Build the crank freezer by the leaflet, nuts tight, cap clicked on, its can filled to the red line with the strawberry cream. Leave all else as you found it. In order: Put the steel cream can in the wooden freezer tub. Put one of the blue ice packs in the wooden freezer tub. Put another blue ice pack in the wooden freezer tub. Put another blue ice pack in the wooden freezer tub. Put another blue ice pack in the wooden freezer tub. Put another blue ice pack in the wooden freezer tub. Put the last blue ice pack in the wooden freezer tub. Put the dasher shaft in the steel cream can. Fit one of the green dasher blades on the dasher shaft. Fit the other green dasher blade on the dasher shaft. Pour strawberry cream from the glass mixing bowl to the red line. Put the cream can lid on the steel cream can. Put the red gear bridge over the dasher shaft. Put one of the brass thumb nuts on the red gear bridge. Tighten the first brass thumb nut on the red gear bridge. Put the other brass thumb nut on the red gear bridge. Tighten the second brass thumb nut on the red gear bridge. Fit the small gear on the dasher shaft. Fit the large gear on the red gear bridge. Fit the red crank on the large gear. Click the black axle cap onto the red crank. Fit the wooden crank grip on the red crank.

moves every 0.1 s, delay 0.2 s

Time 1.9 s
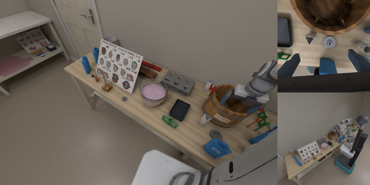C550 R621631331500600500590500456110e572520272 E526551

hold
R500497500
R500490500e500491500
R500482500e500482500
R500480500e501478501
R500484500e501482501
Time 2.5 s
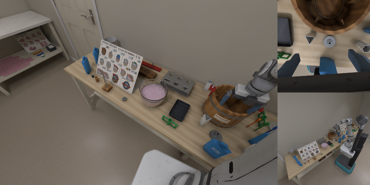C550 R621630332500600500590500456110e571520272 E526551

R500491500e501490501
hold
hold
hold
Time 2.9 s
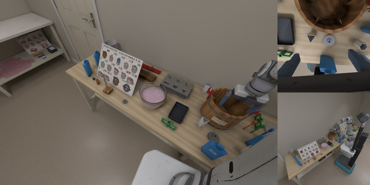C550 R621631332499600500590500456110e572520272 E526551

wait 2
B505500500
B516500500
B526500500
B531500500
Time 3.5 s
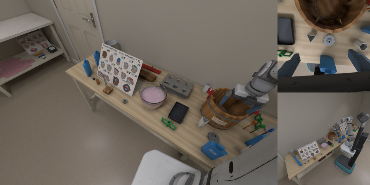C550 R621631332500600500590500456110e573520274 E526551

B530500500
B523500499
B512500500
B504500503
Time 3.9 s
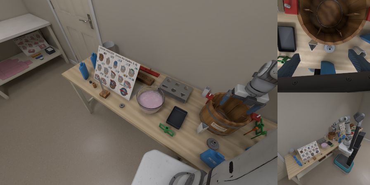C550 R620631331499600500590500456110e571520272 E526551

B501500510
B500500520
B500500532
R499500500 B500500543
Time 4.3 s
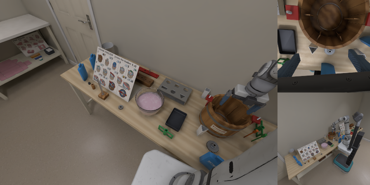C550 R621631332499600500590500456110e571520272 E526551

B500501552
R499500501 B500501563
B500502573
B500503582
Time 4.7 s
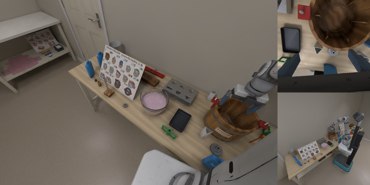C550 R620631332499600500590500456110e571520272 E526551

R499500501 B501504590
B501504598
B501505604
B500506608
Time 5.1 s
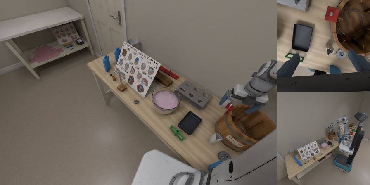C550 R620631332499600500590500456110e571520273 E526551

B501508614
R499500500500499500500 B503511614
B501510615
B500510618
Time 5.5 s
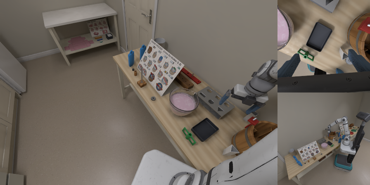C550 R620631332499600500590500456110e570520274 E526551

B503515612
B504517609
B500512604
B501515604
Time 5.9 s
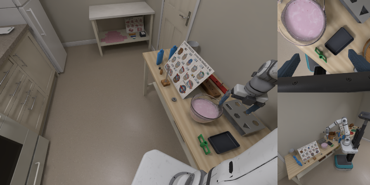C550 R620631332500600499590500457110e571520272 E526551

B503521591
B500517587
B499516586
B501522574
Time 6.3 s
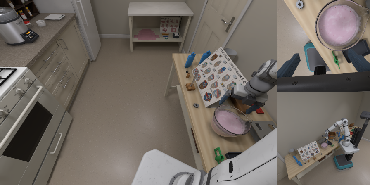C551 R620632331500600499590500457110e572520270 E526551

B499522565
B497520563
R503497493501501500500 B499524557
B499526546
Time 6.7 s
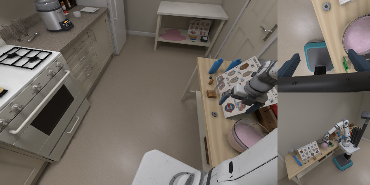C550 R620631332499600499590500456110e571520272 E526551

B497524538
B497525533
B496526525
R499501502 B495526520
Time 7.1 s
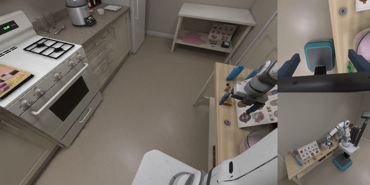C550 R620631332500600500590500456110e571520273 E526551

hold
hold
hold
hold
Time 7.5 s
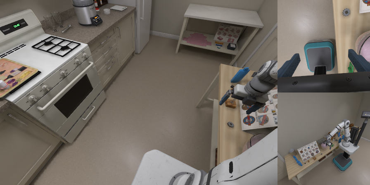C550 R620631332500600500590500456110e571520272 E526551

hold
hold
hold
R501500500
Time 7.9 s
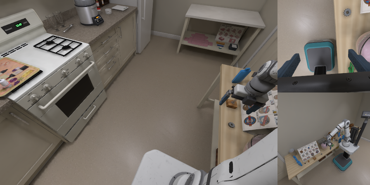C550 R620631332500600500590500456110e572520272 E526551

hold
hold
B500500500
E494500
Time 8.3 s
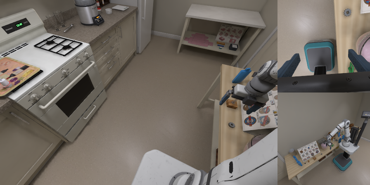C550 R620631332500600500590500456110e572520272 E526551

E477501
E452503
E423504
E396506
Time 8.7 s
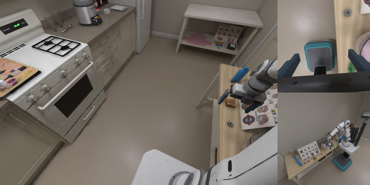C550 R615631337500600500592500460110e570520275 E523551

E371507
E351508
E337509
E328510
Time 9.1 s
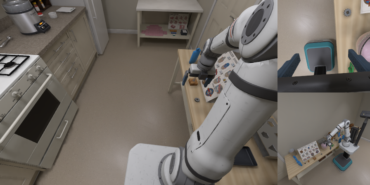C552 R571631371500600499600500496110e550520297 E502552

E325510
E329510
E339509
E355508
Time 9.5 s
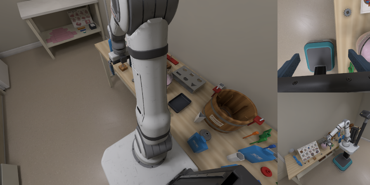C554 R450630379500600499572500569110e489519312 E456555

E375507
E401505
E430504
E460502
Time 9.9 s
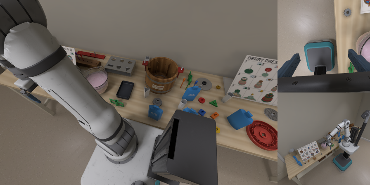C556 R376629323501600500519500598110e446518291 E421557

hold
hold
hold
hold
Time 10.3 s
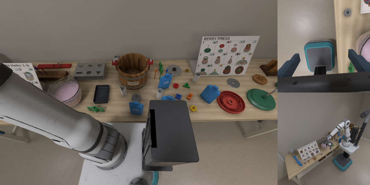C557 R362629298501600500501500600110e437518280 E410557

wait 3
B503500500
B508500501
B514500502
B520500503
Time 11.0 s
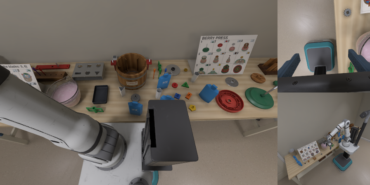C557 R362629297500600500500500600110e436518280 E410557

B525500504
B530500504
B535500504
B539500504
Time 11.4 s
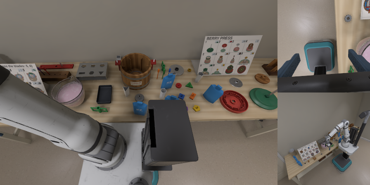C557 R362629297500600500500500600110e436518280 E410557

B543500505
B547500506
B549500507
B551500507
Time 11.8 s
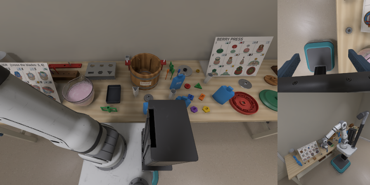C557 R362629297500600500500500600110e434518280 E410557

B553501508
B553501509
B553501508
B553501507
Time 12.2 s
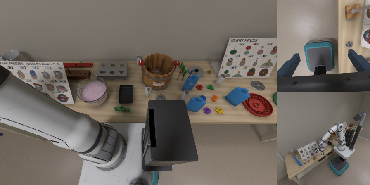C557 R362629297501600500500500600110e434518280 E410557

B552501506
B550501505
B547501504
B544501504
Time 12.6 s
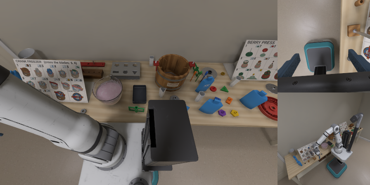C557 R362629298501600500500500600110e434518280 E410557

B541502503
B537502502
B532502500
B526502498
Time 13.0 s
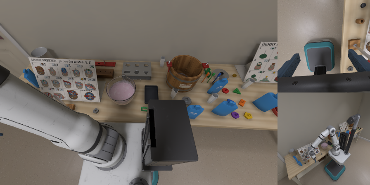C557 R362629297501600500500500600110e435518280 E410557

B521502497
B516503497
B511503497
hold
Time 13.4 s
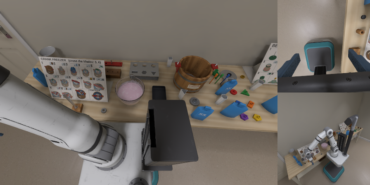C557 R362629298501600500500500600110e436518280 E410557

B503503497
B507502496
B513502496
B518502495
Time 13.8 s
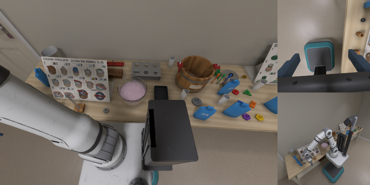C557 R361629297500600500500500600110e435518280 E410557

B523502494
B529502492
B534502491
B538501489
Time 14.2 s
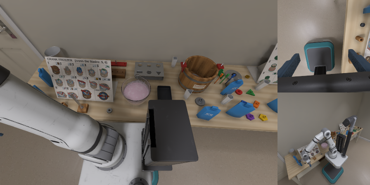C557 R362629297500600500500500600110e436518280 E410557

B542501487
B546500485
B549500483
B551499481
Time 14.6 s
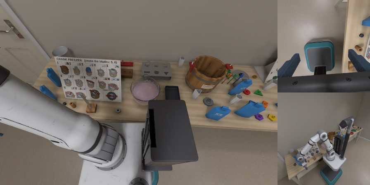C557 R362629297500600500500500600110e434518280 E410557

B552498479
B553498479
B554497480
B553496481
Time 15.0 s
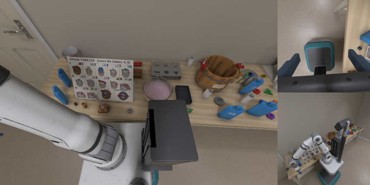C557 R362629298501600500500500600110e434518280 E410557

B552496483
B550495487
B548495491
B546495495
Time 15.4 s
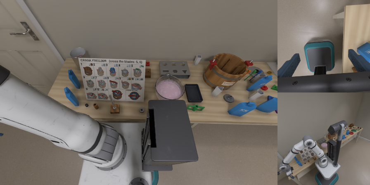C557 R362629298501600500500500600110e434518280 E410557

B542495499
B538495502
B533495506
B529495509
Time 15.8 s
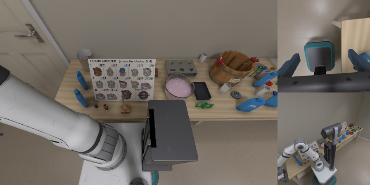C557 R362630298501600500500500600110e435518280 E410557

B523495511
B517495512
B512495512
B507495512
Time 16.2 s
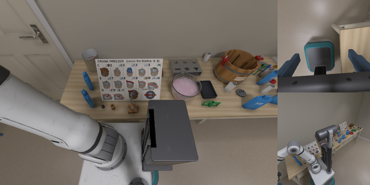C557 R362630298501600500501500600110e436518280 E410557

hold
hold
hold
hold
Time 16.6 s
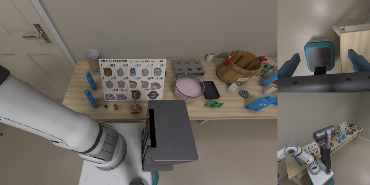C557 R362629298501600500501500600110e437518280 E410557

hold
hold
hold
hold
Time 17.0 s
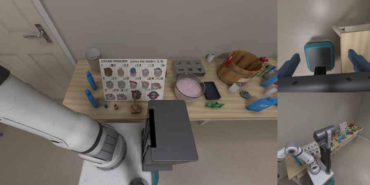C557 R362629298501600500500500600110e437518280 E410557

R504502511500500500460 B500500500
R509503524500500500460
R514505539500500500460
R518507549500500500460
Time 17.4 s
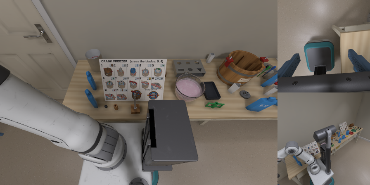C557 R363630301501600500500500600110e437518281 E410557

R520508554500500500460
R520508555501500500460
R520508555501500500460
R520508555501499500460
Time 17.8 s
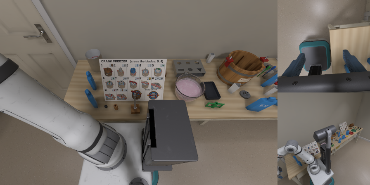C557 R369632318500600499501501600080e437519287 E410557

R519508556501499500464
R519508556
R520508555
R520507555
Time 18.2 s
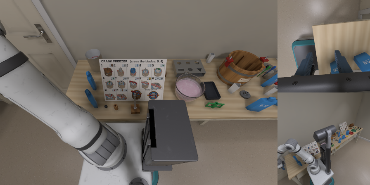C557 R379636344500600499500501600040e437522299 E410557

R520507555
R519508556
R519508556
R520508555
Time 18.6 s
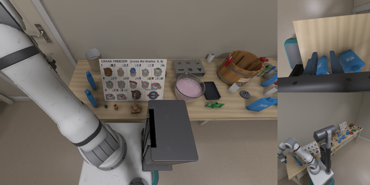C557 R387640367500600499500501600026e436527312 E410557

R520508555
R520508555
R519508555
R520507555
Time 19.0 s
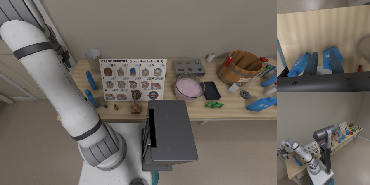C557 R396643391500600499500501600026e437535326 E410557

R520507555
R519508554
R517508548
R515506541
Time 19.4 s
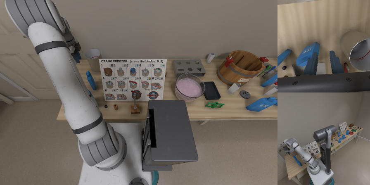C557 R403646411500600499499501600026e438543337 E410557

R510503529
R506502518
R503501508
hold
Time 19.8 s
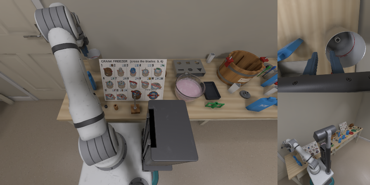C557 R409649429500600499500501600026e440555349 E410557

hold
hold
R505506495500499499500
R511513492
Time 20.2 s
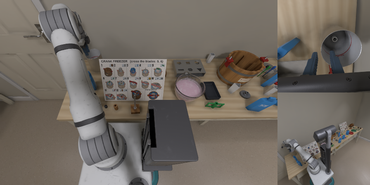C557 R410649431500600500500500600026e440555349 E410557

R509523494
R503531498
R500535500
R500532500
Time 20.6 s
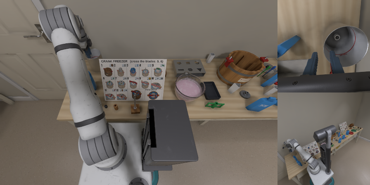C557 R413656428501600500499500600026e440556350 E410557

R500523500
R500513500
R500506500
hold
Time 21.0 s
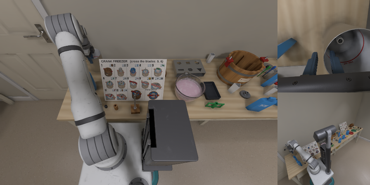C557 R413667428501600500499500600026e440561353 E410557

hold
hold
R500499500500500500474
hold
hold
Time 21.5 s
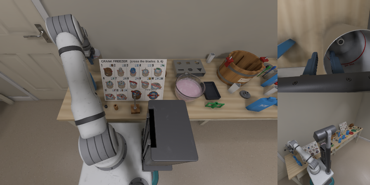C557 R413669428501600500499500600026e440561353 E410557

hold
hold
hold
R501494499
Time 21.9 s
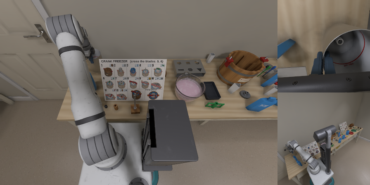C557 R413669428501600500499500600004e440561353 E410557

R503483499
R513472498
R529464495
R542462493
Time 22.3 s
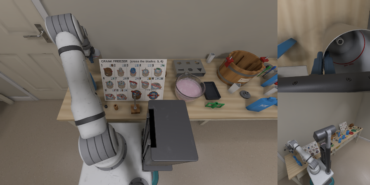C557 R414665428501600499499501600004e441558351 E410557

R546462492
R546464492501500500500
R546464492
R548467491
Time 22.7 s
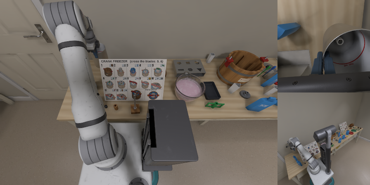C557 R431650425500600499499501600004e452545344 E410557

R550472491
R552479491
R554483491
R556486490
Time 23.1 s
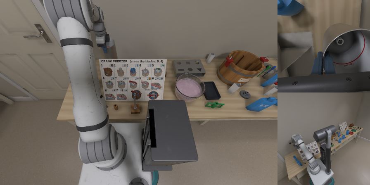C557 R452637421500600500499500600003e462537337 E410557

R556487490
R556487490
R556486490
R556486490
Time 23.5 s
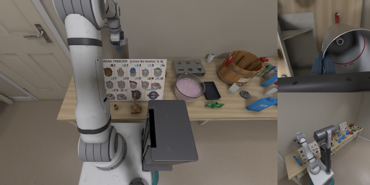C557 R475632417500600500499500600003e472533332 E410557

R555487490501501499500
R555487490
R556487490500500499500
R556486490
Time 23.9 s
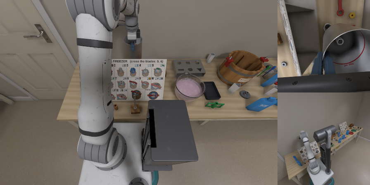C557 R499626412500600500499500600003e482531328 E410557

R556487490
R556487490
R556487490
R556486491
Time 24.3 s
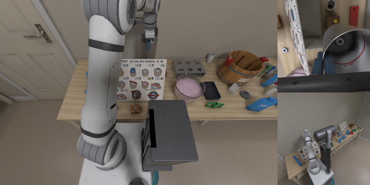C557 R523621408500600499499501600003e491532326 E410557

R556486490
R556487490
R555487490
R552488491
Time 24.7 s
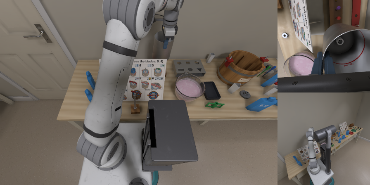C557 R547616404500600499499501600003e502536326 E410557

R546489492
R536491494
R523493496
R512496498
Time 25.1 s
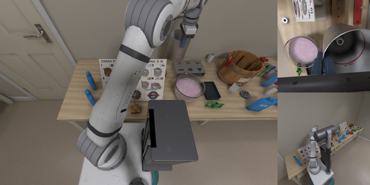C557 R568612400500600499499501600003e512542327 E410557

R504497499
hold
hold
hold
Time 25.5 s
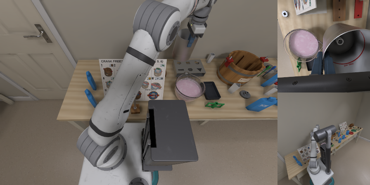C557 R573610399501600499499501600003e514543328 E410557

B498500500
B495500500
B491500500
B486500500
B482500500
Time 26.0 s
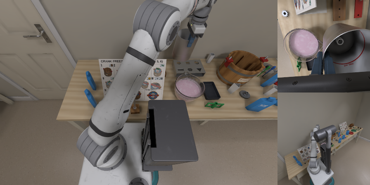C557 R573610399501600499499501600003e514543328 E410557

B479500500
B475500500
B471500500
B468500500
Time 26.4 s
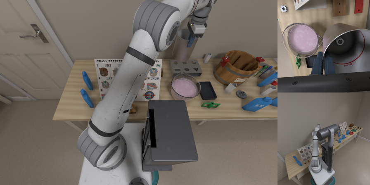C557 R573610399501600499499501600003e514543328 E410557

B465500500
B462500501
B460500501
B458500501
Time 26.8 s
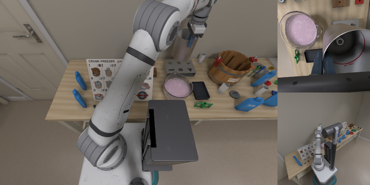C557 R573610399501600499499501600003e516543328 E410557

B455500501
B453500501
B453500501
B452500501
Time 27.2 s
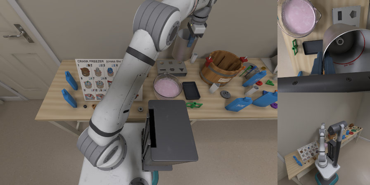C557 R573610399501600499499501600003e516543328 E410557

B451500501
B450500502
B450500502
B451500502
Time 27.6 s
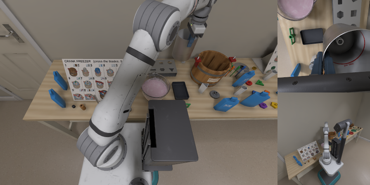C557 R573610399501600499499501600003e516543328 E410557

B452499502
B453499502
B455499500
B457499499
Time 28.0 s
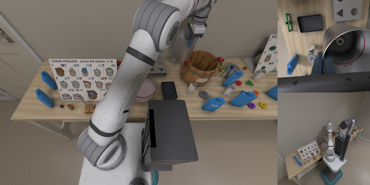C557 R573611399500600499499501600003e516543328 E410557

B458499498
B460499498
B464499498
B467499498
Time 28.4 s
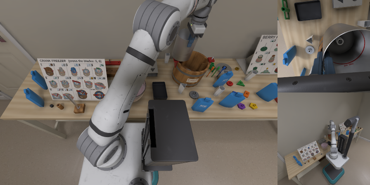C557 R573610399501600499499501600003e515543328 E410557

B469499497
B473499497
B477499497
B480499497
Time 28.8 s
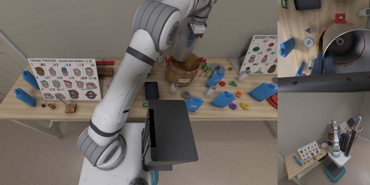C557 R573611399501600499499501600003e515543328 E410557

B484499497
B488499497
B492499497
hold
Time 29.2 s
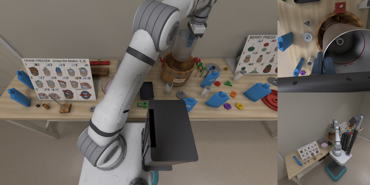C557 R573611399500600499499501600003e514543328 E410557

hold
hold
hold
hold
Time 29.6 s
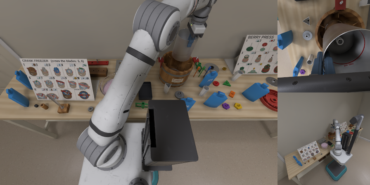C557 R573610399501600499499501600003e514543328 E410557

R500503506 B500500500
R499509512
R500523511501500500500
R500535506
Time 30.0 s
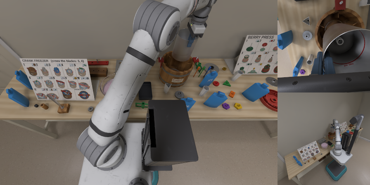C557 R573612401501600500499500600003e514545330 E410557

R499542501
R499544501
R500544501501500500500
R500544500
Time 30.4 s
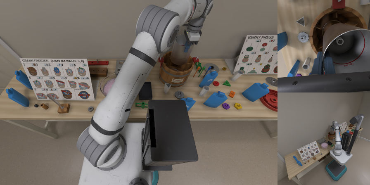C557 R573625403501600500499500600003e515547332 E410557

R500544500
R499544500
R500542500
R500538500
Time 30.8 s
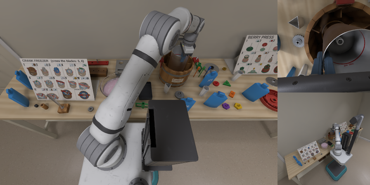C557 R573647403501600500499500600003e519554336 E410557

R500527500
R499514500
R499507500
R500506500
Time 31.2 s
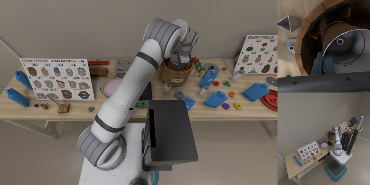C557 R573662403501600500499500600003e521559338 E410557

R500507500
R500506500
R500503500
R500503500
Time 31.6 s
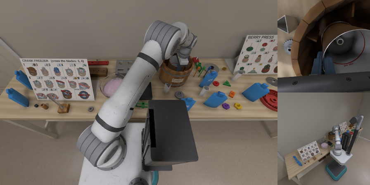C557 R573665403501600500499500600004e521561339 E410557

hold
R499503500
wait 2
R499502500500500500510
R499500500
R499499500
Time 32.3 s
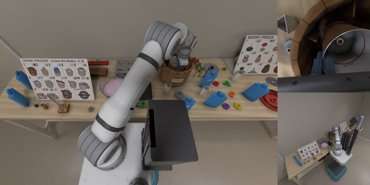C557 R573665403500600500499500600003e522561339 E410557

R500497500
R500492500
R500484500
R500473499
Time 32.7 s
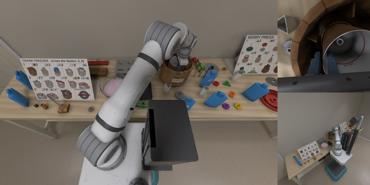C557 R573664403500600500499500600013e521560339 E410557

R500466500
R499463500
R499465500
R500477500
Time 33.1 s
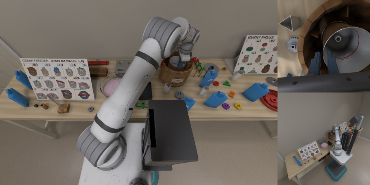C557 R573653403501600501499499600013e519555336 E410557

hold
R500500500
hold
hold
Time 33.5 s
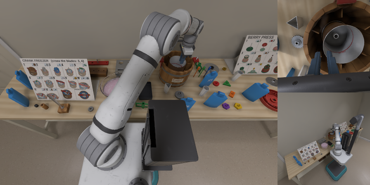C557 R573645403501600500499500600013e518553335 E410557

B506500500
B517500500
B528500500
B538500501
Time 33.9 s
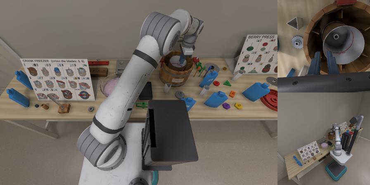C557 R572645403500600500499500600013e517553335 E410557

B546500501
B553500501
B558500501
B559500501
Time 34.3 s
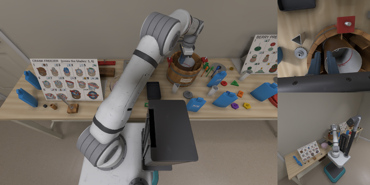C557 R573645403500600500499500600013e518553335 E410557

B558500501
B555501501
B548501501
B539501501
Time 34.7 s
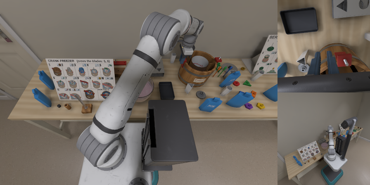C557 R573645403501600500499500600013e518553335 E410557

B529501501
B518501501
hold
hold
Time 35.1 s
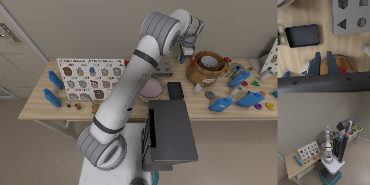C557 R573645403501600500499500600013e519553335 E410557

hold
hold
hold
hold
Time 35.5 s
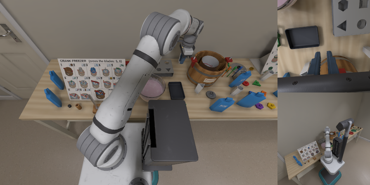C557 R573645403501600500499500600013e518553335 E410557

hold
hold
R489497499500499500536 B500500500
R476495499
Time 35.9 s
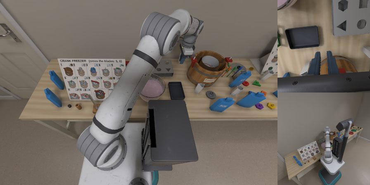C557 R573645403501600500499500600013e518553335 E410557

R459491499500498500500
R449489498500497500500
R444487497500497500500
R443487497500497500500
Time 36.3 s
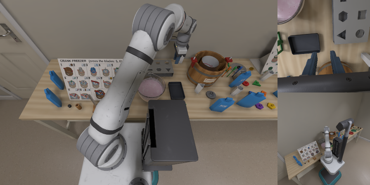C557 R558642403501600500496500600038e509544332 E410557

R443488497500497500500
R444489497500497501500
R444488497500497501500
R444488497499496501500
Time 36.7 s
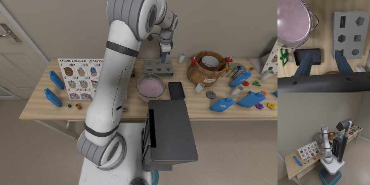C557 R536637402501600501492499600049e499536328 E410557

R443488498499496501500
R443488498500497500500
R444488497500497500500
R444488497500497501500
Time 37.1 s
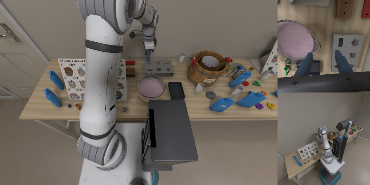C557 R510631401501600500487500599049e484528322 E410557

R444489498500497501500
R443491498500497501500
R443493497499497501500
R443496497499497501500
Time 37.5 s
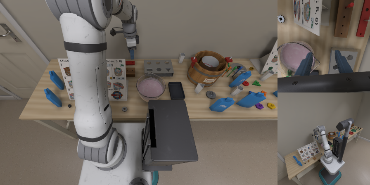C557 R486627399501600501482499598049e474524318 E410557

R443498498500496500500
R442500497500496500500
R442500497500497501500
R443500498500497501500
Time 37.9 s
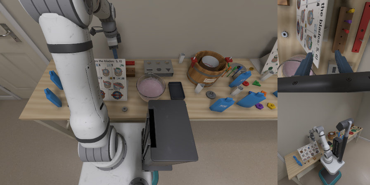C557 R464626399501600500478500598049e468523316 E410557

R443500498500497501500
R442500497500497501500
R442500497500497501500
R443500497500497501500
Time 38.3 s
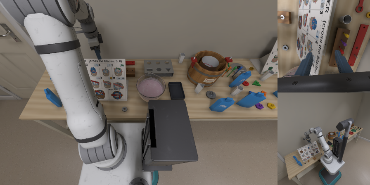C557 R437626397501600500473500596049e457524317 E410557

R443500498500496501500
R443500498500496500500
R442500498500497500500
R442500497500497501500
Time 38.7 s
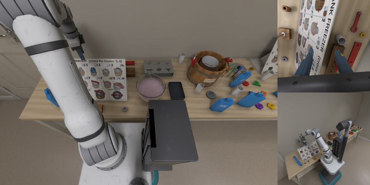C557 R412626396501600500468500595049e447527319 E410557

R443500497500497501500
R443499497500497501500
R442499498500497501500
R443502498500497501500
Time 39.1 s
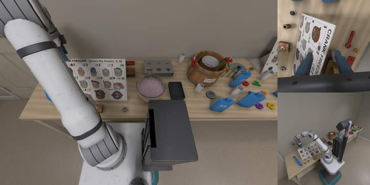C557 R391626395501600500465500594049e438531322 E410557

R448511498500497500500
R454522498500497500500
R460534498500497501500
R465541498
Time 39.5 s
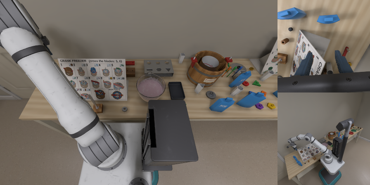C557 R366630394501600500460500592049e422542326 E410557

R469540499500499501500
R474534499500499500500
R482524499
R490515499500499501500
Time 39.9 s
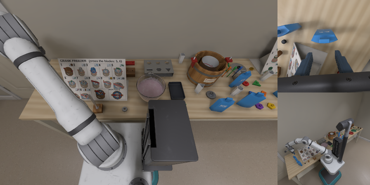C557 R352647393501600500458501591049e412554331 E410557

R496506500
hold
hold
hold
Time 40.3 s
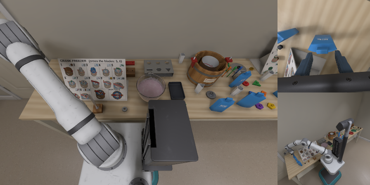C557 R349651393500600500457500590049e410557332 E410557

R500500500
R500501500
R503509499501504500500
R505517498501507500500
R504523498500506500500
R502525499
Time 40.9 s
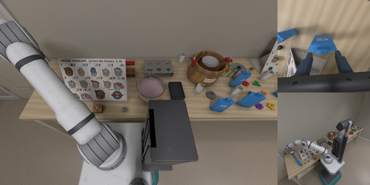C557 R350653393500600500460500592049e410557332 E410557

R501520500
R500511500
R500504500
hold
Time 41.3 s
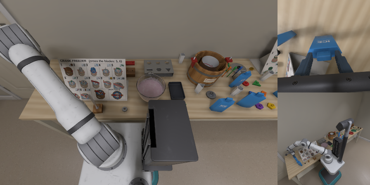C557 R351662393500600500464500593049e409560333 E410557

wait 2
R500500500500500500460
R500500500500500500460
R500500500500500500460
R500500500500500500460
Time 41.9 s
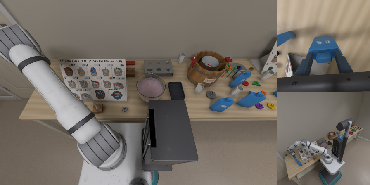C557 R351663393500600500464500593049e409561333 E410557

R500500500500500500461
hold
hold
hold
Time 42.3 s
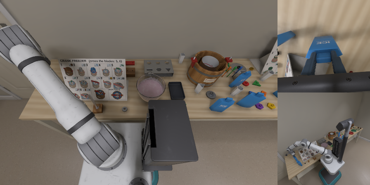C557 R351663393500600500464500593031e409561333 E410557

R501493500
R502481500
R505465500500502500500
R511450500500504500500
R515442501500506500500
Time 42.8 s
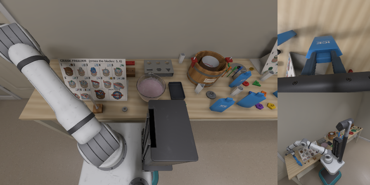C557 R352656393500600500465500594031e411557332 E410557

R517441501500506500500
R517442501500506500500
R516442501500506500500
R516441501501506500500
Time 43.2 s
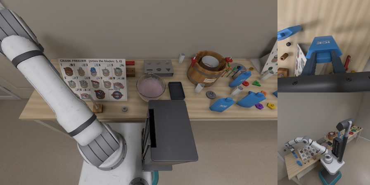C557 R358632393500600500473500596031e418546327 E410557

R516441501501506500500
R516442500500506500500
R516442501500506500500
R522450501500508500500
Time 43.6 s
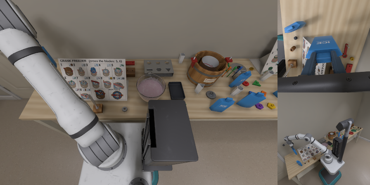C557 R365607393500600500482500598031e425538323 E410557

R533463502500512500500
R544479503500516501500
R553491504500520500500
R558497503500522500500
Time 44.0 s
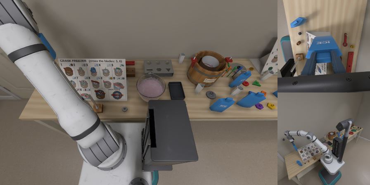C557 R378591394500600500498500600031e434531319 E410557

R559499503500522500500
R559499504500522500500
R559499504500523499500
R559499504500522499500
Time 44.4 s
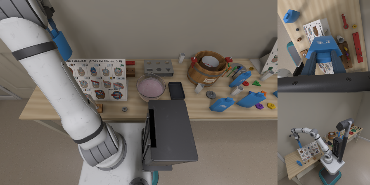C557 R403591396500600500531500595031e446524313 E410557

R559498503500522500500
R560498503500522500500
R559499503500522500500
R559499504500522500500
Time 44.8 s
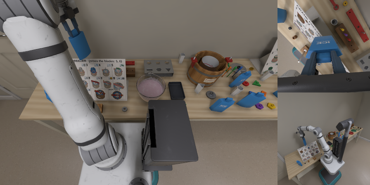C557 R428591397500600500560500580031e456520309 E410557

R559499504500523500500
R559499504500523500500
R559499504500522499500
R559499504500522499500
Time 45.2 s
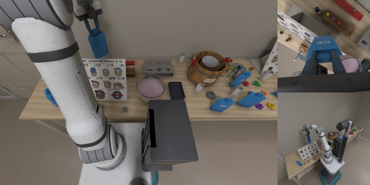C557 R453591399499600501583500556031e464519307 E410557

R559499504500522500500
R559499504500522500500
R559499504500522500500
R558501504500522499500
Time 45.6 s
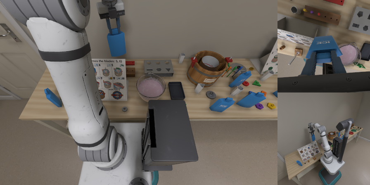C557 R478591401500600500597500526031e471519308 E410557

R558504503500522499500
R558506504500522500500
R558507504500522500500
R559508504500522500500
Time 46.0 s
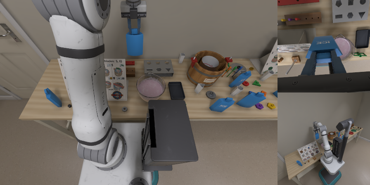C557 R503593402500600500600500493031e479522312 E410557

R558508504500522500500
R558508504500522500500
R558508504500522499500
R558508503500522499500
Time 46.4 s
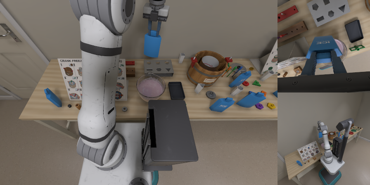C557 R528596404499600500592501462031e490527319 E410557

R558508503500522500500
R558509504500522500500
R558509504500522499500
R554508504500521499500
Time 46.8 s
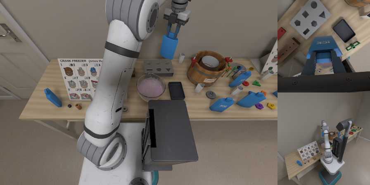C557 R553600405500600500575500434031e503537327 E410557

R548506503501519500500
R538505502501514500500
R525503501500509500500
R513501501500505499500
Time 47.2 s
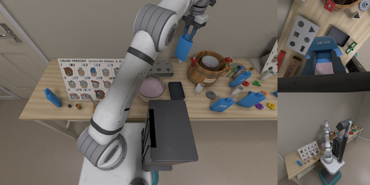C557 R574604406500600500554500416031e516550333 E410557

hold
hold
hold
hold
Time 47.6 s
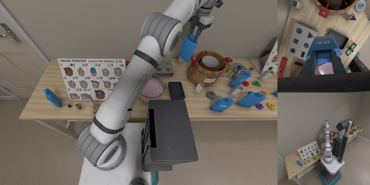C557 R577604407500600500551500414031e519553334 E410557

B498500500
B492500500
B483500500
B475500499
B468500499
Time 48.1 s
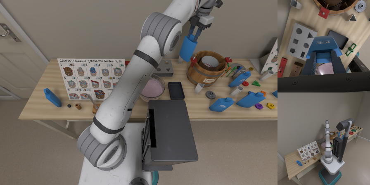C557 R577604407501600500551500414031e519553334 E410557

B463500499
B461500498
B460500498
B461500497
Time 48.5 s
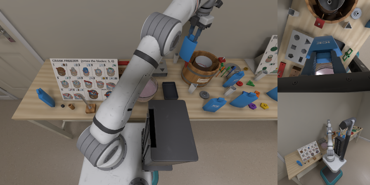C557 R577604407500600500551500414031e521553334 E410557

B465500497
B471500497
B479500497
B488501498
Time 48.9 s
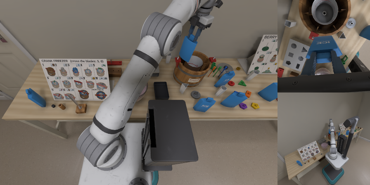C557 R577604407500600500551500414031e519553334 E410557

hold
hold
hold
hold
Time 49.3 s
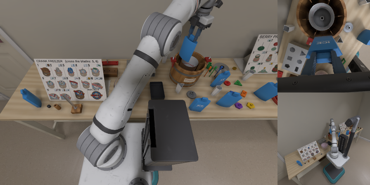C557 R577604407500600500551500414031e518553334 E410557

hold
hold
R501510501 B500500500
R503523502
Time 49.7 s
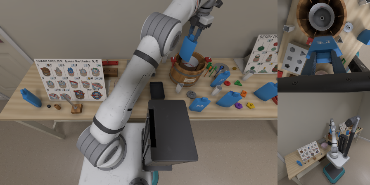C557 R577604407500600500551500414031e519553334 E410557

R502533502
R500534501
R499527499
R500519499
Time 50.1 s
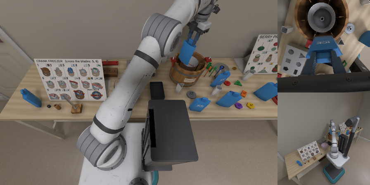C557 R578615407500600500551500414031e519554335 E410557

R500514500
R500514500
R500515500
R500516499
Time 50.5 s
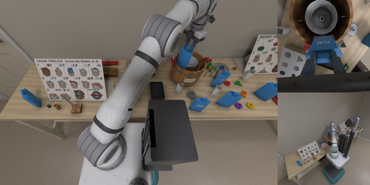C557 R578624407500600500551500414031e519555335 E410557

R499522500
R499528500
R500531500
R500531500
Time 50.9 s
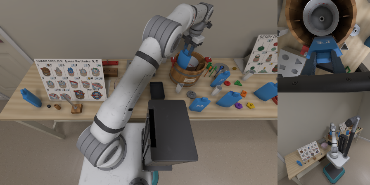C557 R578633407501600500551500414031e520556336 E410557

R500531500
R499531500
R499529500
R500526499
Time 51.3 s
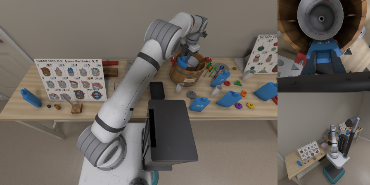C557 R578647407500600500551500414031e522560338 E410557

R500519500
R500511500
R499506500
R500505500
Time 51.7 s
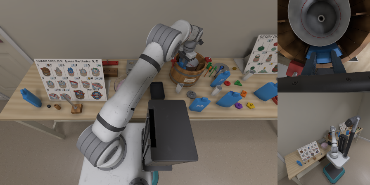C557 R578657407500600500551500414031e523564340 E410557

R500503500
R500502500
hold
hold
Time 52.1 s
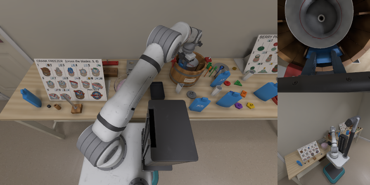C557 R578659408500600500551500414031e524565341 E410557

R500501499500500500519
R500499499
hold
R500498500
R500492500
R500484500
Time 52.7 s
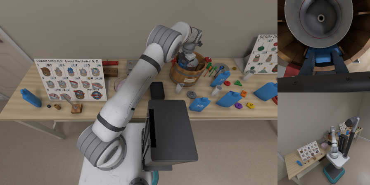C557 R578659407500600500551500414043e524564340 E410557

R499473499
R495466499
R480464496
R464469493
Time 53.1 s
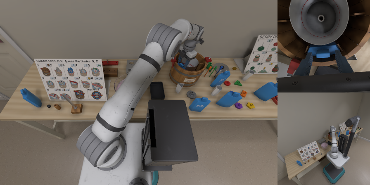C557 R578650407500600500551500414050e522560338 E410557

R452478490
R447487489500499500500
R444492488
R443493488
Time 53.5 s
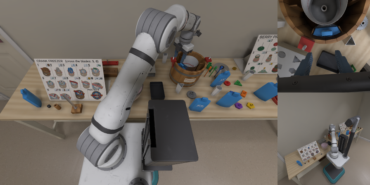C557 R562639404501600500551500414050e510544332 E410557

R443493488
R444493489
R444493488
R444493488
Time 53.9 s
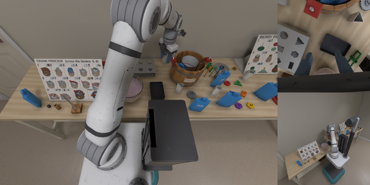C557 R538636399501600500551500414050e496533325 E410557

R444493488
R444493489
R444493489500499501500
R444493488
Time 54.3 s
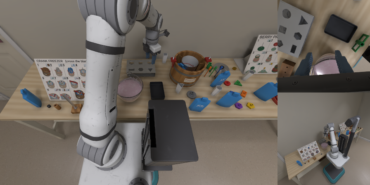C557 R514633394501600500551499414050e484525318 E410557

R444493488
R444493488
R444494489
R444494489
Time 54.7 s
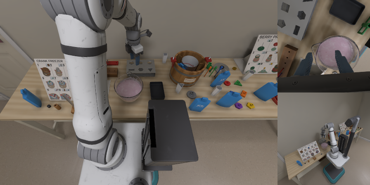C557 R491630389501600500552500415050e474521311 E410557

R444493489
R444493489
R444494488
R444496489
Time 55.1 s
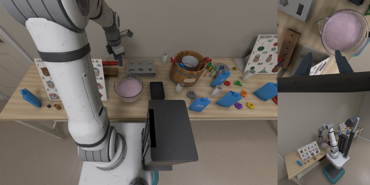C557 R467628384501600500552500415050e467518305 E410557

R443497489
R443498489
R443499489500499501500
R443500489
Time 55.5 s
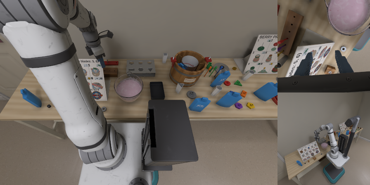C557 R443626379501600500552499415050e460518302 E410557

R443500489
R443500489
R443504489
R444508490
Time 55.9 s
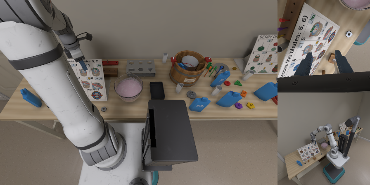C557 R419626374501600500553500415050e452519302 E410557

R444512490
R445514489
R445516489
R445516490500499502500
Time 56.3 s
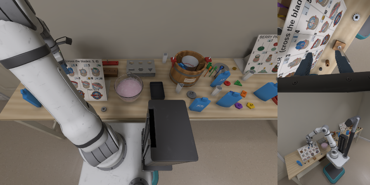C557 R396630369501600500553499415050e441523306 E410557

R444515490
R445515489
R445515489
R445516489
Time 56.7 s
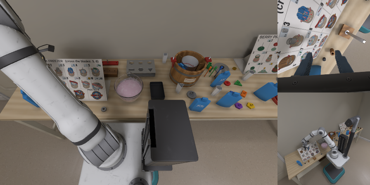C557 R373636364500600500553500415050e428529310 E410557

R445516489
R445515489
R445515490
R447515490
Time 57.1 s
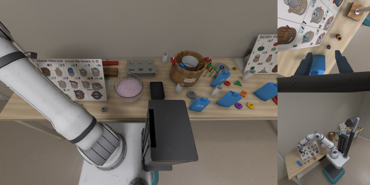C557 R350643360501600500553500415050e413539312 E410557

R452514490
R460511491
R472508494
R483505497
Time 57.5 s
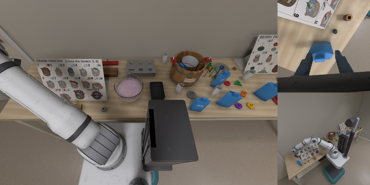C557 R328649355501600500553500415050e400552312 E410557

R492502499
hold
hold
hold
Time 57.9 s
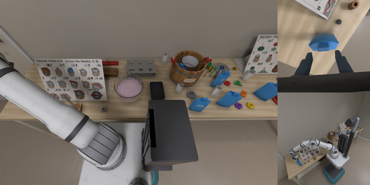C557 R321651354500600500553500415050e397555312 E410557

R502508501
R504518501500501500500
R503525501
R501524501
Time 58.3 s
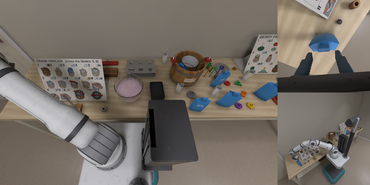C557 R322654354500600500553500415050e396556313 E410557

R501518500
R501511500
R500504500
hold
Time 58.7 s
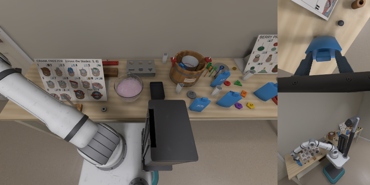C557 R323662354500600500553500415050e394559314 E410557

hold
R500499500500500500460
R500499500500500500460
R500500500500500500460
R500500500500500500461
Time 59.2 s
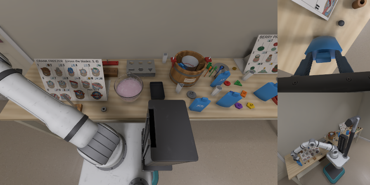C557 R323663354500600500553500415043e394560314 E410557

hold
hold
R501498500
R502488500500501500500
R505474501
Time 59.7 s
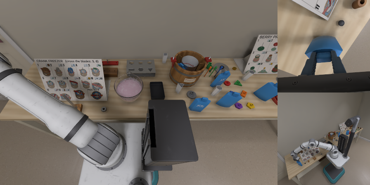C557 R323663354500600500553500415031e394560314 E410557

R514459502500503500500
R524450503500505500500
R529446505500506500500
R530446505500507500500
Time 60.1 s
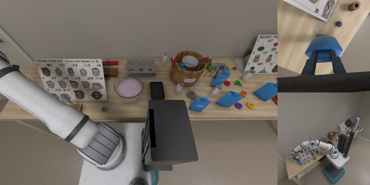C557 R327651355500600500550500413031e401550312 E410557

R529447504500507500500
R530447504500507500500
R535453505500507500500
R540460507500509500500
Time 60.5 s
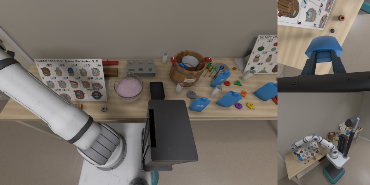C557 R337631357500600500542500409031e411540309 E410557

R548469508500511500500
R553475508500512500500
R556478508500512500500
R556479509500512500500
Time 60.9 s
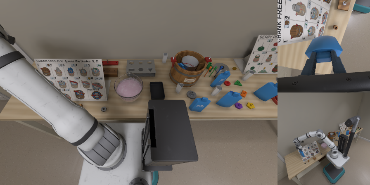C557 R357613360500600500528500404031e430526304 E410557

R556480509500512500500
R556481509500513499500
R557481509500513499500
R557481509500512500500
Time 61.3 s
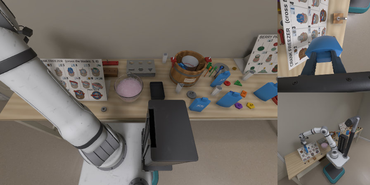C557 R377606363499600500513500401031e441520299 E410557

R557482509500512500500
R557482509500513500500
R557482509500513499500
R557483509500513499500
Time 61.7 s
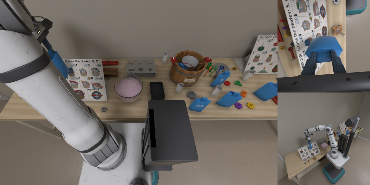C557 R404597367499600500492500400031e456515291 E410557

R557487509500513500500
R558492510500513500500
R559495510500513499500
R559498510500513499500
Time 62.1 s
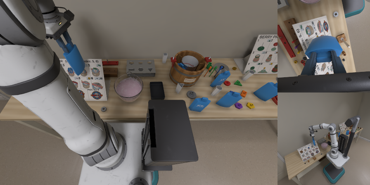C557 R428592371499600500473500404031e463514285 E410557

R559502510500513499500
R560505510500513499500
R559506510500513500500
R559506510500513500500
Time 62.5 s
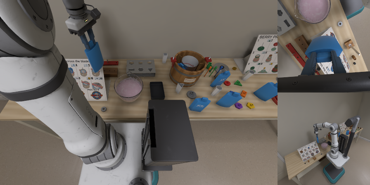C557 R453592375500600500456500410031e467513284 E410557

R559506510500513499500
R560507510500513499500
R559507510500513499500
R559507510500513499500
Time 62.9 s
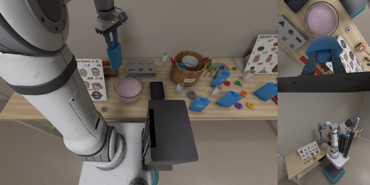C557 R478595378500600500439500420031e470514289 E410557

R559507510500513500500
R560507510500513500500
R560507510500513499500
R560507510500513499500
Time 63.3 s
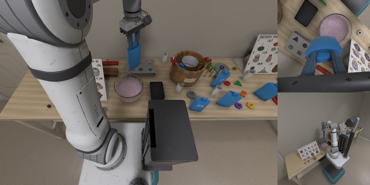C557 R503598382499600500425499433031e477516297 E410557

R559507511501513499500
R560507511501513500500
R559506510500513500500
R560507510500513500500
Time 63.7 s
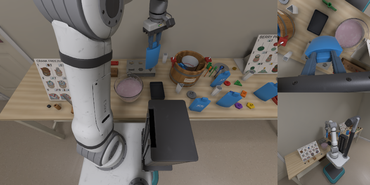C557 R528601386500600500414500449031e487521307 E410557

R559507510500513499500
R559507510500513499500
R559507509500513499500
R559507509500513500500
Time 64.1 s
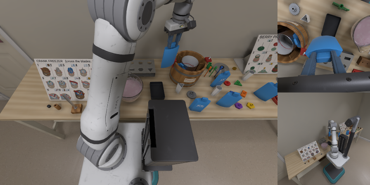C557 R553604390500600500406500466031e501529317 E410557

R559507509500513500500
R558507509501513499500
R552506509501511499500
R544505507500510499500
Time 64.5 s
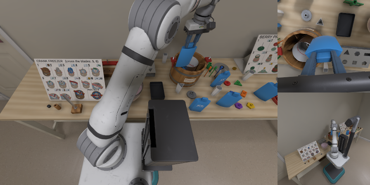C557 R578607394499600499401499485031e518544326 E410557

R531504505500507499500
R519502503500504500500
R508499501501502500500
hold
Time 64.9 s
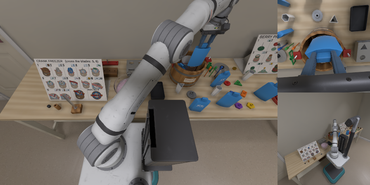C557 R594610396500600500400500497031e529560331 E410557

hold
hold
hold
hold
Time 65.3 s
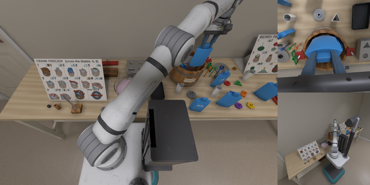C557 R596610397500600500400500498031e529560332 E410557

R499511501500501499500
R499524502
R499527502499501500500
R500522501
R500518500
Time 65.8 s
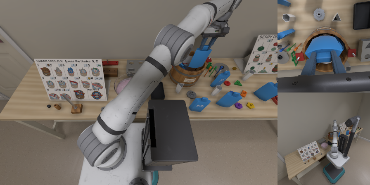C557 R596617397501600500400501499031e529560332 E410557

R499516499
R499515499
R500515500
R500520500
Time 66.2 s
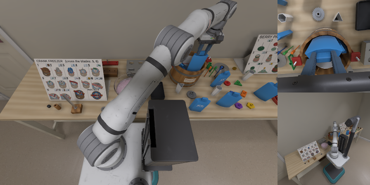C557 R596625397500600500400500500031e529560332 E410557

R500527500
R499531500
R499532500
R499532500
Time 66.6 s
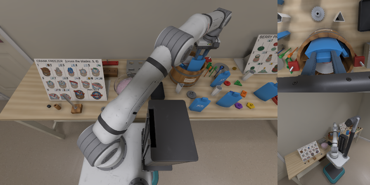C557 R596635397500600500400500500031e530562333 E410557

R500532500
R500531500
R500528500
R499520500
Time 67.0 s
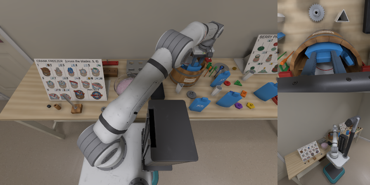C557 R596649397500600500400500500031e531567334 E410557

R499512500
R499507500
R500506499
R500503500
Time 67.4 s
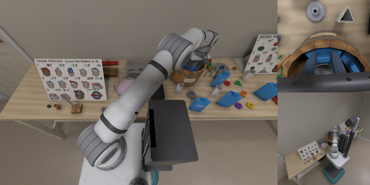C557 R595658397500600500400500500031e532569335 E410557

R500501500
hold
R500502500
hold
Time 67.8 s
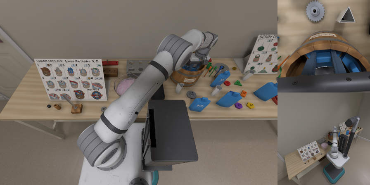C557 R596659397500600500400500500031e533570336 E410557

hold
R499501500500500499513
R499500500
hold
R500499500500500500500
R500493500
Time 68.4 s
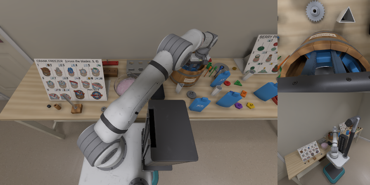C557 R595659397501600500400501500037e532569336 E410557

R500485500
R500475500
R500469499
R500478500
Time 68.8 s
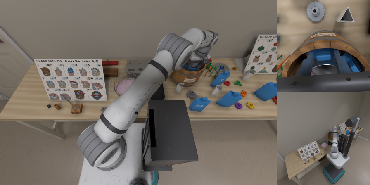C557 R595655397500600500400500500044e532567335 E410557

R499492500
hold
hold
hold
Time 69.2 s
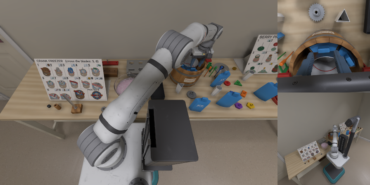C557 R595648397501600500400501500044e531565334 E410557

B499500500
B496500500
B493500500
B491500500
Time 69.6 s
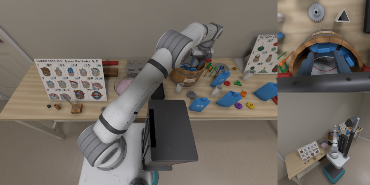C557 R596647397501600500400501500044e531565334 E410557

B488500501
B485500501
B482500501
B480500501
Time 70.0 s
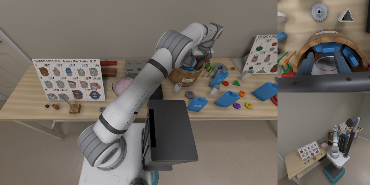C557 R596647397501600500400501500044e531565334 E410557

B477500501
B475500502
B472500502
B470500502
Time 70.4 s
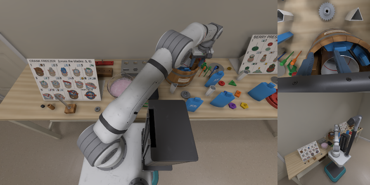C557 R596647397501600500400501500044e532565334 E410557

B468500503
B466500503
B464500503
B462499503
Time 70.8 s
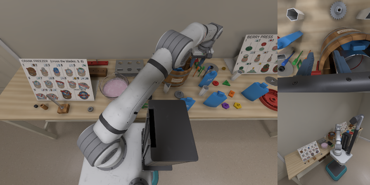C557 R595647397501600500400501500044e533565334 E410557

B460499504
B458499503
B457499501
B455499500
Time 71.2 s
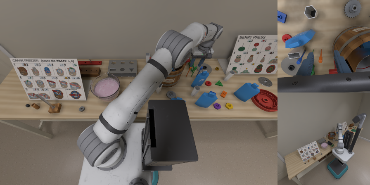C557 R595648397500600500400500500044e533565334 E410557

B454499500
B454498499
B453498499
B452498498
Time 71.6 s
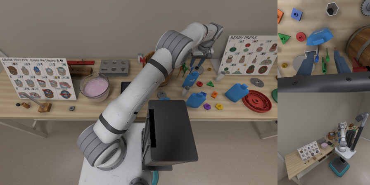C557 R595648397500600500400500500044e533565334 E410557

B451498497
B451498496
B451498496
B451498495
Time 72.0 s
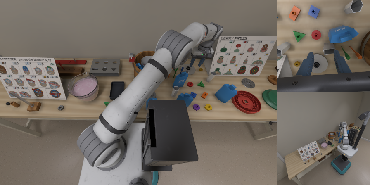C557 R595648397500600500400500500044e533565334 E410557

B451498495
B452499494
B452499493
B453499493
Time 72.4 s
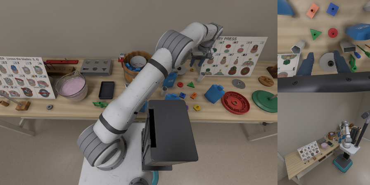C557 R595648397500600500400500500044e533565334 E410557

B454499494
B454499494
B455499494
B457500494
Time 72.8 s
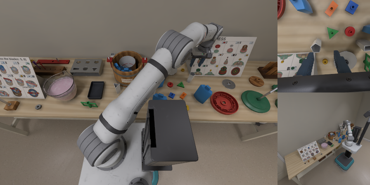C557 R595648397500600500400500500044e533565334 E410557

B458500495
B460500495
B462500495
B463500496
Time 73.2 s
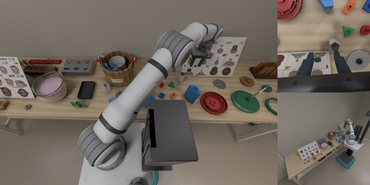C557 R595647397500600500400500500044e533565334 E410557

B465500496
B467500497
B469500497
B471500497
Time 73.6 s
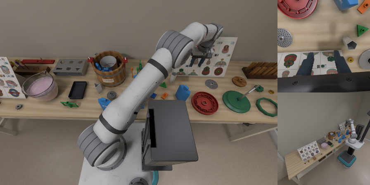C557 R595648397500600500400500500044e532565334 E410557

B474500497
B477501498
B479501498
B481501498
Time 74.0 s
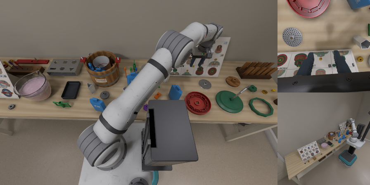C557 R595648397500600500400500500044e532565334 E410557

B484501498
B487501498
B490501498
B492501498
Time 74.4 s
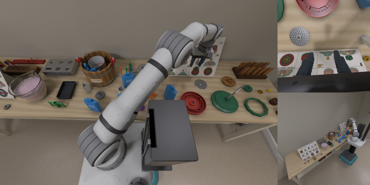C557 R595648397500600500400500500044e531565334 E410557

B495501498
hold
hold
hold
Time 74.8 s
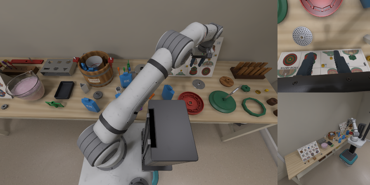C557 R595648397500600500400500500044e531565334 E410557

hold
R495500496500494500506 B500500500
R489500492500486500500
R483500486500476500500
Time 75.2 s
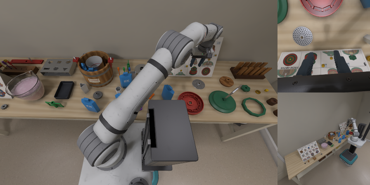C557 R595648397500600500400500499044e530564334 E410557

R478502482500469500500
R476502480500466500500
R475501480499466500500
R475501480499466500500
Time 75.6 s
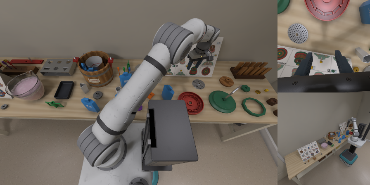C557 R588648391501600500407501463050e525553329 E410557

R475501480499466500500
R476501480500466500500
R476502480500465501500
R475502480499465501500
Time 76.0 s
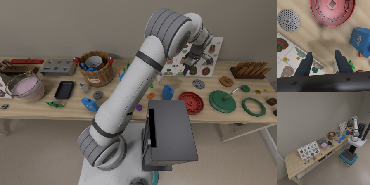C557 R577649383501600500437501422050e519543324 E410557

R475502480499466500500
R475501480500466500500
R475501480500466500500
R476502480499466500500
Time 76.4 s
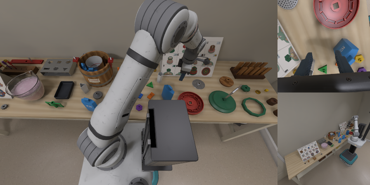C557 R567650374501600500483500401050e513536318 E410557

R476502480499466500500
R478501483499470500500
R482501486499475500500
R488501490499483501500
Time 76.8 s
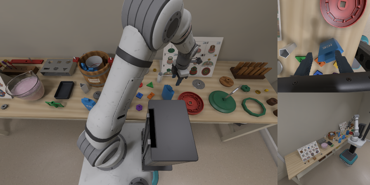C557 R556650365501600500532500405050e507530313 E410557

R493500494500489501500
R497500497
hold
R500500500
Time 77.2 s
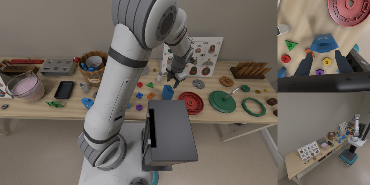C557 R552651362500600500553500415050e505528312 E410557

hold
R500501500
R500509500
R501518500
R501523500
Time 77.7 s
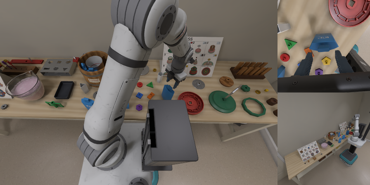C557 R552651362500600500553500415050e506529312 E410557

R501524501
R500518500
R499510500
R499504500
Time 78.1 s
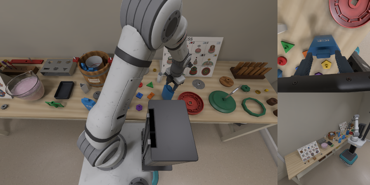C557 R552661362500600500553500415050e510533316 E410557

hold
R500500500
hold
R500499500500500500460
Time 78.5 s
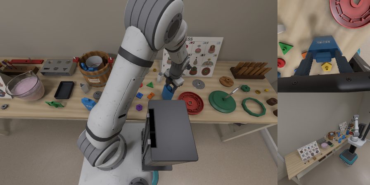C557 R552663362500600500553500415050e510534317 E410557

R500500500500500500460
R500500500500500500460
R500500500500500500460
hold
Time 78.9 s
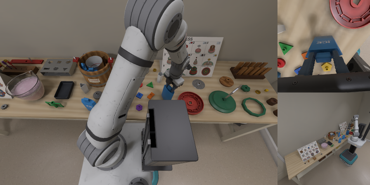C557 R552663362500600500553500415032e510534317 E410557

hold
R499498500
R498488501500501500500
R493477503500502500500
R479468509500505499500
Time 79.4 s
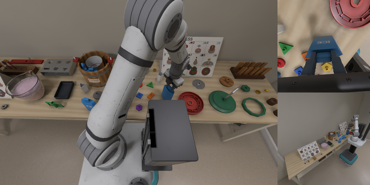C557 R552661362500600500552500415031e509533316 E410557

R465464515500507500500
R457463519500508500500
R457463519501509500500
R457463519501509500500
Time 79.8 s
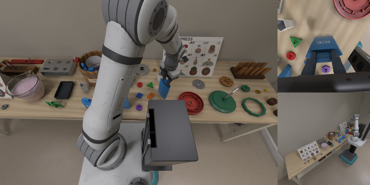C557 R542649366500600500546500411031e501528313 E410557

R456464519500509500500
R455467520500510501500
R454470521501510501500
R452472522501510500500
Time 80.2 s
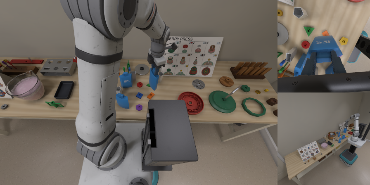C557 R521632376500600500532499405031e486521307 E410557

R450474522500511500500
R450476523500511500500
R450477523500510501500
R450478523501510501500
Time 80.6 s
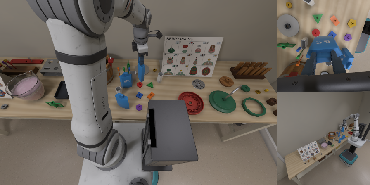C557 R500622385501600499517499401031e478519306 E410557

R449479523501511501500
R449480523500511500500
R449481523500511500500
R448481523501511501500
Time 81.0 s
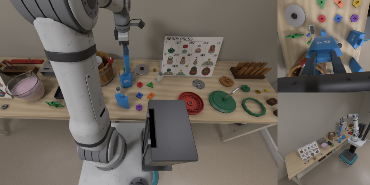C557 R479613394500600500501500400031e471519308 E410557

R448481523501511501500
R448486523500511501500
R447493524500511500500
R446499524501511500500
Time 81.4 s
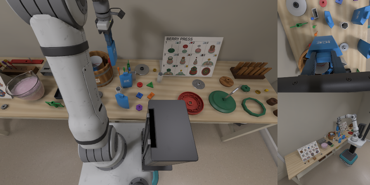C557 R457606404500600500485500401031e465522315 E410557

R446501524501511501500
R447503524500512501500
R447505524500512500500
R446506524501511500500
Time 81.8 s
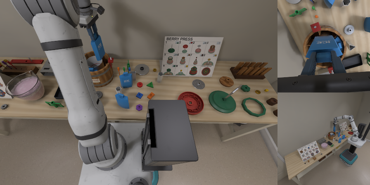C557 R434606414500600500468500405031e455529326 E410557

R447505523501511501500
R453504521500510501500
R460504518500508501500
R472503513500506500500
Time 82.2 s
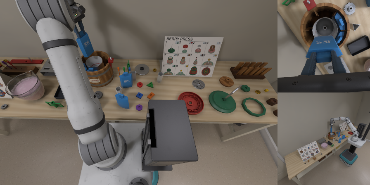C557 R412609424500600500453500412031e444540337 E410557

R483501507501504500500
R493499503
R498498501
hold
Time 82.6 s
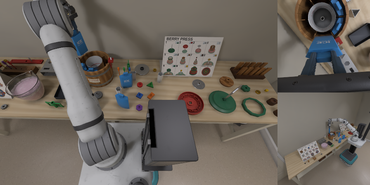C557 R404610428500600500448500415031e440547342 E410557

hold
R502511500
R504523500
R503527500
R501523499
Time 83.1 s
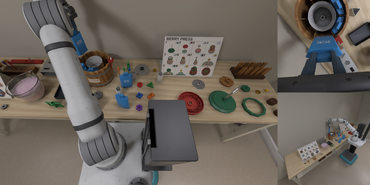C557 R404613428500600501448500415031e440547342 E410557

R500519499
R500516500
R500514500
R501515499
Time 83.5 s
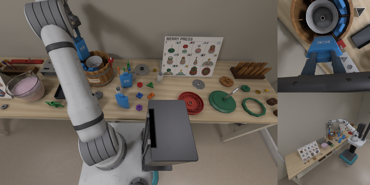C557 R404623428500600501448500415031e439548343 E410557

R501521500
R500527500
R500531500
R500532500
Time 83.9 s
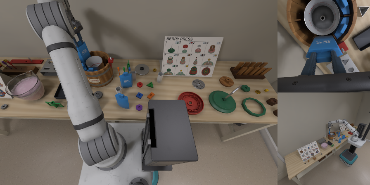C557 R405632428500600501448500415031e439550345 E410557

R500532500
R500532500
R500531499
R500528500
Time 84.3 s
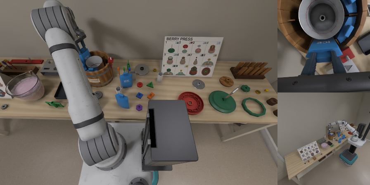C557 R404646428500600500448500415031e437555347 E410557

R500521500
R500513500
R501507499
R501505499
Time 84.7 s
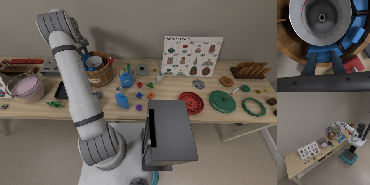C557 R404657428500600500448500415031e437558350 E410557

R500503500
R500502500
hold
hold
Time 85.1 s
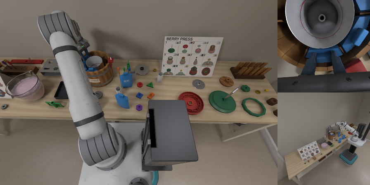C557 R404659428500600500448500415031e436559351 E410557

R500502500500500500513
R500500500
hold
R500498500
R500494500
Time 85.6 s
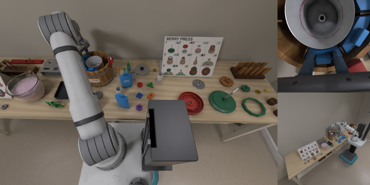C557 R405659428500600500448500415044e436559350 E410557

R500487500
R500477500
R500473499
R500481500
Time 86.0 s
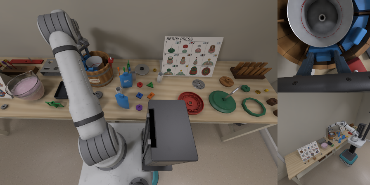C557 R405655428500600500448500415044e437557349 E410557

R500493499
R500500500
hold
R502499499500499500506
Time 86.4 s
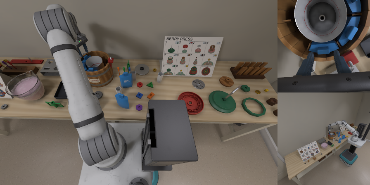C557 R405649428500600500448500415044e437555348 E410557

R509499496500493500500
R517499492500485500500
R529498486500474500500
R537497481500466500500
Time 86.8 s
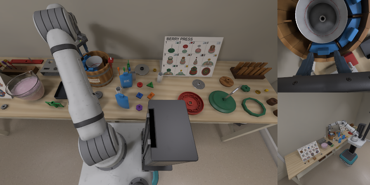C557 R407649427500600500454500411050e439552346 E410557

R542496480500463500500
R542496480500463499500
R542497480500463499500
R541497479500463499500
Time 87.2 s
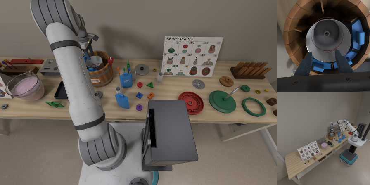C557 R423648419499600501501501400050e448542340 E410557

R542497479499463499500
R542497480499462499500
R541498480500462499500
R541499480500463499500
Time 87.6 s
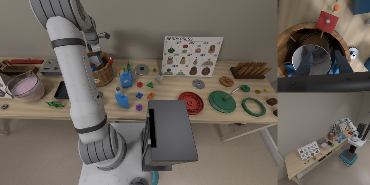C557 R440646411500600500553500415050e457535334 E410557

R542501480499463499500
R542503480499463499500
R542506480500462499500
R541508480500463500500
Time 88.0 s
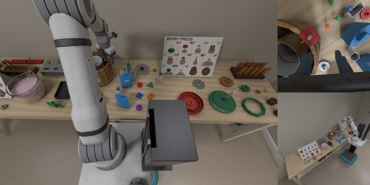C557 R456646403500600500586500449050e463531329 E410557

R537509482499467499500
R531507485499472499500
R522505489500479499500
R514503493500487500500
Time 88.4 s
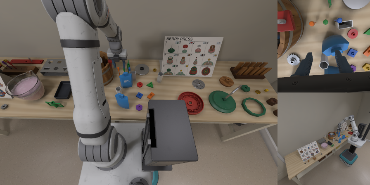C557 R474650394500600500600500505050e471528325 E410557

R506501497500494500500
R502500499
hold
hold
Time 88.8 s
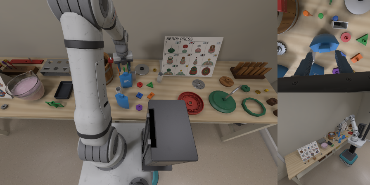C557 R479651391499600500598500521050e473527324 E410557

R500509500
R501519500
R501525501
R500524501
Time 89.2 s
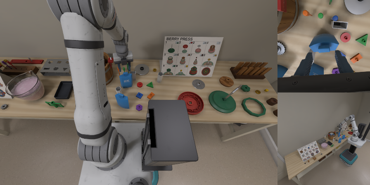C557 R480653391500600500598500521050e474529327 E410557

R500518500
R500510500500500499500
R500504500
hold
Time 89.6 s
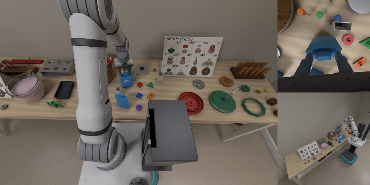C557 R480662391500600500598500521050e474532331 E410557

hold
hold
R500500500500500500460
R500500500500500500460
R500500500500500500460
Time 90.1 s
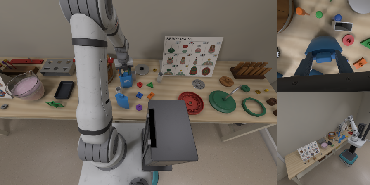C557 R480663392501600500598499521050e474532332 E410557

R500499500500500500460
R500499500500500500461
hold
R500500500
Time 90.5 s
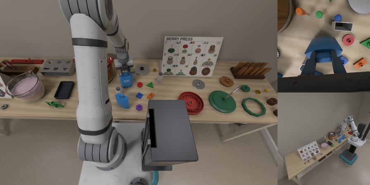C557 R480663391500600500598500521032e474532331 E410557

hold
R500494500
R499483500
R496468503500501500500
R491455506
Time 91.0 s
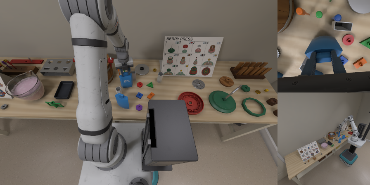C557 R480660391501600500598500521031e474531329 E410557

R487448510500502500500
R485447512
R483448514501502500500
R482450515501502500500
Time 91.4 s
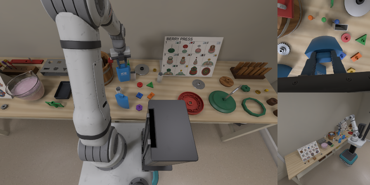C557 R476642395501600499598500519031e472526323 E410557

R479451516500502500500
R478452518500503500500
R475454520500503500500
R473458522500503501500
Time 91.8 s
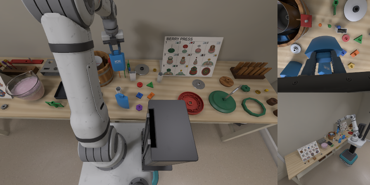C557 R466619402501600499599499515031e467523317 E410557

R468469526501504501500
R462483531501505500500
R458494534500505500500
R456500535500505500500
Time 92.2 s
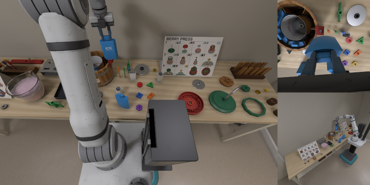C557 R453605413500600500600500510031e462527323 E410557

R457504534501505500500
R458506534501505500500
R461508532500505501500
R465508528500504501500
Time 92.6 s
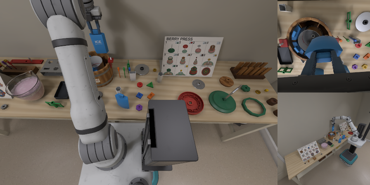C557 R437606426501600500600499503031e456535334 E410557

R474505521501503500500
R483502513501502500500
R491501507
hold
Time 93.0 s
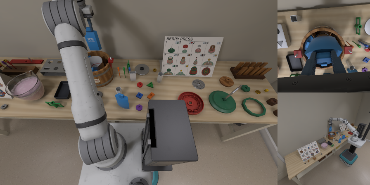C557 R423610437501600500600499497031e448550348 E410557

hold
hold
hold
hold
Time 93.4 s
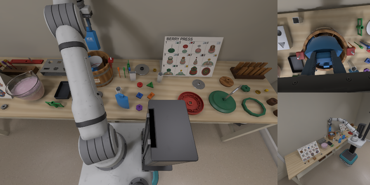C557 R422610438500600500600500497031e447551348 E410557

R501512501
R501524501
R501528501
R500522500
R500518499
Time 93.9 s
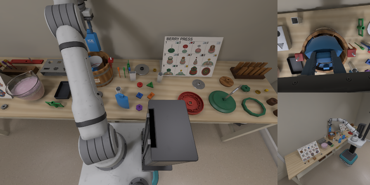C557 R422615438500600500600500497031e447552349 E410557

R500516500
R500515500
R500515500
R500520499
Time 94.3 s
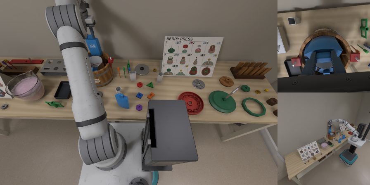C557 R422625439500600500600500497031e447553350 E410557

R500527499
R500531500
R500532500
R500532500
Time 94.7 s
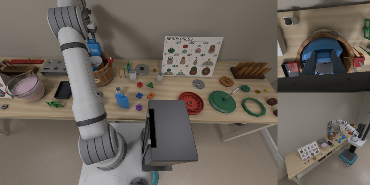C557 R422635438500600500600500497031e446555351 E410557

R500532500
R500531500
R500529500
R500520500
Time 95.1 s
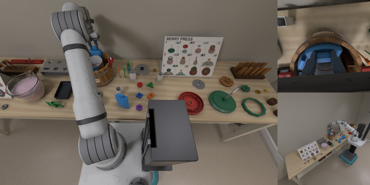C557 R422650438500600500600500497031e445560354 E410557

R501512499
R501506499
R500505500
R500504500
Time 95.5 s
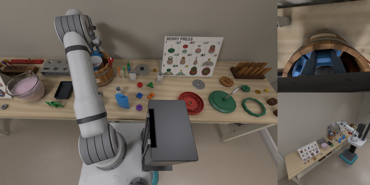C557 R422658438500600500600500497031e445563356 E410557

R500502500
hold
hold
R500501500500501500513
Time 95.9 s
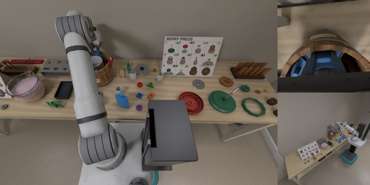C557 R422659439500600500600500497031e445563356 E410557

R500500500
R500500500500500500500
R500498500
R500494499
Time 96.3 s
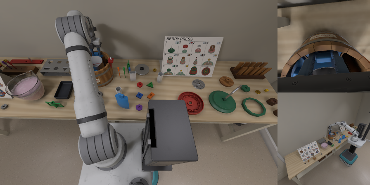C557 R422659439500600500600500496044e445563356 E410557

R500487500
R500478500
R500472500
R500480499
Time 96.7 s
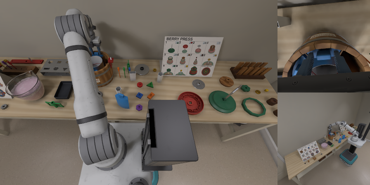C557 R422654439500600500600500497044e445561355 E410557

R500492500
hold
R500500500
R501500498500500500506
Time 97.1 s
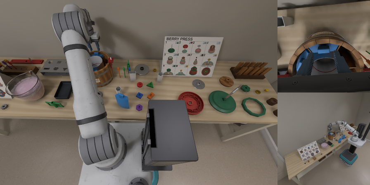C557 R422649439500600500600500497044e446559354 E410557

R506498490499501500500
R513497480498503500500
R521495466498504501500
R527493456497505501500
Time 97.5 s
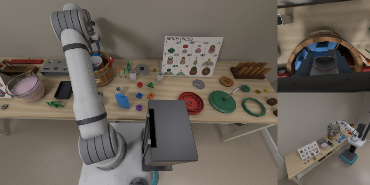C557 R425648434500600498600499495050e447555351 E410557

R530493451497505501500
R530495451497506501500
R531498451496506501500
R531500450496506501500
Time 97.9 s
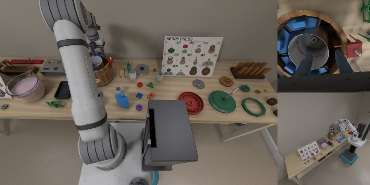C557 R435646417499600496599501488050e452543342 E410557

R531503450496505501500
R530504450495505500500
R530505451495506500500
R530505451496506501500
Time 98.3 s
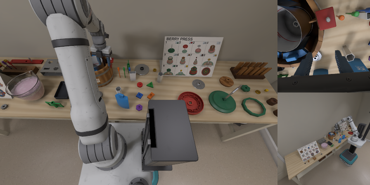C557 R450647394496599490598502479050e461530327 E410557

R531504450496505501500
R531504451496505500500
R530505452496506500500
R529505452496506500500
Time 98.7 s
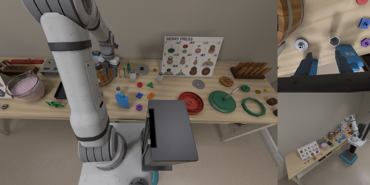C557 R463649373494599485596502471050e467523317 E410557

R527504456496505500500
R523503463497504500500
R516502475498503500500
R510501485
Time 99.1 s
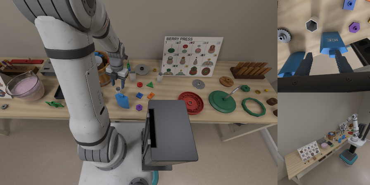C557 R474650354492598481593501463050e472519308 E410557

R504500493
R501500498499500500500
hold
hold
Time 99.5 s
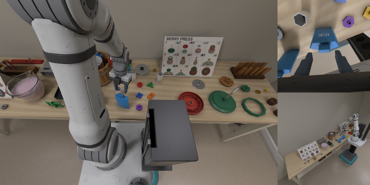C557 R476651350491598480593501462050e473519306 E410557

hold
R500509498500500499500
R501518497
R500523496
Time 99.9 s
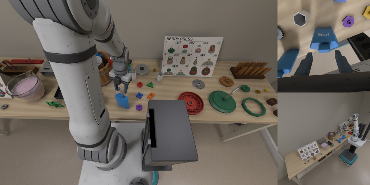C557 R476652350492598480592500462050e473519307 E410557

R499523496
R498517496
R499510498
hold
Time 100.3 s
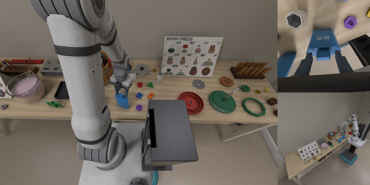C557 R476661348492598480592500462050e474522314 E410557

R500501500
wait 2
R500500500500500500460
R500500500500500500460
R500500500500500500460
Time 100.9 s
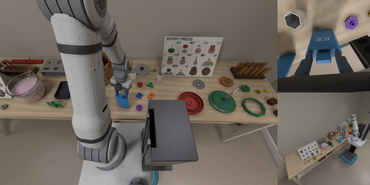C557 R476662348492598480592500462050e474523315 E410557

R500500500500500500460
R500500500500500500467
hold
R500494500
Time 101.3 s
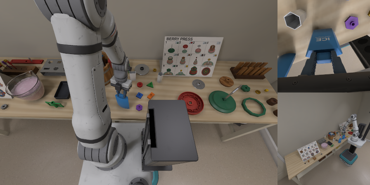C557 R476662348492598480592500462032e474523315 E410557

R499484501500499500500
R496470505500496500500
R492458512501492500500
R488453518502488500500
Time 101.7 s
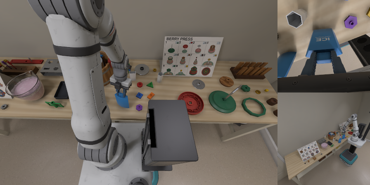C557 R475656349493598480593500464031e473520310 E410557

R486453522502485500500
R484457526501482500500
R481462531501479500500
R478468535501476500500
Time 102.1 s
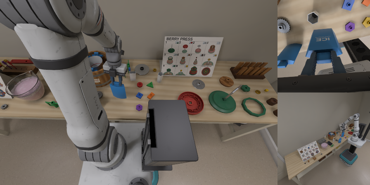C557 R470637358497598480599500485031e469517300 E410557

R475472538501474500500
R474475540501473500500
R474476541501472500500
R474476541501471500500
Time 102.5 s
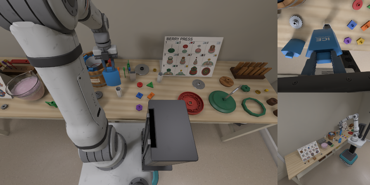C557 R460624374505598482597500522031e465518305 E410557

R474475542501471499500
R473477542500472499500
R473479542499472499500
R475483540499473499500
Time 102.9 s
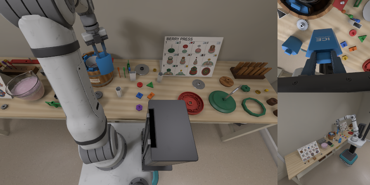C557 R449614391512598485579499561031e459523315 E410557

R478488535499476499500
R484494524499483499500
R493497512499492499500
R499498502500498500500
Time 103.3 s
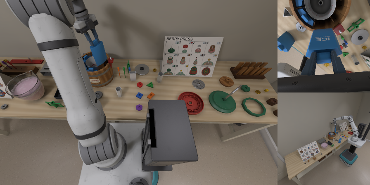C557 R440609406518598488554500584031e453529325 E410557

hold
R500499499
hold
R500502501
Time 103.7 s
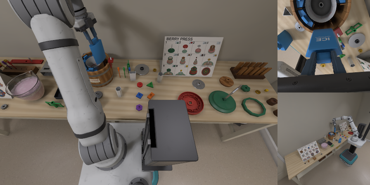C557 R439609407519598489553500585031e453530326 E410557

R500512501
R499523501
R498526501500499500500
R499523500
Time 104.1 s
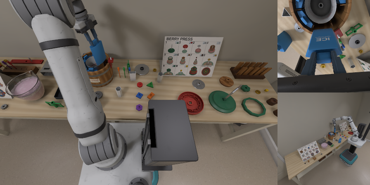C557 R439613407519598489553500585031e453530327 E410557

R500519499
R500516500
R500514500
R500516500
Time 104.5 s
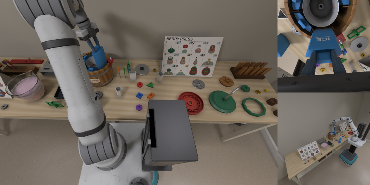C557 R439623407519598489552500585031e452532330 E410557

R500521500
R500527500
R500531499
R500532500
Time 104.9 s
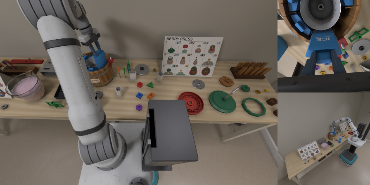C557 R439633407519598489552500585031e451535332 E410557

R500532500
R500532500
R500531500
R500529500
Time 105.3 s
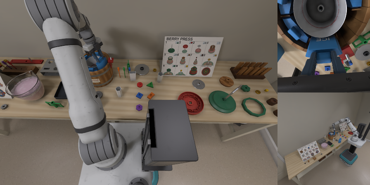C557 R439647407519598489552500585031e450539338 E410557

R500521500
R500512499
R500507499
R500506500
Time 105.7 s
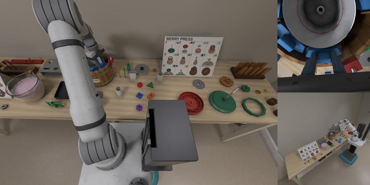C557 R439657407519598489552500585031e448543341 E410557

R499504501
R499501500
hold
hold
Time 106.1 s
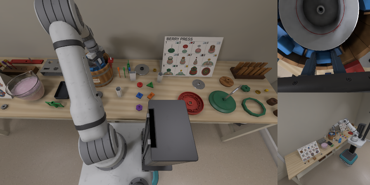C557 R439658407519597488552500585031e448544342 E410557

hold
R500501500501500500513
R500500500
hold
R500499500
R500494500
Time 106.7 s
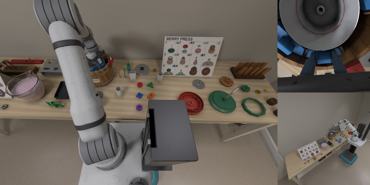C557 R439658407519598489552499585043e448544342 E410557

R500488500
R500479500
R500475500
R500482500
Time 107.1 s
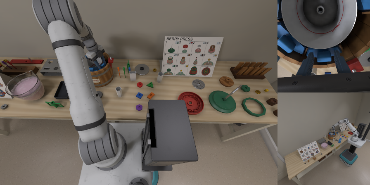C557 R439655407519598490552499585044e449542340 E410557

R500493500
hold
hold
R498500488501507501506
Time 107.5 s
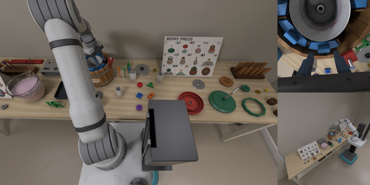C557 R439649407519598490552499585044e449540338 E410557

R495501474502514501500
R491501458503521502500
R488501447504527503500
R488501442505530503500
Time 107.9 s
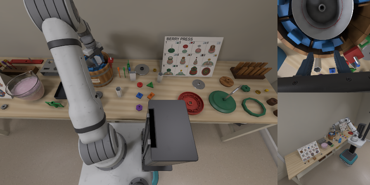C557 R437649400517598489563498577050e449535332 E410557

R488501441505531503500
R488502442505531503500
R488502442505531503500
R487501442505531503500
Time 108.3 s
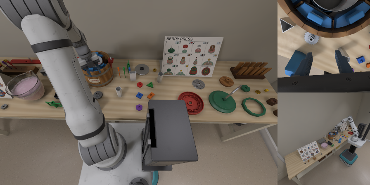C557 R432650376508599491590496543050e451525316 E410557

R488501443504530503500
R489501448503527502500
R491501456503524502500
R493500469502517502500
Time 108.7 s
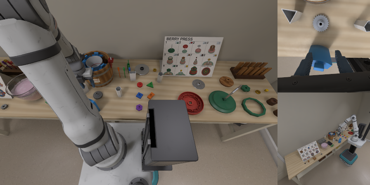C557 R427651351502600497600498499050e453518300 E410557

R496500481501510501500
R498500492500505501500
hold
R500500500500500500500
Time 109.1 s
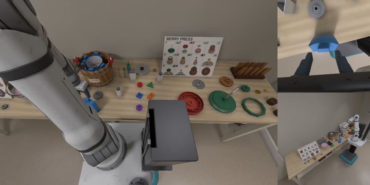C557 R424651340500600500597500477050e454516294 E410557

hold
hold
R501509503
R502518505
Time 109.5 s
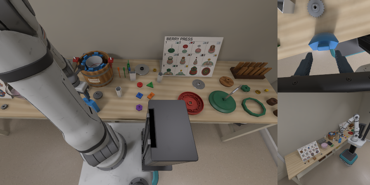C557 R424651339500600500597500477050e454516294 E410557

R501524504500501500500
R500523502
R500517500
R500511500
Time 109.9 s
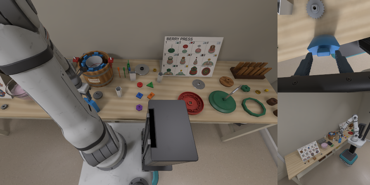C557 R425658341500600500597500476050e449519302 E410557

hold
R500501500
hold
hold
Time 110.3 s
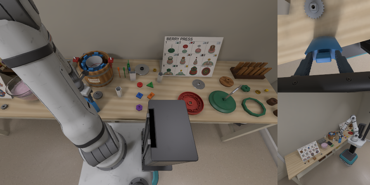C557 R425662341500600500597500476050e448520305 E410557

R500500500500500500460
R500500500500500500460
R500500500500500500460
R500500500500500500461
hold
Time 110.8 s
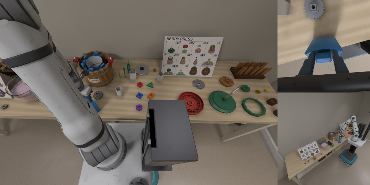C557 R425662341500600500597500476032e448521305 E410557

hold
R500494501
R501484502
R502472510500503500500
R504463523500507500500
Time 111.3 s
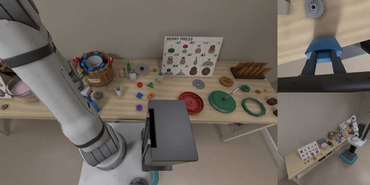C557 R425661341500600500597500476031e449519302 E410557

R505458534500509500500
R506457537500510500500
R507457537501510500500
R507458537501510500500
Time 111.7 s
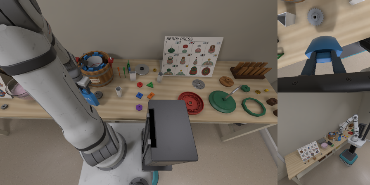C557 R427646351500600499594499466031e456517297 E410557

R506459537501510500500
R506459538501510500500
R506459538500511500500
R507462540500511500500
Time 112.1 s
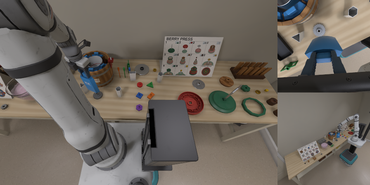C557 R429628367500600500588500453031e459516296 E410557

R507470544501512500500
R508481550501514500500
R509490553501515500500
R509495555500515500500
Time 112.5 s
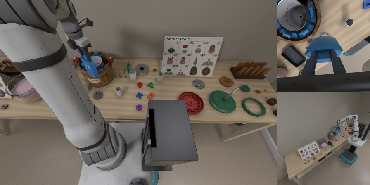C557 R432614385500600500579500438031e458519306 E410557

R509495555501515500500
R509495555501515500500
R508495551501514500500
R507495544501512500500
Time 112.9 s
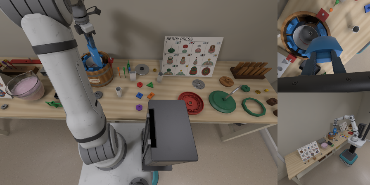C557 R436611408500600500563500422031e457528324 E410557

R506496533501509500500
R504497522501506501500
R502498512500503501500
R500498504500502500500
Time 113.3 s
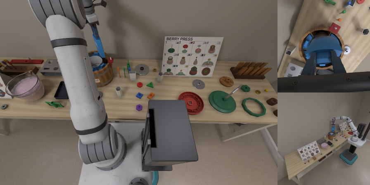C557 R439610425500600500549500413031e456536335 E410557

R500499500
hold
hold
R501512500
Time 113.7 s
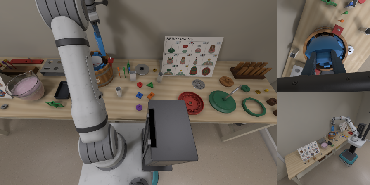C557 R439610428500600500547500412031e456537337 E410557

R502524499
R502528499
R501522500
R500518500
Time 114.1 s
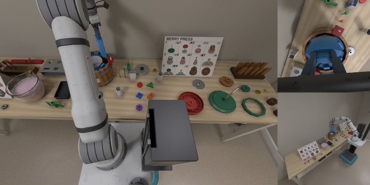C557 R440617427500600500547500412031e456538338 E410557

R500516500
R500515500
R500515499
R500521499
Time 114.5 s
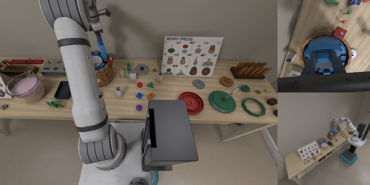C557 R440625428500600500547500412031e456540339 E410557

R500527500
R500531500
R500532500
R500532500
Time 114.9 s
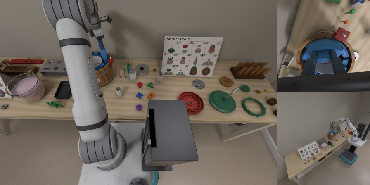C557 R440635427500600500547500412031e456543342 E410557

R500532500
R500531500
R500528499
R500520500
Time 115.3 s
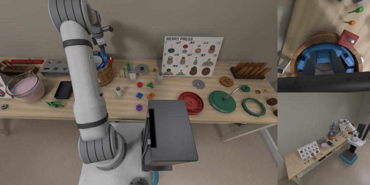C557 R440649427500600500547500412031e455547347 E410557

R500513500
R500507499
R500505499
R500504500
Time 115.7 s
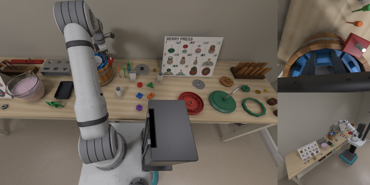C557 R440658427500600500547500412031e454550349 E410557

hold
R500502500
hold
hold
R500501500500500500513
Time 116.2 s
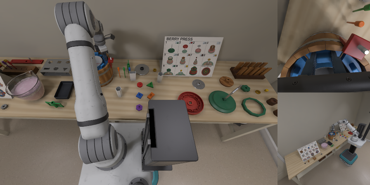C557 R440659428500600500547500412031e454551350 E410557

R500500500
hold
R500499500
R500494500
R500487500
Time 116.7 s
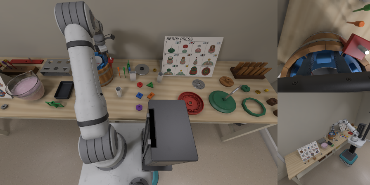C557 R440659427500600500547500412044e454551350 E410557

R500477499
R500472499
R500480500
R500493500
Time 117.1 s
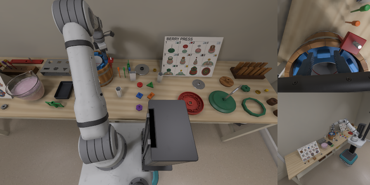C557 R440651427500600500547500412044e455547347 E410557

hold
hold
R500487500
R500475500
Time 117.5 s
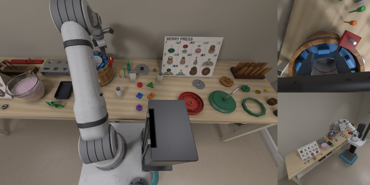C557 R440649427500600500547500412044e455547346 E410557

R500475499
R500484499
R500493501
hold
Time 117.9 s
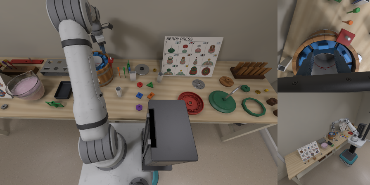C557 R440640427500600500547500412044e455543343 E410557

hold
hold
B503500500
B509500500
B515500499
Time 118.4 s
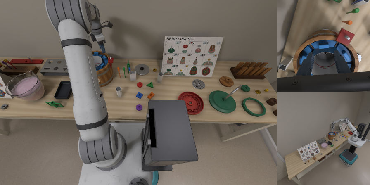C557 R440639427500600500547500412044e455543343 E410557

B521500499
B528500498
B534500497
B539500496
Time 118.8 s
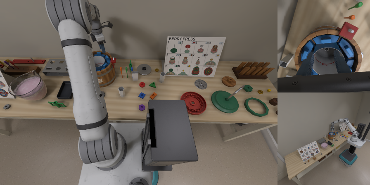C557 R440639427500600500547500412044e453543343 E410557

B543500495
B547499494
B551499494
R499500500 B554499495
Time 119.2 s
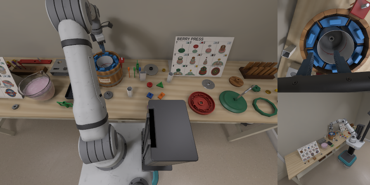C557 R440639427500600500547500412044e453543343 E410557

B556500495
B557500495
B558499494
B558499494
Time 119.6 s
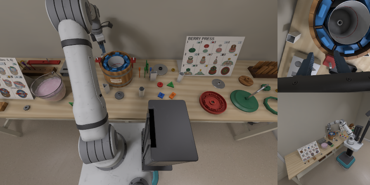C557 R440639427500600500547500412044e452543343 E410557

B556499495
B554499496
B552499496
B549499497
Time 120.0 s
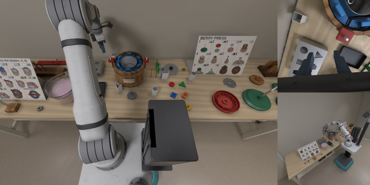C557 R440640427500600500547500412044e453543343 E410557

B544499499
B539499499
B534499500
B529499501
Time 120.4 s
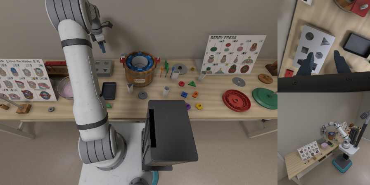C557 R440640427500600500547500412044e454543343 E410557

B523499502
B516499502
B510499502
hold
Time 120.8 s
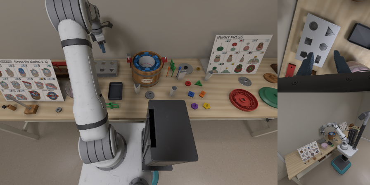C557 R440640427500600500547500412044e455543343 E410557

hold
hold
R491498493500501500486 B500500500
R480496486500502500500
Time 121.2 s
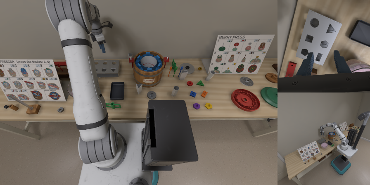C557 R440639427500600500547500412044e455543343 E410557

R467492477500503500500
R460490470500505500500
R455490466500505500500
R454490466500505500500
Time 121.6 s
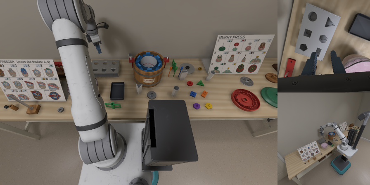C557 R432638422500600500545500411030e452540339 E410557

R455490467500505500500
R455490467500505501500
R454490467499505501500
R454490467499505501500
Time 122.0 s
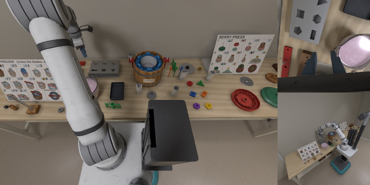C557 R411633406501600500537500407030e443533327 E410557

R455490467500505500500
R455489466500505500500
R455490466500505500500
R454492467499505501500
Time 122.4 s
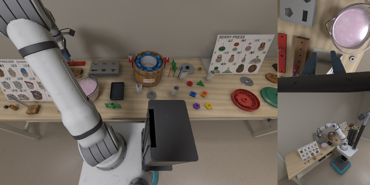C557 R392629392500600501530500405030e436531319 E410557

R454495467499505501500
R454498467500505501500
R454504467500505500500
R455509467500505500500
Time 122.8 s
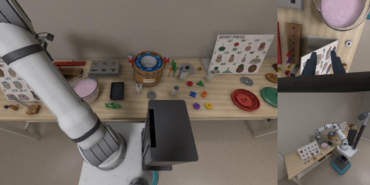C557 R372626378500600500522500403030e429531314 E410557

R456513467499505501500
R455513467500505501500
R455515467500505500500
R455515468500505500500
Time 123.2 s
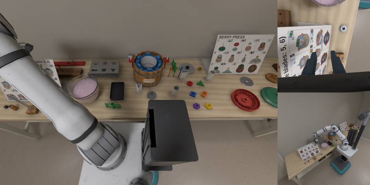C557 R353630364500600500515500401030e418535310 E410557

R456515468499504501500
R457514468500504501500
R461513471500504501500
R467511476500504501500
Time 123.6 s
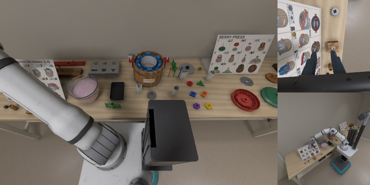C557 R334636350500600500508500400030e406542306 E410557

R477508484
R486504490500502500500
R494502495
hold
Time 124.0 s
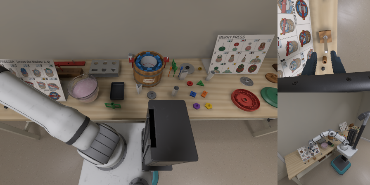C557 R322640342500600500504500400030e400547304 E410557

hold
hold
hold
hold
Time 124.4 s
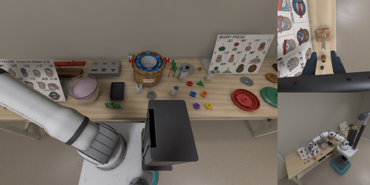C557 R320641340500600500503500400030e399548304 E410557

hold
hold
R500499500
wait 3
R501504500500504501500
R502509500500508501500
R502517499499510500500
R502524499499510500500
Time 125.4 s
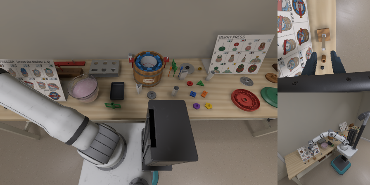C557 R321642340500600500499500400030e399548304 E410557

R501531500500506500500
R500532500
R500525500
R500515500
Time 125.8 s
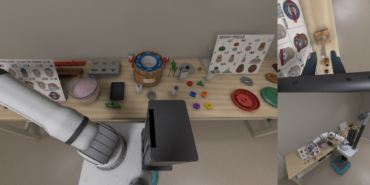C557 R321653340500600500488500401030e396552306 E410557

R501506500
hold
hold
hold
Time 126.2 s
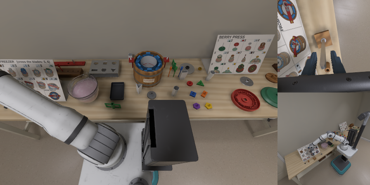C557 R321659340500600500488500401030e395553306 E410557

R500499500500500500469
hold
R500500500
hold
hold
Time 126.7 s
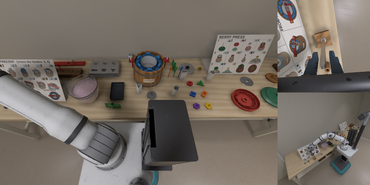C557 R321659340500600500488500401020e395553306 E410557

hold
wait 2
R500496500
R500489500
R501478500
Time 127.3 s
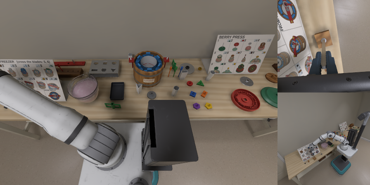C557 R321659340500600500488500401009e395553306 E410557

R503468501
R513464505
R529466511
R542470516500499500500
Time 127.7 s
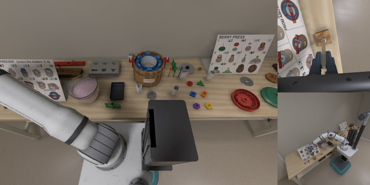C557 R322649340500600500488500401009e400547305 E410557

R547471518
R547472518
R548473518500499499500
R549475519
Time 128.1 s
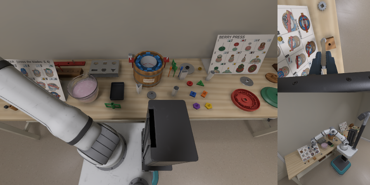C557 R339636347499600500489500401009e414535305 E410557

R550478519500499500500
R551480520500499500500
R552482520500499499500
R552484520500499499500
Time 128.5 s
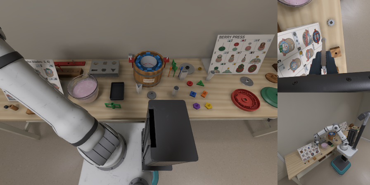C557 R360626355499600500490500400009e429526303 E410557

R552485520
R553487520500499500500
R553490521500498499500
R553492521
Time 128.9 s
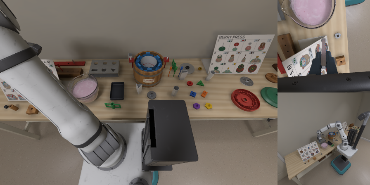C557 R382619363499600500491500400009e442521301 E410557

R554494521500499499500
R554494521500499500500
R554494521
R554494521500499499500
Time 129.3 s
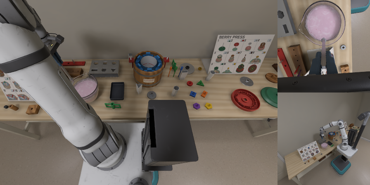C557 R405616372499600499494499400009e451518300 E410557

R554495521501498499500
R554495522
R554494522500499499500
R554494522500499499500
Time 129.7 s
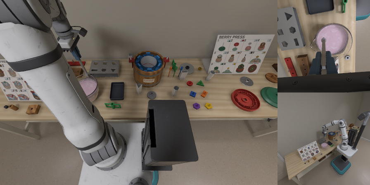C557 R428614381499600500496500400009e459517301 E410557

R554494521
R554494521500499500500
R553494521
R553495522500499499500
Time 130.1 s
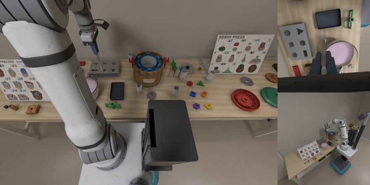C557 R450612390499600500497500400009e464518305 E410557

R554495522
R554495521500498499500
R554494521
R553494521
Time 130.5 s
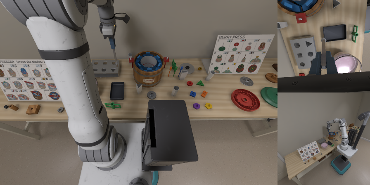C557 R473609398499600499498499400009e471521311 E410557

R553495521
R554497521500499500500
R554497522500498500500
R550497520
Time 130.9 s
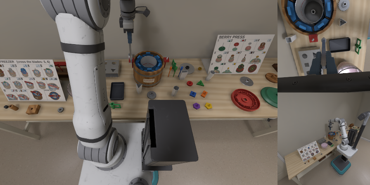C557 R496607407499600499500499400009e479526320 E410557

R544498517501499499500
R534499513
R523499509
R511499504
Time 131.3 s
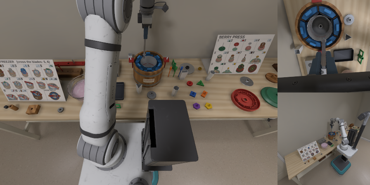C557 R516607415499600500502500400009e488533329 E410557

R504499501
hold
hold
hold
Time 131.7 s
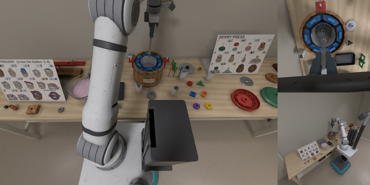C557 R521607417500600500502500400009e489534330 E410557

hold
hold
R499499500
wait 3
R499512500
R499525501
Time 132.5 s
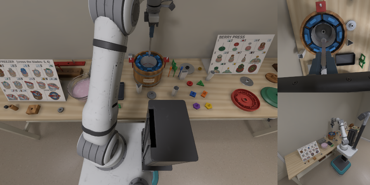C557 R521607417500600500502500400009e489534330 E410557

R500537501
R500542501
R500544499
R500544500
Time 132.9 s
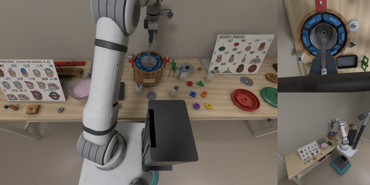C557 R521618417500600500502500400009e490535332 E410557

R500545500
R500544500
R500537500
R500529499
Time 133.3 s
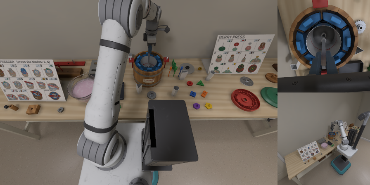C557 R521640417500600500502500400009e492541338 E410557

R500519500
R499512500
R499508500
R500508500
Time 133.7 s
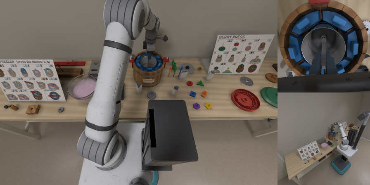C557 R521649417500600500502500400009e493544340 E410557

R500508500
R500508500
R500507500
R499506500
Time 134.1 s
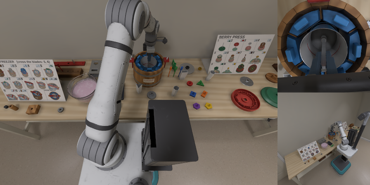C557 R521653417500600500502500400009e494546342 E410557

R500504500
R500503500
hold
hold
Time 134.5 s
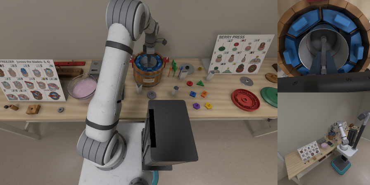C557 R521655417500600500502500400009e494547343 E410557

R499501500500500500512
R499499500
hold
R500497499
R500494499
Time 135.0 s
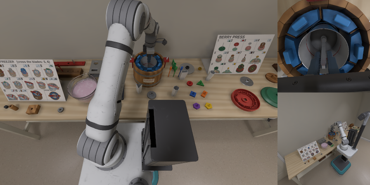C557 R520655417500600500502500400019e494546343 E410557

R500488500
R500479500
R500471500
R500467500
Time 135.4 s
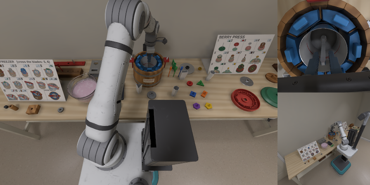C557 R520651417500600500502500400021e493544341 E410557

R500469500
R500481500
R500493500
hold
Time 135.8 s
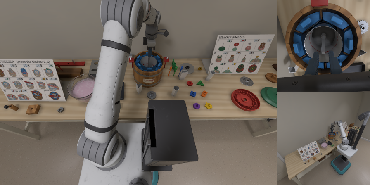C557 R521638417500600500502500400021e492540337 E410557

hold
hold
B497500500
B491500500
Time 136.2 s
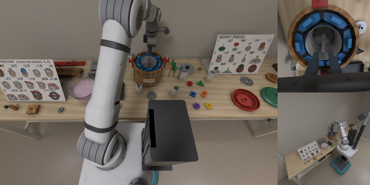C557 R521637417500600500502500400021e492540337 E410557

B484500501
B478500501
B472500501
B467500502
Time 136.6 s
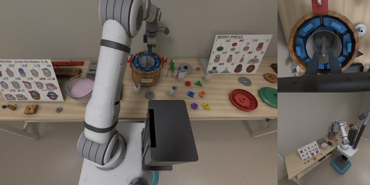C557 R521637417500600500502500400021e492540337 E410557

B462500503
B457500503
B454500504
B452499504
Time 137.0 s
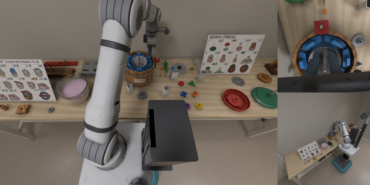C557 R521637417500600500502500400021e492540337 E410557

B450499505
B450499504
B451499503
B452499502
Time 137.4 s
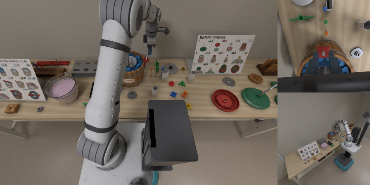C557 R521637417500600500502500400021e489540337 E410557

B454498501
B457498500
B462498497
B467498496
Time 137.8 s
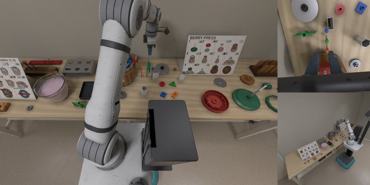C557 R520637417499600500502500400021e491540337 E410557

B473498495
B479498495
B485498495
B492498495
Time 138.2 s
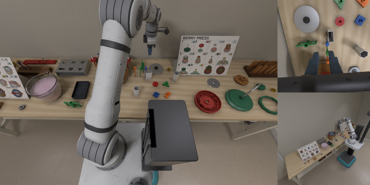C557 R520637417499600500502500400021e492540337 E410557

hold
hold
hold
hold
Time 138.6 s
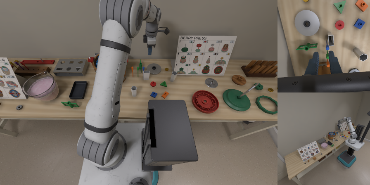C557 R521637417500600500502500400021e492540337 E410557

hold
R498505504500494500500 B500500500
R495511509500486500500
R492520516500477500500
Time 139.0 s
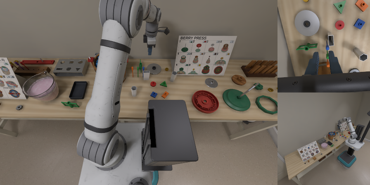C557 R520638418500600500505500400021e492541338 E410557

R490525521500470500500
R489528523500466500500
R489528523500465500500
R489528523500465500500
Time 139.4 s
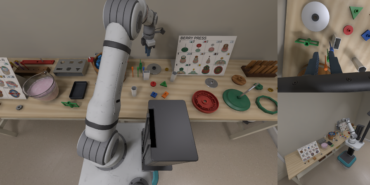C557 R517648426499600499544500410021e491549346 E410557

R489528523501466499500
R489528523501466499500
R489527522500466500500
R489527523500466500500
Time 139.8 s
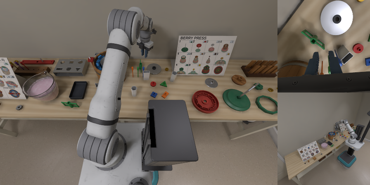C557 R512660435500600500582500443021e490560354 E410557

R490527522501466500500
R491524519501470500500
R492520516500475500500
R494514512500483500500
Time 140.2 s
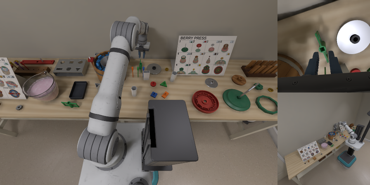C557 R508671444500600500599500488021e489573362 E410557

R496509507500490500500
R499503503501495500500
R500501501
hold
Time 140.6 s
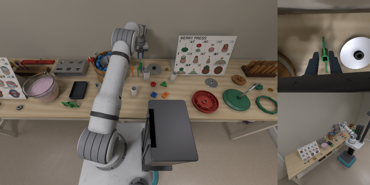C557 R506676448500600500600500507021e488579365 E410557

hold
R500508500
R501518501
R501524501
R501523501
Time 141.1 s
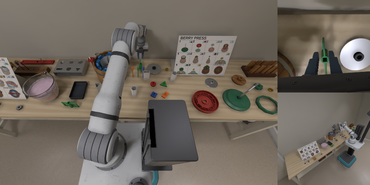C557 R506678448500600500600500507021e488581365 E410557

R500516500
R500510500
R500504500
hold
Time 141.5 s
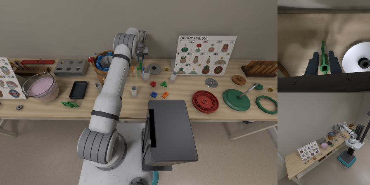C557 R506686448500600500600500507021e489586366 E410557

hold
hold
R500500500500500500478
hold
hold
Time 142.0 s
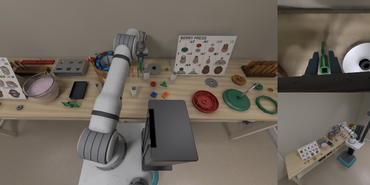C557 R506687448500600500600500507021e489586367 E410557

hold
hold
hold
R499494500
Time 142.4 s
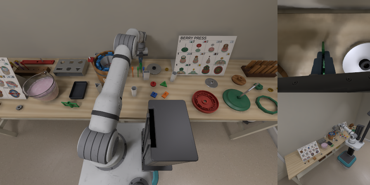C557 R506687448500600500600500507004e489586367 E410557

R497483499500499500500
R491470497500494500500
R480460493500487500500
R472455489499482499500
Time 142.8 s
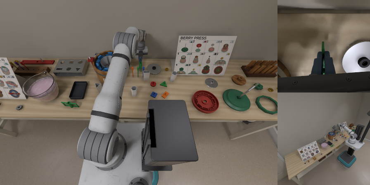C557 R505682448500600500600500508004e488584366 E410557

R469453488499480499500
R469453488499480500500
R469453488499480501500
R469453489500480500500
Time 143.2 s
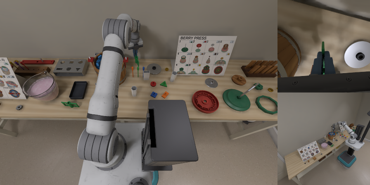C557 R492661443501600500593499537004e480564359 E410557

R469454489500480500500
R468455488499480500500
R467456487499479500500
R462462486499476500500
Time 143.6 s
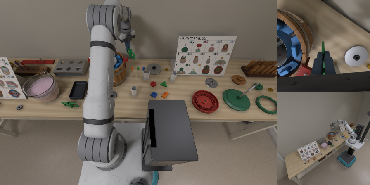C557 R481644439500600500580499560004e475554353 E410557

R457471484500473500500
R452481483500470500500
R449487482499467501500
R451491482499468501500
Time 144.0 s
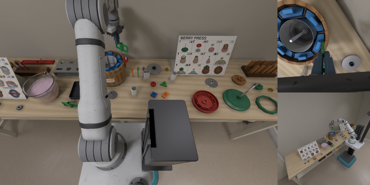C557 R461629432501600500548499588004e465542343 E410557

R457494484500472500500
R467495488500479500500
R478497492500486500500
R489498496500493501500
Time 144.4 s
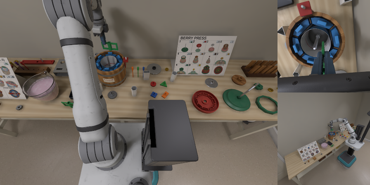C557 R445626426500600500511500599004e459538339 E410557

R496499498500497501500
hold
hold
hold
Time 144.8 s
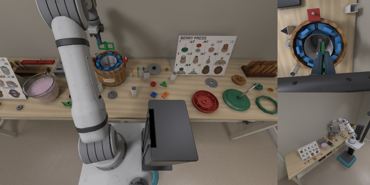C557 R440625424499600500501500600004e456537337 E410557

hold
R500502495
R499506490
R499513486
R499518485
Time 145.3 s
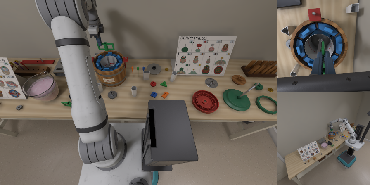C557 R440626422499600500502500600004e456536336 E410557

R499517490
R499514497
R500515500
R500517501
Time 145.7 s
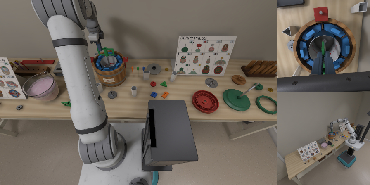C557 R440633418500600500502500600004e456536335 E410557

R500523500
R500529500
R500532500
R500532500
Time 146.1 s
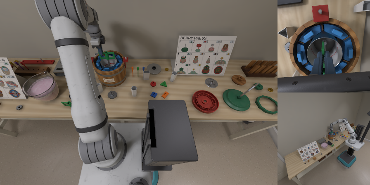C557 R440643418500600500502500600004e455539338 E410557

R500533500
R500533500
R500532500
R500531500
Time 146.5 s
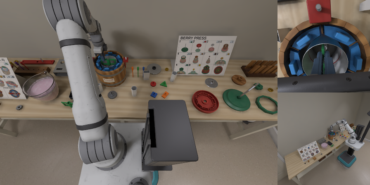C557 R440657418500600500502500600004e454544344 E410557

R500530500
R500527500
R500519500
R500512500
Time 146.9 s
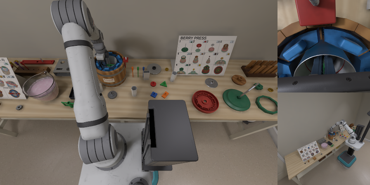C557 R440670418500600500502500600004e453550349 E410557

R500508500
R500506500
R500503500
R500502500
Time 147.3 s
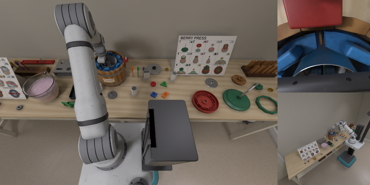C557 R440674418500600500502500600004e453552351 E410557

hold
hold
R500501500500500500513
R500500500
hold
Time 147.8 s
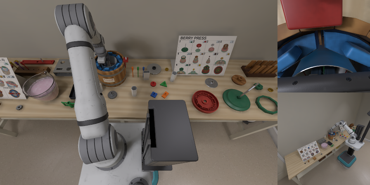C557 R440674418500600500502500600005e453552351 E410557

R500498500
R500493500
R500486500
R500475499
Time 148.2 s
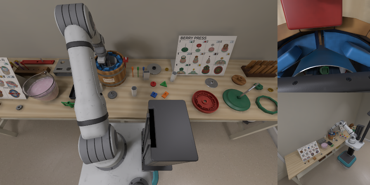C557 R440673418500600500502500600017e453552350 E410557

R500467499
R500463500
R500463500
R500463500
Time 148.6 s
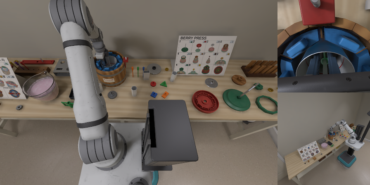C557 R440661418500600500502500600017e454545345 E410557

R500462500
R500462500
R500465500
R500478499
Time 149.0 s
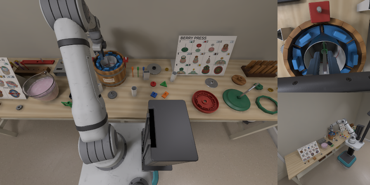C557 R440645418500600500502500600017e455539339 E410557

hold
hold
hold
hold
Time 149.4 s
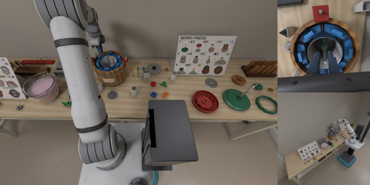C557 R440639418500600500502500600017e456537337 E410557

hold
R493504493500501500503
R485509484
R474514472
R467519464500501500500
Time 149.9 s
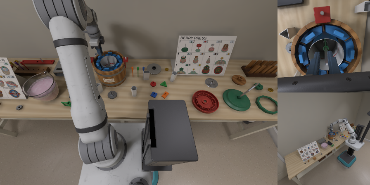C557 R437641415500600500503500600020e454536335 E410557

R464520461
R463521461500501500500
R463521461
R463520461500501501500
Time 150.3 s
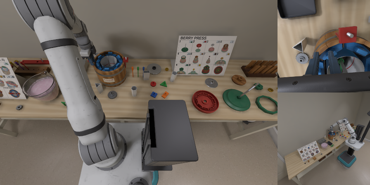C557 R422649399500600500504500600020e447534330 E410557

R464520460499502501500
R464521460499502500500
R463521461
R463521461500501500500
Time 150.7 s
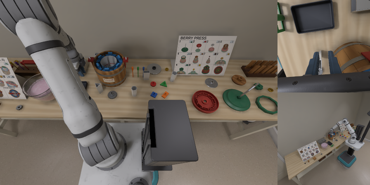C557 R406658382500600500506500600020e439533325 E410557

R464520460
R464520461500501501500
R464521461500502501500
R464521461
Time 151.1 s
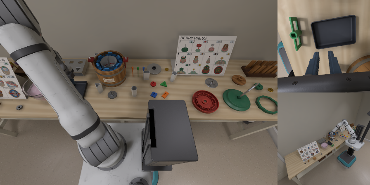C557 R391667366501600500508500600020e428535321 E410557

R468518465499501500500
R473515471
R481510480
R488506487500501501500
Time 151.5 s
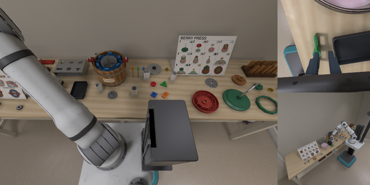C557 R377675351501600500510500600020e417539317 E410557

R495503494
hold
R500500500
hold
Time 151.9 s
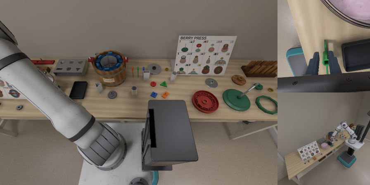C557 R374677348500600500510500599020e415540315 E410557

R500500500
R503508503
R505516504
R504522503
R502522502
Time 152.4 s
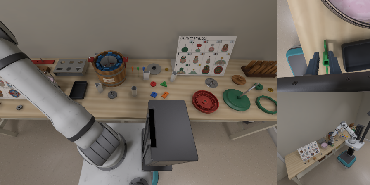C557 R375678348500600500510500599020e414541316 E410557

R501517501
R500510500
R500504499
R500501500
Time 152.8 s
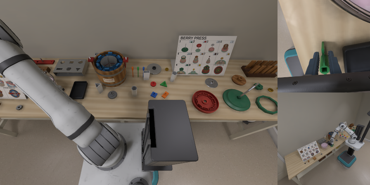C557 R376687349500600500510500599020e410547320 E410557

hold
hold
R500500500500500500480
hold
hold
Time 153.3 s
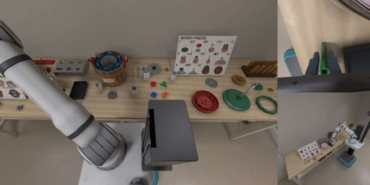C557 R376688349500600500510500599020e410547320 E410557

hold
hold
hold
R500498500
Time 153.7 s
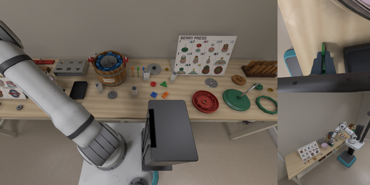C557 R376688349500600500510500599005e410547320 E410557

R501489500500501500500
R504478503500502500500
R512468513500507500500
R520464524500513500500
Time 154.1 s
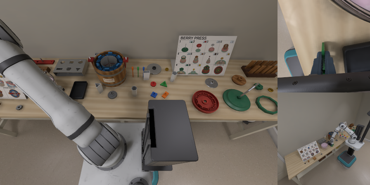C557 R377683349500600500512500599005e413544319 E410557

R526464531500517500500
R529466534500518500500
R530467535500519500500
R530468535500519499500
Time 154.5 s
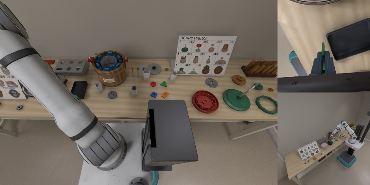C557 R385670359500600500530500595005e422537319 E410557

R530469535500519499500
R531471536500519499500
R532473537500520500500
R532474537500520500500
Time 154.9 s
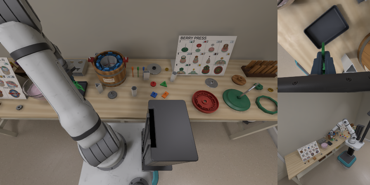C557 R398657374500600500556500583005e434532320 E410557

R532474537500520500500
R532474537501520499500
R532474538501520499500
R532475538500520500500
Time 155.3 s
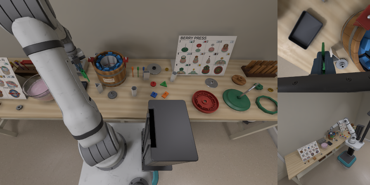C557 R413644392500600500580500560005e445530324 E410557

R533477538500521500500
R534479539500521500500
R534481539500521500500
R533482539500521500500
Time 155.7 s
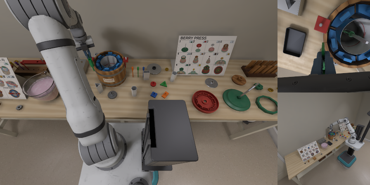C557 R427634408500600500594500533005e451532329 E410557

R529485535500519499500
R524488529501516499500
R517491520501511500500
R511494512500507500500
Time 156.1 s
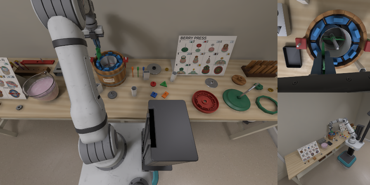C557 R439628423500600500600500506005e456537337 E410557

R505497506
hold
hold
hold
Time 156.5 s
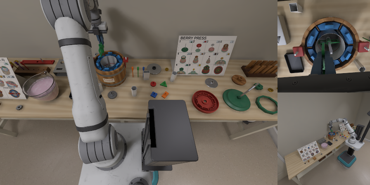C557 R442626427500600500600500500005e457539339 E410557

hold
R504503500
R510507500
R514514500
R514519500
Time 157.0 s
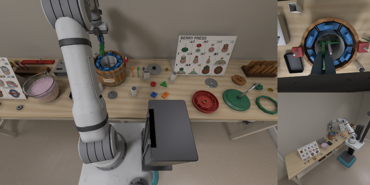C557 R444628427500600500600500500005e458539339 E410557

R508518500
R503514500
R500514500
R500517500
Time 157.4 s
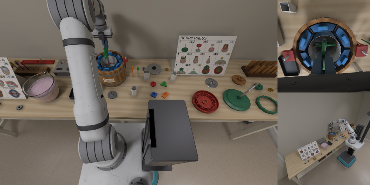C557 R448635427500600500600500500005e459541341 E410557

R500524501
R500529500
R500532500
R500532500
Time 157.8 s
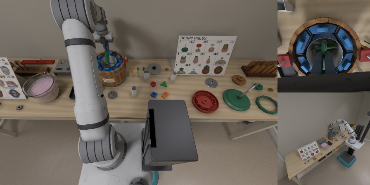C557 R448645427500600500600500500005e459544344 E410557

R500530500
R500527500
R500519500
R500512500
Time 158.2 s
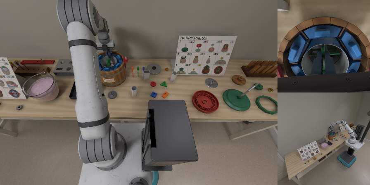C557 R448658427500600500600500500005e458549348 E410557

R500507500
R500506500
R500504500
R500503500
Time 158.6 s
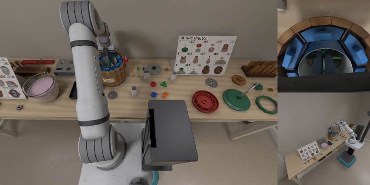C557 R448661427500600500600500500005e458550350 E410557

hold
hold
R500501499500500500512
R500500499
hold
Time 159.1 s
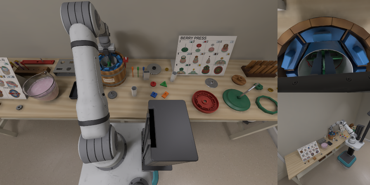C557 R448662427500600499600500500005e458551350 E410557

R500497500
R500491500
R500482500
R500470500
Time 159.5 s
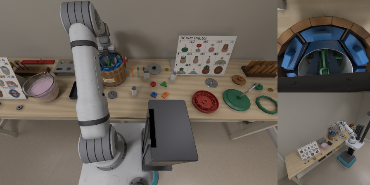C557 R448660426500600499600500500017e458550349 E410557

R500461500
R500458500
R500460500
R500475500
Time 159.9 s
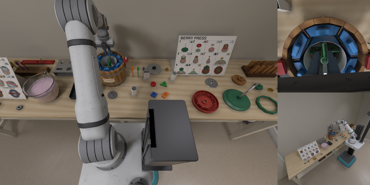C557 R448646427500600500600500500017e459544344 E410557

R500491500
hold
hold
R500498499
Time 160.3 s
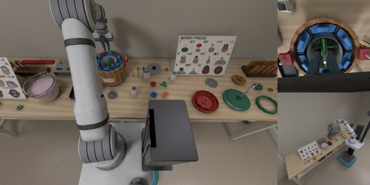C557 R448639427500600500600500500017e459542342 E410557

R500496500
R500496500
hold
hold
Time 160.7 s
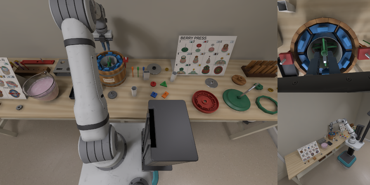C557 R448638427500600500600500500017e459542342 E410557

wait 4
R500501500
hold
hold
hold
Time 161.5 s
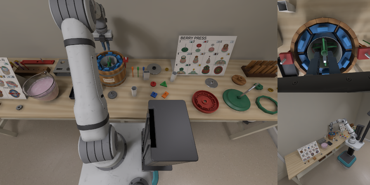C557 R448638427500600500600500500017e459542342 E410557

B503500500
B513500500
B525500500
B535500501
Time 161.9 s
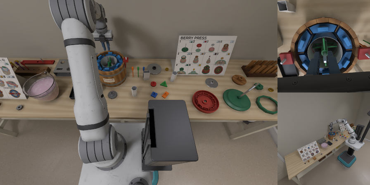C557 R448638427500600500600500500017e458542342 E410557

B540500501
B540500501
B535500501
B526500501
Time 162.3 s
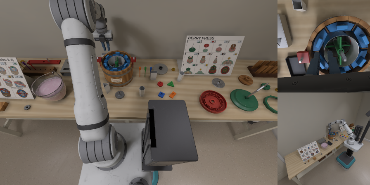C557 R448638427500600500600500500017e459542342 E410557

B514500501
hold
hold
hold
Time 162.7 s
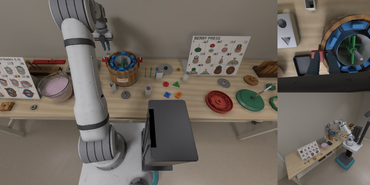C557 R448638427500600500600500500017e459542342 E410557

hold
hold
hold
R491501492500495500513 B500500500
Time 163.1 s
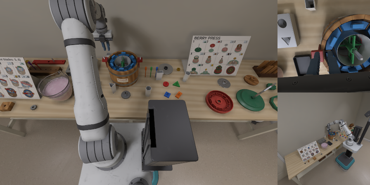C557 R448638427500600500600500500017e459542342 E410557

R482503482501490499500
R470504471502484498500
R462505464502480498500
R458506461501478499500
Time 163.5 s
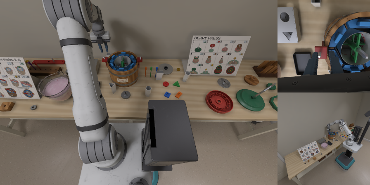C557 R441639420501600501599499513030e456538337 E410557

R458507460501477499500
R459507460502477498500
R458506460502477498500
R457506460501477499500
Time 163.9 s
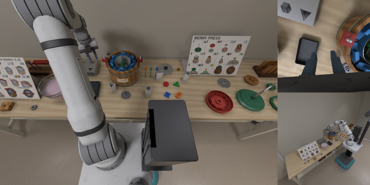C557 R423642403503600504589495545030e448532327 E410557

R458507460501478499500
R459506460502478498500
R458506459502477498500
R458506460501477499500
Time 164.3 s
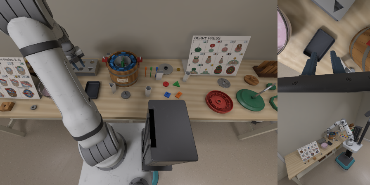C557 R405645386504600508569491571030e441528318 E410557

R458507460501478499500
R458507460501478499500
R457507460501477499500
R457506460501477498500
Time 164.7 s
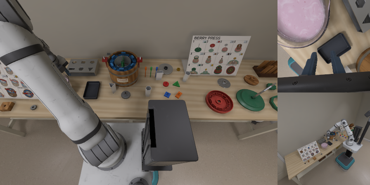C557 R388648369503599512542488590030e433527311 E410557

R459506461502478498500
R462506464502480499500
R468505469501483500500
R477503478500488500500
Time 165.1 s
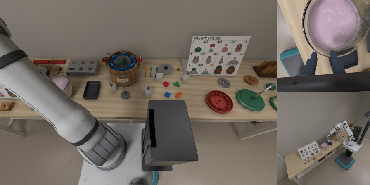C557 R370650353501599515510485598030e425528304 E410557

R486502487500492500500
R494501494
R498500499500499500500
hold
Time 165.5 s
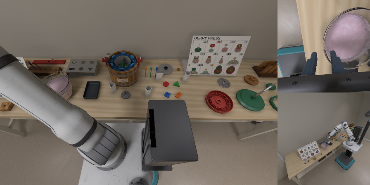C557 R363652346500599516497484599030e421529301 E410557

hold
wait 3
R501500501
hold
hold
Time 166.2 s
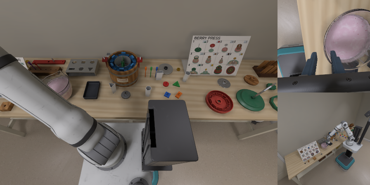C557 R363652346500599516497484599030e421529301 E410557

hold
R500507502
R501515504
R501523505
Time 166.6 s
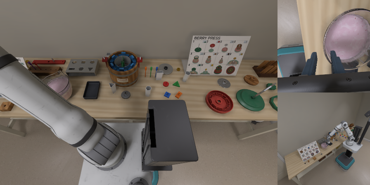C557 R363653347500599516497484599030e421530302 E410557

R500528505
R500532505
R500532505
R500530505
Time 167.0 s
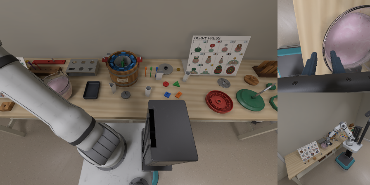C557 R364664349500599516497484599030e415535307 E410557

R500526504
R500518503
R500510502
hold
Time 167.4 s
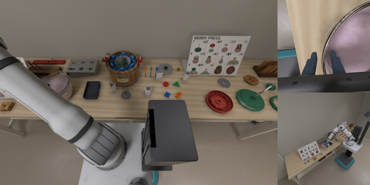C557 R364675350500599516497484599030e410541311 E410557

hold
hold
R500500500500500500470
hold
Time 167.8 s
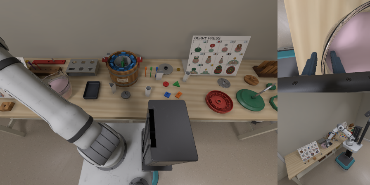C557 R364676351500599516497484599030e409542311 E410557

hold
hold
hold
hold
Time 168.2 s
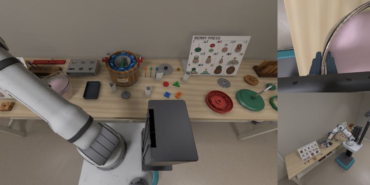C557 R364676351500599516498484599006e409542311 E410557

hold
hold
R500499499
R500498499
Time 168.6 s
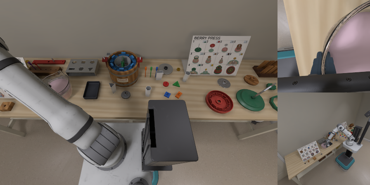C557 R364676351500599516498484599005e409542311 E410557

R500496499
R500493499
R500489499
R500485500
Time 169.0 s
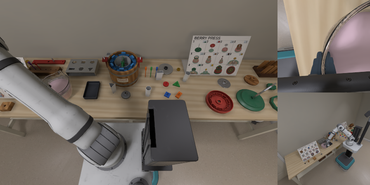C557 R364676350500599515498485599005e410542311 E410557

R500482501
R500479501
R500478501
R500478504
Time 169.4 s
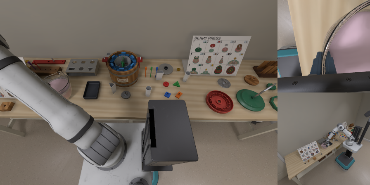C557 R364672349500600509497491600006e412540311 E410557

R500474503
R500478501
hold
hold
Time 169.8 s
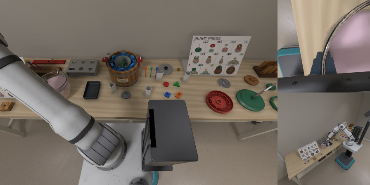C557 R364666350500600510497490599006e415537309 E410557

hold
R501492502508500501500
R502491502510500501500
R501491501510500500500
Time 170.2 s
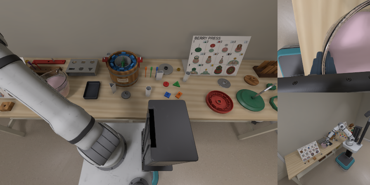C557 R364666350500599511497489599006e415537309 E410557

hold
hold
R502492502
R502492502508500500500
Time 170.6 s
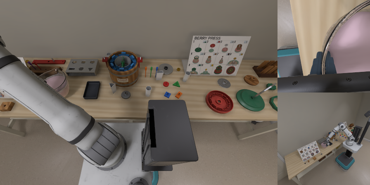C557 R364666350500599514497486599006e415536308 E410557

hold
R503490502507501501500
R505488503
R510485506507504500500
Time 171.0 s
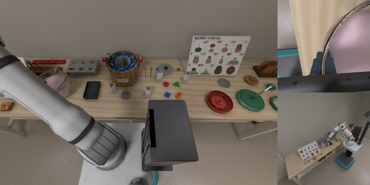C557 R364666350499599515498485599006e415536308 E410557

R512483507507505500500
R516480509507507500500
R519477510506509500500
R523474513506510500500
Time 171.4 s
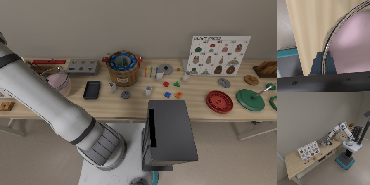C557 R368662352500599515505485599006e419534307 E410557

R525473514507511500500
R526472515507511500500
R526472515506511500500
R527472515505511500500
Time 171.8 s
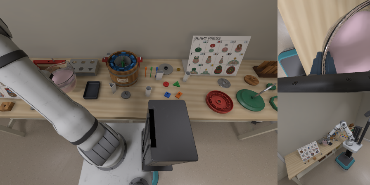C557 R376655357502599515519485597006e425530307 E410557

R527472516505512499500
R527471516505511499500
R526471517505511499500
R527471517504511500500
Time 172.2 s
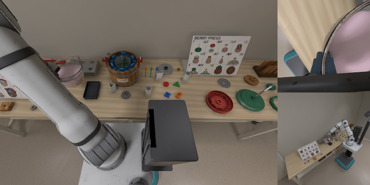C557 R387647363503599513536487593006e433526306 E410557

R528472517503511499500
R528472518503511499500
R528472518504511499500
R528471518504511499500
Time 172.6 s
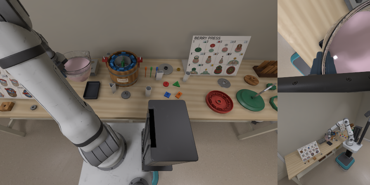C557 R399637371502600508553492585006e443522306 E410557

R529471518503511499500
R529471519502512499500
R529471520502511500500
R531471519502511500500
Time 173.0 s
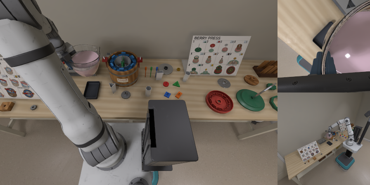C557 R410627378499600504567498574006e450520305 E410557

R531472519502511500500
R532477520501512499500
R532483521501511500500
R529490518501509500500
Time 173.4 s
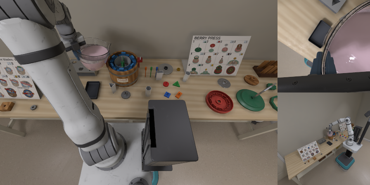C557 R423619387493600500579506561006e456520307 E410557

R523494513502507499500
R513495506
R505494502503501496500
hold
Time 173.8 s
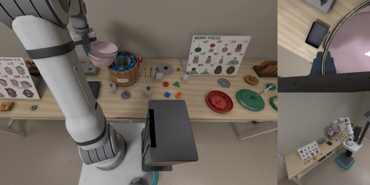C557 R432619392488599498584512552006e459521311 E410557

hold
hold
R502492499
hold
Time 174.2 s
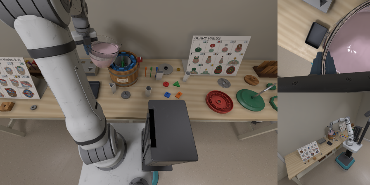C557 R432619393488599497584512553006e459521311 E410557

hold
hold
hold
hold
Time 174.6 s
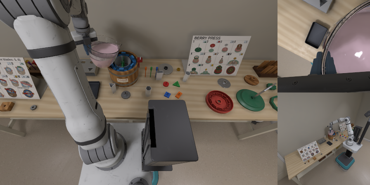C557 R431619392488599497584512553006e459521311 E410557

hold
hold
hold
hold
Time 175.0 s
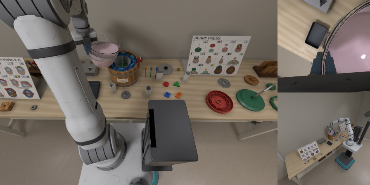C557 R431619392488599497584512553006e459521311 E410557

hold
hold
hold
hold
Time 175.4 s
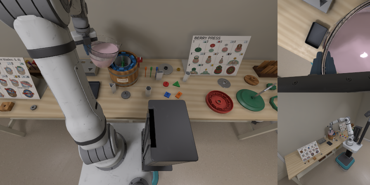C557 R431619392488599497584512553006e459521311 E410557

hold
hold
hold
hold
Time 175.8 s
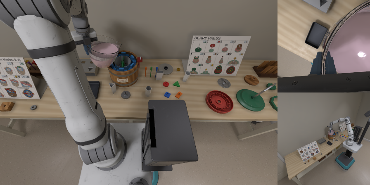C557 R431619392488599497584512553006e459521311 E410557

R502492500503500496500
R502492500502500497500
R503491500502500499500
R503490500501500499500
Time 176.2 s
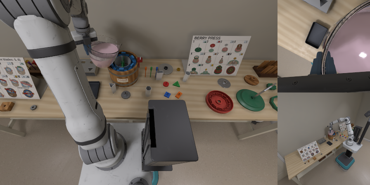C557 R431618393487599497584513552006e459521311 E410557

R504490500501500499500
R504490500501500499500
R504490501501500499500
R504491501501500499500
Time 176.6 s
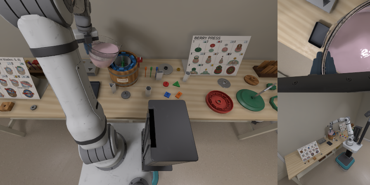C557 R432617393481598494583520552006e460522312 E410557

R503492501501500500500
R503493500500500500500
R504492500500500499500
R505492501501500499500
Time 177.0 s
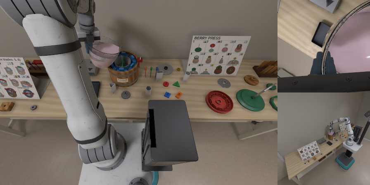C557 R432617393475596490582527551006e461522314 E410557

R505491501501499500500
R504490501501499500500
R504490501501500500500
R504491501501500500500
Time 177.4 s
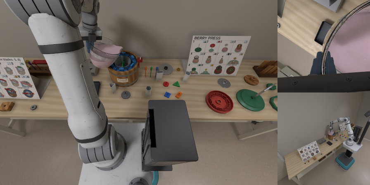C557 R433616394470594486580533551006e462523316 E410557

R505492500501500499500
R504492501501500498500
hold
hold
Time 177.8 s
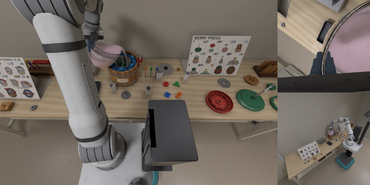C557 R434615394466593484578537550006e463524317 E410557

R503493500502500498500
hold
hold
R503494500502500497500
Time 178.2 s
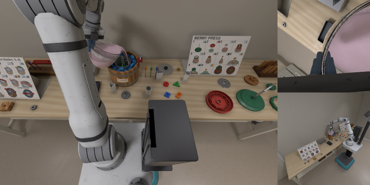C557 R434615394465592483578539550006e464524318 E410557

R503494500502500498500
hold
R503494500502500498500
R502493500
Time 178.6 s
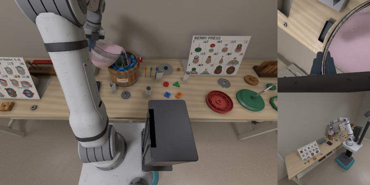C557 R435615394464592483577540549006e464524318 E410557

R502493500502500498500
hold
R503494500502500498500
hold
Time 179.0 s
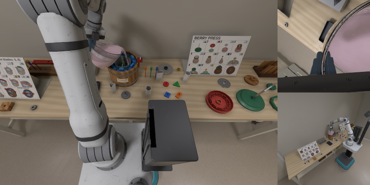C557 R435615394463591482577541549005e464525319 E410557

R503493501501500498500
hold
R503493501
R503493500502500498500
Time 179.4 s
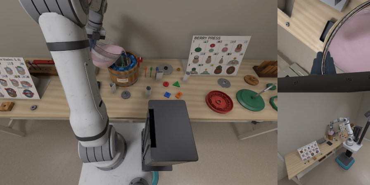C557 R435614395461590481576543548005e465525320 E410557

R503493500
R503494500502500498500
R503493500
R503493500502499498500
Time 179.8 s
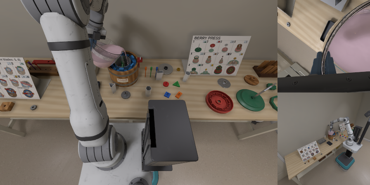C557 R435614395460590480576544548005e465525320 E410557

hold
R503494501502500498500
hold
R503493500501500499500
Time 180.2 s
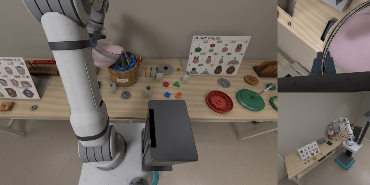C557 R436614395460589480575545549005e465525320 E410557

hold
R503494501
hold
hold
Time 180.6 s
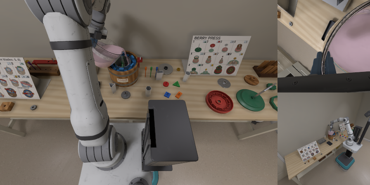C557 R436614395458588479574547548005e466526321 E410557

hold
hold
hold
hold
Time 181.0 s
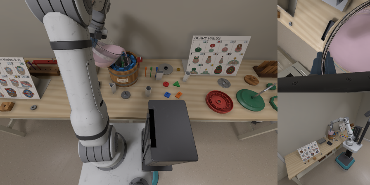C557 R436614395458588479574547548005e466526321 E410557

hold
hold
R502493500501500499500
R503493500500500501500
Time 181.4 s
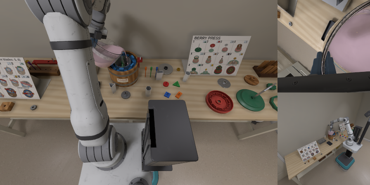C557 R436614395458588479574547548005e466526321 E410557

R503494501500500501500
hold
R501494499502500498500
hold
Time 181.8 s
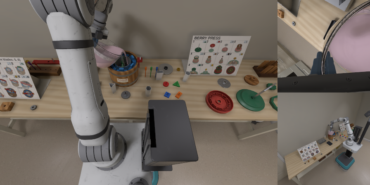C557 R436613395455586477572551547005e466527323 E410557

R501494499501500499500
hold
R502495500
R503494500502500498500
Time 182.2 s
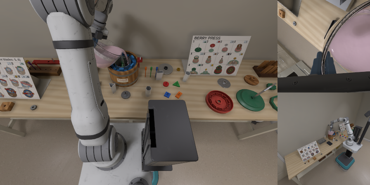C557 R436613395454585476572552547005e466527323 E410557

hold
R502494501501500499500
hold
R503495500
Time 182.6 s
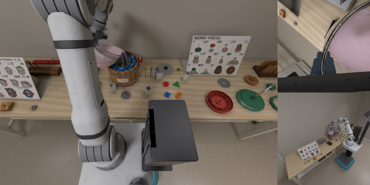C557 R436613395453585476571553546005e467527323 E410557

R503495500502500499500
R503494500
R502494500501500499500
R502494500
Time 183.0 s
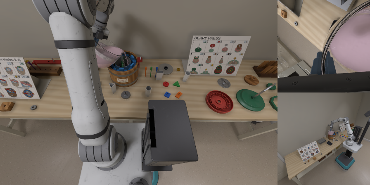C557 R436613396452584476570554546005e467527323 E410557

hold
R503495500501500499500
R503495500
R503495501501500499500
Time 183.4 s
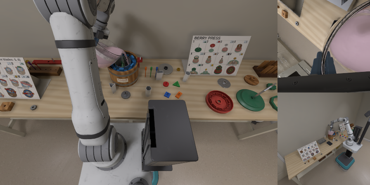C557 R437613396451583475570555546005e467527324 E410557

hold
R502494500501500499500
hold
R503495500501500499500
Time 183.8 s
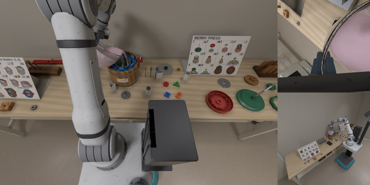C557 R437612396450583474569556545005e468528325 E410557

R503495501
R503495501501500499500
hold
hold
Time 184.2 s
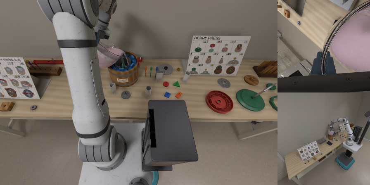C557 R437612396450582473569557545005e468528325 E410557

hold
hold
hold
hold
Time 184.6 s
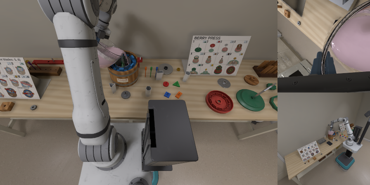C557 R437612396449582473569557545005e468528325 E410557

hold
hold
hold
R501495499
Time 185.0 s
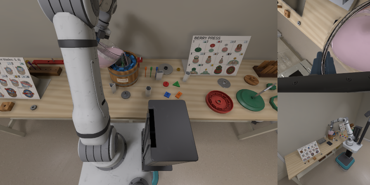C557 R437612396449582473569557545005e468528325 E410557

hold
hold
hold
hold
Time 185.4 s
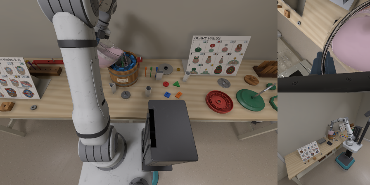C557 R437612396449582473569557545005e468528325 E410557

R502495500501500499500
hold
hold
hold
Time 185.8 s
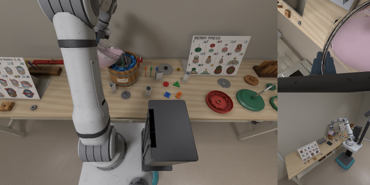C557 R437612396449582473568558545005e468528325 E410557

R502495500
R502495501501500499500
hold
hold
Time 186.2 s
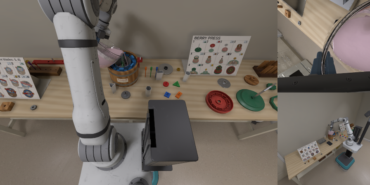C557 R437612396449582473569558545005e468528325 E410557

R502495500501500499500
hold
hold
hold
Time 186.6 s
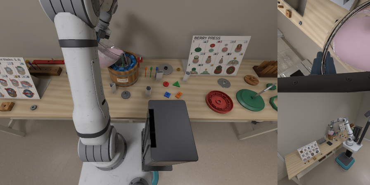C557 R438612396448581472568559544005e468529326 E410557

R502496499501499499500
hold
R502495500501500500500
R502495500
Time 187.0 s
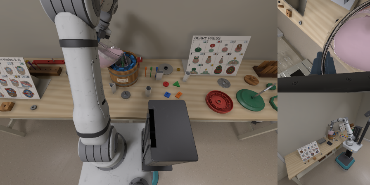C557 R438612396448581472567559545005e468529326 E410557

R502495500
hold
hold
R502496500501500499500
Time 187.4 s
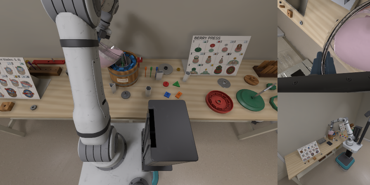C557 R438612396447580472567560544005e469529326 E410557

hold
hold
R502495500501500499500
hold
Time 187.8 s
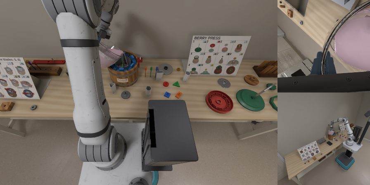C557 R438612396447580472567560544005e469529327 E410557

R502495501
hold
R500496499502500498500
R499497498503500497500
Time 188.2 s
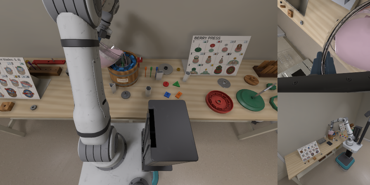C557 R438612397447580471567560544005e469529327 E410557

R497498497504500495500
R496499496505500493500
R496499496506500492500
R496499496506501492500
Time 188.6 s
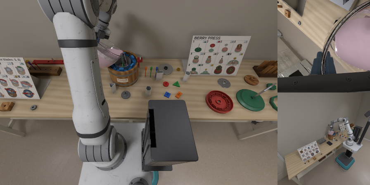C557 R437613396451584475570555546005e467527324 E410557

R496498497506501492500
R496498497504500491500
R496498497503500492500
R498498499503500493500
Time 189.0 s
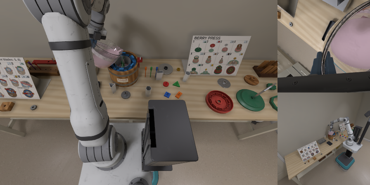C557 R434614394461590480576544548005e464525320 E410557

R500497499502500495500
R501495500501500497500
R502495500500500498500
hold
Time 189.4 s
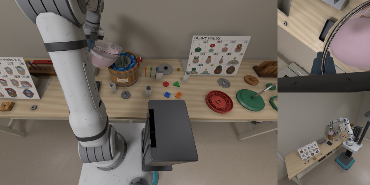C557 R433615394465592480578540548005e463525319 E410557

R502496500501500497500
hold
R501495500
hold
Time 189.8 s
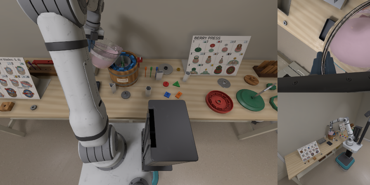C557 R434615394466592479578540548005e463525320 E410557

hold
R502495499
R502495498
hold
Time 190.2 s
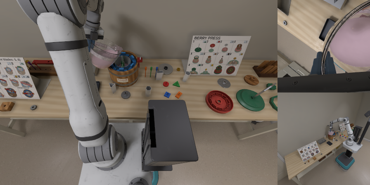C557 R434615394465592479578540548005e463525320 E410557

hold
hold
hold
hold
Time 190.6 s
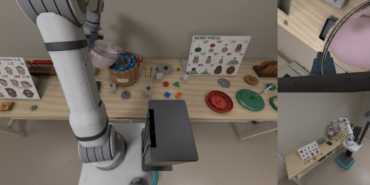C557 R434615393465592479578540548005e463525319 E410557

hold
hold
hold
hold
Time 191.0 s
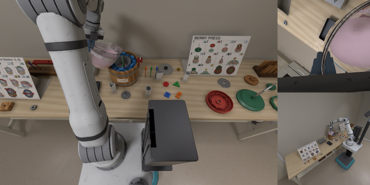C557 R434615393465592479578540548005e463525319 E410557

R502495501500500499500
R504494502499500501500
R505495502499500502500
R505495501500500501500
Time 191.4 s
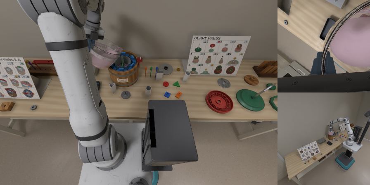C557 R434614394463590477577543547005e464526321 E410557

R504494501500500501500
R504493502499500502500
R505493502498500502500
R506493502499500501500
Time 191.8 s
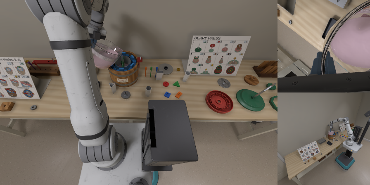C557 R435614394458587475574549546005e465527323 E410557

R505493502499500502500
R504493502499500502500
R505494503499500502500
R505494502499500502500
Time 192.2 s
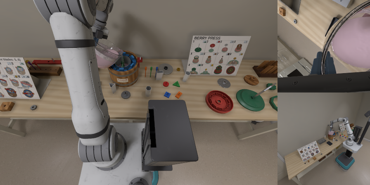C557 R437613395454584471571555544005e467528325 E410557

R505494501499500503500
R505494502499500502500
R505494502499500501500
R504494501500500500500
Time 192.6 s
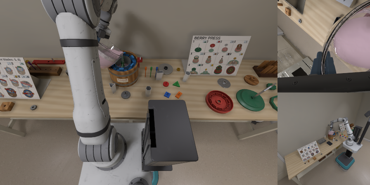C557 R438612396449580468568560542005e468530328 E410557

R502495501501500500500
hold
R501496500500500499500
hold
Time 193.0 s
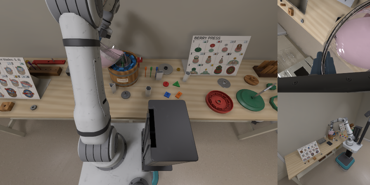C557 R439611397447579468567562541005e469530329 E410557

R499497498503500496500
R497499496505500494500
R494499495506500492500
R495500496505500492500
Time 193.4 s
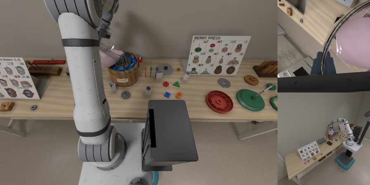C557 R438612396450581470569558543005e468529327 E410557

R495500497505500492500
R496499496505500492500
R497498497505500492500
R498497498504500493500
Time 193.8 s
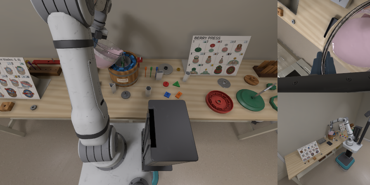C557 R436614395458587474574550545005e466527324 E410557

R499496499503500496500
hold
hold
hold
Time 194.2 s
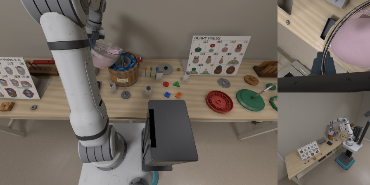C557 R434614394463590477577544547005e464526321 E410557

hold
hold
R502496500502500497500
hold
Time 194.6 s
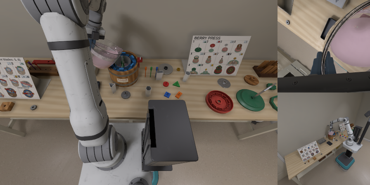C557 R434614394463590477577544547005e464526321 E410557

R501495500
hold
R502495500501500499500
R503495500500500500500
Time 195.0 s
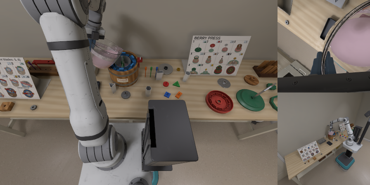C557 R434614394463590477577543547005e464526321 E410557

R504495501500500501500
R505494502499500501500
R505493502499500502500
R505493502499500502500
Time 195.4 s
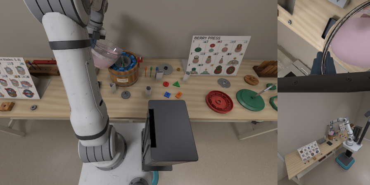C557 R435614394460588475575547546005e465527322 E410557

R505494502500500502500
R504494502499500502500
R505494502499500502500
R506494503499500502500
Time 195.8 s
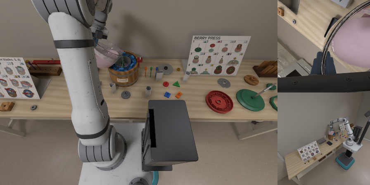C557 R436613395454585472572553544005e466528325 E410557

R505493502499500502500
R505493502498500502500
R505494502498500502500
R505494502499500502500
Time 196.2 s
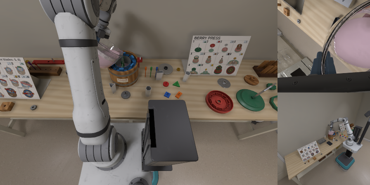C557 R438612396450581469569559542005e468530327 E410557

R504494501500500501500
hold
R502496500501500499500
R500497500
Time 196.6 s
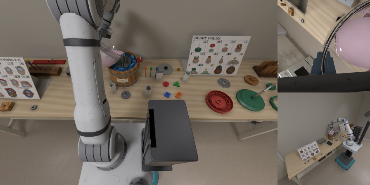C557 R439611397447578467567562541005e469531329 E410557

R499497499502500497500
R497498497504500494500
R495499496505500493500
R494499495505500492500
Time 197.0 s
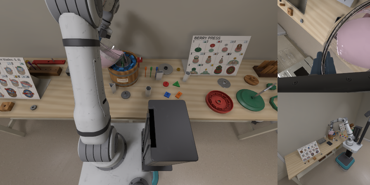C557 R438612396450581469569559542005e468530327 E410557

R495500496505500492500
R495500497506500492500
R496499497506500492500
R497498497505500492500
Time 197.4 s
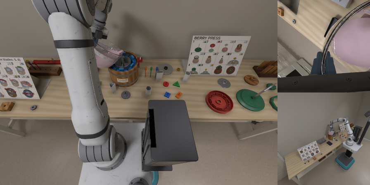C557 R436614395458587475574549546005e465527323 E410557

R498496498504500494500
hold
hold
hold
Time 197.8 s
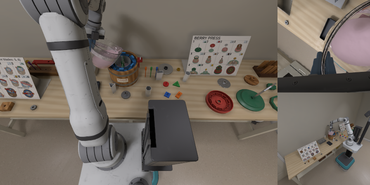C557 R434614394464591478577542548005e464525321 E410557

R502496500502500497500
hold
R501495499
hold
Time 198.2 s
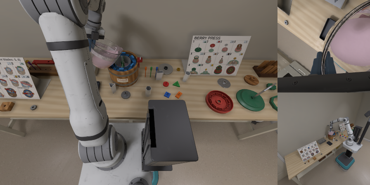C557 R434615394465591478577542548005e464525320 E410557

hold
hold
hold
hold
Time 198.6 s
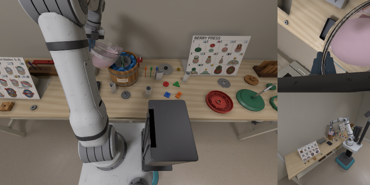C557 R434614394464591478577542548005e464525320 E410557

hold
hold
hold
hold
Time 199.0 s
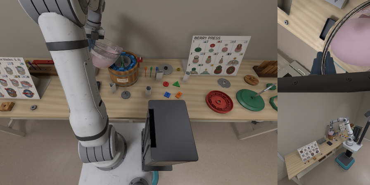C557 R434614394464591478577542548005e464525320 E410557

hold
hold
hold
hold
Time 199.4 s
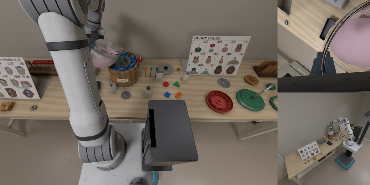C557 R434614394464591478577542548005e464525320 E410557

hold
hold
hold
hold
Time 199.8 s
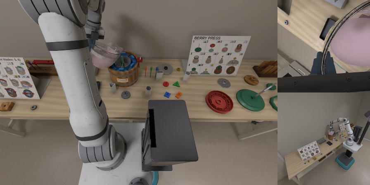C557 R434614394464591478577542548005e464525320 E410557

hold
hold
hold
hold
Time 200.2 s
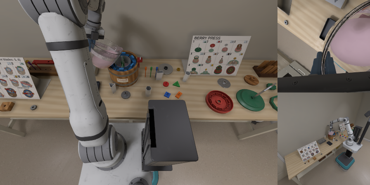C557 R434614394464591478577542548005e464525320 E410557

hold
hold
hold
hold
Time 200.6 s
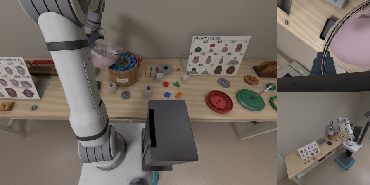C557 R434614394464591478577542548005e464525320 E410557

hold
hold
hold
hold
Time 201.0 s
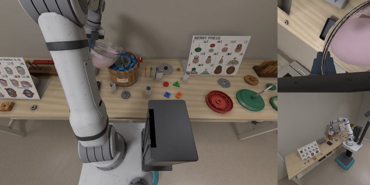C557 R434614394464591478577542548005e464525320 E410557

hold
hold
hold
hold
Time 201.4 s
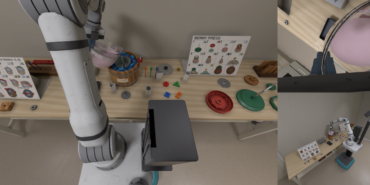C557 R434614394464591478577542548005e464525320 E410557

hold
hold
hold
hold
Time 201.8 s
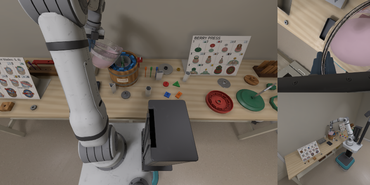C557 R434614394464591478577542548005e464525320 E410557

hold
hold
hold
hold
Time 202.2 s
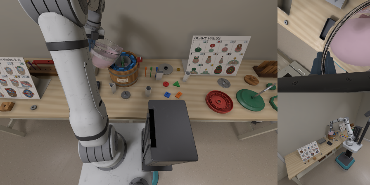C557 R434614394464591478577542548005e464525320 E410557

hold
hold
hold
hold
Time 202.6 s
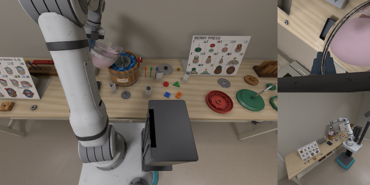C557 R434614394464591478577542548005e464525320 E410557

hold
hold
hold
hold
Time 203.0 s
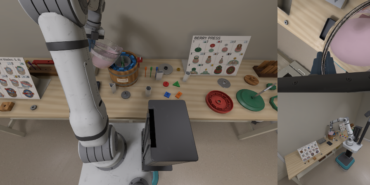C557 R434614394464591478577542548005e464525320 E410557

hold
hold
hold
hold
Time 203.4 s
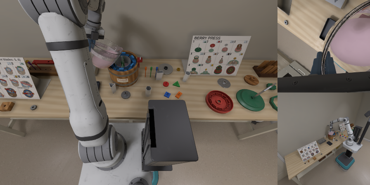C557 R434614394464591478577542548005e464525320 E410557

hold
hold
hold
hold
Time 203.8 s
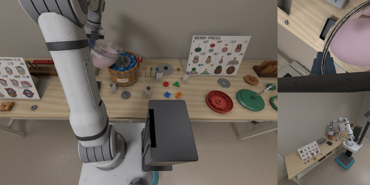C557 R434614394464591478577542548005e464525320 E410557

hold
hold
R491494494504497494500
R479494487506493491500
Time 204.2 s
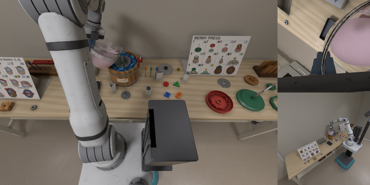C557 R434614394464591478577542548005e464525320 E410557

R466501479508488489500
R460512475510486488500
R459522474510485488500
R460526474510485489500
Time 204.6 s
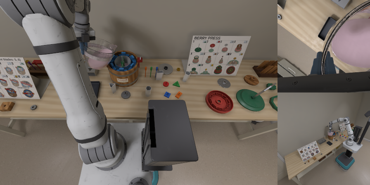C557 R422618386480597483574526563005e456523313 E410557

R462527474510485491500
R464526475511485491500
R465526475511485492500
R465526477510485493500
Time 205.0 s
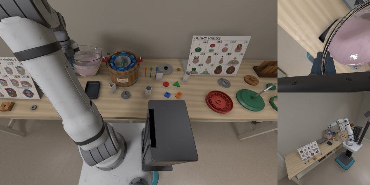C557 R405631375495600493559509580005e447523310 E410557

R466526478510485494500
R467525478510485494500
R468524478510485495500
R468524480509485496500
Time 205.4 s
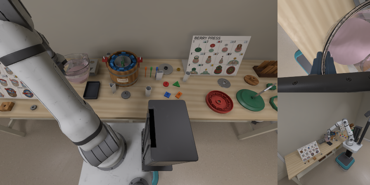C557 R390644365502600503540496592006e436526309 E410557

R469524481508485497500
R470524481507485498500
R470522483507486499500
R471522484507486499500
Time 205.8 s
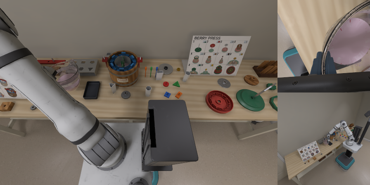C557 R376657357503599511518489598006e424531309 E410557

R474522486506487499500
R478521488506489499500
R488517495505494500500
R496512499505498500500
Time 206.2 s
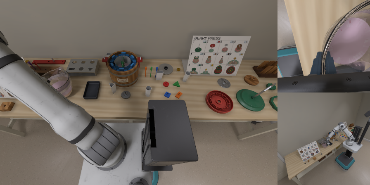C557 R365669351502599515499486599006e413538309 E410557

R502508501
R502504501
R501501501
R501500501
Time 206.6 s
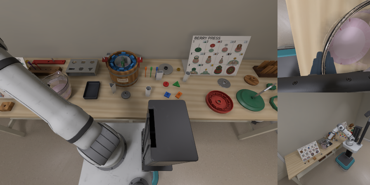C557 R364675350501599516497484599006e410542310 E410557

hold
hold
R501497501
hold
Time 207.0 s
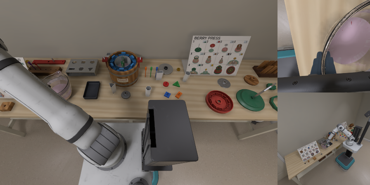C557 R364676350500599516497484599005e409542311 E410557

hold
hold
hold
R501500501501500501540
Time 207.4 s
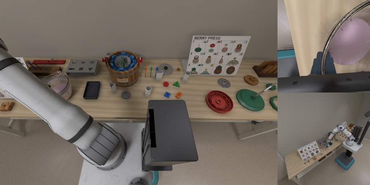C557 R364676350500599516497484599005e409542311 E410557

R501498501501500501540
R500498501502500500540
R500499501502500500540
R501500500501500500533
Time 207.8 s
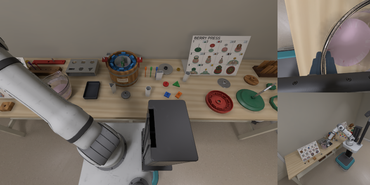C557 R363676350499599516497484599012e409542311 E410557

R501499500
R501492499
R501483497
R500472495
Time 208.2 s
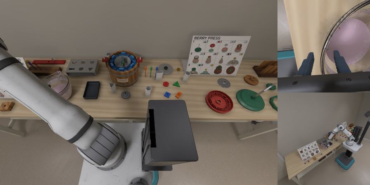C557 R364674350499598518497482598050e410541310 E410557

R502465494
R511464499
R523468506499500499500
R537477515
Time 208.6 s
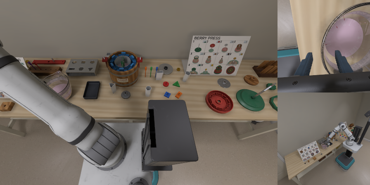C557 R364663349499598518497482598050e415535306 E410557

R547486521498501500500
R552491524
R554493525
R554493524499500499500
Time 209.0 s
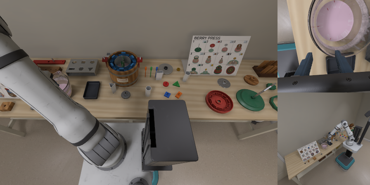C557 R383654357499599516498484599050e431526306 E410557

R554493524498500499500
R554494525
R554494525499501499500
R553494524
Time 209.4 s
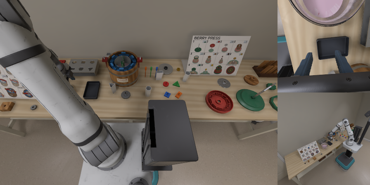C557 R406651367499599513498487599050e443523308 E410557

R553494525499500500500
R554494525499500500500
R554493525499501499500
R554493525499501499500
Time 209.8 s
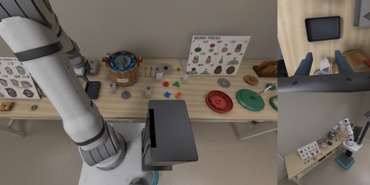C557 R429649377499599511498488599050e453522311 E410557

R554494525499500499500
R554494525499500499500
R553494525499500499500
R553494525499501499500
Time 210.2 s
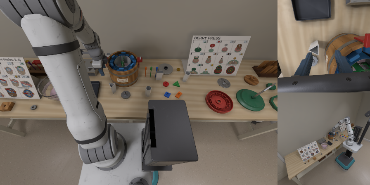C557 R452646387499600510499490600050e462523315 E410557

R554494525498501499500
R554494525
R554494524499500499500
R553494524499500499500
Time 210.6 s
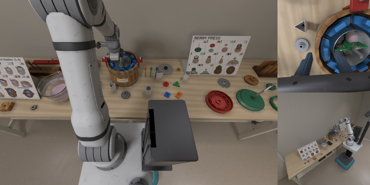C557 R475643398499600507499493600050e471526321 E410557

R553494525
R553495525499501499500
R553497524499501499500
R552506524499500500500
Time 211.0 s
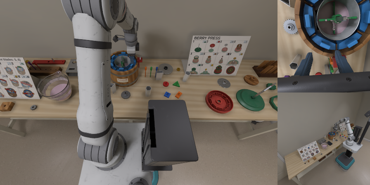C557 R497641408499600506500494600050e481531329 E410557

R550515523499500500500
R548524522499501499500
R546529521499501499500
R545531521
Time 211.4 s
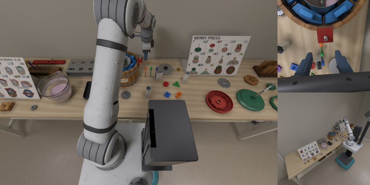C557 R519646418499600503500497600050e492542339 E410557

R545532521499500499500
R544533520
R542535520
R541538519499500500500
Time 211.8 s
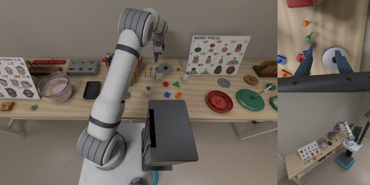C557 R538660426500600502500498600050e504560349 E410557

R539539518
R534537517
R529531515500501499500
R520522511
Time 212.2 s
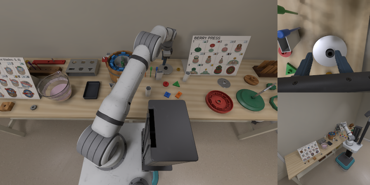C557 R554676434499600500500500600050e514584357 E410557

R512514506
R505506503
hold
hold
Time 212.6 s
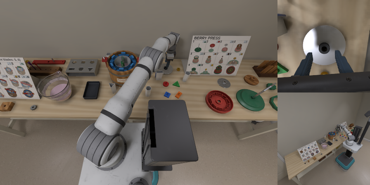C557 R561683437500600500501500600050e517599359 E410557

hold
hold
hold
hold
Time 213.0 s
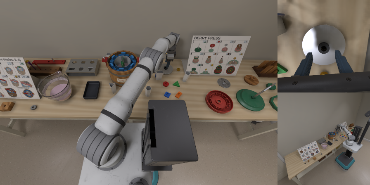C557 R561683437500600500501500600050e517599359 E410557

R499500501
hold
hold
hold
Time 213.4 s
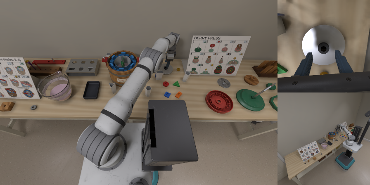C557 R561683437500600500501500600050e517599359 E410557

R499509500
R499518500
R499524500
R500522500
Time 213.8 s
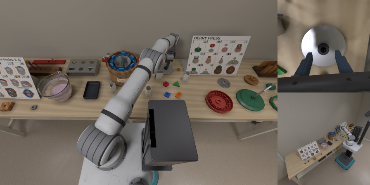C557 R560687437500600500501500600050e517601359 E410557

R500517500
R500510500
R500504500
hold
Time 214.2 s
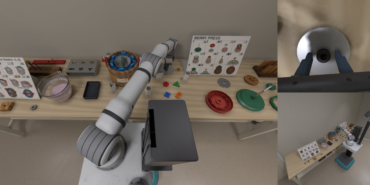C557 R560694437500600500501500600050e517607359 E410557

hold
R500500500500500500460
R500500500500500500460
R500500500500500500460
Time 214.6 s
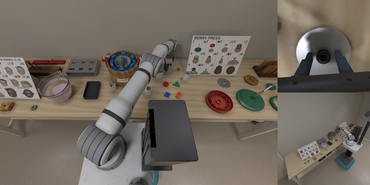C557 R560694437500600500501500600048e517607360 E410557

R499499500500500500461
hold
hold
R499494500
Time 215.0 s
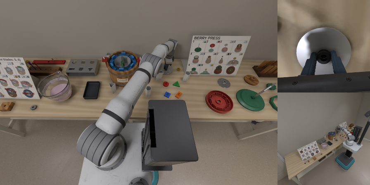C557 R560695437500600500501500600032e517607360 E410557

R498483500
R489471501
R475464501
R464459502
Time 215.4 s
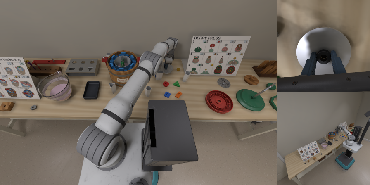C557 R558688437500600500501500600032e516600359 E410557

R461458502
R461458502
R461459502
R460459502
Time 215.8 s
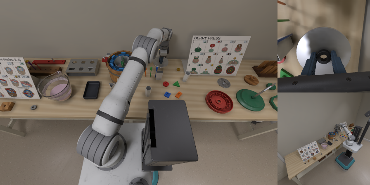C557 R543671438500600500501500600032e507579358 E410557

R460459502
R460459503
R460461503
R457466503
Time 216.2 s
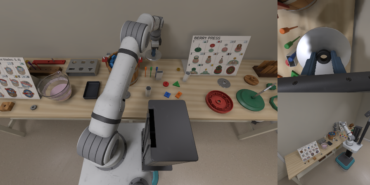C557 R526654439500600500501500600032e497565356 E410557

R453472503
R450477503
R447482503
R445485504
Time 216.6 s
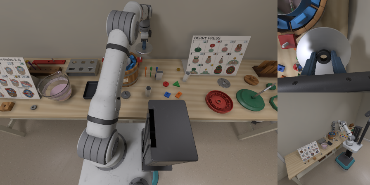C557 R507641441500600500501500600032e487557353 E410557

R445486504
R449487503
R455488503
R466491502
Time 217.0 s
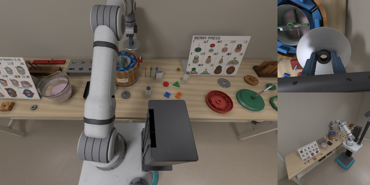C557 R484636442501600500501500600032e476553352 E410557

R477495501
R488497501
hold
hold
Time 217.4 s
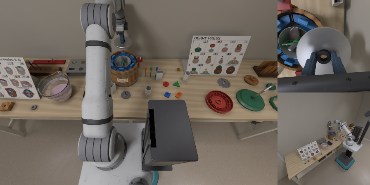C557 R473633443500600500501500600032e470553352 E410557

hold
hold
hold
R500501494
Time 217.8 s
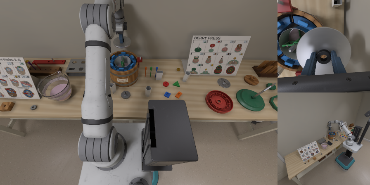C557 R473633443500600500501500600032e470553352 E410557

R500502488
R499504481
R499506476
R499507473500501500500
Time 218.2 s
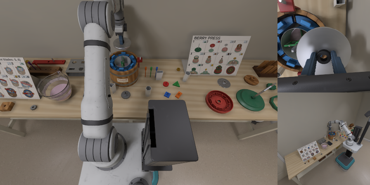C557 R473634439500600500501500600032e470549349 E410557

R500506472
R500507473
R500507473
R499507474
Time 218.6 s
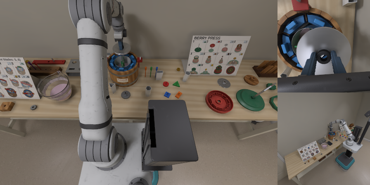C557 R473637427500600500502500600032e470541342 E410557

R499507477500500499500
R500509486
R500511495
R500515499
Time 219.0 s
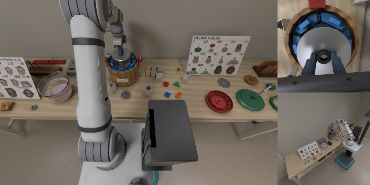C557 R472641418501600501502499600032e470536337 E410557

R500519500
R500522500
R500523500
R500519500
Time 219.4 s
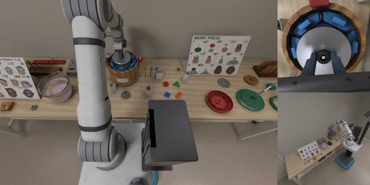C557 R472649418501600500502500600032e470539340 E410557

R500512499
R500507500
R499506500
R499505500
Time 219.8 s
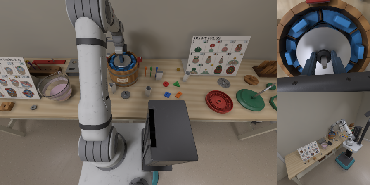C557 R473655418501600500502500600032e470541342 E410557

R499505500
hold
hold
hold
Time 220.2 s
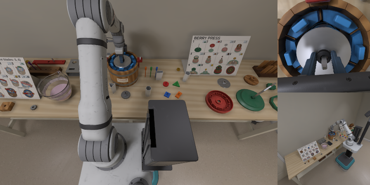C557 R473655418501600500502500600032e470541343 E410557

hold
hold
hold
hold
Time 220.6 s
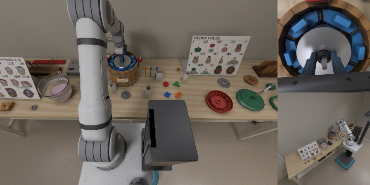C557 R473655418501600500502500600032e470541343 E410557

hold
hold
R499502500500500500512
R499500500
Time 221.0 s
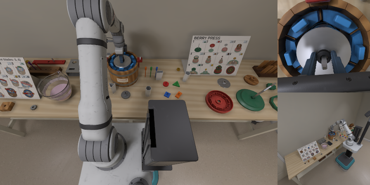C557 R473655418501600500502500600032e470541343 E410557

hold
R499499499
R500494499
R500487500
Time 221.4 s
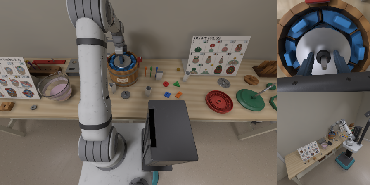C557 R472655418501600500502500600044e470541342 E410557

R500477500
R500470500
R500467500
R500469500
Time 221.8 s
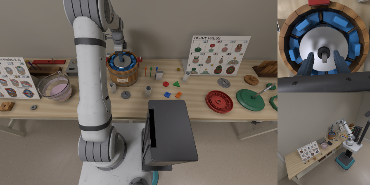C557 R472646418501600500502500600044e470538339 E410557

R500480500
hold
hold
hold
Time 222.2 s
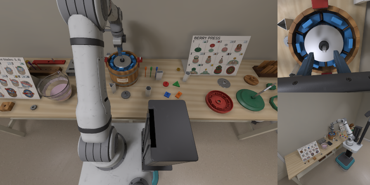C557 R472637418501600500502500600044e470535335 E410557

hold
B503500500
B507500500
B512500500
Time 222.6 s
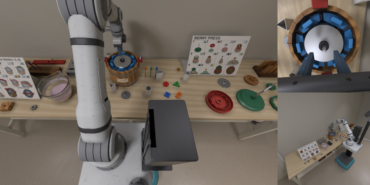C557 R472638418501600500502500600044e469535335 E410557

B518500500
B523500500
B528500499
B533500499
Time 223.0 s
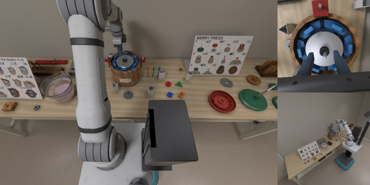C557 R472638418501600500502500600044e470535335 E410557

B537500499
B541500499
B545500498
B549500498
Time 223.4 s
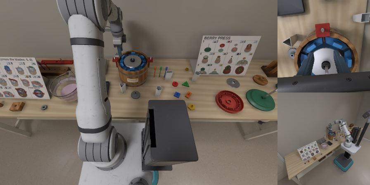C557 R472638418501600500502500600044e470535335 E410557

B552500498
B555500498
B557499497
B558499497
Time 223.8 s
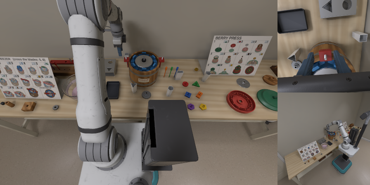C557 R472638418501600500502500600044e470535335 E410557

B560499498
B561500498
B561500498
B561500498
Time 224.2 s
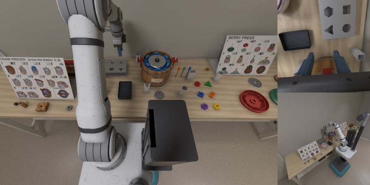C557 R472638418501600500502500600044e470535335 E410557

B561499498
B560499498
B558500499
B556500499
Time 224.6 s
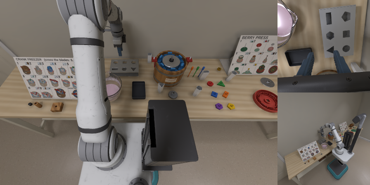C557 R472638418501600500502500600044e470535335 E410557

B553500499
B550500499
B547500498
B544500498
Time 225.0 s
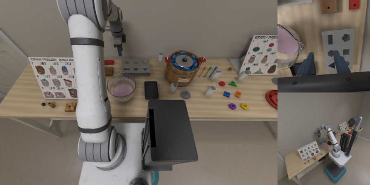C557 R472638418501600500502500600044e470535335 E410557

B540499498
B535499498
B531499500
B526499501
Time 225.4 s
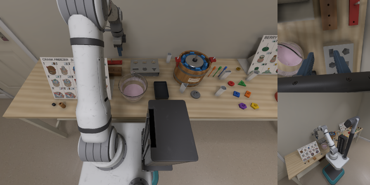C557 R473638418501600500502500600044e470535335 E410557

B521499501
B515499501
B510499501
hold
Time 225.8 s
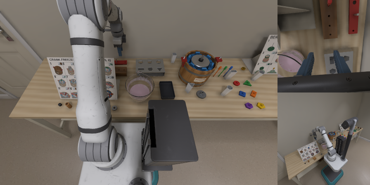C557 R473638418501600500502500600044e470535335 E410557

hold
hold
hold
hold
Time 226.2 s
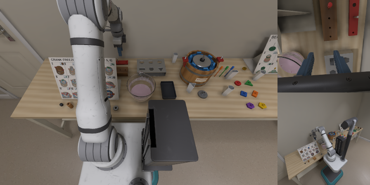C557 R472638418501600500502500600044e470535335 E410557

R494506507500500500538 B500500500
R487512514
R477521524500499500500
R471527531
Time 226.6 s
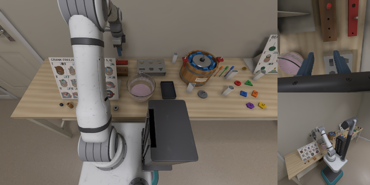C557 R470640421501600500502500600044e469538338 E410557

R468530534
R467530534
R468531533500499501500
R470533532
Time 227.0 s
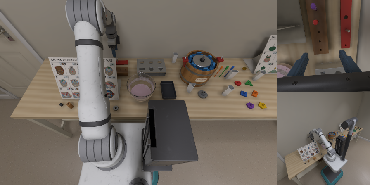C557 R457652434501600499501501600079e463552351 E410557

R474538528
R478541524
R483543518501499500500
R488541514
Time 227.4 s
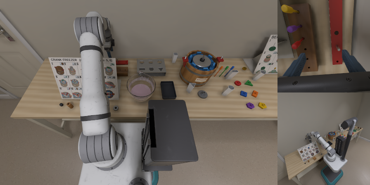C557 R446668446500600499500501600082e457571362 E410557

R492531509
R495519505501500501500
R498508502
hold
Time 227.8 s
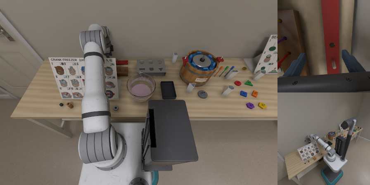C557 R442681450500600500499500600082e454583367 E410557

R500500500
hold
R500501501
R500510505
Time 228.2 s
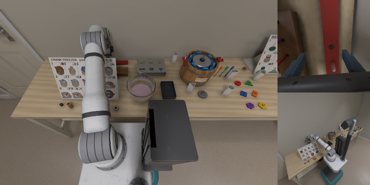C557 R442682451500600500499500600082e454583367 E410557

R501521509
R501530508
R501532504
R500525500
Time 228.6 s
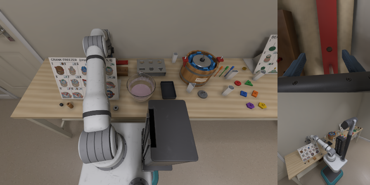C557 R442690453500600500499500600082e454592369 E410557

R500515500
R500507500
hold
hold
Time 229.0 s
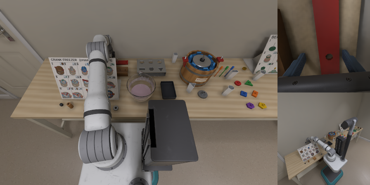C557 R442697453500600500499500600082e454598370 E410557

hold
R500499500500500500460
R500500500500500500460
R500500500500500500460
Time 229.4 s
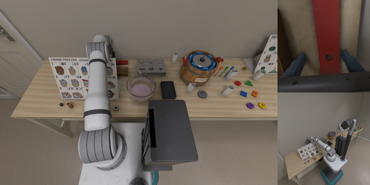C557 R442697453500600500499500600082e454598370 E410557

R500500500500500500460
R500499500500500500460
R500500499500500500460
R500500499500500500460
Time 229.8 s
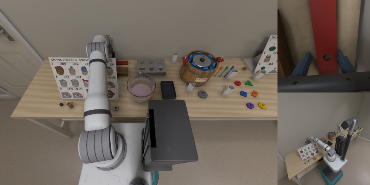C557 R442697454500600500499500600049e454598370 E410557

R500500499500500500490
R500500500500500500490
R500500500500500500490
R500494499
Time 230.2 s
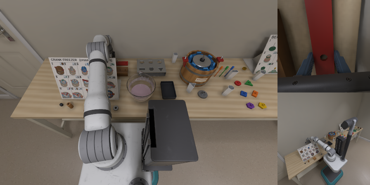C557 R442697453500600500499500600044e454598370 E410557

R499484499
R498468495
R496454487
R495447481
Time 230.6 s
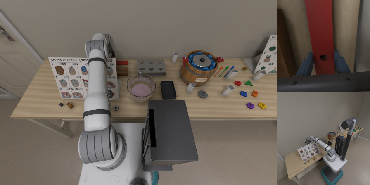C557 R442691452500600500499500600044e454592369 E410557

R494445478
R494447476
R493448475499501500500
R493450472
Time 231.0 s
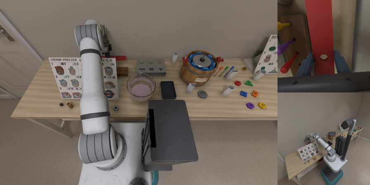C557 R440672445500600501499499600044e454574363 E410557

R492451470
R492452469
R491452469
R492455471500501500500
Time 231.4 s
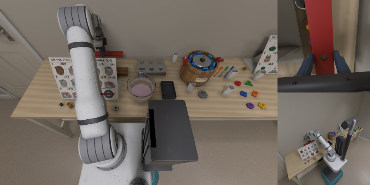C557 R437652433500600500500500600044e453555352 E410557

R493461474
R495470480
R497480488
R498488494
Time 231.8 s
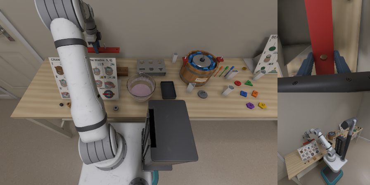C557 R433634421500600500501500600044e453538337 E410557

R499494497
hold
hold
hold
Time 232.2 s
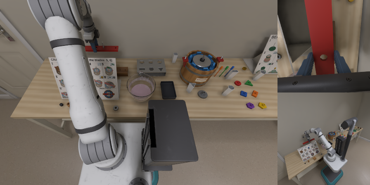C557 R433631419500600500501500600044e453537335 E410557

B499500500
B497500500
B493500500
B489500500
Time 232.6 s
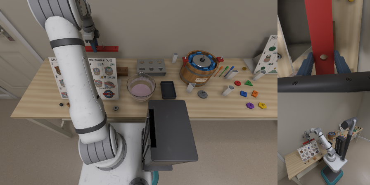C557 R433631419500600500501500600044e453537335 E410557

B485500500
B481500500
B477500500
B473500499
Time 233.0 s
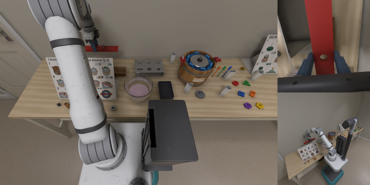C557 R433631419500600500501500600044e453537335 E410557

B470500499
B466500499
B463500499
B460500499
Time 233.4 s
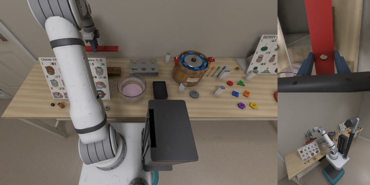C557 R433631419500600500501500600044e454537335 E410557

B457500499
B454500499
B452500498
B450500498
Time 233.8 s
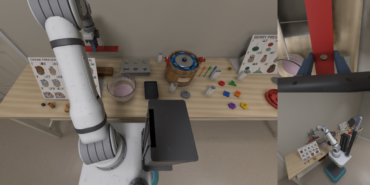C557 R433631419500600500501500600044e453537335 E410557

B447500498
B445500498
B444501498
B443501497
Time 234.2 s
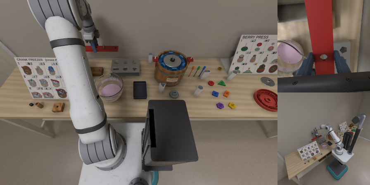C557 R433631419500600500501500600044e453537335 E410557

B442501497
B441501497
B440501497
B440501498
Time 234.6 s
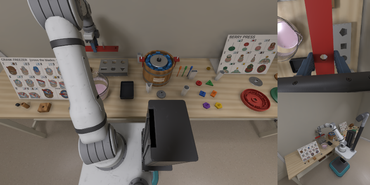C557 R433631419500600500501500600044e453537335 E410557

B440501498
B441501498
B441501499
B442501500
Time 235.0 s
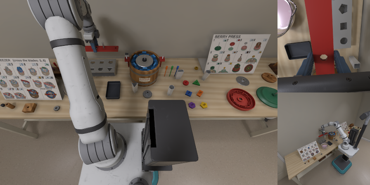C557 R433631419500600500501500600044e453537335 E410557

B443501500
B445501500
B446501501
B448501501
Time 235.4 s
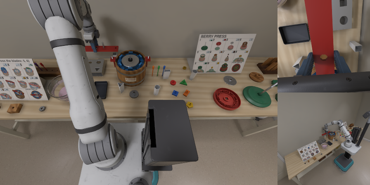C557 R433631419500600500501500600044e453537335 E410557

B450501502
B452501502
B455501502
B458501502
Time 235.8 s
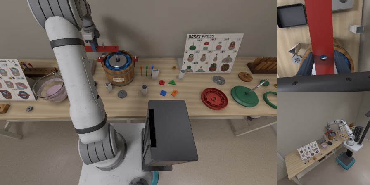C557 R433631419500600500501500600044e453537335 E410557

B461501502
B464501501
B467500501
B471500502
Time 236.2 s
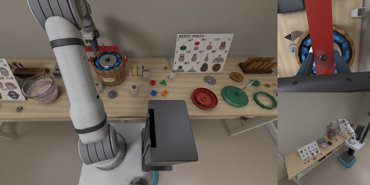C557 R433631419500600500501500600044e453537335 E410557

B474500502
B478500502
B482500501
B486500501
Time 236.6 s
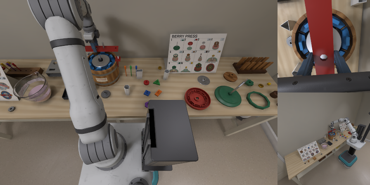C557 R433631419500600500501500600044e453537335 E410557

B490500501
B494500501
hold
hold
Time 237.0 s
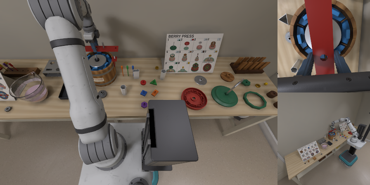C557 R433631419500600500501500600044e453537335 E410557

R499500500 B500500500
R494507499
R489516499500499500500
R485521499
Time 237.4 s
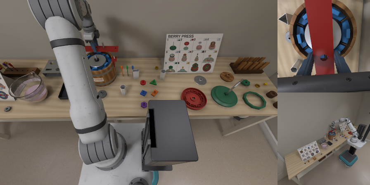C557 R432632419500600500501500600044e452537336 E410557

R486519499500499500500
R492510499
R497502500
hold
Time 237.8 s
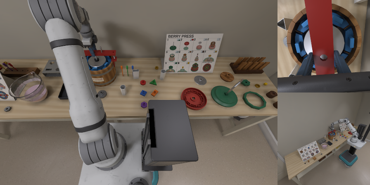C557 R427641419500600500500500600044e450540338 E410557

hold
R501504500500499500500
R501509500500499501500
R501511500
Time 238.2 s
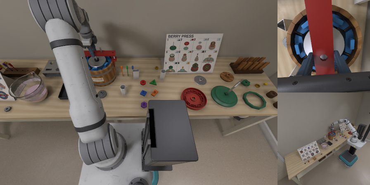C557 R427641419500600500499500600044e450540339 E410557

R501508500
R501506500
R500505500
R500503500
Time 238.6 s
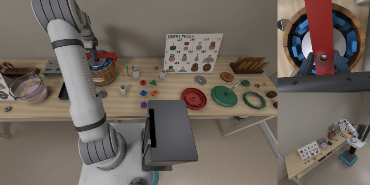C557 R427646419499600500499500600044e450542340 E410557

R500501500
hold
hold
hold
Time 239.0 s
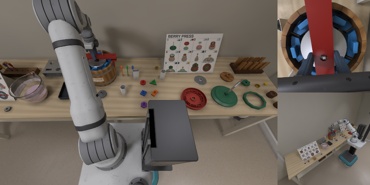C557 R427647419499600500499500600044e449542341 E410557

hold
hold
R501498499
hold
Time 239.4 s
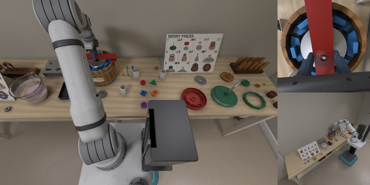C557 R427647419499600500499500600044e449542341 E410557

hold
hold
R500500499
R500502499
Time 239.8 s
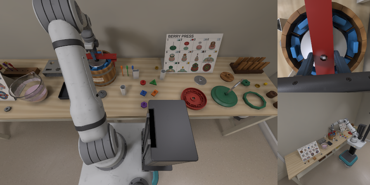C557 R427647419499600500499500600044e450542341 E410557

R500505499
R500507499
R500506499
R500505499
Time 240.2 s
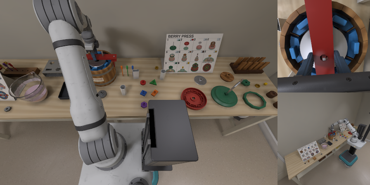C557 R427649419499600500499500600044e449543341 E410557

R500503499
R500502500
R500502500
hold
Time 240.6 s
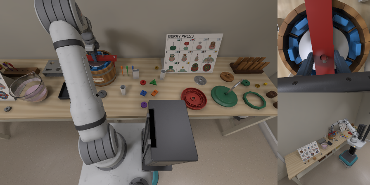C557 R427651419500600500499500600044e449544342 E410557

hold
R500501499500500500512
R500500499
R500499499
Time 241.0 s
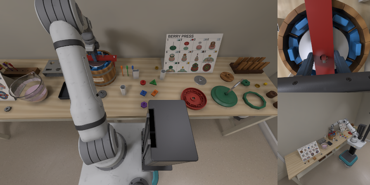C557 R427651419499600500499500600044e449544342 E410557

R500498500
R500492500
R500484500
R500473500
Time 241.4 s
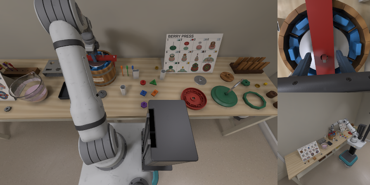C557 R427650419499600500499500600056e449543342 E410557

R501466500
R510466502500501500500
R521472504499503499500
R538483507498505498500
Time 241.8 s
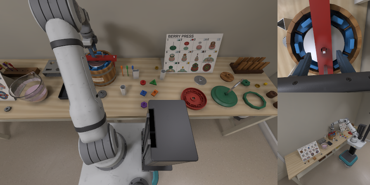C557 R429637419499600500499500600056e451539337 E410557

R550494510498506497500
R556505511499507497500
R555514510499508497500
R553520510499507497500
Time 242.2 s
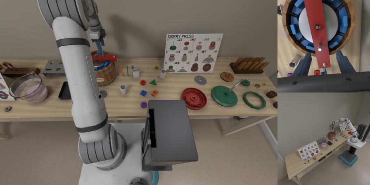C557 R448633423503600498508502600056e459539339 E410557

R553522510499507497500
R552524510499507496500
R551527510500507496500
R549530510500506497500
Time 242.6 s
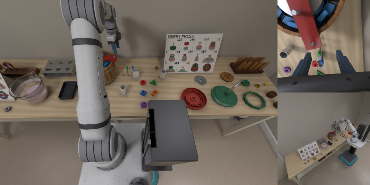C557 R470642427506600496519503598056e467544345 E410557

R549530510500506497500
R549530509500506496500
R548530509500507496500
R548530509500507497500
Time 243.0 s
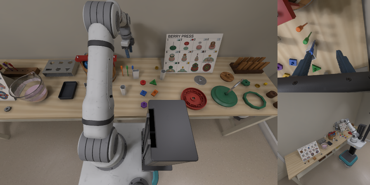C557 R491655431511599494528502596056e477553352 E410557

R549530510500506497500
R549530510500506497500
R548530509500506496500
R549530509500507496500
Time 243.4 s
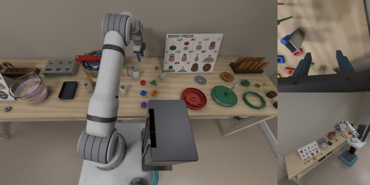C557 R512668435514599493537502593056e487566359 E410557

R548529509500507497500
R543526508500506497500
R536522507500504497500
R525516505500503498500
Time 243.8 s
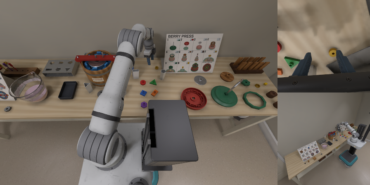C557 R532680439517598490546501589056e496583363 E410557

R516510503500502499500
R507504502
hold
hold
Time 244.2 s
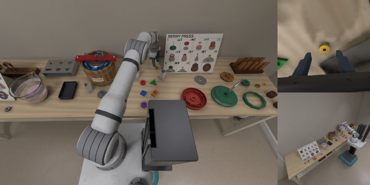C557 R540685440519598489549500587056e500592365 E410557

hold
hold
hold
R499500501
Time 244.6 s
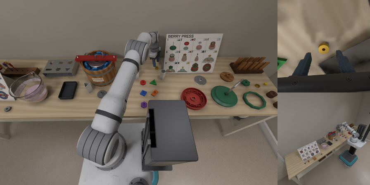C557 R540685440519598490549500587056e500592365 E410557

hold
hold
hold
R501508499500500499490
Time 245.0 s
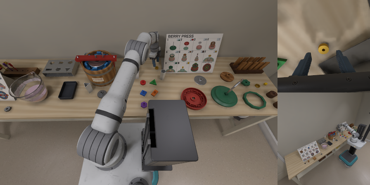C557 R539685441519598489549500587056e500593365 E410557

R503518498
R504524497
R504522497
R503516498
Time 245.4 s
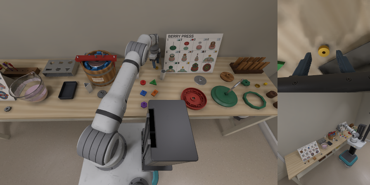C557 R540690440520597489549500587050e501595365 E410557

R502509499
R501504500
hold
hold
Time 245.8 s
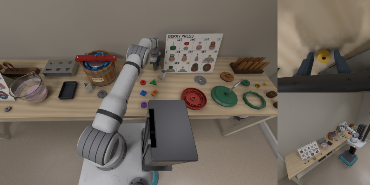C557 R541696439520597489549500587046e502600366 E410557

hold
R500500500500500500460
R500500500500500500460
R500500499500500500460
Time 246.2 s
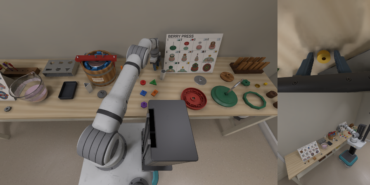C557 R541696439520597489549500587046e502600366 E410557

R500499500500500500460
hold
R499500500
R498494499
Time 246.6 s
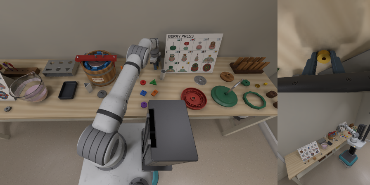C557 R542696439520597489549500587029e502600366 E410557

R497484499
R488474498
R473468495
R460465492
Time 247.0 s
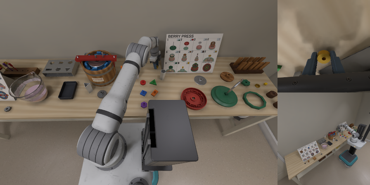C557 R539691439520598490549500587029e500593365 E410557

R456464491
R456465490
R456466490
R456466491
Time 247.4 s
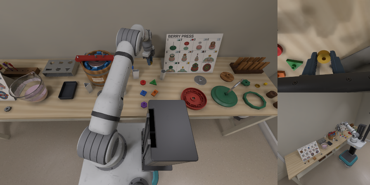C557 R522676435520597490548499587029e491574362 E410557

R455466491
R455467491
R454468490
R454469490
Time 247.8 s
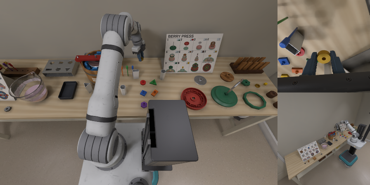C557 R503662432520597490548499587029e480560356 E410557

R454469491
R454469491
R454469490
R453473490
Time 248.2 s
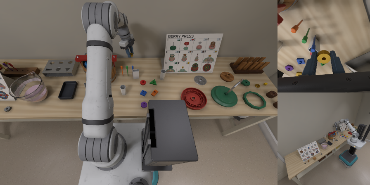C557 R486650428520597490549499587029e472552352 E410557

R451479490
R453489490
R458498491
R470502494
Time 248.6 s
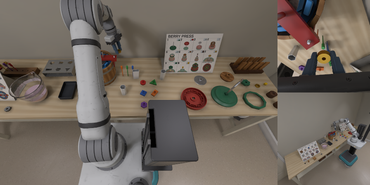C557 R463640423520597490549499587029e461544345 E410557

R486502498
R497501499
hold
R500499500
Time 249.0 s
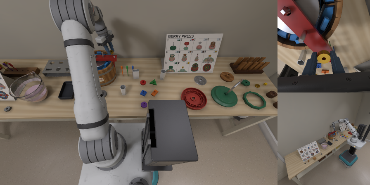C557 R455641422520597489549500587029e457544344 E410557

R502501499
R507504497
R510507495
R508508496
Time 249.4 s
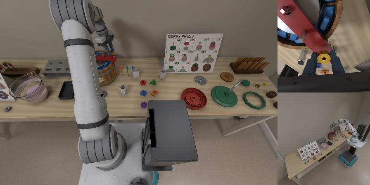C557 R457641421520597489549500587029e458544344 E410557

R505508498
R502508499
R501506500
R500504500
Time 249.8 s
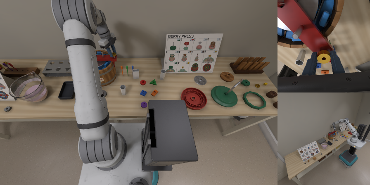C557 R459645420520597489549500587029e459544344 E410557

hold
hold
hold
hold
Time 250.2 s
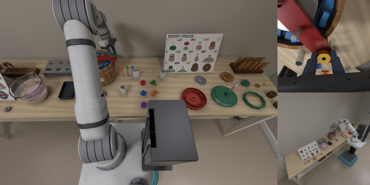C557 R459646420520597489549500587029e458544345 E410557

R500502500500500500513
hold
hold
hold
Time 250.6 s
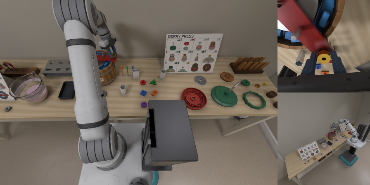C557 R459646420520597489549500587041e459545345 E410557

hold
hold
R500500500501500501500
R500499500501500502500
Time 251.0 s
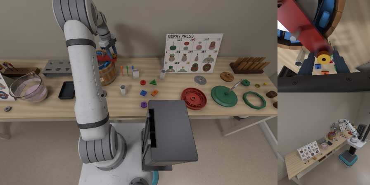C557 R459646420520597489549500587042e459545345 E410557

R500499500502500504500
R500500500503500506500
R500500499504500507500
R500500500504500508500
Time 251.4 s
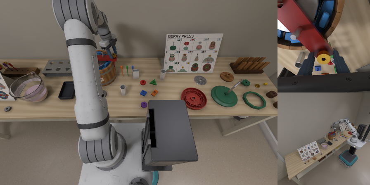C557 R459646420515599492549500587042e460543343 E410557

R500500500504500508500
R500499500504500507500
R500499500503500505500
R500499500502500503500
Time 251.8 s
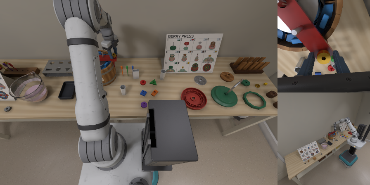C557 R459646420504600498549500587042e463540341 E410557

R500500500501500502500
hold
R500500500
hold
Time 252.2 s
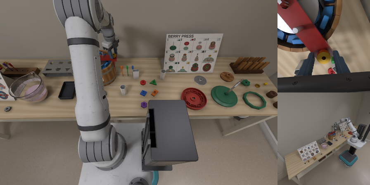C557 R459646420500600500549500587042e464539340 E410557

hold
R500500500500480500497
R500500500500459500500
R500500500500450500500
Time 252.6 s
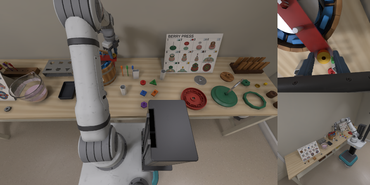C557 R459646420500600500539500592041e464539340 E410557

R500500500500450500500
R500500500500450500500
R500500500500450499500
R500500500500451499500
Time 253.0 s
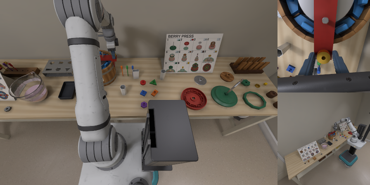C557 R459646420500600500468500595039e464539340 E410557

R499499500500451500500
R500499500500450500500
R500500500500453500500
R500500500500470500500
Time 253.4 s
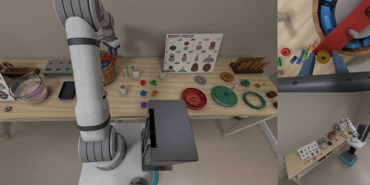C557 R459646420500600500418500557039e464539340 E410557

R500500500
hold
hold
R500500500500500500461
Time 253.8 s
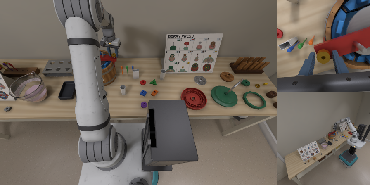C557 R459646420500600500403500524039e464539340 E410557

hold
hold
hold
hold
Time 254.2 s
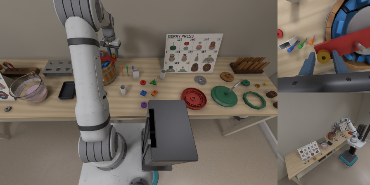C557 R459646420500600500403500524029e464539340 E410557

hold
R499500500500512500500
R499500500500534500500
R499500500500549500500
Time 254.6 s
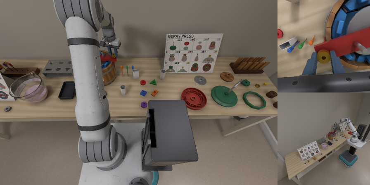C557 R459646420500600500405500530028e464539340 E410557

R499500500500555500500
R499500500500556501500
R499500500500556501500
R499500500500555500500
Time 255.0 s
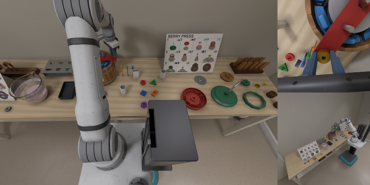C557 R459646420500600500452500588028e464539340 E410557

R499500500500555501500
R499500500501555501500
R499500500501555500500
R499500500501555501500
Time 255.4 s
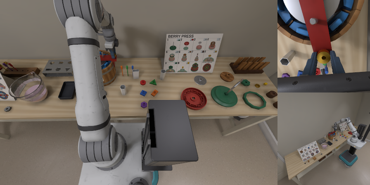C557 R459646420500600500530500595028e464539340 E410557

R499500500501556501500
R499500500501556500500
R499500501500555500500
R499500501501555500500
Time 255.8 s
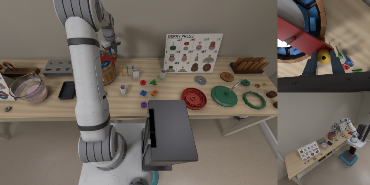C557 R459646420500600500590500544028e464539340 E410557

R499500501501555500500
R499500501501555501500
R500500501501555501500
R500500501500555501500
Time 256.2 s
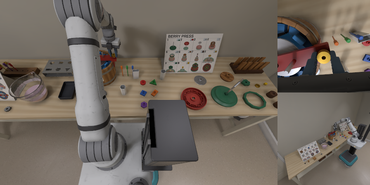C557 R459646420500600500594500465028e464539340 E410557

R500500501501555501500
R500500500501556500500
R500500500501556501500
R500500500501555501500
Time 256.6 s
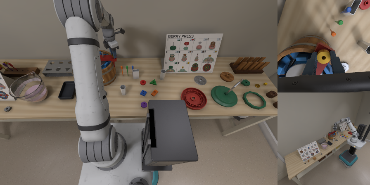C557 R459646420500600499539499408028e464539340 E410557

R500500500501555500500
R500500500501555500500
R500500500501555500500
R500500500501555500500
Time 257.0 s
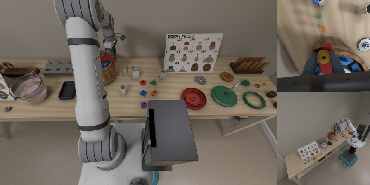C557 R459646420500600499461499408028e464539340 E410557

R500500500501555500500
R500500500501543500500
R500500500501522500500
hold
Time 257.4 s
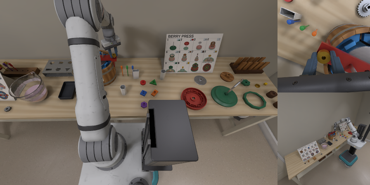C557 R459646420500600499409500459028e464539340 E410557

hold
R500500500501500500510
hold
hold
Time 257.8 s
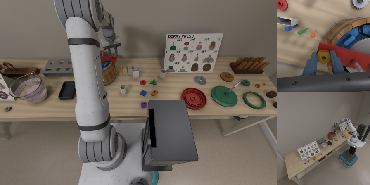C557 R459646420500600500407500464028e464539340 E410557

hold
R500500500500496500500
R500500500500477500500
R500499500500457499500
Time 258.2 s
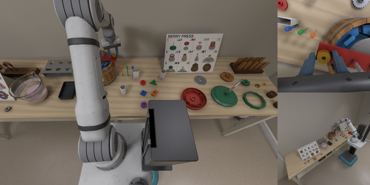C557 R459646420500600500407500462038e464539340 E410557

R500499500500447499500
R499500500500445500500
R500500500500445500500
R500500500500445500500
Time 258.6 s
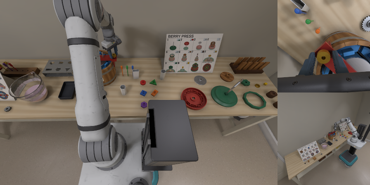C557 R459646420500600500445500416038e464539340 E410557

R500500500500445499500
R500500500500445499500
R500500500499445500500
R500499500499445500500
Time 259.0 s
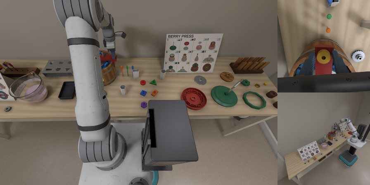C557 R459646420500600500532500405038e464539340 E410557

R500500500500445500500
R500500500500445499500
R500500500500445499500
R500500500500445500500
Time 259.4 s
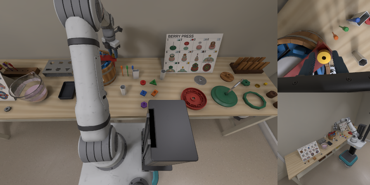C557 R459646420500600500591500458038e464539340 E410557

R500500500500445500500
R500499500500445500500
R500500500500445499500
R500500500500445499500
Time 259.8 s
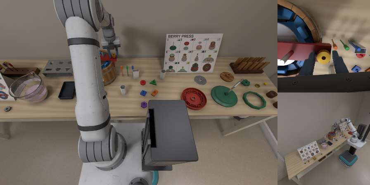C557 R459646420500600500593500537038e464539340 E410557

R500500500500445499500
R500500500500445500500
R500500500500445500500
R500500500500445500500
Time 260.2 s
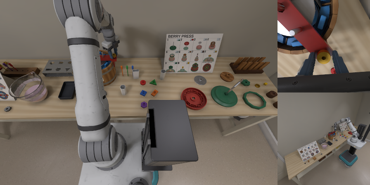C557 R459646420500600500538500593038e464539340 E410557

R500499500500445499500
R500500500500445499500
R500500500500445500500
R500500500500445500500
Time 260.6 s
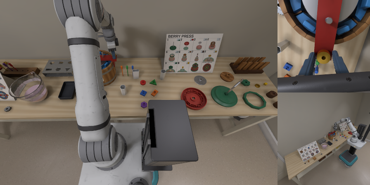C557 R459646420500600500459500591038e464539340 E410557

R500499500500445499500
R499499500500449499500
R500500500500467500500
hold
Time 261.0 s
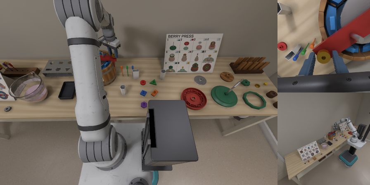C557 R459646420500600500406500535038e464539340 E410557

hold
hold
R499500500500500500462
hold
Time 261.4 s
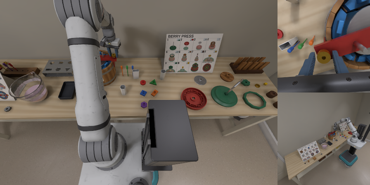C557 R459646420500600500403500525038e464539340 E410557

hold
hold
hold
hold
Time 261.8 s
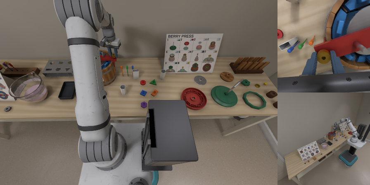C557 R459646420500600500403500525028e464539340 E410557

R500499500500504500500
R500500500500523500500
R500500500500543500500
R500500500500553500500
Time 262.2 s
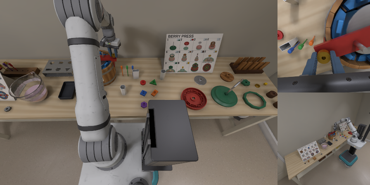C557 R459646420500600500407500538028e464539340 E410557

R499500500500554501500
R499500500500555501500
R499500500500555500500
R499500500501555500500
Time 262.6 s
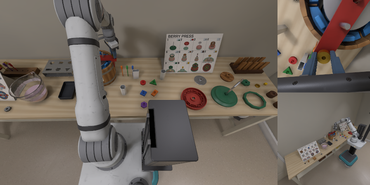C557 R459646420500600500461500592028e464539340 E410557

R499500500501555501500
R499500500501555501500
R499500500501555501500
R499500500500555500500
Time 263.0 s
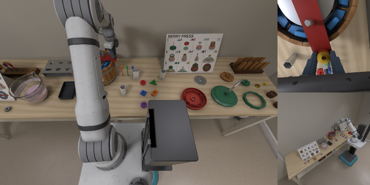C557 R459646420500600500540500592028e464539340 E410557

R499500500500556500500
R499500500501556501500
R499500500501555501500
R500500500500555501500
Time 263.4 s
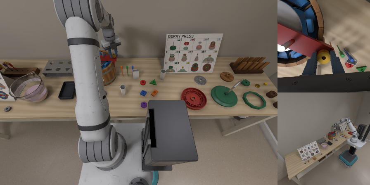C557 R459646420500600500594500534028e464539340 E410557

R500500500500555501500
R500500500500555501500
R500500500500555501500
R500500500500555501500
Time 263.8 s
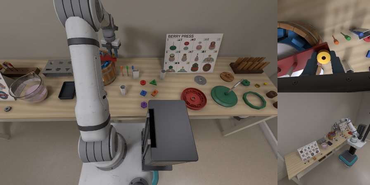C557 R459646420500600500590500456028e464539340 E410557

R500500500501555501500
R500500500501555501500
R500500500501555501500
R500500500501555500500
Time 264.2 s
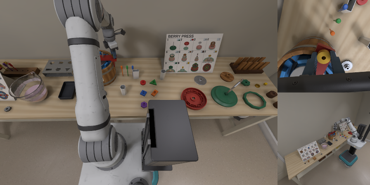C557 R459647420500600500540500408028e464539340 E410557

R500500500501555500500
R500500500501556500500
R500500500501556500500
R500500500501555500500
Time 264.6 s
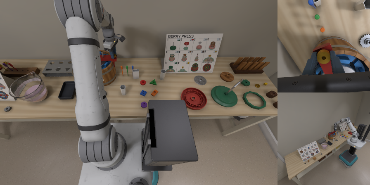C557 R459647420500600500451500413028e464540340 E410557

R500500500501551500500
R500500500501533500500
hold
hold
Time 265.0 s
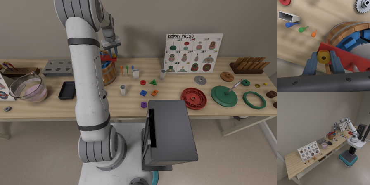C557 R459647420500600500407500463028e464539340 E410557

R500500500500500500500
hold
R500500500500500500510
hold
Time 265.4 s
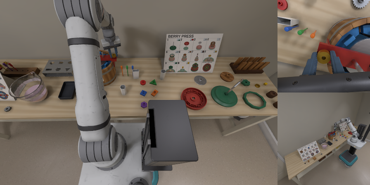C557 R459647420500600500407500464028e464539340 E410557

hold
hold
R500500500500496500500
R500500500500477500500
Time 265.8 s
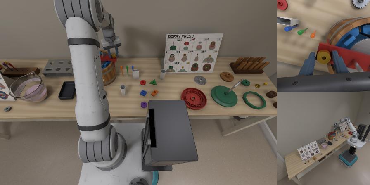C557 R459647420500600500407500464038e464539340 E410557

R500500500500457500500
R500500500500447500500
R500500500500445499500
R500499500500445499500
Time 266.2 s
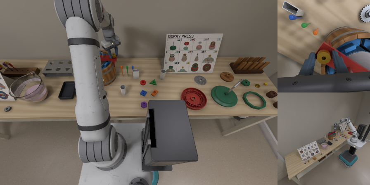C557 R459647420500600500437500422038e464539340 E410557

R499499500500445500500
R500500500500445500500
R500500500500445500500
R500500500500445500500
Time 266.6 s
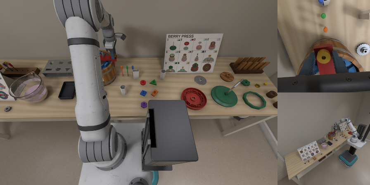C557 R459647420500600500513500401038e464539340 E410557

R500500500500445499500
R500500500500445499500
R500500500500445499500
R500500500499445500500
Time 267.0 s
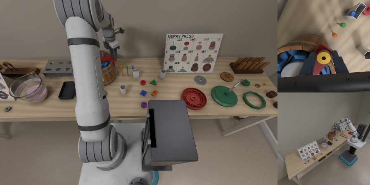C557 R459647420500600500581500441038e464539340 E410557

R500500500499445500500
R500500500500445500500
R500499500500445499500
R500499500500445499500
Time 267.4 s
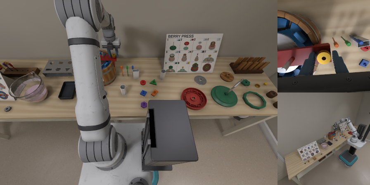C557 R459647420500600500598500517038e464540340 E410557

R500500500500445500500
R500500500500445500500
R500500500500445500500
R499500500500445499500
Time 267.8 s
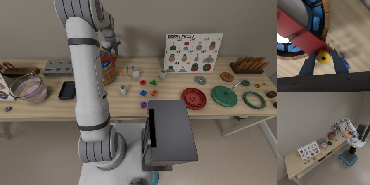C557 R459647420500600500556500583038e464539340 E410557

R500500500500445499500
R500499500500445500500
R501499500500445500500
R500500500500445500500
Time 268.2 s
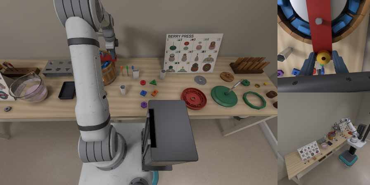C557 R459647420500600500478500598038e464540340 E410557

R500500500500445499500
R500500500500445499500
R500500500500448500500
R500500500500467500500
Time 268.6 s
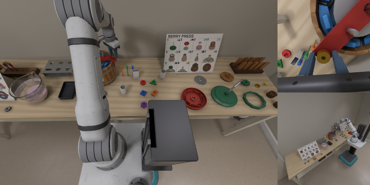C557 R459647420500600500414500552038e464540340 E410557

R500500500500488500500
hold
hold
R500500500500500500462
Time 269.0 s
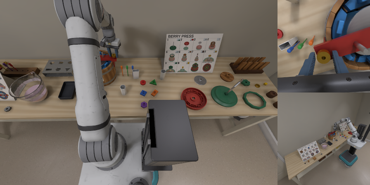C557 R459647420500600500403500524038e464540340 E410557

hold
hold
hold
R500500500500504500500
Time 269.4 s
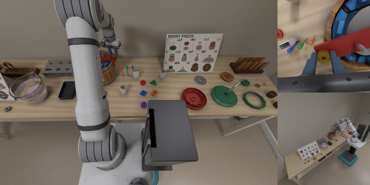C557 R459647420500600500403500524028e464540340 E410557

R500500500500523500500
R500500500500543501500
R500500500500553501500
R499500500500555500500
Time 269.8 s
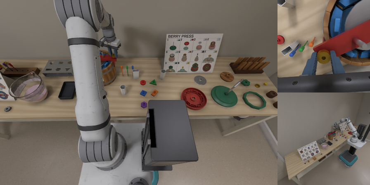C557 R459647420500600500416500554028e464540340 E410557

R499500500501555500500
R499500500501555501500
R499500500501555501500
R499500500501555501500
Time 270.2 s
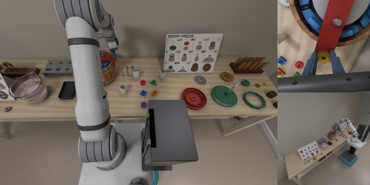C557 R459647420500600500480500598028e464540340 E410557

R499500500501555501500
R499500500501555500500
R499500500500555500500
R499500500500555500500
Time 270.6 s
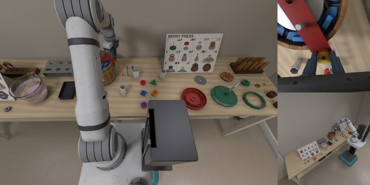C557 R459647420500600500557500582028e464539340 E410557

R499500501501555500500
R499500501501556501500
R500500501501556501500
R500500501500555500500
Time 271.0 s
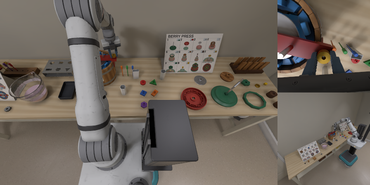C557 R459647420500600500599500515028e464540340 E410557

R500500501500555501500
R500500501501555501500
R500500501501555501500
R500500501501555501500
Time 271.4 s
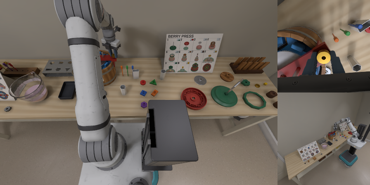C557 R459647420500600500579499439028e464540340 E410557

R500500501501555501500
R500500500501555500500
R500500500501555500500
R500500500501555500500
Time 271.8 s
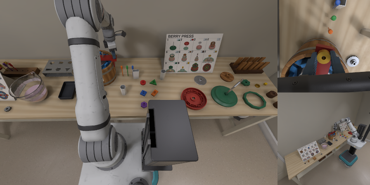C557 R459647420500600499511499401028e464540341 E410557

R500500500501556500500
R500500500501556500500
R500500500501555500500
R500500500501551500500
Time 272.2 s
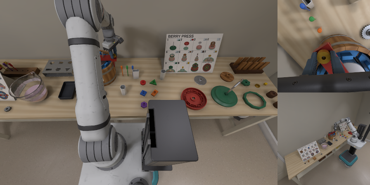C557 R459647420500600499435499424028e464540341 E410557

R500500500501533500500
hold
hold
hold
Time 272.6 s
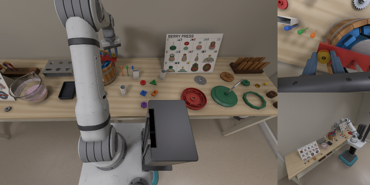C557 R459647420500600500407500464028e464540340 E410557

R500500500500500500510
hold
hold
hold
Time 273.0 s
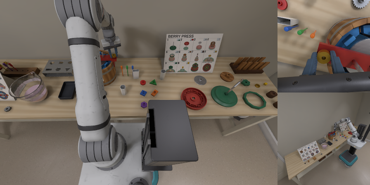C557 R459647420500600500407500464036e464540340 E410557

R500500500500488500500
R500500500500466500500
R500500500500451499500
R500500500500446499500
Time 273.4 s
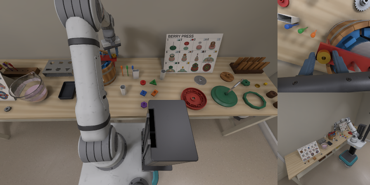C557 R459647420500600500417500444038e464540340 E410557

R499500500500445500500
R500500500500445500500
R501499500500445500500
R500499500500445500500
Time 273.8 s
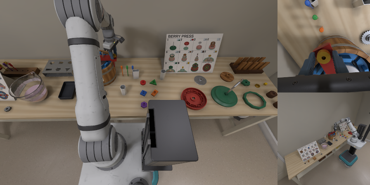C557 R459647420500600500482500402038e464540340 E410557

R500500500500445500500
R500500500500445499500
R500500500500445499500
R499500500500445500500
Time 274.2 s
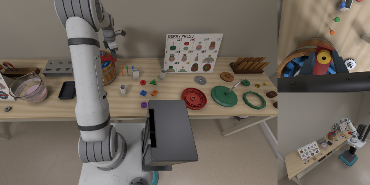C557 R459647420500600500559500419038e464540340 E410557

R500500500499445500500
R500500500500445499500
R500500500500445499500
R500499500500445500500
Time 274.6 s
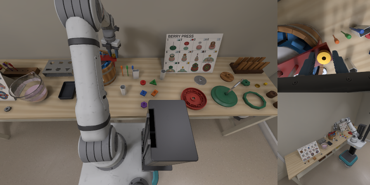C557 R459647420500600500599500487038e464540340 E410557

R500500500500445500500
R500500500500445499500
R500500500500445499500
R500500500500445500500
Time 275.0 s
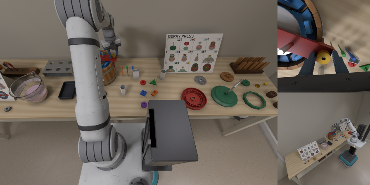C557 R459647420500600500578500563038e464540340 E410557

R500500500500445500500
R500499500500445499500
R500499500500445499500
R500500500500445500500
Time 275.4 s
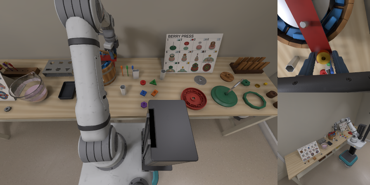C557 R459647420500600500509500600038e464540340 E410557

R500500500500445500500
R500500500500445499500
R500500500500445499500
R500500500500445500500
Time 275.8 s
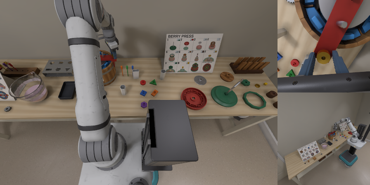C557 R459647420500600500434500575038e464540340 E410557

R500500500500457500500
R500500500500478500500
hold
hold
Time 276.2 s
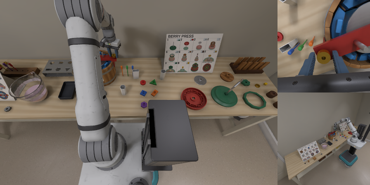C557 R459647420500600500403500525038e464540340 E410557

hold
R500499500500500500462
hold
hold
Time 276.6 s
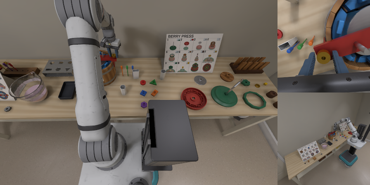C557 R459647420500600500403500524038e464540340 E410557

hold
hold
hold
R499500500500513500500
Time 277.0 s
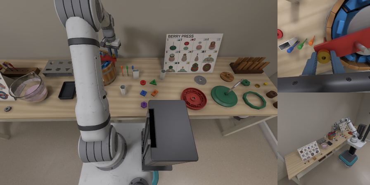C557 R459647420500600500403500524029e464540340 E410557

R499500500500534500500
R499500500500549500500
R499500500500554501500
R499500500500556501500
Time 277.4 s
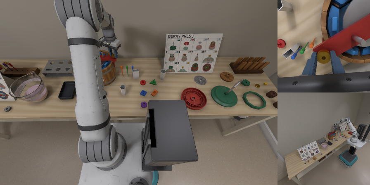C557 R459647420500600500416500553029e464540340 E410557

R499500500501556501500
R499500500501555501500
R499500500501555501500
R499500500501556501500
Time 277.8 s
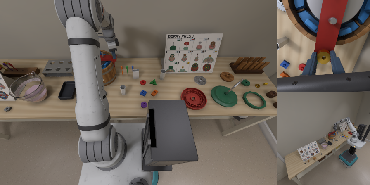C557 R459647420500600500480500598029e464540340 E410557

R499500501501556501500
R499500501501555500500
R499500501501555500500
R499500501501555500500
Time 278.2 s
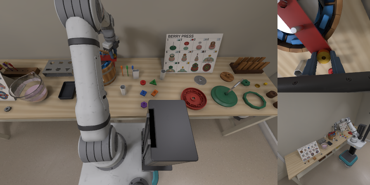C557 R459647420500600500565500576029e464540341 E410557

R499500501501555500500
R499500501501555500500
R499500501501555500500
R500500501501555500500
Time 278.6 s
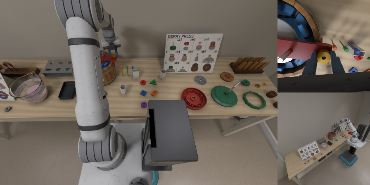C557 R459647420500600499600500505029e464540341 E410557

R500500501501555500500
R500500501501556501500
R500500501501556501500
R500500501501555500500
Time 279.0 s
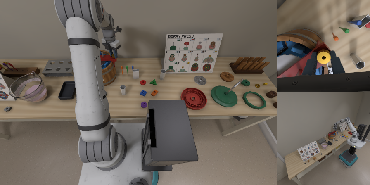C557 R459647420500600499572499431029e464540341 E410557

R500500501501555500500
R500500501501555500500
R500500501501555500500
R500500500501555500500
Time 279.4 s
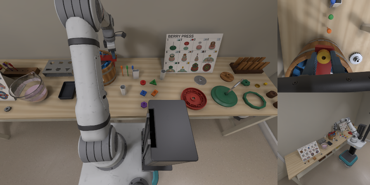C557 R459647420500600499500499400029e464540341 E410557

R500501500501555500500
R500501500501555500500
R500501500501555500500
R500501500501543500500
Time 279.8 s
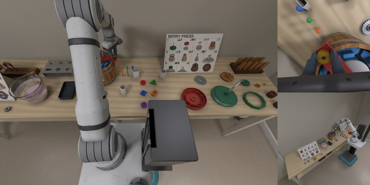C557 R459647420500600499428499431029e464540341 E410557

R500500500501522500500
hold
hold
R500500500500500500510
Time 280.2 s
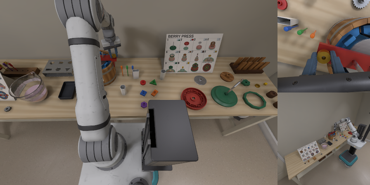C557 R459647420500600500407500464029e464540341 E410557

hold
hold
hold
R500500500501496500500
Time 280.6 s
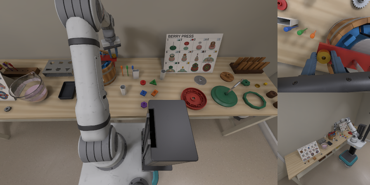C557 R459647420500600500407500464039e464540341 E410557

R500500500501477500500
R500500500500456499500
R500500500500445499500
R499500500500443500500
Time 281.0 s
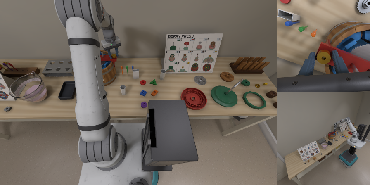C557 R459647420500600500423500436039e464540340 E410557

R500500500500443500500
R500500500500444499500
R500500500500444499500
R500500500499443500500
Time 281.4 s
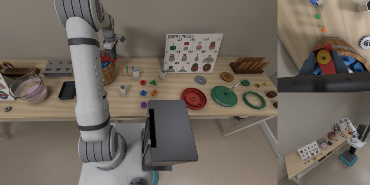C557 R459648420500600501495501400039e464540340 E410557

R501500500499443500500
R500500500500443500500
R499499500500444499500
R500499500500444499500
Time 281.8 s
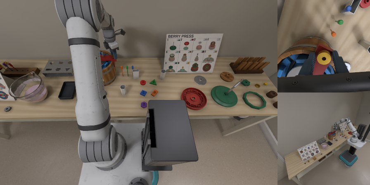C557 R459648420500600500563500422039e464540341 E410557

R500500500500443500500
R500500500500443500500
R500500500500443499500
R500500500500444499500
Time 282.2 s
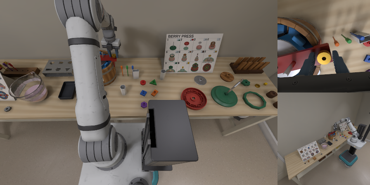C557 R459647420500600500600500505039e464540341 E410557

R500500500500444500500
R500500500500443500500
R500500500500443499500
R500500500500443499500
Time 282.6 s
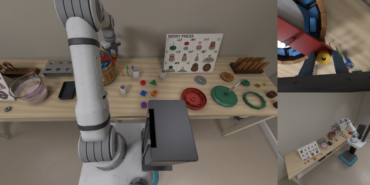C557 R459648420500600500564500577039e464540341 E410557

R500499500500444500500
R500499500500447500500
R500500500500466500500
hold
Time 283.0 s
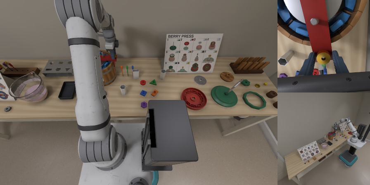C557 R459647420500600500488500599039e464540340 E410557

hold
hold
R500500500500500499461
hold
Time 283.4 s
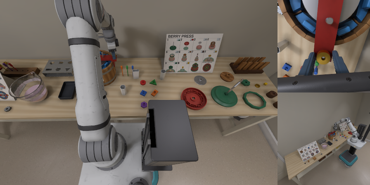C557 R459648420500600500477500597039e464540341 E410557

R500500500500500500500
hold
hold
hold
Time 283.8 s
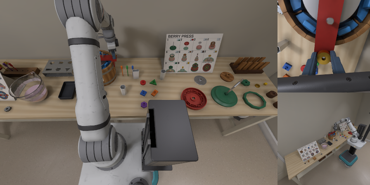C557 R459648420500600500477500597028e464540341 E410557

R500499501500512500500
R500499501500534500500
R500499501501550501500
R500499501501555501500
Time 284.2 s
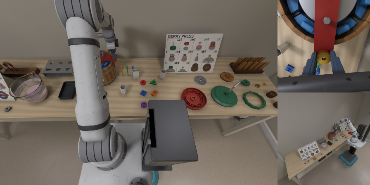C557 R459648420500600500499500600028e464540341 E410557

R500500501501556500500
R500500501501556500500
R500500500501555500500
R500500500501555500500
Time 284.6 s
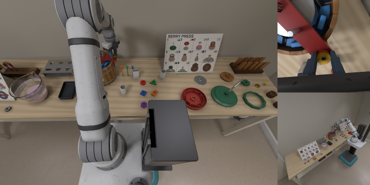C557 R459648420500600500572500570028e464540341 E410557

R500500500501556500500
R500500500501556500500
R500500500500555501500
R500500500500555501500
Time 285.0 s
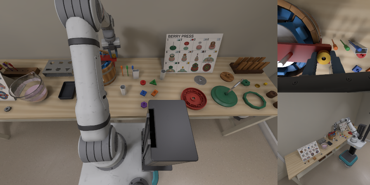C557 R459648420500600500600500496028e464540341 E410557

R499500500500556501500
R499500500501556501500
R499500500501556501500
R499500501500556501500
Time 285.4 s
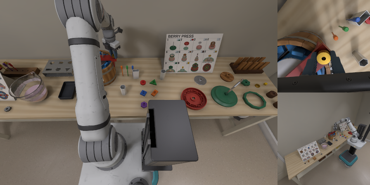C557 R459648420500600500566500425029e464540341 E410557

R500500501500556501500
R500500501500557500500
R499500500501558500500
R499500501501557500500
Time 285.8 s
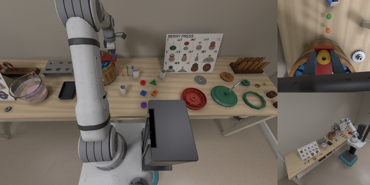C557 R459648420500600500491500400029e464540341 E410557

R500500500500544500500
R501500500500523500500
hold
hold
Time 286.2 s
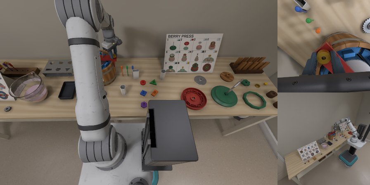C557 R459648420500600500437500423028e464540341 E410557

hold
hold
hold
R501500500
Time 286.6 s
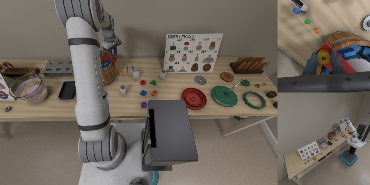C557 R459648420500600500436500423028e464540341 E410557

hold
hold
R501500500500513500500
R501500500500526500500
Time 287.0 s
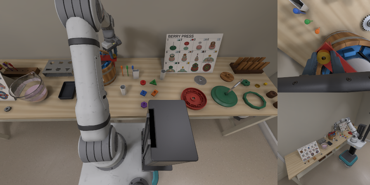C557 R459648420500600500436500423028e464540341 E410557

R500500500501532500500
R500500501501531500500
R500500501500520500500
hold
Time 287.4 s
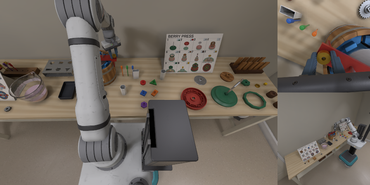C557 R459648420500600500412500453029e464540341 E410557

hold
hold
R500501500501500500512
hold
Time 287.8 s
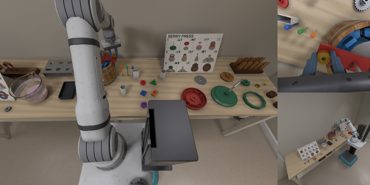C557 R459648420500600500409500459028e464540341 E410557

R500501500
hold
R500497500
R500491500
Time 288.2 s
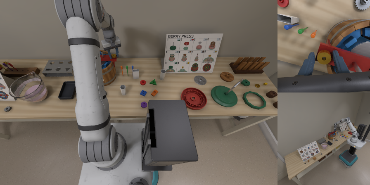C557 R459648420500600500409500459040e464540341 E410557

R500482500
R500477499
R500484499
hold
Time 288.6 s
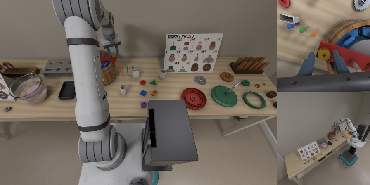C557 R459641420500600501409500459040e464537338 E410557

hold
hold
R500491500
R500483500
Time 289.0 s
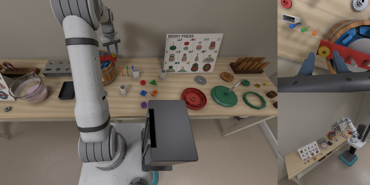C557 R459640420500600500409500459040e464537337 E410557

R500479500
R500481500
R499488500
hold
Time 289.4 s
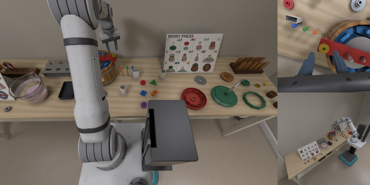C557 R459632420500600501409500459040e465535335 E410557

R500500500
hold
hold
B502500500
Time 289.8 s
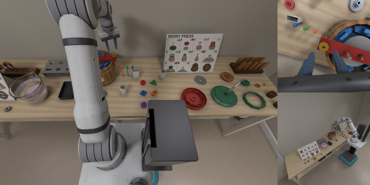C557 R459631420500600500409500459040e464535334 E410557

B505500500
B508500500
B512500501
B516500501
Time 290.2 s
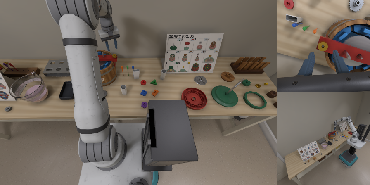C557 R459631420500600500409500459040e464535335 E410557

B519500501
B522500502
B526500502
B529500503
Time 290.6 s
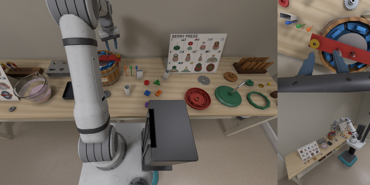C557 R459631420500600500409500459040e464535334 E410557

B533500503
B536500504
B538500505
B541501505
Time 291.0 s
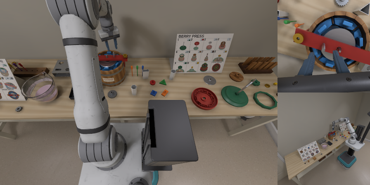C557 R459631420500600500409500459040e464535335 E410557

B544501505
B547500505
B549500505
B551501505
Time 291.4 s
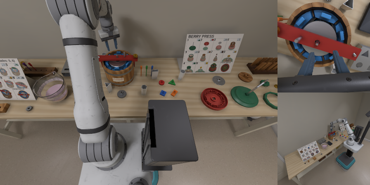C557 R459631420500600500409500459040e465535335 E410557

B553501506
B555500505
B556500505
B558500505
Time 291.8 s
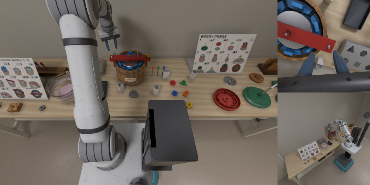C557 R459631420500600500409500459040e464535335 E410557

R500500500 B560501506
B560501506
B561500505
B562501504
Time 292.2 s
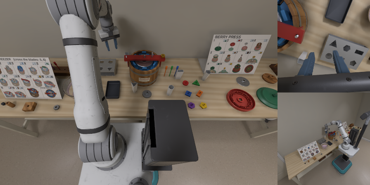C557 R459632420500600500409500459040e465535335 E410557

B562501505
B562501505
B562501504
B562500504
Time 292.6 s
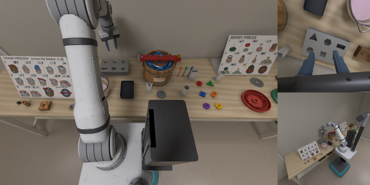C557 R459632420500600500409500459040e464535335 E410557

B562500503
B561500504
B560501505
B559501505
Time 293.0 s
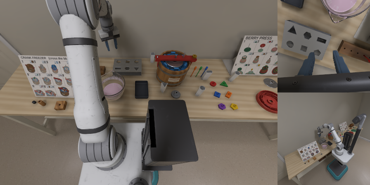C557 R459632420500600500409500459040e465535335 E410557

B557501503
B556500503
B555501502
B553501503
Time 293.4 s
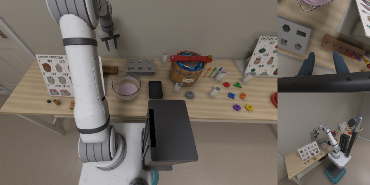C557 R459632420500600500409500459040e465535335 E410557

B550501502
B548501501
B546501501
B543501500
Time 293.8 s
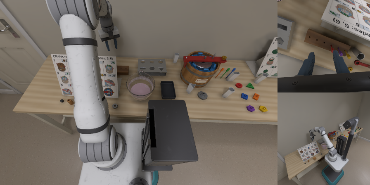C557 R459632420500600500409500459040e465535335 E410557

B540500500
B538500500
B535500500
B532500501
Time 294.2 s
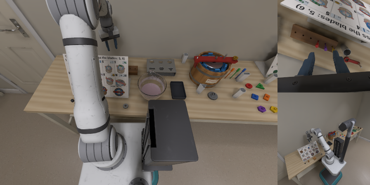C557 R459632420500600500409500459040e464535335 E410557

B529500501
B525500501
B521500502
B518500502
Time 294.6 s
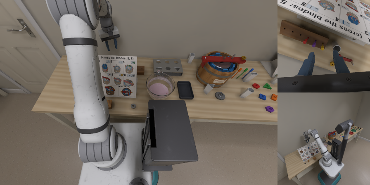C557 R459632420500600500409500459040e465535335 E410557

B515501502
B512501502
B508501502
hold
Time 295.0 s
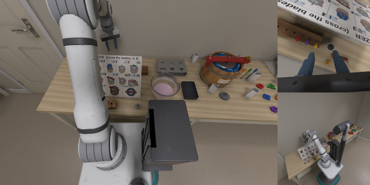C557 R459632420500600500409500459040e465535335 E410557

hold
R500501501500499500506 B500500500
R497506504500493499500
R494512509500486498500
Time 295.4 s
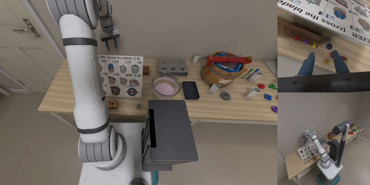C557 R459632420500600500409500459040e464535335 E410557

R492520516500477497500
R490526521500470496500
R487530524499466495500
R487530524500465495500
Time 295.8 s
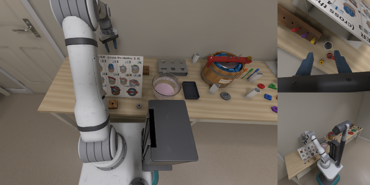C557 R456640426504600501426503433046e462541342 E410557

R487530524500466496500
R487529524500466496500
R487530524500466496500
R487530524500465496500
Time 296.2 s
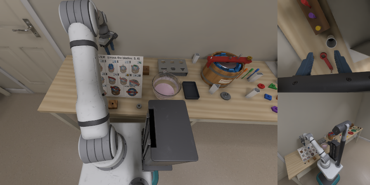C557 R451652436509600503469506405046e457553352 E410557

R487530524500465495500
R487530525500466495500
R487530525500466496500
R487529524500465496500
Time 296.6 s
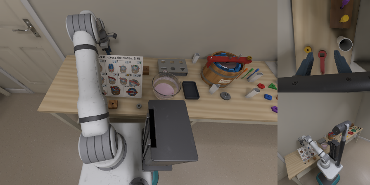C557 R445665447513599508520506402046e453566359 E410557

R486529524500465496500
R486529524501467496500
R488527521501470496500
R490522517500475497500
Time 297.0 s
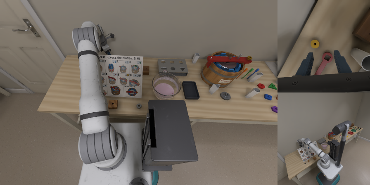C557 R439678457513598514565503424046e449581365 E410557

R493514512500483498500
R496509508500489499500
R498504503
R499501501
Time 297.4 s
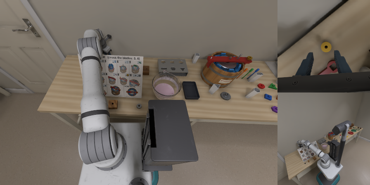C557 R436685462512598518584500445046e448592368 E410557

hold
hold
R506507498501500499500
R511515498
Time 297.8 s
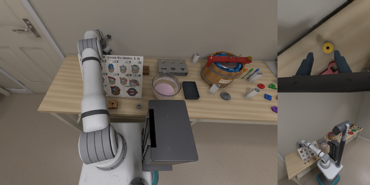C557 R436685463511598518584500446046e448592368 E410557

R510521500
R506523503
R502519503
R501511503
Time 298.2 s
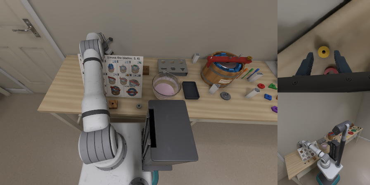C557 R439693463512598519584500446046e449596369 E410557

R501504501
hold
R500500500
hold
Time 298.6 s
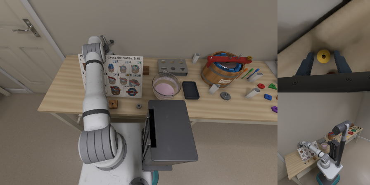C557 R440697463512597519584500446046e449599370 E410557

R500500500500500500460
R500500500500500500460
R500500500500500500460
R500500500500500500460
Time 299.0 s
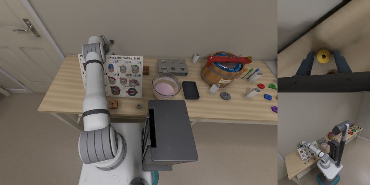C557 R440696463512597519584500446044e449599370 E410557

R500500500500500500465
hold
R500498500
R502489499
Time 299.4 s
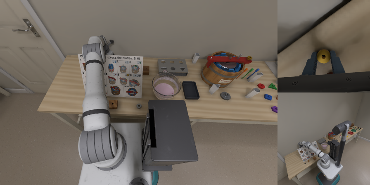C557 R440697463512597519584500446029e449599370 E410557

R506477496
R519468488
R531465480500499500500
R538464477
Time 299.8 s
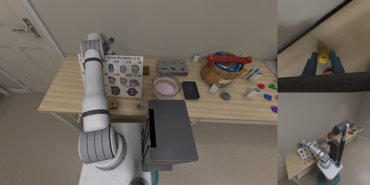C557 R443689461512597519584500446029e451589368 E410557

R539464476499499500500
R538464475
R539464475
R540464475
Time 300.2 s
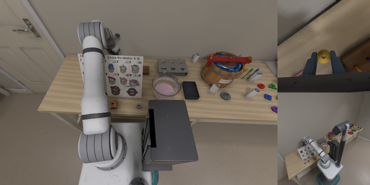C557 R459674451512597519585500447029e460567361 E410557

R540465476
R540466475499499500500
R540468474
R542470474
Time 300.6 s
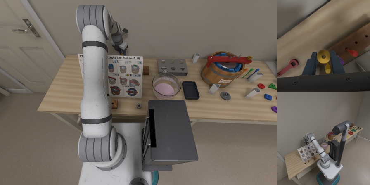C557 R476659441511598519585500448029e469551351 E410557

R543473474
R544475473500499500500
R544477472
R540479475
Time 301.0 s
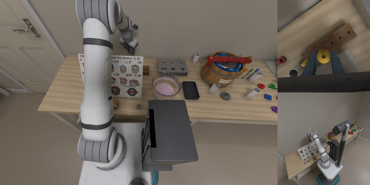C557 R494647429511598519586501449029e477540340 E410557

R534482479
R524488486499499499500
R514493491
R506496496
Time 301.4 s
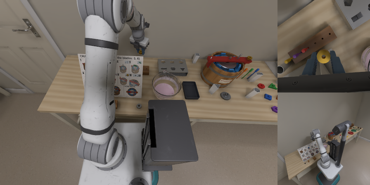C557 R509640420511598519586500450029e483534332 E410557

hold
hold
hold
hold
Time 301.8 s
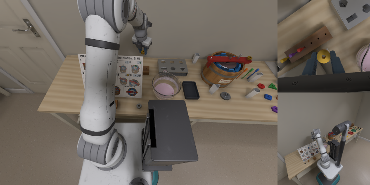C557 R510639419511598519587500450029e484533331 E410557

R500500500
B498500500
B493500501
B485500502
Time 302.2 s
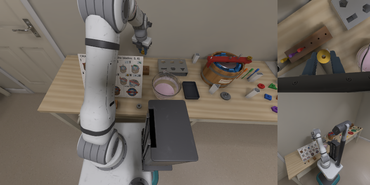C557 R510639419511598519587500450029e484533331 E410557

B477500504
B469500506
B463500508
B458499511
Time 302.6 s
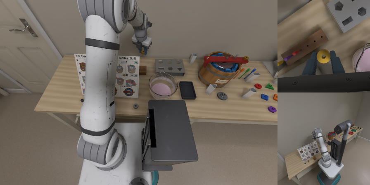C557 R511639419511598519587500450029e484533331 E410557

B455499512
B452499512
B451498511
B452498511
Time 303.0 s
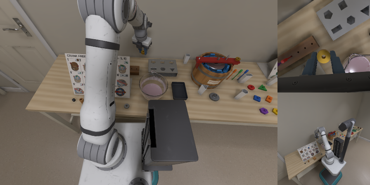C557 R510639419511598519587500450029e481533331 E410557

B455498509
B459497507
B464497504
B471497500
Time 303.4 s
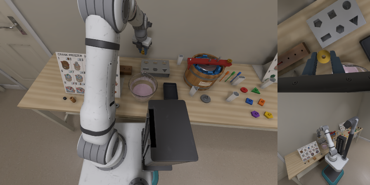C557 R510639419511598519587500450029e483533331 E410557

B479497497
B487496495
hold
B494496493
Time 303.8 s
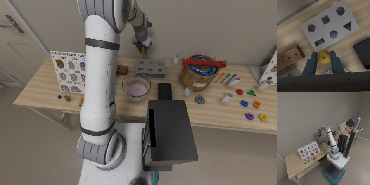C557 R510639419511598519587500450029e483533331 E410557

B488497492
B480497490
B473497487
B466497483
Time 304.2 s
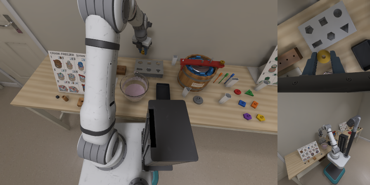C557 R510639419511598519587500450029e484533331 E410557

B460498479
B456499474
B453500470
R501500500 B451501469
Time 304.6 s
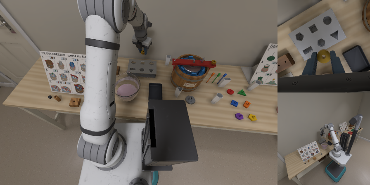C557 R510639419511598519587500450029e484533331 E410557

B451502469
B454502470
B457503472
B461504477
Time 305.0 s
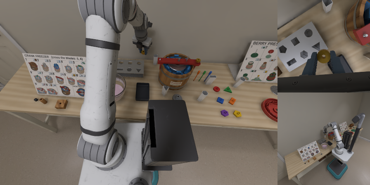C557 R511639419511598519587500450029e483533331 E410557

B467505481
B474505486
R497499500 B481506494
B490507500
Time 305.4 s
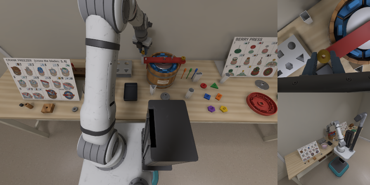C557 R511639419511598519587500450029e483533331 E410557

hold
R498500500
hold
hold
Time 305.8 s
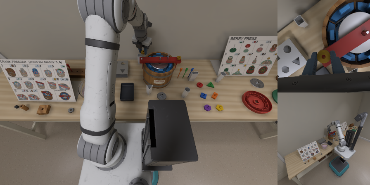C557 R510639419511598519587500450029e484533331 E410557

hold
hold
hold
R498503496 B500500500
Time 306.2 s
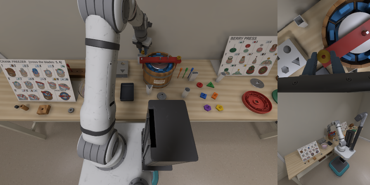C557 R510639419511598519587500450029e484533331 E410557

R496506493
R497505495
hold
hold
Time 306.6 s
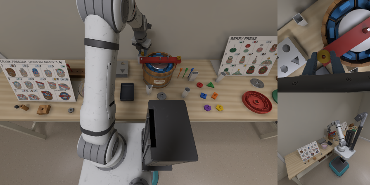C557 R509641417511598519587500450029e483533330 E410557

hold
R497503494
R494507491
R495508492501501500500
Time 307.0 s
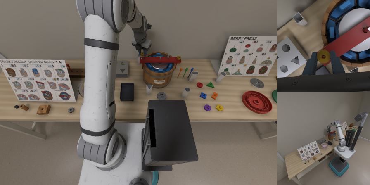C557 R509641417511598519587500450029e483532330 E410557

R498507496
R500507498500500500500
R500506500
R500504500
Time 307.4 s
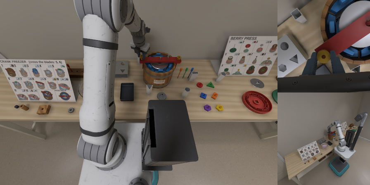C557 R508645414511597519586500449029e483532330 E410557

R499503499
R499501499
hold
hold
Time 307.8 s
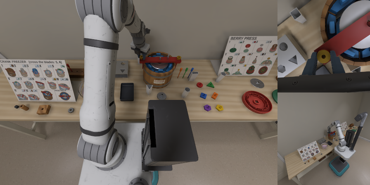C557 R508646415512597520586500449029e483533330 E410557

hold
hold
R499502499500500500513
hold
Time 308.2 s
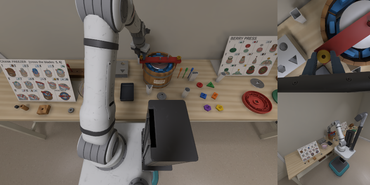C557 R508646415512597520586500449029e483533330 E410557

hold
hold
hold
hold
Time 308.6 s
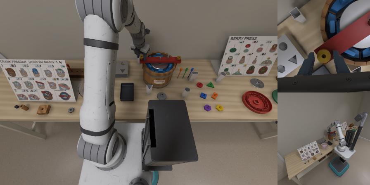C557 R508646414512597520586500449042e483533330 E410557

R500500500499500501500
R500500500498500501500
R500500500496500502500
R500500501494500503500
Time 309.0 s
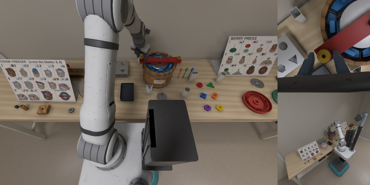C557 R508646414511598518586500449042e483533331 E410557

R501500501493500504500
R501500501492500505500
R500500500492500505500
R500500500493500504500
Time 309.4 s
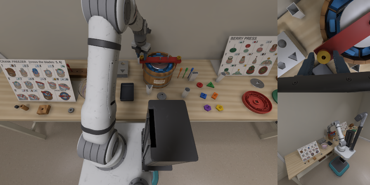C557 R508646415505600509586500449042e485536334 E410557

R500500500495500503500
R500499500497500502500
R500500500498500501500
hold
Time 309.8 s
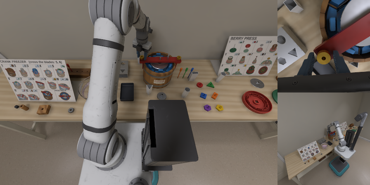C557 R508646415500600501586500449042e486539337 E410557

hold
hold
R500499500500478500497
R500500500500457500500
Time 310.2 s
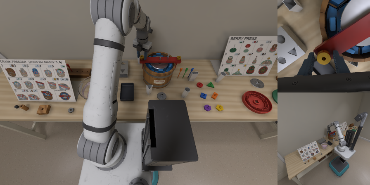C557 R508646415500600500586500449042e486539338 E410557

R500500500500448500500
R500500500500448500500
R500500500500448499500
R500500500500448499500
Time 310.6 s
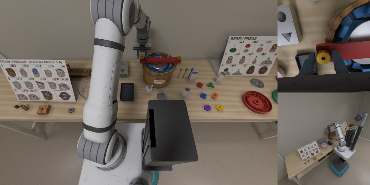C557 R508646415500600500599500516039e487539338 E410557

R500499500500447500500
R500499500500447500500
R500500500500448500500
R499500500500448499500
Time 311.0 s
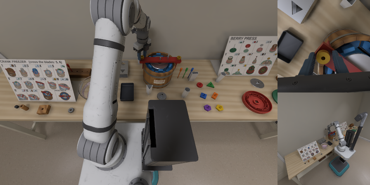C557 R508646415500600500567500574039e487539338 E410557

R500500500500447499500
R500500500500447500500
R500500500500448500500
R500500500500448499500
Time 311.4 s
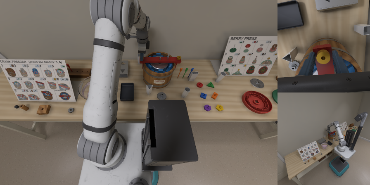C557 R508646415500600500487500599039e487539338 E410557

R500499500500447499500
R500499500500451500500
R500500500500469500500
R500500500500488500500
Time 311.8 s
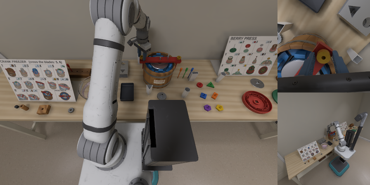C557 R508646415500600500422500563039e487539338 E410557

hold
R500500500
R500500500500501500461
hold
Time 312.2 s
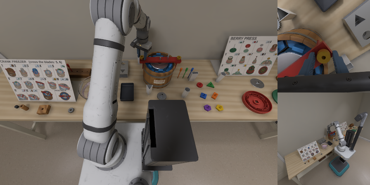C557 R508646415500600500416500554039e486539338 E410557

hold
hold
hold
hold
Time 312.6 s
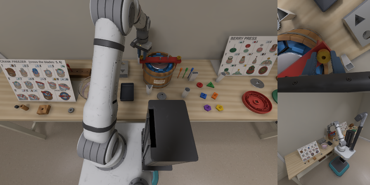C557 R508646415500600500416500555029e486539338 E410557

R500500500500503500500
R500500500500522500500
R500500500500543500500
R500500500500553500500
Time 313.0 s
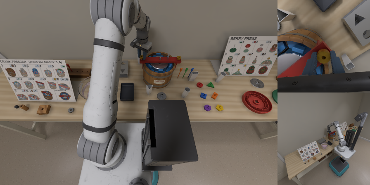C557 R508646415500600500424500565029e486539338 E410557

R500500500500555500500
R499500500500555501500
R499500500501555501500
R499500501501555500500
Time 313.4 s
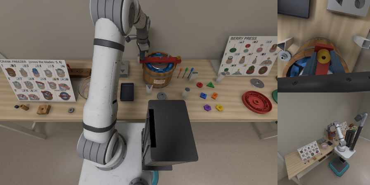C557 R508646415500600500493500600029e486539338 E410557

R499500501500555500500
R499500501501555500500
R499500502501556500500
R500500502501556500500
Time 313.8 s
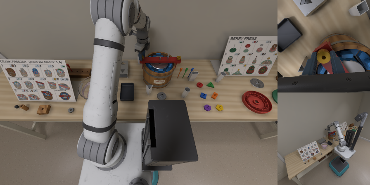C557 R508646415500600499559500580029e486539338 E410557

R500500502501555500500
R500500502501555500500
R500500502501555500500
R501500502501555500500
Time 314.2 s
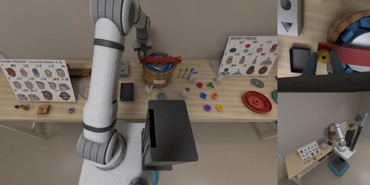C557 R508646414500600499600500502029e487539338 E410557

R501500502501555500500
R501500502501555500500
R501500502501555500500
R502500502501556499500
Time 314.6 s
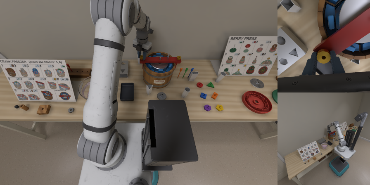C557 R508646414500600499571500429029e487540338 E410557

R502500502501556499500
R502500501501555500500
R502500501501555500500
R502500501501555499500
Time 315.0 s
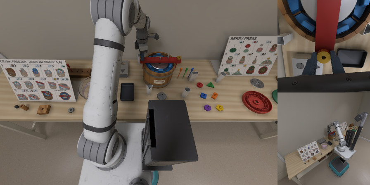C557 R508646415499600499497499400029e487540338 E410557

R502500501501555499500
R502500500501555500500
R502500500501556500500
R502500500500556499500
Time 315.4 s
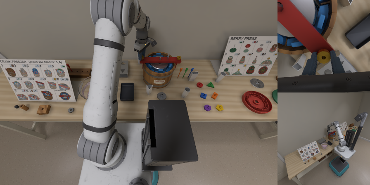C557 R508646415500600500433499426029e487540338 E410557

R501500500500551499500
R501500500500532500500
R501500499500513500500
hold
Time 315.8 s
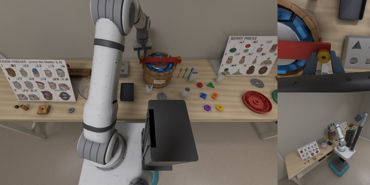C557 R508646415499600500400499494028e487540338 E410557

hold
R501500499500499499510
hold
hold
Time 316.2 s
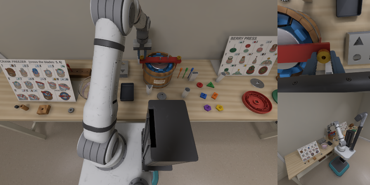C557 R508646415500600500400500497029e487539338 E410557

R500500500
R499500501500496500500
R500500501500477500500
R500500500500457500500
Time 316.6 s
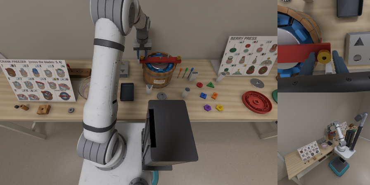C557 R508647415500600500400500495038e487540338 E410557

R500500500500447500500
R499500500500445500500
R500500500500445500500
R500499500500445500500
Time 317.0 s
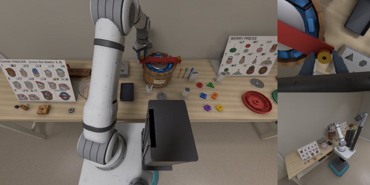C557 R508647415500600500427500431038e487540338 E410557

R500499500500445500500
R500500500500445499500
R500500500500445499500
R500500500500445500500
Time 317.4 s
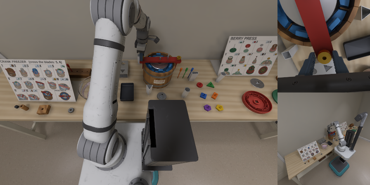C557 R508646415500600500489500401038e487539338 E410557

R500500500499445500500
R500500500499445500500
R499500500500445500500
R500500499500445500500
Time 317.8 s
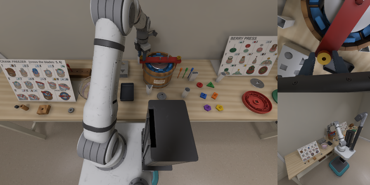C557 R508647415500600500565500424038e487540338 E410557

R500499499500445499500
R500499500500445499500
R500500500500445500500
R500500500500445500500
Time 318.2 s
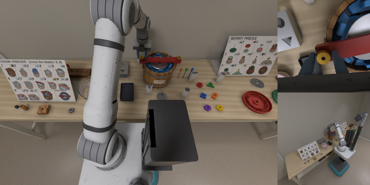C557 R508646415500600500600500504038e486539338 E410557

R500500500500445500500
R500500500500445499500
R500500500500445499500
R500500500500445499500
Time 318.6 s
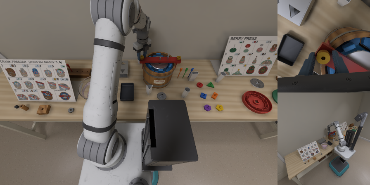C557 R508646415500600500566500575038e487539338 E410557

R500500500500445500500
R500500500500445500500
R500500500500445500500
R500499500500445499500
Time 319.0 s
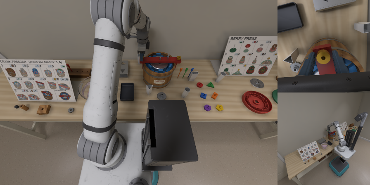C557 R508647415500600500491500600038e487539338 E410557

R500499500500445499500
R499500500500448500500
R500500500500467500500
R500500500500488500500
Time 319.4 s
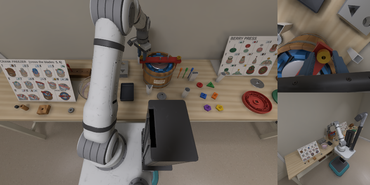C557 R508646415500600500423500564038e487539338 E410557

hold
hold
R500500500500500500461
hold
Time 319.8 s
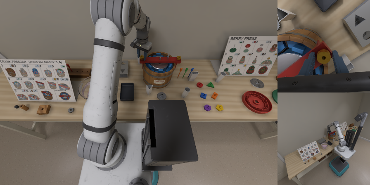C557 R508647415500600500416500555038e487539338 E410557

hold
hold
R500500500500504500500
R500500500500523500500
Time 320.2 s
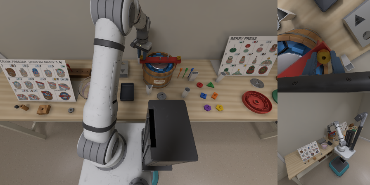C557 R508647415500600500416500555028e487539338 E410557

R500500500500543500500
R500500500500553500500
R500500501500554500500
R500500501500555500500
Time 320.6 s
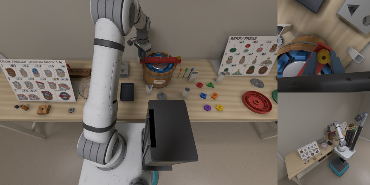C557 R508647415500600500455500589028e487539338 E410557

R500500501500555500500
R499500501501555500500
R499500501501555500500
R500500501501555501500
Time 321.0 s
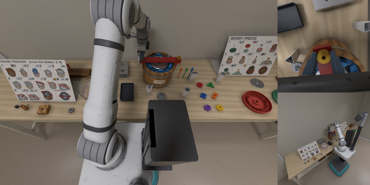C557 R508647415500600500533500594028e486539338 E410557

R500500502501555501500
R500500502501555500500
R500500502501556500500
R500500502501556500500
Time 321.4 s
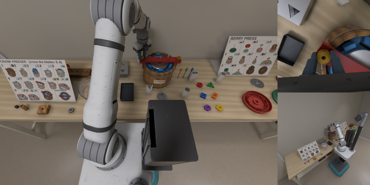C557 R508647415500600499591500542028e487540338 E410557

R500500502501555500500
R500500502501555500500
R501500502501555500500
R501500502501555500500
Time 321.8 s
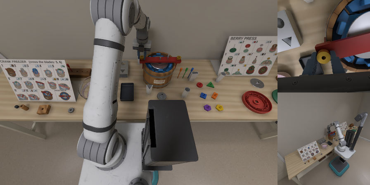C557 R508647415500600499593500462028e487540338 E410557

R501500502501555500500
R501500502501555500500
R501500502501555500500
R501500502501555500500
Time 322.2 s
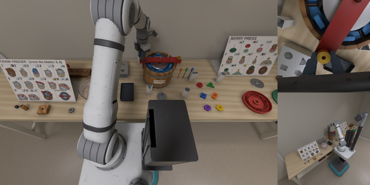C557 R508647415500600499537499407028e487540338 E410557

R501500501501555500500
R501500501501556500500
R501500501501556500500
R501500501501555500500
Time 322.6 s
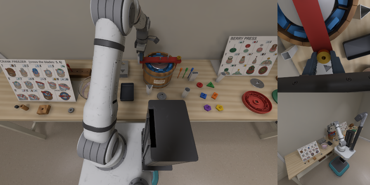C557 R508647415499600499458499409028e487540338 E410557

R501500501501555499500
R501500500501555499500
R501500500501551500500
R501500500500533500500
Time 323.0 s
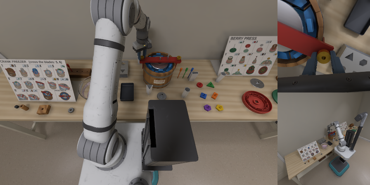C557 R508647415500600500405500468028e487540338 E410557

hold
hold
hold
R501500500500500499510
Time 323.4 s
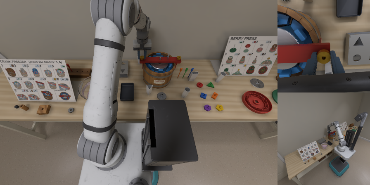C557 R508647415500600500400500497028e487540338 E410557

hold
hold
hold
R499500500500487500500
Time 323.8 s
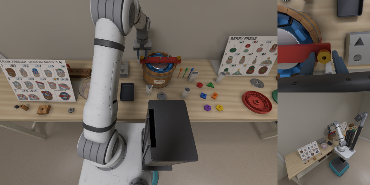C557 R508647415500600500400500497038e486540338 E410557

R499500500500466500500
R499500500500451500500
R500500500500446500500
R500500500500445500500
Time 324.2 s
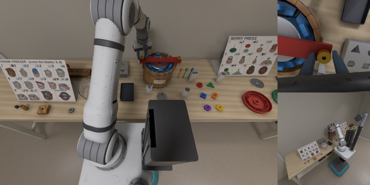C557 R508647415500600500410500456038e486540338 E410557

R500500500500445500500
R500500500500445500500
R500500500500445499500
R500500500500445499500
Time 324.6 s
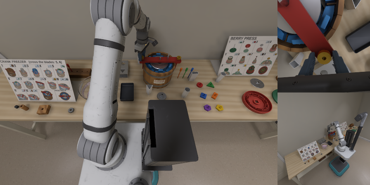C557 R508647415500600500469500405038e487540338 E410557

R500499500499445500500
R500499500499445500500
R500500500500445500500
R499500500500445500500
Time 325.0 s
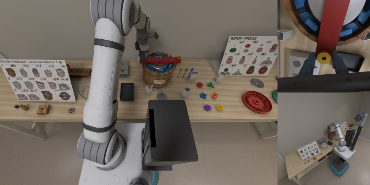C557 R508647415500600500548500412038e487540338 E410557

R500500500500445499500
R500500500500445499500
R500500500500445500500
R500500500499445500500
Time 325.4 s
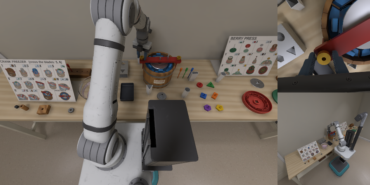C557 R508647415500600500597500474038e486540338 E410557

R500500500500445499500
R500500500500445499500
R500499499500445500500
R500500500499445500500
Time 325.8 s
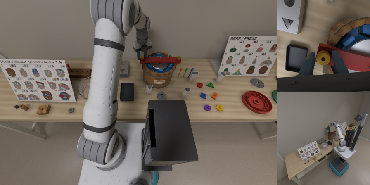C557 R508647415500600500586500552038e487540338 E410557

R500500500500445500500
R499500500500445500500
R500499500500445499500
R500500500500445499500
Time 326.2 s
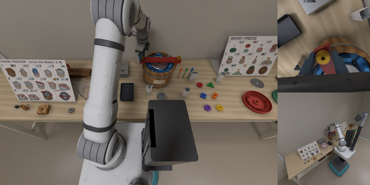C557 R508647415500600500522500598038e487540338 E410557

R500500500500445500500
R500500500500445500500
R500500500500445500500
R500500500500457500500
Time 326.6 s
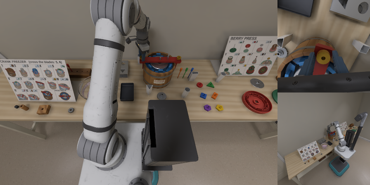C557 R508647415500600500453500588038e487540338 E410557

R500499500500478500500
hold
hold
hold
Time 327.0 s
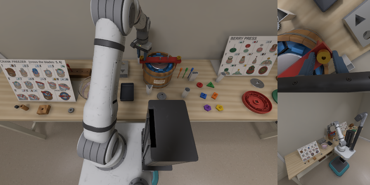C557 R508647415500600500416500555038e487540338 E410557

R500500500500501500462
hold
hold
hold
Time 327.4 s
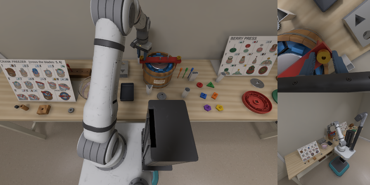C557 R508647415500600500417500556029e487540338 E410557

hold
hold
R500500500500512500500
R500500500500533500500
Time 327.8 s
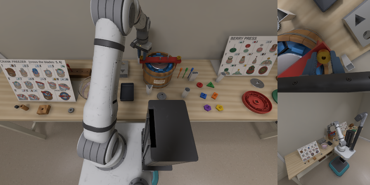C557 R508647415500600500417500556028e487540338 E410557

R500500500500549500500
R499500500500554500500
R499500500500555500500
R499500501500555500500
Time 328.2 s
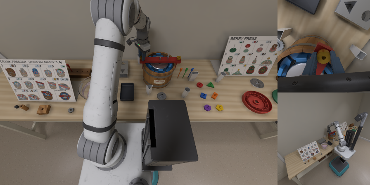C557 R508647415500600500455500589028e487540338 E410557

R499500501501555500500
R499500501501555500500
R499500501501555500500
R499500502501555500500
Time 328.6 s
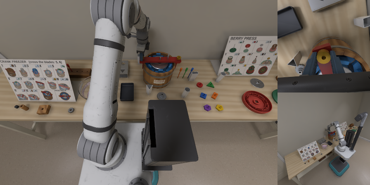C557 R508647415500600499543500590028e486540338 E410557

R499500502501555500500
R499500502501555500500
R500500502501556500500
R500500502501556500500
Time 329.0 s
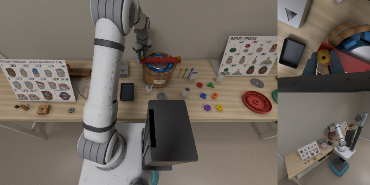C557 R508647415500600499595500532028e486540338 E410557

R500500502501555500500
R500500502501555500500
R501500502501555500500
R501500502501555500500
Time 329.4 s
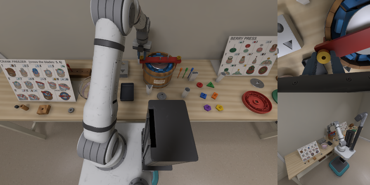C557 R508647414500600499588500453028e487540338 E410557

R501500502501555500500
R501500502501555499500
R501500502501555499500
R502500501501555500500
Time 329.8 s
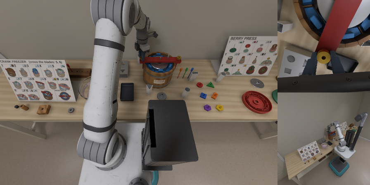C557 R508647415500600499527499404028e487540338 E410557

R502500501501556500500
R502500501501556500500
R502500501501555500500
R501500500501555500500
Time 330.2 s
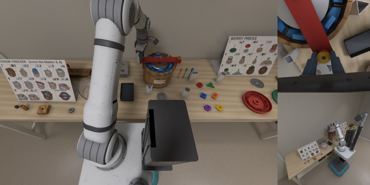C557 R508647415499600499448499414028e487540338 E410557

R501500500501555500500
R501500500500555500500
R501500500500543499500
R501500500500522499500
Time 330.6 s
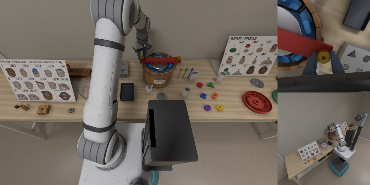C557 R508647415499600500402499478028e487540338 E410557

hold
hold
R500500500500500500510
hold
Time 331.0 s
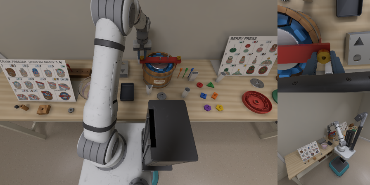C557 R508647415500600500400500497028e487540338 E410557

hold
R500500500
R500500500500496499500
R500500500500477499500
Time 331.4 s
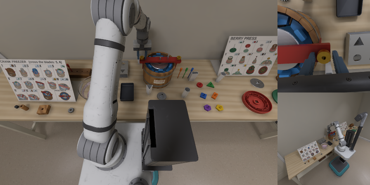C557 R508647415499600500400499497038e487540338 E410557

R500500500500457500500
R500500500500447500500
R500500500500445500500
R499500500500445500500
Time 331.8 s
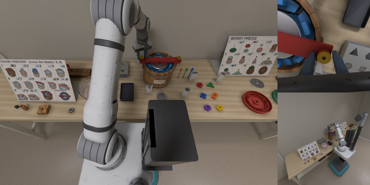C557 R508647415500600500415500448038e487540338 E410557

R500500500500445500500
R500500500500445500500
R500500500500445499500
R500500500500445499500
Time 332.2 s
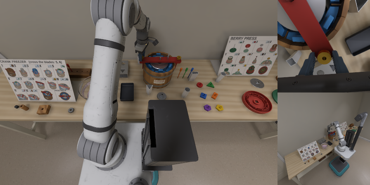C557 R508647415500600500479500402038e487540338 E410557

R500500500500445500500
R500500500499445500500
R500500500499445500500
R499499500500445500500
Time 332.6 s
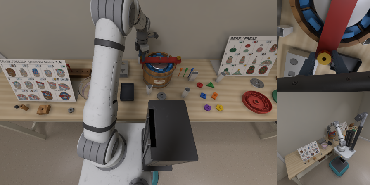C557 R508648415500600500556500417038e487540338 E410557

R500499500500445500500
R500500499500445499500
R500500500500445499500
R500500500500445500500
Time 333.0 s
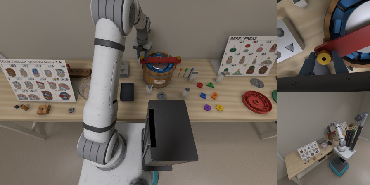C557 R508647415500600500599500484038e487540338 E410557

R500500500500445500500
R500500500500445500500
R500499500500445499500
R500499500500445499500
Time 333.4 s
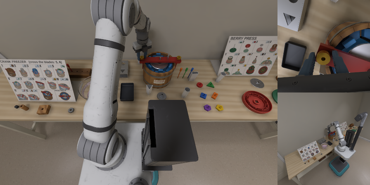C557 R508648415500600500580500560038e487540338 E410557

R500500500500444499500
R500500500500444500500
R500500500500445500500
R500500500500445500500
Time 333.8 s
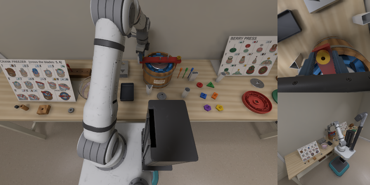C557 R508647415500600500511500599038e487540338 E410557

R500500500500445499500
R500500500500445499500
R499500500500449500500
R500500500500468500500
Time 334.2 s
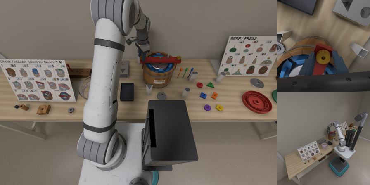C557 R508647415500600500436500577038e487540338 E410557

R500500500500488500500
hold
hold
R500499500500500500462
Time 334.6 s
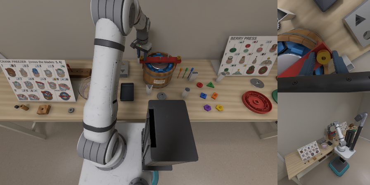C557 R508648415500600500416500555038e487540338 E410557

hold
hold
hold
hold
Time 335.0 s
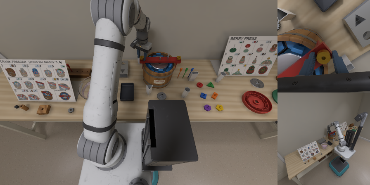C557 R508647415500600500416500555029e487540338 E410557

hold
R500500500500504500500
R500500500500523500500
R500500500500543500500
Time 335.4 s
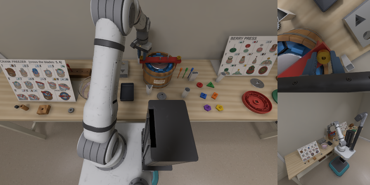C557 R508647415500600500418500557028e487540338 E410557

R500500500500553500500
R499500500500554500500
R499500501500555500500
R499500501500555500500
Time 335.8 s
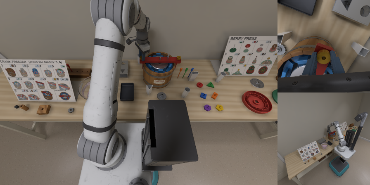C557 R508647415500600500473500596028e486540338 E410557

R499500501501555501500
R499500501501555501500
R499500501501555500500
R499500502500555500500
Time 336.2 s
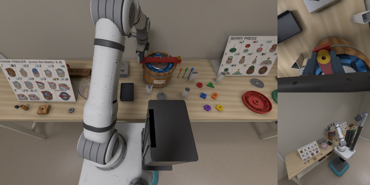C557 R508647415500600500551500586028e487540338 E410557

R500500502500555500500
R500500502501555500500
R500500502501555500500
R500500502501555500500
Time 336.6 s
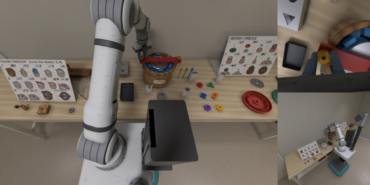C557 R508647415500600499597500522028e487540338 E410557

R500501502501555500500
R500501502501556500500
R501501502501556500500
R501501502501555500500
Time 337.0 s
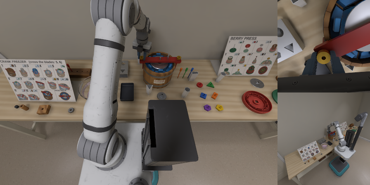C557 R508647415500600499583500445028e487540338 E410557

R501501502501555500500
R501501502501555500500
R501501501501555500500
R501501501501555500500
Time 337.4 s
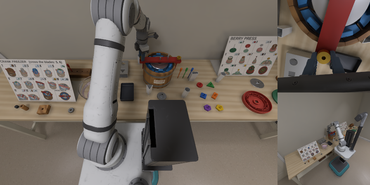C557 R508648415500600499517499402028e487540339 E410557

R501501501501555500500
R501501501501555500500
R501501501501555500500
R501501501501555500500
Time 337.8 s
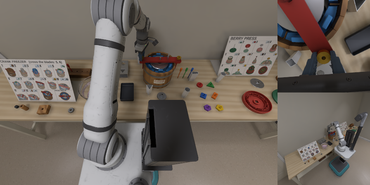C557 R508648415499600499441499419028e487540339 E410557

R501501500501556499500
R501501500500552499500
R501501500500533500500
hold
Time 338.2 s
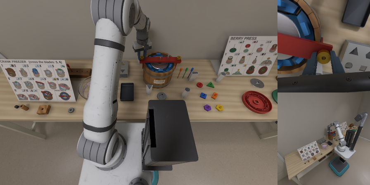C557 R508648415500600500403500477028e487540338 E410557

hold
hold
R500501500500500500510
hold
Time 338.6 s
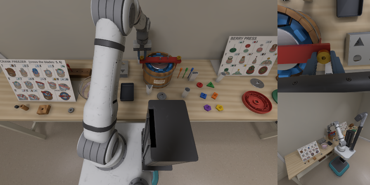C557 R508648415500600500400500497028e487540338 E410557

hold
R500500500
hold
hold
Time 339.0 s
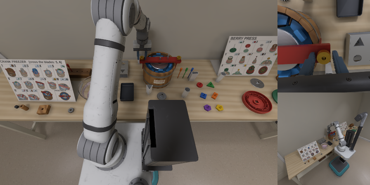C557 R508648415500600500400500497038e487540338 E410557

R500500500500487500500
R500500500500465499500
R500500500500449499500
R500500500500444500500
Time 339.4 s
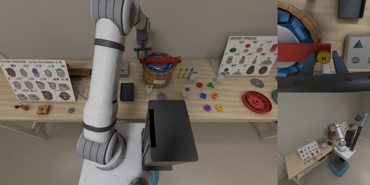C557 R508648415500600500403500474038e487540338 E410557

R500500500500444500500
R500500500500444500500
R500500500500443500500
R500500500499443500500
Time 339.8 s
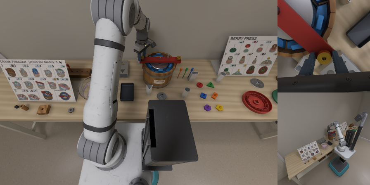C557 R508648415500600500453500412038e487540338 E410557

R500500500500443499500
R500500500500444499500
R500500500500444500500
R500500500499443500500
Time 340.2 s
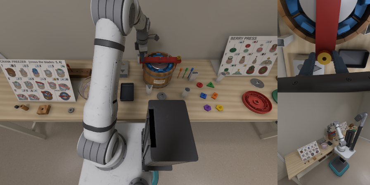C557 R508648415500600500534500406038e487540338 E410557

R500500500500443499500
R500500500500444500500
R500500500500444500500
R500501500500443500500
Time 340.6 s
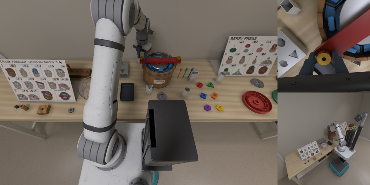C557 R508648415500600500592500462038e487540338 E410557

R500500500500443499500
R500500501500443499500
R500500501500443500500
R500500500500444500500
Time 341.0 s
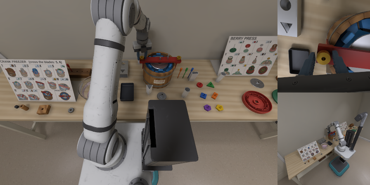C557 R508648415500600500590500543038e487540338 E410557

R500500499500444500500
R500500499500443499500
R500500500500456499500
R500500500500478500500
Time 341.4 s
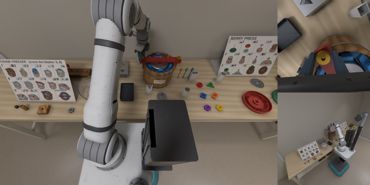C557 R508648415500600500530500596038e487540338 E410557

hold
R500500500
hold
hold
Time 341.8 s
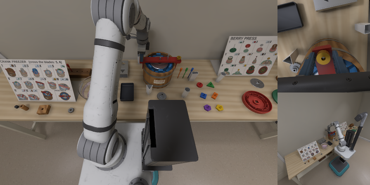C557 R508648415500600500510500599038e487540338 E410557

hold
hold
R499500500
hold
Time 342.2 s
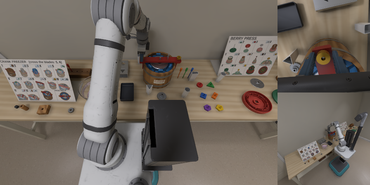C557 R508648415500600500511500599038e487540338 E410557

hold
hold
R500500501500500500462
hold
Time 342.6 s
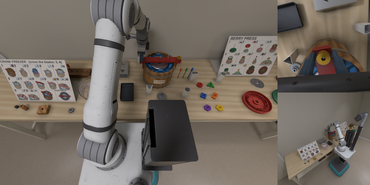C557 R508648415500600500511500599038e487540338 E410557

R500500500
hold
hold
hold
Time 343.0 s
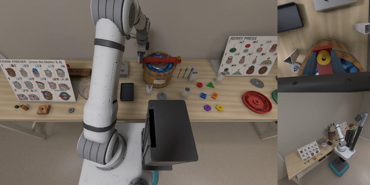C557 R508648415500600500511500599029e487540339 E410557

R500500501500512500500
R500500501500533500500
R500500501500549500500
R500500501500555500500
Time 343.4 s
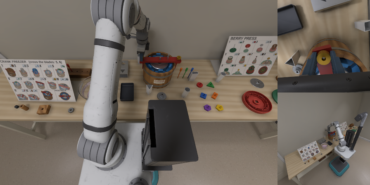C557 R508648415500600500532500595028e487540338 E410557

R500500501501556500500
R500500501501556500500
R500500501501556500500
R500500501501556500500
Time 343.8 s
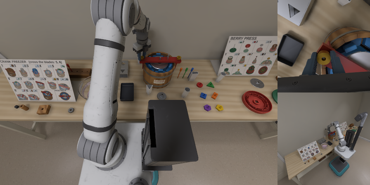C557 R508648415500600500590500543029e487540338 E410557

R499500501501556500500
R499501501501555500500
R499501501501555500500
R499501501501555500500
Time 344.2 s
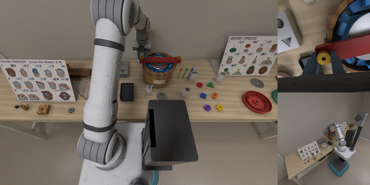C557 R508648415500600500593500463029e486540339 E410557

R499501501501556500500
R499501501501556501500
R499501501501555501500
R499501501501556501500
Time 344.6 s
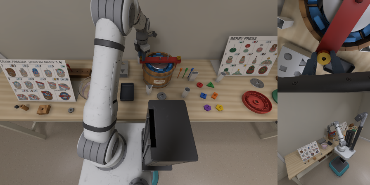C557 R508648415500600500537499407028e486540339 E410557

R499501501501557500500
R499501501500557500500
R499501501501556500500
R500501501501557500500
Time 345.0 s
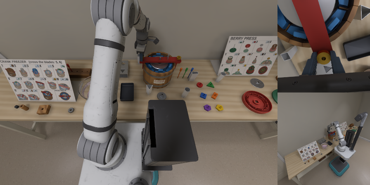C557 R508648415500600499459499409029e487540339 E410557

R500501501501545500500
R500501501501523500500
R500501500500508500500
hold
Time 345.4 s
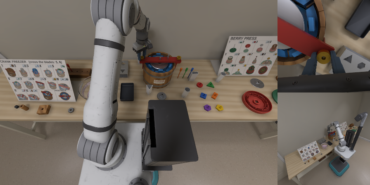C557 R508648415500600500415500447029e487540339 E410557

hold
R500501500500513500500
R500501500500526500500
R500501500500531500500
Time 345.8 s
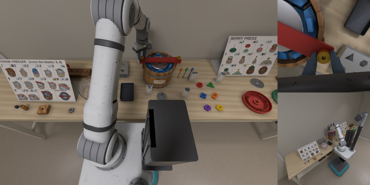C557 R508648415500600500411500454029e487540339 E410557

R500501500500529500500
R500501500501520500500
hold
hold
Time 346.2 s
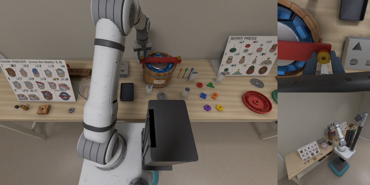C557 R508648415500600500401500487029e487540339 E410557

hold
R499501500500501500512
hold
hold
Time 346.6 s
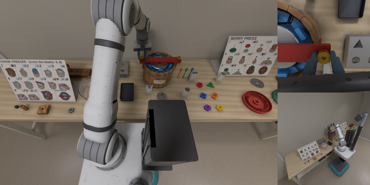C557 R508648415500600500400500491028e487540339 E410557

hold
hold
hold
hold
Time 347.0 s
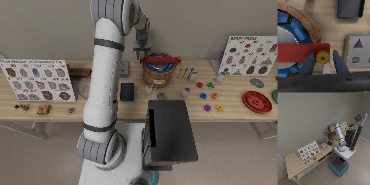C557 R507648415500600500400500492040e486540339 E410557

hold
R501499500
R501494500
R501486500
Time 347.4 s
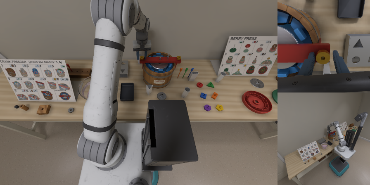C557 R508648415500600500400500492040e487540338 E410557

R500478500
R499480500
R499489500
R500497500
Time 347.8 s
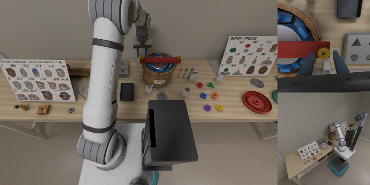C557 R508641415500600500400500492040e486538336 E410557

hold
hold
R491500494500497500514
R479500487500494500500
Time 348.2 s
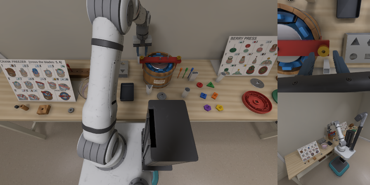C557 R508640415500600500400500492040e486537336 E410557

R465500479500490500500
R457500474500486500500
R453504471500485500500
R452507470500485500500
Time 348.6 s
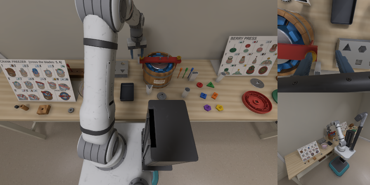C557 R495640407500600500403500478054e479532329 E410557

R452508470500485500500
R452508470500485500500
R452509470500485500500
R452509471499485501500
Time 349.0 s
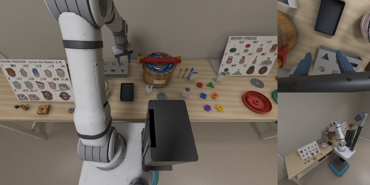C557 R474643394501600500410501457054e471526321 E410557

R453509471499485501500
R453509470500485501500
R452508470500485500500
R452508470500485500500
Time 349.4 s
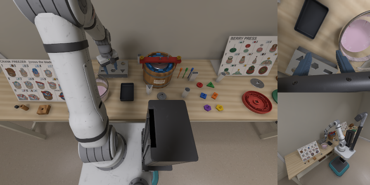C557 R454647382500600500422500438054e463523315 E410557

R452509471499485501500
R452509471499485501500
R452509471500486501500
R452508470500486501500
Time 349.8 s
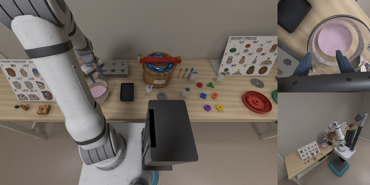C557 R434651369501600500437500422054e454522311 E410557

R452508470499485501500
R452509471499485500500
R453513472500486500500
R456516473500486501500
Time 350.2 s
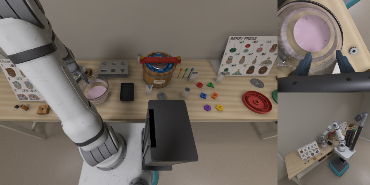C557 R414655356501600500456500410054e445522308 E410557

R461525476499488501500
R465533480499490501500
R469542483500491501500
R472545485500492501500
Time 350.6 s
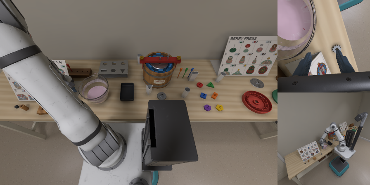C557 R397665346501600500473500404054e432527310 E410557

R477542486500493501500
R481536489500494500500
R486525492500496500500
R492515495500498501500
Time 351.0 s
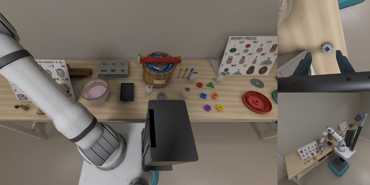C557 R387682340501600500483500401054e417538315 E410557

R496506498500499501500
hold
hold
hold
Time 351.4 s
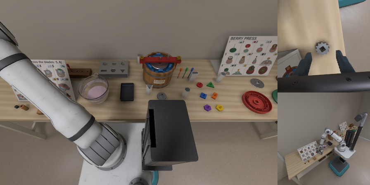C557 R385686339500600500486500401054e413541316 E410557

hold
hold
R502509501
R503517503
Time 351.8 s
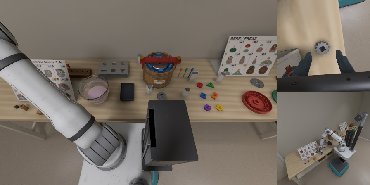C557 R385686339500600500486500401054e413541316 E410557

R502522503
R501521501
R501516500
R500510500
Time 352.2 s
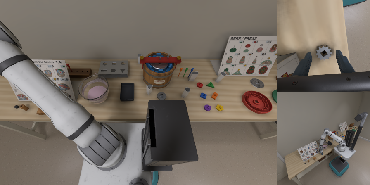C557 R386694339500600500486500401054e409547320 E410557

hold
hold
hold
hold
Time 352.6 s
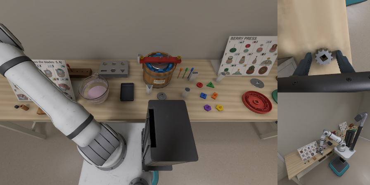C557 R386697339500600500485500401054e408549321 E410557

hold
R501500500500500500460
R501500500500500500460
R500500500500500500460
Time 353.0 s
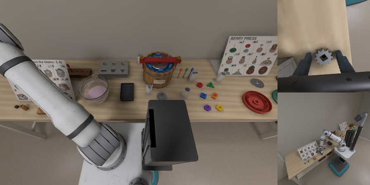C557 R386697339500600500486500401054e408549321 E410557

R500500500500500500460
R500500500500500500460
R500500500500500500465
R500498500
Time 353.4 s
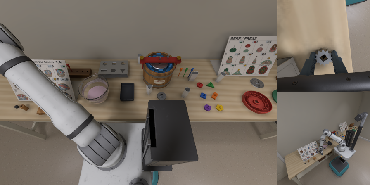C557 R386697339500600500486500401034e408549321 E410557

R501488500
R504476501
R512462505500501500500
R520453510500502500500
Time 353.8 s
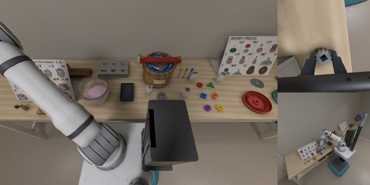C557 R386692340500600500486500401033e411545319 E410557

R525449512
R526449511500502500500
R527452512
R529456514500502499500
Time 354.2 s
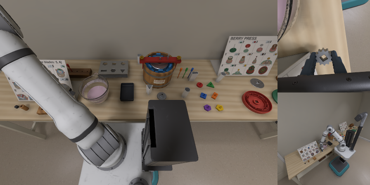C557 R396671344499600500483500401033e428531312 E410557

R535466516500502499500
R542476519500503499500
R547484522500503499500
R551489524500504499500
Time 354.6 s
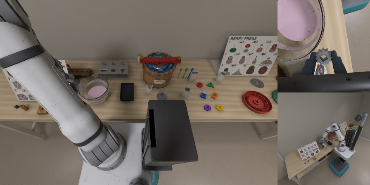C557 R410656351500600500480500402033e443522307 E410557

R552492524500504499500
R552493525500504500500
R553493525500503499500
R553493525500503499500
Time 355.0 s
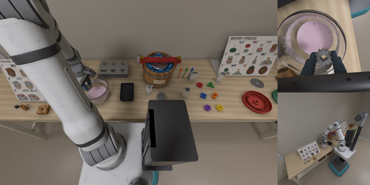C557 R432652361499600500474499403033e454520307 E410557

R553492525501503499500
R553492525501504499500
R553492525500504499500
R552493525500503499500
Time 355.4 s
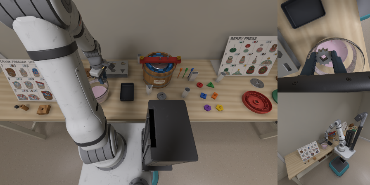C557 R454649371499600500470500405033e463520310 E410557

R552493525500503499500
R553493525500504499500
R553493525500504499500
R553493525500503499500
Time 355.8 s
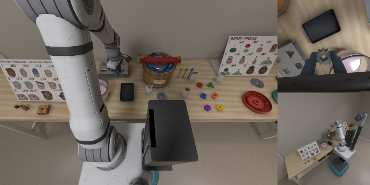C557 R476646381499600500465499406033e471522314 E410557

R552492525500503499500
R552492525500504499500
R552493525500504500500
R553493525501503500500
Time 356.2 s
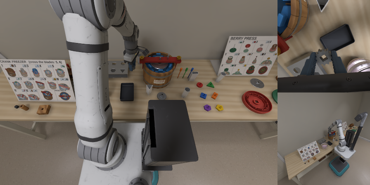C557 R498642391500600499460499408033e480526320 E410557

R553492524501503499500
R552492524500504499500
R551492524500504499500
R551493524500503499500
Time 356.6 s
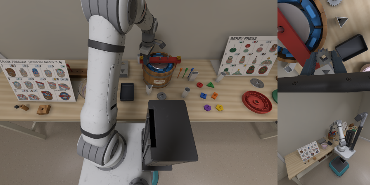C557 R520639401500600500455499411033e491532328 E410557

R546493521500503500500
R539494518500503500500
R527495513501502499500
R516497507
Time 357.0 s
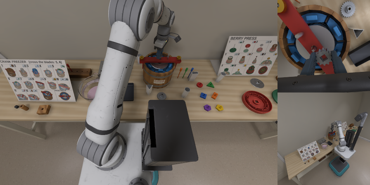C557 R540637410499600499451499413033e500541334 E410557

R507498503
hold
hold
hold
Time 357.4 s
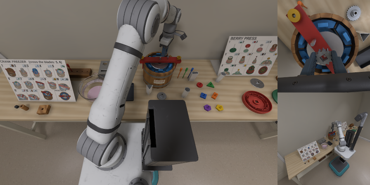C557 R544636412500600500451500413033e503544336 E410557

R495502502
R491506504500500501500
R488513505
R488518504501499501500
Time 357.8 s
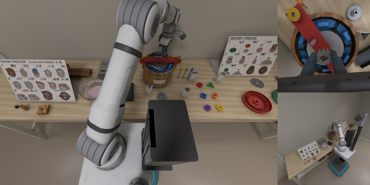C557 R543637413500600500451500413033e502544336 E410557

R492516503
R497511501
R500508500
R501508500
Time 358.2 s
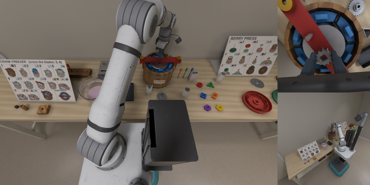C557 R539643415499600501451500413033e502546338 E410557

R500507500
R500507500
R499507500
R500505500
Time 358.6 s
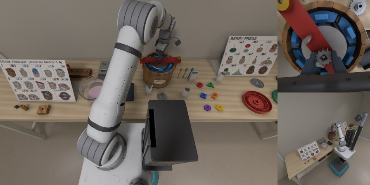C557 R540647415499600501451500413033e502547339 E410557

R500503500
R500503500
hold
hold
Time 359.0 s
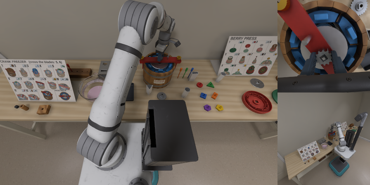C557 R540648415499600501451500413033e503547340 E410557

hold
hold
R500502500500500500513
R500501500
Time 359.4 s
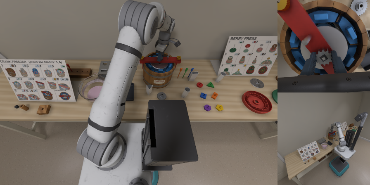C557 R540648415499600501451500413033e503547340 E410557

hold
R499500499
R499496500
R499491500
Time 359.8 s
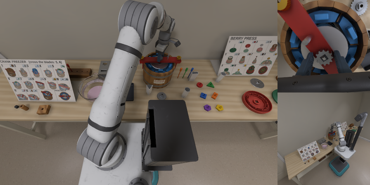C557 R540648415499600501451500413046e502547340 E410557

R500483500
R500478500
R500485500
R500495500
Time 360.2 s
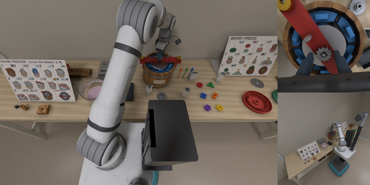C557 R540642415499600501451500413046e502545338 E410557

hold
hold
R501496485500498500489
R503494469500496500500
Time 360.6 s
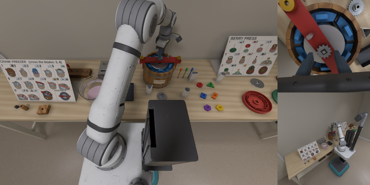C557 R540640415499600501451500413046e501545338 E410557

R505499456500494500500
R506509451500493499500
R506517450499492499500
R506519450499493500500
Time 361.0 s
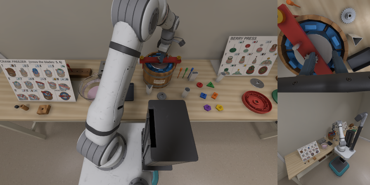C557 R541640401499600501457501410035e501538331 E410557

R505523453499493500500
R505528457499494500500
R504535465499495500500
R503540473500496500500
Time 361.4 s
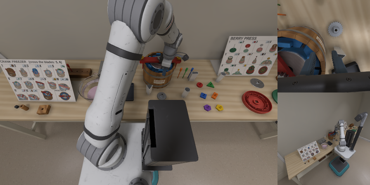C557 R544651378500600500468500405035e502532320 E410557

R502542481500497500500
R501538486499498499500
R501528491
R500517495500499500500
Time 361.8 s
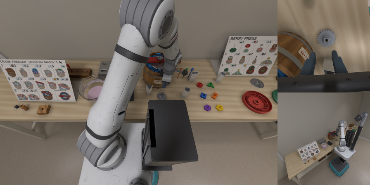C557 R545668369500600500473500404035e508536323 E410557

R500508497
hold
hold
hold
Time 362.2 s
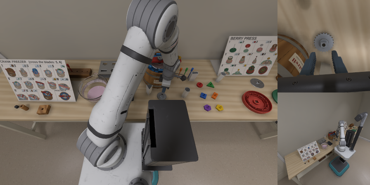C557 R545672367500600500474500404035e510538324 E410557

R500509500500504500500
R500519500500507500500
R500528500500506500500
R501531500
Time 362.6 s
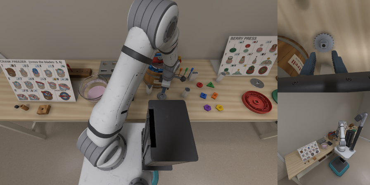C557 R545676367500600500469500405035e512541326 E410557

R500530500
R500527500
R499519500
R500511500
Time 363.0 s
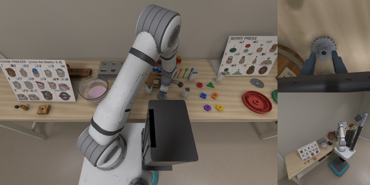C557 R545689367500600500466500406035e516549332 E410557

R500504500
hold
hold
R500499500500500500465
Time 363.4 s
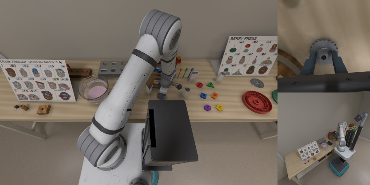C557 R545692367500600500466500406035e517551333 E410557

hold
R500500500
hold
hold
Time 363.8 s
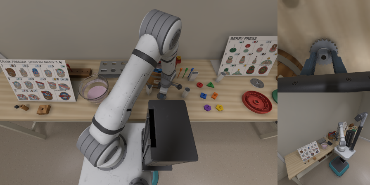C557 R545692367500600500466500406025e517550333 E410557

hold
R500498500
R500489500
R500476501
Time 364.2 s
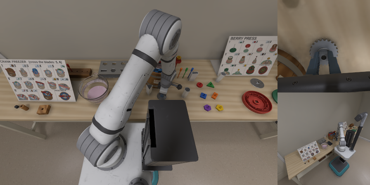C557 R545692367500600500466500406018e517550333 E410557

R501461503
R502449506500499500500
R503444509500498500500
R502444509500498500500
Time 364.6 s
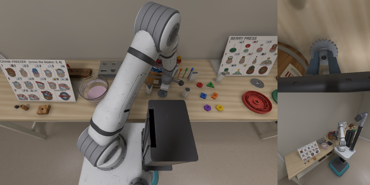C557 R546677369500600500467500406018e512542327 E410557

R503445509500498500500
R503446510500498500500
R505450516500497500500
R508455523500495500500
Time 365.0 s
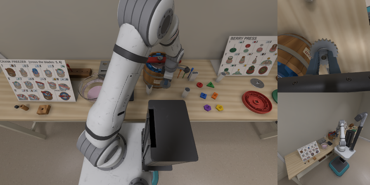C557 R547654373500600500470500405018e505532319 E410557

R512461531500494500500
R514466538500493500500
R515469542500492500500
R515471544500491499500
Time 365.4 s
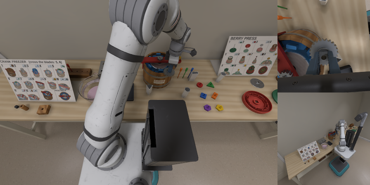C557 R551637385500600500478500402018e503532320 E410557

R516477546500490499500
R516484546500490500500
R515495543500492500500
R513502536501493500500
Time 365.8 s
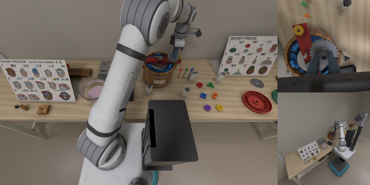C557 R558627404500600499492499400018e508542331 E410557

R507503521
hold
hold
hold
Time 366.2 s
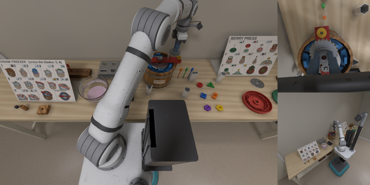C557 R562629414500600500498500400018e511551338 E410557

hold
hold
R496499500
R491501500
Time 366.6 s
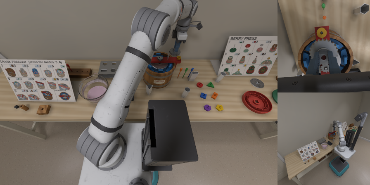C557 R562628414500600500498500400018e511551338 E410557

R484503501
R480505500
R483505500
R490506500501500500500
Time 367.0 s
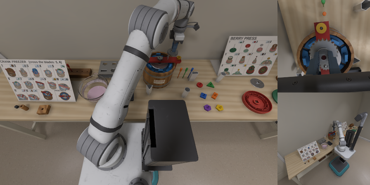C557 R556630414500600500498500400018e508548337 E410557

R495506500
R498505500
R499503500
R500502500
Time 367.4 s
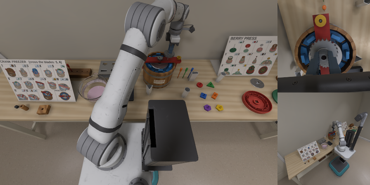C557 R553633414500600501498501400018e507548337 E410557

hold
hold
R500506500
R500514500
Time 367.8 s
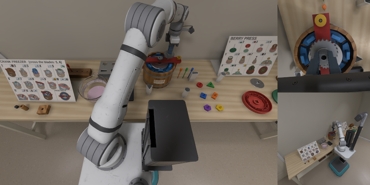C557 R553634415500600501498501400018e507548337 E410557

R500515500
R500511500
R500508500
R500507500
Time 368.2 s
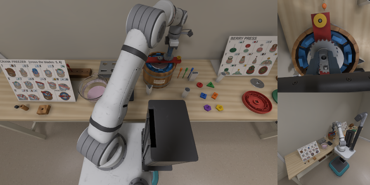C557 R553640415500600500498500400018e508549339 E410557

R500506500
R500505500
R500503500
R500502500
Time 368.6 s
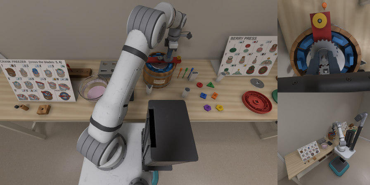C557 R553643415500600500498500400018e508550339 E410557

hold
hold
R500502500500500499512
R500501500
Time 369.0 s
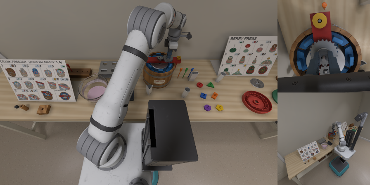C557 R553643415500600500498500400018e509551340 E410557

hold
R500498500
R500492500
R500485500
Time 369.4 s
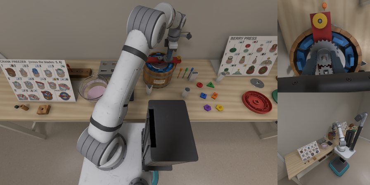C557 R553643415501600500498500400030e508550339 E410557

R500476500
R500470500
R500478500
hold
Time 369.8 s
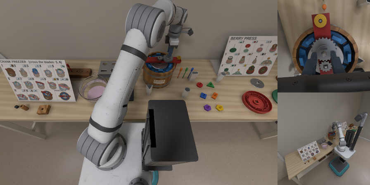C557 R553634415501600501498501400030e507548338 E410557

hold
hold
R499499499
B504500500
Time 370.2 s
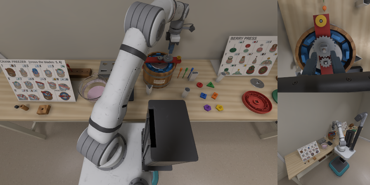C557 R553632415501600500498500400030e507547337 E410557

B511500500
B519500501
B527500501
B534500501
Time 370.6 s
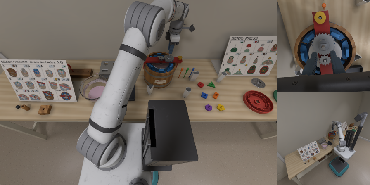C557 R553632414500600500498500400030e507547337 E410557

B541500502
B547500502
B552500503
B557500503
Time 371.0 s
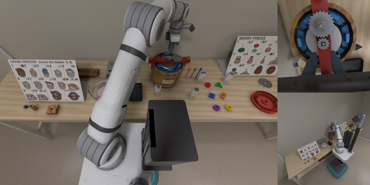C557 R553632414501600500498500400030e507547337 E410557

B560501504
B563501505
B564501504
B564500503
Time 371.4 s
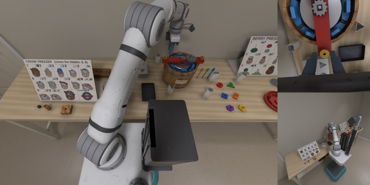C557 R553632415501600500498500400030e506547337 E410557

B563500504
B561501504
B557501504
B553500503
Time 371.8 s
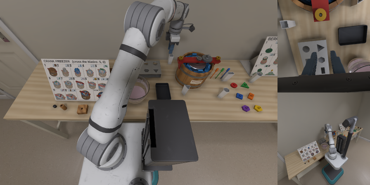C557 R553632414501600500498500400030e507547337 E410557

B548500503
R501500500 B542501504
B536501504
B529500502
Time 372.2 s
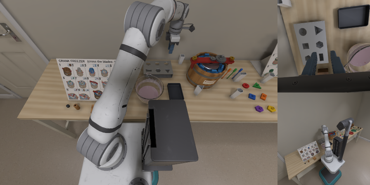C557 R553631414501600500498500400030e507547337 E410557

B521500501
B512500501
hold
hold
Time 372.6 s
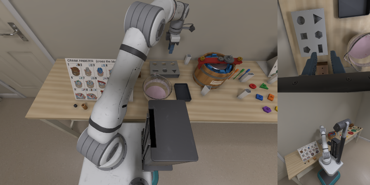C557 R553631415501600500498500400030e507547337 E410557

R489503502500500500504 B500500500
R475506504
R459510507
R449513509500499500500
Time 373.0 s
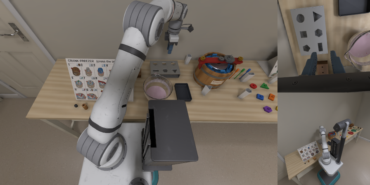C557 R548633415501600500498500400033e505546337 E410557

R444515510
R443515510
R443515509
R443515509500499501500
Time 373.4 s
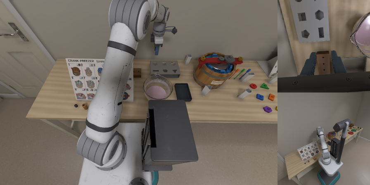C557 R526639419501600500499500400034e494543339 E410557

R443514509
R444514509
R444515510
R444515510
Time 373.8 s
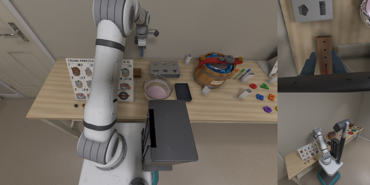C557 R502645423501600500500500400034e484543342 E410557

R443515509500499501500
R443514509
R444515510
R444515510500499500500
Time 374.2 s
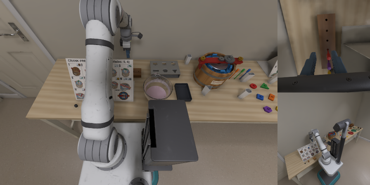C557 R478651427500600500501500400034e473546347 E410557

R444514510
R443515509
R444516509
R445517509500499501500
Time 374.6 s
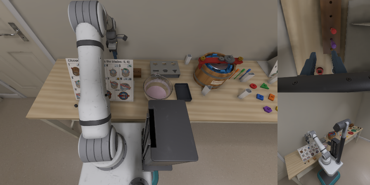C557 R454658432501600500502500400034e461552351 E410557

R446520509
R447524509
R448528509
R450529508
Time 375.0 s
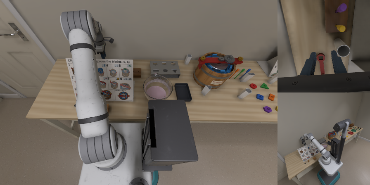C557 R431667435501600499502499400034e449562356 E410557

R454529507501499501500
R460526507
R471520505
R482512503
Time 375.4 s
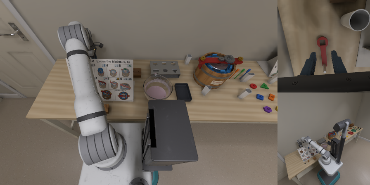C557 R411679438500600500503500400034e438576360 E410557

R492505502
R498501501
hold
hold
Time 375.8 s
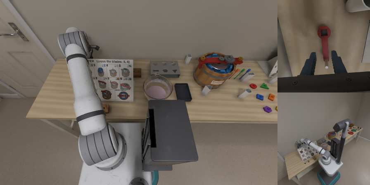C557 R406682440500600500503500400034e435581361 E410557

hold
hold
R505506498
R510513496
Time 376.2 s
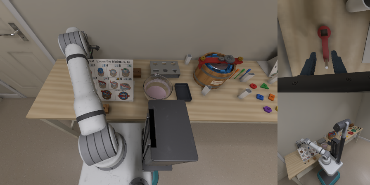C557 R407682439500600500503500400034e435581361 E410557

R508521497
R503525498
R500526500
R500522500
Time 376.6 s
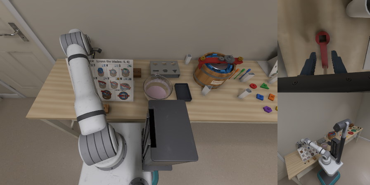C557 R409690438500600500503500400034e436583363 E410557

R500516500
R500509500
R500504500
hold
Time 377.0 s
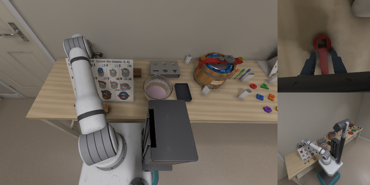C557 R409697438500600500503500400034e436588364 E410557

hold
R500500500500500499466
hold
R500500500500500500500
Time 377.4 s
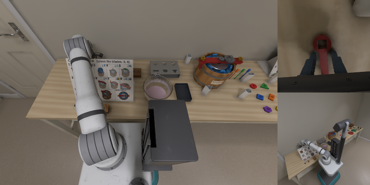C557 R409697438500600500503500400034e436589364 E410557

hold
hold
hold
R501494500
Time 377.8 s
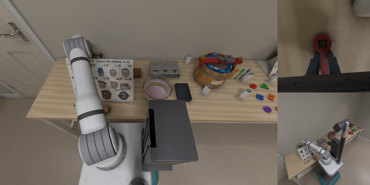C557 R409697438500600500503500400017e436589364 E410557

R503484500500499500500
R512472498500496500500
R528464494500492500500
R539460493500490500500
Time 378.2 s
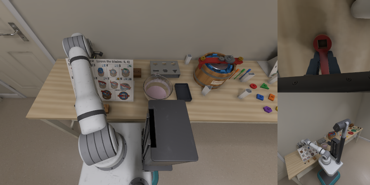C557 R412692438500600500506500400017e437583363 E410557

R543460492499489500500
R543461492499488500500
R543462492500488500500
R545464492500488500500
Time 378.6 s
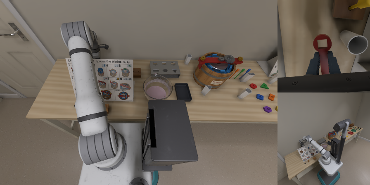C557 R429675435500600500522500402017e447566358 E410557

R547467492499487499500
R550473492499486499500
R553479491500485500500
R555483490500485500500
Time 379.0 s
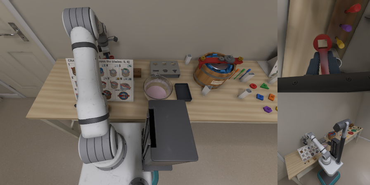C557 R446663432500600500538500407017e455556354 E410557

R556485490499485499500
R555485490499485499500
R555485491500485500500
R555485490500485500500
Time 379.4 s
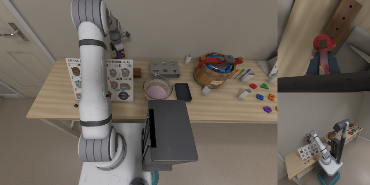C557 R472655427500600500560500420017e470547348 E410557

R555485490500485499500
R555486490500485499500
R555485490500485499500
R556485490499484500500
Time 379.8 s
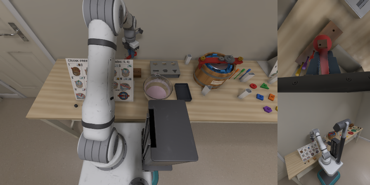C557 R495649423500600500576500435017e481543343 E410557

R555485491499484500500
R555485491500485499500
R555485490500485499500
R555485490500485500500
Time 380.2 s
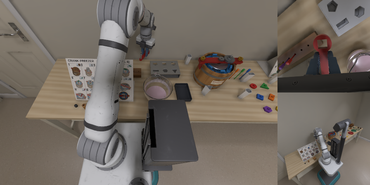C557 R516644419500600500588500452017e489543340 E410557

R555486490500485500500
R555486490500485499500
R555485490500485499500
R552486491499486499500
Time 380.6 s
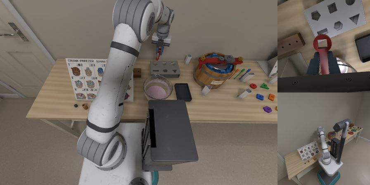C557 R542637415500600500597500475017e502545337 E410557

R546488492499487500500
R535490494500490500500
R523493496500493499500
R512496498
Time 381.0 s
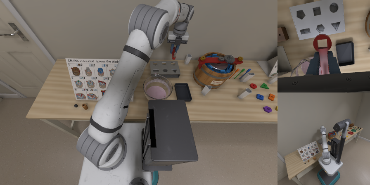C557 R562632411499600500600501494017e511549336 E410557

R504498499500499500500
hold
R499499500
hold
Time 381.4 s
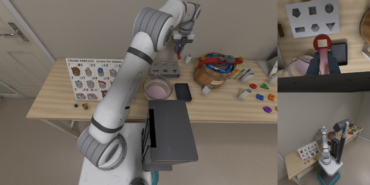C557 R565631411500600500600500497017e513550336 E410557

hold
hold
B497500500
B492500500
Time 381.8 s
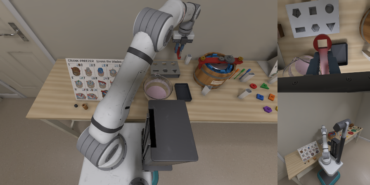C557 R565631411500600500600500497017e513550336 E410557

B487500500
B481500500
B476500500
B471500500
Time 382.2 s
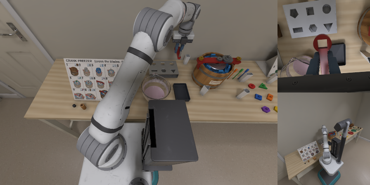C557 R565631411500600500600500497017e513550336 E410557

B466500500
B462500500
B459500500
B456500500
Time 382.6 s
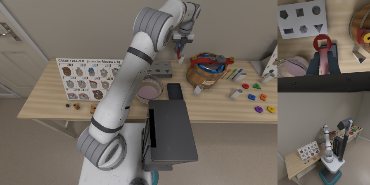C557 R565631411500600500600500497017e513550336 E410557

B454500499
B453500499
B452500499
B452500499
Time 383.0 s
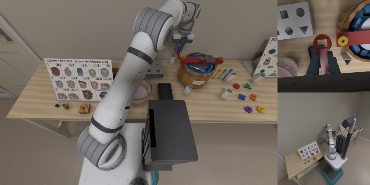C557 R565631411500600500600500497017e513550336 E410557

B453500499
B455500499
B457500499
B460500499
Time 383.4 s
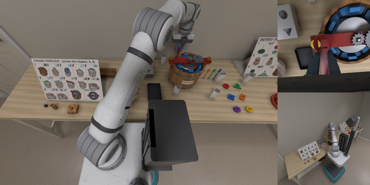C557 R565631411500600500600500497017e513550336 E410557

B464500499
B468500499
B472500499
B478500499
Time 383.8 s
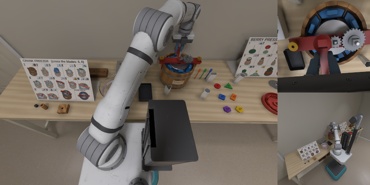C557 R565631411500600500600500497017e513550336 E410557

B483500499
B489500499
B495500499
hold
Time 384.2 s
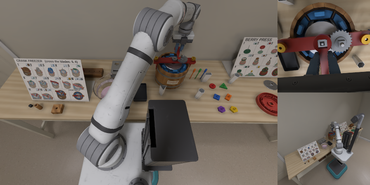C557 R565631411500600500600500497017e513550336 E410557

hold
hold
R504501498 B500500500
R508503495
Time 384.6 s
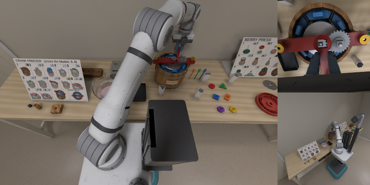C557 R565631411500600500600500497017e513550336 E410557

R514506492
R519508490
R521509489501500500500
R519509490
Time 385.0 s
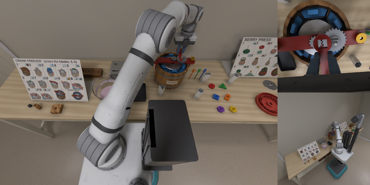C557 R570633408500600500600500497017e516552336 E410557

R512508493
R505508497
R501508499
R500507499
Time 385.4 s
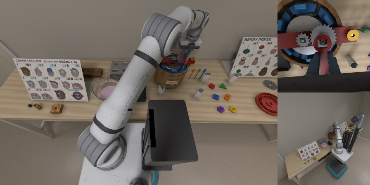C557 R576637405500600501600501497017e519554335 E410557

R500505500
R499504500
R499503500
R499502500
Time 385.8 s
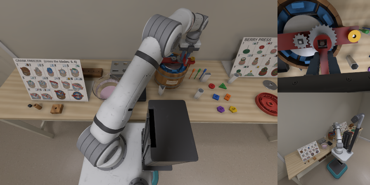C557 R576640405500600501600500497017e520554335 E410557

hold
hold
hold
R500501500
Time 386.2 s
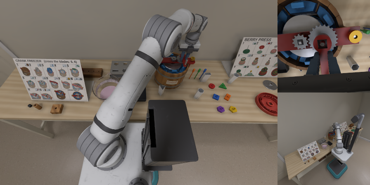C557 R576641405500600501600500497017e520555335 E410557

R500503500
R500505500
R500505499
R500504499
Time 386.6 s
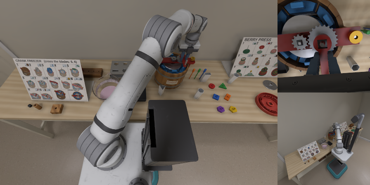C557 R576642405500600501600500497017e520555336 E410557

R500503500
hold
hold
R500502500500500500521
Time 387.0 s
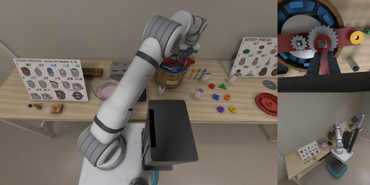C557 R576643405500600501600500497017e520555336 E410557

R500500500
hold
R500498500
R499492500
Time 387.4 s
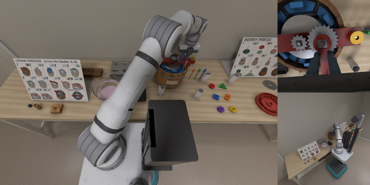C557 R576643405499600501600501497027e520555335 E410557

R499483500
R499473499
R498467499
R490470497
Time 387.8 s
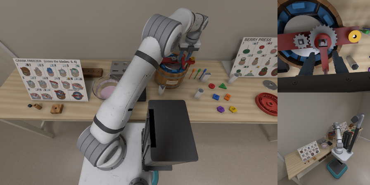C557 R576637405500600501600500497038e519553334 E410557

R478478495
R462490492
R449499490
R444504488
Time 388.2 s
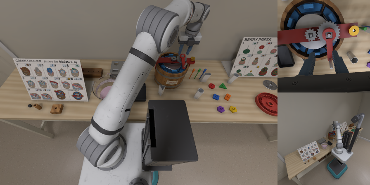C557 R567627403500600501600500497038e512544330 E410557

R443504488
R444504488
R444504488
R443504488
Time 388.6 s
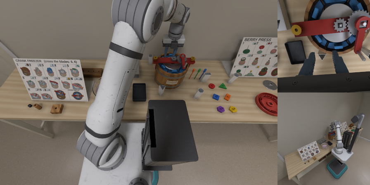C557 R546629399500600501600500497038e502535325 E410557

R443504488499499501500
R444504488
R444505488
R444505488
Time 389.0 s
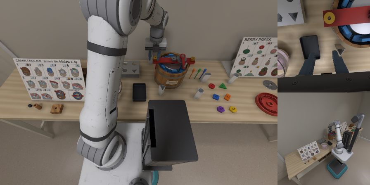C557 R519631393500600500600500497038e488526318 E410557

R444504488
R444504488
R443504488
R443504488
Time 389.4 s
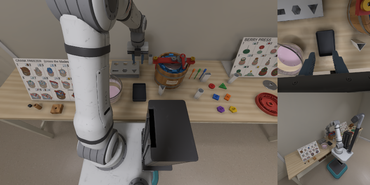C557 R495633388500600500600500497038e478522312 E410557

R444504488
R444505488
R444505489
R443504488
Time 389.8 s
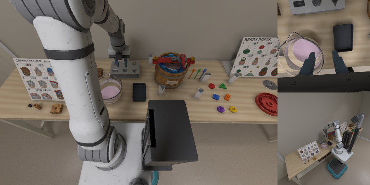C557 R471635382500600500600500497038e469519308 E410557

R443504488
R444504488
R444505489
R443505489
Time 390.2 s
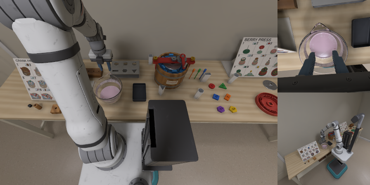C557 R448637377500600500600500497038e461519306 E410557

R443504489
R443505489
R444508489
R445512489
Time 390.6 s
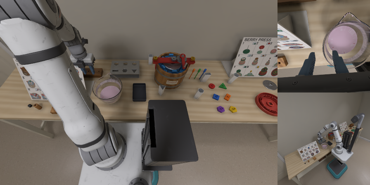C557 R424639372501600500600499497038e453520307 E410557

R445515489
R446517489500499501500
R446519490
R446520490
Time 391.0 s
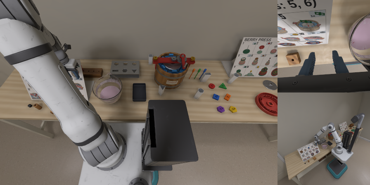C557 R403644368501600500600499497038e444523309 E410557

R446520490
R446520490
R447520489
R447520489
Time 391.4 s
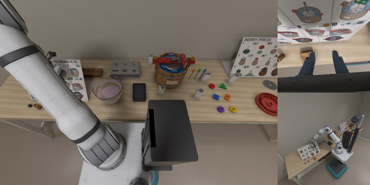C557 R378653363501600500600499498038e427532313 E410557

R446520490
R446520490
R447521490
R447522490
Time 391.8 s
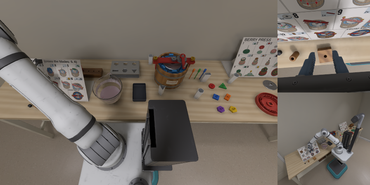C557 R358661358501600500600499498038e416539315 E410557

R448523490
R449524490
R449525490
R449527490
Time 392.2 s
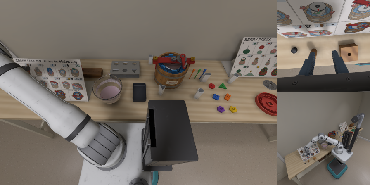C557 R334671353501600500600499498038e397556315 E410557

R452528490
R459525492
R469520494
R483512498
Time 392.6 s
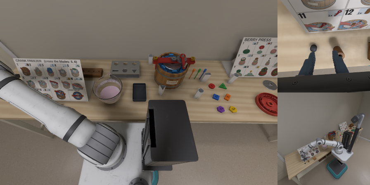C557 R314683349501600500600499498038e385575313 E410557

hold
hold
R500500500
R500502500
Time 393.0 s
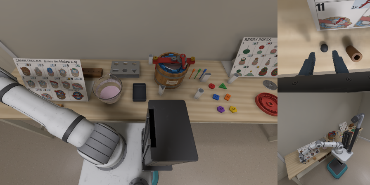C557 R309686348500600501600500498038e382580313 E410557

R501509501499500500500
R502516502
R501522502
R500521501
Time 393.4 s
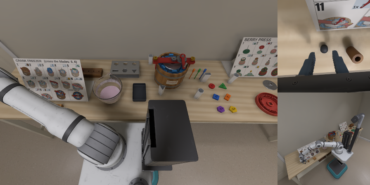C557 R310689348500600500600500498038e382583314 E410557

R501516500
R501510500
hold
R500501500
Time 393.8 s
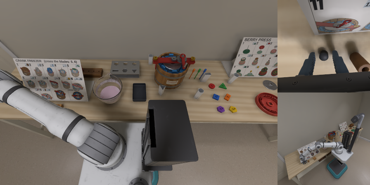C557 R310697349500600500600500498038e381588315 E410557

hold
R500499500500499500500
hold
hold
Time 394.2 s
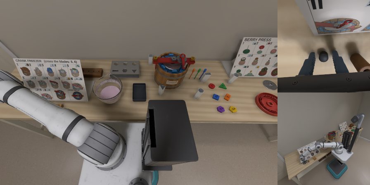C557 R310697349500600500600500499038e381588315 E410557

R500500500
hold
R500500500500500500462
hold
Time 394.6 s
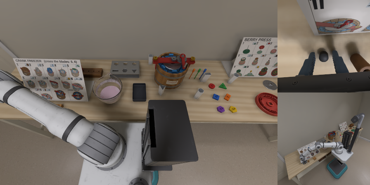C557 R310697349500600500600500499038e381588315 E410557

hold
hold
hold
hold
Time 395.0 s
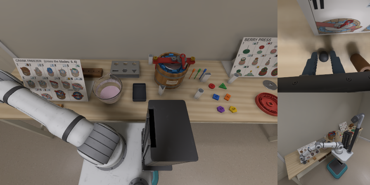C557 R310697349500600500600500499021e381588315 E410557

hold
hold
R501493500
R503483500
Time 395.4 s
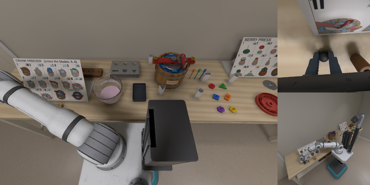C557 R310697349500600500600500499020e381588315 E410557

R510470503
R521461506
R533458509
R542463510
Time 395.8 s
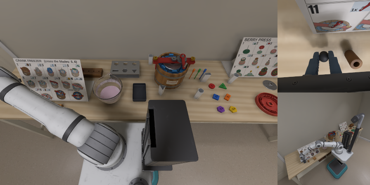C557 R314686350500600500600500499020e385577314 E410557

R546468511
R548471512
R550472513
R550474513
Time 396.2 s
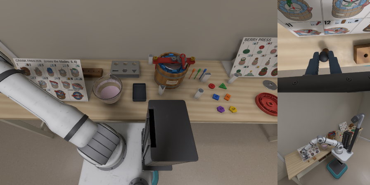C557 R333671354499600500600501499020e397557315 E410557

R550475513
R551475513
R551475513
R551476513
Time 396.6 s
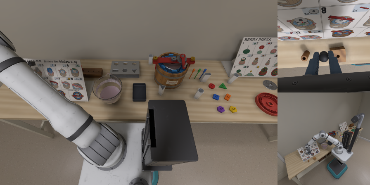C557 R354660360499600500600501499020e412542316 E410557

R551476513
R552476514
R552476514
R551476513500501499500
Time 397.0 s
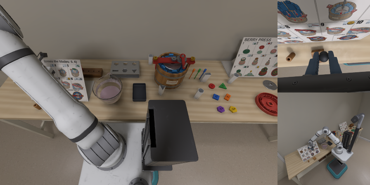C557 R376650365499600500600501499020e427532314 E410557

R551477513
R552480514
R553485514
R554490514
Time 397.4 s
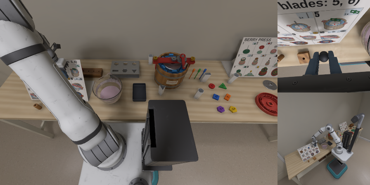C557 R397641371499600500600501498020e441525311 E410557

R555494515
R556497515
R556498515
R556498515
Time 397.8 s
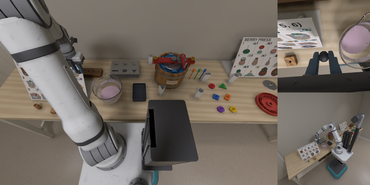C557 R421638376499600499600501498020e451521309 E410557

R556498515
R557498515
R557498514
R556497515
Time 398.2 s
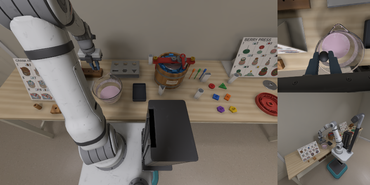C557 R441637382499600499600501498020e458521310 E410557

R556498515
R556498515
R556498515
R556497515
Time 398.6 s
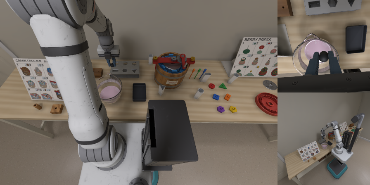C557 R465636388499600499600501498020e466521312 E410557

R557498515
R557498515
R556498515
R556497515
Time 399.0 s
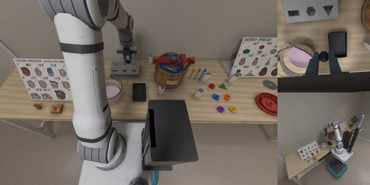C557 R492635394499600499600501498020e477524318 E410557

R556497515500500499500
R556498515
R556498515
R556498514
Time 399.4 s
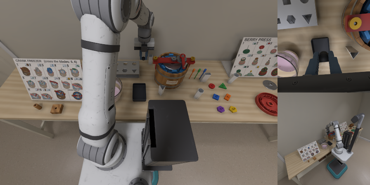C557 R516634401499600499600501498020e488530324 E410557

R555498514500501499500
R555498514
R555497514500500499500
R556497514
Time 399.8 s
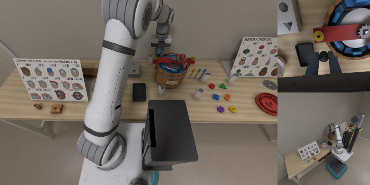C557 R539633406500600499600500498020e499538331 E410557

R556498514
R555499514
R551501513
R544505511
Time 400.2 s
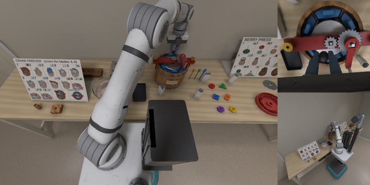C557 R563632412500600499600500498020e513551338 E410557

R530506508
R514503504
hold
hold
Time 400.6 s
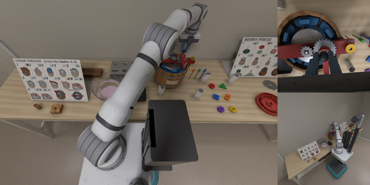C557 R576634416500600499600500498020e521564342 E410557

hold
R499504495
R497507490
R498508491
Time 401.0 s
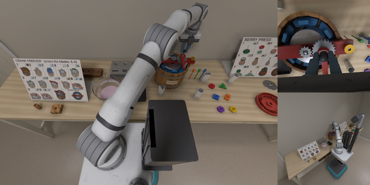C557 R576634415500600499600500498020e521563341 E410557

R499507497
R500508500
R500509500
R500508499
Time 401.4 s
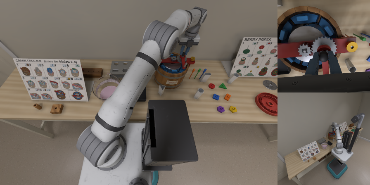C557 R576638413500600499600500498020e520561340 E410557

R499509499
R500508500
R499509500
R499510500
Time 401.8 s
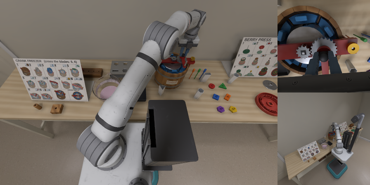C557 R576639413500600500600500498020e521562341 E410557

R499511500
hold
hold
hold
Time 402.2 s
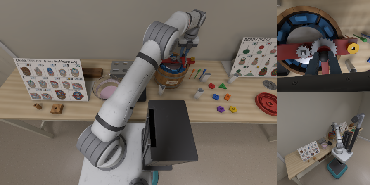C557 R576639413501600500600499498020e521562341 E410557

R499510500
R499508500
R499505500
R499501500
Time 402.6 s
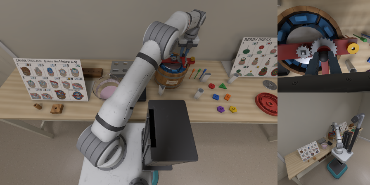C557 R576639413501600500600499498020e521562341 E410557

R499500500
R499498500
hold
hold
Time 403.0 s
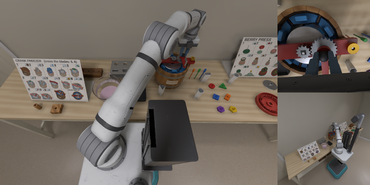C557 R576639413500600499600500498020e520562340 E410557

R499499500500500500522
R499500500
hold
R500499500
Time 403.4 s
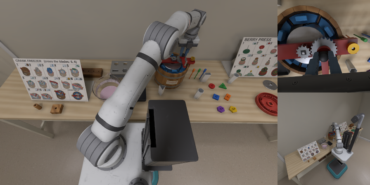C557 R576639413500600499600500498029e521562341 E410557

R500492500
R497483499
R484479495
R469482491
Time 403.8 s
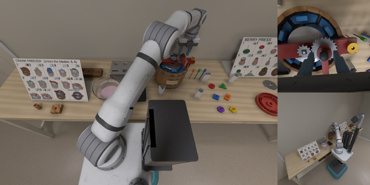C557 R576636413500600499600500498042e520560340 E410557

R455490488
R446500485
R443506484
R442507484
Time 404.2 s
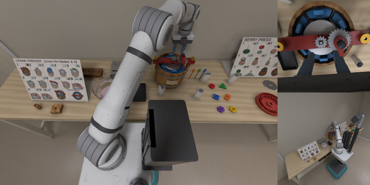C557 R562631409500600500600500498042e513549336 E410557

R443508485
R443508484
R443508484
R442507484
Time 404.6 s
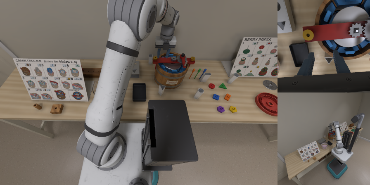C557 R534635401501600499600499498042e496534327 E410557

R443507485
R443508485
R443508484
R443508484
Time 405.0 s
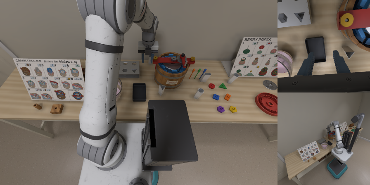C557 R510638395501600499600499498042e485527322 E410557

R443507484
R443508485
R443508485
R443508485
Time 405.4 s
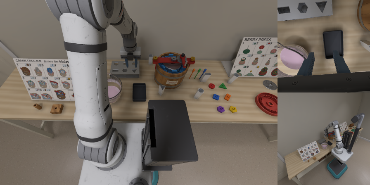C557 R485642388501600499600499498042e475524317 E410557

R443507484
R443507484
R442508485501500501500
R442508485
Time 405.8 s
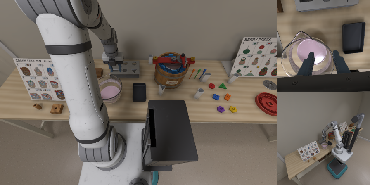C557 R461645381501600499600499498042e465522314 E410557

R442508485
R443508484
R442508485
R442507485
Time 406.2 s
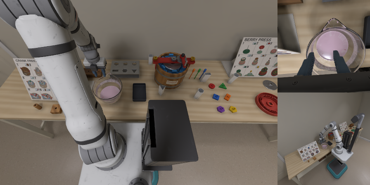C557 R437648374501600500600499498042e456522313 E410557

R442507485
R442508485
R443510485
R443513485
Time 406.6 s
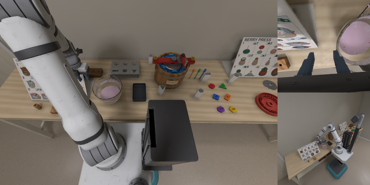C557 R416651369501600500600499498042e447524313 E410557

R443515485
R444517486
R444518486
R444518486
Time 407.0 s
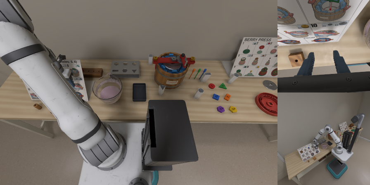C557 R389658361501600500600499498042e431530314 E410557

R444518486
R444519486
R444519486
R444519486500499501500
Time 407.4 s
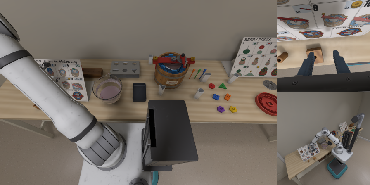C557 R366666355501600500600499498042e415539315 E410557

R445520486
R446520486
R451518487
R458516489
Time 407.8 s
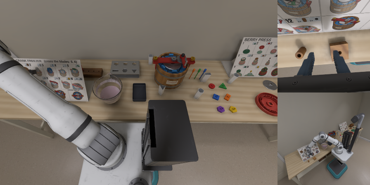C557 R343674349501600500600499498042e401551313 E410557

R470511493
R481507496
R492502498
hold
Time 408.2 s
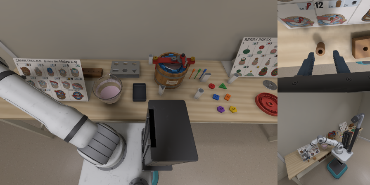C557 R329679345501600500600499498042e393561312 E410557

R500500500
hold
R500502501
R500509500500500501500
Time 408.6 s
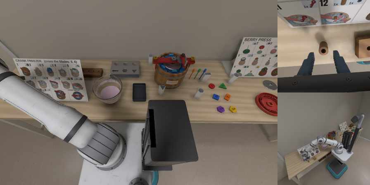C557 R329679345501600500600499499042e392561312 E410557

R500518499
R500524499
R500524500
R500519500
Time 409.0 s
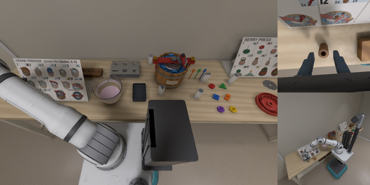C557 R329686345500600500600500498042e390565313 E410557

R500511500
R500504500
hold
hold
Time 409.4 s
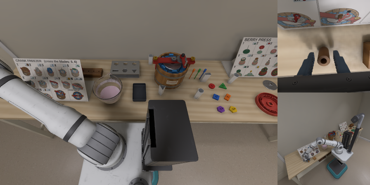C557 R329691345500600500600500498042e389568314 E410557

R500500500499500500460
R500500500499500500460
R500500500500500500460
R501500500500500500466
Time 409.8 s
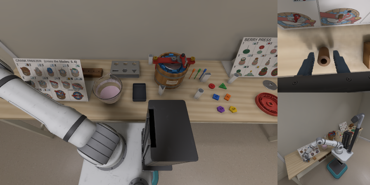C557 R328692345500600499600500499034e389568314 E410557

hold
hold
R501493500
R504483500
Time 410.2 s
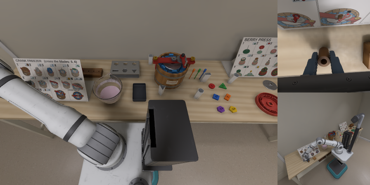C557 R329692345500600499600500499026e389568314 E410557

R515472503
R531466507
R543464510
R547464510
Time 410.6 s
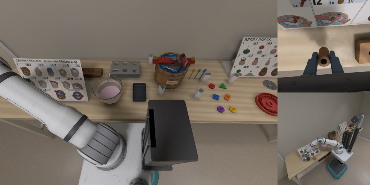C557 R335682346499600500600501499026e395558313 E410557

R548464510
R548465510
R550470510500501499500
R553476511
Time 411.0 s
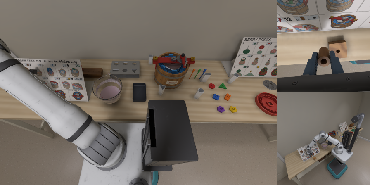C557 R355666350499600499600501498026e410542313 E410557

R555481511
R557485512
R558488512
R558488513
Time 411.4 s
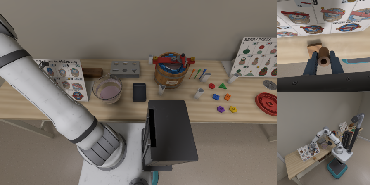C557 R378658355499600499600501498026e426531312 E410557

R558488513
R558488512
R558489512501500499500
R558489513
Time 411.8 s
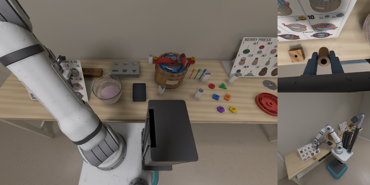C557 R402653360499600499600501498026e440525310 E410557

R558488513
R558488513
R559488512
R558489513
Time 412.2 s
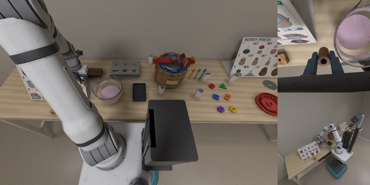C557 R427648365499600500600501498026e453520307 E410557

R558489513
R558488513
R559488513
R559488513
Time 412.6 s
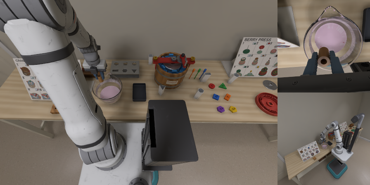C557 R451643370499600500600501498026e463518304 E410557

R559488513500501499500
R558488513
R558488512
R559488513
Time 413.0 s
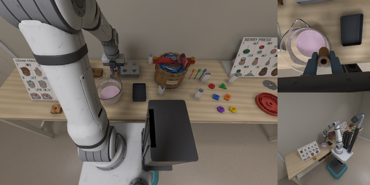C557 R475638375499600500600501497026e471518304 E410557

R559488513
R559489513
R559489513
R559488513
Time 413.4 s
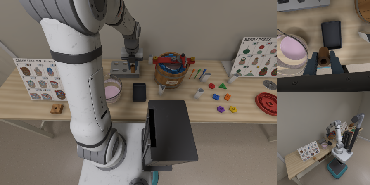C557 R500633380499600500600501497026e479520307 E410557

R559488513
R558488513
R558488513
R558488512
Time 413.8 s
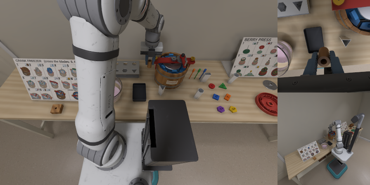C557 R524628385499600500600501497026e488523312 E410557

R558489512
R557489512500501499500
R557489512
R557489512
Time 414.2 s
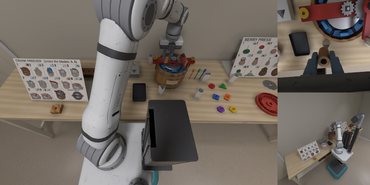C557 R549623390499600500600501496026e500530318 E410557

R554492511500500499500
R547499510
R532503507
R515502503
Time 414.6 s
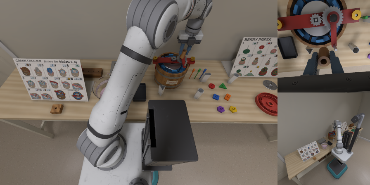C557 R572620395499600500600501496026e513541325 E410557

hold
hold
hold
R499503497501500500500
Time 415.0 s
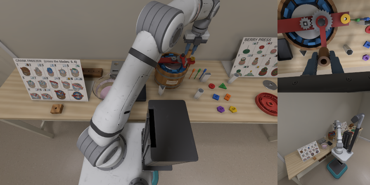C557 R576621395500600500600500496026e516543326 E410557

R499505492
R499508489502500500500
R500509490
R500508494501501500500
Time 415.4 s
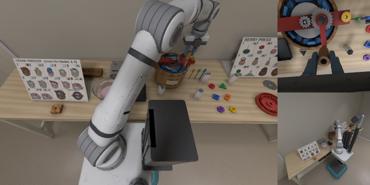C557 R575623393500600502600500496026e515541324 E410557

R500507498
R499505500500500500500
R500503500
hold
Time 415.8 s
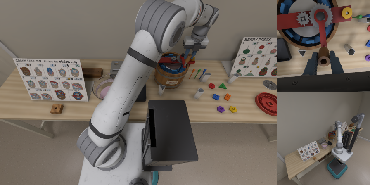C557 R575626391500600503600500495026e515541323 E410557

R500500500
hold
hold
R500505500
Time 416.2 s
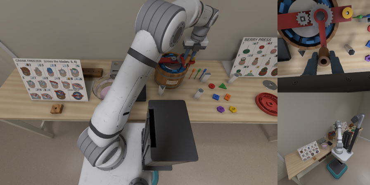C557 R575626391500600503600500496026e515541324 E410557

R500511500
R499516501
R499517501
R500513501
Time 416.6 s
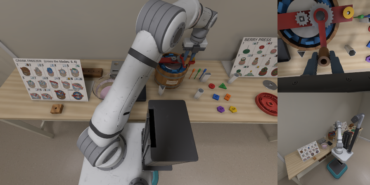C557 R575630391500600503600500496026e516542324 E410557

R500508500
R500505500
R500504500
hold
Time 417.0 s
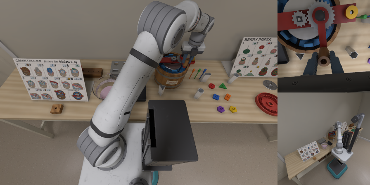C557 R575635392500600503600500496026e517543325 E410557

hold
R499501500500500500522
hold
hold
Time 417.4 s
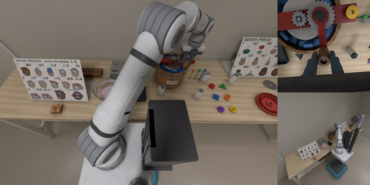C557 R575635392500600503600500496026e517543325 E410557

R500501500
hold
hold
hold
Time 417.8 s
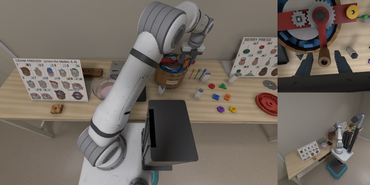C557 R575635392500600503600500496048e517543325 E410557

hold
R500497500
R500491500
R499482499
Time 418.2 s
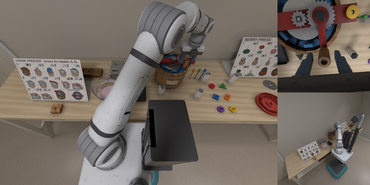C557 R575635392500600503600500496048e517543325 E410557

R499472498
R496467491
R490468478
R485469467
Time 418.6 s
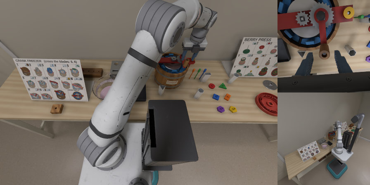C557 R575625390500600503600500496048e514539322 E410557

R484469462
R485472465
R487477470
R490483478
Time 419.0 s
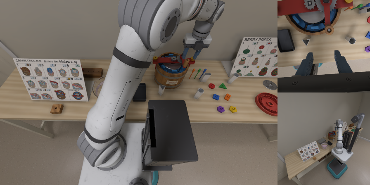C557 R568612376500600503600500496048e505528310 E410557

R494489485
R497494492
hold
hold
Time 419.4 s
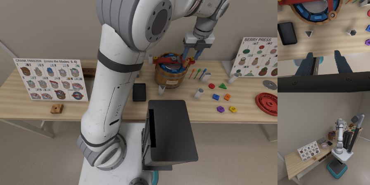C557 R566607369500600503600500496048e501524304 E410557

hold
hold
hold
hold
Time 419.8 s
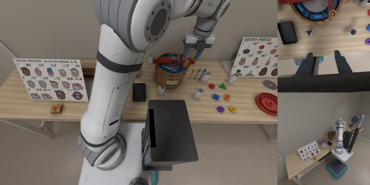C557 R566607369500600503600500496048e501524304 E410557

hold
hold
hold
hold
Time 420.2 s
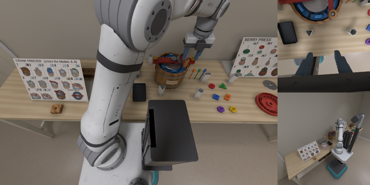C557 R566607369500600503600500496048e501524304 E410557

hold
hold
hold
hold
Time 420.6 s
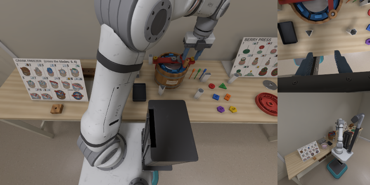C557 R566607369500600503600500496048e501524304 E410557

hold
hold
hold
hold
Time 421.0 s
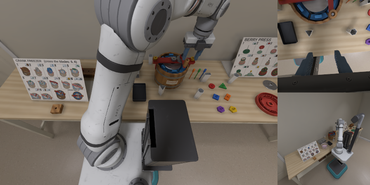C557 R566607369500600503600500496048e501524304 E410557

done
